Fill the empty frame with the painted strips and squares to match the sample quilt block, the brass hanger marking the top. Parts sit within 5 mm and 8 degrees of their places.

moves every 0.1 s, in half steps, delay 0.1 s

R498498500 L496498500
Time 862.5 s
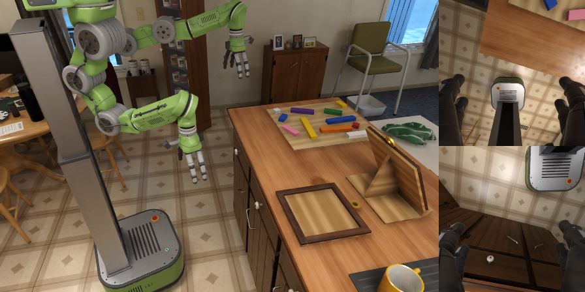C535 R472666452500600500456500590126t518426647i518574647m482574647r482426647e402627474 L517618569500600500544500410126t518574647i518426647m482426647r482574647e441570564

R498504500 L496504500
R496516500e500518500 L496516500e502516500
R496530500e500532500 L496530500e502532502
R498544502e500542500 L496544502e500544502
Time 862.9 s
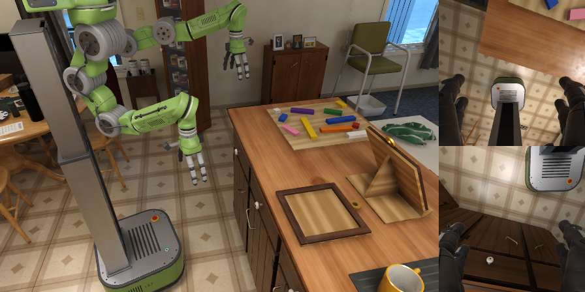C535 R472669452500600500456500590126t518426647i518574647m482574647r482426647e402628474 L517621569500600500544500410126t518574647i518426647m482426647r482574647e441572564

R498550502e500548500 L498550502e500548502
R498548500e500550500 L496550500e500548500
R498544500e502546500 L496542500e500544500
R496542500e500544500 L496540500e502544500
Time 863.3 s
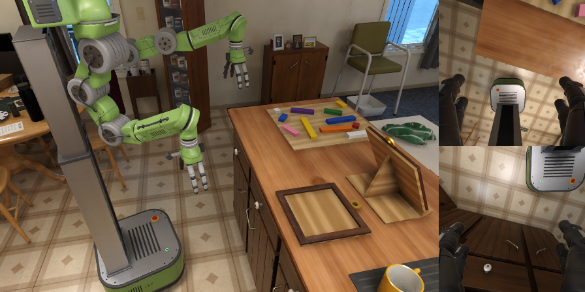C535 R472680452500600500456500590126t518426647i518574647m482574647r482426647e402638474 L517632569500600500544500410126t518574647i518426647m482426647r482574647e441582564

R496542500e500544500 L496540500e502544502
R498540500e502544500 L496540500e502542502
R498536502e502542498 L496538502e502538502
R498526502e504534498 L498526502e502532502
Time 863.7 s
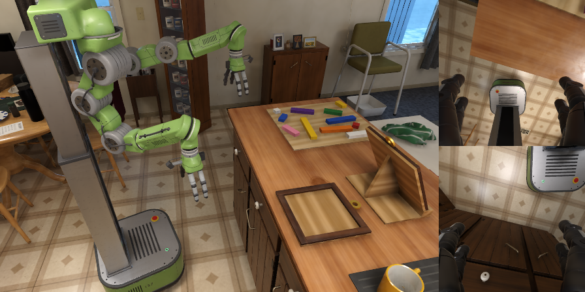C535 R472689452500600500456500590126t518426647i518574647m482574647r482426647e401648474 L517641569500600500544500410126t518574647i518426647m482426647r482574647e441591564

Re504520498 L496510500e502516502
L496500500
hold
hold
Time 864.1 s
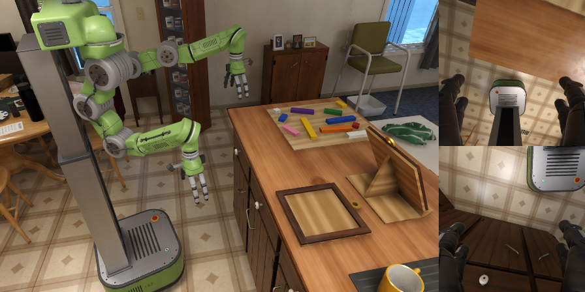C535 R472691452500600500456500590126t518426647i518574647m482574647r482426647e402652474 L517643569500600500544500410126t518574647i518426647m482426647r482574647e441595564

R498500500
hold
hold
Re504514498 Le502498500
hold
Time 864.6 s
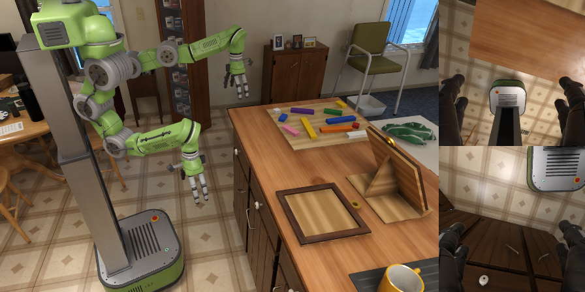C535 R472691452500600500456500590126t518426647i518574647m482574647r482426647e402652474 L517643569500600500544500410126t518574647i518426647m482426647r482574647e441595564

hold
hold
hold
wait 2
B501500498
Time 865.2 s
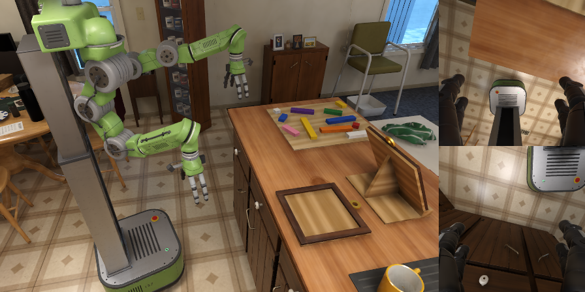C535 R472691452500600500456500590126t518426647i518574647m482574647r482426647e402654474 L517643569500600500544500410126t518574647i518426647m482426647r482574647e441595564

B503501493
B505503485
B507505478
B510506471
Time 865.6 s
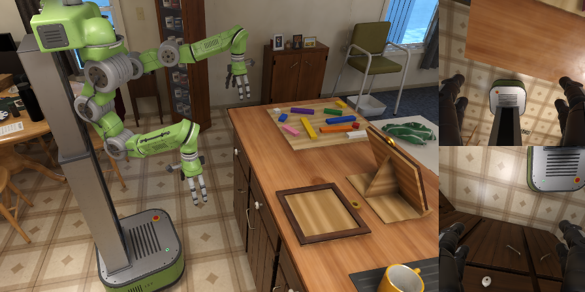C535 R471691450500600500458500591126t518426647i518574647m482574647r482426647e402654474 L519643566500600500542500409126t518574647i518426647m482426647r482574647e443595564

B513507465
B515508459
B516509453
B519510447
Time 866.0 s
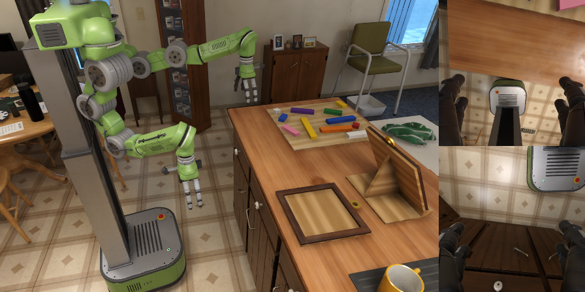C535 R469691446500600500467500594126t518426647i518574647m482574647r482426647e402654476 L528643556500600500533500406126t518574647i518426647m482426647r482574647e452595561

B521511441
B523512436
B524512431
B526513427
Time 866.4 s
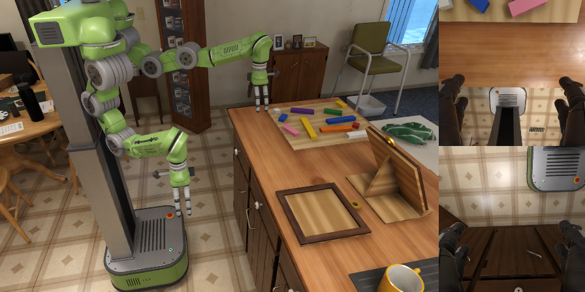C535 R462691436500600500486500599126t518426647i518574647m482574647r482426647e403654479 L541643533500600500514500401126t518574647i518426647m482426647r482574647e466595554

B528514424
B528514421
B529514418
B530515416
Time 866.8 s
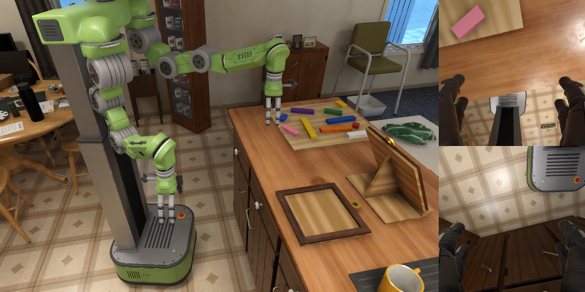C535 R452691428500600500509500600126t518426647i518574647m482574647r482426647e404654482 L552643504500600500491500400126t518574647i518426647m482426647r482574647e483595541

B531515415
B531515414
B531515414
B531516415
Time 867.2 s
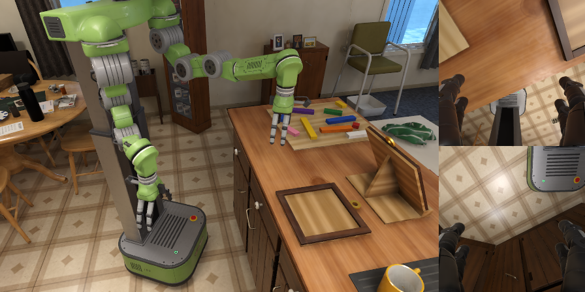C535 R439691421500600500534500594126t518426647i518574647m482574647r482426647e406654486 L554643469500600500466500406126t518574647i518426647m482426647r482574647e497595523

B531515415
B530515416
B529514418
B528514422
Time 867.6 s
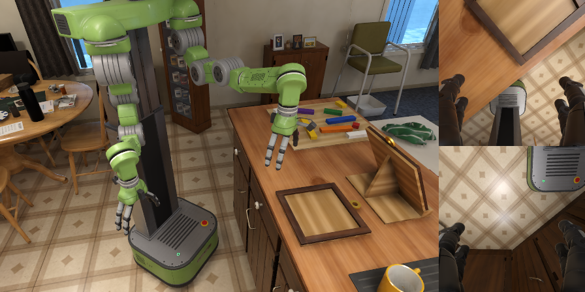C535 R427691418500600500554500584126t518426647i518574647m482574647r482426647e409654489 L550643440500600500446500416126t518574647i518426647m482426647r482574647e507595502

B527513425
B525513429
B524512432
B522512437
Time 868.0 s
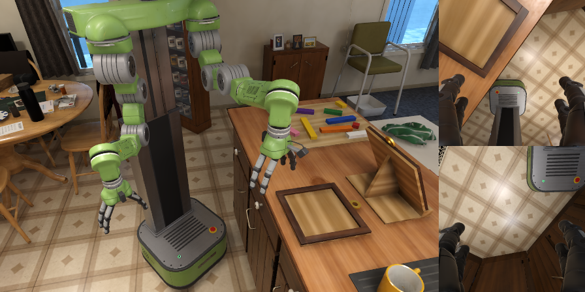C535 R412691418500600500573500568126t518426647i518574647m482574647r482426647e413654491 L537643408500600500427500432126t518574647i518426647m482426647r482574647e510595482

B520511443
B518510448
B517509453
B514508460
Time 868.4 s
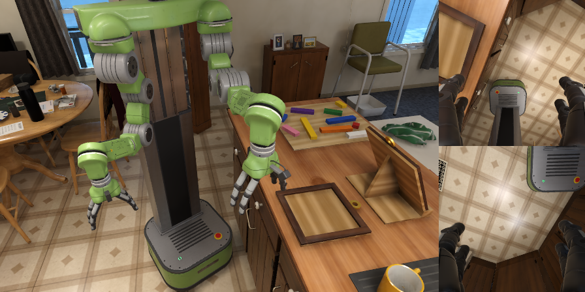C535 R403691420500600500582500557126t518426647i518574647m482574647r482426647e415654492 L526643391500600500418500443126t518574647i518426647m482426647r482574647e510595466

B512506467
B509505474
B507504480
B505503487
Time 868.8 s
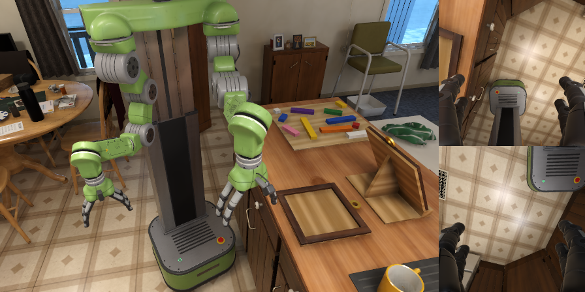C535 R397691422500600500588500547126t518426647i518574647m482574647r482426647e417654492 L516644380500600500412500453126t518574647i518426647m482426647r482574647e509595456

B502501494
hold
hold
hold
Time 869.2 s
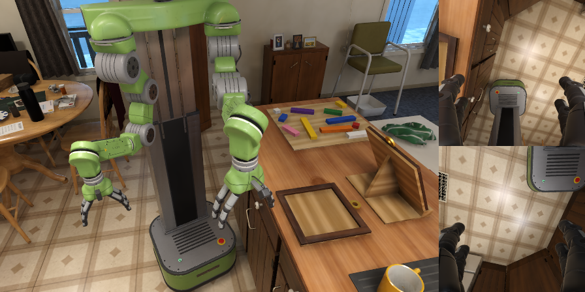C535 R396691422500600500589500546126t518426647i518574647m482574647r482426647e417654492 L514643378500600500411500454126t518574647i518426647m482426647r482574647e508595454

hold
hold
E504500
E521501
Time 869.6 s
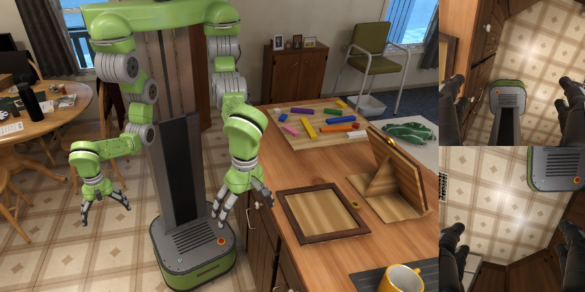C535 R396691422500600500589500546126t518426647i518574647m482574647r482426647e417654492 L514643378500600500411500454126t518574647i518426647m482426647r482574647e508595454

E548502
E580503
E611505
E635506
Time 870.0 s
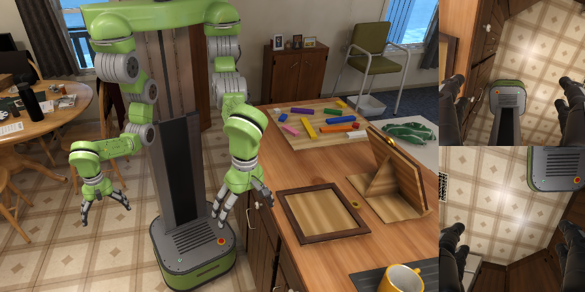C535 R396691422500600500589500546126t518426647i518574647m482574647r482426647e417654492 L514643379500600500411500454126t518574647i518426647m482426647r482574647e508595454

E651506
E656506
E653506
E639506
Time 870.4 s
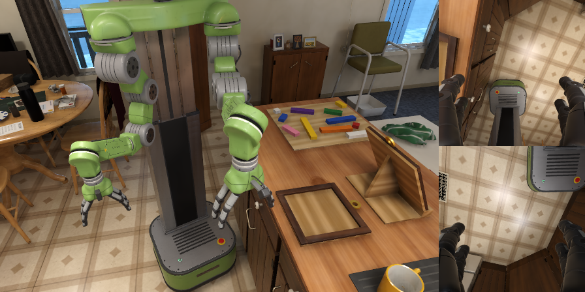C535 R396691422500600500589500546126t518426647i518574647m482574647r482426647e417654492 L514643378500600500411500454126t518574647i518426647m482426647r482574647e508595454

E616505
E585504
E550502
hold
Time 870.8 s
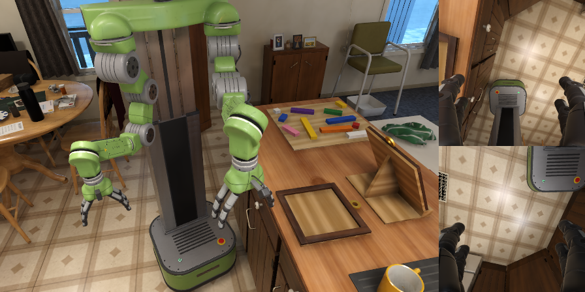C535 R396691422500600500589500546126t518426647i518574647m482574647r482426647e417654492 L514643379500600500411500454126t518574647i518426647m482426647r482574647e508595454

hold
hold
hold
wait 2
L509496510
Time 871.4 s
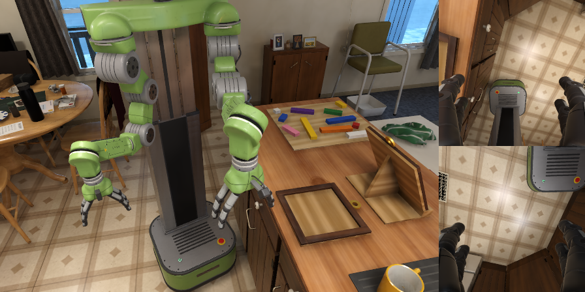C535 R396691422500600500589500546126t518426647i518574647m482574647r482426647e417654492 L514643378500600500411500454126t518574647i518426647m482426647r482574647e508595454

L522492519500498500500
L540484532498494501500
L558478544498490499500
L573472554498484499500
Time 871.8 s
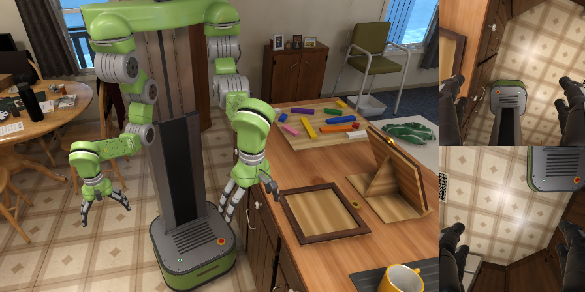C535 R396691422500600500589500546126t518426647i518574647m482574647r482426647e417654492 L518642382500600500412500453126t518574647i518426647m482426647r482574647e510596457

L584470562497478497500
L589468567497474497500
L589468567497474497500e535500542
L591468564497474497500e534500538
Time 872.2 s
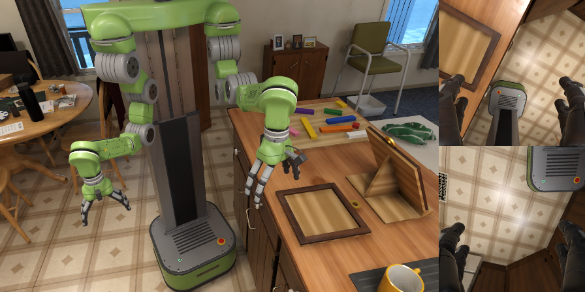C535 R396691422500600500589500546126t518426647i518574647m482574647r482426647e417654492 L537635396502600496421499438126t518574647i518426647m482426647r482574647e517597468

L589468565499474496500e533494536
L589468565499474496500
L589468565498474494500
L589468567498474494500
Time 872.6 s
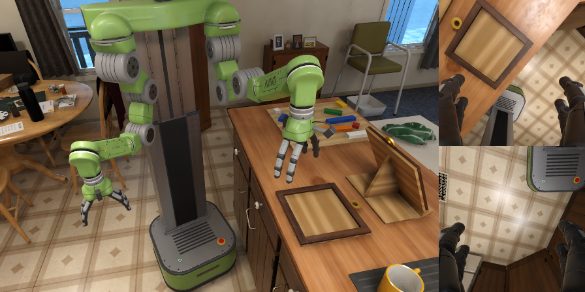C535 R396691422500600500589500546126t518426647i518574647m482574647r482426647e417654492 L556629409506600494434499425126t518574647i518426647m482426647r482574647e524597477

L589468567498474494500e533488528
L589468565498474494500e534490524
L588468563498474494500
L588468563498474494500
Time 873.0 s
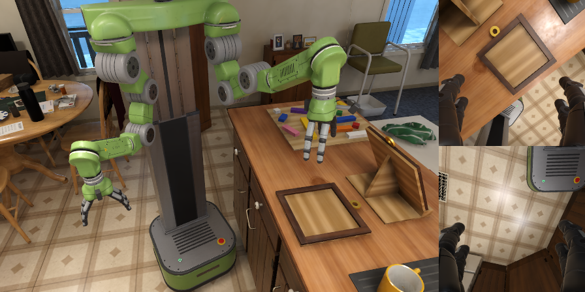C535 R397691422500600500589500546126t518426647i518574647m482574647r482426647e417654492 L575622422511599493450500413126t518574647i518426647m482426647r482574647e530595484

L587468565498474494500
L584468564498474494500
L586468563498474494500
L586468563498474494500
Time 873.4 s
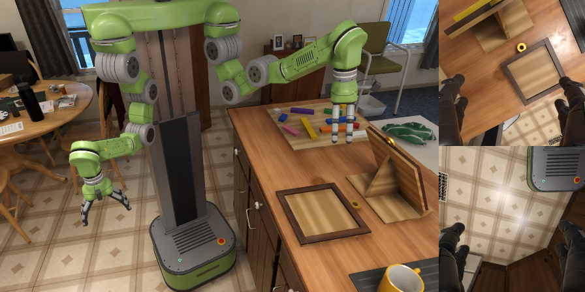C535 R397691422500600500589500546126t518426647i518574647m482574647r482426647e417654492 L594615436515599494467500405126t518574647i518426647m482426647r482574647e537591489

L586466563498474494500
L586468563500474492500
L584470562500476492500
L574472556500480494500
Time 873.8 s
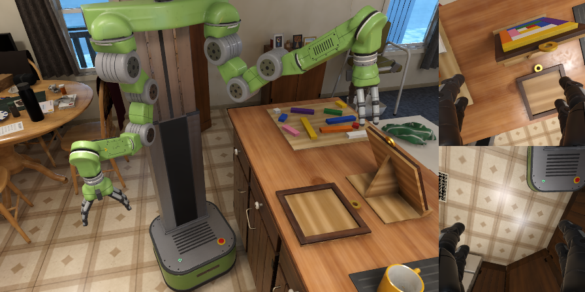C535 R397691422500600500589500546126t518426647i518574647m482574647r482426647e417654492 L613609449520598497486500401126t518574647i518426647m482426647r482574647e547586492

L563474549501486496500
L543480534
L524488520499498496500
L509494510
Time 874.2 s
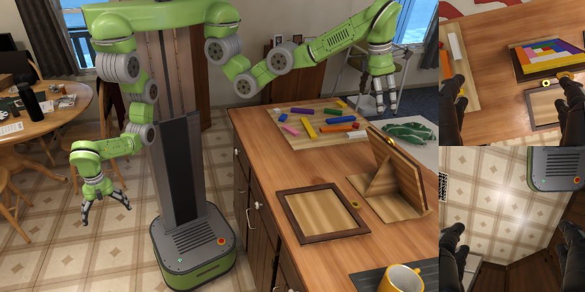C535 R397691422500600500589500546126t518426647i518574647m482574647r482426647e417654492 L625604459522598499495500400126t518574647i518426647m482426647r482574647e555582495

hold
L496496501500500500500
hold
hold
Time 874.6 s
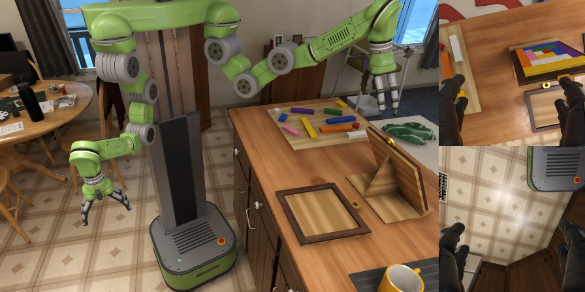C535 R397691422500600500589500546126t518426647i518574647m482574647r482426647e417654492 L626604459523597499495500400126t518574647i518426647m482426647r482574647e556582495

hold
hold
L494498502
L494496502
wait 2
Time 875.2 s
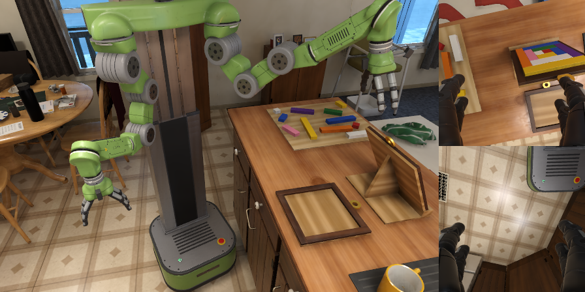C535 R397691422500600500589500546126t518426647i518574647m482574647r482426647e417654492 L626604459523597499495500400126t518574647i518426647m482426647r482574647e555582495

hold
L501504510t500494500i500506500m500506500r500494500
L504510522500498500500t500489500i500511500m500511500r500489500
L513520538499492498500t500489500i500511500m500511500r500488500
L519530553499486496500t500491500i500511500m500511500r500489500
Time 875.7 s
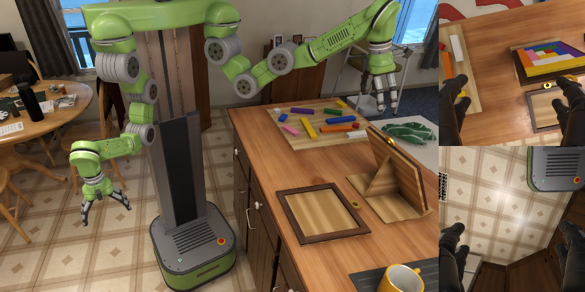C535 R397691422500600500589500546126t518426647i518574647m482574647r482426647e417654492 L626605461523597499495500400119t518568647i518433647m482433647r482567647e555583496

L526542570501476496500t500494500i500511500m500511500r500489500
L531548581500470494500t500495500i500511500m500511500r500489500
L534550584502466493500t500495500i500511500m500511500r500489500
L534552586502466493500t500493500i500511500m500511500r500489500
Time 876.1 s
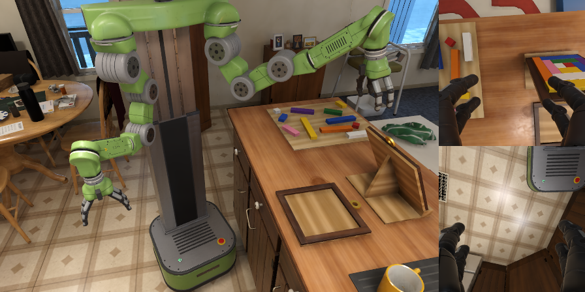C535 R397691422500600500589500546126t518426647i518574647m482574647r482426647e417654492 L632613475526597503512500401095t518557647i518447647m482447647r482553647e557593502

L534552584502466493500t500492500i500511500m500511500r500489500
L534552584502466493500t500491500i500511500m500511500r500488500
L534552586504466493500t500491500i500512500m500512500r500488500
L532552586504468493500t500491500i500511500m500511500r500489500
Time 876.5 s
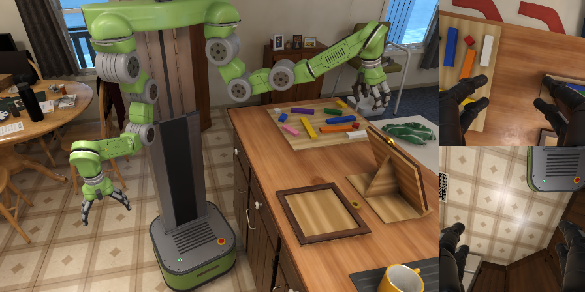C535 R397691422500600500589500546126t518426647i518574647m482574647r482426647e417654492 L640625493528595511536500407072t518548647i518460647m482460647r482540647e559604509

L532552585504468493500t500492500i500505500m500505500r500495500
L534550584504466493500t500489500i500504500m500504500r500496500
L534550584504466493500t500497500i500506499m500506499r500494499
L533550582505466495500t500488497i500521494m500521494r500479494
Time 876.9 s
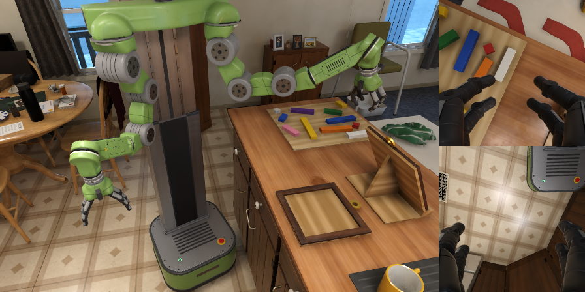C535 R397691422500600500589500546126t518426647i518574647m482574647r482426647e417654492 L648637512529594520558500419051t518536647i518469647m482469647r482530647e562612515

L534550584507466494500t500496500i500501500m500501500r500501500
L534550584507468494500t500491498i500507498m500507498r500494498
L533552582507468494500t500501501i500490502m500490502r500510502
L532554578507468494500
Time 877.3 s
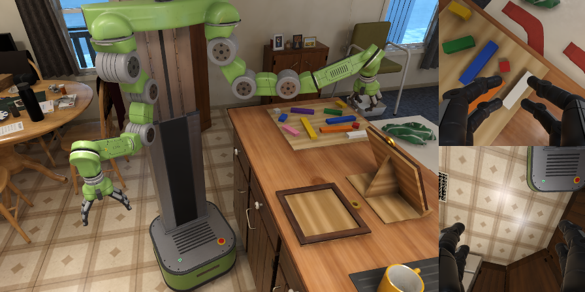C535 R397691422500600500589500546126t518426647i518574647m482574647r482426647e417654492 L655648530525592531576501435033t518527646i518478645m482478645r482522645e567617520

L526552565505476495500
L520550548503486495500
L510538528
L501524512
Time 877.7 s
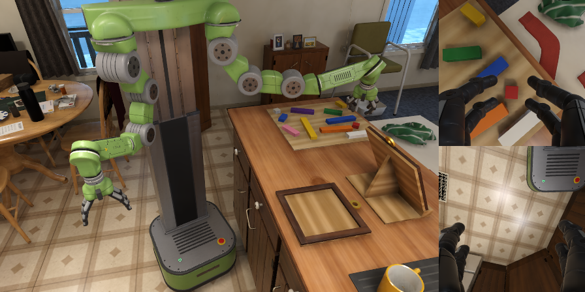C535 R397691422500600500589500546126t518426647i518574647m482574647r482426647e417654492 L661660545521590538587501451041t518529647i518472646m482472646r482528646e572618525

L499510502
hold
hold
hold
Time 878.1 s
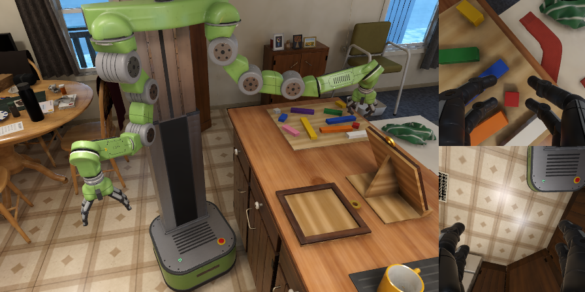C535 R397691422500600500589500546126t518426647i518574647m482574647r482426647e417654492 L662663546522590538587500451042t518529647i518471646m482471646r482528646e572620526

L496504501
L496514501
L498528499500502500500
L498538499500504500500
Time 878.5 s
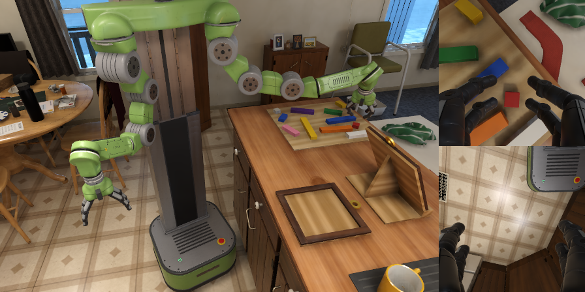C535 R397691422500600500589500546126t518426647i518574647m482574647r482426647e417654492 L662666546522590538587500450042t518529647i518471646m482471646r482528646e572621526

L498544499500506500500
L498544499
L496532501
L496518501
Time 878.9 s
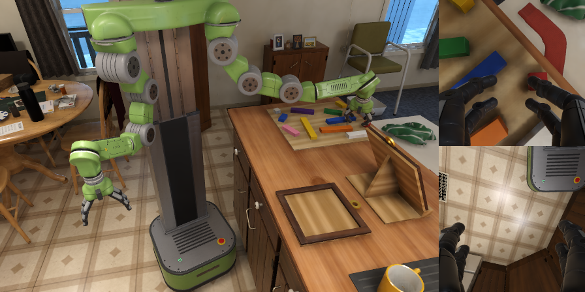C535 R397691422500600500589500546126t518426647i518574647m482574647r482426647e417654492 L662676545522590538585500448042t518529647i518471646m482471646r482528646e571624526

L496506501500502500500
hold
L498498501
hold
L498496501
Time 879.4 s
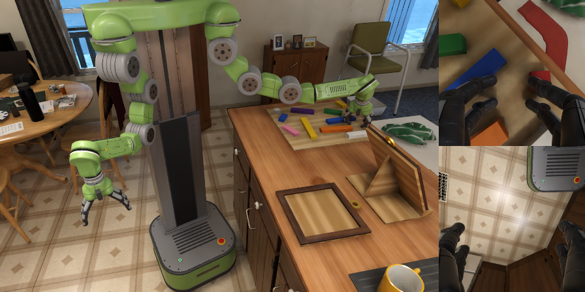C535 R397691422500600500589500546126t518426647i518574647m482574647r482426647e417654492 L662677545523590537585500447042t518529647i518471646m482471646r482528646e570625526

L498490501
L498482501
L496470501499500498500
L496462501
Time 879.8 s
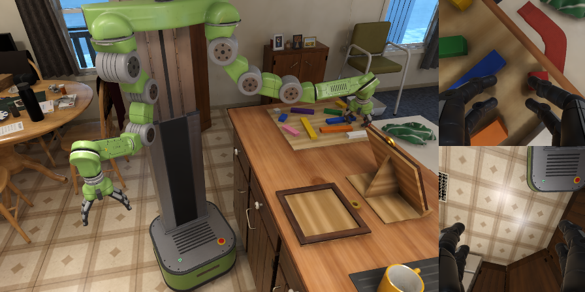C535 R397691422500600500589500546126t518426647i518574647m482574647r482426647e417654492 L662676545523590537585500447042t518529647i518471646m482471646r482528646e571625526

L496466501
L496476501
L498488501
hold
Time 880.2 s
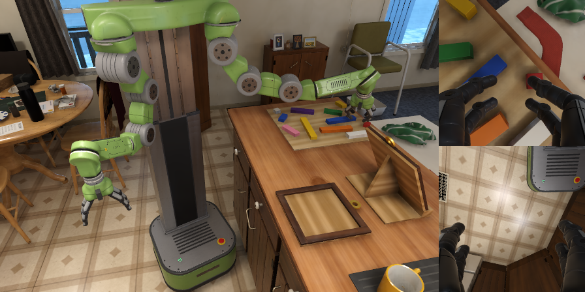C535 R397691422500600500589500546126t518426647i518574647m482574647r482426647e417654492 L662669545524590537585500447042t518529647i518471646m482471646r482528646e570623526

hold
hold
L502496501
L511496503503498497500
L528498503509496493500
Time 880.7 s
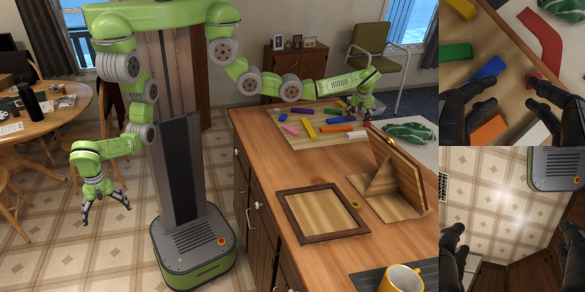C535 R397691422500600500589500546126t518426647i518574647m482574647r482426647e417654492 L662669545523590537585500447042t518529647i518471646m482471646r482528646e571623526

L538502502514494492500
L546502502516494489500
L546508502516494489500
L530520502514496490500
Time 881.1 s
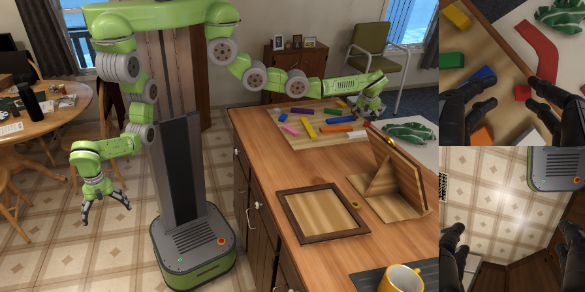C535 R397691422500600500589500546126t518426647i518574647m482574647r482426647e417654492 L670670546526585546587500451042t518529647i518471646m482471646r482528646e577617523

L513532501510498493500
L502532499
L500516500
L496508501
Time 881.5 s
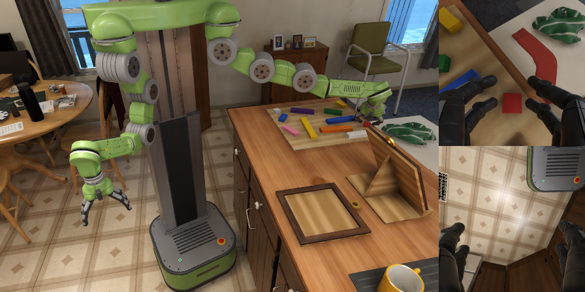C535 R397691422500600500589500546126t518426647i518574647m482574647r482426647e417654492 L675675547528580553588501453042t518529647i518471646m482471646r482528646e582610521

hold
hold
hold
Lt500497500i500502500m500502500r500498500
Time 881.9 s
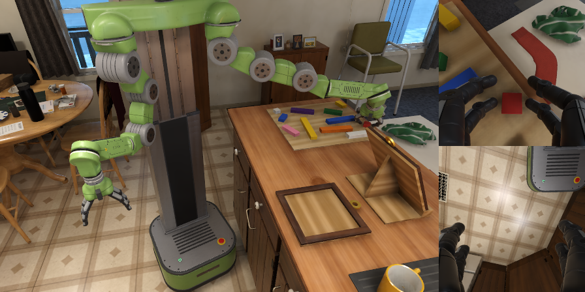C535 R397691422500600500589500546126t518426647i518574647m482574647r482426647e417654492 L675677547528580553588500453042t518529647i518471646m482471646r482528646e582610521

Lt500492500i500508500m500508500r500492500
Lt500497500i500501500m500501500r500499500
Lt500496499i500506499m500506499r500493499
Lt500498500i500501500m500501500r500499500
Lt500496500i500504500m500504500r500496500
Lt500496501i500503501m500503501r500497501
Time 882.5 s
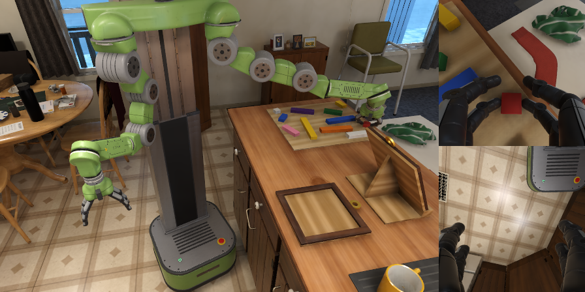C535 R397691422500600500589500546126t518426647i518574647m482574647r482426647e417654492 L675677547528580553588500453029t518522646i518477646m482477646r482522646e582610521

Lt500497500i500504500m500504500r500496500
Lt500499500i500501500m500501500r500499500
Lt500497498i500505498m500506498r500494498
L496496501t500495498i500508498m500510497r500490497
L498486501i500507498
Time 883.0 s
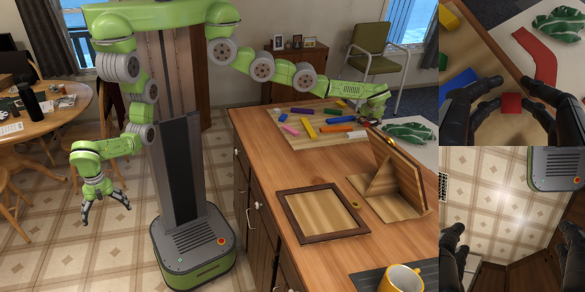C535 R397691422500600500589500546126t518426647i518574647m482574647r482426647e417654492 L675677547528580553588500453021t518518646i518481646m482478647r482521647e582610521

L496472501t500496499i500505498m500510497r500489497
L491450496i500503499m500510497
L478436489500502500500r500490497
L452440470500506500500t500506502i500493503m500503500r500498500
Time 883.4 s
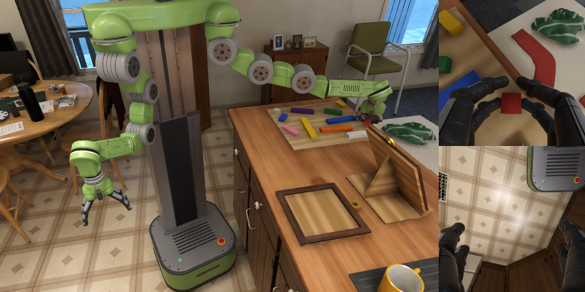C535 R397691422500600500589500546126t518426647i518574647m482574647r482426647e417654492 L675672546528580553588500453008t518512644i518488643m482479646r482520646e580612521

L421462449500510500500i500493503m500504500r500497500
L408482436500514500500m500505500
L405492435502516501500m500506500r500495500
L406498433502516501500m500506499r500494499
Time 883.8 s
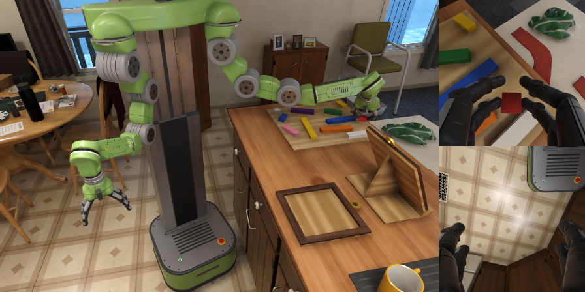C535 R397691422500600500589500546126t518426647i518574647m482574647r482426647e417654492 L662663537533580550584499446019t518518646i518483646m482479647r482521647e566627518

L410500430501518502500m500507498
L413502427501518502500m500507498r500493498
L415500424501518502500m500507498e432534486
L416500424501516502500m500508497r500492497e438528486
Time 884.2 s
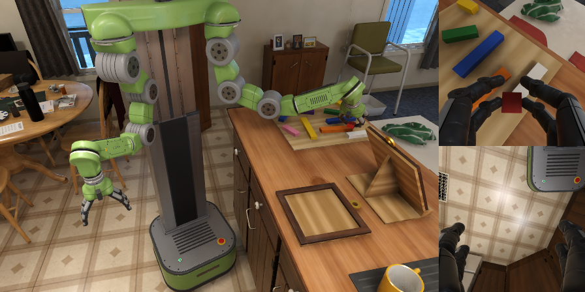C535 R397691422500600500589500546126t518426647i518574647m482574647r482426647e417654492 L643663521540580545576499435020t518518646i518482646m482479648r482521648e548637515

L418500421501516502500r500491497e442522487
L421500418501518502500m500509497
L423500418501518502500r500490497
L424500415501518502500
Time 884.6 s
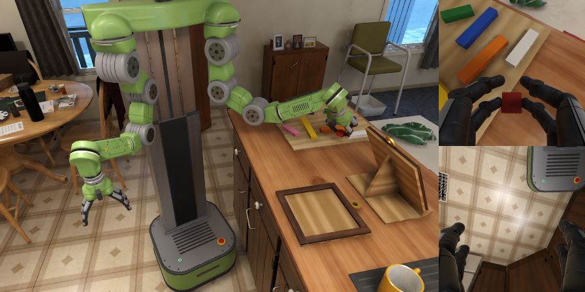C535 R397691422500600500589500546126t518426647i518574647m482574647r482426647e417654492 L626663504546579540566499425020t518518646i518482646m482480647r482521647e534643512

L428500412501518502500m500510497
L430500412501518502500r500489496
L431500409499518502500m500511496
L437500408498518501500r500488496
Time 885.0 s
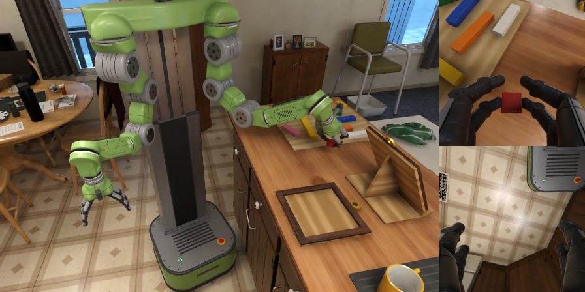C535 R397691422500600500589500546126t518426647i518574647m482574647r482426647e417654492 L611663485550579534556500417020t518518646i518482646m482480647r482521647e526644509

L439500407500518500500m500512496
L440500405501518502500r500487496
L442500404499520502500
L446500403498520501500m500513496
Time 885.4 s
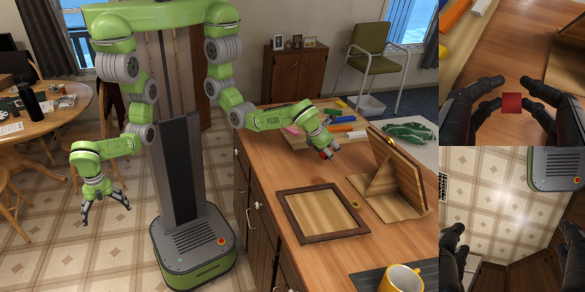C535 R397691422500600500589500546126t518426647i518574647m482574647r482426647e417654492 L598663465554579527544500410020t518518646i518482646m482480647r482520647e521643504

L450498402498518501500r500486495
L451498399498518501500m500514495
L454498401498520501500r500485495
L456500400500520500500m500515495
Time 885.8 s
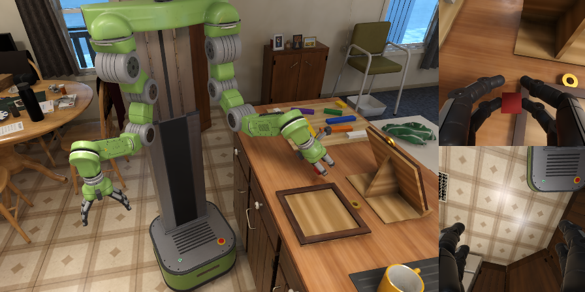C535 R397691422500600500589500546126t518426647i518574647m482574647r482426647e417654492 L588663443557580519532500405020t518518646i518482646m482480647r482520647e520641495

L460502401498518501500
L465512410498512501500r500484495
L472520429498508501500m500516495
L484524457
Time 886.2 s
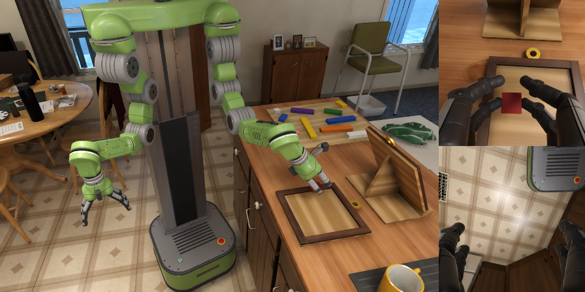C535 R396691422500600500589500546126t518426647i518574647m482574647r482426647e417654492 L580663424559580513521500402020t518518646i518482646m482480647r482520647e518637483

L493522481r500483494
L499514498m500517494
L501504502
Lm500518494r500482494
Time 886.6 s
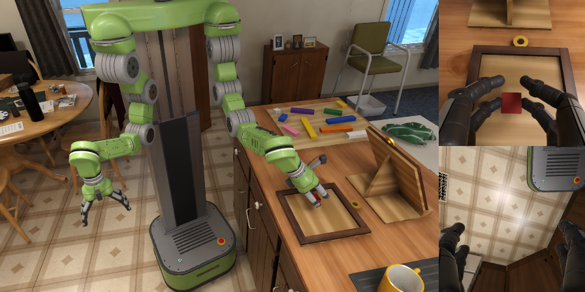C535 R396691422500600500589500546126t518426647i518574647m482574647r482426647e417654492 L577669415559580512519500402020t518518646i518482646m482480647r482520647e518637480

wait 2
Lm500519493r500481493
L501498504
L503498503
Lm500520493r500480493
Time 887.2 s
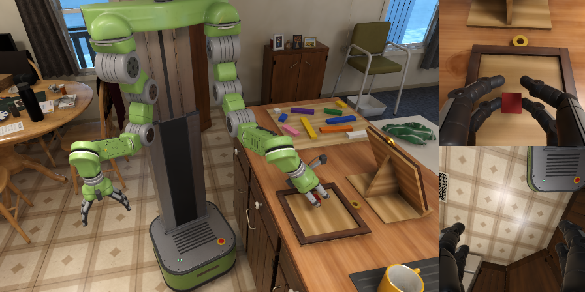C535 R396691422500600500589500546126t518426647i518574647m482574647r482426647e417654492 L577669415559580511519500402020t518518646i518482646m482480647r482520647e518637480

hold
hold
L500508500m500521492r500479492
L499516498500502500500
L498522499
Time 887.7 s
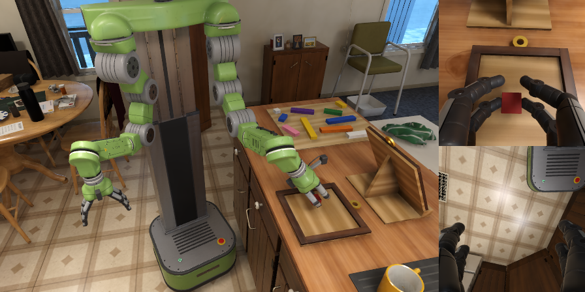C535 R396691422500600500589500546126t518426647i518574647m482574647r482426647e417654492 L578669415559580511519500402020t518518646i518482646m482480647r482520647e518637480

L498522501m500522492r500478492
L499522502
L501518502r500478491
L501514502m500523491r500477491
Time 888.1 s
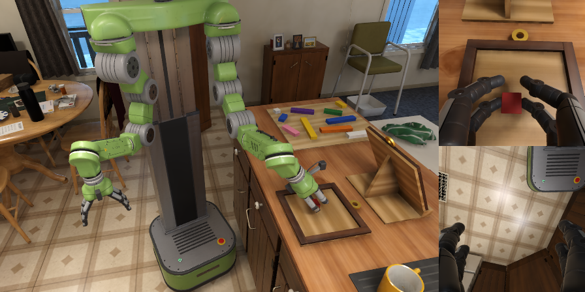C535 R396691422500600500589500546126t518426647i518574647m482574647r482426647e417654492 L578674415559580511518500402020t518518646i518482646m482480647r482520647e518639480

L501508502
L501504502
hold
Lm500524490r500476490
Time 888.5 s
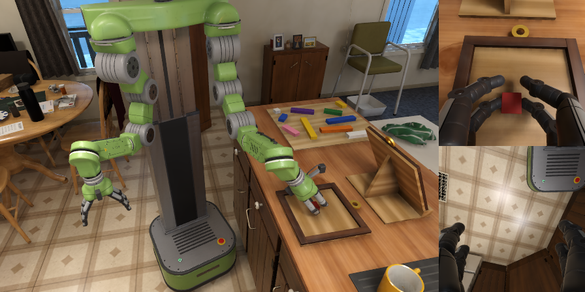C535 R396691422500600500589500546126t518426647i518574647m482574647r482426647e417654492 L578677415559580511518500402020t518518646i518482646m482480647r482520647e518640481

L499502502
hold
Lm500525490
Lt500503500i500496500m500521490r500479490
Lt500509500i500490500m500515492r500485492
Lt500510500i500490500m500512493r500488493
Lm500510494r500490494
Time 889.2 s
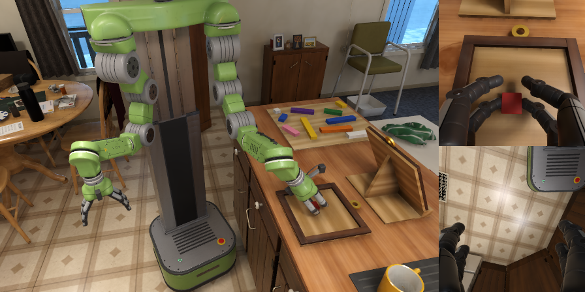C535 R396691422500600500589500546126t518426647i518574647m482574647r482426647e417654492 L578677415559580511518500402028t518522646i518478646m482480646r482520646e518640481

L501498502m500509495r500491495
L501494502m500507496r500493496
L501490502i500499500m500506498r500494498
L499482502m500504499r500496499
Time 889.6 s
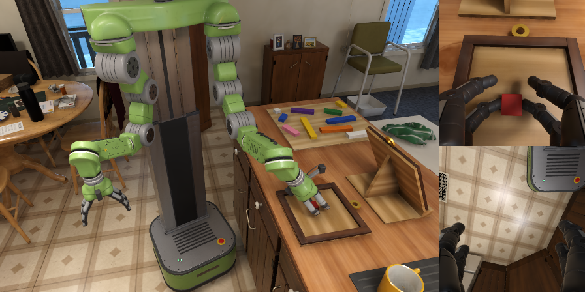C535 R396691422500600500589500546126t518426647i518574647m482574647r482426647e417654492 L578677415559580511518500402041t518529646i518472646m482480644r482521644e518640481

L499472504m500503500r500497500
L504456515m500501500r500498500
L509446531501496502500m500500501r500500501
L519454561499488504500m500499501r500501501
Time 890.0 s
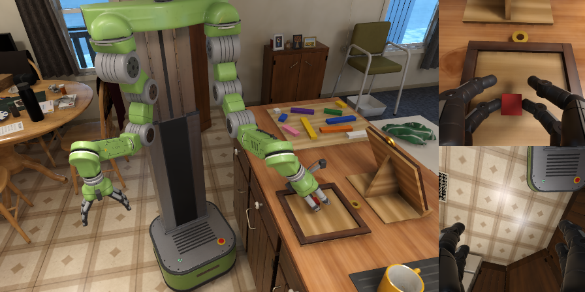C535 R396691422500600500589500546126t518426647i518574647m482574647r482426647e417654492 L578671416559580510518500402042t518529646i518471646m482479644r482521644e518638481

L529470589498480507500m500498501r500502501
L533486605499474511500m500497501r500504501
L534494609497468513500m500495501r500505501
L536498608497466513500m500495501r500505501
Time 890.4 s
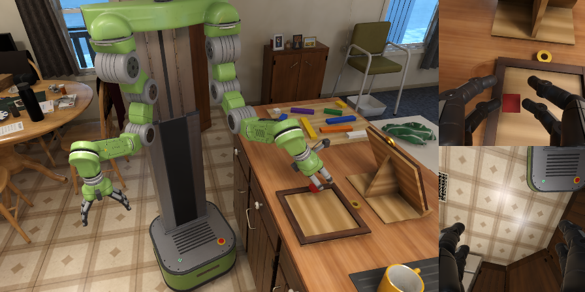C535 R396691422500600500589500546126t518426647i518574647m482574647r482426647e417654492 L583664432554583516529499404042t518529646i518471646m482476645r482524645e520638489

L538500606496466514500m500496501
L540500605496466514500
L544500606495466512500
L546498606495466512500
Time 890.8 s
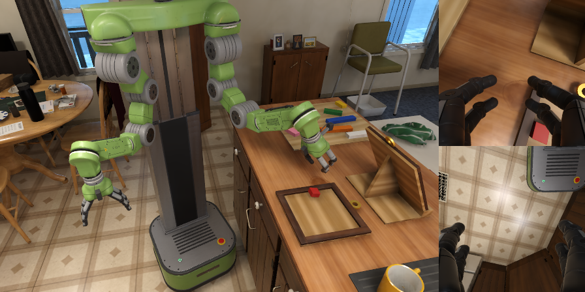C535 R397691422500600500589500546126t518426647i518574647m482574647r482426647e417654492 L590664455540588523551499414042t518529646i518471646m482472647r482528646e524638499

L547498603493466510500e521480538
L547500603493466510500
L544500604493468510500
L540498605492468508500
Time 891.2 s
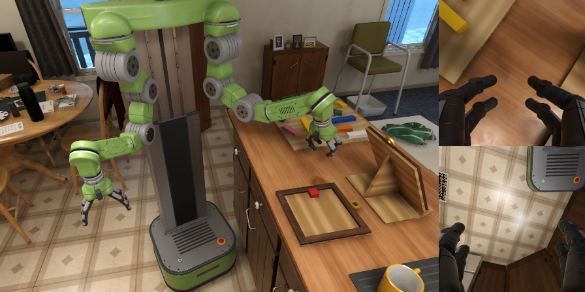C535 R397691422500600500589500546126t518426647i518574647m482574647r482426647e417654492 L600664477527593526571500429042t518529646i518471646m482471647r482528646e528635507

L538496606490468507500
L534498609490468507500
L531498610490468507500
L524498609489468505500
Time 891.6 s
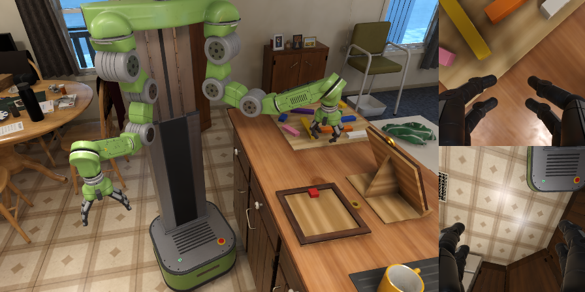C535 R397691422500600500589500546126t518426647i518574647m482574647r482426647e417654492 L608664499515596524585500448042t518529646i518471646m482471647r482528646e534633514

L519498611489468505500
L510498611489468505500
L504498611488468503500
L496498611488468501500
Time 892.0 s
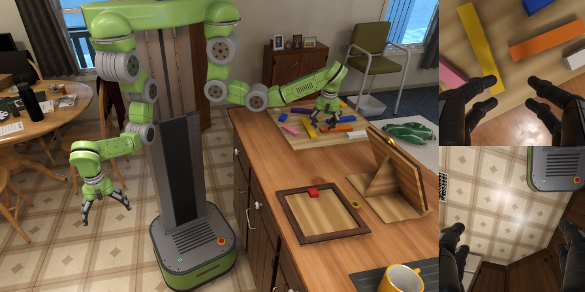C535 R397691422500600500589500546126t518426647i518574647m482574647r482426647e417654492 L611664523505598517595500470042t518529646i518471646m482471647r482528646e538631523

L490498613488468501500
L481498611488468501500
L472498609488468501500
L459498605488468501500
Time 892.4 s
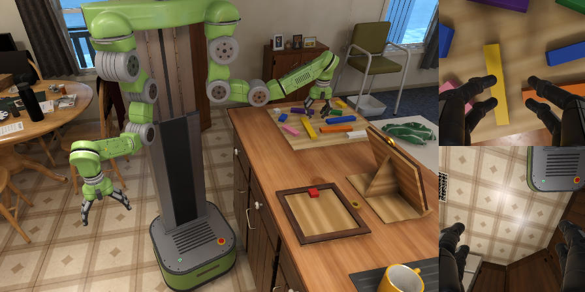C535 R397691422500600500589500546126t518426647i518574647m482574647r482426647e417654492 L610664546501600508600500493042t518529646i518471646m482471647r482528646e538630533

L448498597487468499500
L433498589489468499500
L423498580489468499500
L413500568489470497500
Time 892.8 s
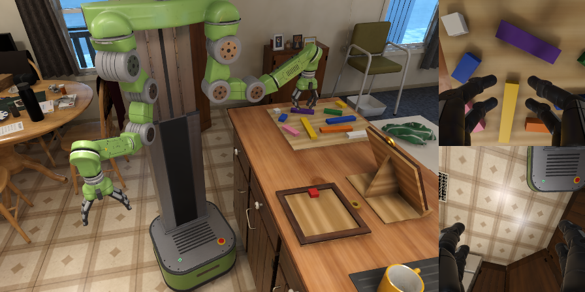C535 R397691422500600500589500546126t518426647i518574647m482574647r482426647e417654492 L599664567501600498598500517042t518529646i518471646m482471647r482528646e532630541

L408504559489472497500
L416512548494480500500
Re500502500 L432520538496490501500e460500492
L458524522
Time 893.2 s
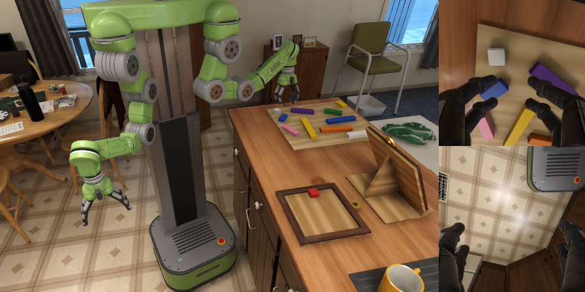C535 R396691422500600500589500546126t518426647i518574647m482574647r482426647e417654492 L580665580505599491593499537042t518529646i518471646m482471647r482528646e520630542

L482524509501498502500
L494516502
hold
hold
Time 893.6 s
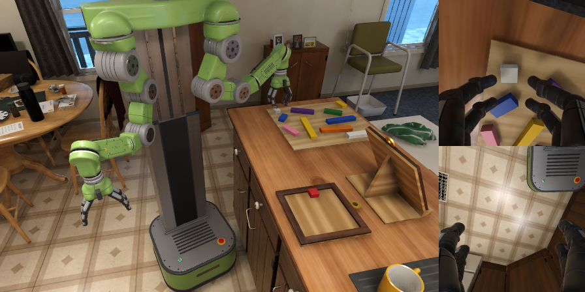C535 R397691422500600500589500546126t518426647i518574647m482574647r482426647e417654492 L575670583504599490592500539042t518529646i518471646m482471647r482528646e517631541

hold
hold
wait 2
L499500498
hold
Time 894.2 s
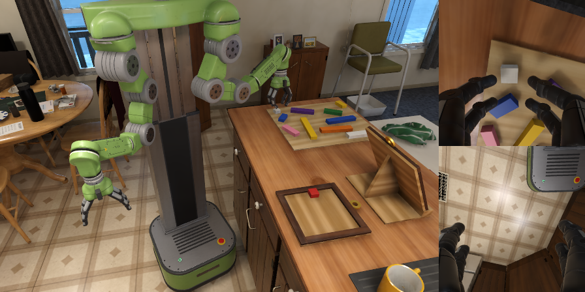C535 R397691422500600500589500546126t518426647i518574647m482574647r482426647e417654492 L575670583504599490592500538042t518529646i518471646m482471647r482528646e517631541

hold
hold
L497506497
L496514493
L497528490500502500500
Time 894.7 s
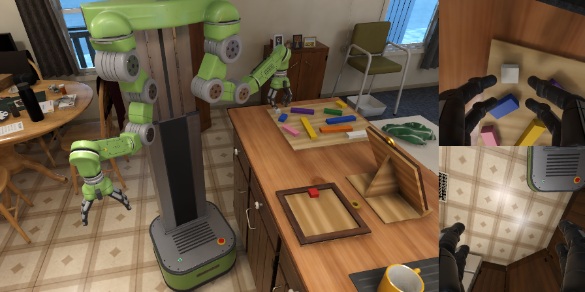C535 R397691422500600500589500546126t518426647i518574647m482574647r482426647e417654492 L575671582504599490592500538042t518529646i518471646m482471647r482528646e517632541

L497536490
L498532494
L499522498
hold
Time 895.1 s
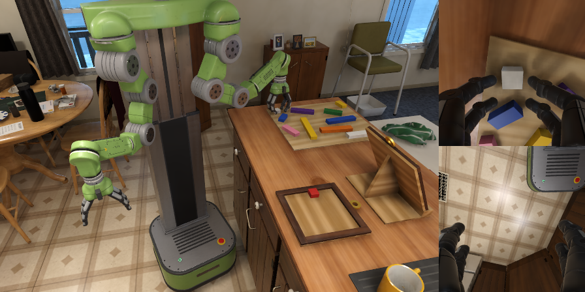C535 R397691422500600500589500546126t518426647i518574647m482574647r482426647e417654492 L574678581504599490593500538042t518529646i518471646m482471647r482528646e515637539

L498502501
L498500501
hold
Lt500498500i500503500m500503500r500498500
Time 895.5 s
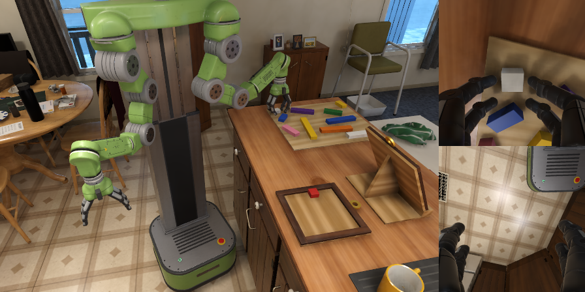C535 R397691422500600500589500546126t518426647i518574647m482574647r482426647e417654492 L574679581504599490593500538042t518529646i518471646m482471647r482528646e515638539

Lt500492500i500508500m500509500r500492500
Lt500489500i500512500m500512500r500488500
Lt500499500i500503500m500503500r500498500
Lt500496499i500508498m500507498r500493498
Lt500494498i500510497m500508497r500492497
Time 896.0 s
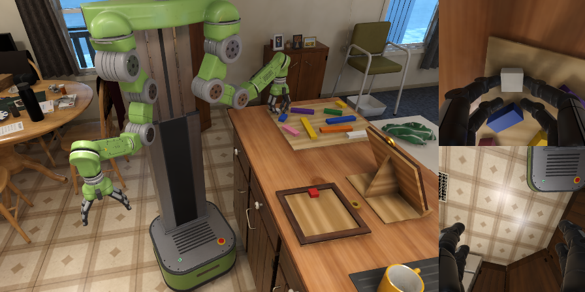C535 R397691422500600500589500546126t518426647i518574647m482574647r482426647e417654492 L574679581504599490593500538028t518522647i518478647m482480647r482520647e515638539

L499498498i500509497m500508497
L499488498t500492498i500510497m500506498r500494498
L500474500
L503454495r500498500
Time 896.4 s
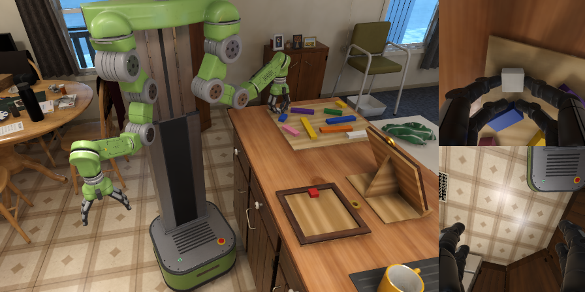C535 R397691422500600500589500546126t518426647i518574647m482574647r482426647e417654492 L574678581504599490593500538025t518521646i518480646m482488644r482512644e515637539

L509438487
L533444462
L555462437500502500500
L567482421500504500500
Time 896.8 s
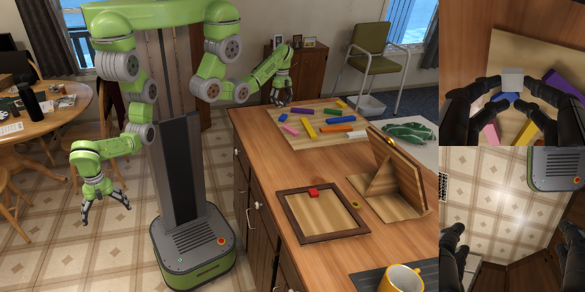C535 R396691422500600500589500546126t518426647i518574647m482574647r482426647e417654492 L578667577504599490593500538025t518521646i518480646m482490643r482511644e517630539

L565494413500504500500
L555500406500504500500
L542500399498504499500
L529498394498504499500
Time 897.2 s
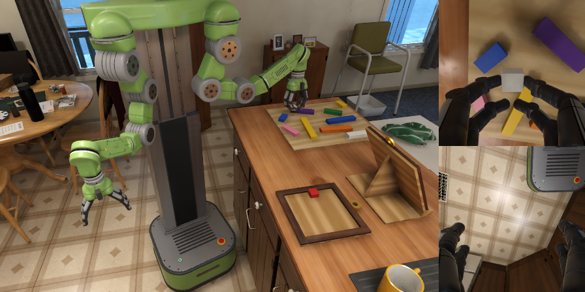C535 R397691422500600500589500546126t518426647i518574647m482574647r482426647e417654492 L591665559503600491594500535025t518521646i518480646m482490643r482511644e523630537

L517498391
L509498390499504498500
L502500389
L497500391498504501500
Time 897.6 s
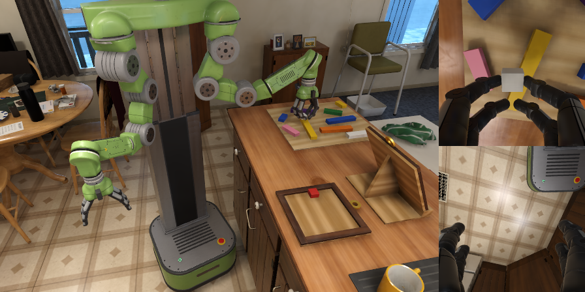C535 R397691422500600500589500546126t518426647i518574647m482574647r482426647e417654492 L596665536503600491595500532025t518521646i518480646m482490643r482511644e524632532

L493498392498504501500
L488500391498504501500
Re500502500 L486500392498504499500e499502475
L484500392498504499500e501500475
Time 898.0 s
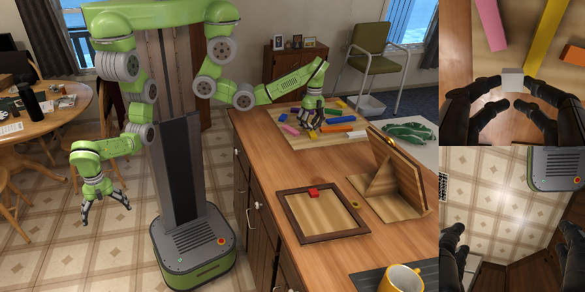C535 R397691422500600500589500546126t518426647i518574647m482574647r482426647e417654492 L596665512502600491595500530025t518521646i518480646m482490643r482511644e524633526

L484498390498504501500e507500471
L484498392498504501500e510498470
L484498392498504499500e512494468
Re500502500 L484498392498504499500e513490463
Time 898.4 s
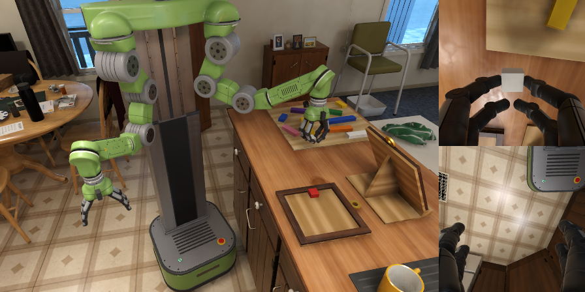C535 R397691422500600500589500546126t518426647i518574647m482574647r482426647e417654492 L593665488502600491596500527025t518521646i518480646m482490643r482511644e525632520

L484498392498504501500e516490460
L483498393498504501500e519490455
L483498393498504499500e520494451
L483498393498504499500e518496447
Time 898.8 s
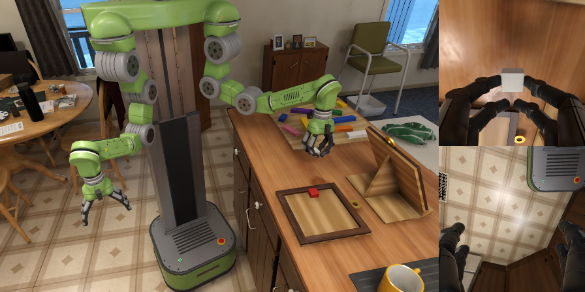C535 R397691422500600500589500546126t518426647i518574647m482574647r482426647e417654492 L590665465502600491597500524025t518521646i518480646m482490643r482511644e529630511

L481498393498504499500
L479496394496504499500
L477496394496504499500
L477498394498504501500
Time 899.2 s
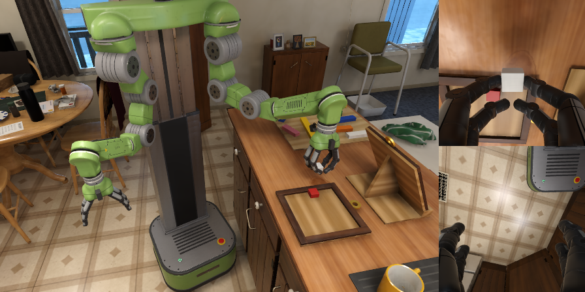C535 R397691422500600500589500546126t518426647i518574647m482574647r482426647e417655492 L586665441502600491598500521025t518521646i518480646m482490643r482511644e533628498

L475498395498504501500
L475498395498504499500
L474502399498504499500
L477510411
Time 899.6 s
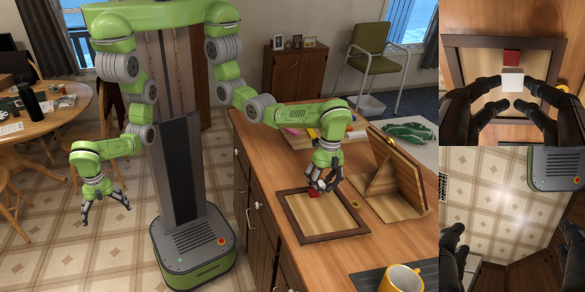C535 R397691422500600500589500546126t518426647i518574647m482574647r482426647e417655492 L581665421501600491598501519025t518521646i518480646m482490643r482511644e536625483

L482518428
L490522457
L497520482
L501512498
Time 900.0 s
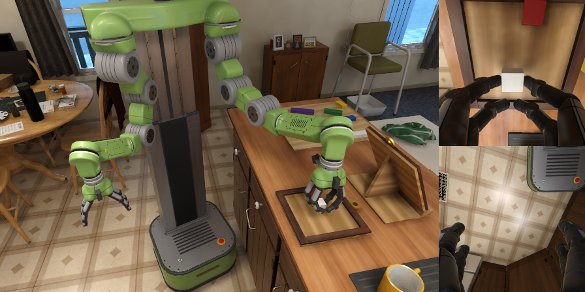C535 R397691422500600500589500546126t518426647i518574647m482574647r482426647e417655492 L577669402501600492599501517025t518521646i518480646m482490643r482511644e537621473

L501502502
L501498504498500499500
L501498502
hold
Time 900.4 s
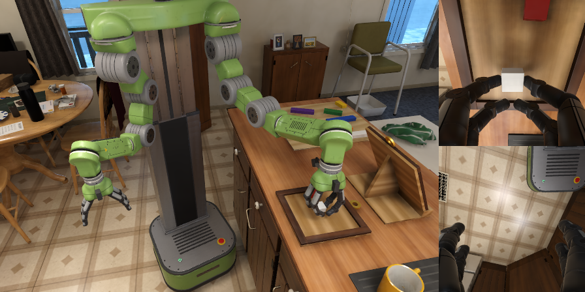C535 R397691422500600500589500546126t518426647i518574647m482574647r482426647e417655492 L577670402501600490599500517025t518521646i518480646m482490643r482511644e537622473

L499500502
L500506506500502500500
L499514511
L498522509
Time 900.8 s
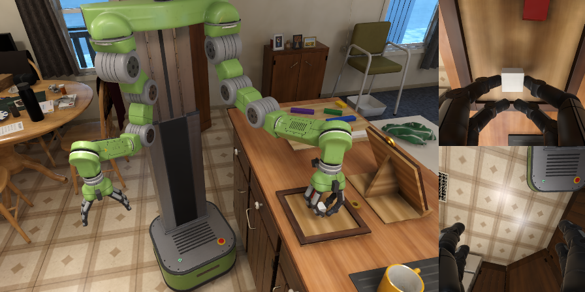C535 R397691422500600500589500546126t518426647i518574647m482574647r482426647e417655492 L577672402502599490599500516025t518521646i518480646m482490643r482511644e537623473

L499524504
L501522502
L499518502
L499512502
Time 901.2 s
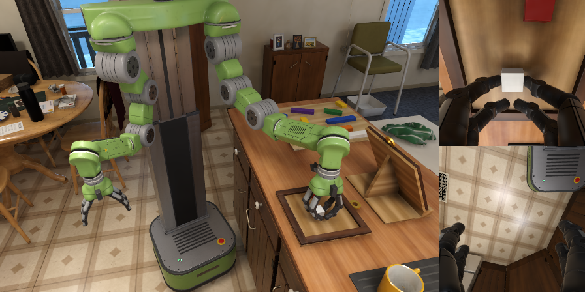C535 R397691422500600500589500546126t518426647i518574647m482574647r482426647e417655492 L577677403501600490599500516025t518521646i518480646m482490643r482511644e536625474

L499508502
L499504502
L499502502
hold
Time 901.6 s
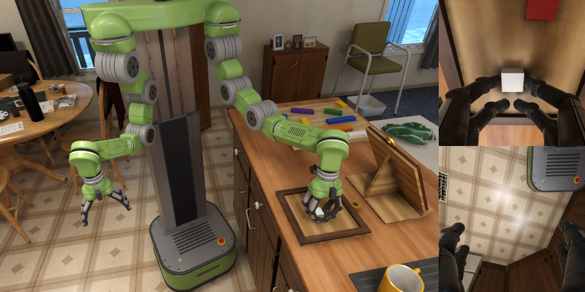C535 R397691422500600500589500546126t518426647i518574647m482574647r482426647e417655492 L577679403501599490599500516025t518521646i518480646m482490643r482511644e536627474

hold
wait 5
Lt500496499i500505499
Lt500501500i500501500
Li500499500m500499500r500501500
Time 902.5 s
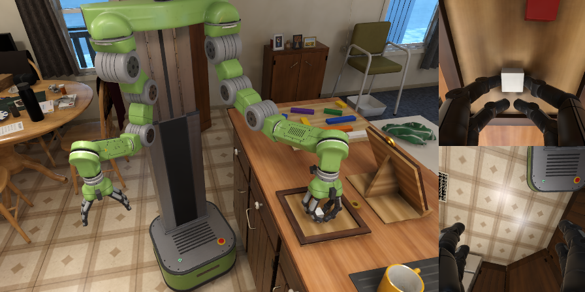C535 R397691422500600500589500546126t518426647i518574647m482574647r482426647e417655492 L577679403501599490599500516026t518521647i518480646m482490643r482511644e536627474

Lt500502500i500499500m500498500r500502500
Lt500502500i500498500m500497500r500503500
Lt500503499i500497499m500496500r500504500
Lt500507500i500493500m500487502r500513502
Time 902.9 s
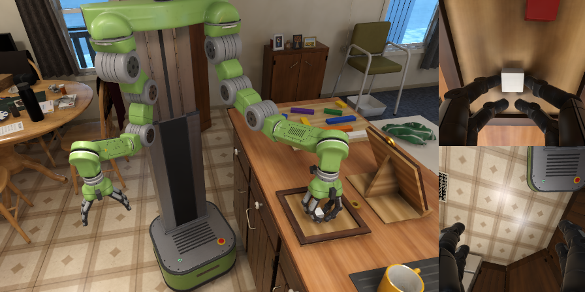C535 R397691422500600500589500546126t518426647i518574647m482574647r482426647e417655492 L577679403501599490599500516030t518524647i518478647m482488643r482512644e536627474

Lt500504500i500494500m500486502r500513502
Lm500488502r500511502
Lr500506501
L499492502m500496501r500504501
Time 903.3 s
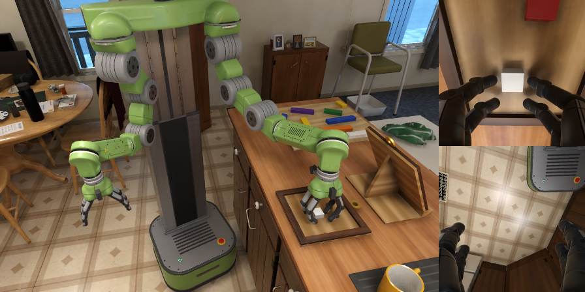C535 R397691422500600500589500546126t518426647i518574647m482574647r482426647e417655492 L577679403501599490599500516041t518529646i518472647m482475645r482525646e536627474

L499484502m500498501
L500468506
L501448510
L502438529502504501500
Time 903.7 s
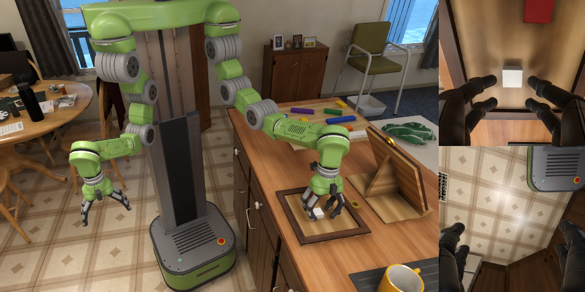C535 R397691422500600500589500546126t518426647i518574647m482574647r482426647e417655492 L577674403502599490599500516041t518529646i518471647m482471646r482528646e536626474

L504440559506506500500
L507450585511506501500
L508462597511506501500
L509470599511508503500
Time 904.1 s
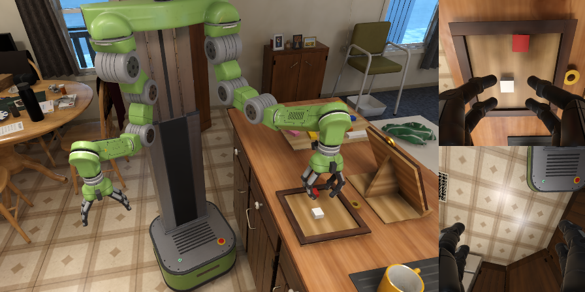C535 R397691422500600500589500546126t518426647i518574647m482574647r482426647e417655492 L578662416501600494599500512042t518529646i518471647m482471647r482529646e536623480

L508474602513508503500
L507474593513506501500
L508478581511506501500
L505484561
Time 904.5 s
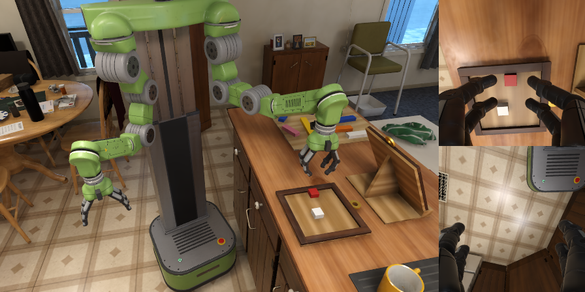C535 R397691422500600500589500546126t518426647i518574647m482574647r482426647e417655492 L580657437501600500600499508042t518529646i518471647m482471647r482529646e533620492

L503490541505502503500
L503494524504502501500
hold
hold
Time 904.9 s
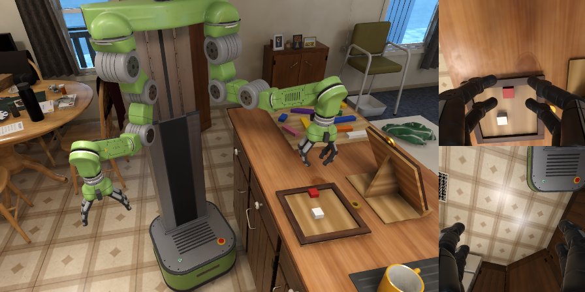C535 R397691422500600500589500546126t518426647i518574647m482574647r482426647e417655491 L580655444500600503600500505042t518529646i518471647m482471647r482529646e531616497

hold
L497500503
hold
hold
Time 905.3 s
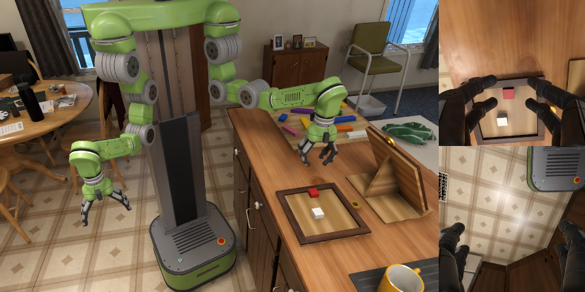C535 R397691422500600500589500546126t518426647i518574647m482574647r482426647e417655492 L580655444500600503600500505042t518529646i518471647m482471647r482529646e531616497

L499502496498498501500
L499508490492498500500e500512500
L498514484485498500500
L498518480477496498500
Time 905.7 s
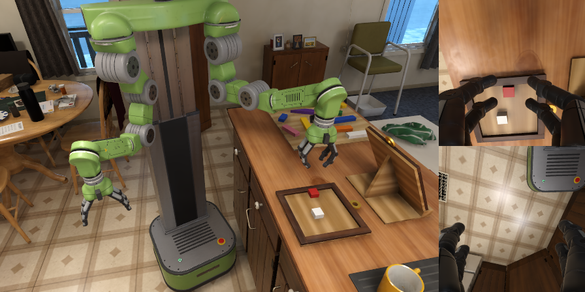C535 R397691422500600500589500546126t518426647i518574647m482574647r482426647e417655492 L580656442500600499600500506042t518529646i518471647m482471647r482529646e531617497

L497524476470494498500e493558519
Re501494502 L496528472466494497500e494536514
L498530469463494496500
L498528469462494496500
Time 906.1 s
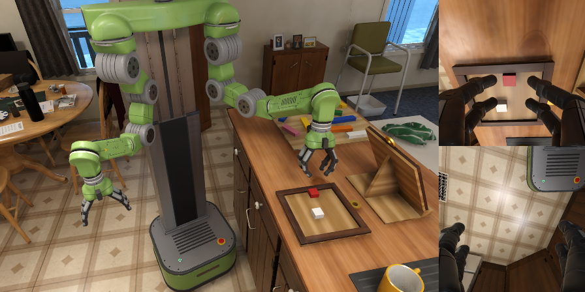C535 R397691422500600500589500546126t518426647i518574647m482574647r482426647e417654492 L580661436502598479599501510042t518529646i518471647m482471647r482529646e530627500

L496528472466494497500
L496524472472494495500
L497520476482498497500
L497516482
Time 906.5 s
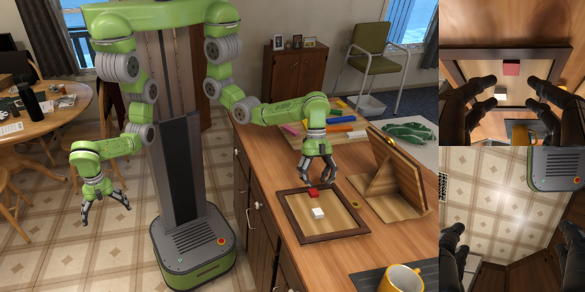C535 R397691422500600500589500546126t518426647i518574647m482574647r482426647e417654492 L580667429506591458599500514042t518529646i518471647m482471647r482529646e526638506

L499508490
Le505526495
Le505522495
hold
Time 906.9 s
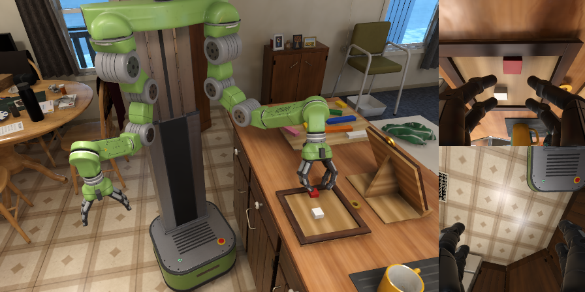C535 R397691422500600500589500546126t518426647i518574647m482574647r482426647e417654492 L580669427506590457599500514042t518529646i518471647m482471647r482529646e526640505

hold
L501504502e497492503
L499514502
L499526502
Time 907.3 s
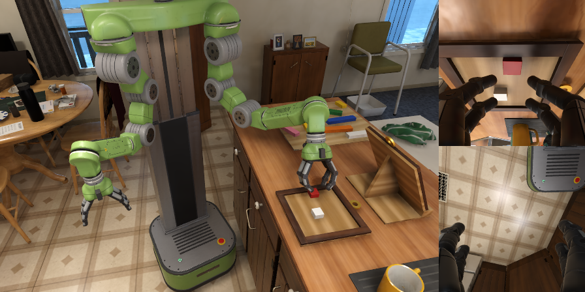C535 R397691422500600500589500546126t518426647i518574647m482574647r482426647e417654492 L580670427506590457599500514042t518529646i518471647m482471647r482529646e526641505

L498534501
L500528500
L499520502
L499508502
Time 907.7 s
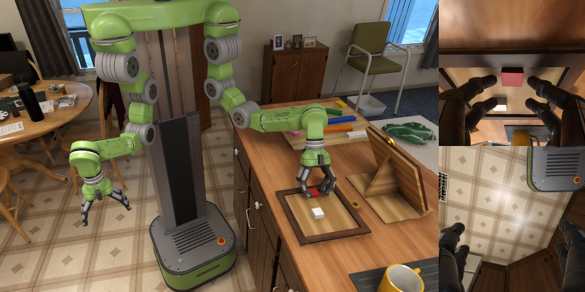C535 R397691422500600500589500546126t518426647i518574647m482574647r482426647e417654492 L580676426506590457599500514042t518529646i518471647m482471647r482529646e525643506

hold
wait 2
Lt500495500i500505500m500505500r500495500
Lt500489500i500511500m500511500r500489500
Lt500494500i500506500m500506500r500495500
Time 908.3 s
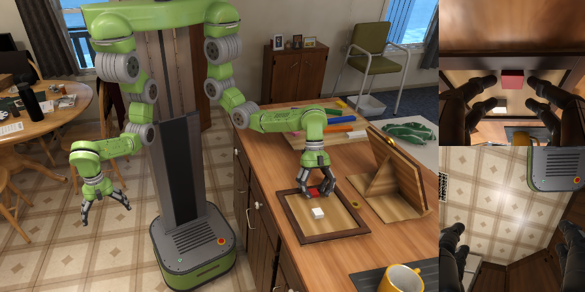C535 R397691422500600500589500546126t518426647i518574647m482574647r482426647e417654492 L580677427506590457599500514039t518527646i518472647m482472647r482528646e525644506

Lt500496499i500507498m500507498r500493498
Lt500494498i500510497m500509497r500491497
hold
L499494502t500493498i500509498m500506499r500494499
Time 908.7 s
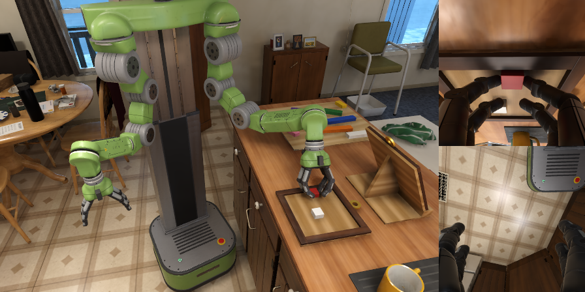C535 R397691422500600500589500546126t518426647i518574647m482574647r482426647e417654492 L580677427506590457599500514026t518521646i518479646m482482645r482518645e525644506

L499482502t500492497i500510497m500504499r500496499
L498470492500498500500t500493498
L491458475
L486462456500496500500
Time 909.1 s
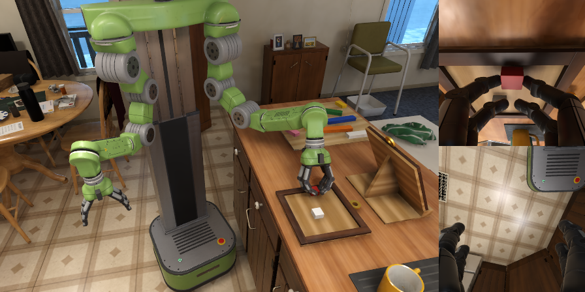C535 R397691422500600500589500546126t518426647i518574647m482574647r482426647e417654492 L580674426506590457599500514025t518520646i518479646m482489643r482511643e525642506

L478478437500494500500
L479494439498494501500
L484498459
L492498479
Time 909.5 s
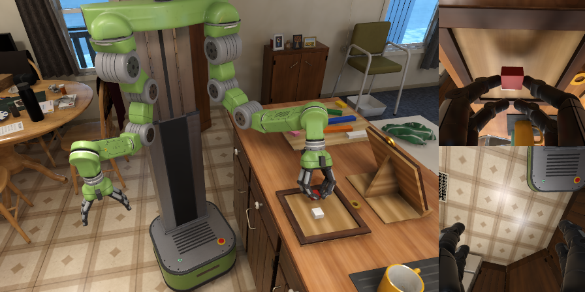C535 R397691422500600500589500546126t518426647i518574647m482574647r482426647e417654492 L577669416507590457598500517025t518520646i518479646m482489643r482511643e527639498

L496496493
L498498501
hold
hold
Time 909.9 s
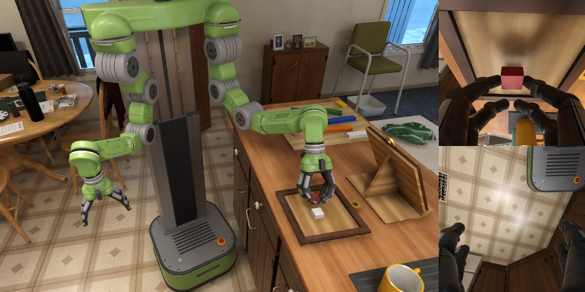C535 R397691422500600500589500546126t518426647i518574647m482574647r482426647e417654492 L575669411507590456598501518025t518520646i518479646m482489643r482511643e527639496

L501508504
L501516504501500498500
L501522504
L499522502
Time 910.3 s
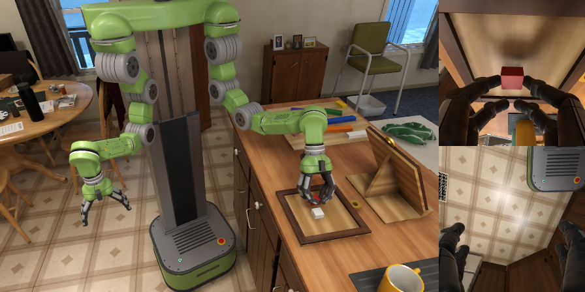C535 R397691422500600500589500546126t518426647i518574647m482574647r482426647e417654492 L575670412508590457598500518025t518520646i518479646m482489643r482511643e527640497

L499522502
L498518501
L499514498
L501508496
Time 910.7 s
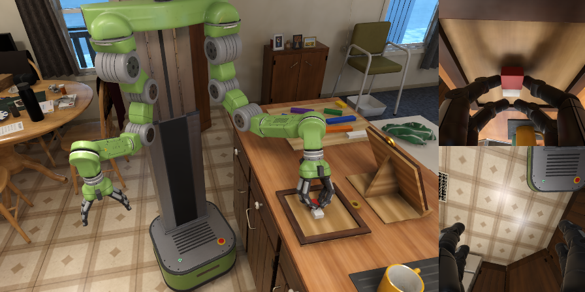C535 R397691422500600500589500546126t518426647i518574647m482574647r482426647e417654492 L576675412508590457598500518025t518520646i518479646m482489643r482511643e526641498

L501504498
L500502500
hold
hold
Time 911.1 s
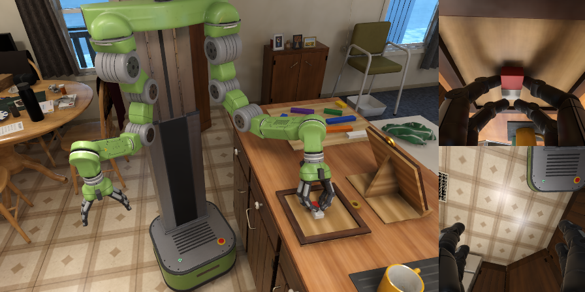C535 R397691422500600500589500546126t518426647i518574647m482574647r482426647e417654492 L576677411508590457598500518025t518520646i518479646m482489643r482511643e526642497

L499500502t500495498i500507498
Lt500498499i500503499
Lt500501500i500499500m500499500r500501500
Lt500501500i500499500m500498500r500502500
Lt500502500i500498500m500497500r500503500
Lt500502500i500498500m500497500r500503500
Lt500505500i500494500m500492501r500508501
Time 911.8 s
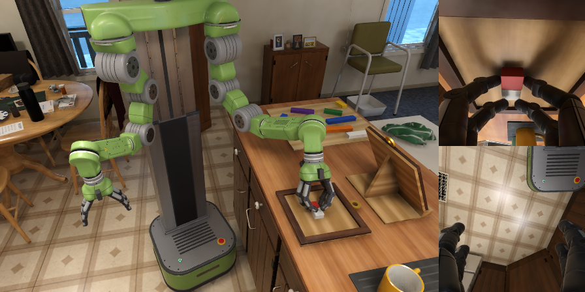C535 R397691422500600500589500546126t518426647i518574647m482574647r482426647e417654492 L576677411508590457598500518029t518522646i518478646m482488643r482512643e526642497

Lt500510500i500490500m500484502r500516502
Lt500508500i500492500m500484502r500516502
Lm500488502r500512502
L498496501
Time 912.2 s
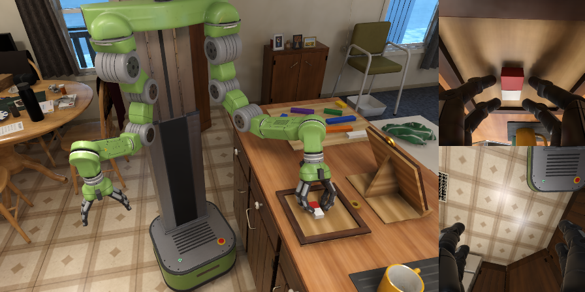C535 R397691422500600500589500546126t518426647i518574647m482574647r482426647e417654492 L576677411508590457598500518047t518531646i518469646m482474645r482526645e526642497

L498494501t500506500i500494500m500491501r500509501
L501490502t500512500i500488500m500487500r500513500
L501482502t500510500m500489500r500511500
L501470504
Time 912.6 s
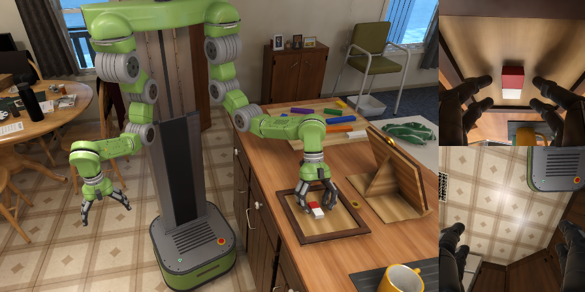C535 R397691422500600500589500546126t518426647i518574647m482574647r482426647e417654492 L576676411508590457598500518060t518538646i518462647m482463647r482537647e526642497

L502448508
L508438523500498500500
L524448556500490500500
L538466585501484502500
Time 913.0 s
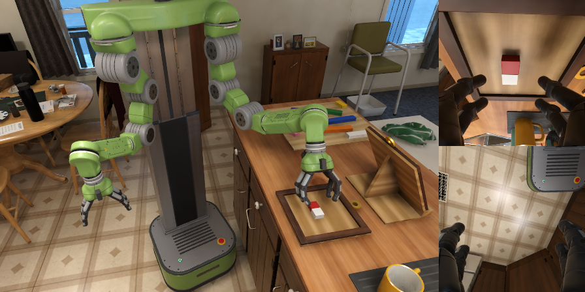C535 R397691422500600500589500546126t518426647i518574647m482574647r482426647e417654492 L577667413509590457598499519072t518544646i518456646m482456646r482543646e527639497

L546482597501478502500
L546494599500474500500
L546500599502472499500
L547500601502472501500
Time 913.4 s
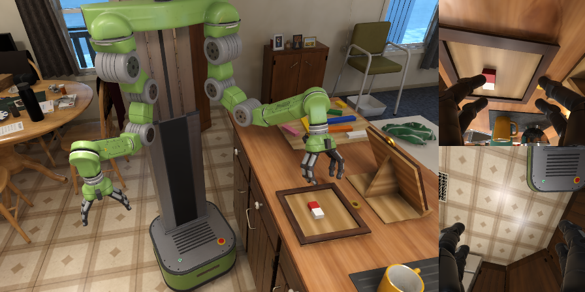C535 R397691422500600500589500546126t518426647i518574647m482574647r482426647e417654492 L586662432515590458594500533072t518544646i518456646m482456646r482544646e526640506

L547500601502472499500
L547502601502470499500
L547500601500470500500
L547500601500470500500
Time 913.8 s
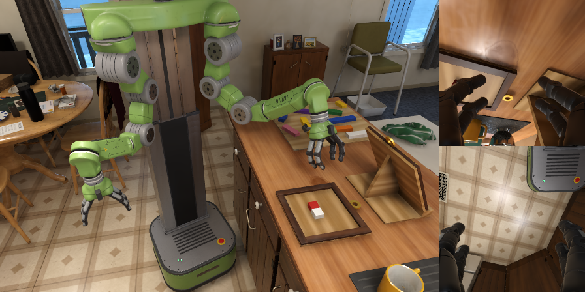C535 R397691422500600500589500546126t518426647i518574647m482574647r482426647e417654492 L596662453523590462586500552072t518544646i518456646m482456646r482544646e524642514

L547500601502472499500
L547500601502472501500e498492523
L546500599502470499500e502490522
L546500599502470499500e505496519
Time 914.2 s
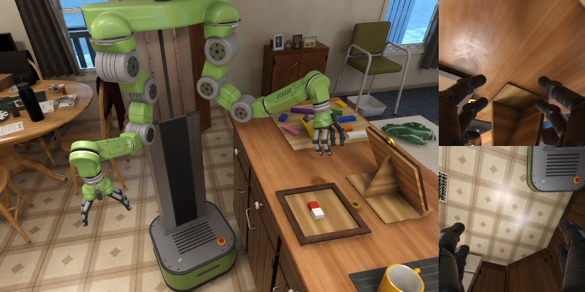C535 R397691422500600500589500546126t518426647i518574647m482574647r482426647e417654492 L606662474530590467573501568072t518544646i518456646m482456646r482544646e524642520

L546500599502472499500e511500518
L546498599500472500500e516498519
L546500599500472500500e517498518
L546498599502472499500e522496519
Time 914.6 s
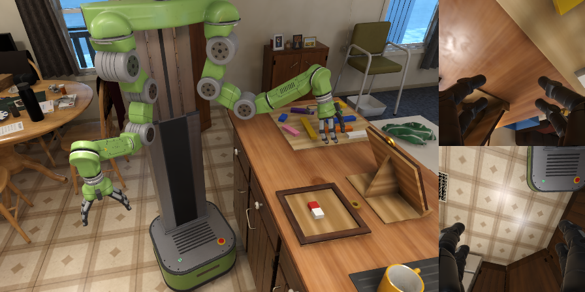C535 R397691422500600500589500546126t518426647i518574647m482574647r482426647e417654492 L616662496536590474557501582072t518544646i518456646m482456646r482544646e526641524

L546500597502472499500e524496518
L546498597502470499500e528494519
L546498599502470499500e531494522
L546498599502472499500
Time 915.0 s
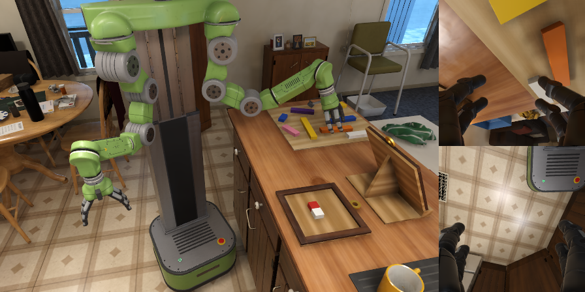C535 R397691422500600500589500546126t518426647i518574647m482574647r482426647e417654492 L626663517540590482539501592072t518544646i518456646m482456646r482544646e532640528

L544498598502472499500
L546498597501472498500
L546498597499472498500
L546498597499472498500
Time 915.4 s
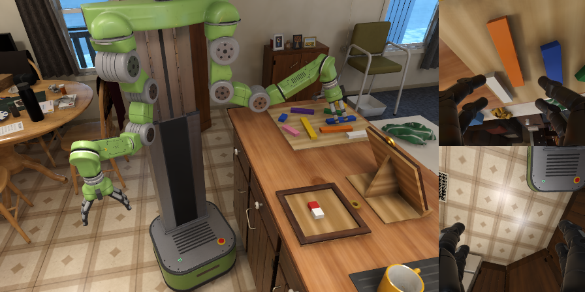C535 R397691422500600500589500546126t518426647i518574647m482574647r482426647e417654492 L636663538543590491519500598072t518544646i518456646m482456646r482544646e540638534

L546498597502472499500
L545498595502470499500
L545496595501470498500
L546496597501472498500
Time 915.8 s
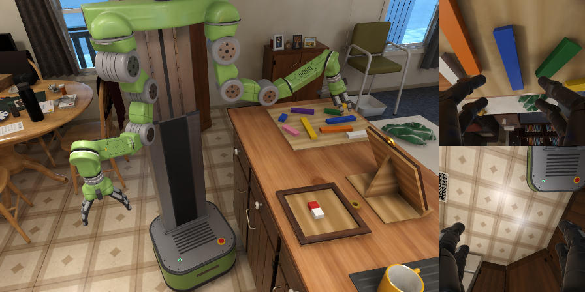C535 R397691422500600500589500546126t518426647i518574647m482574647r482426647e417654492 L646663560543590500498501600072t518544646i518456646m482456646r482544646e550634541

L546496597502472499500
L546498597502472499500
L545500595501474498500
L542504592501478498500
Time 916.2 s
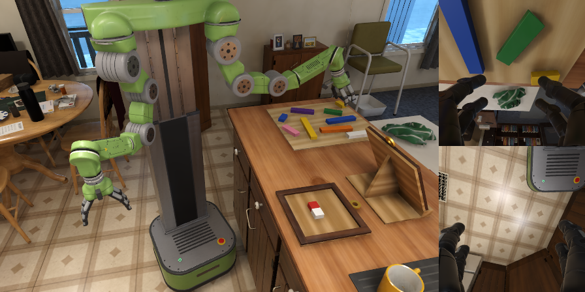C535 R397691422500600500589500546126t518426647i518574647m482574647r482426647e417654492 L656663581542590509478501597072t518544646i518456646m482456646r482544646e560626550

L537510579501486498500
L529518560501492498500
L515522533
L506518513
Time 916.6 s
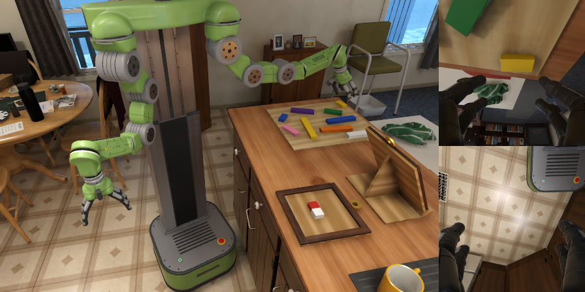C535 R397691422500600500589500546126t518426647i518574647m482574647r482426647e417654492 L664666599541590514467501594072t518544646i518456646m482456646r482544646e569616558

L501510502
hold
hold
hold
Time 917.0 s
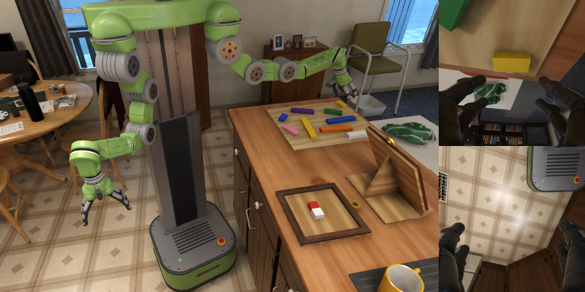C535 R397691422500600500589500546126t518426647i518574647m482574647r482426647e417654492 L665668601541590514466500594072t518544646i518456646m482456646r482544646e569616559

hold
hold
L497498497
hold
hold
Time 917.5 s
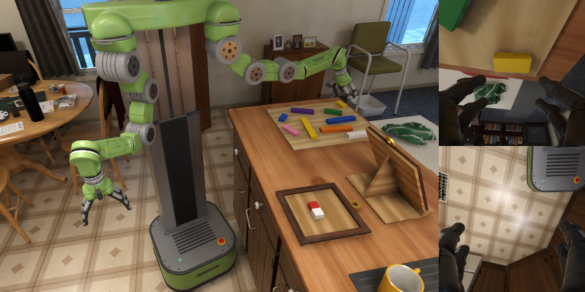C535 R397691422500600500589500546126t518426647i518574647m482574647r482426647e417654492 L665668600541590514466500594072t518544646i518456646m482456646r482544646e569616559

hold
L498506501
L498516501
L498528499
L498534499
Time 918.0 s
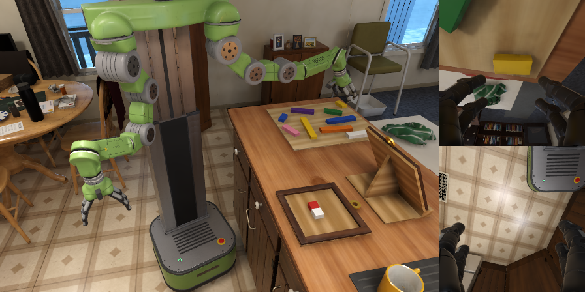C535 R397691422500600500589500546126t518426647i518574647m482574647r482426647e417654492 L665670600541590514466500594072t518544646i518456646m482456646r482544646e569617559

L498530501
L496520501
L496508501
hold
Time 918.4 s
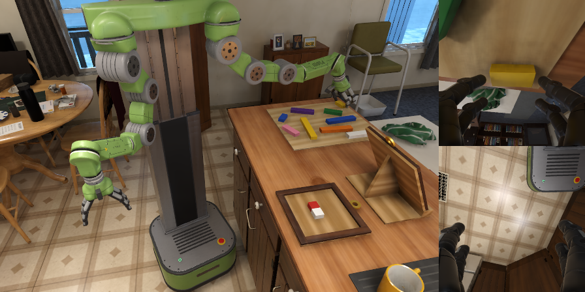C535 R397691422500600500589500546126t518426647i518574647m482574647r482426647e417654492 L666676600541590514466500594072t518544646i518456646m482456646r482544646e569618559

L498498499
hold
Lt500497500i500503500m500503500r500497500
Lt500491500i500509500m500509500r500491500
Lt500488500i500512500m500512500r500488500
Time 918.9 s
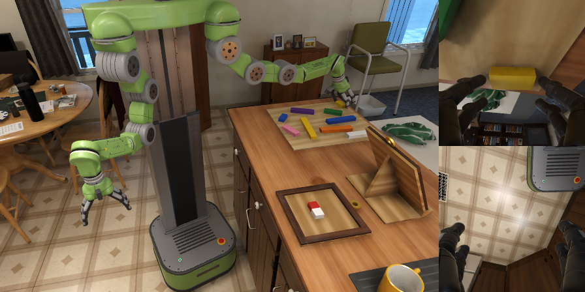C535 R397691422500600500589500546126t518426647i518574647m482574647r482426647e417654492 L665677600541590514466500594072t518544646i518456646m482456646r482544646e569619559

Lt500496500i500506500m500506500r500494500
Lt500494499i500510499m500509499r500491499
Lm500508499r500492499
L498496501t500491498i500512498m500509498r500491498
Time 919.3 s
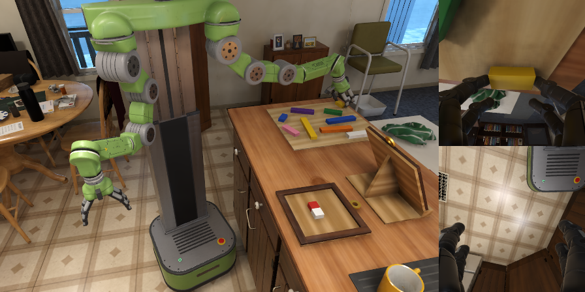C535 R397691422500600500589500546126t518426647i518574647m482574647r482426647e417654492 L665677600541590514466500594056t518536647i518464647m482467646r482533646e569619559

L498486501t500490499i500513498m500506499r500494499
L496472499
L492450492m500502500r500498500
L484434481
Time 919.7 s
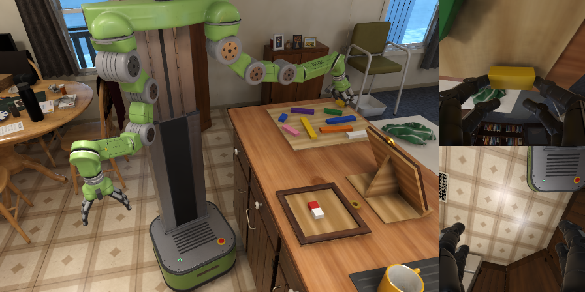C535 R397691422500600500589500546126t518426647i518574647m482574647r482426647e417654492 L665675600541590514466500594055t518535647i518464647m482476645r482524645e569618559

L464442454
L442464425501502502500
L431484409501504502500
L431492407t500492498i500512498m500499500r500501500
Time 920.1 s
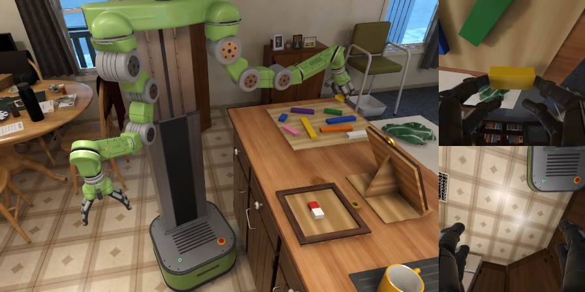C535 R397691422500600500589500546126t518426647i518574647m482574647r482426647e417654492 L658664591542590515467500594055t518535647i518464647m482477645r482523645e562624553

L431500407499502502500
L434502406499504502500i500511498e439534453
L436502404i500513498e441530452
L435500402498504501500t500491499m500501500r500499500e442528454
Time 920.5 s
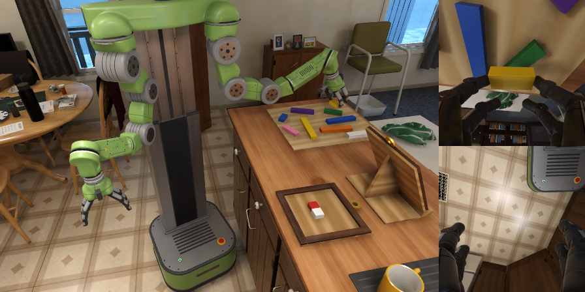C535 R397691422500600500589500546126t518426647i518574647m482574647r482426647e417654492 L644663571542590514469500595055t518535646i518464647m482476645r482524645e549635542

L437500401e445526457
L439500401501504502500e448520461
L441500400e449516464
Re500502500 L441500400499502502500e450510468
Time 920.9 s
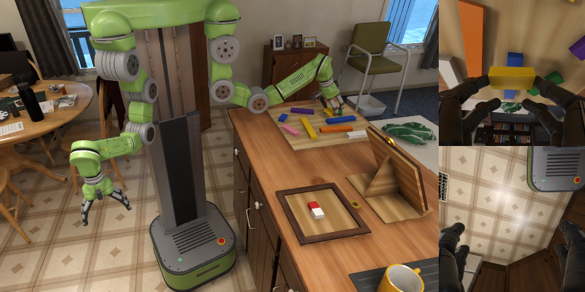C535 R397691422500600500589500546126t518426647i518574647m482574647r482426647e417653492 L632663550543590513471500596055t518535647i518464647m482477645r482523645e537641533

L443500400499504502500
L447500399
L449500398498504501500t500492498i500512498m500499500r500501500
L450500396i500511498m500498500r500502500
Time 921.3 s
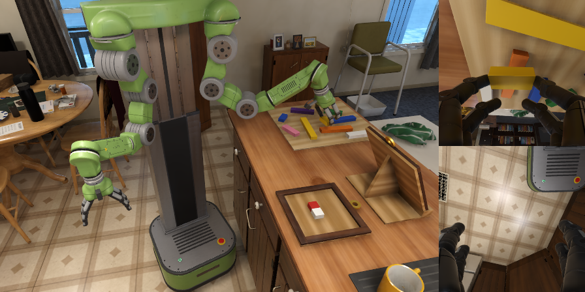C535 R397691422500600500589500546126t518426647i518574647m482574647r482426647e417654492 L620663529542590512473500596055t518535647i518464647m482477645r482523645e526643527

L452502395t500492499
L454500394501504502500i500513498m500501500r500499500
L454500394t500491499
L456500396498504501500
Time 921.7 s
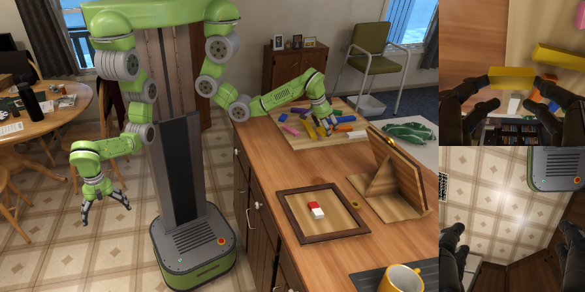C535 R397691422500600500589500546126t518426647i518574647m482574647r482426647e417654492 L611663506543590512475500597055t518535647i518464647m482476645r482524645e521644522

L460500393498504501500
L462498392
L464498394498504501500t500492498i500512498m500499500r500501500
L466500393498504501500t500493499m500498501r500502501
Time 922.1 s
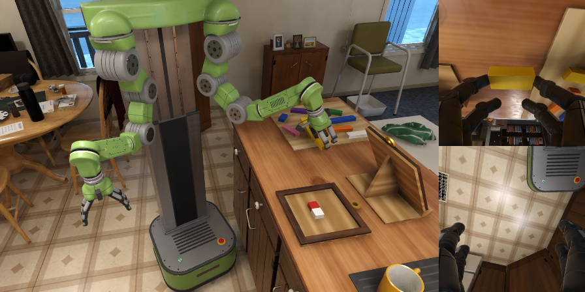C535 R397691422500600500589500546126t518426647i518574647m482574647r482426647e417654492 L603663486543590511476499597055t518535647i518464647m482477645r482523645e520643516

L468500393498504501500i500511499
L470498392t500492499i500512498m500499500r500501500
L472498392498504501500i500513498m500501499r500499499
L472498392
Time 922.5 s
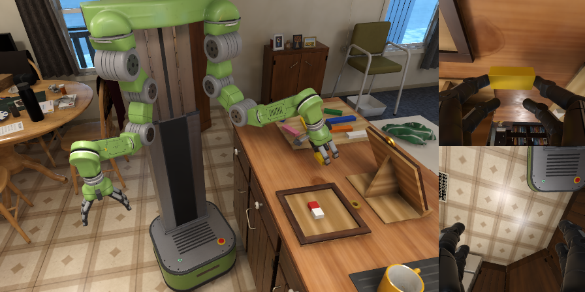C535 R397691422500600500589500546126t518426647i518574647m482574647r482426647e417654492 L596663459543590510478499598055t518535647i518464647m482476645r482524645e523640505

Re500502500 L474498393498504501500t500491498r500499500e511472437
L478498390498504501500
L480500391498504501500
L481502393498504501500
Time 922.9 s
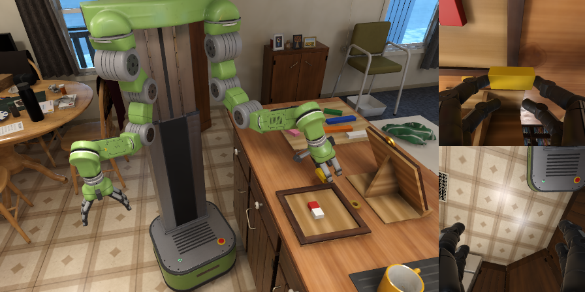C535 R397691422500600500589500546126t518426647i518574647m482574647r482426647e417654492 L591663436543590510480499598055t518535647i518464647m482477644r482523645e526635491

L482510405
L487518423
L491522453496502499500
L496522478
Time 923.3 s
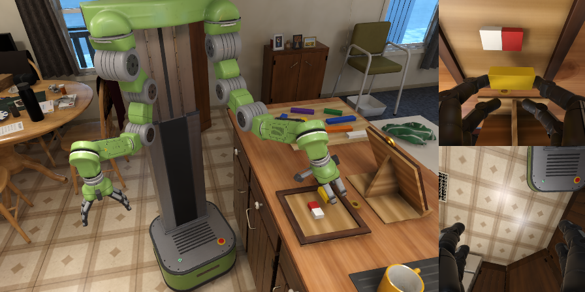C535 R397691422500600500589500546126t518426647i518574647m482574647r482426647e417654492 L587666415543590510481498598055t518535647i518464647m482477644r482523645e528629476

hold
L501504504
hold
hold
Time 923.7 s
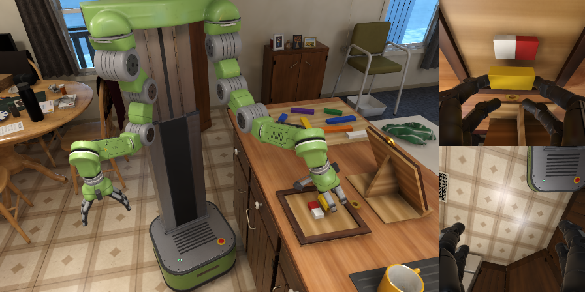C535 R396691422500600500589500546126t518426647i518574647m482574647r482426647e417654492 L587669412543590508482500598055t518535647i518464647m482477644r482523645e528629475

hold
hold
L501498504
hold
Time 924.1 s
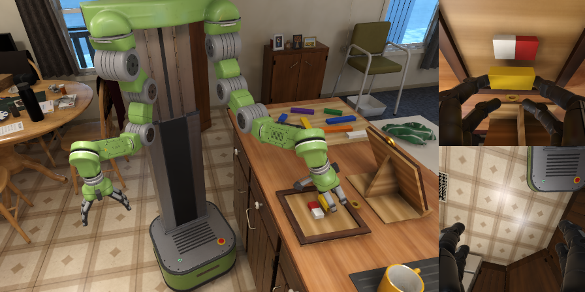C535 R397691422500600500589500546126t518426647i518574647m482574647r482426647e417654492 L587669412543590508482500598055t518535647i518464647m482477644r482523645e528630475

L501498504
hold
hold
hold
L499506504
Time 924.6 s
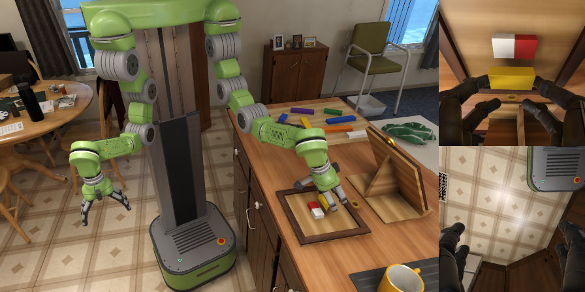C535 R397691422500600500589500546126t518426647i518574647m482574647r482426647e417654492 L587669412543590508482500598055t518535647i518464647m482477644r482523645e528630475

L500516506
L500522506
L499522504
L499520502
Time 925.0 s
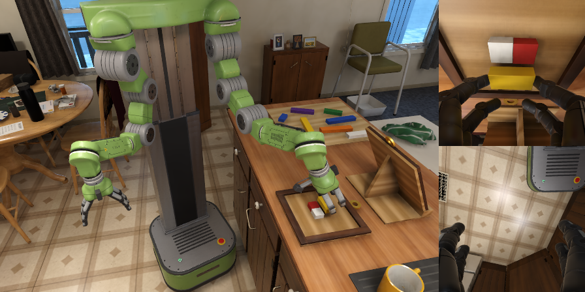C535 R397691422500600500589500546126t518426647i518574647m482574647r482426647e417654492 L587673413543590508482500598055t518535647i518464647m482477644r482523645e528631476

L498518501
L496514501
L494508502
L494504502
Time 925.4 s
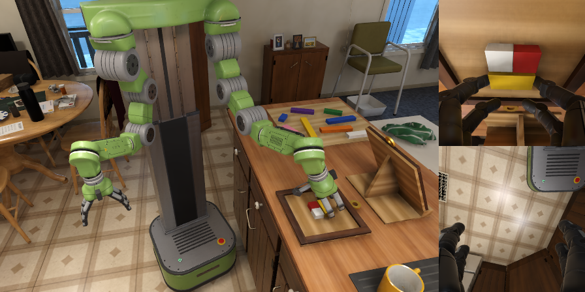C535 R397691422500600500589500546126t518426647i518574647m482574647r482426647e417654492 L587676413543590508482500598055t518535647i518464647m482477644r482523645e527633477

L496502501
hold
L501500502
hold
hold
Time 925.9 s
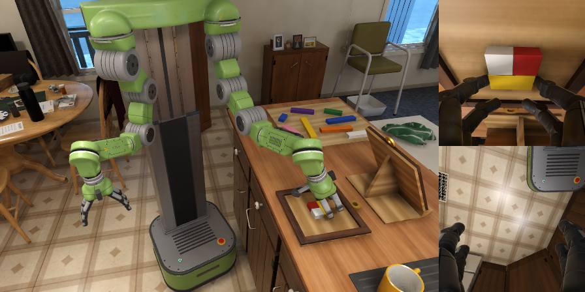C535 R397691422500600500589500546126t518426647i518574647m482574647r482426647e417654492 L586677412543590508482500598055t518535647i518464647m482477644r482523645e527633477

Lt500494499i500510499
L499500502t500498500i500503500
Lt500501500i500499500r500501500
L499498502t500501500i500499500m500498500r500502500
Lt500502500i500498500m500497500r500503500
Lt500502500i500498500m500497500r500503500
Lt500505500i500495500m500492501r500508501
Lt500509500i500491500m500484502r500517502
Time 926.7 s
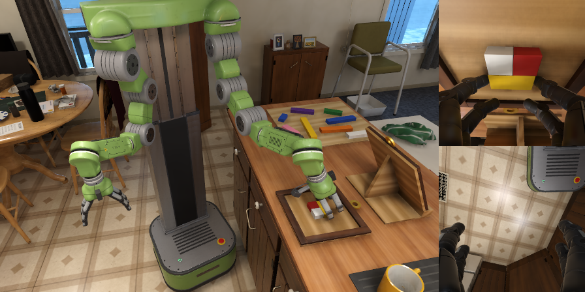C535 R397691422500600500589500546126t518426647i518574647m482574647r482426647e417654492 L586677412543590508482500598060t518537647i518461647m482474645r482526645e527633477

Lt500506500i500494500m500485502
Lt500502500i500498500m500489501r500511501
Li500501500r500505500
L501494502
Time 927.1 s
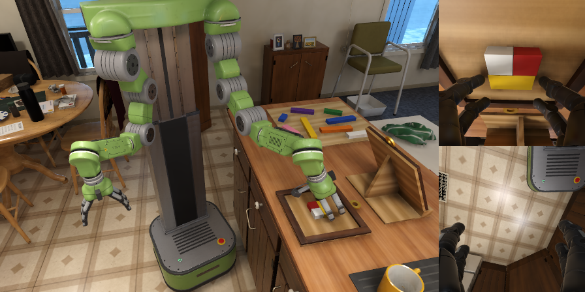C535 R397691422500600500589500546126t518426647i518574647m482574647r482426647e417654492 L586677412543590508482500598074t518545647i518454647m482459647r482542647e527633477

L501490502
L499482502
L499468504
L503446510500502500500
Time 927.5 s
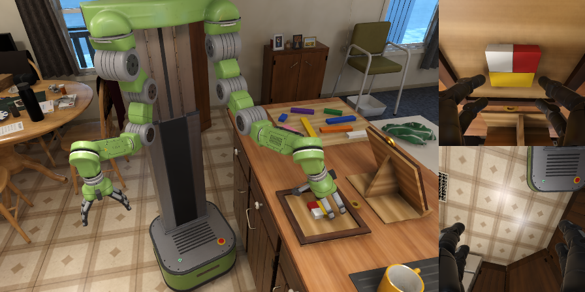C535 R397691422500600500589500546126t518426647i518574647m482574647r482426647e417654492 L586675413543590508482500598073t518544647i518455647m482457647r482544647e527633477

L509436526
L523446560500506500500
L533466590500510500500
L540486605502514499500
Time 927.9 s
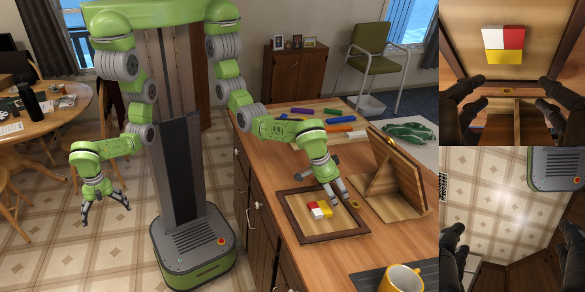C535 R396691422500600500589500546126t518426647i518574647m482574647r482426647e417654492 L588665416543590506484501599073t518544647i518455647m482457647r482544647e528631480

L541496609502514499500
L537500612502514501500
L533500611502514501500
L531500610502514499500
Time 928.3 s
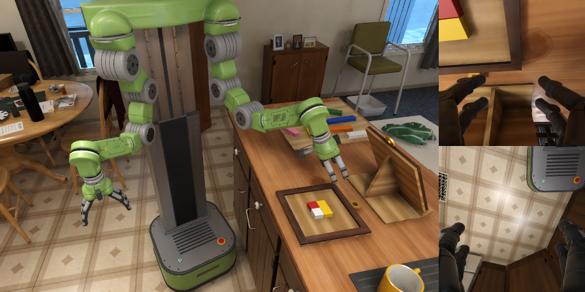C535 R397691422500600500589500546126t518426647i518574647m482574647r482426647e417654492 L597662441544590501496501600073t518544647i518455647m482457647r482544647e527638496

L527500613502514499500
L523500614502514499500
L520500615502514499500
L518500615502514499500
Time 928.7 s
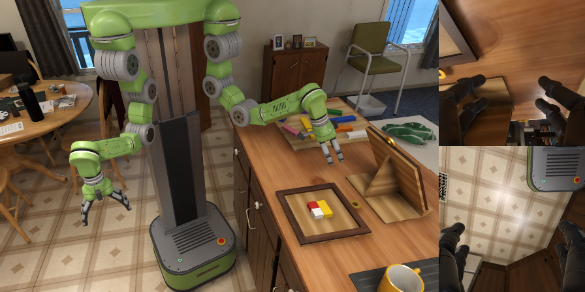C535 R397691422500600500589500546126t518426647i518574647m482574647r482426647e417654492 L602662464544590496507501600073t518544647i518455647m482457647r482544647e524643510

L513500613500514500500
L511500613500514500500
L507500614502514499500
L503500615502514499500
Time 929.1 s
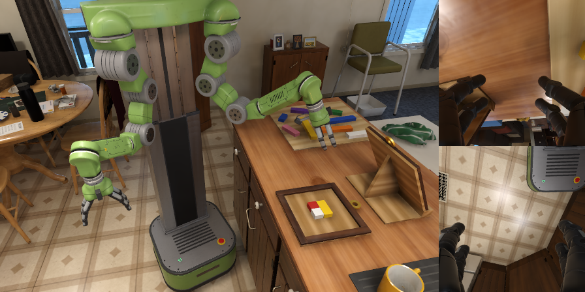C535 R397691422500600500589500546126t518426647i518574647m482574647r482426647e417654492 L605662488543590491518501598073t518544647i518455647m482457647r482544647e518645521

L499500615502514499500
L497498615502514501500
L494498614502514501500
L490500613502514499500
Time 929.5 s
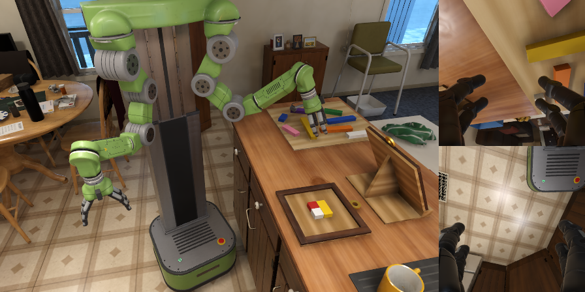C535 R397691422500600500589500546126t518426647i518574647m482574647r482426647e417654492 L605662510542590487528501596073t518544647i518455647m482457647r482544647e514646528

L486500614502514499500
L484500613502514499500
L479500612501514502500
L477500612501514502500
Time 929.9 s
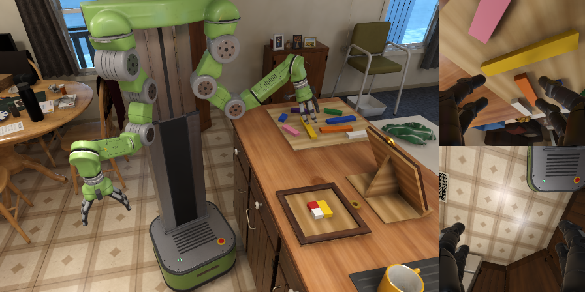C535 R397691422500600500589500546126t518426647i518574647m482574647r482426647e417654492 L602662537541590482540500592073t518544647i518455647m482457647r482544647e513644531

L478500606502512501500
L479500595502510499500
L482500578502506499500
L486500554
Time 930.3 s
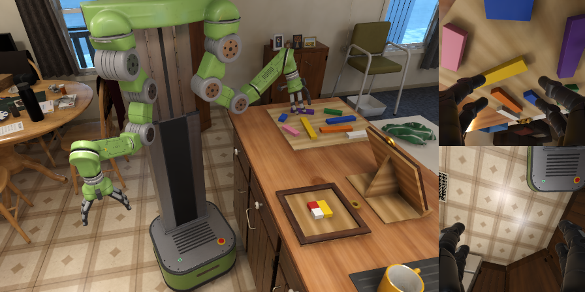C535 R397691422500600500589500546126t518426647i518574647m482574647r482426647e417654492 L598662557539590479547501588073t518544647i518455647m482457647r482544647e515641536

L490498532502500501500
hold
hold
hold
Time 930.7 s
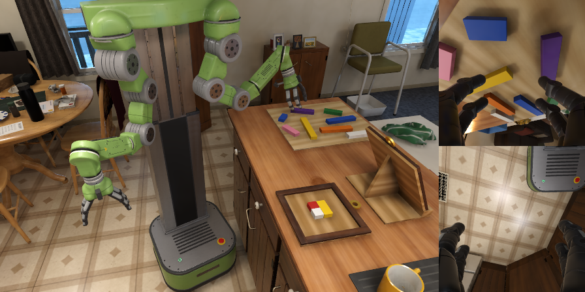C535 R397691422500600500589500546126t518426647i518574647m482574647r482426647e417654492 L595662567538590478549500587073t518544647i518455647m482457647r482544647e517640539

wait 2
L498500501
hold
L499500498
hold
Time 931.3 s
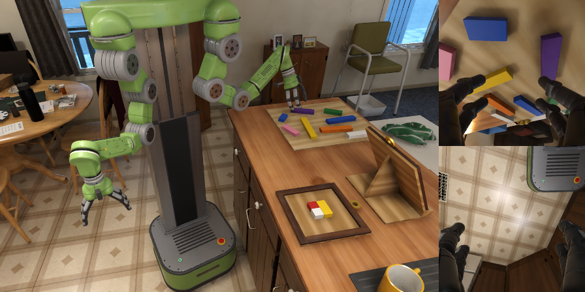C535 R397691422500600500589500546126t518426647i518574647m482574647r482426647e417654492 L595662567538590479549500587073t518544647i518455647m482457647r482544647e516640539

hold
hold
B498494500
B494482500
B491469500
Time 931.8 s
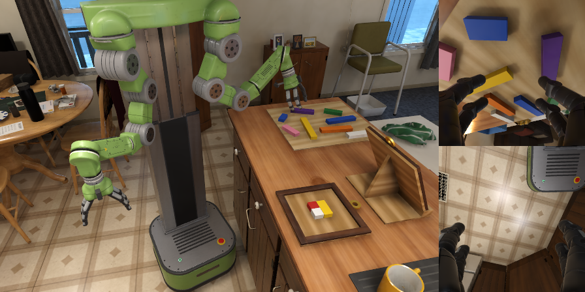C535 R396691422500600500589500546126t518426647i518574647m482574647r482426647e416654492 L595663567538590479549500587073t518544647i518455647m482457647r482544647e516640539

B489464500
B491470500
B495485500
hold
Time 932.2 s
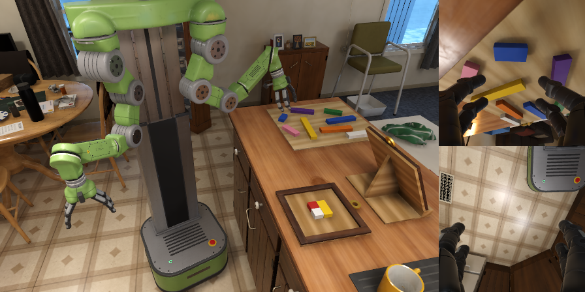C535 R381692419501600500589499546126t518426647i518574647m482574647r482426647e403654489 L580661564539590479549499587073t518544647i518455647m482457647r482544647e502640536

hold
hold
hold
hold
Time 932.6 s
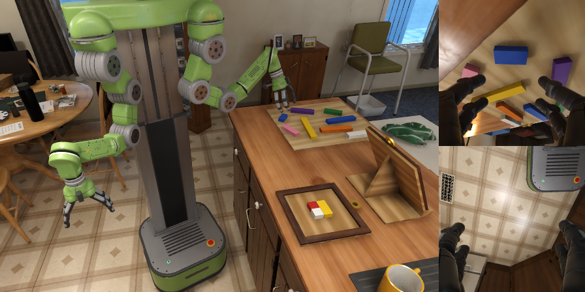C535 R383691420499600500589501546126t518426647i518574647m482574647r482426647e402654490 L582663565537590478549500587073t518544647i518455647m482457647r482544647e502640537

hold
hold
hold
hold
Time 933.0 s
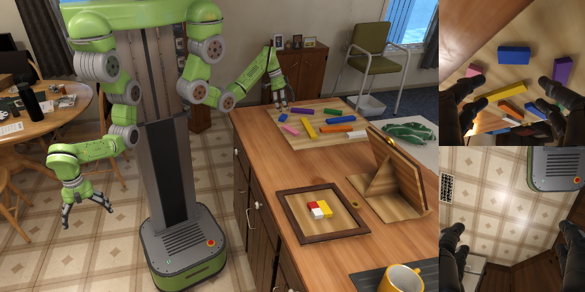C535 R381692419500600500589500546126t518426647i518574647m482574647r482426647e402654489 L579662564538590479549500587073t518544647i518455647m482457647r482544647e501640536

L505508503
L502514501
L500522500
L500528500
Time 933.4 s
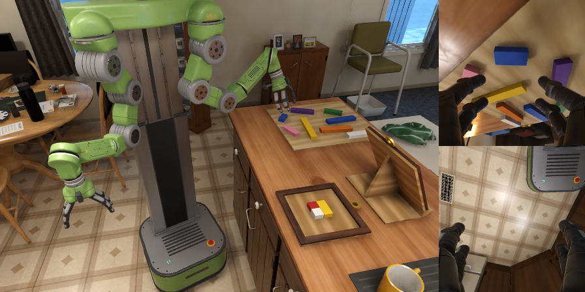C535 R382691420500600500589500546126t518426647i518574647m482574647r482426647e402654489 L581664564538590479549500587073t518544647i518455647m482457647r482544647e501640536

L502524501
L502518501
hold
hold
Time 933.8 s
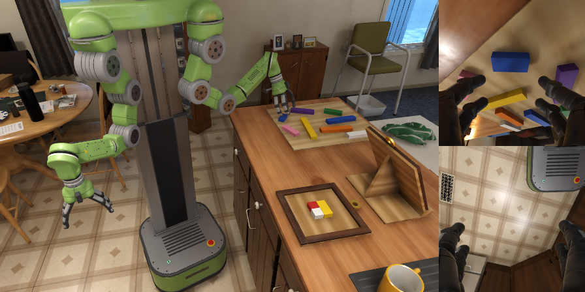C535 R381691420500600500589500546126t518426647i518574647m482574647r482426647e402654489 L581669564538590478549500587073t518544647i518455647m482457647r482544647e501643536

hold
hold
hold
hold
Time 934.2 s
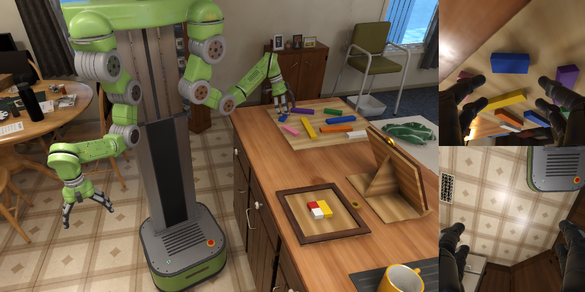C535 R382691420500600500589500546126t518426647i518574647m482574647r482426647e402654489 L581669564538590479549500587073t518544647i518455647m482457647r482544647e501643536

hold
L498500499
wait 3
L498504501
L496514499
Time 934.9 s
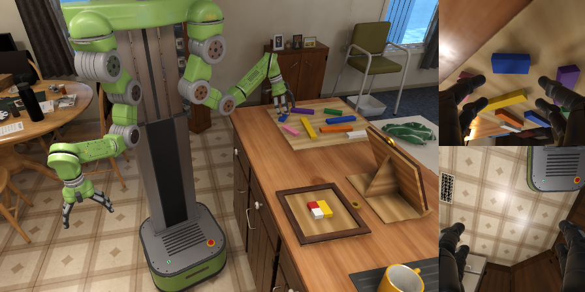C535 R382691420500600500589500546126t518426647i518574647m482574647r482426647e402654489 L581669564538590479549500587073t518544647i518455647m482457647r482544647e501643536

L495526497
L496532499
L498528501498500501500
L498518501
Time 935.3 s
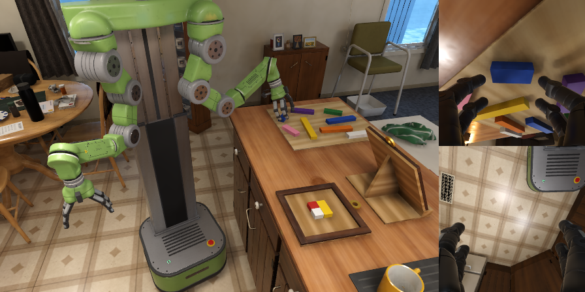C535 R382691420500600500589500546126t518426647i518574647m482574647r482426647e402654489 L580675564538590478549500587073t518544647i518455647m482457647r482544647e499645535

L498508501
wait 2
Lt500497500i500502500m500503500r500498500
Lt500492500i500508500m500508500r500492500
L500500500t500488500i500511500m500512500r500488500
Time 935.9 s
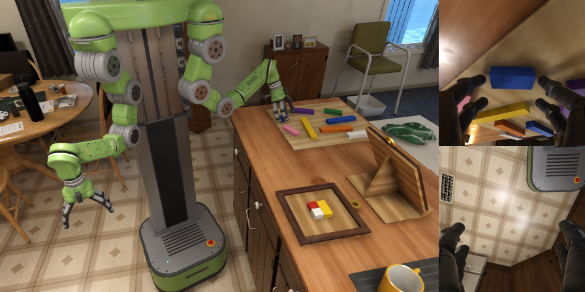C535 R382691420500600500589500546126t518426647i518574647m482574647r482426647e402654489 L580677564538590478549501587073t518544647i518455647m482457647r482544647e499646534

Lt500499500i500503500m500501500r500498500
Lt500496499i500506499m500507499r500494499
Lt500493498i500511498m500510498r500491498
L498496501t500491499i500511498m500511498r500490498
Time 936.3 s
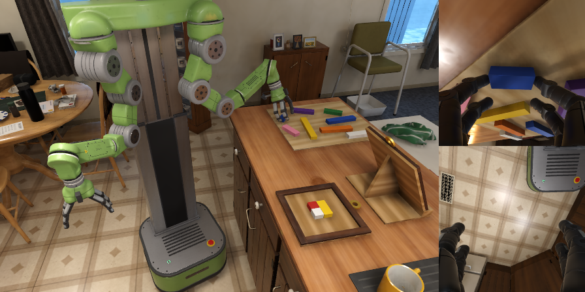C535 R382691420500600500589500546126t518426647i518574647m482574647r482426647e402654489 L581677564538590478549501587058t518537647i518463647m482465647r482536647e499646534

L498488501t500491499i500512498m500508499r500492499
L499474498
L500452492
L498436478500502500500
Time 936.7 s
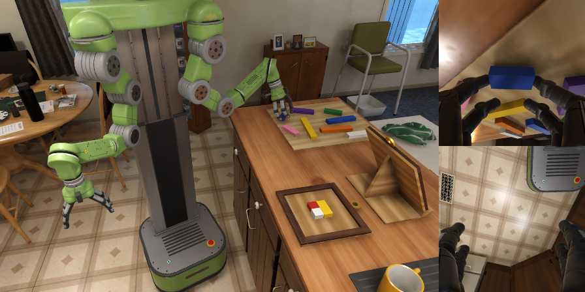C535 R382691420500600500589500546126t518426647i518574647m482574647r482426647e402654489 L581674564538590478549501587055t518535647i518464646m482476645r482525645e499645535

L497446443500508500500
L496464410500514500500
L497482391500520500500
L496494387500522500500
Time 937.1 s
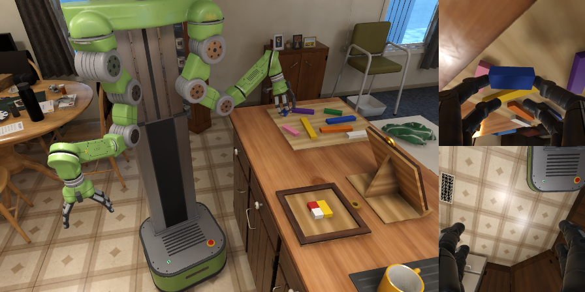C535 R382691420500600500589500546126t518426647i518574647m482574647r482426647e402654489 L580664553537590476554500584055t518535647i518464646m482477645r482524645e498642532

L496498387498522501500
L496500389498522501500
L496500389498522501500
L498500388498522499500
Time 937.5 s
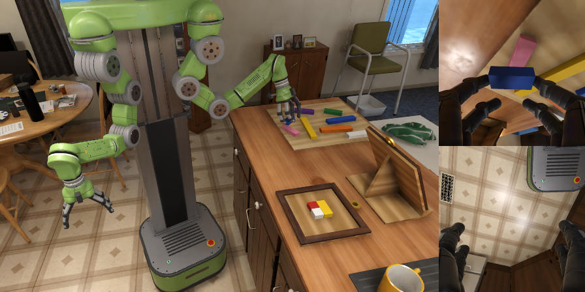C535 R382691420500600500589500546126t518426647i518574647m482574647r482426647e402654489 L580663531533590472565500576055t518535647i518464646m482477645r482524645e495643528

L497500387498522499500
L496500387498522501500
L496500387498522501500e516500489
L497500387498522501500e519498486
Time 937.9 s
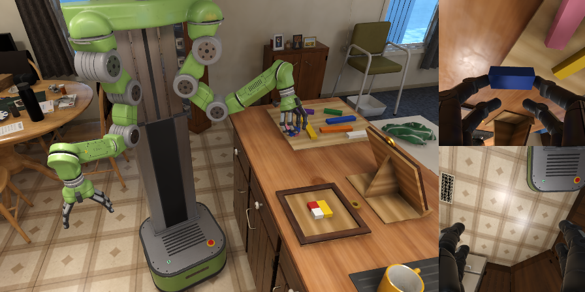C535 R382691420500600500589500546126t518426647i518574647m482574647r482426647e402654489 L579663504528590467577500564055t518535647i518464646m482477645r482524645e495645526

L497498387498522499500
L498500388498522499500
L496500389498522499500
L496498387498522499500
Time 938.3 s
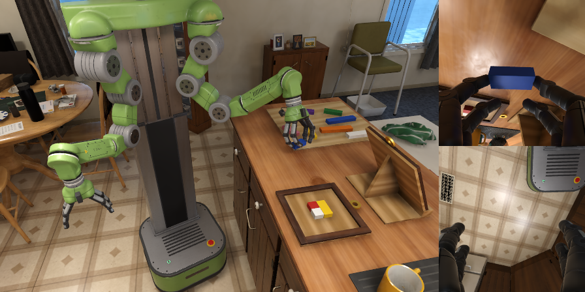C535 R382691420500600500589500546126t518426647i518574647m482574647r482426647e402654489 L579663480522590463586500551055t518535647i518464646m482477645r482524645e501644522

L497498387498520501500
L497498387498520501500
L498498388498522499500
L498500388498522499500
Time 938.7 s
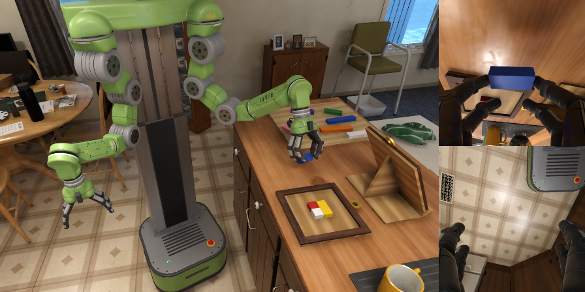C535 R382691420500600500589500546126t518426647i518574647m482574647r482426647e402654489 L578663455516590460593500537055t518535647i518464646m482477645r482524645e510643514

L497500387498522499500
L497502391498520499500
L496510404498514499500
L496518420498508499500
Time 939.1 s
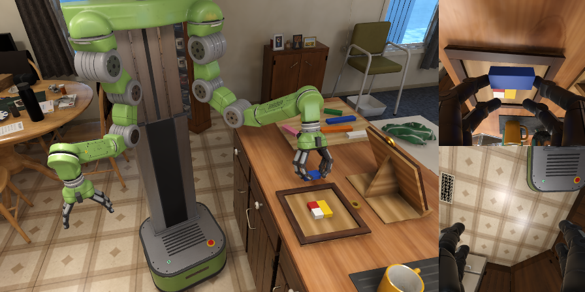C535 R382691420500600500589500546126t518426647i518574647m482574647r482426647e402654489 L578664431509590458598500522055t518535647i518464646m482477645r482524645e518639502

L497522451498504499500
L498520480
L499512496
L500502500
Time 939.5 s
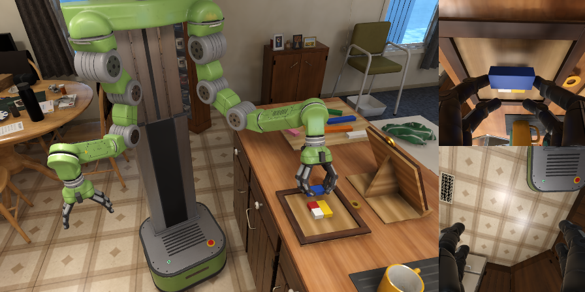C535 R382691419500600500589500546126t518426647i518574647m482574647r482426647e402654489 L578668420508590457598500518055t518535647i518464646m482477645r482524645e520639496

hold
hold
hold
hold
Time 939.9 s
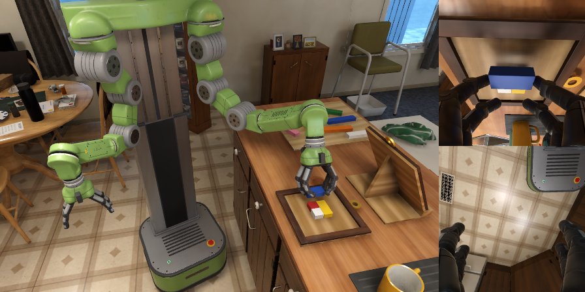C535 R382691420500600500589500546126t518426647i518574647m482574647r482426647e402654489 L578669419508590457598500518055t518535647i518464646m482477645r482524645e520639496

hold
L499498504
hold
hold
hold
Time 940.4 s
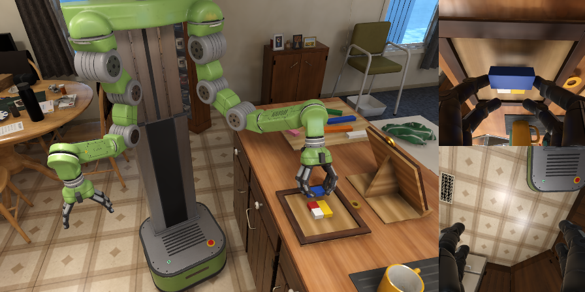C535 R382691420500600500589500546126t518426647i518574647m482574647r482426647e402654489 L578669420508590457598500518055t518535647i518464646m482477645r482524645e520639496

L500506500
L500516500501500502500
L500522500
L500522500
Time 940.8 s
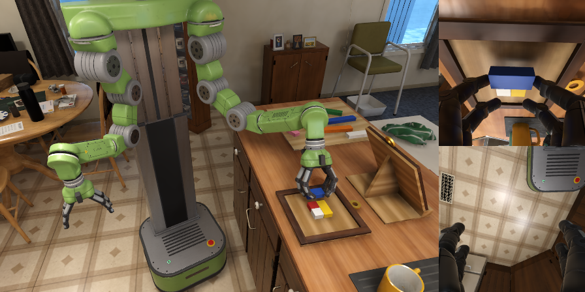C535 R382691420500600500589500546126t518426647i518574647m482574647r482426647e402654489 L578671419507590457598501518055t518535647i518464646m482477645r482524645e520639496

L498522501
L499518502
L498512501
L499508498
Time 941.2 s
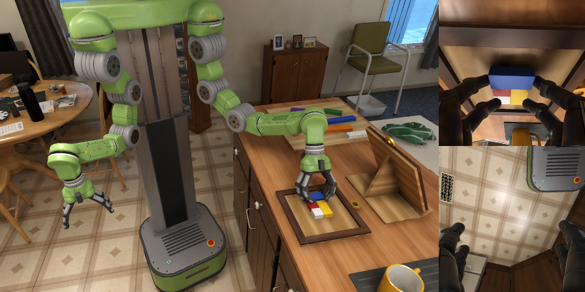C535 R382691420500600500589500546126t518426647i518574647m482574647r482426647e402654489 L578676419507590457598501518055t518535647i518464646m482477645r482524645e519641497

L499504498
L498502501
hold
L499500502
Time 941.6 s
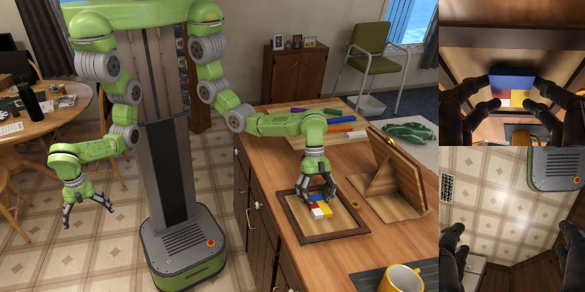C535 R382691420500600500589500546126t518426647i518574647m482574647r482426647e402654489 L578677419507590457598501518055t518535647i518464646m482477645r482524645e519641496

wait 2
Lt500494499i500509499
L498500501t500498500i500503500
Lt500501500i500499500m500499500r500501500
L499498502t500501500i500499500m500498500r500502500
Lt500502500i500498500m500497500r500503500
Lt500502500i500498500m500497500r500503500
L498498501t500505500i500495500m500492501r500508501
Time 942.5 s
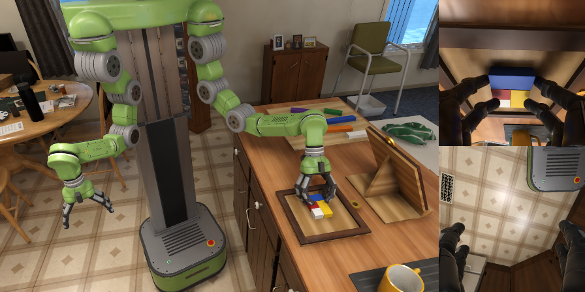C535 R382691420500600500589500546126t518426647i518574647m482574647r482426647e402654489 L578677419507590457598501518060t518537647i518461647m482475645r482526645e519641497

Lt500510500i500490500m500482501r500516501
Lt500507500i500493500r500515501
Lt500503500i500497500m500489501r500511501
Li500501500m500495500r500505500
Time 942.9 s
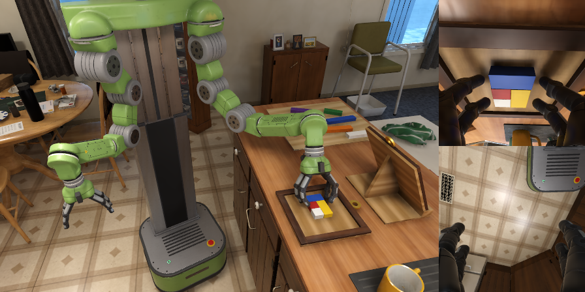C535 R382691420500600500589500546126t518426647i518574647m482574647r482426647e402654489 L578677419507590457598501518076t518546647i518454647m482459646r482541646e519641497

Lt500504500i500497500m500493500r500507500
L501494502t500510500i500491500m500488500r500511500
L499486502t500513500i500487500m500486500r500514500
L499478502
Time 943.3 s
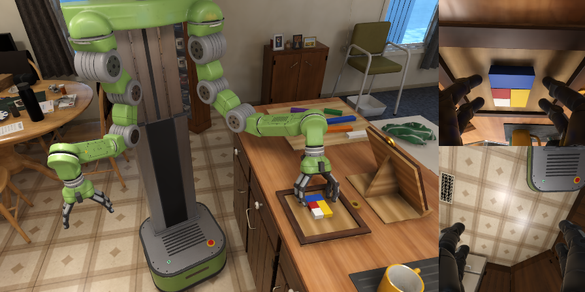C535 R382691420500600500589500546126t518426647i518574647m482574647r482426647e402654489 L578676419507590457598501518089t518553647i518448647m482448647r482551647e519641496

L499464504
L503444510500498500500
L511438530502490499500
L523452560502478499500
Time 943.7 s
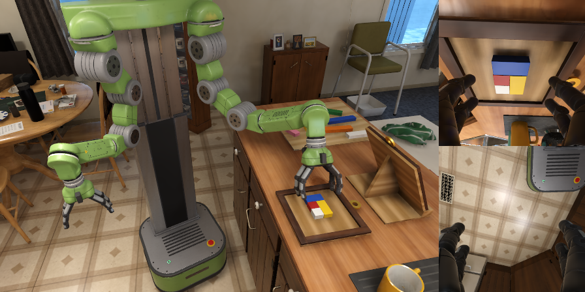C535 R382691420500600500589500546126t518426647i518574647m482574647r482426647e402654489 L579667420508590457598500519102t518559647i518441647m482441646r482559647e520639496

L532470578500470500500
L533486582500466500500
L531496581500462500500
L531500581501462502500
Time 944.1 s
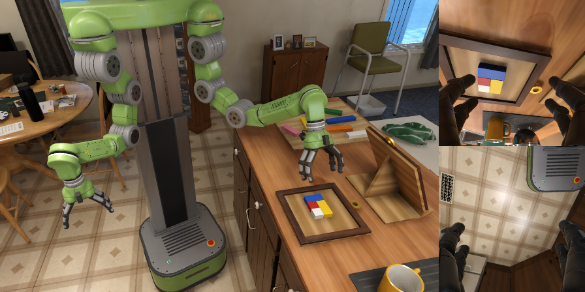C535 R382691420500600500589500546126t518426647i518574647m482574647r482426647e402654489 L585662436518590460591500541102t518559647i518441647m482441646r482559647e519639502

L532500578502462501500
L532500578502462499500
L532500578502462499500
L530500579500460500500
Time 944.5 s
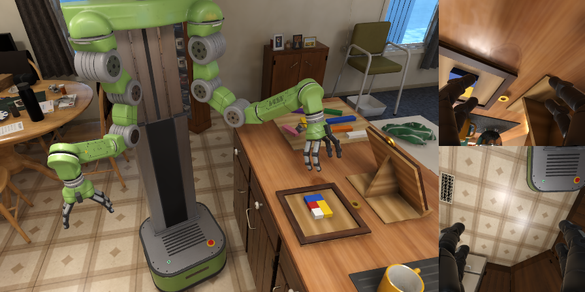C535 R382691420500600500589500546126t518426647i518574647m482574647r482426647e402654489 L592662453528590466576500564102t518559647i518441647m482441646r482559647e517642508

L530500577500462500500
L532500578502462499500e497500519
L532500578502462499500e499498517
L532498578502462499500e502500516
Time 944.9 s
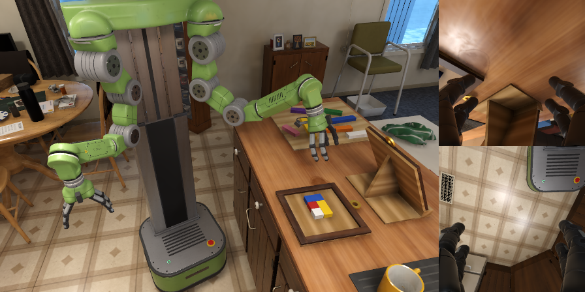C535 R382691420500600500589500546126t518426647i518574647m482574647r482426647e402654489 L600662470536590476555501583102t518559647i518441647m482441646r482559647e516643513

L530498577502462499500e506502513
L530498577500462500500e508500512
L532498576500462500500e510498512
L532498576502462499500e513498511
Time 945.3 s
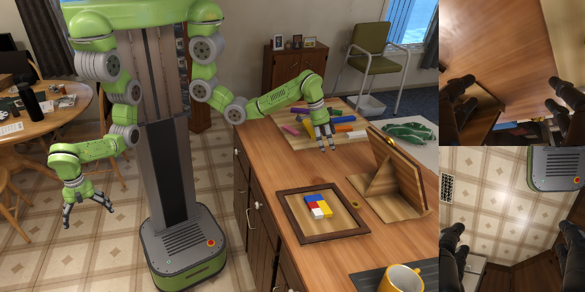C535 R382691420500600500589500546126t518426647i518574647m482574647r482426647e402654489 L606662487541590486530501595102t518559647i518441647m482441646r482559647e517643516

L532498576502462499500e515498510
L532498578502462499500e518496512
L532498578502462499500e520494511
L532498578501462498500e522494511
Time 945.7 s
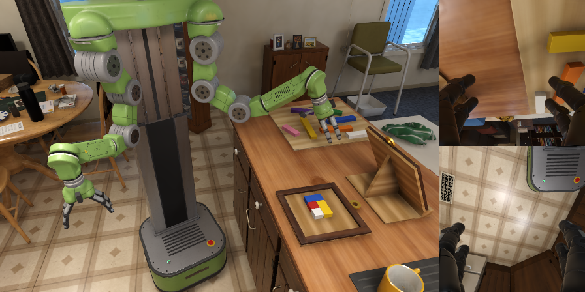C535 R382691420500600500589500546126t518426647i518574647m482574647r482426647e402654489 L614662504543590499502500600102t518559647i518441647m482441646r482559647e520642518

L530498577499462498500e522492513
L530498577500462500500
L532498576502462499500
L532498576502462499500
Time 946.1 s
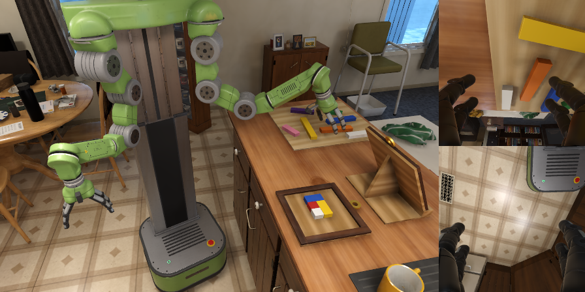C535 R382691420500600500589500546126t518426647i518574647m482574647r482426647e402654489 L621662520542590511474500597102t518559647i518441647m482441646r482559647e525640521

L532498576500462500500
L532498578500462500500
L532496578501462498500
L532496576501462498500
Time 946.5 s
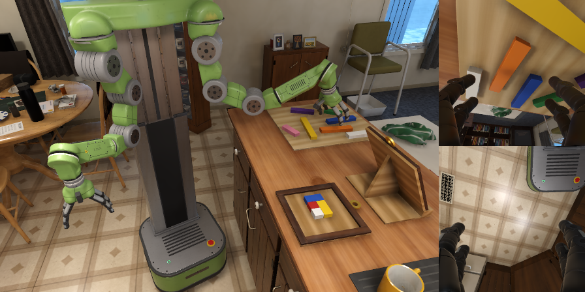C535 R382691420500600500589500546126t518426647i518574647m482574647r482426647e402654489 L628662537536590522448500585102t518559647i518441647m482441646r482559647e533637524

L532498576502462499500
L532498576502464499500
L532496576499464498500
L532496576499462498500
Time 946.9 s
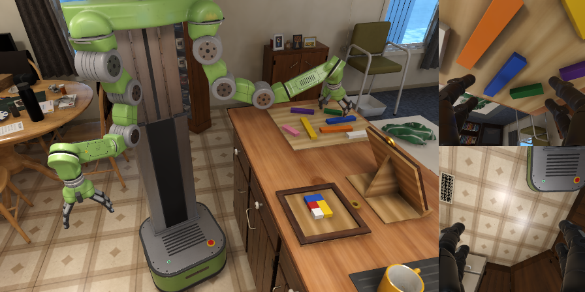C535 R382691420500600500589500546126t518426647i518574647m482574647r482426647e402654489 L634662552530590531429499570102t518559647i518441647m482441646r482559647e543632529

L532498578501462498500
L533500580502464499500
L532506578500470500500
L531514572499480498500
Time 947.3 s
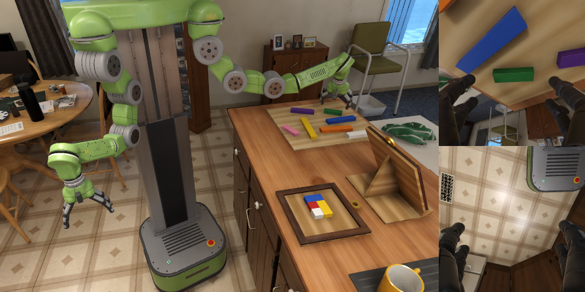C535 R382691420500600500589500546126t518426647i518574647m482574647r482426647e402654489 L642663571519590539411499545102t518559647i518441647m482441646r482559647e554623535

L519514553499490498500
L507506525
hold
hold
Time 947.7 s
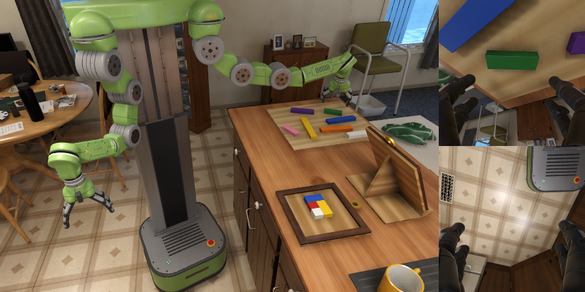C535 R382691420500600500589500546126t518426647i518574647m482574647r482426647e402654489 L646666581516590540408499538102t518559647i518441647m482441646r482559647e560615541

hold
hold
L498504501
L499512502
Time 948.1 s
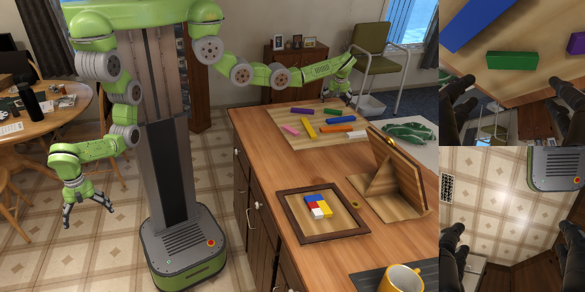C535 R382691420500600500589500546126t518426647i518574647m482574647r482426647e402654489 L646665580516590540408500539102t518559647i518441647m482441646r482559647e560616540

L499524502501500498500
L499532502
L498538501499502498500
L499536502
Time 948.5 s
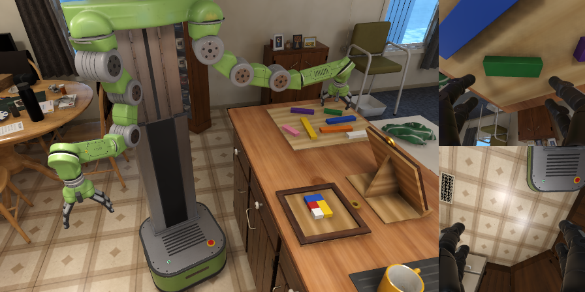C535 R382691420500600500589500546126t518426647i518574647m482574647r482426647e402654489 L646671581517590540408500539102t518559647i518441647m482441646r482559647e559618540

L496528501
L498516501
hold
hold
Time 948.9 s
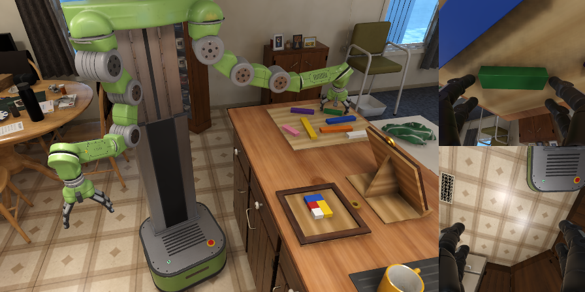C535 R382691420500600500589500546126t518426647i518574647m482574647r482426647e402654489 L646677581518590540408500539102t518559647i518441647m482441646r482559647e559619541

hold
hold
L496498501
L494498500
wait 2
L498496501
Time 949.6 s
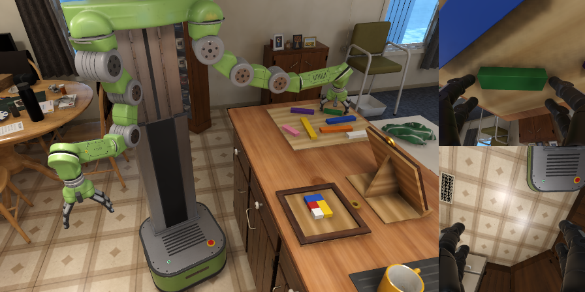C535 R382691420500600500589500546126t518426647i518574647m482574647r482426647e402654489 L646677581518590540408501539102t518559647i518441647m482441646r482559647e559620540

hold
Lt500496500i500502500m500503500r500497500
Lt500490500i500508500m500509500r500492500
Lt500488500i500512500m500512500r500488500
Li500510500m500506500r500495500
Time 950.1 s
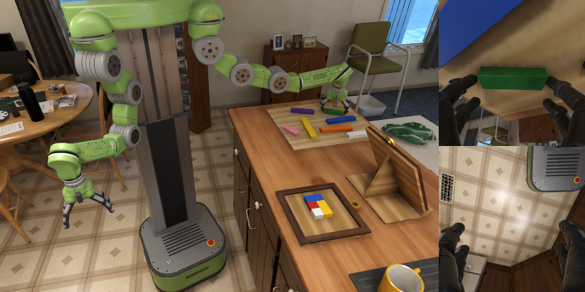C535 R382691420500600500589500546126t518426647i518574647m482574647r482426647e402654489 L646677581518590540408501539091t518552647i518446647m482447646r482554647e559620540

Lt500503500i500499500m500504500r500495500
Li500505500m500504500r500496500
Lt500498500i500511500m500510500r500491500
Lt500492500i500515500m500513500r500488500
L496496501t500489500i500514500m500512500r500489500
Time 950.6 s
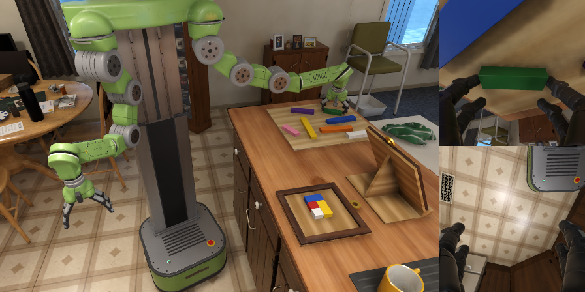C535 R382691420500600500589500546126t518426647i518574647m482574647r482426647e402654489 L646677581518590540408501539087t518553647i518451647m482456646r482545647e559620540

L496486501t500488500i500514499m500509499r500491499
L498472499t500491500i500511500m500502500r500498500
L493448491t500493500i500509500m500497500r500502500
L485434477500502500500t500495500i500508500m500495500r500505500
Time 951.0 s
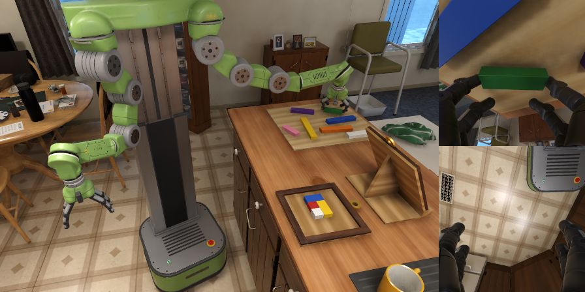C535 R382691420500600500589500546126t518426647i518574647m482574647r482426647e402654489 L646674581518590540408501539085t518552647i518451647m482467646r482534646e559619540

L473442447500506500500i500508500m500495500r500505500
L458464416501510502500t500496500i500507500m500496500r500504500
L449482400501514502500i500506500m500497500r500503500
L448494396501518502500t500496500m500497500r500503500
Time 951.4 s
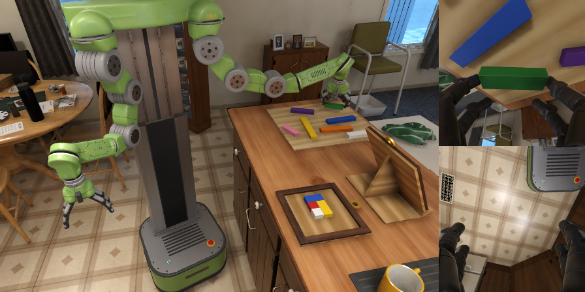C535 R382691420500600500589500546126t518426647i518574647m482574647r482426647e402654489 L641663570520590539410501544086t518552646i518451647m482462646r482539646e554624535

L448500396501520502500i500505500
L448500396501518502500t500497500
L448500396501518502500
L448500396499518502500
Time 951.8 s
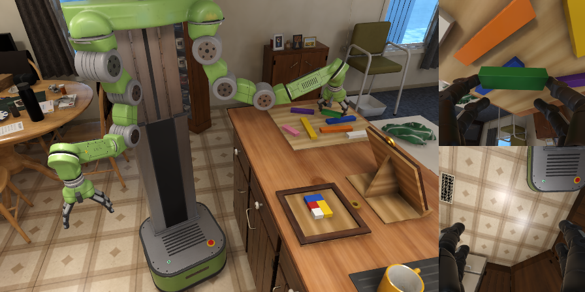C535 R382691420500600500589500546126t518426647i518574647m482574647r482426647e402654489 L632663550525590537416501554086t518552646i518450647m482460646r482542646e543633525

Re500502500 L448500396499518502500e453512465
L448500396500518500500r500501500
L448498394500520500500
L448500396499520502500
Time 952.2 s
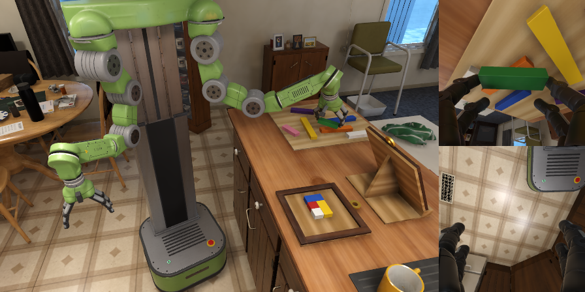C535 R382691420500600500589500546126t518426647i518574647m482574647r482426647e402654489 L621663525530589533425501566086t518552646i518450647m482459646r482542646e532637518

L448500396499520502500
L449500398501518502500
L448498396500518500500
L448498396498520501500
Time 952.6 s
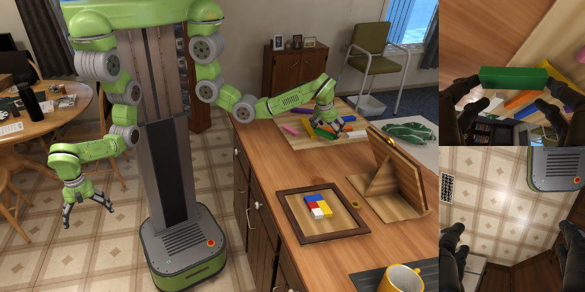C535 R382691420500600500589500546126t518426647i518574647m482574647r482426647e402654489 L611663503534589529436500576086t518552646i518450647m482459646r482542646e524639511

L448500396499520502500
L449500398499518502500
L451498397498520501500
L451498399500520500500
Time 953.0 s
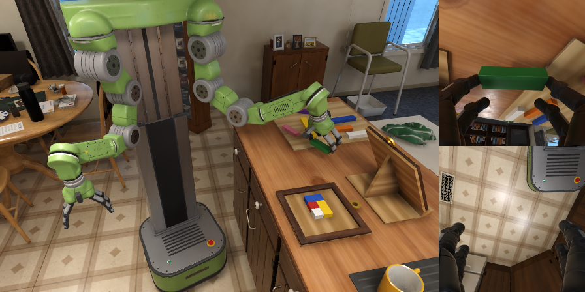C535 R382691420500600500589500546126t518426647i518574647m482574647r482426647e402654489 L600663480537590524447500585086t518552646i518450647m482459646r482542646e519639504

L449498398500520500500
L449500398498518501500
L451498397498518501500
L451498399498520501500
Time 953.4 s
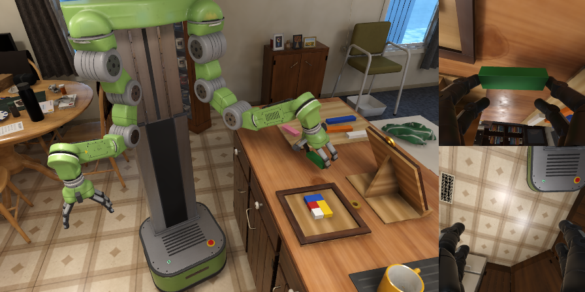C535 R382691420500600500589500546126t518426647i518574647m482574647r482426647e402654489 L591663460540590519458500591086t518552646i518450647m482459646r482542646e516639497

L449498400498520501500
L449498400498520501500
L451500399498520501500
L452504401498518501500
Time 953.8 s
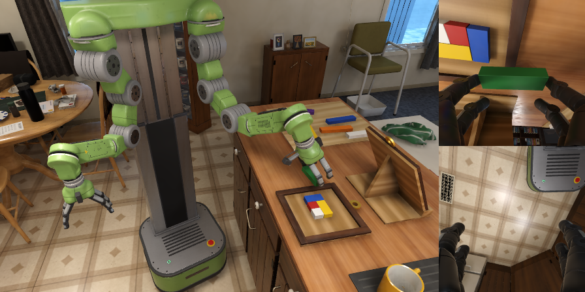C535 R382691420500600500589500546126t518426647i518574647m482574647r482426647e402654489 L580663435543590512473500596086t518552646i518450647m482459646r482542646e514636487

L457510412498512501500
L464518429498508501500
L477522455
L490522480
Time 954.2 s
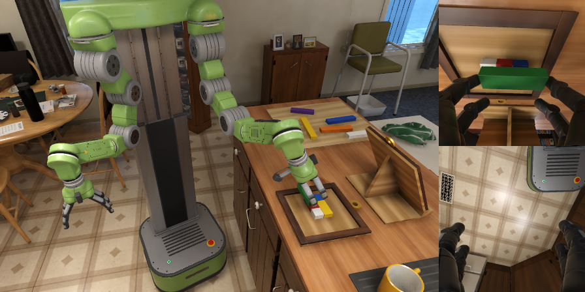C535 R382691419500600500589500546126t518426647i518574647m482574647r482426647e402654489 L571665415543590509482499598086t518552646i518450647m482459646r482542646e512633476

L497514497
hold
L501498504
hold
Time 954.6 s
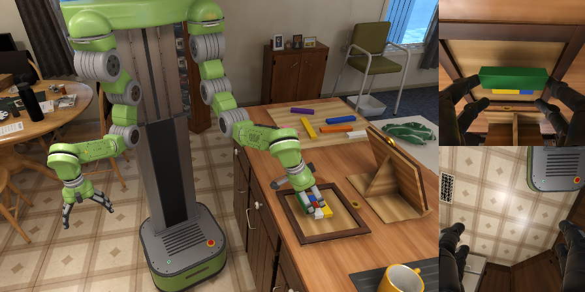C535 R382691420500600500589500546126t518426647i518574647m482574647r482426647e402654489 L570669412543590508482500598086t518552646i518450647m482459646r482542646e511633475

hold
hold
L501500504
hold
L501498504
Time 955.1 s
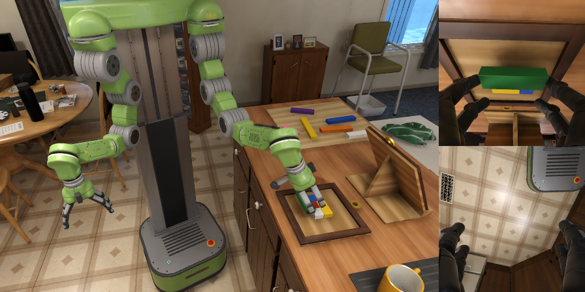C535 R382691419500600500589500546126t518426647i518574647m482574647r482426647e402654489 L570669413543590508483500598086t518552646i518450647m482459646r482542646e511634475

hold
L501498502
hold
L499504502e501510496
L499512502
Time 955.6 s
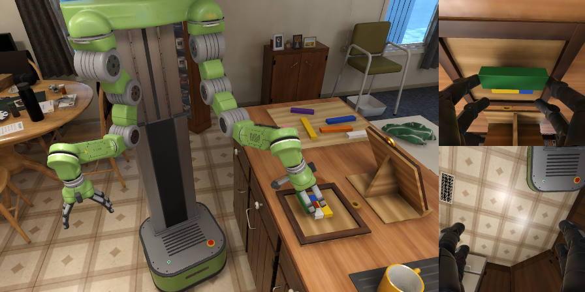C535 R382691419500600500589500546126t518426647i518574647m482574647r482426647e402654489 L570669413543590508482500598086t518552646i518450647m482459646r482542646e512634475

L499518502
L501520502
L499524502
L501520502
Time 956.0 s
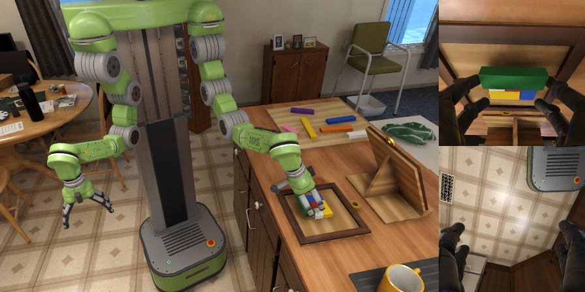C535 R382691420500600500589500546126t518426647i518574647m482574647r482426647e402654489 L570673413543590508482500598086t518552646i518450647m482459646r482542646e511636476

L501516504
L503512503
L503506503
L503502503
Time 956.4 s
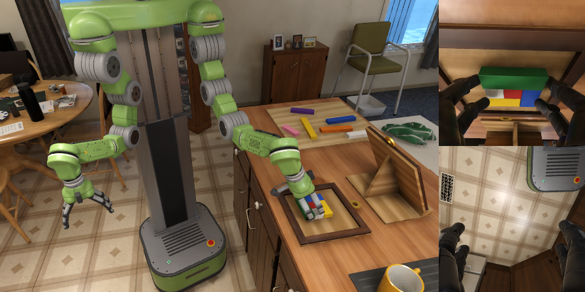C535 R382691420500600500589500546126t518426647i518574647m482574647r482426647e402654489 L571677413543590508482500598086t518552646i518450647m482459646r482542646e511638476

L501502502
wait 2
L499498502
hold
Lt500498500i500502500
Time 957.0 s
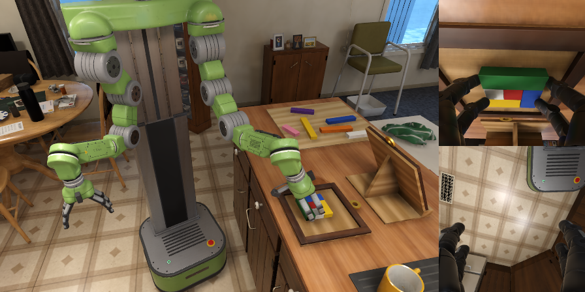C535 R382691420500600500589500546126t518426647i518574647m482574647r482426647e402654489 L571677413543590507482500598087t518553646i518450646m482459646r482542646e511638476

L499500502t500501500i500501500
Li500499500m500499500r500501500
Lt500502500i500498500m500498500r500502500
L501498502t500502500i500498500m500497500r500503500
Lt500503500i500497500m500496500r500504500
Lt500506500i500492500m500487500r500512500
Li500491500m500485500r500513500
Lt500502500i500495500m500488500r500510500
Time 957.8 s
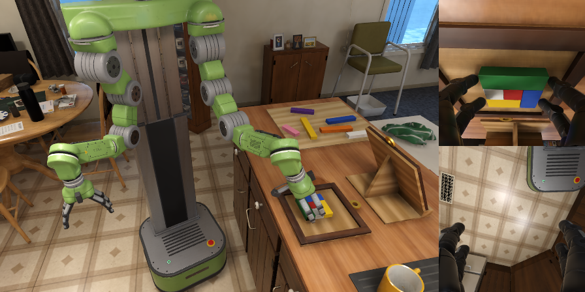C535 R382691420500600500589500546126t518426647i518574647m482574647r482426647e402654489 L571677413543590508483500598100t518559646i518443647m482450646r482551647e511638476

Lt500499500i500499500
Lt500496500i500504500m500501500r500499500
L499496502t500500501i500501500m500499500r500501500
L499492502t500501500
L499486502r500502500
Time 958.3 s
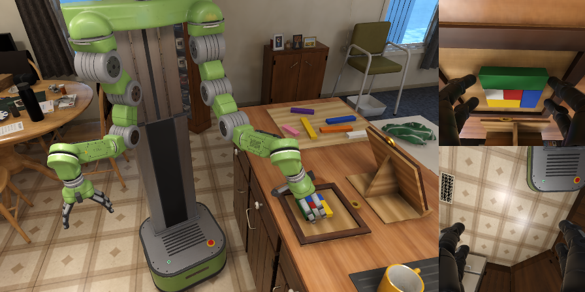C535 R382691420500600500589500546126t518426647i518574647m482574647r482426647e402654489 L571677413543590508482500598099t518558646i518442647m482443646r482557647e511638476

L499478502i500499500
L500458506
L501440512
L505442542500496500500
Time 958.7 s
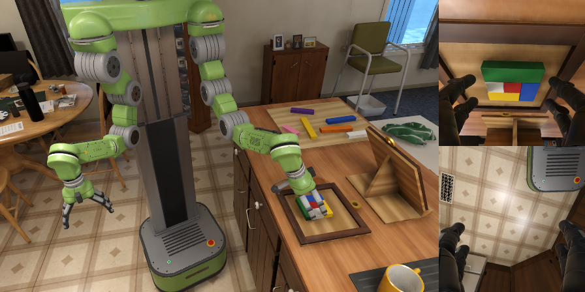C535 R382691419500600500589500546126t518426647i518574647m482574647r482426647e402654489 L571672413543590507483500598102t518559646i518441647m482441646r482559647e512636476

L509456576501492502500
L511474601501490502500
L514488608502490499500
L512498611502490499500
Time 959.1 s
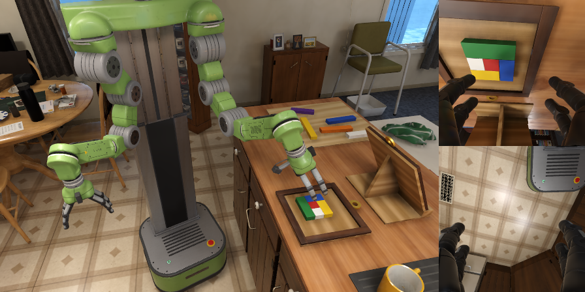C535 R381691419500600500589500546126t518426647i518574647m482574647r482426647e402654489 L572662427543590508479501598102t518559646i518441647m482441646r482559647e511637483

L512500611502488501500
L514500608502488501500
L514502608502488501500
L512502611502488499500
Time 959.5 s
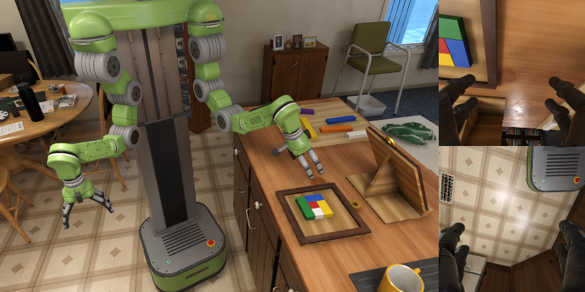C535 R382691420500600500589500546126t518426647i518574647m482574647r482426647e402654489 L574662447542590511473501596102t518559646i518441647m482441646r482559647e508642498

L512500611502488499500
L512500611502490501500
L512500611502490501500
L512502609502488499500
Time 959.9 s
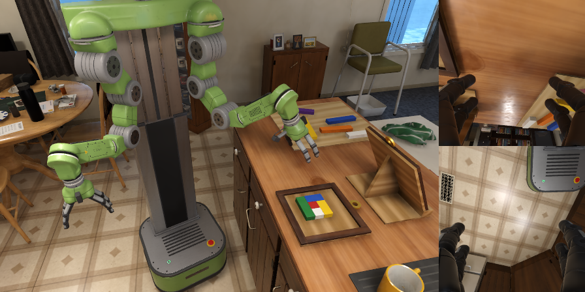C535 R382691420500600500589500546126t518426647i518574647m482574647r482426647e402654489 L577662473541590514465501594102t518559646i518441647m482441646r482559647e504645510

L512502609502488499500
L512500611502488499500
L512500611502488499500
L512500609502488501500
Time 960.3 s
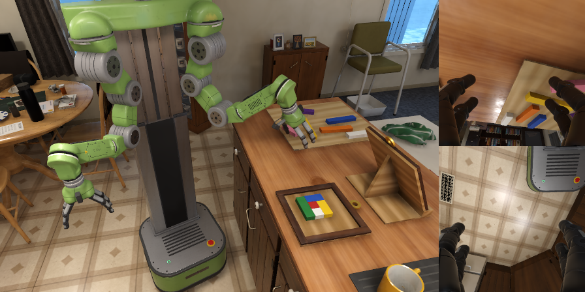C535 R382691420500600500589500546126t518426647i518574647m482574647r482426647e402654489 L579662496540590517458501591102t518559646i518441647m482441646r482559647e500648519

L512500611502490501500
L512502609502490499500
L511506607502490499500
L510512595502490499500
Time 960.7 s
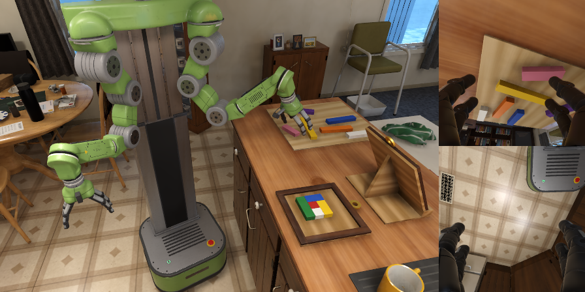C535 R382691420500600500589500546126t518426647i518574647m482574647r482426647e402654489 L582662519538590520451501587102t518559646i518441647m482441646r482559647e497649523

L507520579
L504524553
L503522526
L500514508
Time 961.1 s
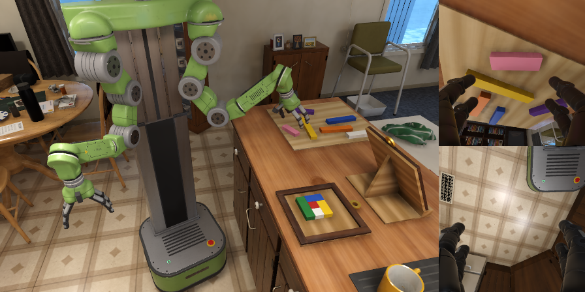C535 R382691420500600500589500546126t518426647i518574647m482574647r482426647e402654489 L583665535537590522448501585102t518559646i518441647m482441646r482559647e496652526

hold
hold
hold
Le494484502
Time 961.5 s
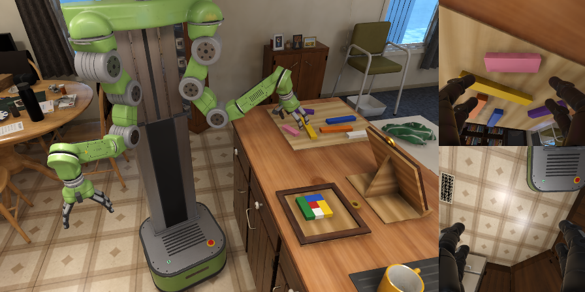C535 R382691420500600500589500546126t518426647i518574647m482574647r482426647e402654489 L584668537537590522448500585102t518559646i518441647m482441646r482559647e496652526

Le494484502
hold
hold
L498506501
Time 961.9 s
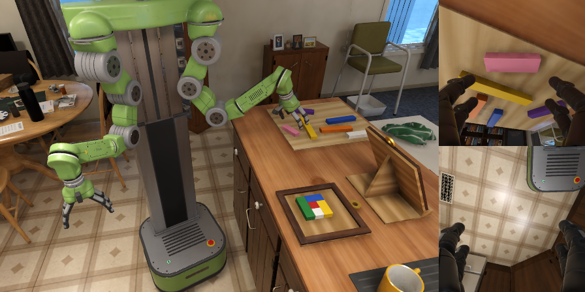C535 R382691420500600500589500546126t518426647i518574647m482574647r482426647e402654489 L584668537537590522448500585102t518559646i518441647m482441646r482559647e495651526

L498514501500498500500
L500526500
L500538500
L498536501
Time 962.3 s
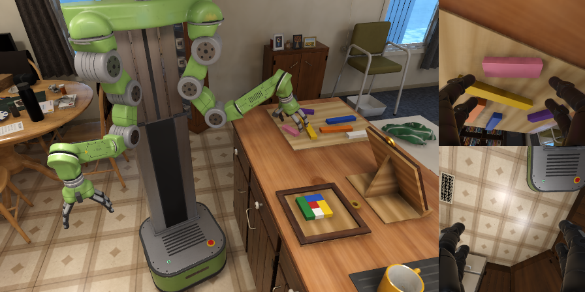C535 R382691420500600500589500546126t518426647i518574647m482574647r482426647e402654489 L584672536537590523447500585102t518559646i518441647m482441646r482559647e494652526

L499524502
L500512500
hold
L498500501
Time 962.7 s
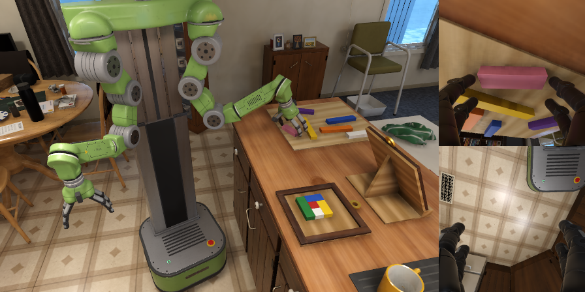C535 R382691420500600500589500546126t518426647i518574647m482574647r482426647e402654489 L584677537537590523447500585102t518559646i518441647m482441646r482559647e492654526

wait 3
Lt500495500i500504500m500505500r500495500
Lt500489500i500510500m500511500r500490500
Lt500493500i500501500m500502500r500499500
Lt500497501i500506501m500505501r500495501
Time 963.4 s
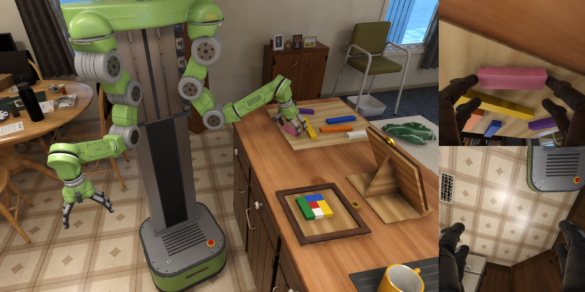C535 R382691420500600500589500546126t518426647i518574647m482574647r482426647e402654489 L583677536537590523447500585089t518552646i518447647m482448646r482553647e492654526

Lt500495501i500510501m500510501r500490501
hold
L500496500t500493500i500510500m500509500r500491500
L500484500t500491499i500512499m500507499r500493499
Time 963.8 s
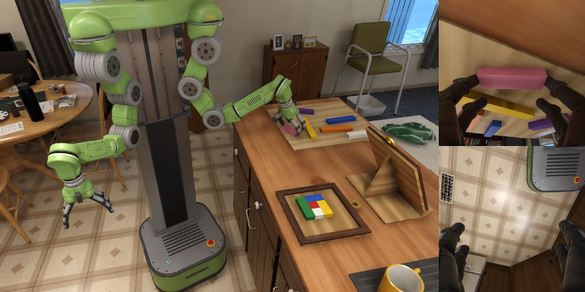C535 R382691420500600500589500546126t518426647i518574647m482574647r482426647e402654489 L583677536537590523447500585086t518551647i518449647m482455647r482545647e492654526

L499466498t500490499i500513499m500506499r500494499
L497446490
L496438472502508499500t500493500i500511500m500499500r500501500
L495450439502520499500t500494500i500509500m500496500r500504500
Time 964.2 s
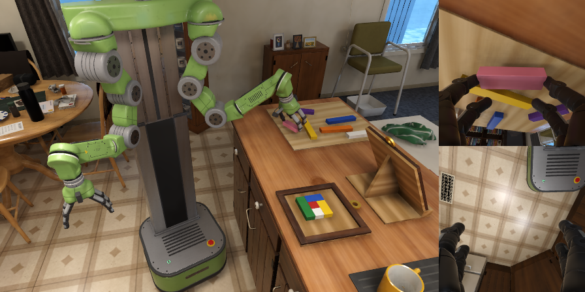C535 R382691420500600500589500546126t518426647i518574647m482574647r482426647e402654489 L583668535537590523447500585085t518550646i518449647m482463646r482538647e494652526

L495470414500530500500t500495500i500507500m500494500r500506500
L495486408498538501500t500496500i500506500m500494500r500505500
L493496408498540501500t500497500i500506500r500504500
L494500410500540500500i500506500m500497500r500503500
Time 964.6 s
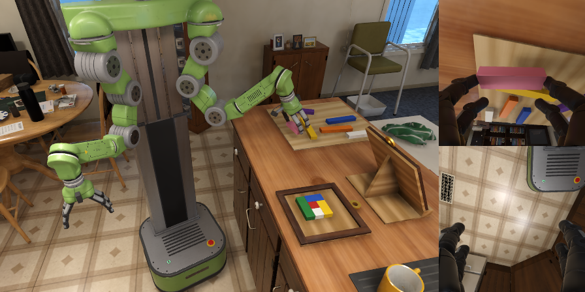C535 R382691420500600500589500546126t518426647i518574647m482574647r482426647e402654489 L583663519541590516465500594086t518550646i518448646m482458647r482543647e495650524

Re500502500 L496500412500540500500t500494500i500509500m500502500r500499500e500496494
L496500412498540501500t500491500i500513500m500507500r500493500
L494498412498540501500t500490500i500514500m500508500r500492500
L494498410498540499500t500492500i500512500m500504500r500496500
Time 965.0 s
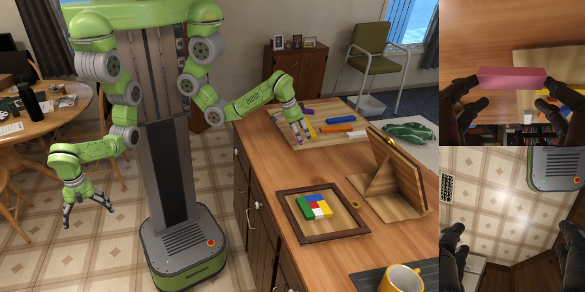C535 R382691420500600500589500546126t518426647i518574647m482574647r482426647e402655489 L582663497543590502497499600085t518550646i518449646m482460647r482541647e496649522

L496500410498540499500t500494500i500509500m500498500r500502500
L496500410498540501500t500495500i500508500m500495500r500505500
L496500412498540501500t500496500i500506500m500494500r500505500
L496498412498540501500r500504500
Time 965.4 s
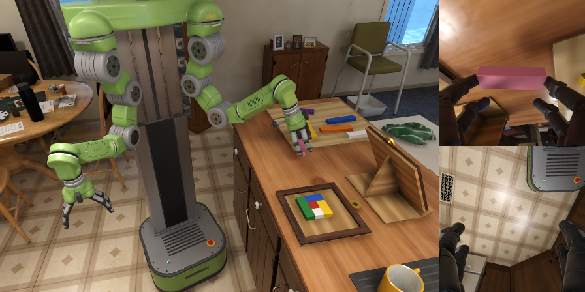C535 R382691420500600500589500546126t518426647i518574647m482574647r482426647e402655489 L581663477542590489526499597086t518550646i518449646m482459647r482542647e500649519

L496498412498540501500i500505500m500497500r500503500
L496498412498540499500i500507500m500499500r500501500
L494500412498540499500t500493500i500510500m500503500r500497500
L496498412498540501500t500491501i500514501m500507500r500493500
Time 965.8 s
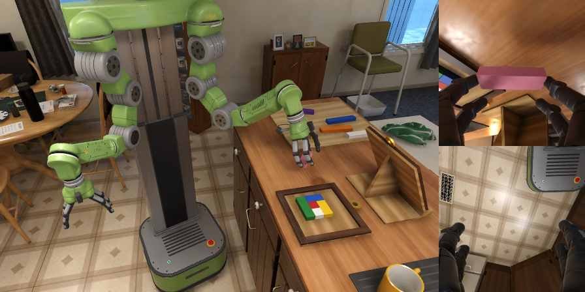C535 R382691420500600500589500546126t518426647i518574647m482574647r482426647e402655489 L581663457537590477553499585086t518550646i518448646m482456647r482545647e505648513

L496498412498540501500
L498498409498540499500t500493500i500510500m500502500r500498500
L496498410498540499500t500494500i500508500m500497500r500503500
L496496412498540501500t500495500i500506500m500495500r500505500
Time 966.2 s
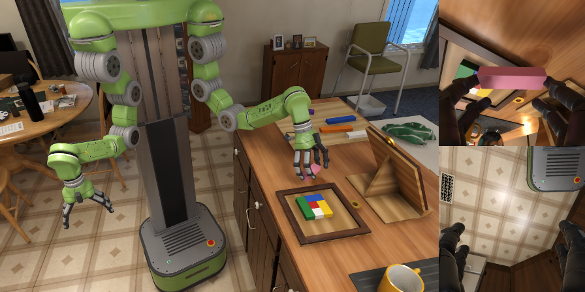C535 R382691420500600500589500546126t518426647i518574647m482574647r482426647e402655489 L580663437529590468575499566085t518550647i518449647m482461647r482539647e512645504

L496498412498540501500t500496500m500495500r500505500
L498498411498538501500t500497500i500506500m500496500r500504500
L498498411498538499500t500496500m500498500r500502500
L498498411498540499500t500493500i500509500m500502500r500498500
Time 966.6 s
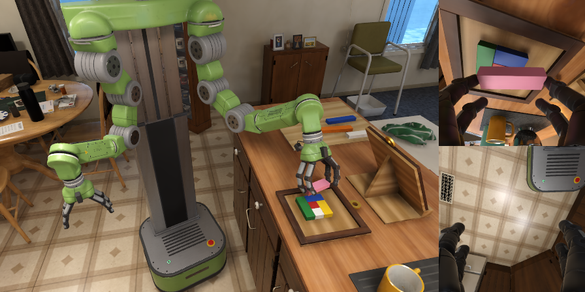C535 R382691420500600500589500546126t518426647i518574647m482574647r482426647e402655489 L579663418518590461591500542086t518550647i518448646m482456647r482544647e519640494

L496504412498536501500t500491500i500513500m500507500r500493500
L498512418498526501500t500490500i500514500m500507500r500493500
L498520434498516499500t500492500i500512500m500503500r500497500
L498522461t500494500i500509501m500498500r500502500
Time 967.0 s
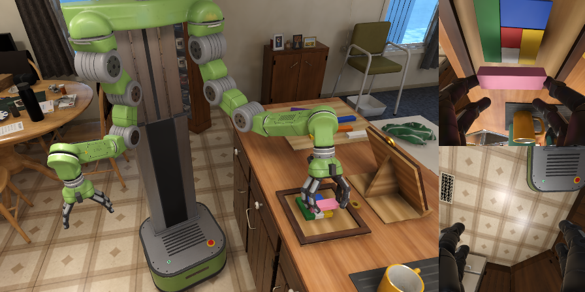C535 R382691419500600500589500546126t518426647i518574647m482574647r482426647e402655489 L579665399508590458598500519085t518550647i518449646m482462647r482539647e525632483

L498518486t500495500i500507501m500495500r500505500
L499510498t500496500i500506500m500495500r500505500
L501502502498500501500i500506500m500496500r500505500
L501498502498500501500i500507500r500502500
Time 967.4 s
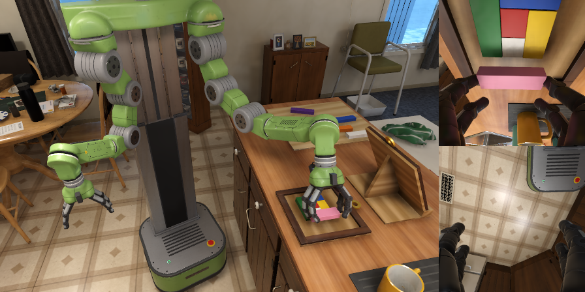C535 R382691420500600500589500546126t518426647i518574647m482574647r482426647e402654489 L578669395508590457598500518086t518550647i518448647m482457647r482543647e526631480

L501498502t500494500i500510500m500502500r500498500
L501502502t500491500i500514500m500507500r500493500
L501508504i500514500r500493500
L499514504t500492500i500512500m500503500r500497500
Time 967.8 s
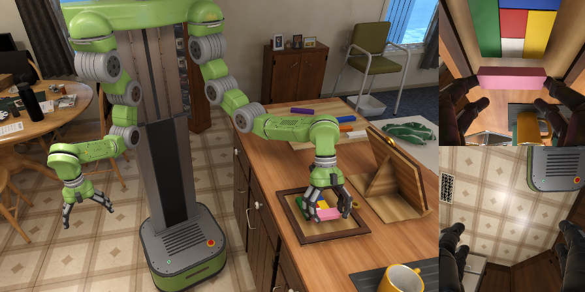C535 R382691420500600500589500546126t518426647i518574647m482574647r482426647e402655489 L579669395508590457598500518085t518550647i518449646m482459647r482542647e526632480

L499520504t500494500i500509500m500498500r500502500
L499522502t500495500i500507501m500495500r500505500
L499522502t500496500i500506501m500494500r500506500
L497518503i500506500m500495500
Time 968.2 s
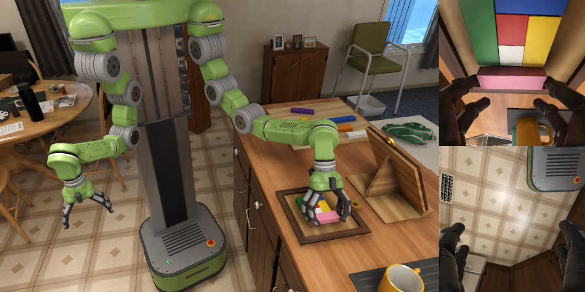C535 R382691420500600500589500546126t518426647i518574647m482574647r482426647e402655489 L579674396508590457598500518086t518550647i518448647m482459647r482542647e526633481

L497512505i500507500m500498500
L498506507t500493500i500511500m500503500r500497500
L500502506t500491500i500514500m500507500r500493500
L499500504t500490500m500507500
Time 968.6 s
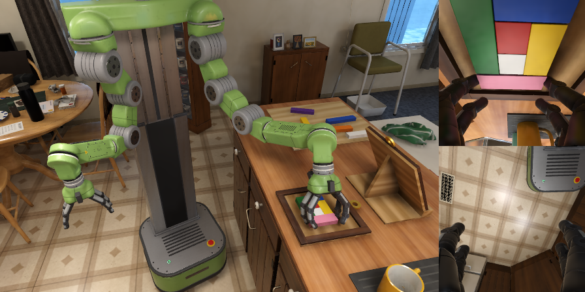C535 R382691420500600500589500546126t518426647i518574647m482574647r482426647e402655489 L579676396508590457598500518086t518550646i518449647m482457647r482543647e525635482

Lt500492500i500512500m500502500r500498500
Lt500494500i500509500m500498500r500502500
Lt500495500i500507500m500495500r500505500
Lt500496500i500506500m500495500r500505500
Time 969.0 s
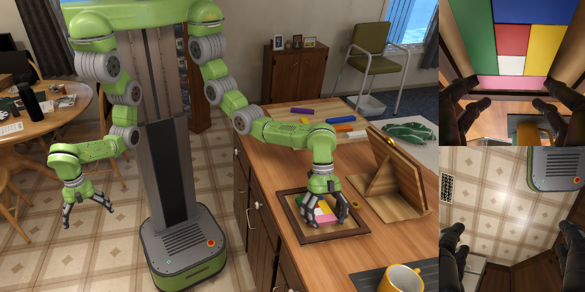C535 R382691420500600500589500546126t518426647i518574647m482574647r482426647e402655489 L579677397508590457598500518085t518550647i518449647m482461647r482539647e525635482

L498498501t500497500i500504500m500498500r500502500
L498500501t500499500i500501500m500502500r500498500
Lt500501500i500499500
Lt500502500i500499500m500501500r500499500
L501498502t500502500i500498500m500499500r500501500
Lt500503500i500498500m500497500r500503500
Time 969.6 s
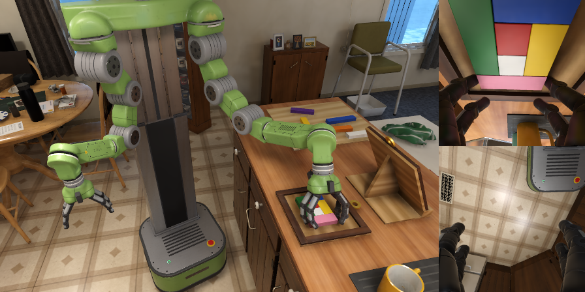C535 R382691420500600500589500546126t518426647i518574647m482574647r482426647e402655489 L578677396508590457598500518089t518552646i518447646m482459647r482541647e525635482

Lt500506500i500493500m500489500r500510500
Lt500508500i500491500m500484500r500516500
Lt500504500i500494500
Lt500501500i500499500
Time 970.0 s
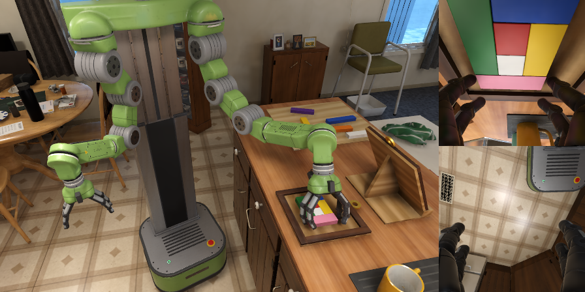C535 R382691420500600500589500546126t518426647i518574647m482574647r482426647e402655489 L579677396508590457598500518102t518558647i518440647m482449647r482551647e525635482

Lt500497500i500505500m500500499r500500499
L499496502t500502500i500499500m500495500r500504500
L499492502t500509500i500492500m500490500r500510500
L498486501t500514500i500486500m500485500r500515500
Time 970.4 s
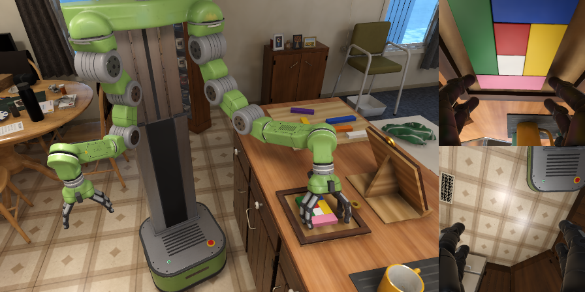C535 R382691420500600500589500546126t518426647i518574647m482574647r482426647e402655489 L579677396508590457598500518105t518560647i518439647m482441647r482559647e525635482

L498476501t500509501i500489500m500488500r500512500
L498458507t500506500
L497440519t500503500r500502500
L497442549502500499500
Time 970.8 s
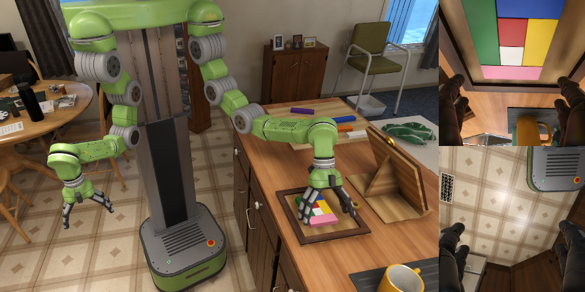C535 R382691419500600500589500546126t518426647i518574647m482574647r482426647e402655489 L579670397508590456598500518126t518573647i518426646m482426647r482574647e525633482

L494460585504502501500
L497480609504502501500
L499494615507500502500
L501500616507500502500
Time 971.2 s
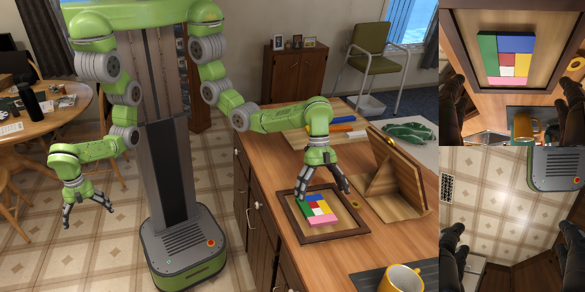C535 R382691420500600500589500546126t518426647i518574647m482574647r482426647e402654489 L578662415508590458598499517126t518574647i518426647m482426647r482574647e523636490

L507502614507500502500
L513502613507500502500
L520500615509502502500
L525500613509502502500
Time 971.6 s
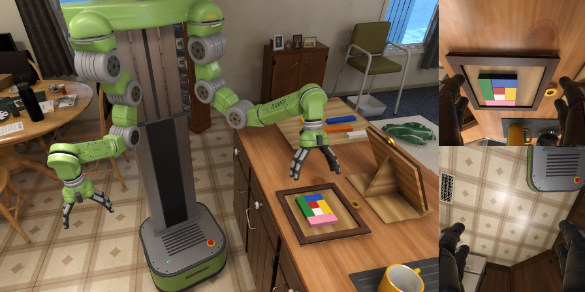C535 R382691420500600500589500546126t518426647i518574647m482574647r482426647e402655489 L579663439507592461598500518126t518574647i518426647m482426647r482574647e520640502

L531500612507500502500
L537502610507500502500
L545502608509500502500
L552502604509500502500
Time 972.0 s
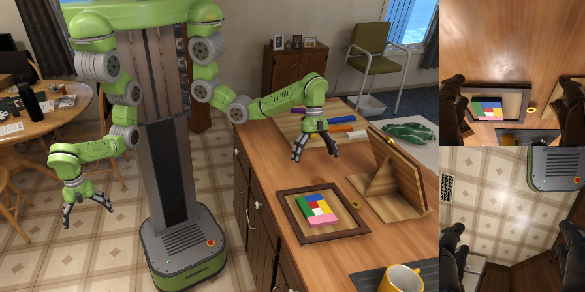C535 R382691420500600500589500546126t518426647i518574647m482574647r482426647e402655489 L585662460506593464599500517126t518574647i518426647m482426647r482574647e519639511

L557500600507500502500
L562500597506500500500
L567498591506500500500
L574498587506500500500
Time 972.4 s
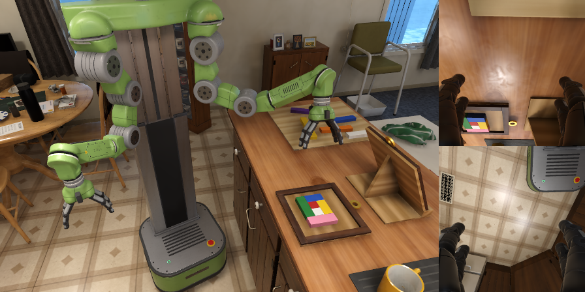C535 R382691420500600500589500546126t518426647i518574647m482574647r482426647e402655489 L597663481505595469599500517126t518574647i518426647m482426647r482574647e526635517

L579498582508500500500
L584498576
L586498571506500498500
L590498568506500498500
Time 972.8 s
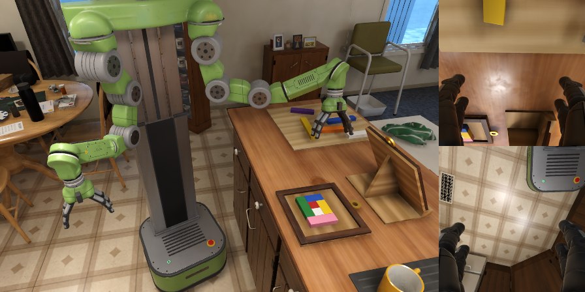C535 R382691420500600500589500546126t518426647i518574647m482574647r482426647e402655489 L616663501503596473599501516126t518574647i518426647m482426647r482574647e539628522

Re500502500 L593498565508500498500e576438520
L587496559
L578496549505498496500
L558496538503498497500
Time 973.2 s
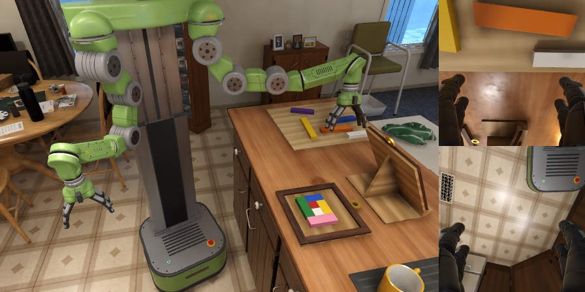C535 R382691420500600500589500546126t518426647i518574647m482574647r482426647e402655489 L635663514502597476599502515126t518574647i518426647m482426647r482574647e556615527

L538496525
L520496511
L505498503
L498498501
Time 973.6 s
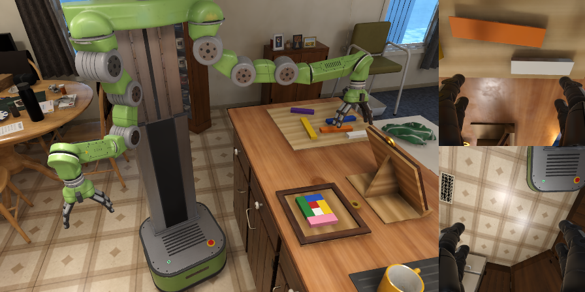C535 R382691420500600500589500546126t518426647i518574647m482574647r482426647e402655489 L643663519503597477599501516126t518574647i518426647m482426647r482574647e564606530

hold
hold
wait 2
L496498499
hold
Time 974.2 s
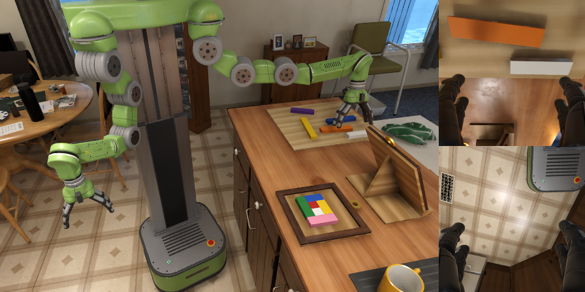C535 R382691420500600500589500546126t518426647i518574647m482574647r482426647e402655489 L643663519503597478599500516126t518574647i518426647m482426647r482574647e564606529

hold
L496496501
hold
B501501500
B504509500
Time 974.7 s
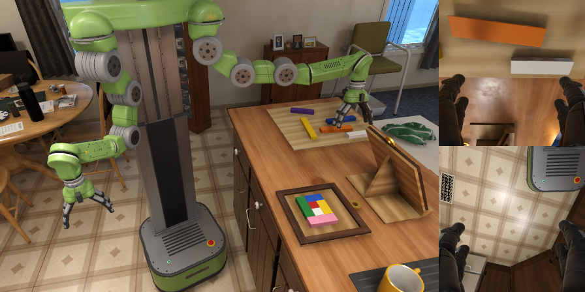C535 R382691420500600500589500546126t518426647i518574647m482574647r482426647e402655489 L643663519503597478599500516126t518574647i518426647m482426647r482574647e564607529

B509521500
B513530500
B514530500
B510521500
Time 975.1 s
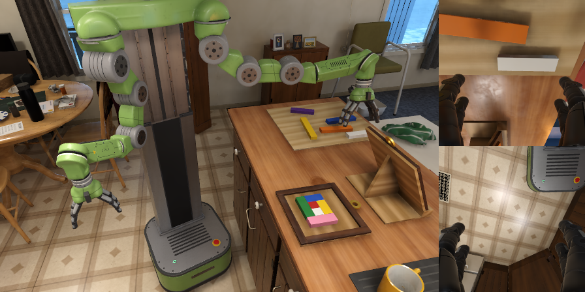C535 R391691420500600500589500546126t518426647i518574647m482574647r482426647e410655489 L652662519504597478599500516126t518574647i518426647m482426647r482574647e572607530

hold
hold
hold
hold
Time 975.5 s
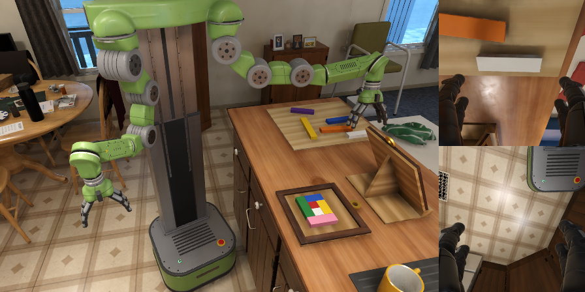C535 R396691420500600500589500546126t518426647i518574647m482574647r482426647e417655489 L658663519503597478599500516126t518574647i518426647m482426647r482574647e577607530

hold
L511512501
hold
hold
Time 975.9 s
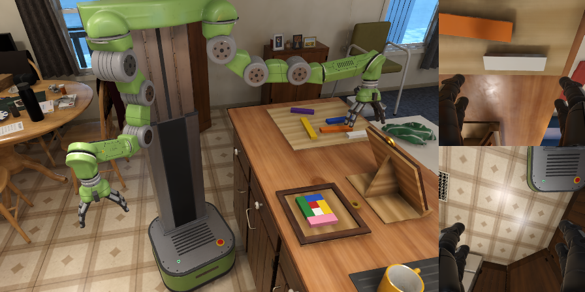C535 R396691420500600500589500546126t518426647i518574647m482574647r482426647e416655489 L657663519503597478599500516126t518574647i518426647m482426647r482574647e577607530

hold
hold
L492506500
L496522501
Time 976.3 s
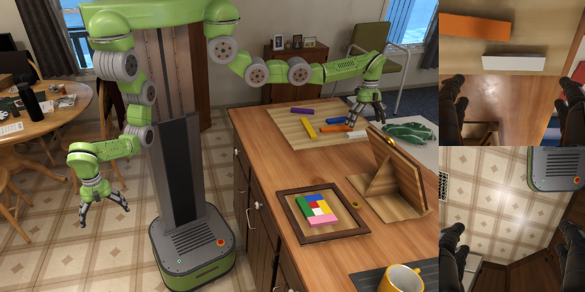C535 R395691420500600500589500546126t518426647i518574647m482574647r482426647e416655489 L656663519504597478599500516126t518574647i518426647m482426647r482574647e577607530

R502498501 L499528502
L499522502
L496512501
hold
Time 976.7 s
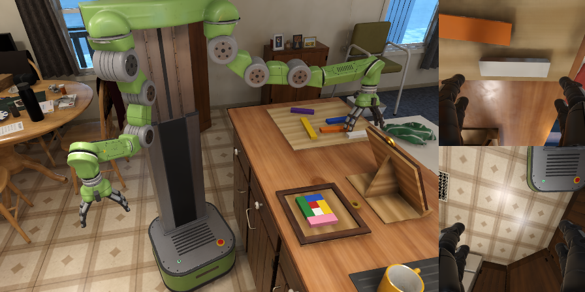C535 R396691420500600500589500546126t518426647i518574647m482574647r482426647e416655489 L656668519503597478599501516126t518574647i518426647m482426647r482574647e577609530

hold
hold
hold
hold
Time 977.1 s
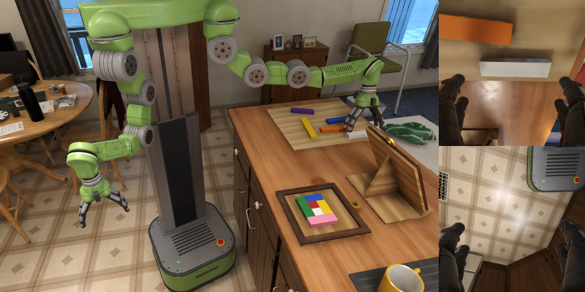C535 R396691420500600500589500546126t518426647i518574647m482574647r482426647e416655489 L656668519503597478599500516126t518574647i518426647m482426647r482574647e577610530

L499498502
L499498504
hold
hold
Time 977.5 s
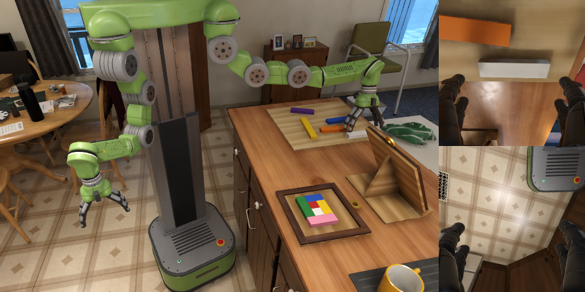C535 R396691420500600500589500546126t518426647i518574647m482574647r482426647e416655489 L657669520503597478599500516126t518574647i518426647m482426647r482574647e577609530

hold
L499506498
L499514498
L499526498499498498500
L499536498
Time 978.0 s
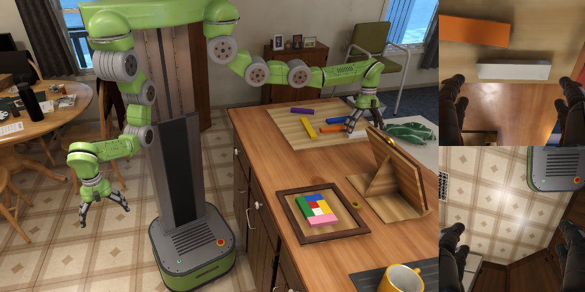C535 R396691420500600500589500546126t518426647i518574647m482574647r482426647e416655489 L657671519504597478599500516126t518574647i518426647m482426647r482574647e577609530

L498534501
L498520501
L498508501
hold
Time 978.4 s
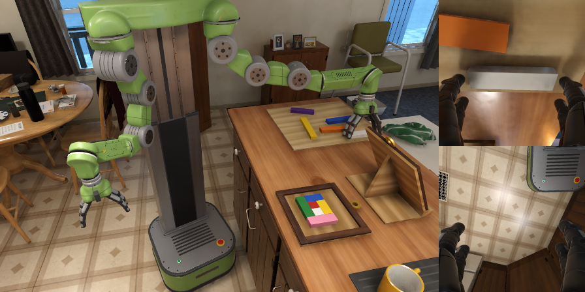C535 R396691420500600500589500546126t518426647i518574647m482574647r482426647e416655489 L657678519504597478599500517126t518574647i518426647m482426647r482574647e577612530

hold
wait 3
L496496501
hold
hold
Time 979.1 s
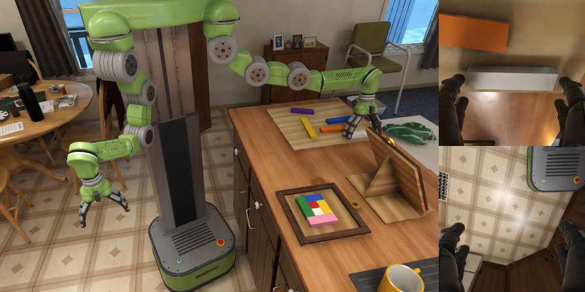C535 R396691420500600500589500546126t518426647i518574647m482574647r482426647e416655489 L657677519504597478599500517126t518574647i518426647m482426647r482574647e577612530

hold
Lt500494500i500506500m500505500r500495500
Lt500489500i500511500m500511500r500489500
Lt500489500i500510500m500511500r500489500
Lt500499500i500504501m500503501r500497501
Lt500497502i500509503m500505502r500495502
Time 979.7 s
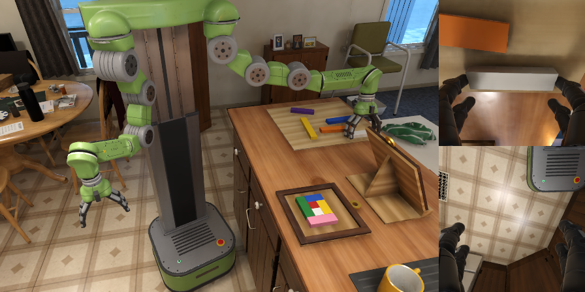C535 R396691420500600500589500546126t518426647i518574647m482574647r482426647e416655489 L657677519504597478599500517116t518566647i518433646m482438647r482563647e577612530

Lt500496502i500510503r500495502
L496492501t500492501i500511502m500508501r500492501
L496482501t500491501r500494500
L494462500t500491501m500504500
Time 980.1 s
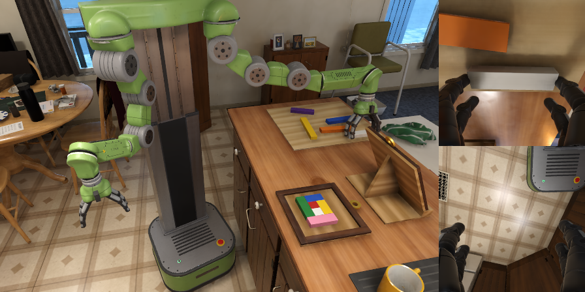C535 R396691420500600500589500546126t518426647i518574647m482574647r482426647e416655489 L657677519504597478599499517115t518566647i518435647m482443649r482557649e577612530

L489440497i500511502r500498500
L470436488500492500500i500512502
L436450472501480502500
L408472459501470502500
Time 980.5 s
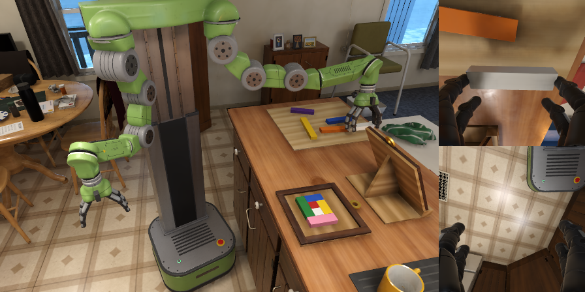C535 R396691420500600500589500546126t518426647i518574647m482574647r482426647e416655489 L653666517506597478598499521115t518566647i518435647m482445649r482554649e574613529

L400488453501464502500
L401496451499464502500
L406500447499462504500
L409502442499462504500
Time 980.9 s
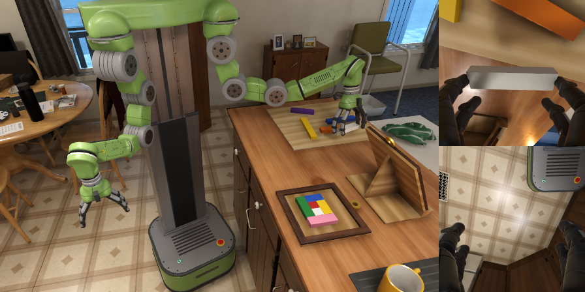C535 R396691420500600500589500546126t518426647i518574647m482574647r482426647e416655489 L633663507512597480589498546115t518566647i518435647m482445649r482554649e556627524

L412500437499462504500
L416500430499462502500
L421500424501462502500
L426500421501462502500
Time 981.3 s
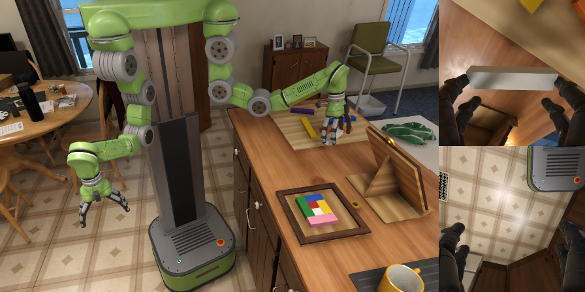C535 R396691420500600500589500546126t518426647i518574647m482574647r482426647e416655490 L616663493517597484572499569115t518566647i518435647m482445649r482554649e540636519

L433500417499462502500
L440500411499462502500
L447500407499464502500
L455500405499464502500
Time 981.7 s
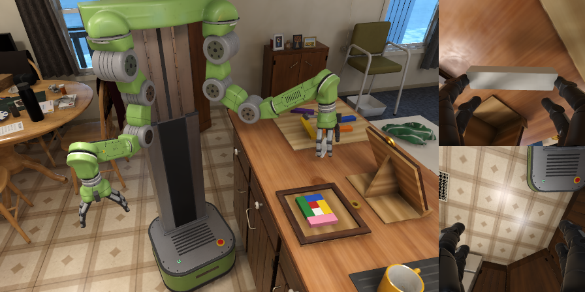C535 R396691420500600500589500546126t518426647i518574647m482574647r482426647e416655489 L603663474520597489550499587115t518566647i518435647m482445649r482554649e531640513

L462500403499462502500
L470498400498462501500
L474498399498464501500
L480498398498464501500
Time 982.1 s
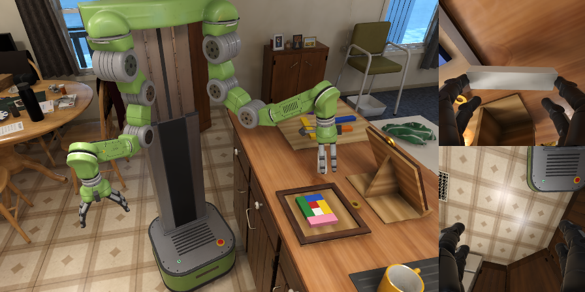C535 R396691420500600500589500546126t518426647i518574647m482574647r482426647e416655489 L596663453522598495524500597115t518566647i518435647m482445649r482554649e531640502

L488498397498464501500
L494496398498464499500
L500498396498462499500
L502504404498468499500
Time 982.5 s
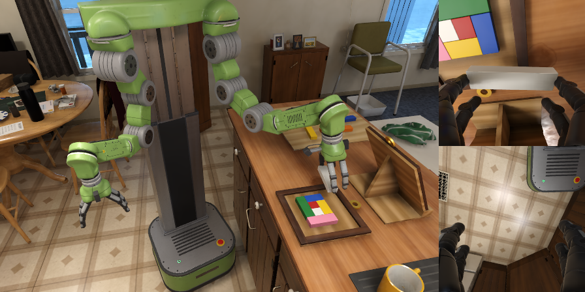C535 R396691420500600500589500546126t518426647i518574647m482574647r482426647e416655490 L594663430522598502496499600115t518566647i518435647m482445649r482554649e535635486

L502514416498480499500
R499500502 L501522444498490499500
L503522472
L502518493
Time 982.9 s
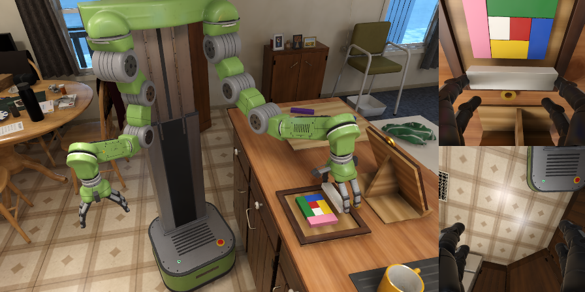C535 R396691420500600500589500546126t518426647i518574647m482574647r482426647e416655490 L594666415522597505482499598115t518566647i518435647m482445649r482554649e539629473

L501508502
hold
hold
hold
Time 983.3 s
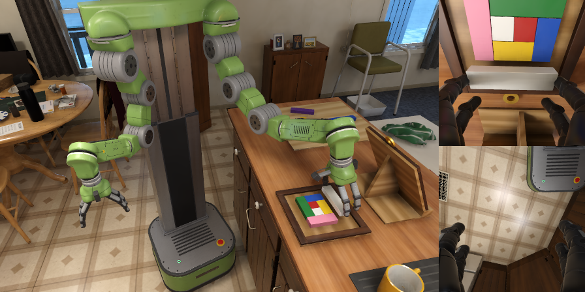C535 R396691420500600500589500546126t518426647i518574647m482574647r482426647e416655490 L595669414522597504482500598115t518566647i518435647m482445649r482554649e539629473

hold
hold
L501500504
hold
hold
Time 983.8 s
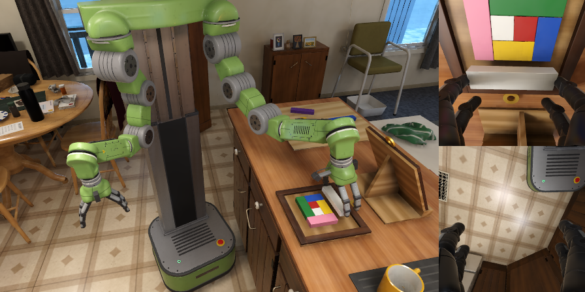C535 R396691420500600500589500546126t518426647i518574647m482574647r482426647e416655490 L595669414522597504482500598115t518566647i518435647m482445649r482554649e539629473

hold
L501506502
L501514502
L499520502498500501500
L498520501
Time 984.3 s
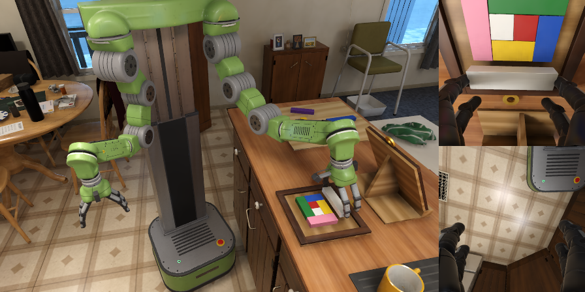C535 R396691420500600500589500546126t518426647i518574647m482574647r482426647e416655490 L595671414522597504482500598115t518566647i518435647m482445649r482554649e539630473

L499520502
L497518503
L496514501
L494508500
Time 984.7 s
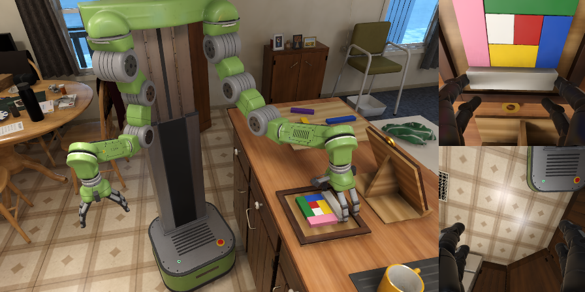C535 R396691420500600500589500546126t518426647i518574647m482574647r482426647e416655490 L595676414522598503482501598115t518566647i518435647m482445649r482554649e538632474

L496504501
L497502503
hold
hold
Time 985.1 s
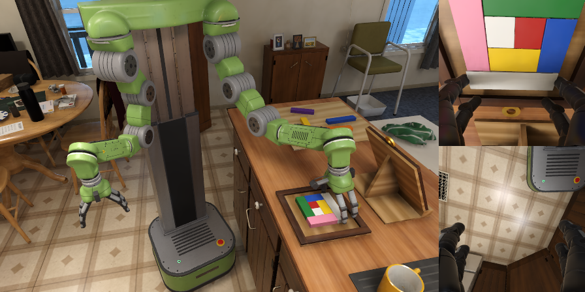C535 R396691420500600500589500546126t518426647i518574647m482574647r482426647e416655490 L595677414522598503482501598115t518566647i518435647m482445649r482554649e538632474

hold
L499500502t500496501i500506501
Lt500501500i500501500
Li500499500m500499500r500501500
Lt500502500i500499500m500498500r500502500
Lt500502500i500498500m500497500r500503500
Lt500503500i500498501m500496501r500504501
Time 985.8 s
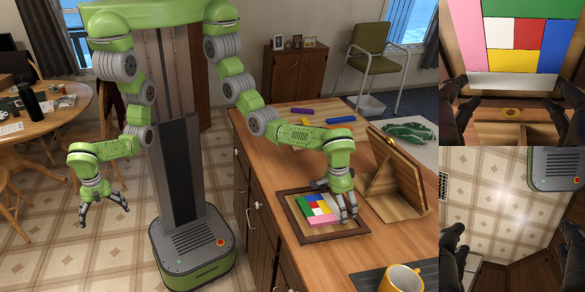C535 R396691420500600500589500546126t518426647i518574647m482574647r482426647e416655490 L594677414522598503482501598120t518568647i518432646m482444649r482555649e538633474

Lt500507500i500495501m500488500r500512500
Li500495500m500487498r500514498
Lt500503500m500489498r500511498
Lm500493498r500507498
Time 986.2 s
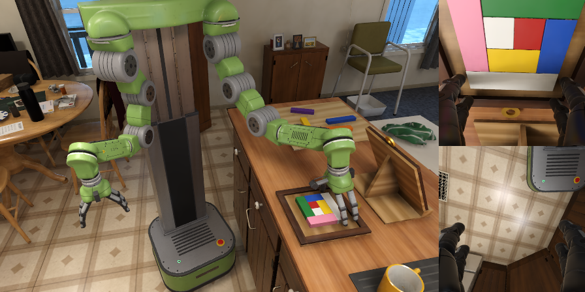C535 R396691420500600500589500546126t518426647i518574647m482574647r482426647e416655490 L594677414522598503482501598126t518575647i518427647m482432649r482568648e538633474

L499496502t500499500
L499494502
L500488500m500499499
L500480500
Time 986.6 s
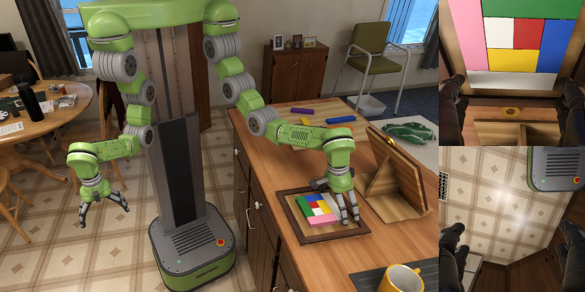C535 R396691420500600500589500546126t518426647i518574647m482574647r482426647e416655490 L594677414522598503482501598126t518574647i518426647m482427647r482573647e538633474

L499464504
L499442513500502500500
L505436532502508499500
L512448567501520498500
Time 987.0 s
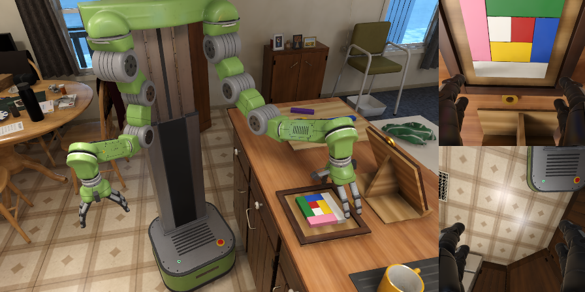C535 R396691420500600500589500546126t518426647i518574647m482574647r482426647e416655490 L595668415522597503484501599126t518574647i518426647m482426646r482573647e538631474

L517470597501528498500
L520484609501534498500
L520494609501538498500
L519500607501538496500
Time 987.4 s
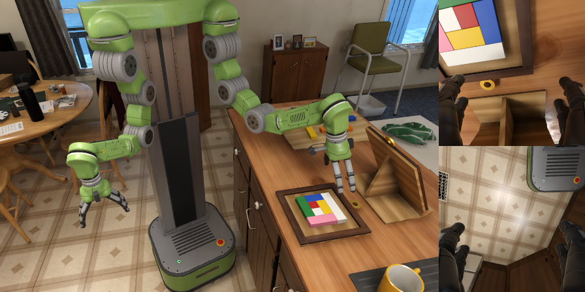C535 R396691420500600500589500546126t518426647i518574647m482574647r482426647e416655490 L598662435525597497506501600126t518574647i518426647m482426646r482573647e537636485

L517502605501538496500
L517500607503538495500
L515500608501538496500
L516500610501538496500
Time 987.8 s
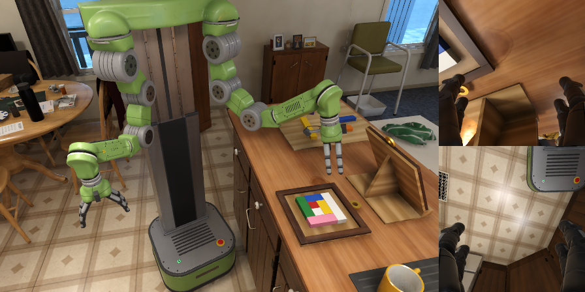C535 R396691420500600500589500546126t518426647i518574647m482574647r482426647e416655490 L602662457526596490533501594126t518574647i518426647m482426646r482573647e534642501

L516500610501538496500
L516500608499538496500
L516500608499538498500
L517500605499538498500
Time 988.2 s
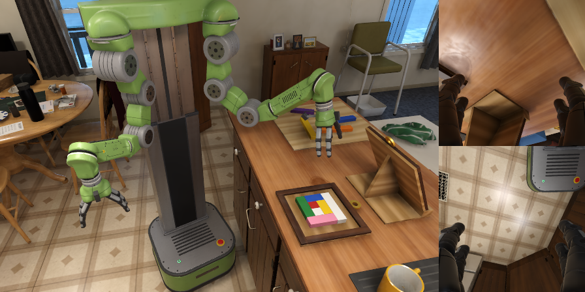C535 R396691420500600500589500546126t518426647i518574647m482574647r482426647e416655490 L605662479525595481559501581126t518574647i518426647m482426646r482573647e530645514

L519500605499538496500
L519500605497538497500
L519498607497536497500
L519500607499536496500
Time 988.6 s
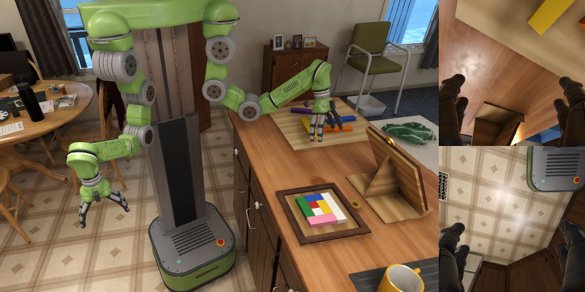C535 R396691420500600500589500546126t518426647i518574647m482574647r482426647e416655489 L609662501520594472579501561126t518574647i518426647m482426646r482573647e530644523

L517500605499538496500
L517498605498538499500
L515498606498538499500
L511498605497538497500
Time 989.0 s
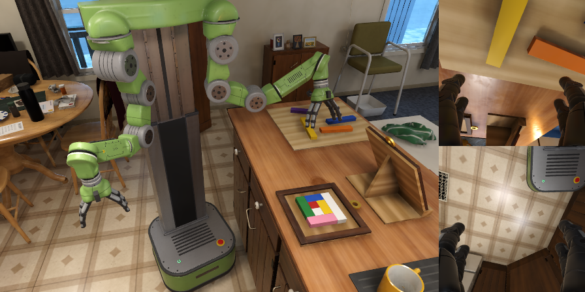C535 R396691420500600500589500546126t518426647i518574647m482574647r482426647e416655489 L612662521514593466592501540126t518574647i518426647m482426646r482573647e535637532

L506498604497538497500
Re500502500 L500498606498538499500e530432548
L494498605498538499500
L488498605498538499500
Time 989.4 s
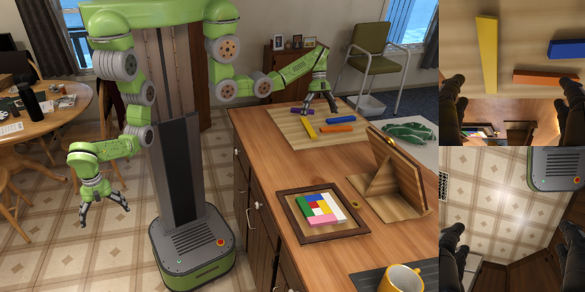C535 R396691420500600500589500546126t518426647i518574647m482574647r482426647e416655489 L613662546503591459600501509126t518574647i518426647m482426646r482573647e541625542

L481500605498538499500
L475500603498538501500
L471506595498532501500e520460550
L471514583500520500500e512490542
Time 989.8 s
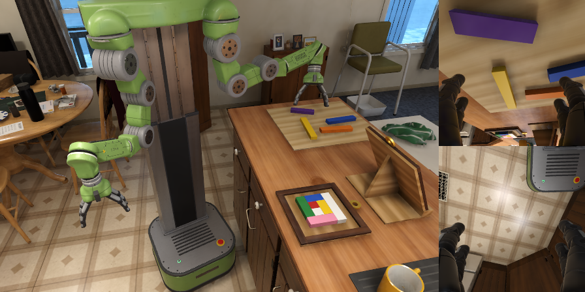C535 R396691421500600500589500546126t518426647i518574647m482574647r482426647e416655489 L609662569492590457598500481126t518574647i518426647m482426646r482573647e548611554

L475522559500510500500e504506530
L484524531502504499500e500512516
L493520510
hold
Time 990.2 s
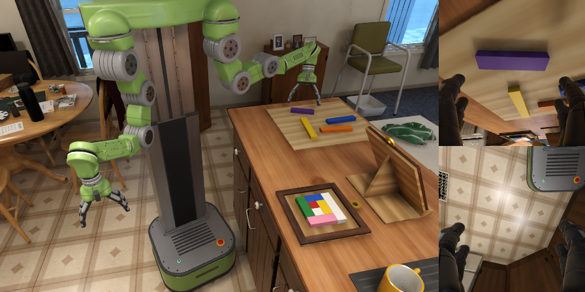C535 R396691421500600500589500546126t518426647i518574647m482574647r482426647e416655489 L605667580489590457597500474126t518574647i518426647m482426646r482573647e549610561

hold
L500498500
hold
hold
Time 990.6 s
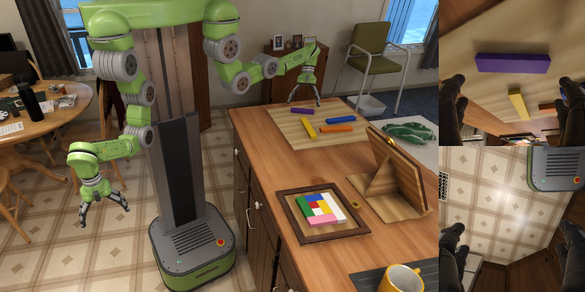C535 R396691420500600500589500546126t518426647i518574647m482574647r482426647e416655489 L605668580489590458597500474126t518574647i518426647m482426646r482573647e549612561

hold
hold
L497498497
L496498495
L497498497
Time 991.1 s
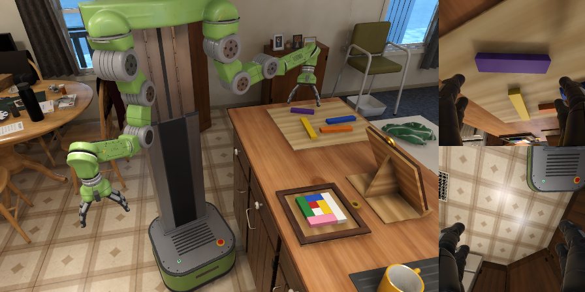C535 R396691421500600500589500546126t518426647i518574647m482574647r482426647e416655489 L605668580489590458597500474126t518574647i518426647m482426646r482573647e549612561

hold
hold
L498506501
L498516501
L498530501
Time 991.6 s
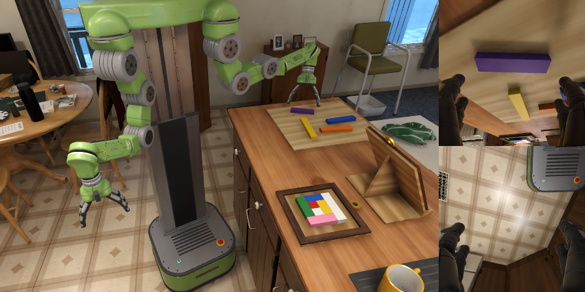C535 R396691421500600500589500546126t518426647i518574647m482574647r482426647e416655489 L605668579489590458597500474126t518574647i518426647m482426646r482573647e549612561

L498538499
L498532499
L498522499
L498510501500502500500
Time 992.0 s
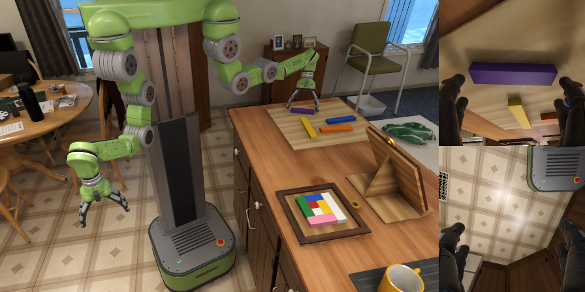C535 R396691421500600500589500546126t518426647i518574647m482574647r482426647e416655489 L605675579489590458597500474126t518574647i518426647m482426646r482573647e549617561

hold
hold
hold
Lt500494500i500505500m500506500r500495499
Lt500489500i500511500m500512500r500490499
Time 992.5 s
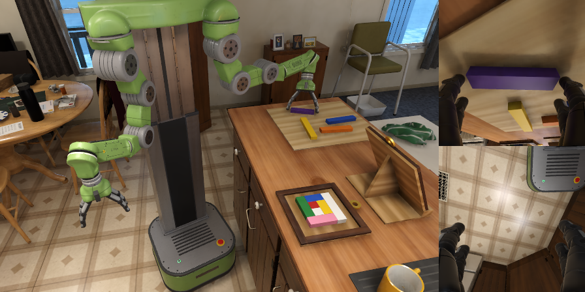C535 R396691420500600500589500546126t518426647i518574647m482574647r482426647e416655489 L605677580488590458596500474126t518574647i518426647m482427647r482573647e550618561

Lt500490500i500509500m500508500r500492500
Lt500497501i500505501m500505501r500496501
Lt500495502i500510503m500507503r500493503
hold
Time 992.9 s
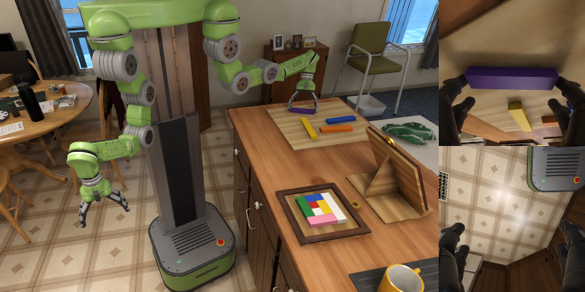C535 R396691421500600500589500546126t518426647i518574647m482574647r482426647e416655489 L605677580488590458596500474117t518566647i518433647m482437647r482564647e549618561

L498492499t500492501i500511502m500508501r500492501
L498482499i500511502
L498464494
L497442488m500501500r500499500
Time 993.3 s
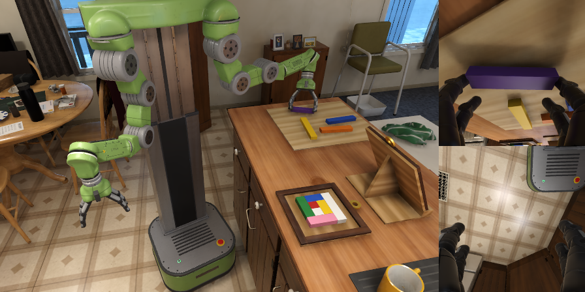C535 R396691421500600500589500546126t518426647i518574647m482574647r482426647e416655489 L605674579488590458596500474115t518566647i518434647m482446649r482555649e549617561

L490438463500498500500
L482452428498494501500
L478472400498492501500
L477486388498492501500
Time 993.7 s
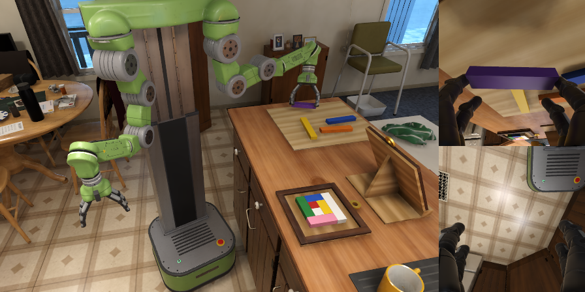C535 R396691421500600500589500546126t518426647i518574647m482574647r482426647e416655489 L603664572490590458597500476115t518566647i518434647m482446649r482554649e545611555

L477496386499492502500
L475500387499490502500
L475500389498490501500
L475500389498490501500
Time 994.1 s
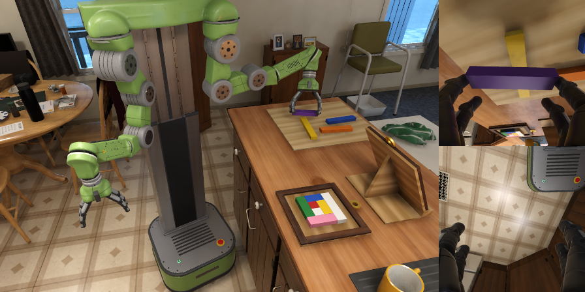C535 R396691420500600500589500546126t518426647i518574647m482574647r482426647e416655489 L598663545493590458599500484115t518566647i518434647m482447649r482554649e535617542

L475500389498492501500
L475500389498492501500
L475500389496490501500
L475500389496490501500
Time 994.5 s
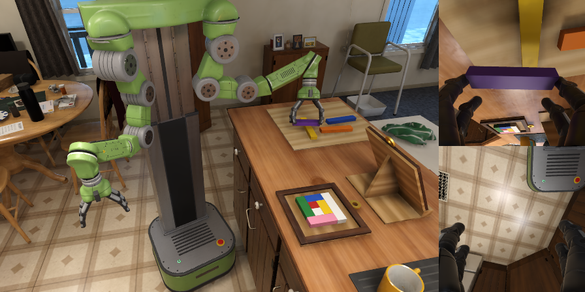C535 R396691420500600500589500546126t518426647i518574647m482574647r482426647e416655489 L594663525496590457599499489115t518566647i518434647m482447649r482554649e525626533

L475500389498490501500e474540474
L477500388498490501500e478532475
L475500389498490501500
L475500387498490501500
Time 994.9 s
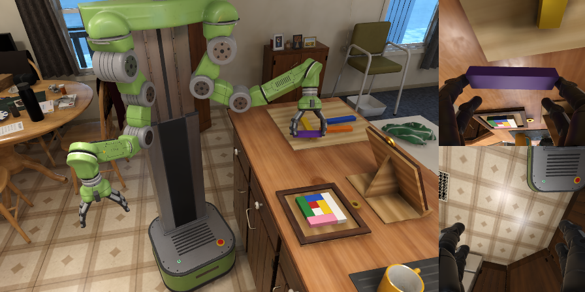C535 R396691420500600500589500546126t518426647i518574647m482574647r482426647e416656489 L590663498500590457600499498115t518566647i518434647m482447649r482554649e519635527

L475498389498490501500
L476498391498490501500
L475498389498490501500
L475500389498492501500
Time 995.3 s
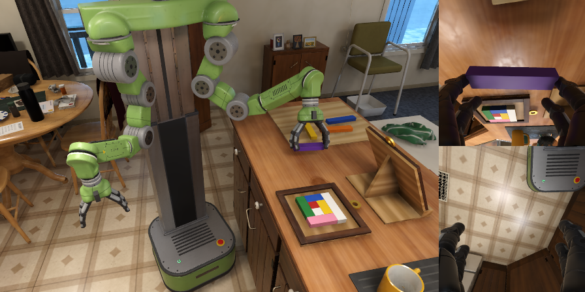C535 R396691420500600500589500546126t518426647i518574647m482574647r482426647e416656489 L585663474502590457600500505115t518566647i518434647m482447649r482554649e519642522

L476500390498492499500
L475498389498490499500
L475498389498490499500
L476500391498490501500
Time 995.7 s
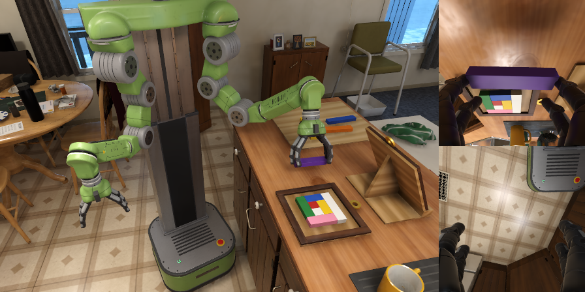C535 R396691420500600500589500546126t518426647i518574647m482574647r482426647e416656489 L581663453505590458599500511115t518566647i518434647m482447649r482554649e521645515

L478506398498492501500
L480514412498494499500
L485522438
L491522467
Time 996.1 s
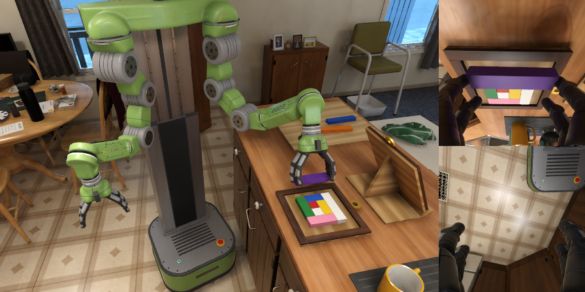C535 R396691420500600500589500546126t518426647i518574647m482574647r482426647e416656489 L577665430508590458599499517115t518566647i518434647m482447649r482554649e524645505

L497518488
hold
L498500501498500501500
hold
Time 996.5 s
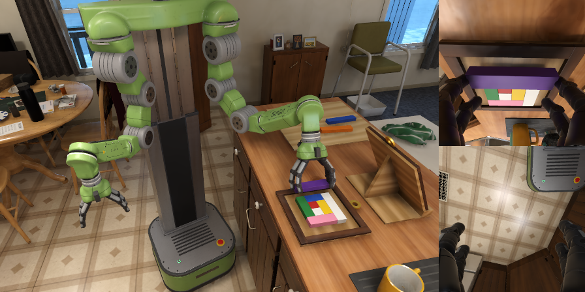C535 R396691420500600500589500546126t518426647i518574647m482574647r482426647e416656489 L576668427508590457599499517115t518566647i518434647m482447649r482554649e524647503

hold
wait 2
L501498504
hold
hold
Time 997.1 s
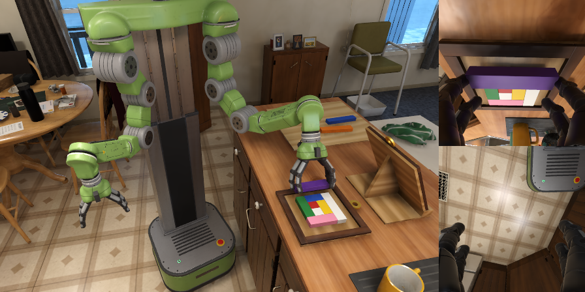C535 R396691420500600500589500546126t518426647i518574647m482574647r482426647e416656489 L576668427508590457599500517115t518566647i518434647m482447649r482554649e524647504

hold
L499508502
L499516502
L499520502
L498518501
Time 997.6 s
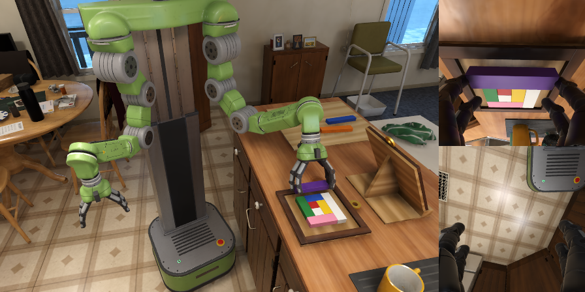C535 R396691420500600500589500546126t518426647i518574647m482574647r482426647e416656489 L576670427508590457599500517115t518566647i518434647m482447649r482554649e523647504

L499512498
L499506496
L499504496
L499504498
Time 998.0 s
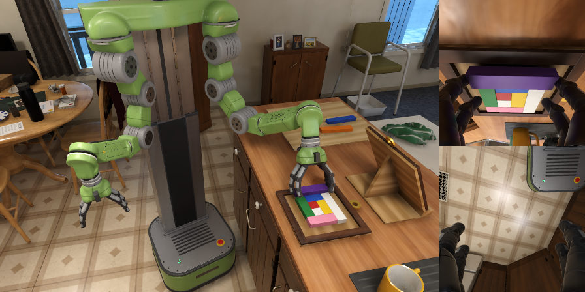C535 R396691420500600500589500546126t518426647i518574647m482574647r482426647e416656489 L576673426508590457599500517115t518566647i518434647m482447649r482554649e523648504

L501508502
L499510502
L499510502
L498508501
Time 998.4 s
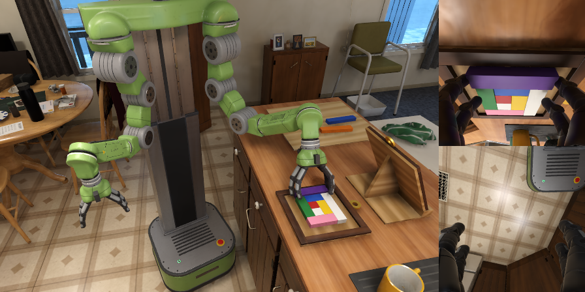C535 R396691420500600500589500546126t518426647i518574647m482574647r482426647e416656489 L577675426508590457599500517115t518566647i518434647m482447649r482554649e523649504

hold
hold
hold
L501500502t500496501i500505501
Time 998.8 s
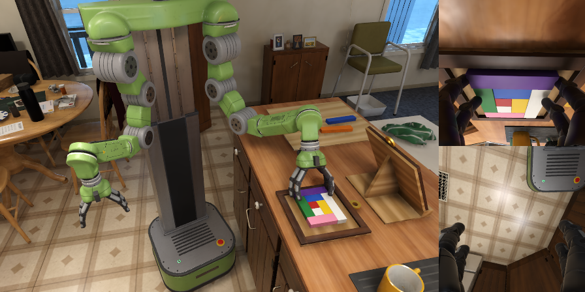C535 R396691420500600500589500546126t518426647i518574647m482574647r482426647e416656489 L576676426508590457599500517115t518566647i518434647m482447649r482554649e523649505

Lt500499500i500500501
Lt500501500i500499500m500499500r500501500
Lt500502500i500499500m500498500r500502500
Lt500503500i500499500m500497500r500503500
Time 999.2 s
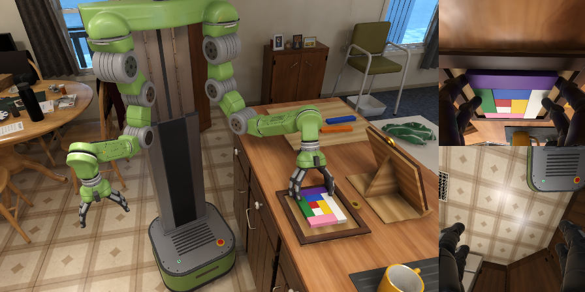C535 R396691420500600500589500546126t518426647i518574647m482574647r482426647e416656489 L577677426508590457599500517119t518567647i518432647m482446649r482555649e523649505

Lt500503500i500498500m500496500r500504500
Lt500507500i500495500m500487500r500512500
L499498502t500505500m500486499r500513499
Lt500502500i500497500m500489498r500510498
Lm500495498r500505498
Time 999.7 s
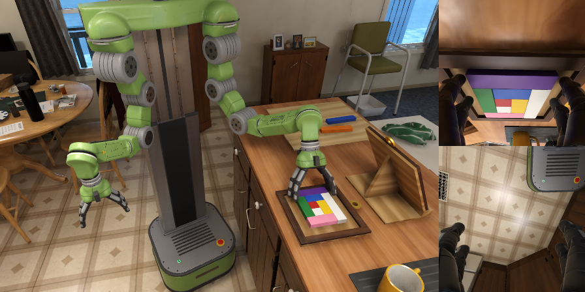C535 R396691420500600500589500546126t518426647i518574647m482574647r482426647e416656489 L577677426508590457599500517126t518574647i518427647m482433649r482567649e523649505

L498496501t500499500i500501500m500497498r500504498
L498492501i500501500m500498499
L499484502
L499476502
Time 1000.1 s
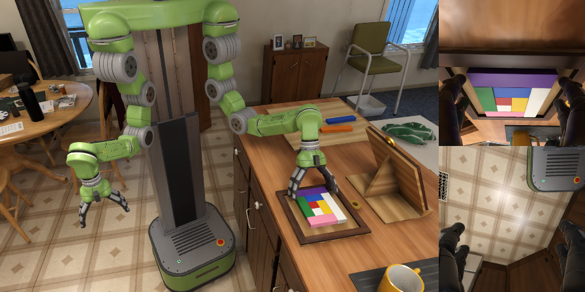C535 R396691420500600500589500546126t518426647i518574647m482574647r482426647e416656489 L577676426508590457599500517126t518573647i518427647m482428647r482573647e523649505

L499466502
L500460500
L500472500
hold
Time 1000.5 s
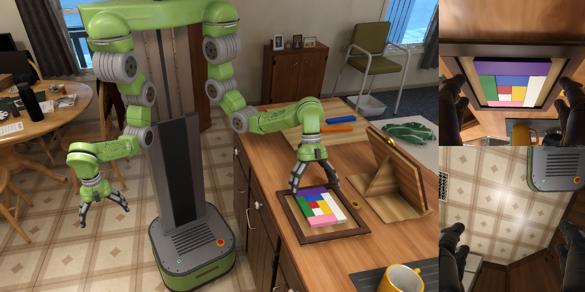C535 R396691420500600500589500546126t518426647i518574647m482574647r482426647e416656489 L577669426508590457598500517126t518573647i518427647m482427647r482573646e524647503

hold
hold
L500490508t500494500i500505500m500505500r500494500
L503482518500502500500t500488500i500511500m500511500r500488500
L513478540502508499500t500488500i500511500m500511500r500488500
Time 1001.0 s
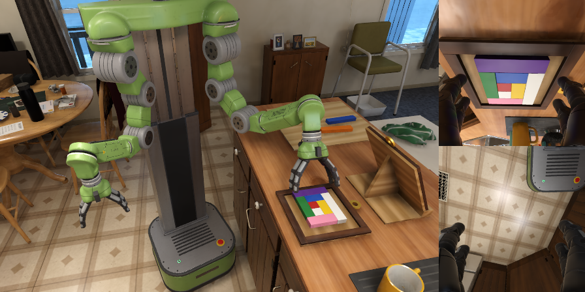C535 R396691420500600500589500546126t518426647i518574647m482574647r482426647e416656489 L577667427508590457599500517122t518569647i518431647m482431647r482569647e524646503

L524482564504514501500t500492500i500510500m500511500r500489500
L532490586507522502500t500494500i500510500m500511500r500489500
L536496600509530502500t500496500i500510500m500511500r500488500
L540498605510534499500t500495500i500510500m500511500r500489500
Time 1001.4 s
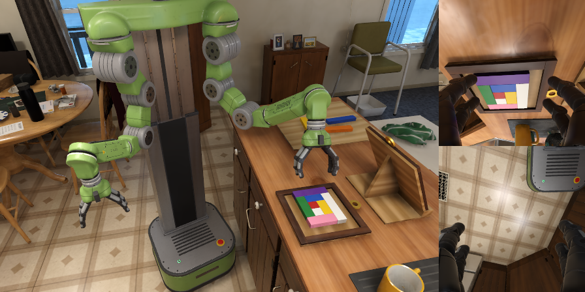C535 R396691420500600500589500546126t518426647i518574647m482574647r482426647e416656489 L582664442502591459600500504096t518557647i518445647m482446647r482554647e526644507

L542498605512536499500t500493500i500510500m500511500r500488500
L544500604512536499500t500492500i500510500m500511500r500488500
L545500602512536499500t500491500i500511500m500511500r500488500
L545498602512536497500t500491500i500511500m500512500r500488500e522442521
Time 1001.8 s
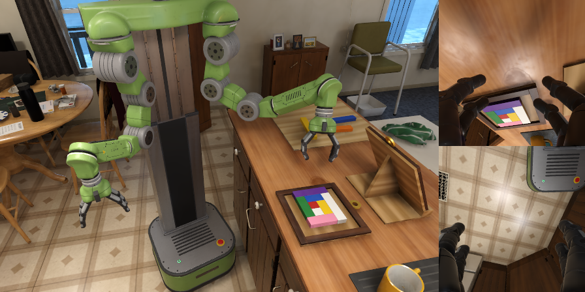C535 R396691420500600500589500546126t518426647i518574647m482574647r482426647e416656489 L591664464493594467598500478075t518548647i518457647m482459647r482539647e530638513

L547498603512534497500t500491500i500512500m500510500r500495500
L549498601511534495500t500491500i500505500m500505500r500495500
L551500600511536495500t500489500i500505500m500503500
L551498600510536493500t500498500i500506499m500506499r500494499
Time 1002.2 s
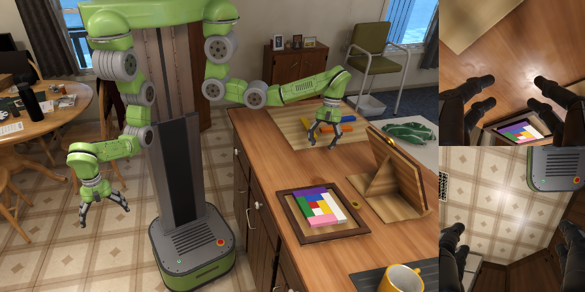C535 R396691420500600500589500546126t518426647i518574647m482574647r482426647e416655489 L601664485487596476589500454053t518537647i518468647m482469647r482531647e536626518

L552498598510534493500t500495498i500513497m500511497r500489497
L554498597510534491500t500496500i500501500m500500499r500501500
L556496597510536491500t500495500i500502500m500502500r500498500
L558498596510536491500t500498501i500495501m500495502r500505502
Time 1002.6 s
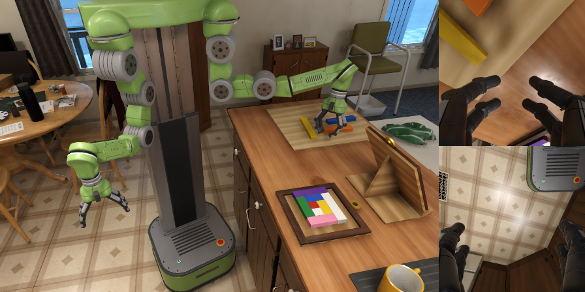C535 R396691420500600500589500546126t518426647i518574647m482574647r482426647e416655489 L612664506487598486574500433039t518530646i518475646m482475645r482525646e544618522

L559498594507534490500r500503501
L559498594507534490500m500497500
L561496593507536488500
L563496591507536488500i500499500m500499500
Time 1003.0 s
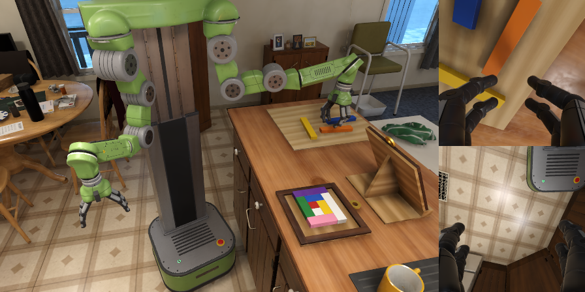C535 R396691420500600500589500546126t518426647i518574647m482574647r482426647e416655489 L625664527490599494554500416041t518529647i518472647m482472647r482528647e553612528

L564498588507534488500
L566498588505534488500e547492535
L565500586503532487500e548498538
Re500500500 L556508576503524489500e543500536
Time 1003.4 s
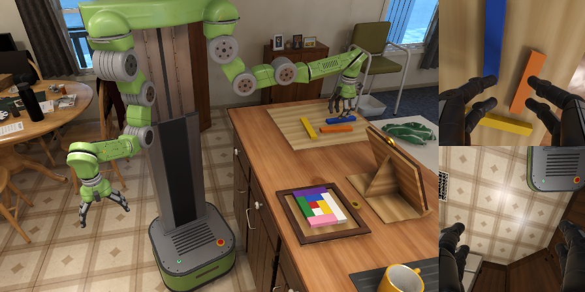C535 R396691420500600500589500546126t518426647i518574647m482574647r482426647e416655489 L639665546495600499531500405042t518529647i518471647m482471647r482528647e564608535

L546518562502514491500
L529522538
L513520515501502496500
L502512501
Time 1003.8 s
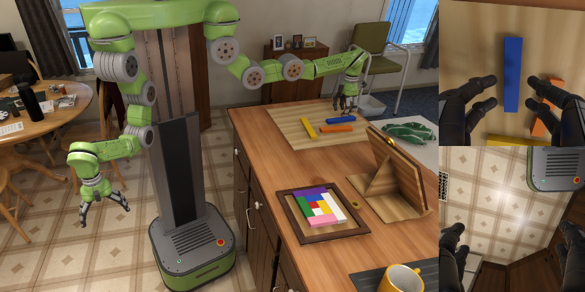C535 R396691421500600500589500546126t518426647i518574647m482574647r482426647e416655489 L647669557498600499522500402042t518529647i518471647m482471647r482528647e572607541

hold
hold
L498498501
hold
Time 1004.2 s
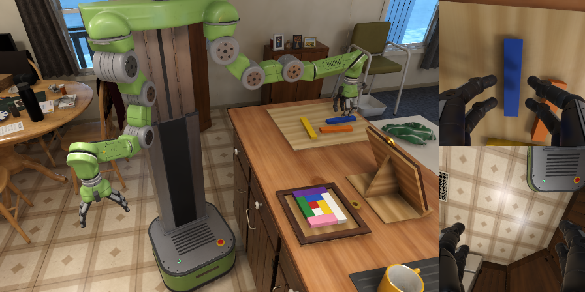C535 R396691420500600500589500546126t518426647i518574647m482574647r482426647e416655489 L648670557500600500522500402042t518529647i518471647m482471647r482528647e572608541

L498506501
L498514501
L498524499
L498532499
L496530499
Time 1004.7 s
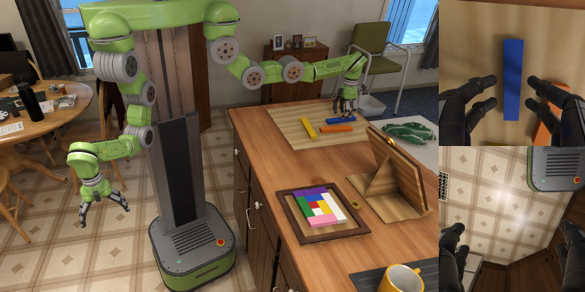C535 R396691420500600500589500546126t518426647i518574647m482574647r482426647e416655489 L648673557500600500522500402042t518529647i518471647m482471647r482528647e572609541

L496520501
hold
hold
L498498501
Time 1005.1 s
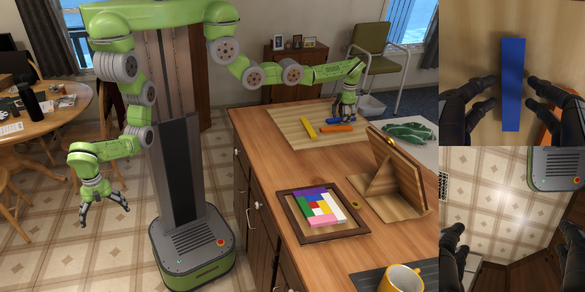C535 R396691420500600500589500546126t518426647i518574647m482574647r482426647e416655489 L648678557500600500522500402042t518529647i518471647m482471647r482528647e572612541

hold
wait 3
L496496501
L494496502
hold
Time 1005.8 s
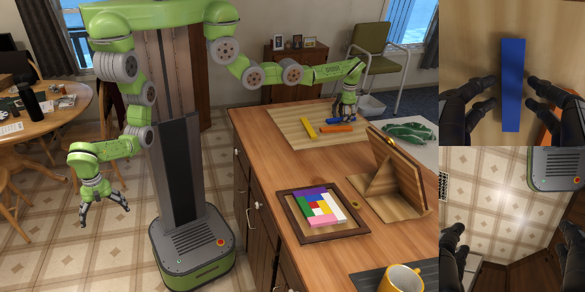C535 R396691420500600500589500546126t518426647i518574647m482574647r482426647e416655489 L648678557500600500522500402042t518529647i518471647m482471647r482528647e572612541

hold
hold
Lt500493500i500506500m500506500r500494500
Lt500488500i500511500m500512500r500488500
Lt500498499i500502499m500503499r500497499
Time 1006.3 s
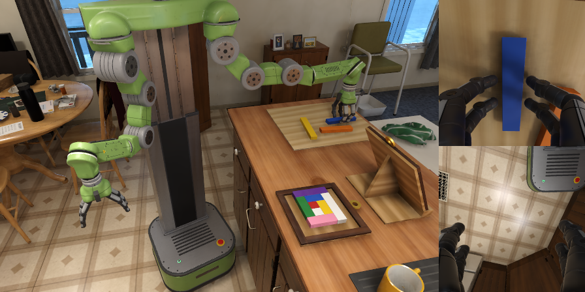C535 R396691420500600500589500546126t518426647i518574647m482574647r482426647e416655489 L647678557500600500522500402035t518525647i518474647m482474647r482525647e572612541

Lt500494498i500508498m500509498r500491498
Lt500492497i500511496m500511496r500489496
Li500511497m500511497
L498492499
L498480499
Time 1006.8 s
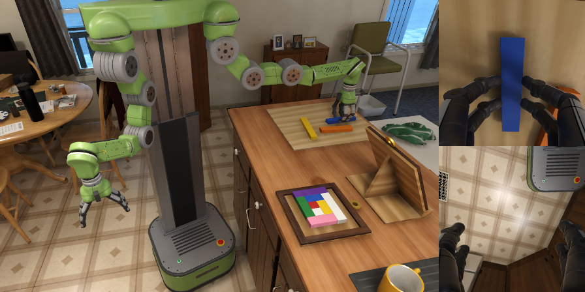C535 R396691420500600500589500546126t518426647i518574647m482574647r482426647e416655489 L647678557500600500522500402025t518520646i518479646m482479646r482520646e572612541

L495460497
L489440491499498498500
L476438467500494500500
L456452433500486500500
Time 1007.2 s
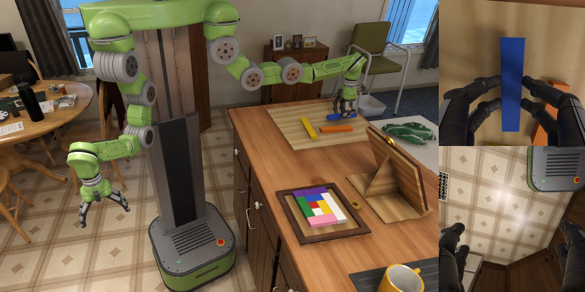C535 R396691420500600500589500546126t518426647i518574647m482574647r482426647e416655489 L647671556501600500522500402025t518520646i518479646m482479646r482520646e571610541

L442472410500476500500
L438488403501470502500
L437496401499468502500
L437500401499468502500
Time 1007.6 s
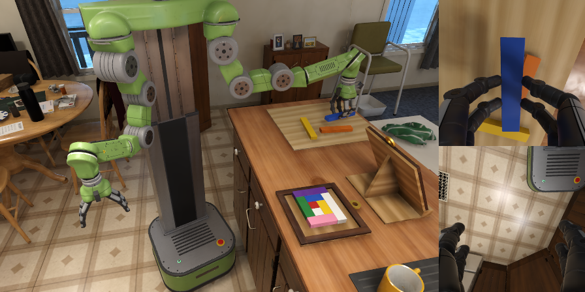C535 R396691420500600500589500546126t518426647i518574647m482574647r482426647e416655489 L637664540502600501537500407025t518520646i518479646m482479646r482520646e560615532

L437500401499468502500
L438500403499468502500
L437500401499468502500
L437498401499468502500
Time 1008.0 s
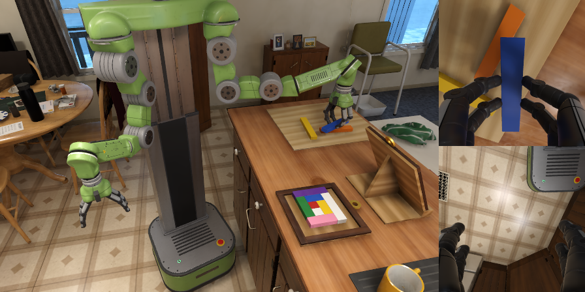C535 R396691420500600500589500546126t518426647i518574647m482574647r482426647e416655489 L624664519502600501558500418025t518520646i518479646m482479646r482520646e549621523

L435498402499468502500
L435500402499468502500e460500470
L437500401501468502500e463494471
L438500403501468502500e469498471
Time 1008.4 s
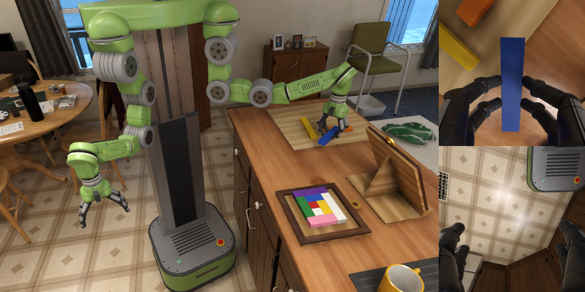C535 R396691420500600500589500546126t518426647i518574647m482574647r482426647e416655489 L613664500501600501573500432025t518520646i518479646m482479646r482520646e540624516

L438500403499468502500
L438498403498468501500
L438498403498468501500e477504471
L438498405498470501500e481496470
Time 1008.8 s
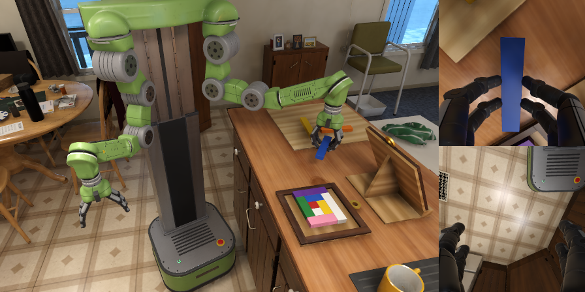C535 R396691420500600500589500546126t518426647i518574647m482574647r482426647e416655489 L599664476501600501589500454025t518520646i518479646m482479646r482520646e534625510

L438498405498470501500e485494467
L438498405498468501500e488494464
L438498405499468502500e489490461
L438498405498468501500e490492457
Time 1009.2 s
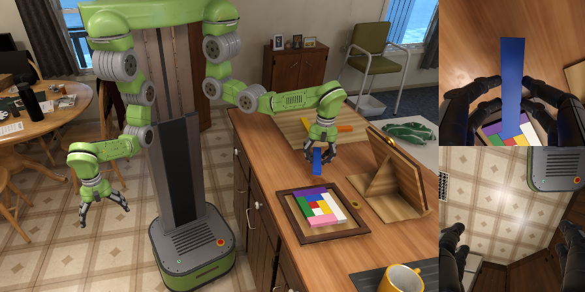C535 R396691420500600500589500546126t518426647i518574647m482574647r482426647e416655490 L586664455501600501597500475025t518520646i518479646m482479646r482520646e530624503

L438500405498468501500e493496452
L438500405498468501500
L440498405498468501500
L440498405498470501500
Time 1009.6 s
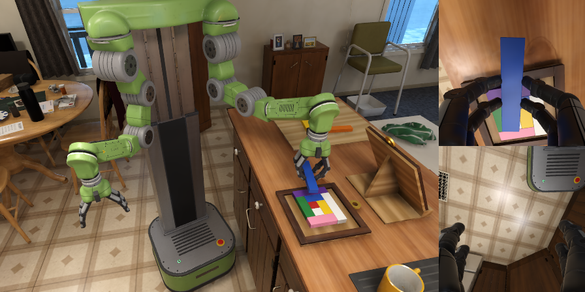C535 R396691420500600500589500546126t518426647i518574647m482574647r482426647e416655490 L575664437500600502600500496025t518520646i518479646m482479646r482520646e528623492

L444504412498476501500
L452514424498484501500
L464522446498490499500
L480522472
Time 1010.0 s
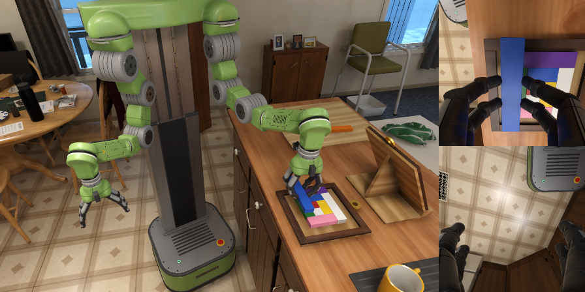C535 R396691420500600500589500546126t518426647i518574647m482574647r482426647e416655490 L563665417500600502599500515025t518520646i518479646m482479646r482520646e527623480

L493516491
L500508500
hold
hold
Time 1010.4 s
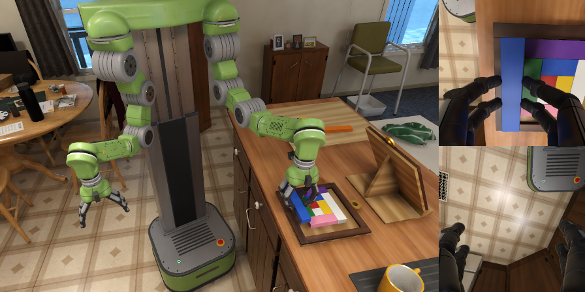C535 R396691420500600500589500546126t518426647i518574647m482574647r482426647e416655490 L559670411500600501598500519025t518520646i518479646m482479646r482520646e526625477

hold
hold
hold
L503498503
hold
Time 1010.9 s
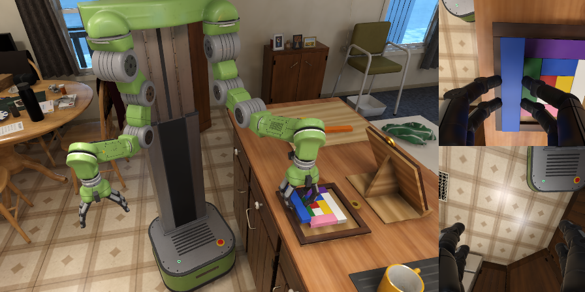C535 R396691420500600500589500546126t518426647i518574647m482574647r482426647e416655490 L559670411500600501598500518025t518520646i518479646m482479646r482520646e526626477

hold
hold
L499508502498502501500
L499516504
L499520504499502502500
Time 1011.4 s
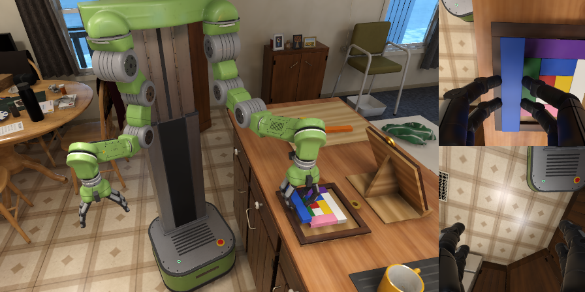C535 R396691420500600500589500546126t518426647i518574647m482574647r482426647e416655490 L560671411500600501598500518025t518520646i518479646m482479646r482520646e526626478

L501516502
L502510499
L504506501499500498500
L502502501497500490500
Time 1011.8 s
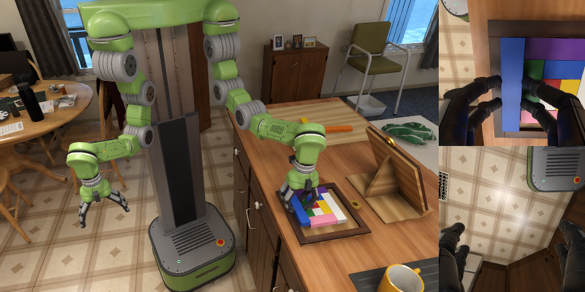C535 R396691420500600500589500546126t518426647i518574647m482574647r482426647e416655490 L560674411499600500599501517025t518520646i518479646m482479646r482520646e526628478

L497502503498500484500
L493502504496500478500
L492502502496500478500
L493502506497498482500
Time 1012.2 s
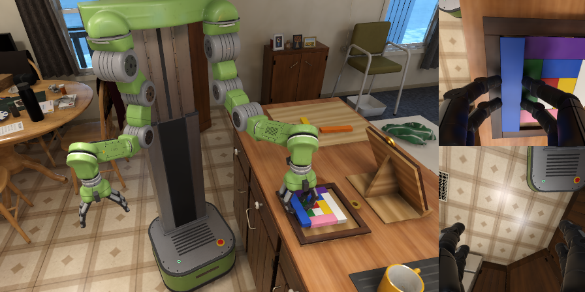C535 R396691420500600500589500546126t518426647i518574647m482574647r482426647e416655490 L560675411509600498598491517025t518520646i518479646m482479646r482520646e523631480

L496502507499498488500
L498502507500500492500
L497502503500500494500
L499502502499500496500
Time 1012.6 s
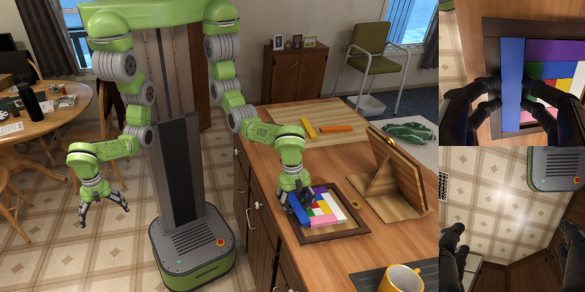C535 R395691420500600500589500546126t518426647i518574647m482574647r482426647e416655490 L559676412519598497597481518025t518520646i518479646m482479646r482520646e519634483

hold
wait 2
Lt500497499i500505499m500505499r500495499
Lt500499500i500501500m500501500r500499500
Lt500501500i500499500m500499500r500501500
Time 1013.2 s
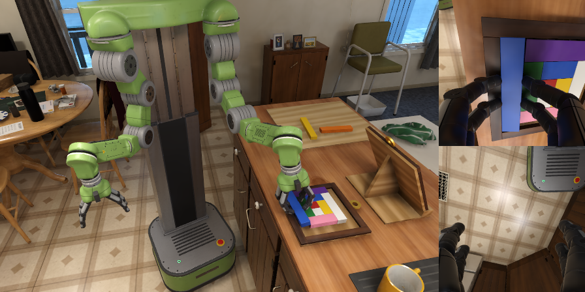C535 R396691420500600500589500546126t518426647i518574647m482574647r482426647e416655490 L559676412521598497596480518026t518520646i518478646m482479646r482520646e519635483

Lt500502500i500498500m500498500r500502500
Lt500502500i500498500m500498500r500502500
Lt500503500i500498500m500498500r500503500
Lt500506500i500495500m500495500r500506500
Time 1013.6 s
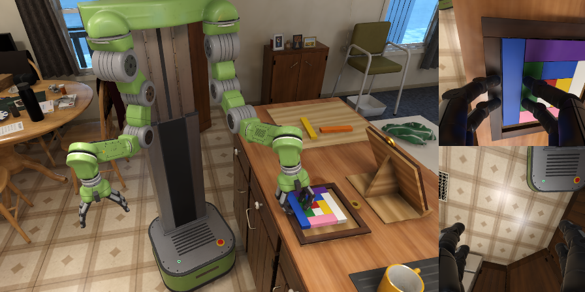C535 R396691420500600500589500546126t518426647i518574647m482574647r482426647e416655490 L559676412521598497596480518031t518523646i518476646m482476647r482523647e519635483

hold
Lr500504500
Li500497500m500498500
Lt500501500i500497501
hold
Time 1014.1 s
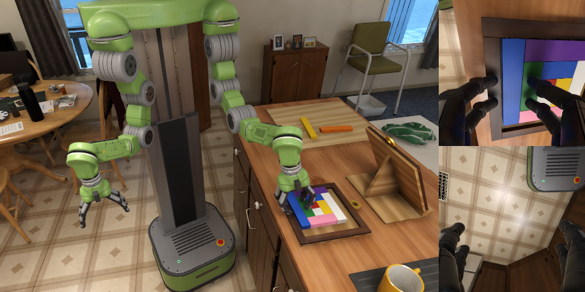C535 R396691420500600500589500546126t518426647i518574647m482574647r482426647e416655490 L559676412521598497596480518040t518528646i518472646m482471647r482529647e519635483

L499494502
L499486502i500497501
L498472501i500499500
L500460500i500501500
L501464502
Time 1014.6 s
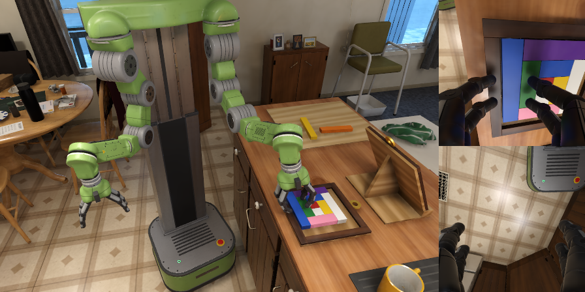C535 R396691420500600500589500546126t518426647i518574647m482574647r482426647e416655490 L559673412521598497596480518043t518529646i518470647m482471647r482529647e519634483

L501480502
hold
hold
hold
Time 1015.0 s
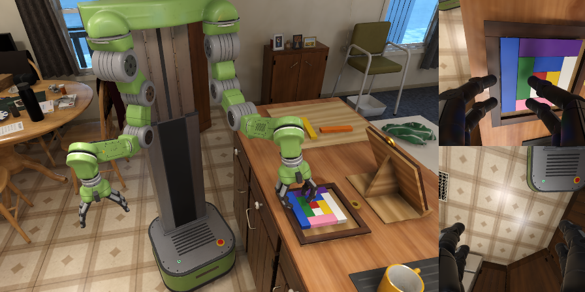C535 R395691420500600500589500546126t518426647i518574647m482574647r482426647e416655490 L559669412521598497596480518042t518529646i518471647m482471647r482529647e519631482

L503490510
L507480519500498500500
L521478540500492500500
L538482562501484502500
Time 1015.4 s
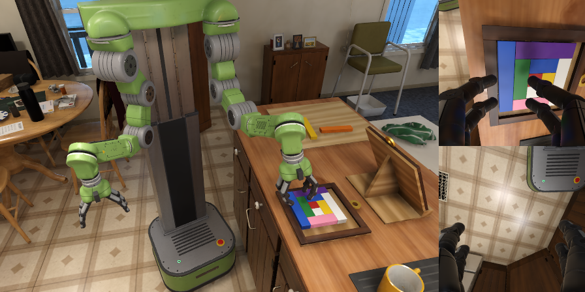C535 R396691420500600500589500546126t518426647i518574647m482574647r482426647e416655490 L561666414521598497596480519042t518529646i518471647m482471647r482529647e519631483

L552488583501474504500
L560494595502468506500
L561498599502464506500
L561500599500464506500
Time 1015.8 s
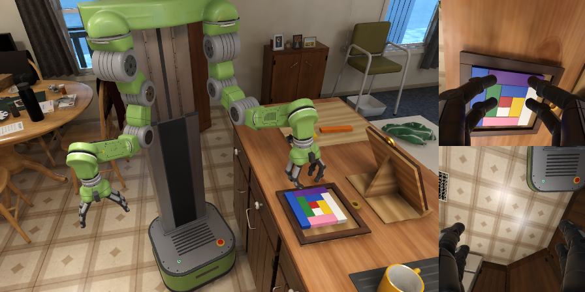C535 R396691420500600500589500546126t518426647i518574647m482574647r482426647e416655490 L572664432518598501591483537042t518529646i518471647m482471647r482529647e522631491

L561500599500462506500e514492544
L561500601502462506500
L561500601501464504500
L561500599499464504500
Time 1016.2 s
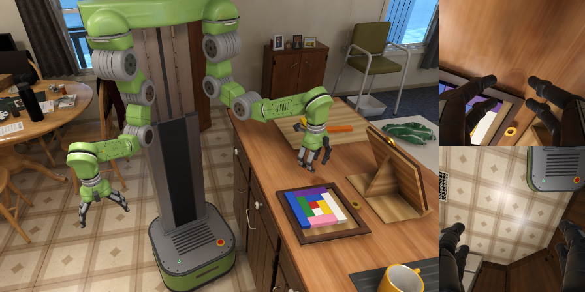C535 R396691420500600500589500546126t518426647i518574647m482574647r482426647e416655490 L584664453513599504578487561042t518529646i518471647m482471647r482529647e525630501

L560498597499464504500
L561498599499464504500
L561498599499464504500
L559498600499464502500
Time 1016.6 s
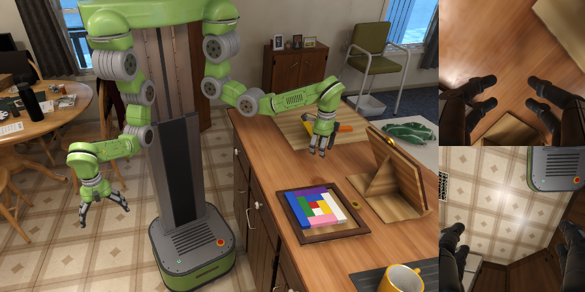C535 R396691420500600500589500546126t518426647i518574647m482574647r482426647e416655490 L597664474508600505560491580042t518529646i518471647m482471647r482529647e530630508

L559498600499464502500
L559498600497462503500
L561500599497462503500
L561498599497464503500
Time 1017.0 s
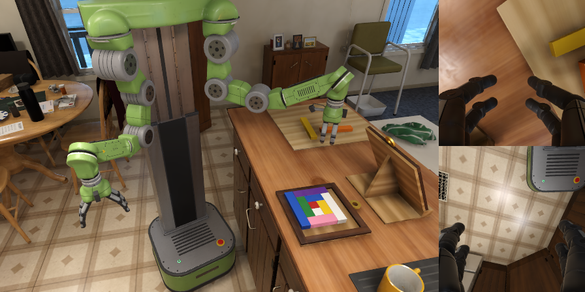C535 R396691420500600500589500546126t518426647i518574647m482574647r482426647e416655490 L610664496503600504536495593042t518529646i518471647m482471647r482529647e538629514

L559498600498464501500
L559498600498464501500
L558500598496464501500
L558500598496466499500
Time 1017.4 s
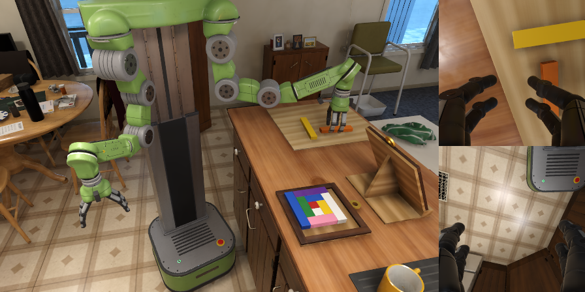C535 R396691420500600500589500546126t518426647i518574647m482574647r482426647e416655489 L623665517500600502510498599042t518529646i518471647m482471647r482529647e549627521

L551510587498474499500
L541518572499484498500
L525522545499492498500
L509520518
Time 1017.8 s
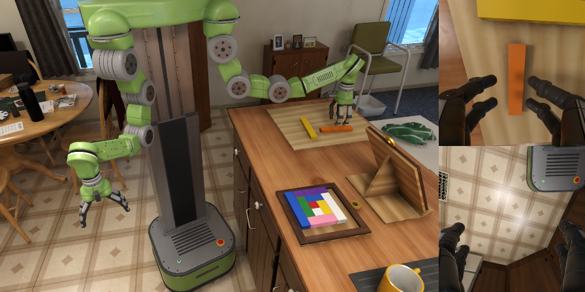C535 R396691420500600500589500546126t518426647i518574647m482574647r482426647e416655489 L633668534499600500493500600042t518529646i518471647m482471647r482529647e559626529

L501510504
L498502499
hold
hold
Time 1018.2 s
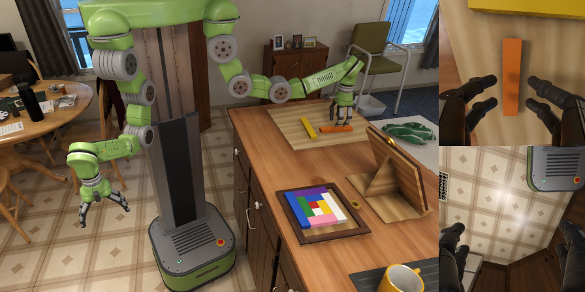C535 R396691420500600500589500546126t518426647i518574647m482574647r482426647e416655489 L634670535499600500493500600042t518529646i518471647m482471647r482529647e560627531

hold
hold
L496498501
L494498500
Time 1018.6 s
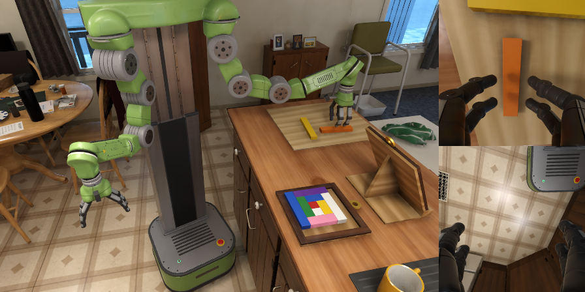C535 R396691420500600500589500546126t518426647i518574647m482574647r482426647e416655490 L634670535500600500493500600042t518529646i518471647m482471647r482529647e560627531

hold
hold
hold
L498504501
L500512500
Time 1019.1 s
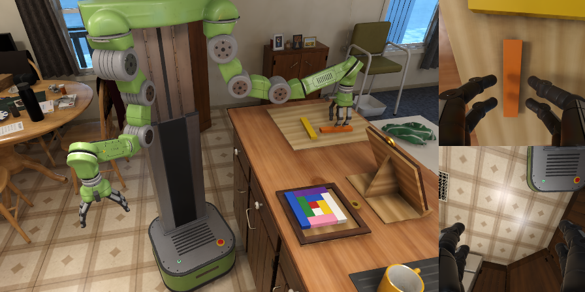C535 R396691420500600500589500546126t518426647i518574647m482574647r482426647e416655489 L634670535500600500493500600042t518529646i518471647m482471647r482529647e560627530

L500524500
L498532501
L496530501
L496518501
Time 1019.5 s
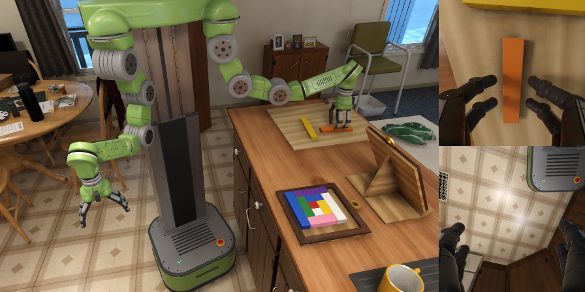C535 R396691420500600500589500546126t518426647i518574647m482574647r482426647e416655489 L634675535499600500493500600042t518529646i518471647m482471647r482529647e559630530

L498506501
hold
hold
L496498501
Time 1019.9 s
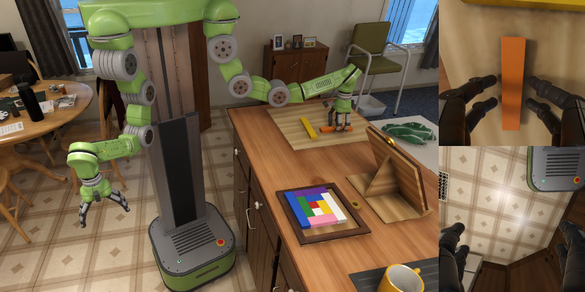C535 R396691420500600500589500546126t518426647i518574647m482574647r482426647e416655489 L634678535500600500493500600042t518529646i518471647m482471647r482529647e559631530

Lt500498500i500503500m500503500r500497500
Lt500492500i500509500m500508500r500492500
Lt500488500i500512500m500512500r500488500
Lt500498500i500504499m500503499r500497499
Lt500496498i500508497m500508497r500492497
Lt500494498i500511496m500510497r500490497
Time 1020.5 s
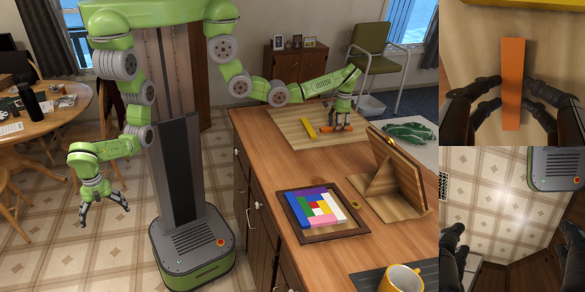C535 R396691420500600500589500546126t518426647i518574647m482574647r482426647e416655489 L634678535500600500493500600027t518521647i518479647m482478647r482521647e559631530

L498496501t500493498i500509497m500509498
L498486501
L496472499r500491497
L492452494
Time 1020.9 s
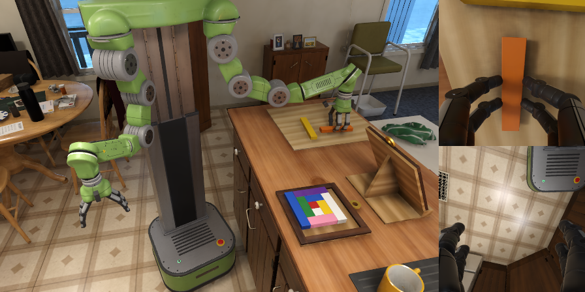C535 R396691420500600500589500546126t518426647i518574647m482574647r482426647e416655489 L634677535500600500493500600026t518521646i518480646m482479646r482521646e559631530

L485436483
L467442455500498500500
Re500502500 L446462426500496500500e456482469
L437480408500494500500
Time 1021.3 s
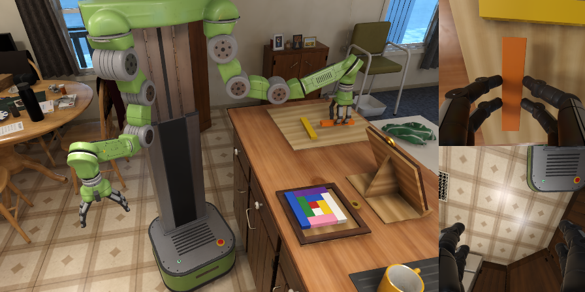C535 R396691420500600500589500546126t518426647i518574647m482574647r482426647e416655489 L631666530500600500492500600026t518521646i518480646m482479646r482521646e557627528

L434490406500494500500
L432498407501494502500
L435500408499494502500
L434500406499494502500
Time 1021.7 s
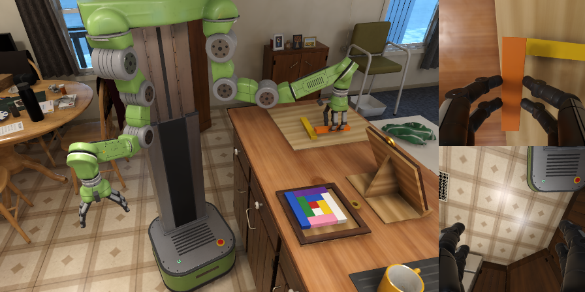C535 R396691420500600500589500546126t518426647i518574647m482574647r482426647e416655489 L619664513501600500488500599025t518521646i518480646m482479646r482521646e546628520

L435498408499494502500
L440498417
L449500429498496501500
L463500450
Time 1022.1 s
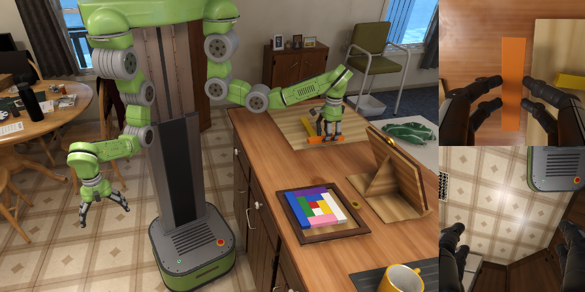C535 R396691420500600500589500546126t518426647i518574647m482574647r482426647e416655489 L606664493501600500484500599025t518521646i518480646m482479646r482521646e537629515

L477498471
L489498489
L495500497
hold
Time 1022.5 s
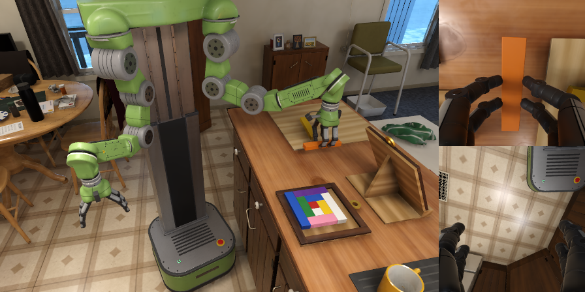C535 R396691420500600500589500546126t518426647i518574647m482574647r482426647e416655489 L600664484501600500483500599025t518521646i518480646m482479646r482521646e534630513

hold
B501500500
B506494500
B515484500
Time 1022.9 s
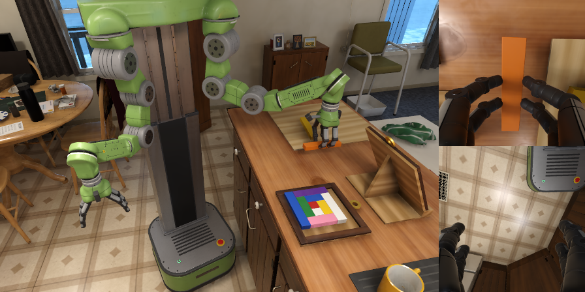C535 R396691420500600500589500546126t518426647i518574647m482574647r482426647e416655489 L600664483500600499483501599025t518521646i518480646m482479646r482521646e534630512

B525473500
B533464500
B538458500
B540456500
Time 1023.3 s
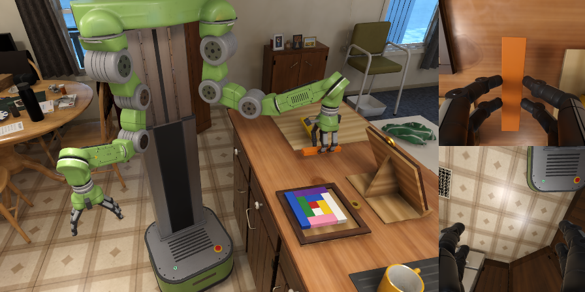C535 R391691408500600500589500546126t518426647i518574647m482574647r482426647e411655476 L595664472500600499483501599025t518521646i518480646m482479646r482521646e529630499

B538458500
B533464500
B525473500
B516483500
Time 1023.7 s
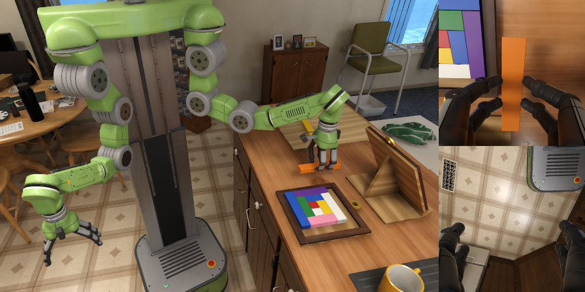C535 R383692386500600501589500546126t518426647i518574647m482574647r482426647e403655454 L587664449501600500483500599025t518521646i518480646m482479646r482521646e521630477

hold
hold
hold
hold
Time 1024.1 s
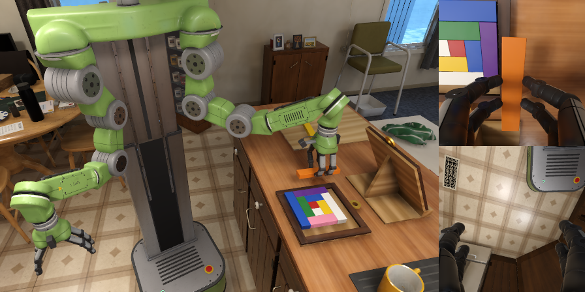C535 R380691379500600500589500546126t518426647i518574647m482574647r482426647e401655449 L584664442501600500483501599025t518521646i518480646m482479646r482521646e519630472

hold
hold
hold
hold
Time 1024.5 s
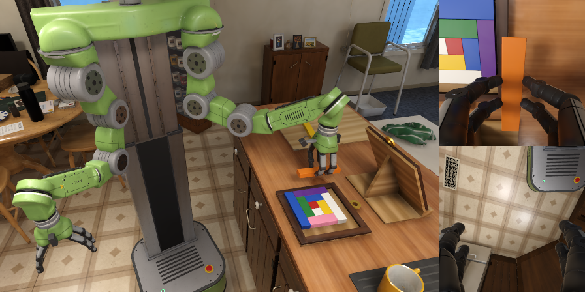C535 R381691379500600500589500546126t518426647i518574647m482574647r482426647e401655449 L585664443500600499483501599025t518521646i518480646m482479646r482521646e519630472

hold
L498498494
L496498478
L492498457
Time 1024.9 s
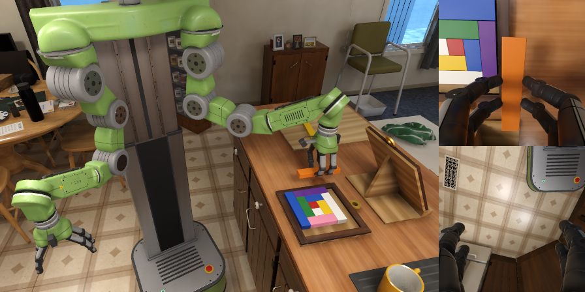C535 R381691379500600500589500546126t518426647i518574647m482574647r482426647e401655449 L585664442500600499483501599025t518521646i518480646m482479646r482521646e519630471

L491498436i500507498m500509497
L490498418
L488498406
L487498400
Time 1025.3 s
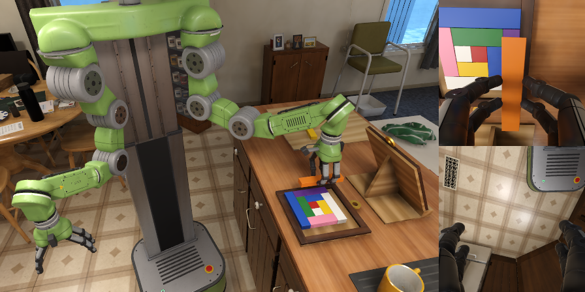C535 R381691379500600500589500546126t518426647i518574647m482574647r482426647e401655448 L583664429500600500483500599026t518521646i518480646m482479646r482521646e521630465

L484498399
L485498400
L487502402
L488510414
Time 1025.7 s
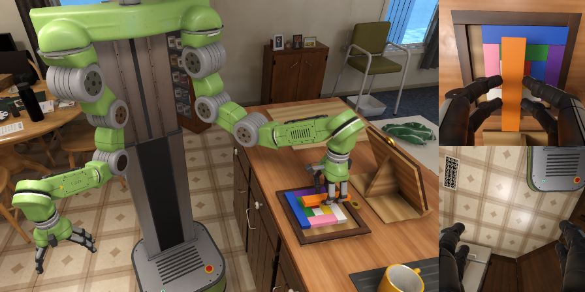C535 R381691379500600500589500546126t518426647i518574647m482574647r482426647e401655449 L581664407500600500483500599026t518521646i518480646m482479646r482521646e526629453

L489518432
L493520460
L496518485
L498510499498498501500
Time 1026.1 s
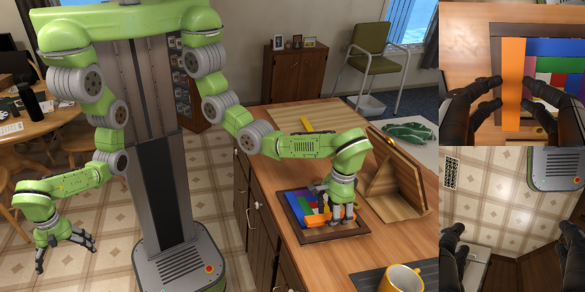C535 R381691379500600500589500546126t518426647i518574647m482574647r482426647e401655449 L580668392500600500483500599026t518521646i518480646m482479646r482521646e528630444

L499502502
hold
hold
L498508501
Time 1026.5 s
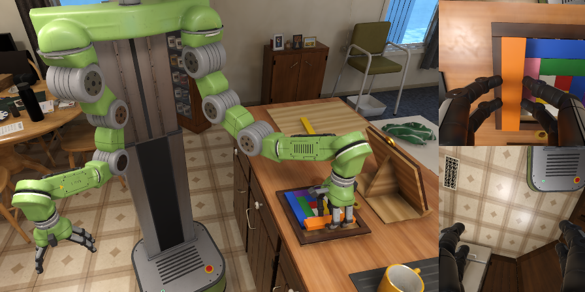C535 R381691379500600500589500546126t518426647i518574647m482574647r482426647e401655449 L579670392500600500482500598026t518521646i518480646m482479646r482521646e528631444

L498518499e501520498
L498520501e501522498
L501516502e500514500
L502508506499500498500e501506502
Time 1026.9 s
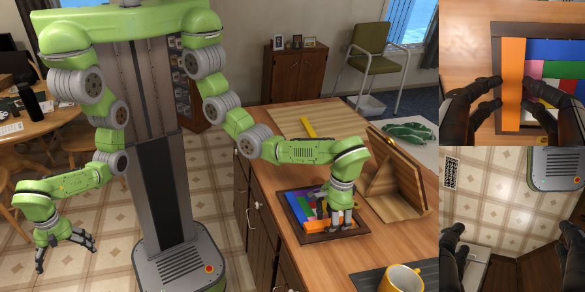C535 R381691379500600500589500546126t518426647i518574647m482574647r482426647e401656448 L579673391500600500482500598026t518521646i518480646m482479646r482521646e528634444

L500506508e501502502
L499504504508500498500
L498502501516500498500
L496502495522500498500
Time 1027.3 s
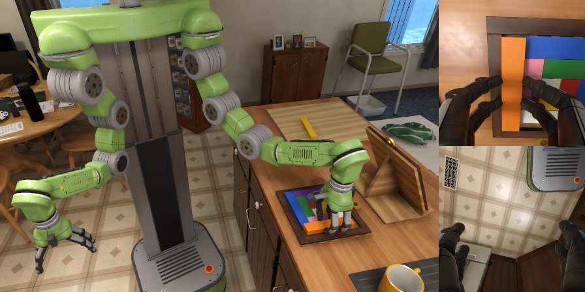C535 R381691379500600500589500546126t518426647i518574647m482574647r482426647e401656448 L580675392501600502482498598026t518521646i518479646m482479646r482521646e528634444

L496502493522500498500
L495502495516500498500
L492500500512500497500
L494500502507500496500
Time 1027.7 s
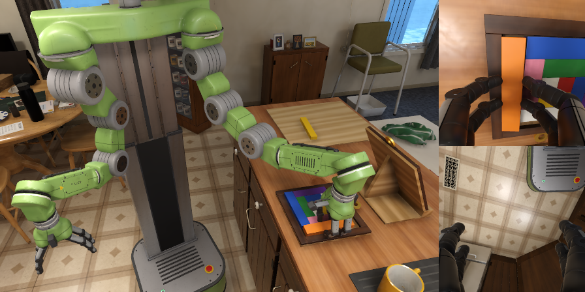C535 R381691379500600500589500546126t518426647i518574647m482574647r482426647e401656448 L579676391502599517482484597026t518521646i518479646m482479646r482521646e529629438

L496500501505500496500
L496500501504500499500
hold
hold
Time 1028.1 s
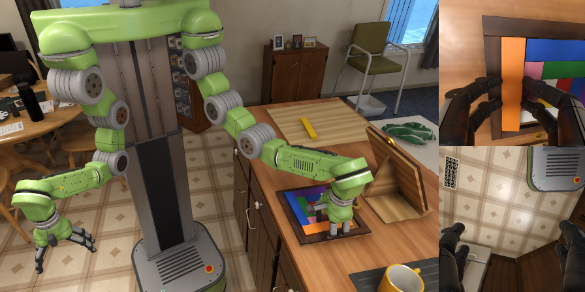C535 R380691379500600500589500546126t518426647i518574647m482574647r482426647e401656448 L579676391503598521481480596026t518521646i518479646m482479646r482521646e528628436

hold
Lt500495498i500506499m500506498r500493498
Lt500498499i500502499m500502499r500498499
Lt500501500i500499500m500499500r500501500
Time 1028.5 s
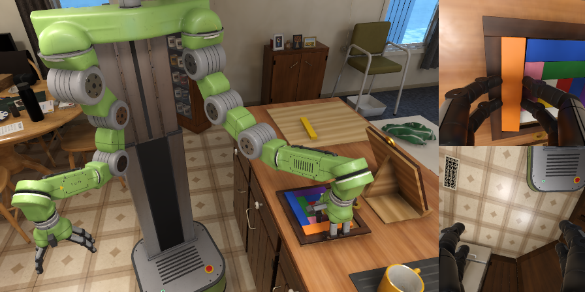C535 R381691379500600500589500546126t518426647i518574647m482574647r482426647e401656448 L579676391503598521481480596026t518521646i518479647m482479646r482521646e528628436

Lt500502500m500499500
Lt500502500i500498500m500499500r500502500
Lt500502500i500498500m500498500r500503500
Lt500505500i500494500m500495500r500506500
Lm500495500
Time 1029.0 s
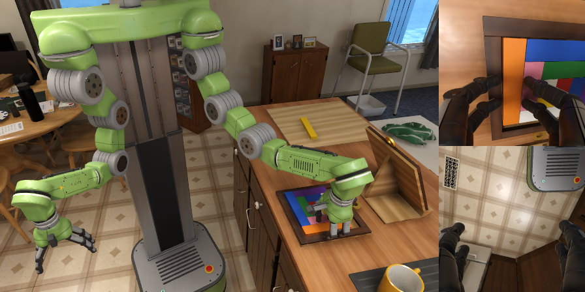C535 R381691379500600500589500546126t518426647i518574647m482574647r482426647e401656448 L579676391503598521481480596031t518524646i518477647m482477646r482523646e528628436

Lt500504500i500495500m500496500r500504500
Li500496500
hold
Li500497500m500499500
hold
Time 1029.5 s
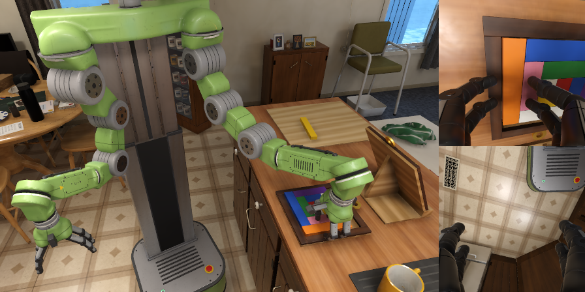C535 R381691379500600500589500546126t518426647i518574647m482574647r482426647e401656448 L579676391503598521481480596041t518529646i518472646m482472646r482528646e528628436

L499490502i500497501
L499478502
L498466501i500500501
L499460502i500501500
L499470502
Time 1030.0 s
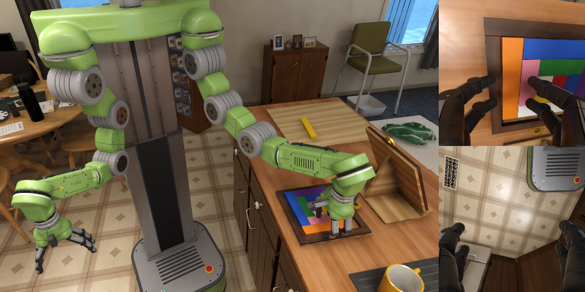C535 R381691379500600500589500546126t518426647i518574647m482574647r482426647e401656448 L579672391503598521482480596044t518529646i518469647m482471646r482529646e528626436

hold
hold
Le501482498
hold
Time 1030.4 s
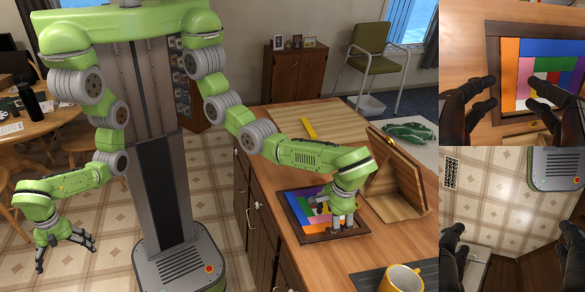C535 R380691379500600500589500546126t518426647i518574647m482574647r482426647e401656448 L579669391503598521481480596043t518529646i518470647m482471646r482529646e528624436

hold
L498490509
L501480518500502500500
L507478546500508500500
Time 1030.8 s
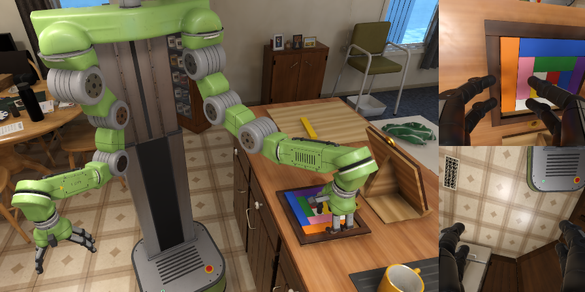C535 R381691379500600500589500546126t518426647i518574647m482574647r482426647e401656448 L579668391503598521482480596043t518529646i518470647m482471646r482529646e528623436

L510480572498516501500
L514488596496526501500
L515492608497534503500
L517498612497538503500
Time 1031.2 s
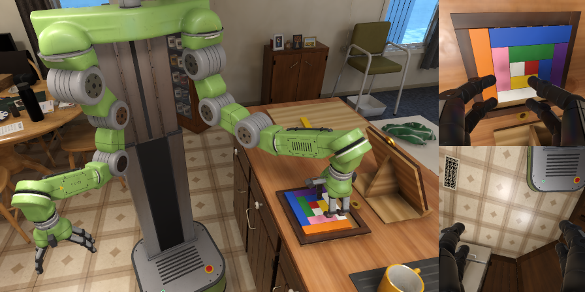C535 R381691379500600500589500546126t518426647i518574647m482574647r482426647e401656448 L581664405506598519493482598043t518529646i518470647m482471646r482529646e525624446

L517500612499540502500
L519500611499540502500
L518500611499540502500
L517500612499540504500
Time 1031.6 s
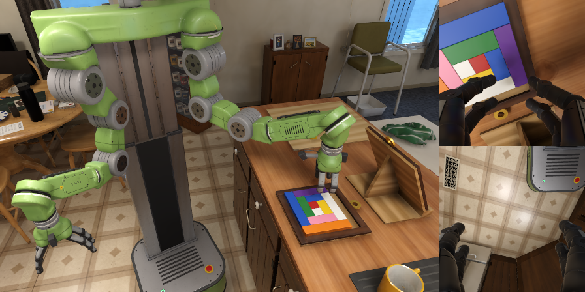C535 R381691379500600500589500546126t518426647i518574647m482574647r482426647e401656448 L585664428509599513521485597043t518529646i518470647m482471646r482529646e520628462

L517500612497538505500
L519500611497538505500
L519500613499538502500
L517498612499538502500
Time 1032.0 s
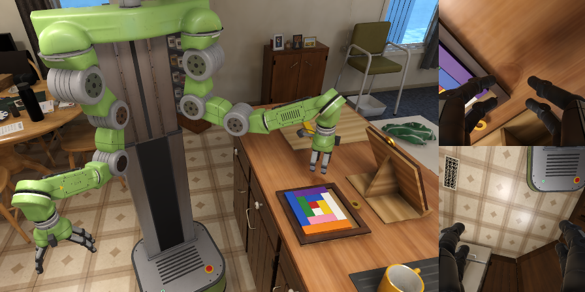C535 R381691379500600500589500546126t518426647i518574647m482574647r482426647e401656448 L588664452509599508549489587043t518529646i518470647m482471646r482529646e516629474

Re500502500 L517498612499540504500e494480537
L516498610499540504500e503486534
R498500501 L516500610499538504500
L518500609501538504500
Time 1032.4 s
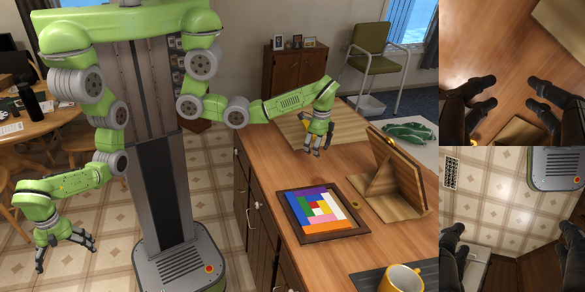C535 R381691379500600500589500546126t518426647i518574647m482574647r482426647e401656448 L592664475508600503572492569043t518529646i518470647m482471646r482529646e515627482

L518498609501538504500
L518498609501538504500e529490536
L516498610501540504500
L516498610501540504500
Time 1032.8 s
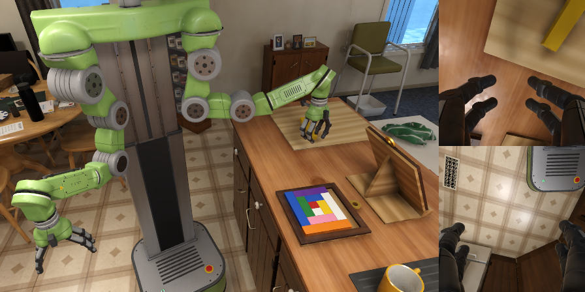C535 R381691379500600500589500546126t518426647i518574647m482574647r482426647e401656448 L596664498505600500589496546043t518529646i518470647m482471646r482529646e520624490

L518498609501538504500
L518500609501538504500e537468544
L517502607503536503500e536470546
L515510598502528501500e531482543
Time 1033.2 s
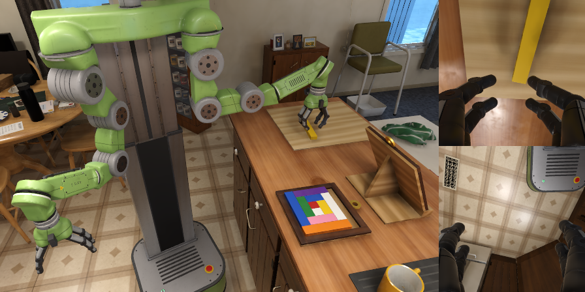C535 R381691379500600500589500546126t518426647i518574647m482574647r482426647e401656448 L599664522501600499598499519043t518529646i518470647m482471646r482529646e527619499

L512518580502518499500e525494537
L506522550e512504522
L502520522
L499514504
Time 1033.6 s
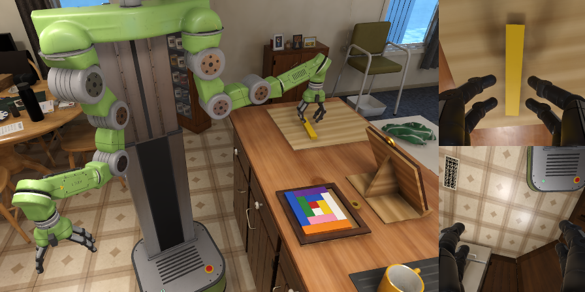C535 R381691380500600500589500546126t518426647i518574647m482574647r482426647e401656448 L602668539499600499600501504043t518529646i518470647m482471646r482529646e533616507

L499502498502500499500
hold
hold
L498500501
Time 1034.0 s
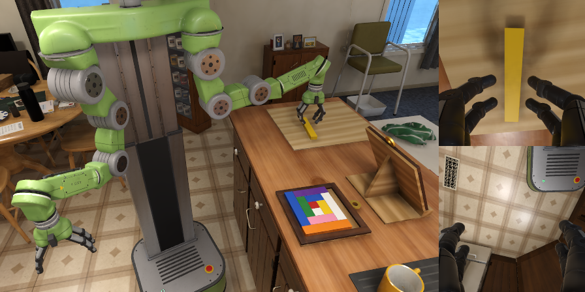C535 R381691379500600500589500546126t518426647i518574647m482574647r482426647e401656448 L602670540499600500600501504043t518529646i518470647m482471646r482529646e533617507

hold
hold
hold
L498500499
hold
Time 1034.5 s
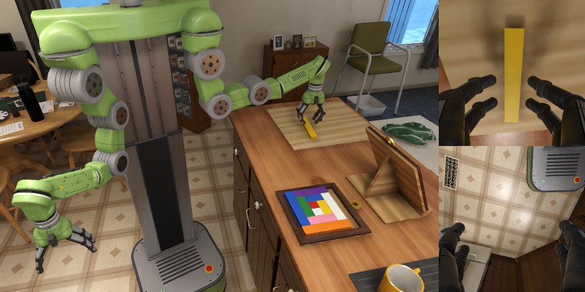C535 R381691379500600500589500546126t518426647i518574647m482574647r482426647e401656448 L602670540500600500600500504043t518529646i518470647m482471646r482529646e533617507

hold
hold
L498504501
L498512501
L500524500
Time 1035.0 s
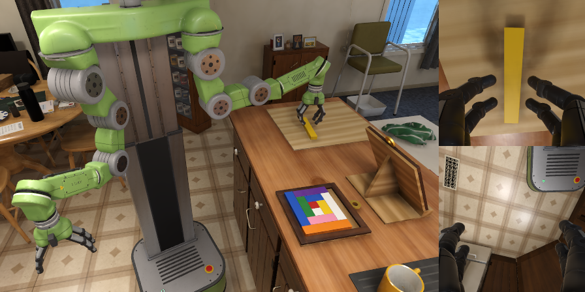C535 R381691379500600500589500546126t518426647i518574647m482574647r482426647e401656448 L602671540499600500600501504043t518529646i518470647m482471646r482529646e533617507

L500532500
L498528501
L498520501501500498500
hold
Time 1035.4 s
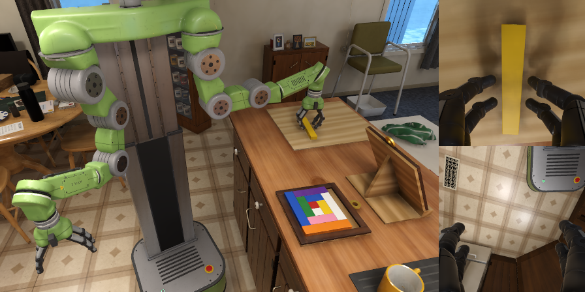C535 R381691379500600500589500546126t518426647i518574647m482574647r482426647e401656448 L603677540499600500600501504043t518529646i518470647m482471646r482529646e533620507

hold
hold
hold
Lt500498500i500503499m500502500r500498500
Lt500493500i500509499m500508500r500492500
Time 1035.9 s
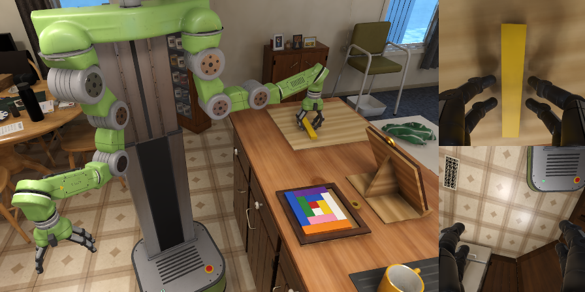C535 R381691379500600500589500546126t518426647i518574647m482574647r482426647e401656448 L603678540500600501600500504043t518529646i518470647m482471646r482529646e533621507

Lt500489500i500512500m500512500r500488500
Lt500498500i500501500m500501500r500499500
Lt500497499i500505498m500506498r500494498
Lt500495498i500509497m500510497r500491497
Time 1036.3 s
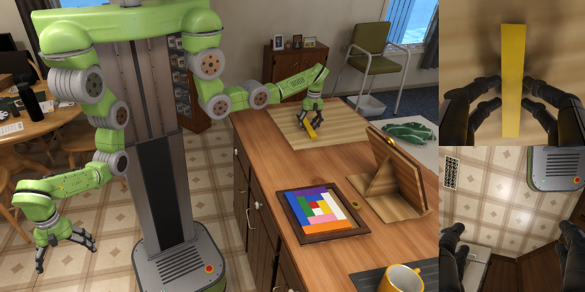C535 R381691379500600500589500546126t518426647i518574647m482574647r482426647e401656448 L603678540500600501600500504029t518522646i518477646m482477647r482522647e533621507

Lm500509497
L498488499
L498472499
L495450495i500506498m500507498
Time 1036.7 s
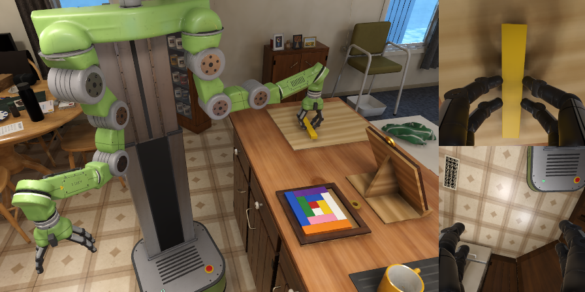C535 R381691379500600500589500546126t518426647i518574647m482574647r482426647e401656448 L603676540500600500600500504026t518521646i518480646m482480646r482521646e533621507

L489434484
L476442453
L463462421498498501500
L458482400499496502500
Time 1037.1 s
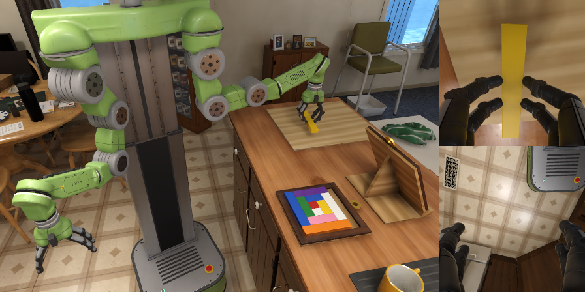C535 R381691380500600500589500546126t518426647i518574647m482574647r482426647e401656448 L600666535501600501600499504026t518521646i518480646m482479646r482521646e530617505

L458492395e456526452
L460498393499498502500e459532455
L464500392499496502500e464530460
L469500390499496502500e469522463
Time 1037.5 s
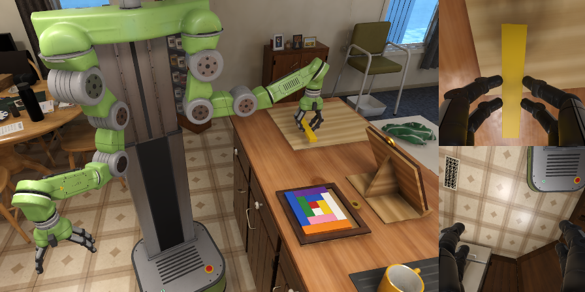C535 R381691379500600500589500546126t518426647i518574647m482574647r482426647e401656448 L591664511501600501600499507026t518521646i518480646m482479646r482521646e520622494

L475500389498496501500
L479500388498496501500
L483500386499496502500
L489500387
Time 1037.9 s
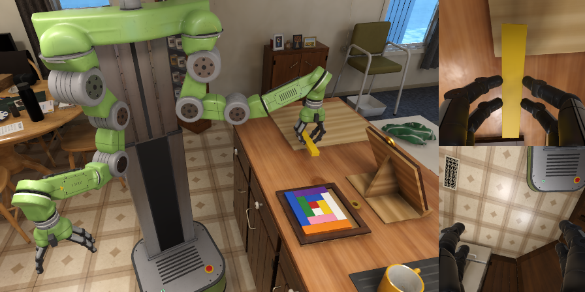C535 R381691379500600500589500546126t518426647i518574647m482574647r482426647e401656448 L587664487501600501600499510026t518521646i518480646m482479646r482521646e514626487

L494500388498498501500
L498498388498496501500
L504498389498496501500
L511498389498496501500e527488461
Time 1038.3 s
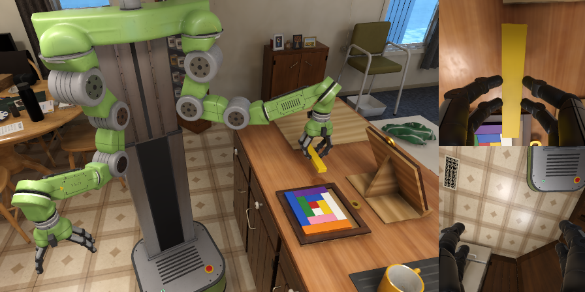C535 R381691379500600500589500546126t518426647i518574647m482574647r482426647e401656448 L586664466500600501599500512026t518521646i518480646m482479646r482521646e515627480

L515500390e530478458
L519498391498496499500e535478455
L523498390
L528498392498496499500
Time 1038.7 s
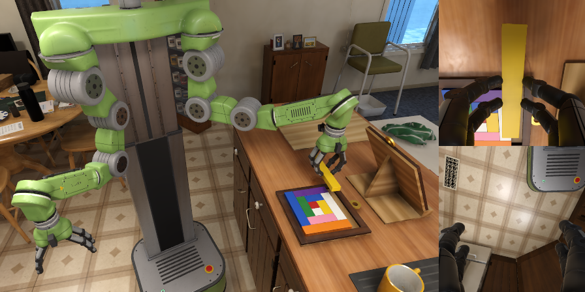C535 R381691379500600500589500546126t518426647i518574647m482574647r482426647e401656448 L590664439499600501599501515026t518521646i518480646m482479646r482521646e522623470

L531500396
L529508411497498497500
L524518429497498497500
L513522457
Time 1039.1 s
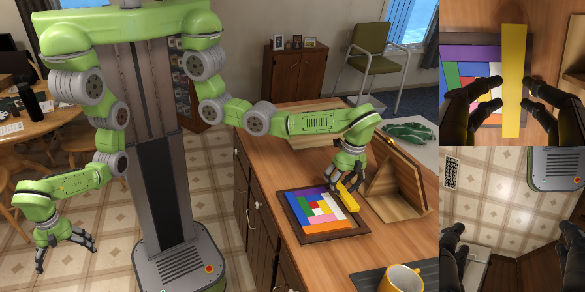C535 R381691379500600500589500546126t518426647i518574647m482574647r482426647e401656448 L597666419499600501599501517026t518521646i518480646m482479646r482521646e533621458

L503520482
L499512498
L499504502498500499500
hold
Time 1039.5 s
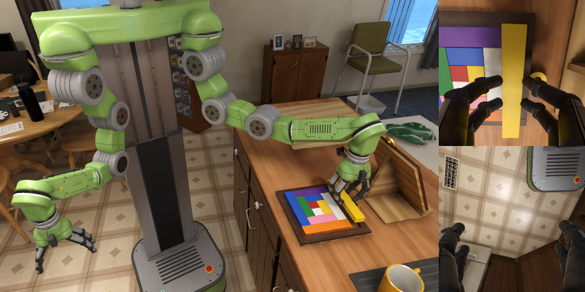C535 R381691379500600500589500546126t518426647i518574647m482574647r482426647e401656448 L598670414500600500599500517026t518521646i518480646m482479646r482521646e535622455

hold
L499506502
L499514502499498498500
L499518502
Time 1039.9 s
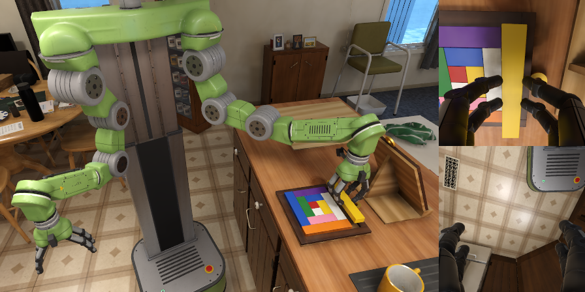C535 R381691379500600500589500546126t518426647i518574647m482574647r482426647e401656448 L598671415500600500598500517026t518521646i518480646m482479646r482521646e535623455

L497516503
L495510504
L493506504501500502500
L494502502500500508500
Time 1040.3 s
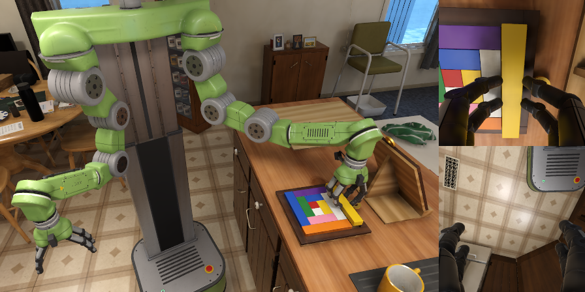C535 R381691379500600500589500546126t518426647i518574647m482574647r482426647e401656448 L598674415500600500598500518026t518521646i518480646m482479646r482521646e534626456

L500502500500500516500
L504502501502500520500
L504504501502500522500
L504502499500500516500
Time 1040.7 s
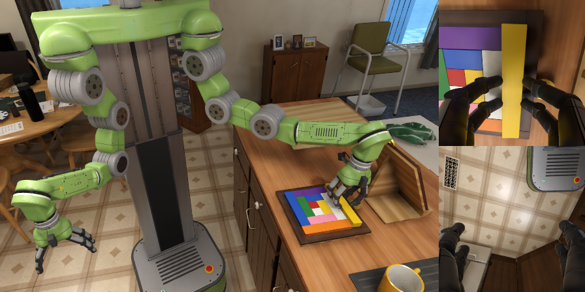C535 R381691379500600500589500546126t518426647i518574647m482574647r482426647e401656448 L598676415488599501598512518026t518521646i518480646m482479646r482521646e539622454

L501498496501500510500
L499498498502500506500
L498498499502500506500
L498498501
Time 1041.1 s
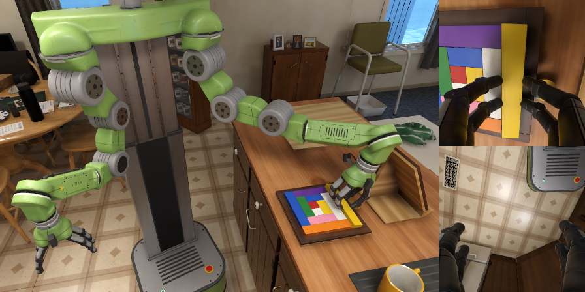C535 R381691379500600500589500546126t518426647i518574647m482574647r482426647e401656448 L599676414480598502596520518026t518521646i518480646m482479646r482521646e544617452

hold
hold
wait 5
Lt500497499i500503499m500504499r500495499
Lt500499500i500501500m500501500r500499500
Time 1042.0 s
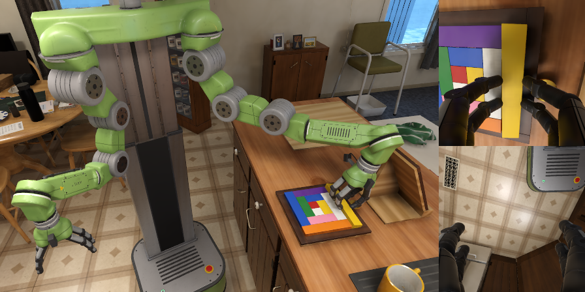C535 R381691379500600500589500546126t518426647i518574647m482574647r482426647e401656448 L599676414479598502596521518026t518521646i518480646m482479646r482521646e545616452

Lt500501500i500499500m500499500r500501500
Lt500502500i500499500m500498500r500502500
Lt500503500i500498500m500498500r500502500
Lt500505500i500495500m500495500r500505500
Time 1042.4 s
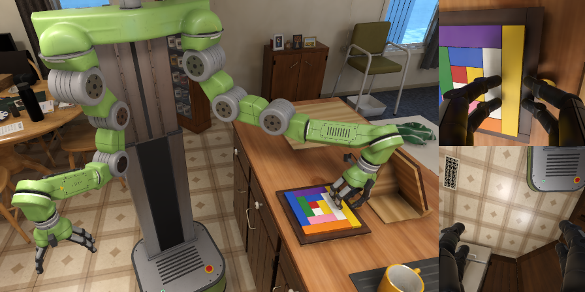C535 R381691379500600500589500546126t518426647i518574647m482574647r482426647e401656448 L599676414479598502596521518029t518523646i518478646m482478646r482523646e545616452

Lt500505500i500494500m500494500r500506500
hold
hold
Li500498500
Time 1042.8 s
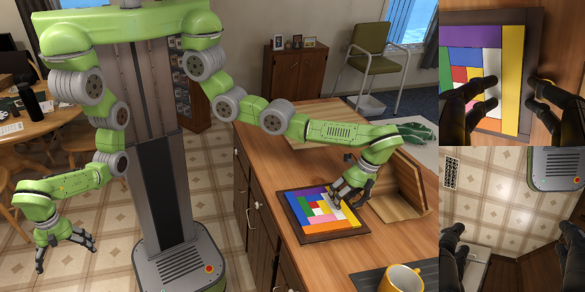C535 R381691379500600500589500546126t518426647i518574647m482574647r482426647e401656448 L599676414479598502596521518040t518528646i518472646m482472646r482528646e545616452

Li500499500
Li500499500
L496492501i500500501
L496484501
L498472501
L499460502
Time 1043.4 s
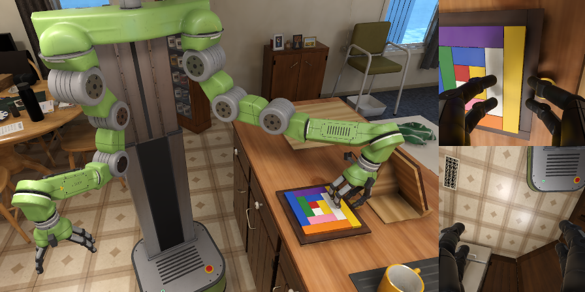C535 R381691379500600500589500546126t518426647i518574647m482574647r482426647e401656448 L599674414479598502596521518041t518528646i518471647m482471646r482529646e545615452

L498462501
L496480501
hold
hold
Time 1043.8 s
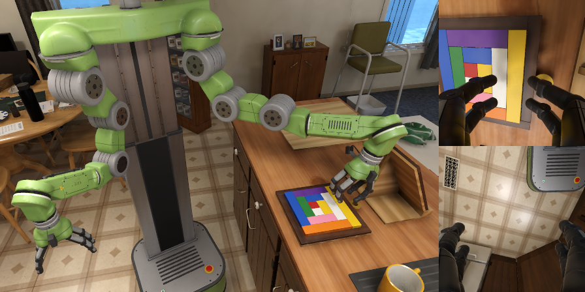C535 R381691379500600500589500546126t518426647i518574647m482574647r482426647e401656448 L599668414479598502596521518041t518528646i518471647m482471646r482529646e545612452

hold
L499486502t500507501i500494500m500494501r500506501
L497472503t500512501i500488500m500488501r500512501
L491448505499500496500t500516500i500484500m500484500r500516500
L484430509498500492500t500517500i500482500m500482500r500518500
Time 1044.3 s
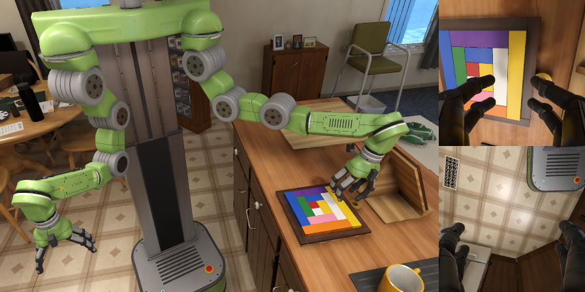C535 R381691379500600500589500546126t518426647i518574647m482574647r482426647e401656448 L599666414479598502596521518053t518535647i518466647m482466647r482534647e545610452

L468418519498500486500t500517500i500482500m500482500r500518500
L456414527498498480500t500517500i500482500m500482500r500518500
L448420531498498480500t500516499i500482499m500482499r500518499
L452432530499500482500t500515500i500482499m500482499r500518499
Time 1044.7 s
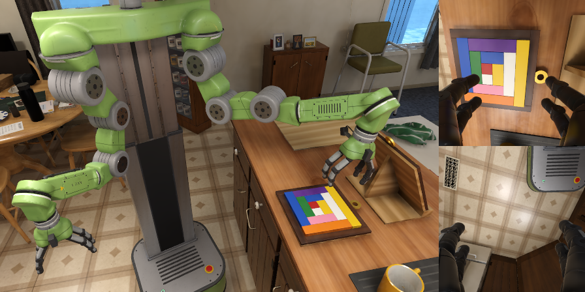C535 R381691379500600500589500546126t518426647i518574647m482574647r482426647e401656448 L594650417489599500598510519098t518557647i518444647m482444647r482556648e536606456

L465454522501500489500t500509500r500512499
L479472514503500495500t500506500
L490488507t500503500
hold
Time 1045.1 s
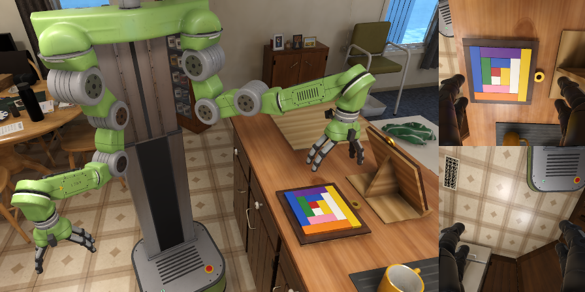C535 R380691379500600500589500546126t518426647i518574647m482574647r482426647e401656448 L586639422500600499598500519126t518572647i518426646m482426646r482574646e525603461

hold
hold
hold
hold
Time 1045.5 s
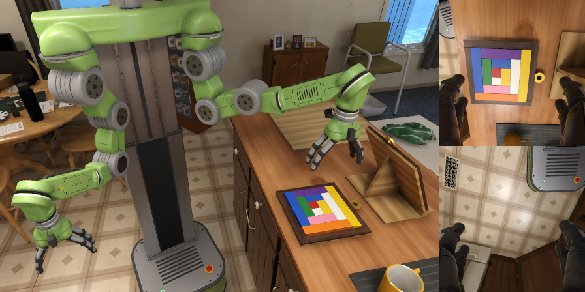C535 R381691379500600500589500546126t518426647i518574647m482574647r482426647e401656448 L586639422499600500598501519126t518574647i518426646m482426646r482574646e525602461

hold
hold
hold
hold
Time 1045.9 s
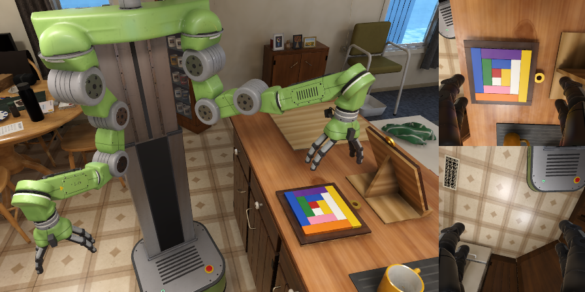C535 R381691379500600500589500546126t518426647i518574647m482574647r482426647e401656448 L586639422499600500598501519126t518574647i518426646m482426646r482574646e525602461

hold
hold
hold
hold
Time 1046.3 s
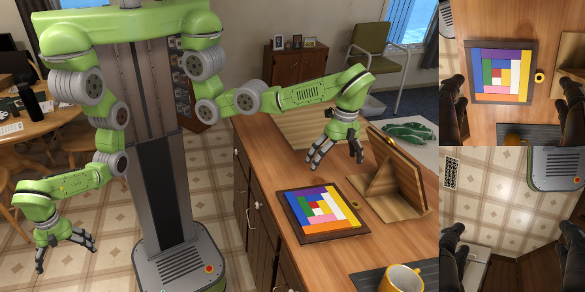C535 R381691379500600500589500546126t518426647i518574647m482574647r482426647e401656448 L586639422499600500598501519126t518574647i518426646m482426646r482574646e525602461

done
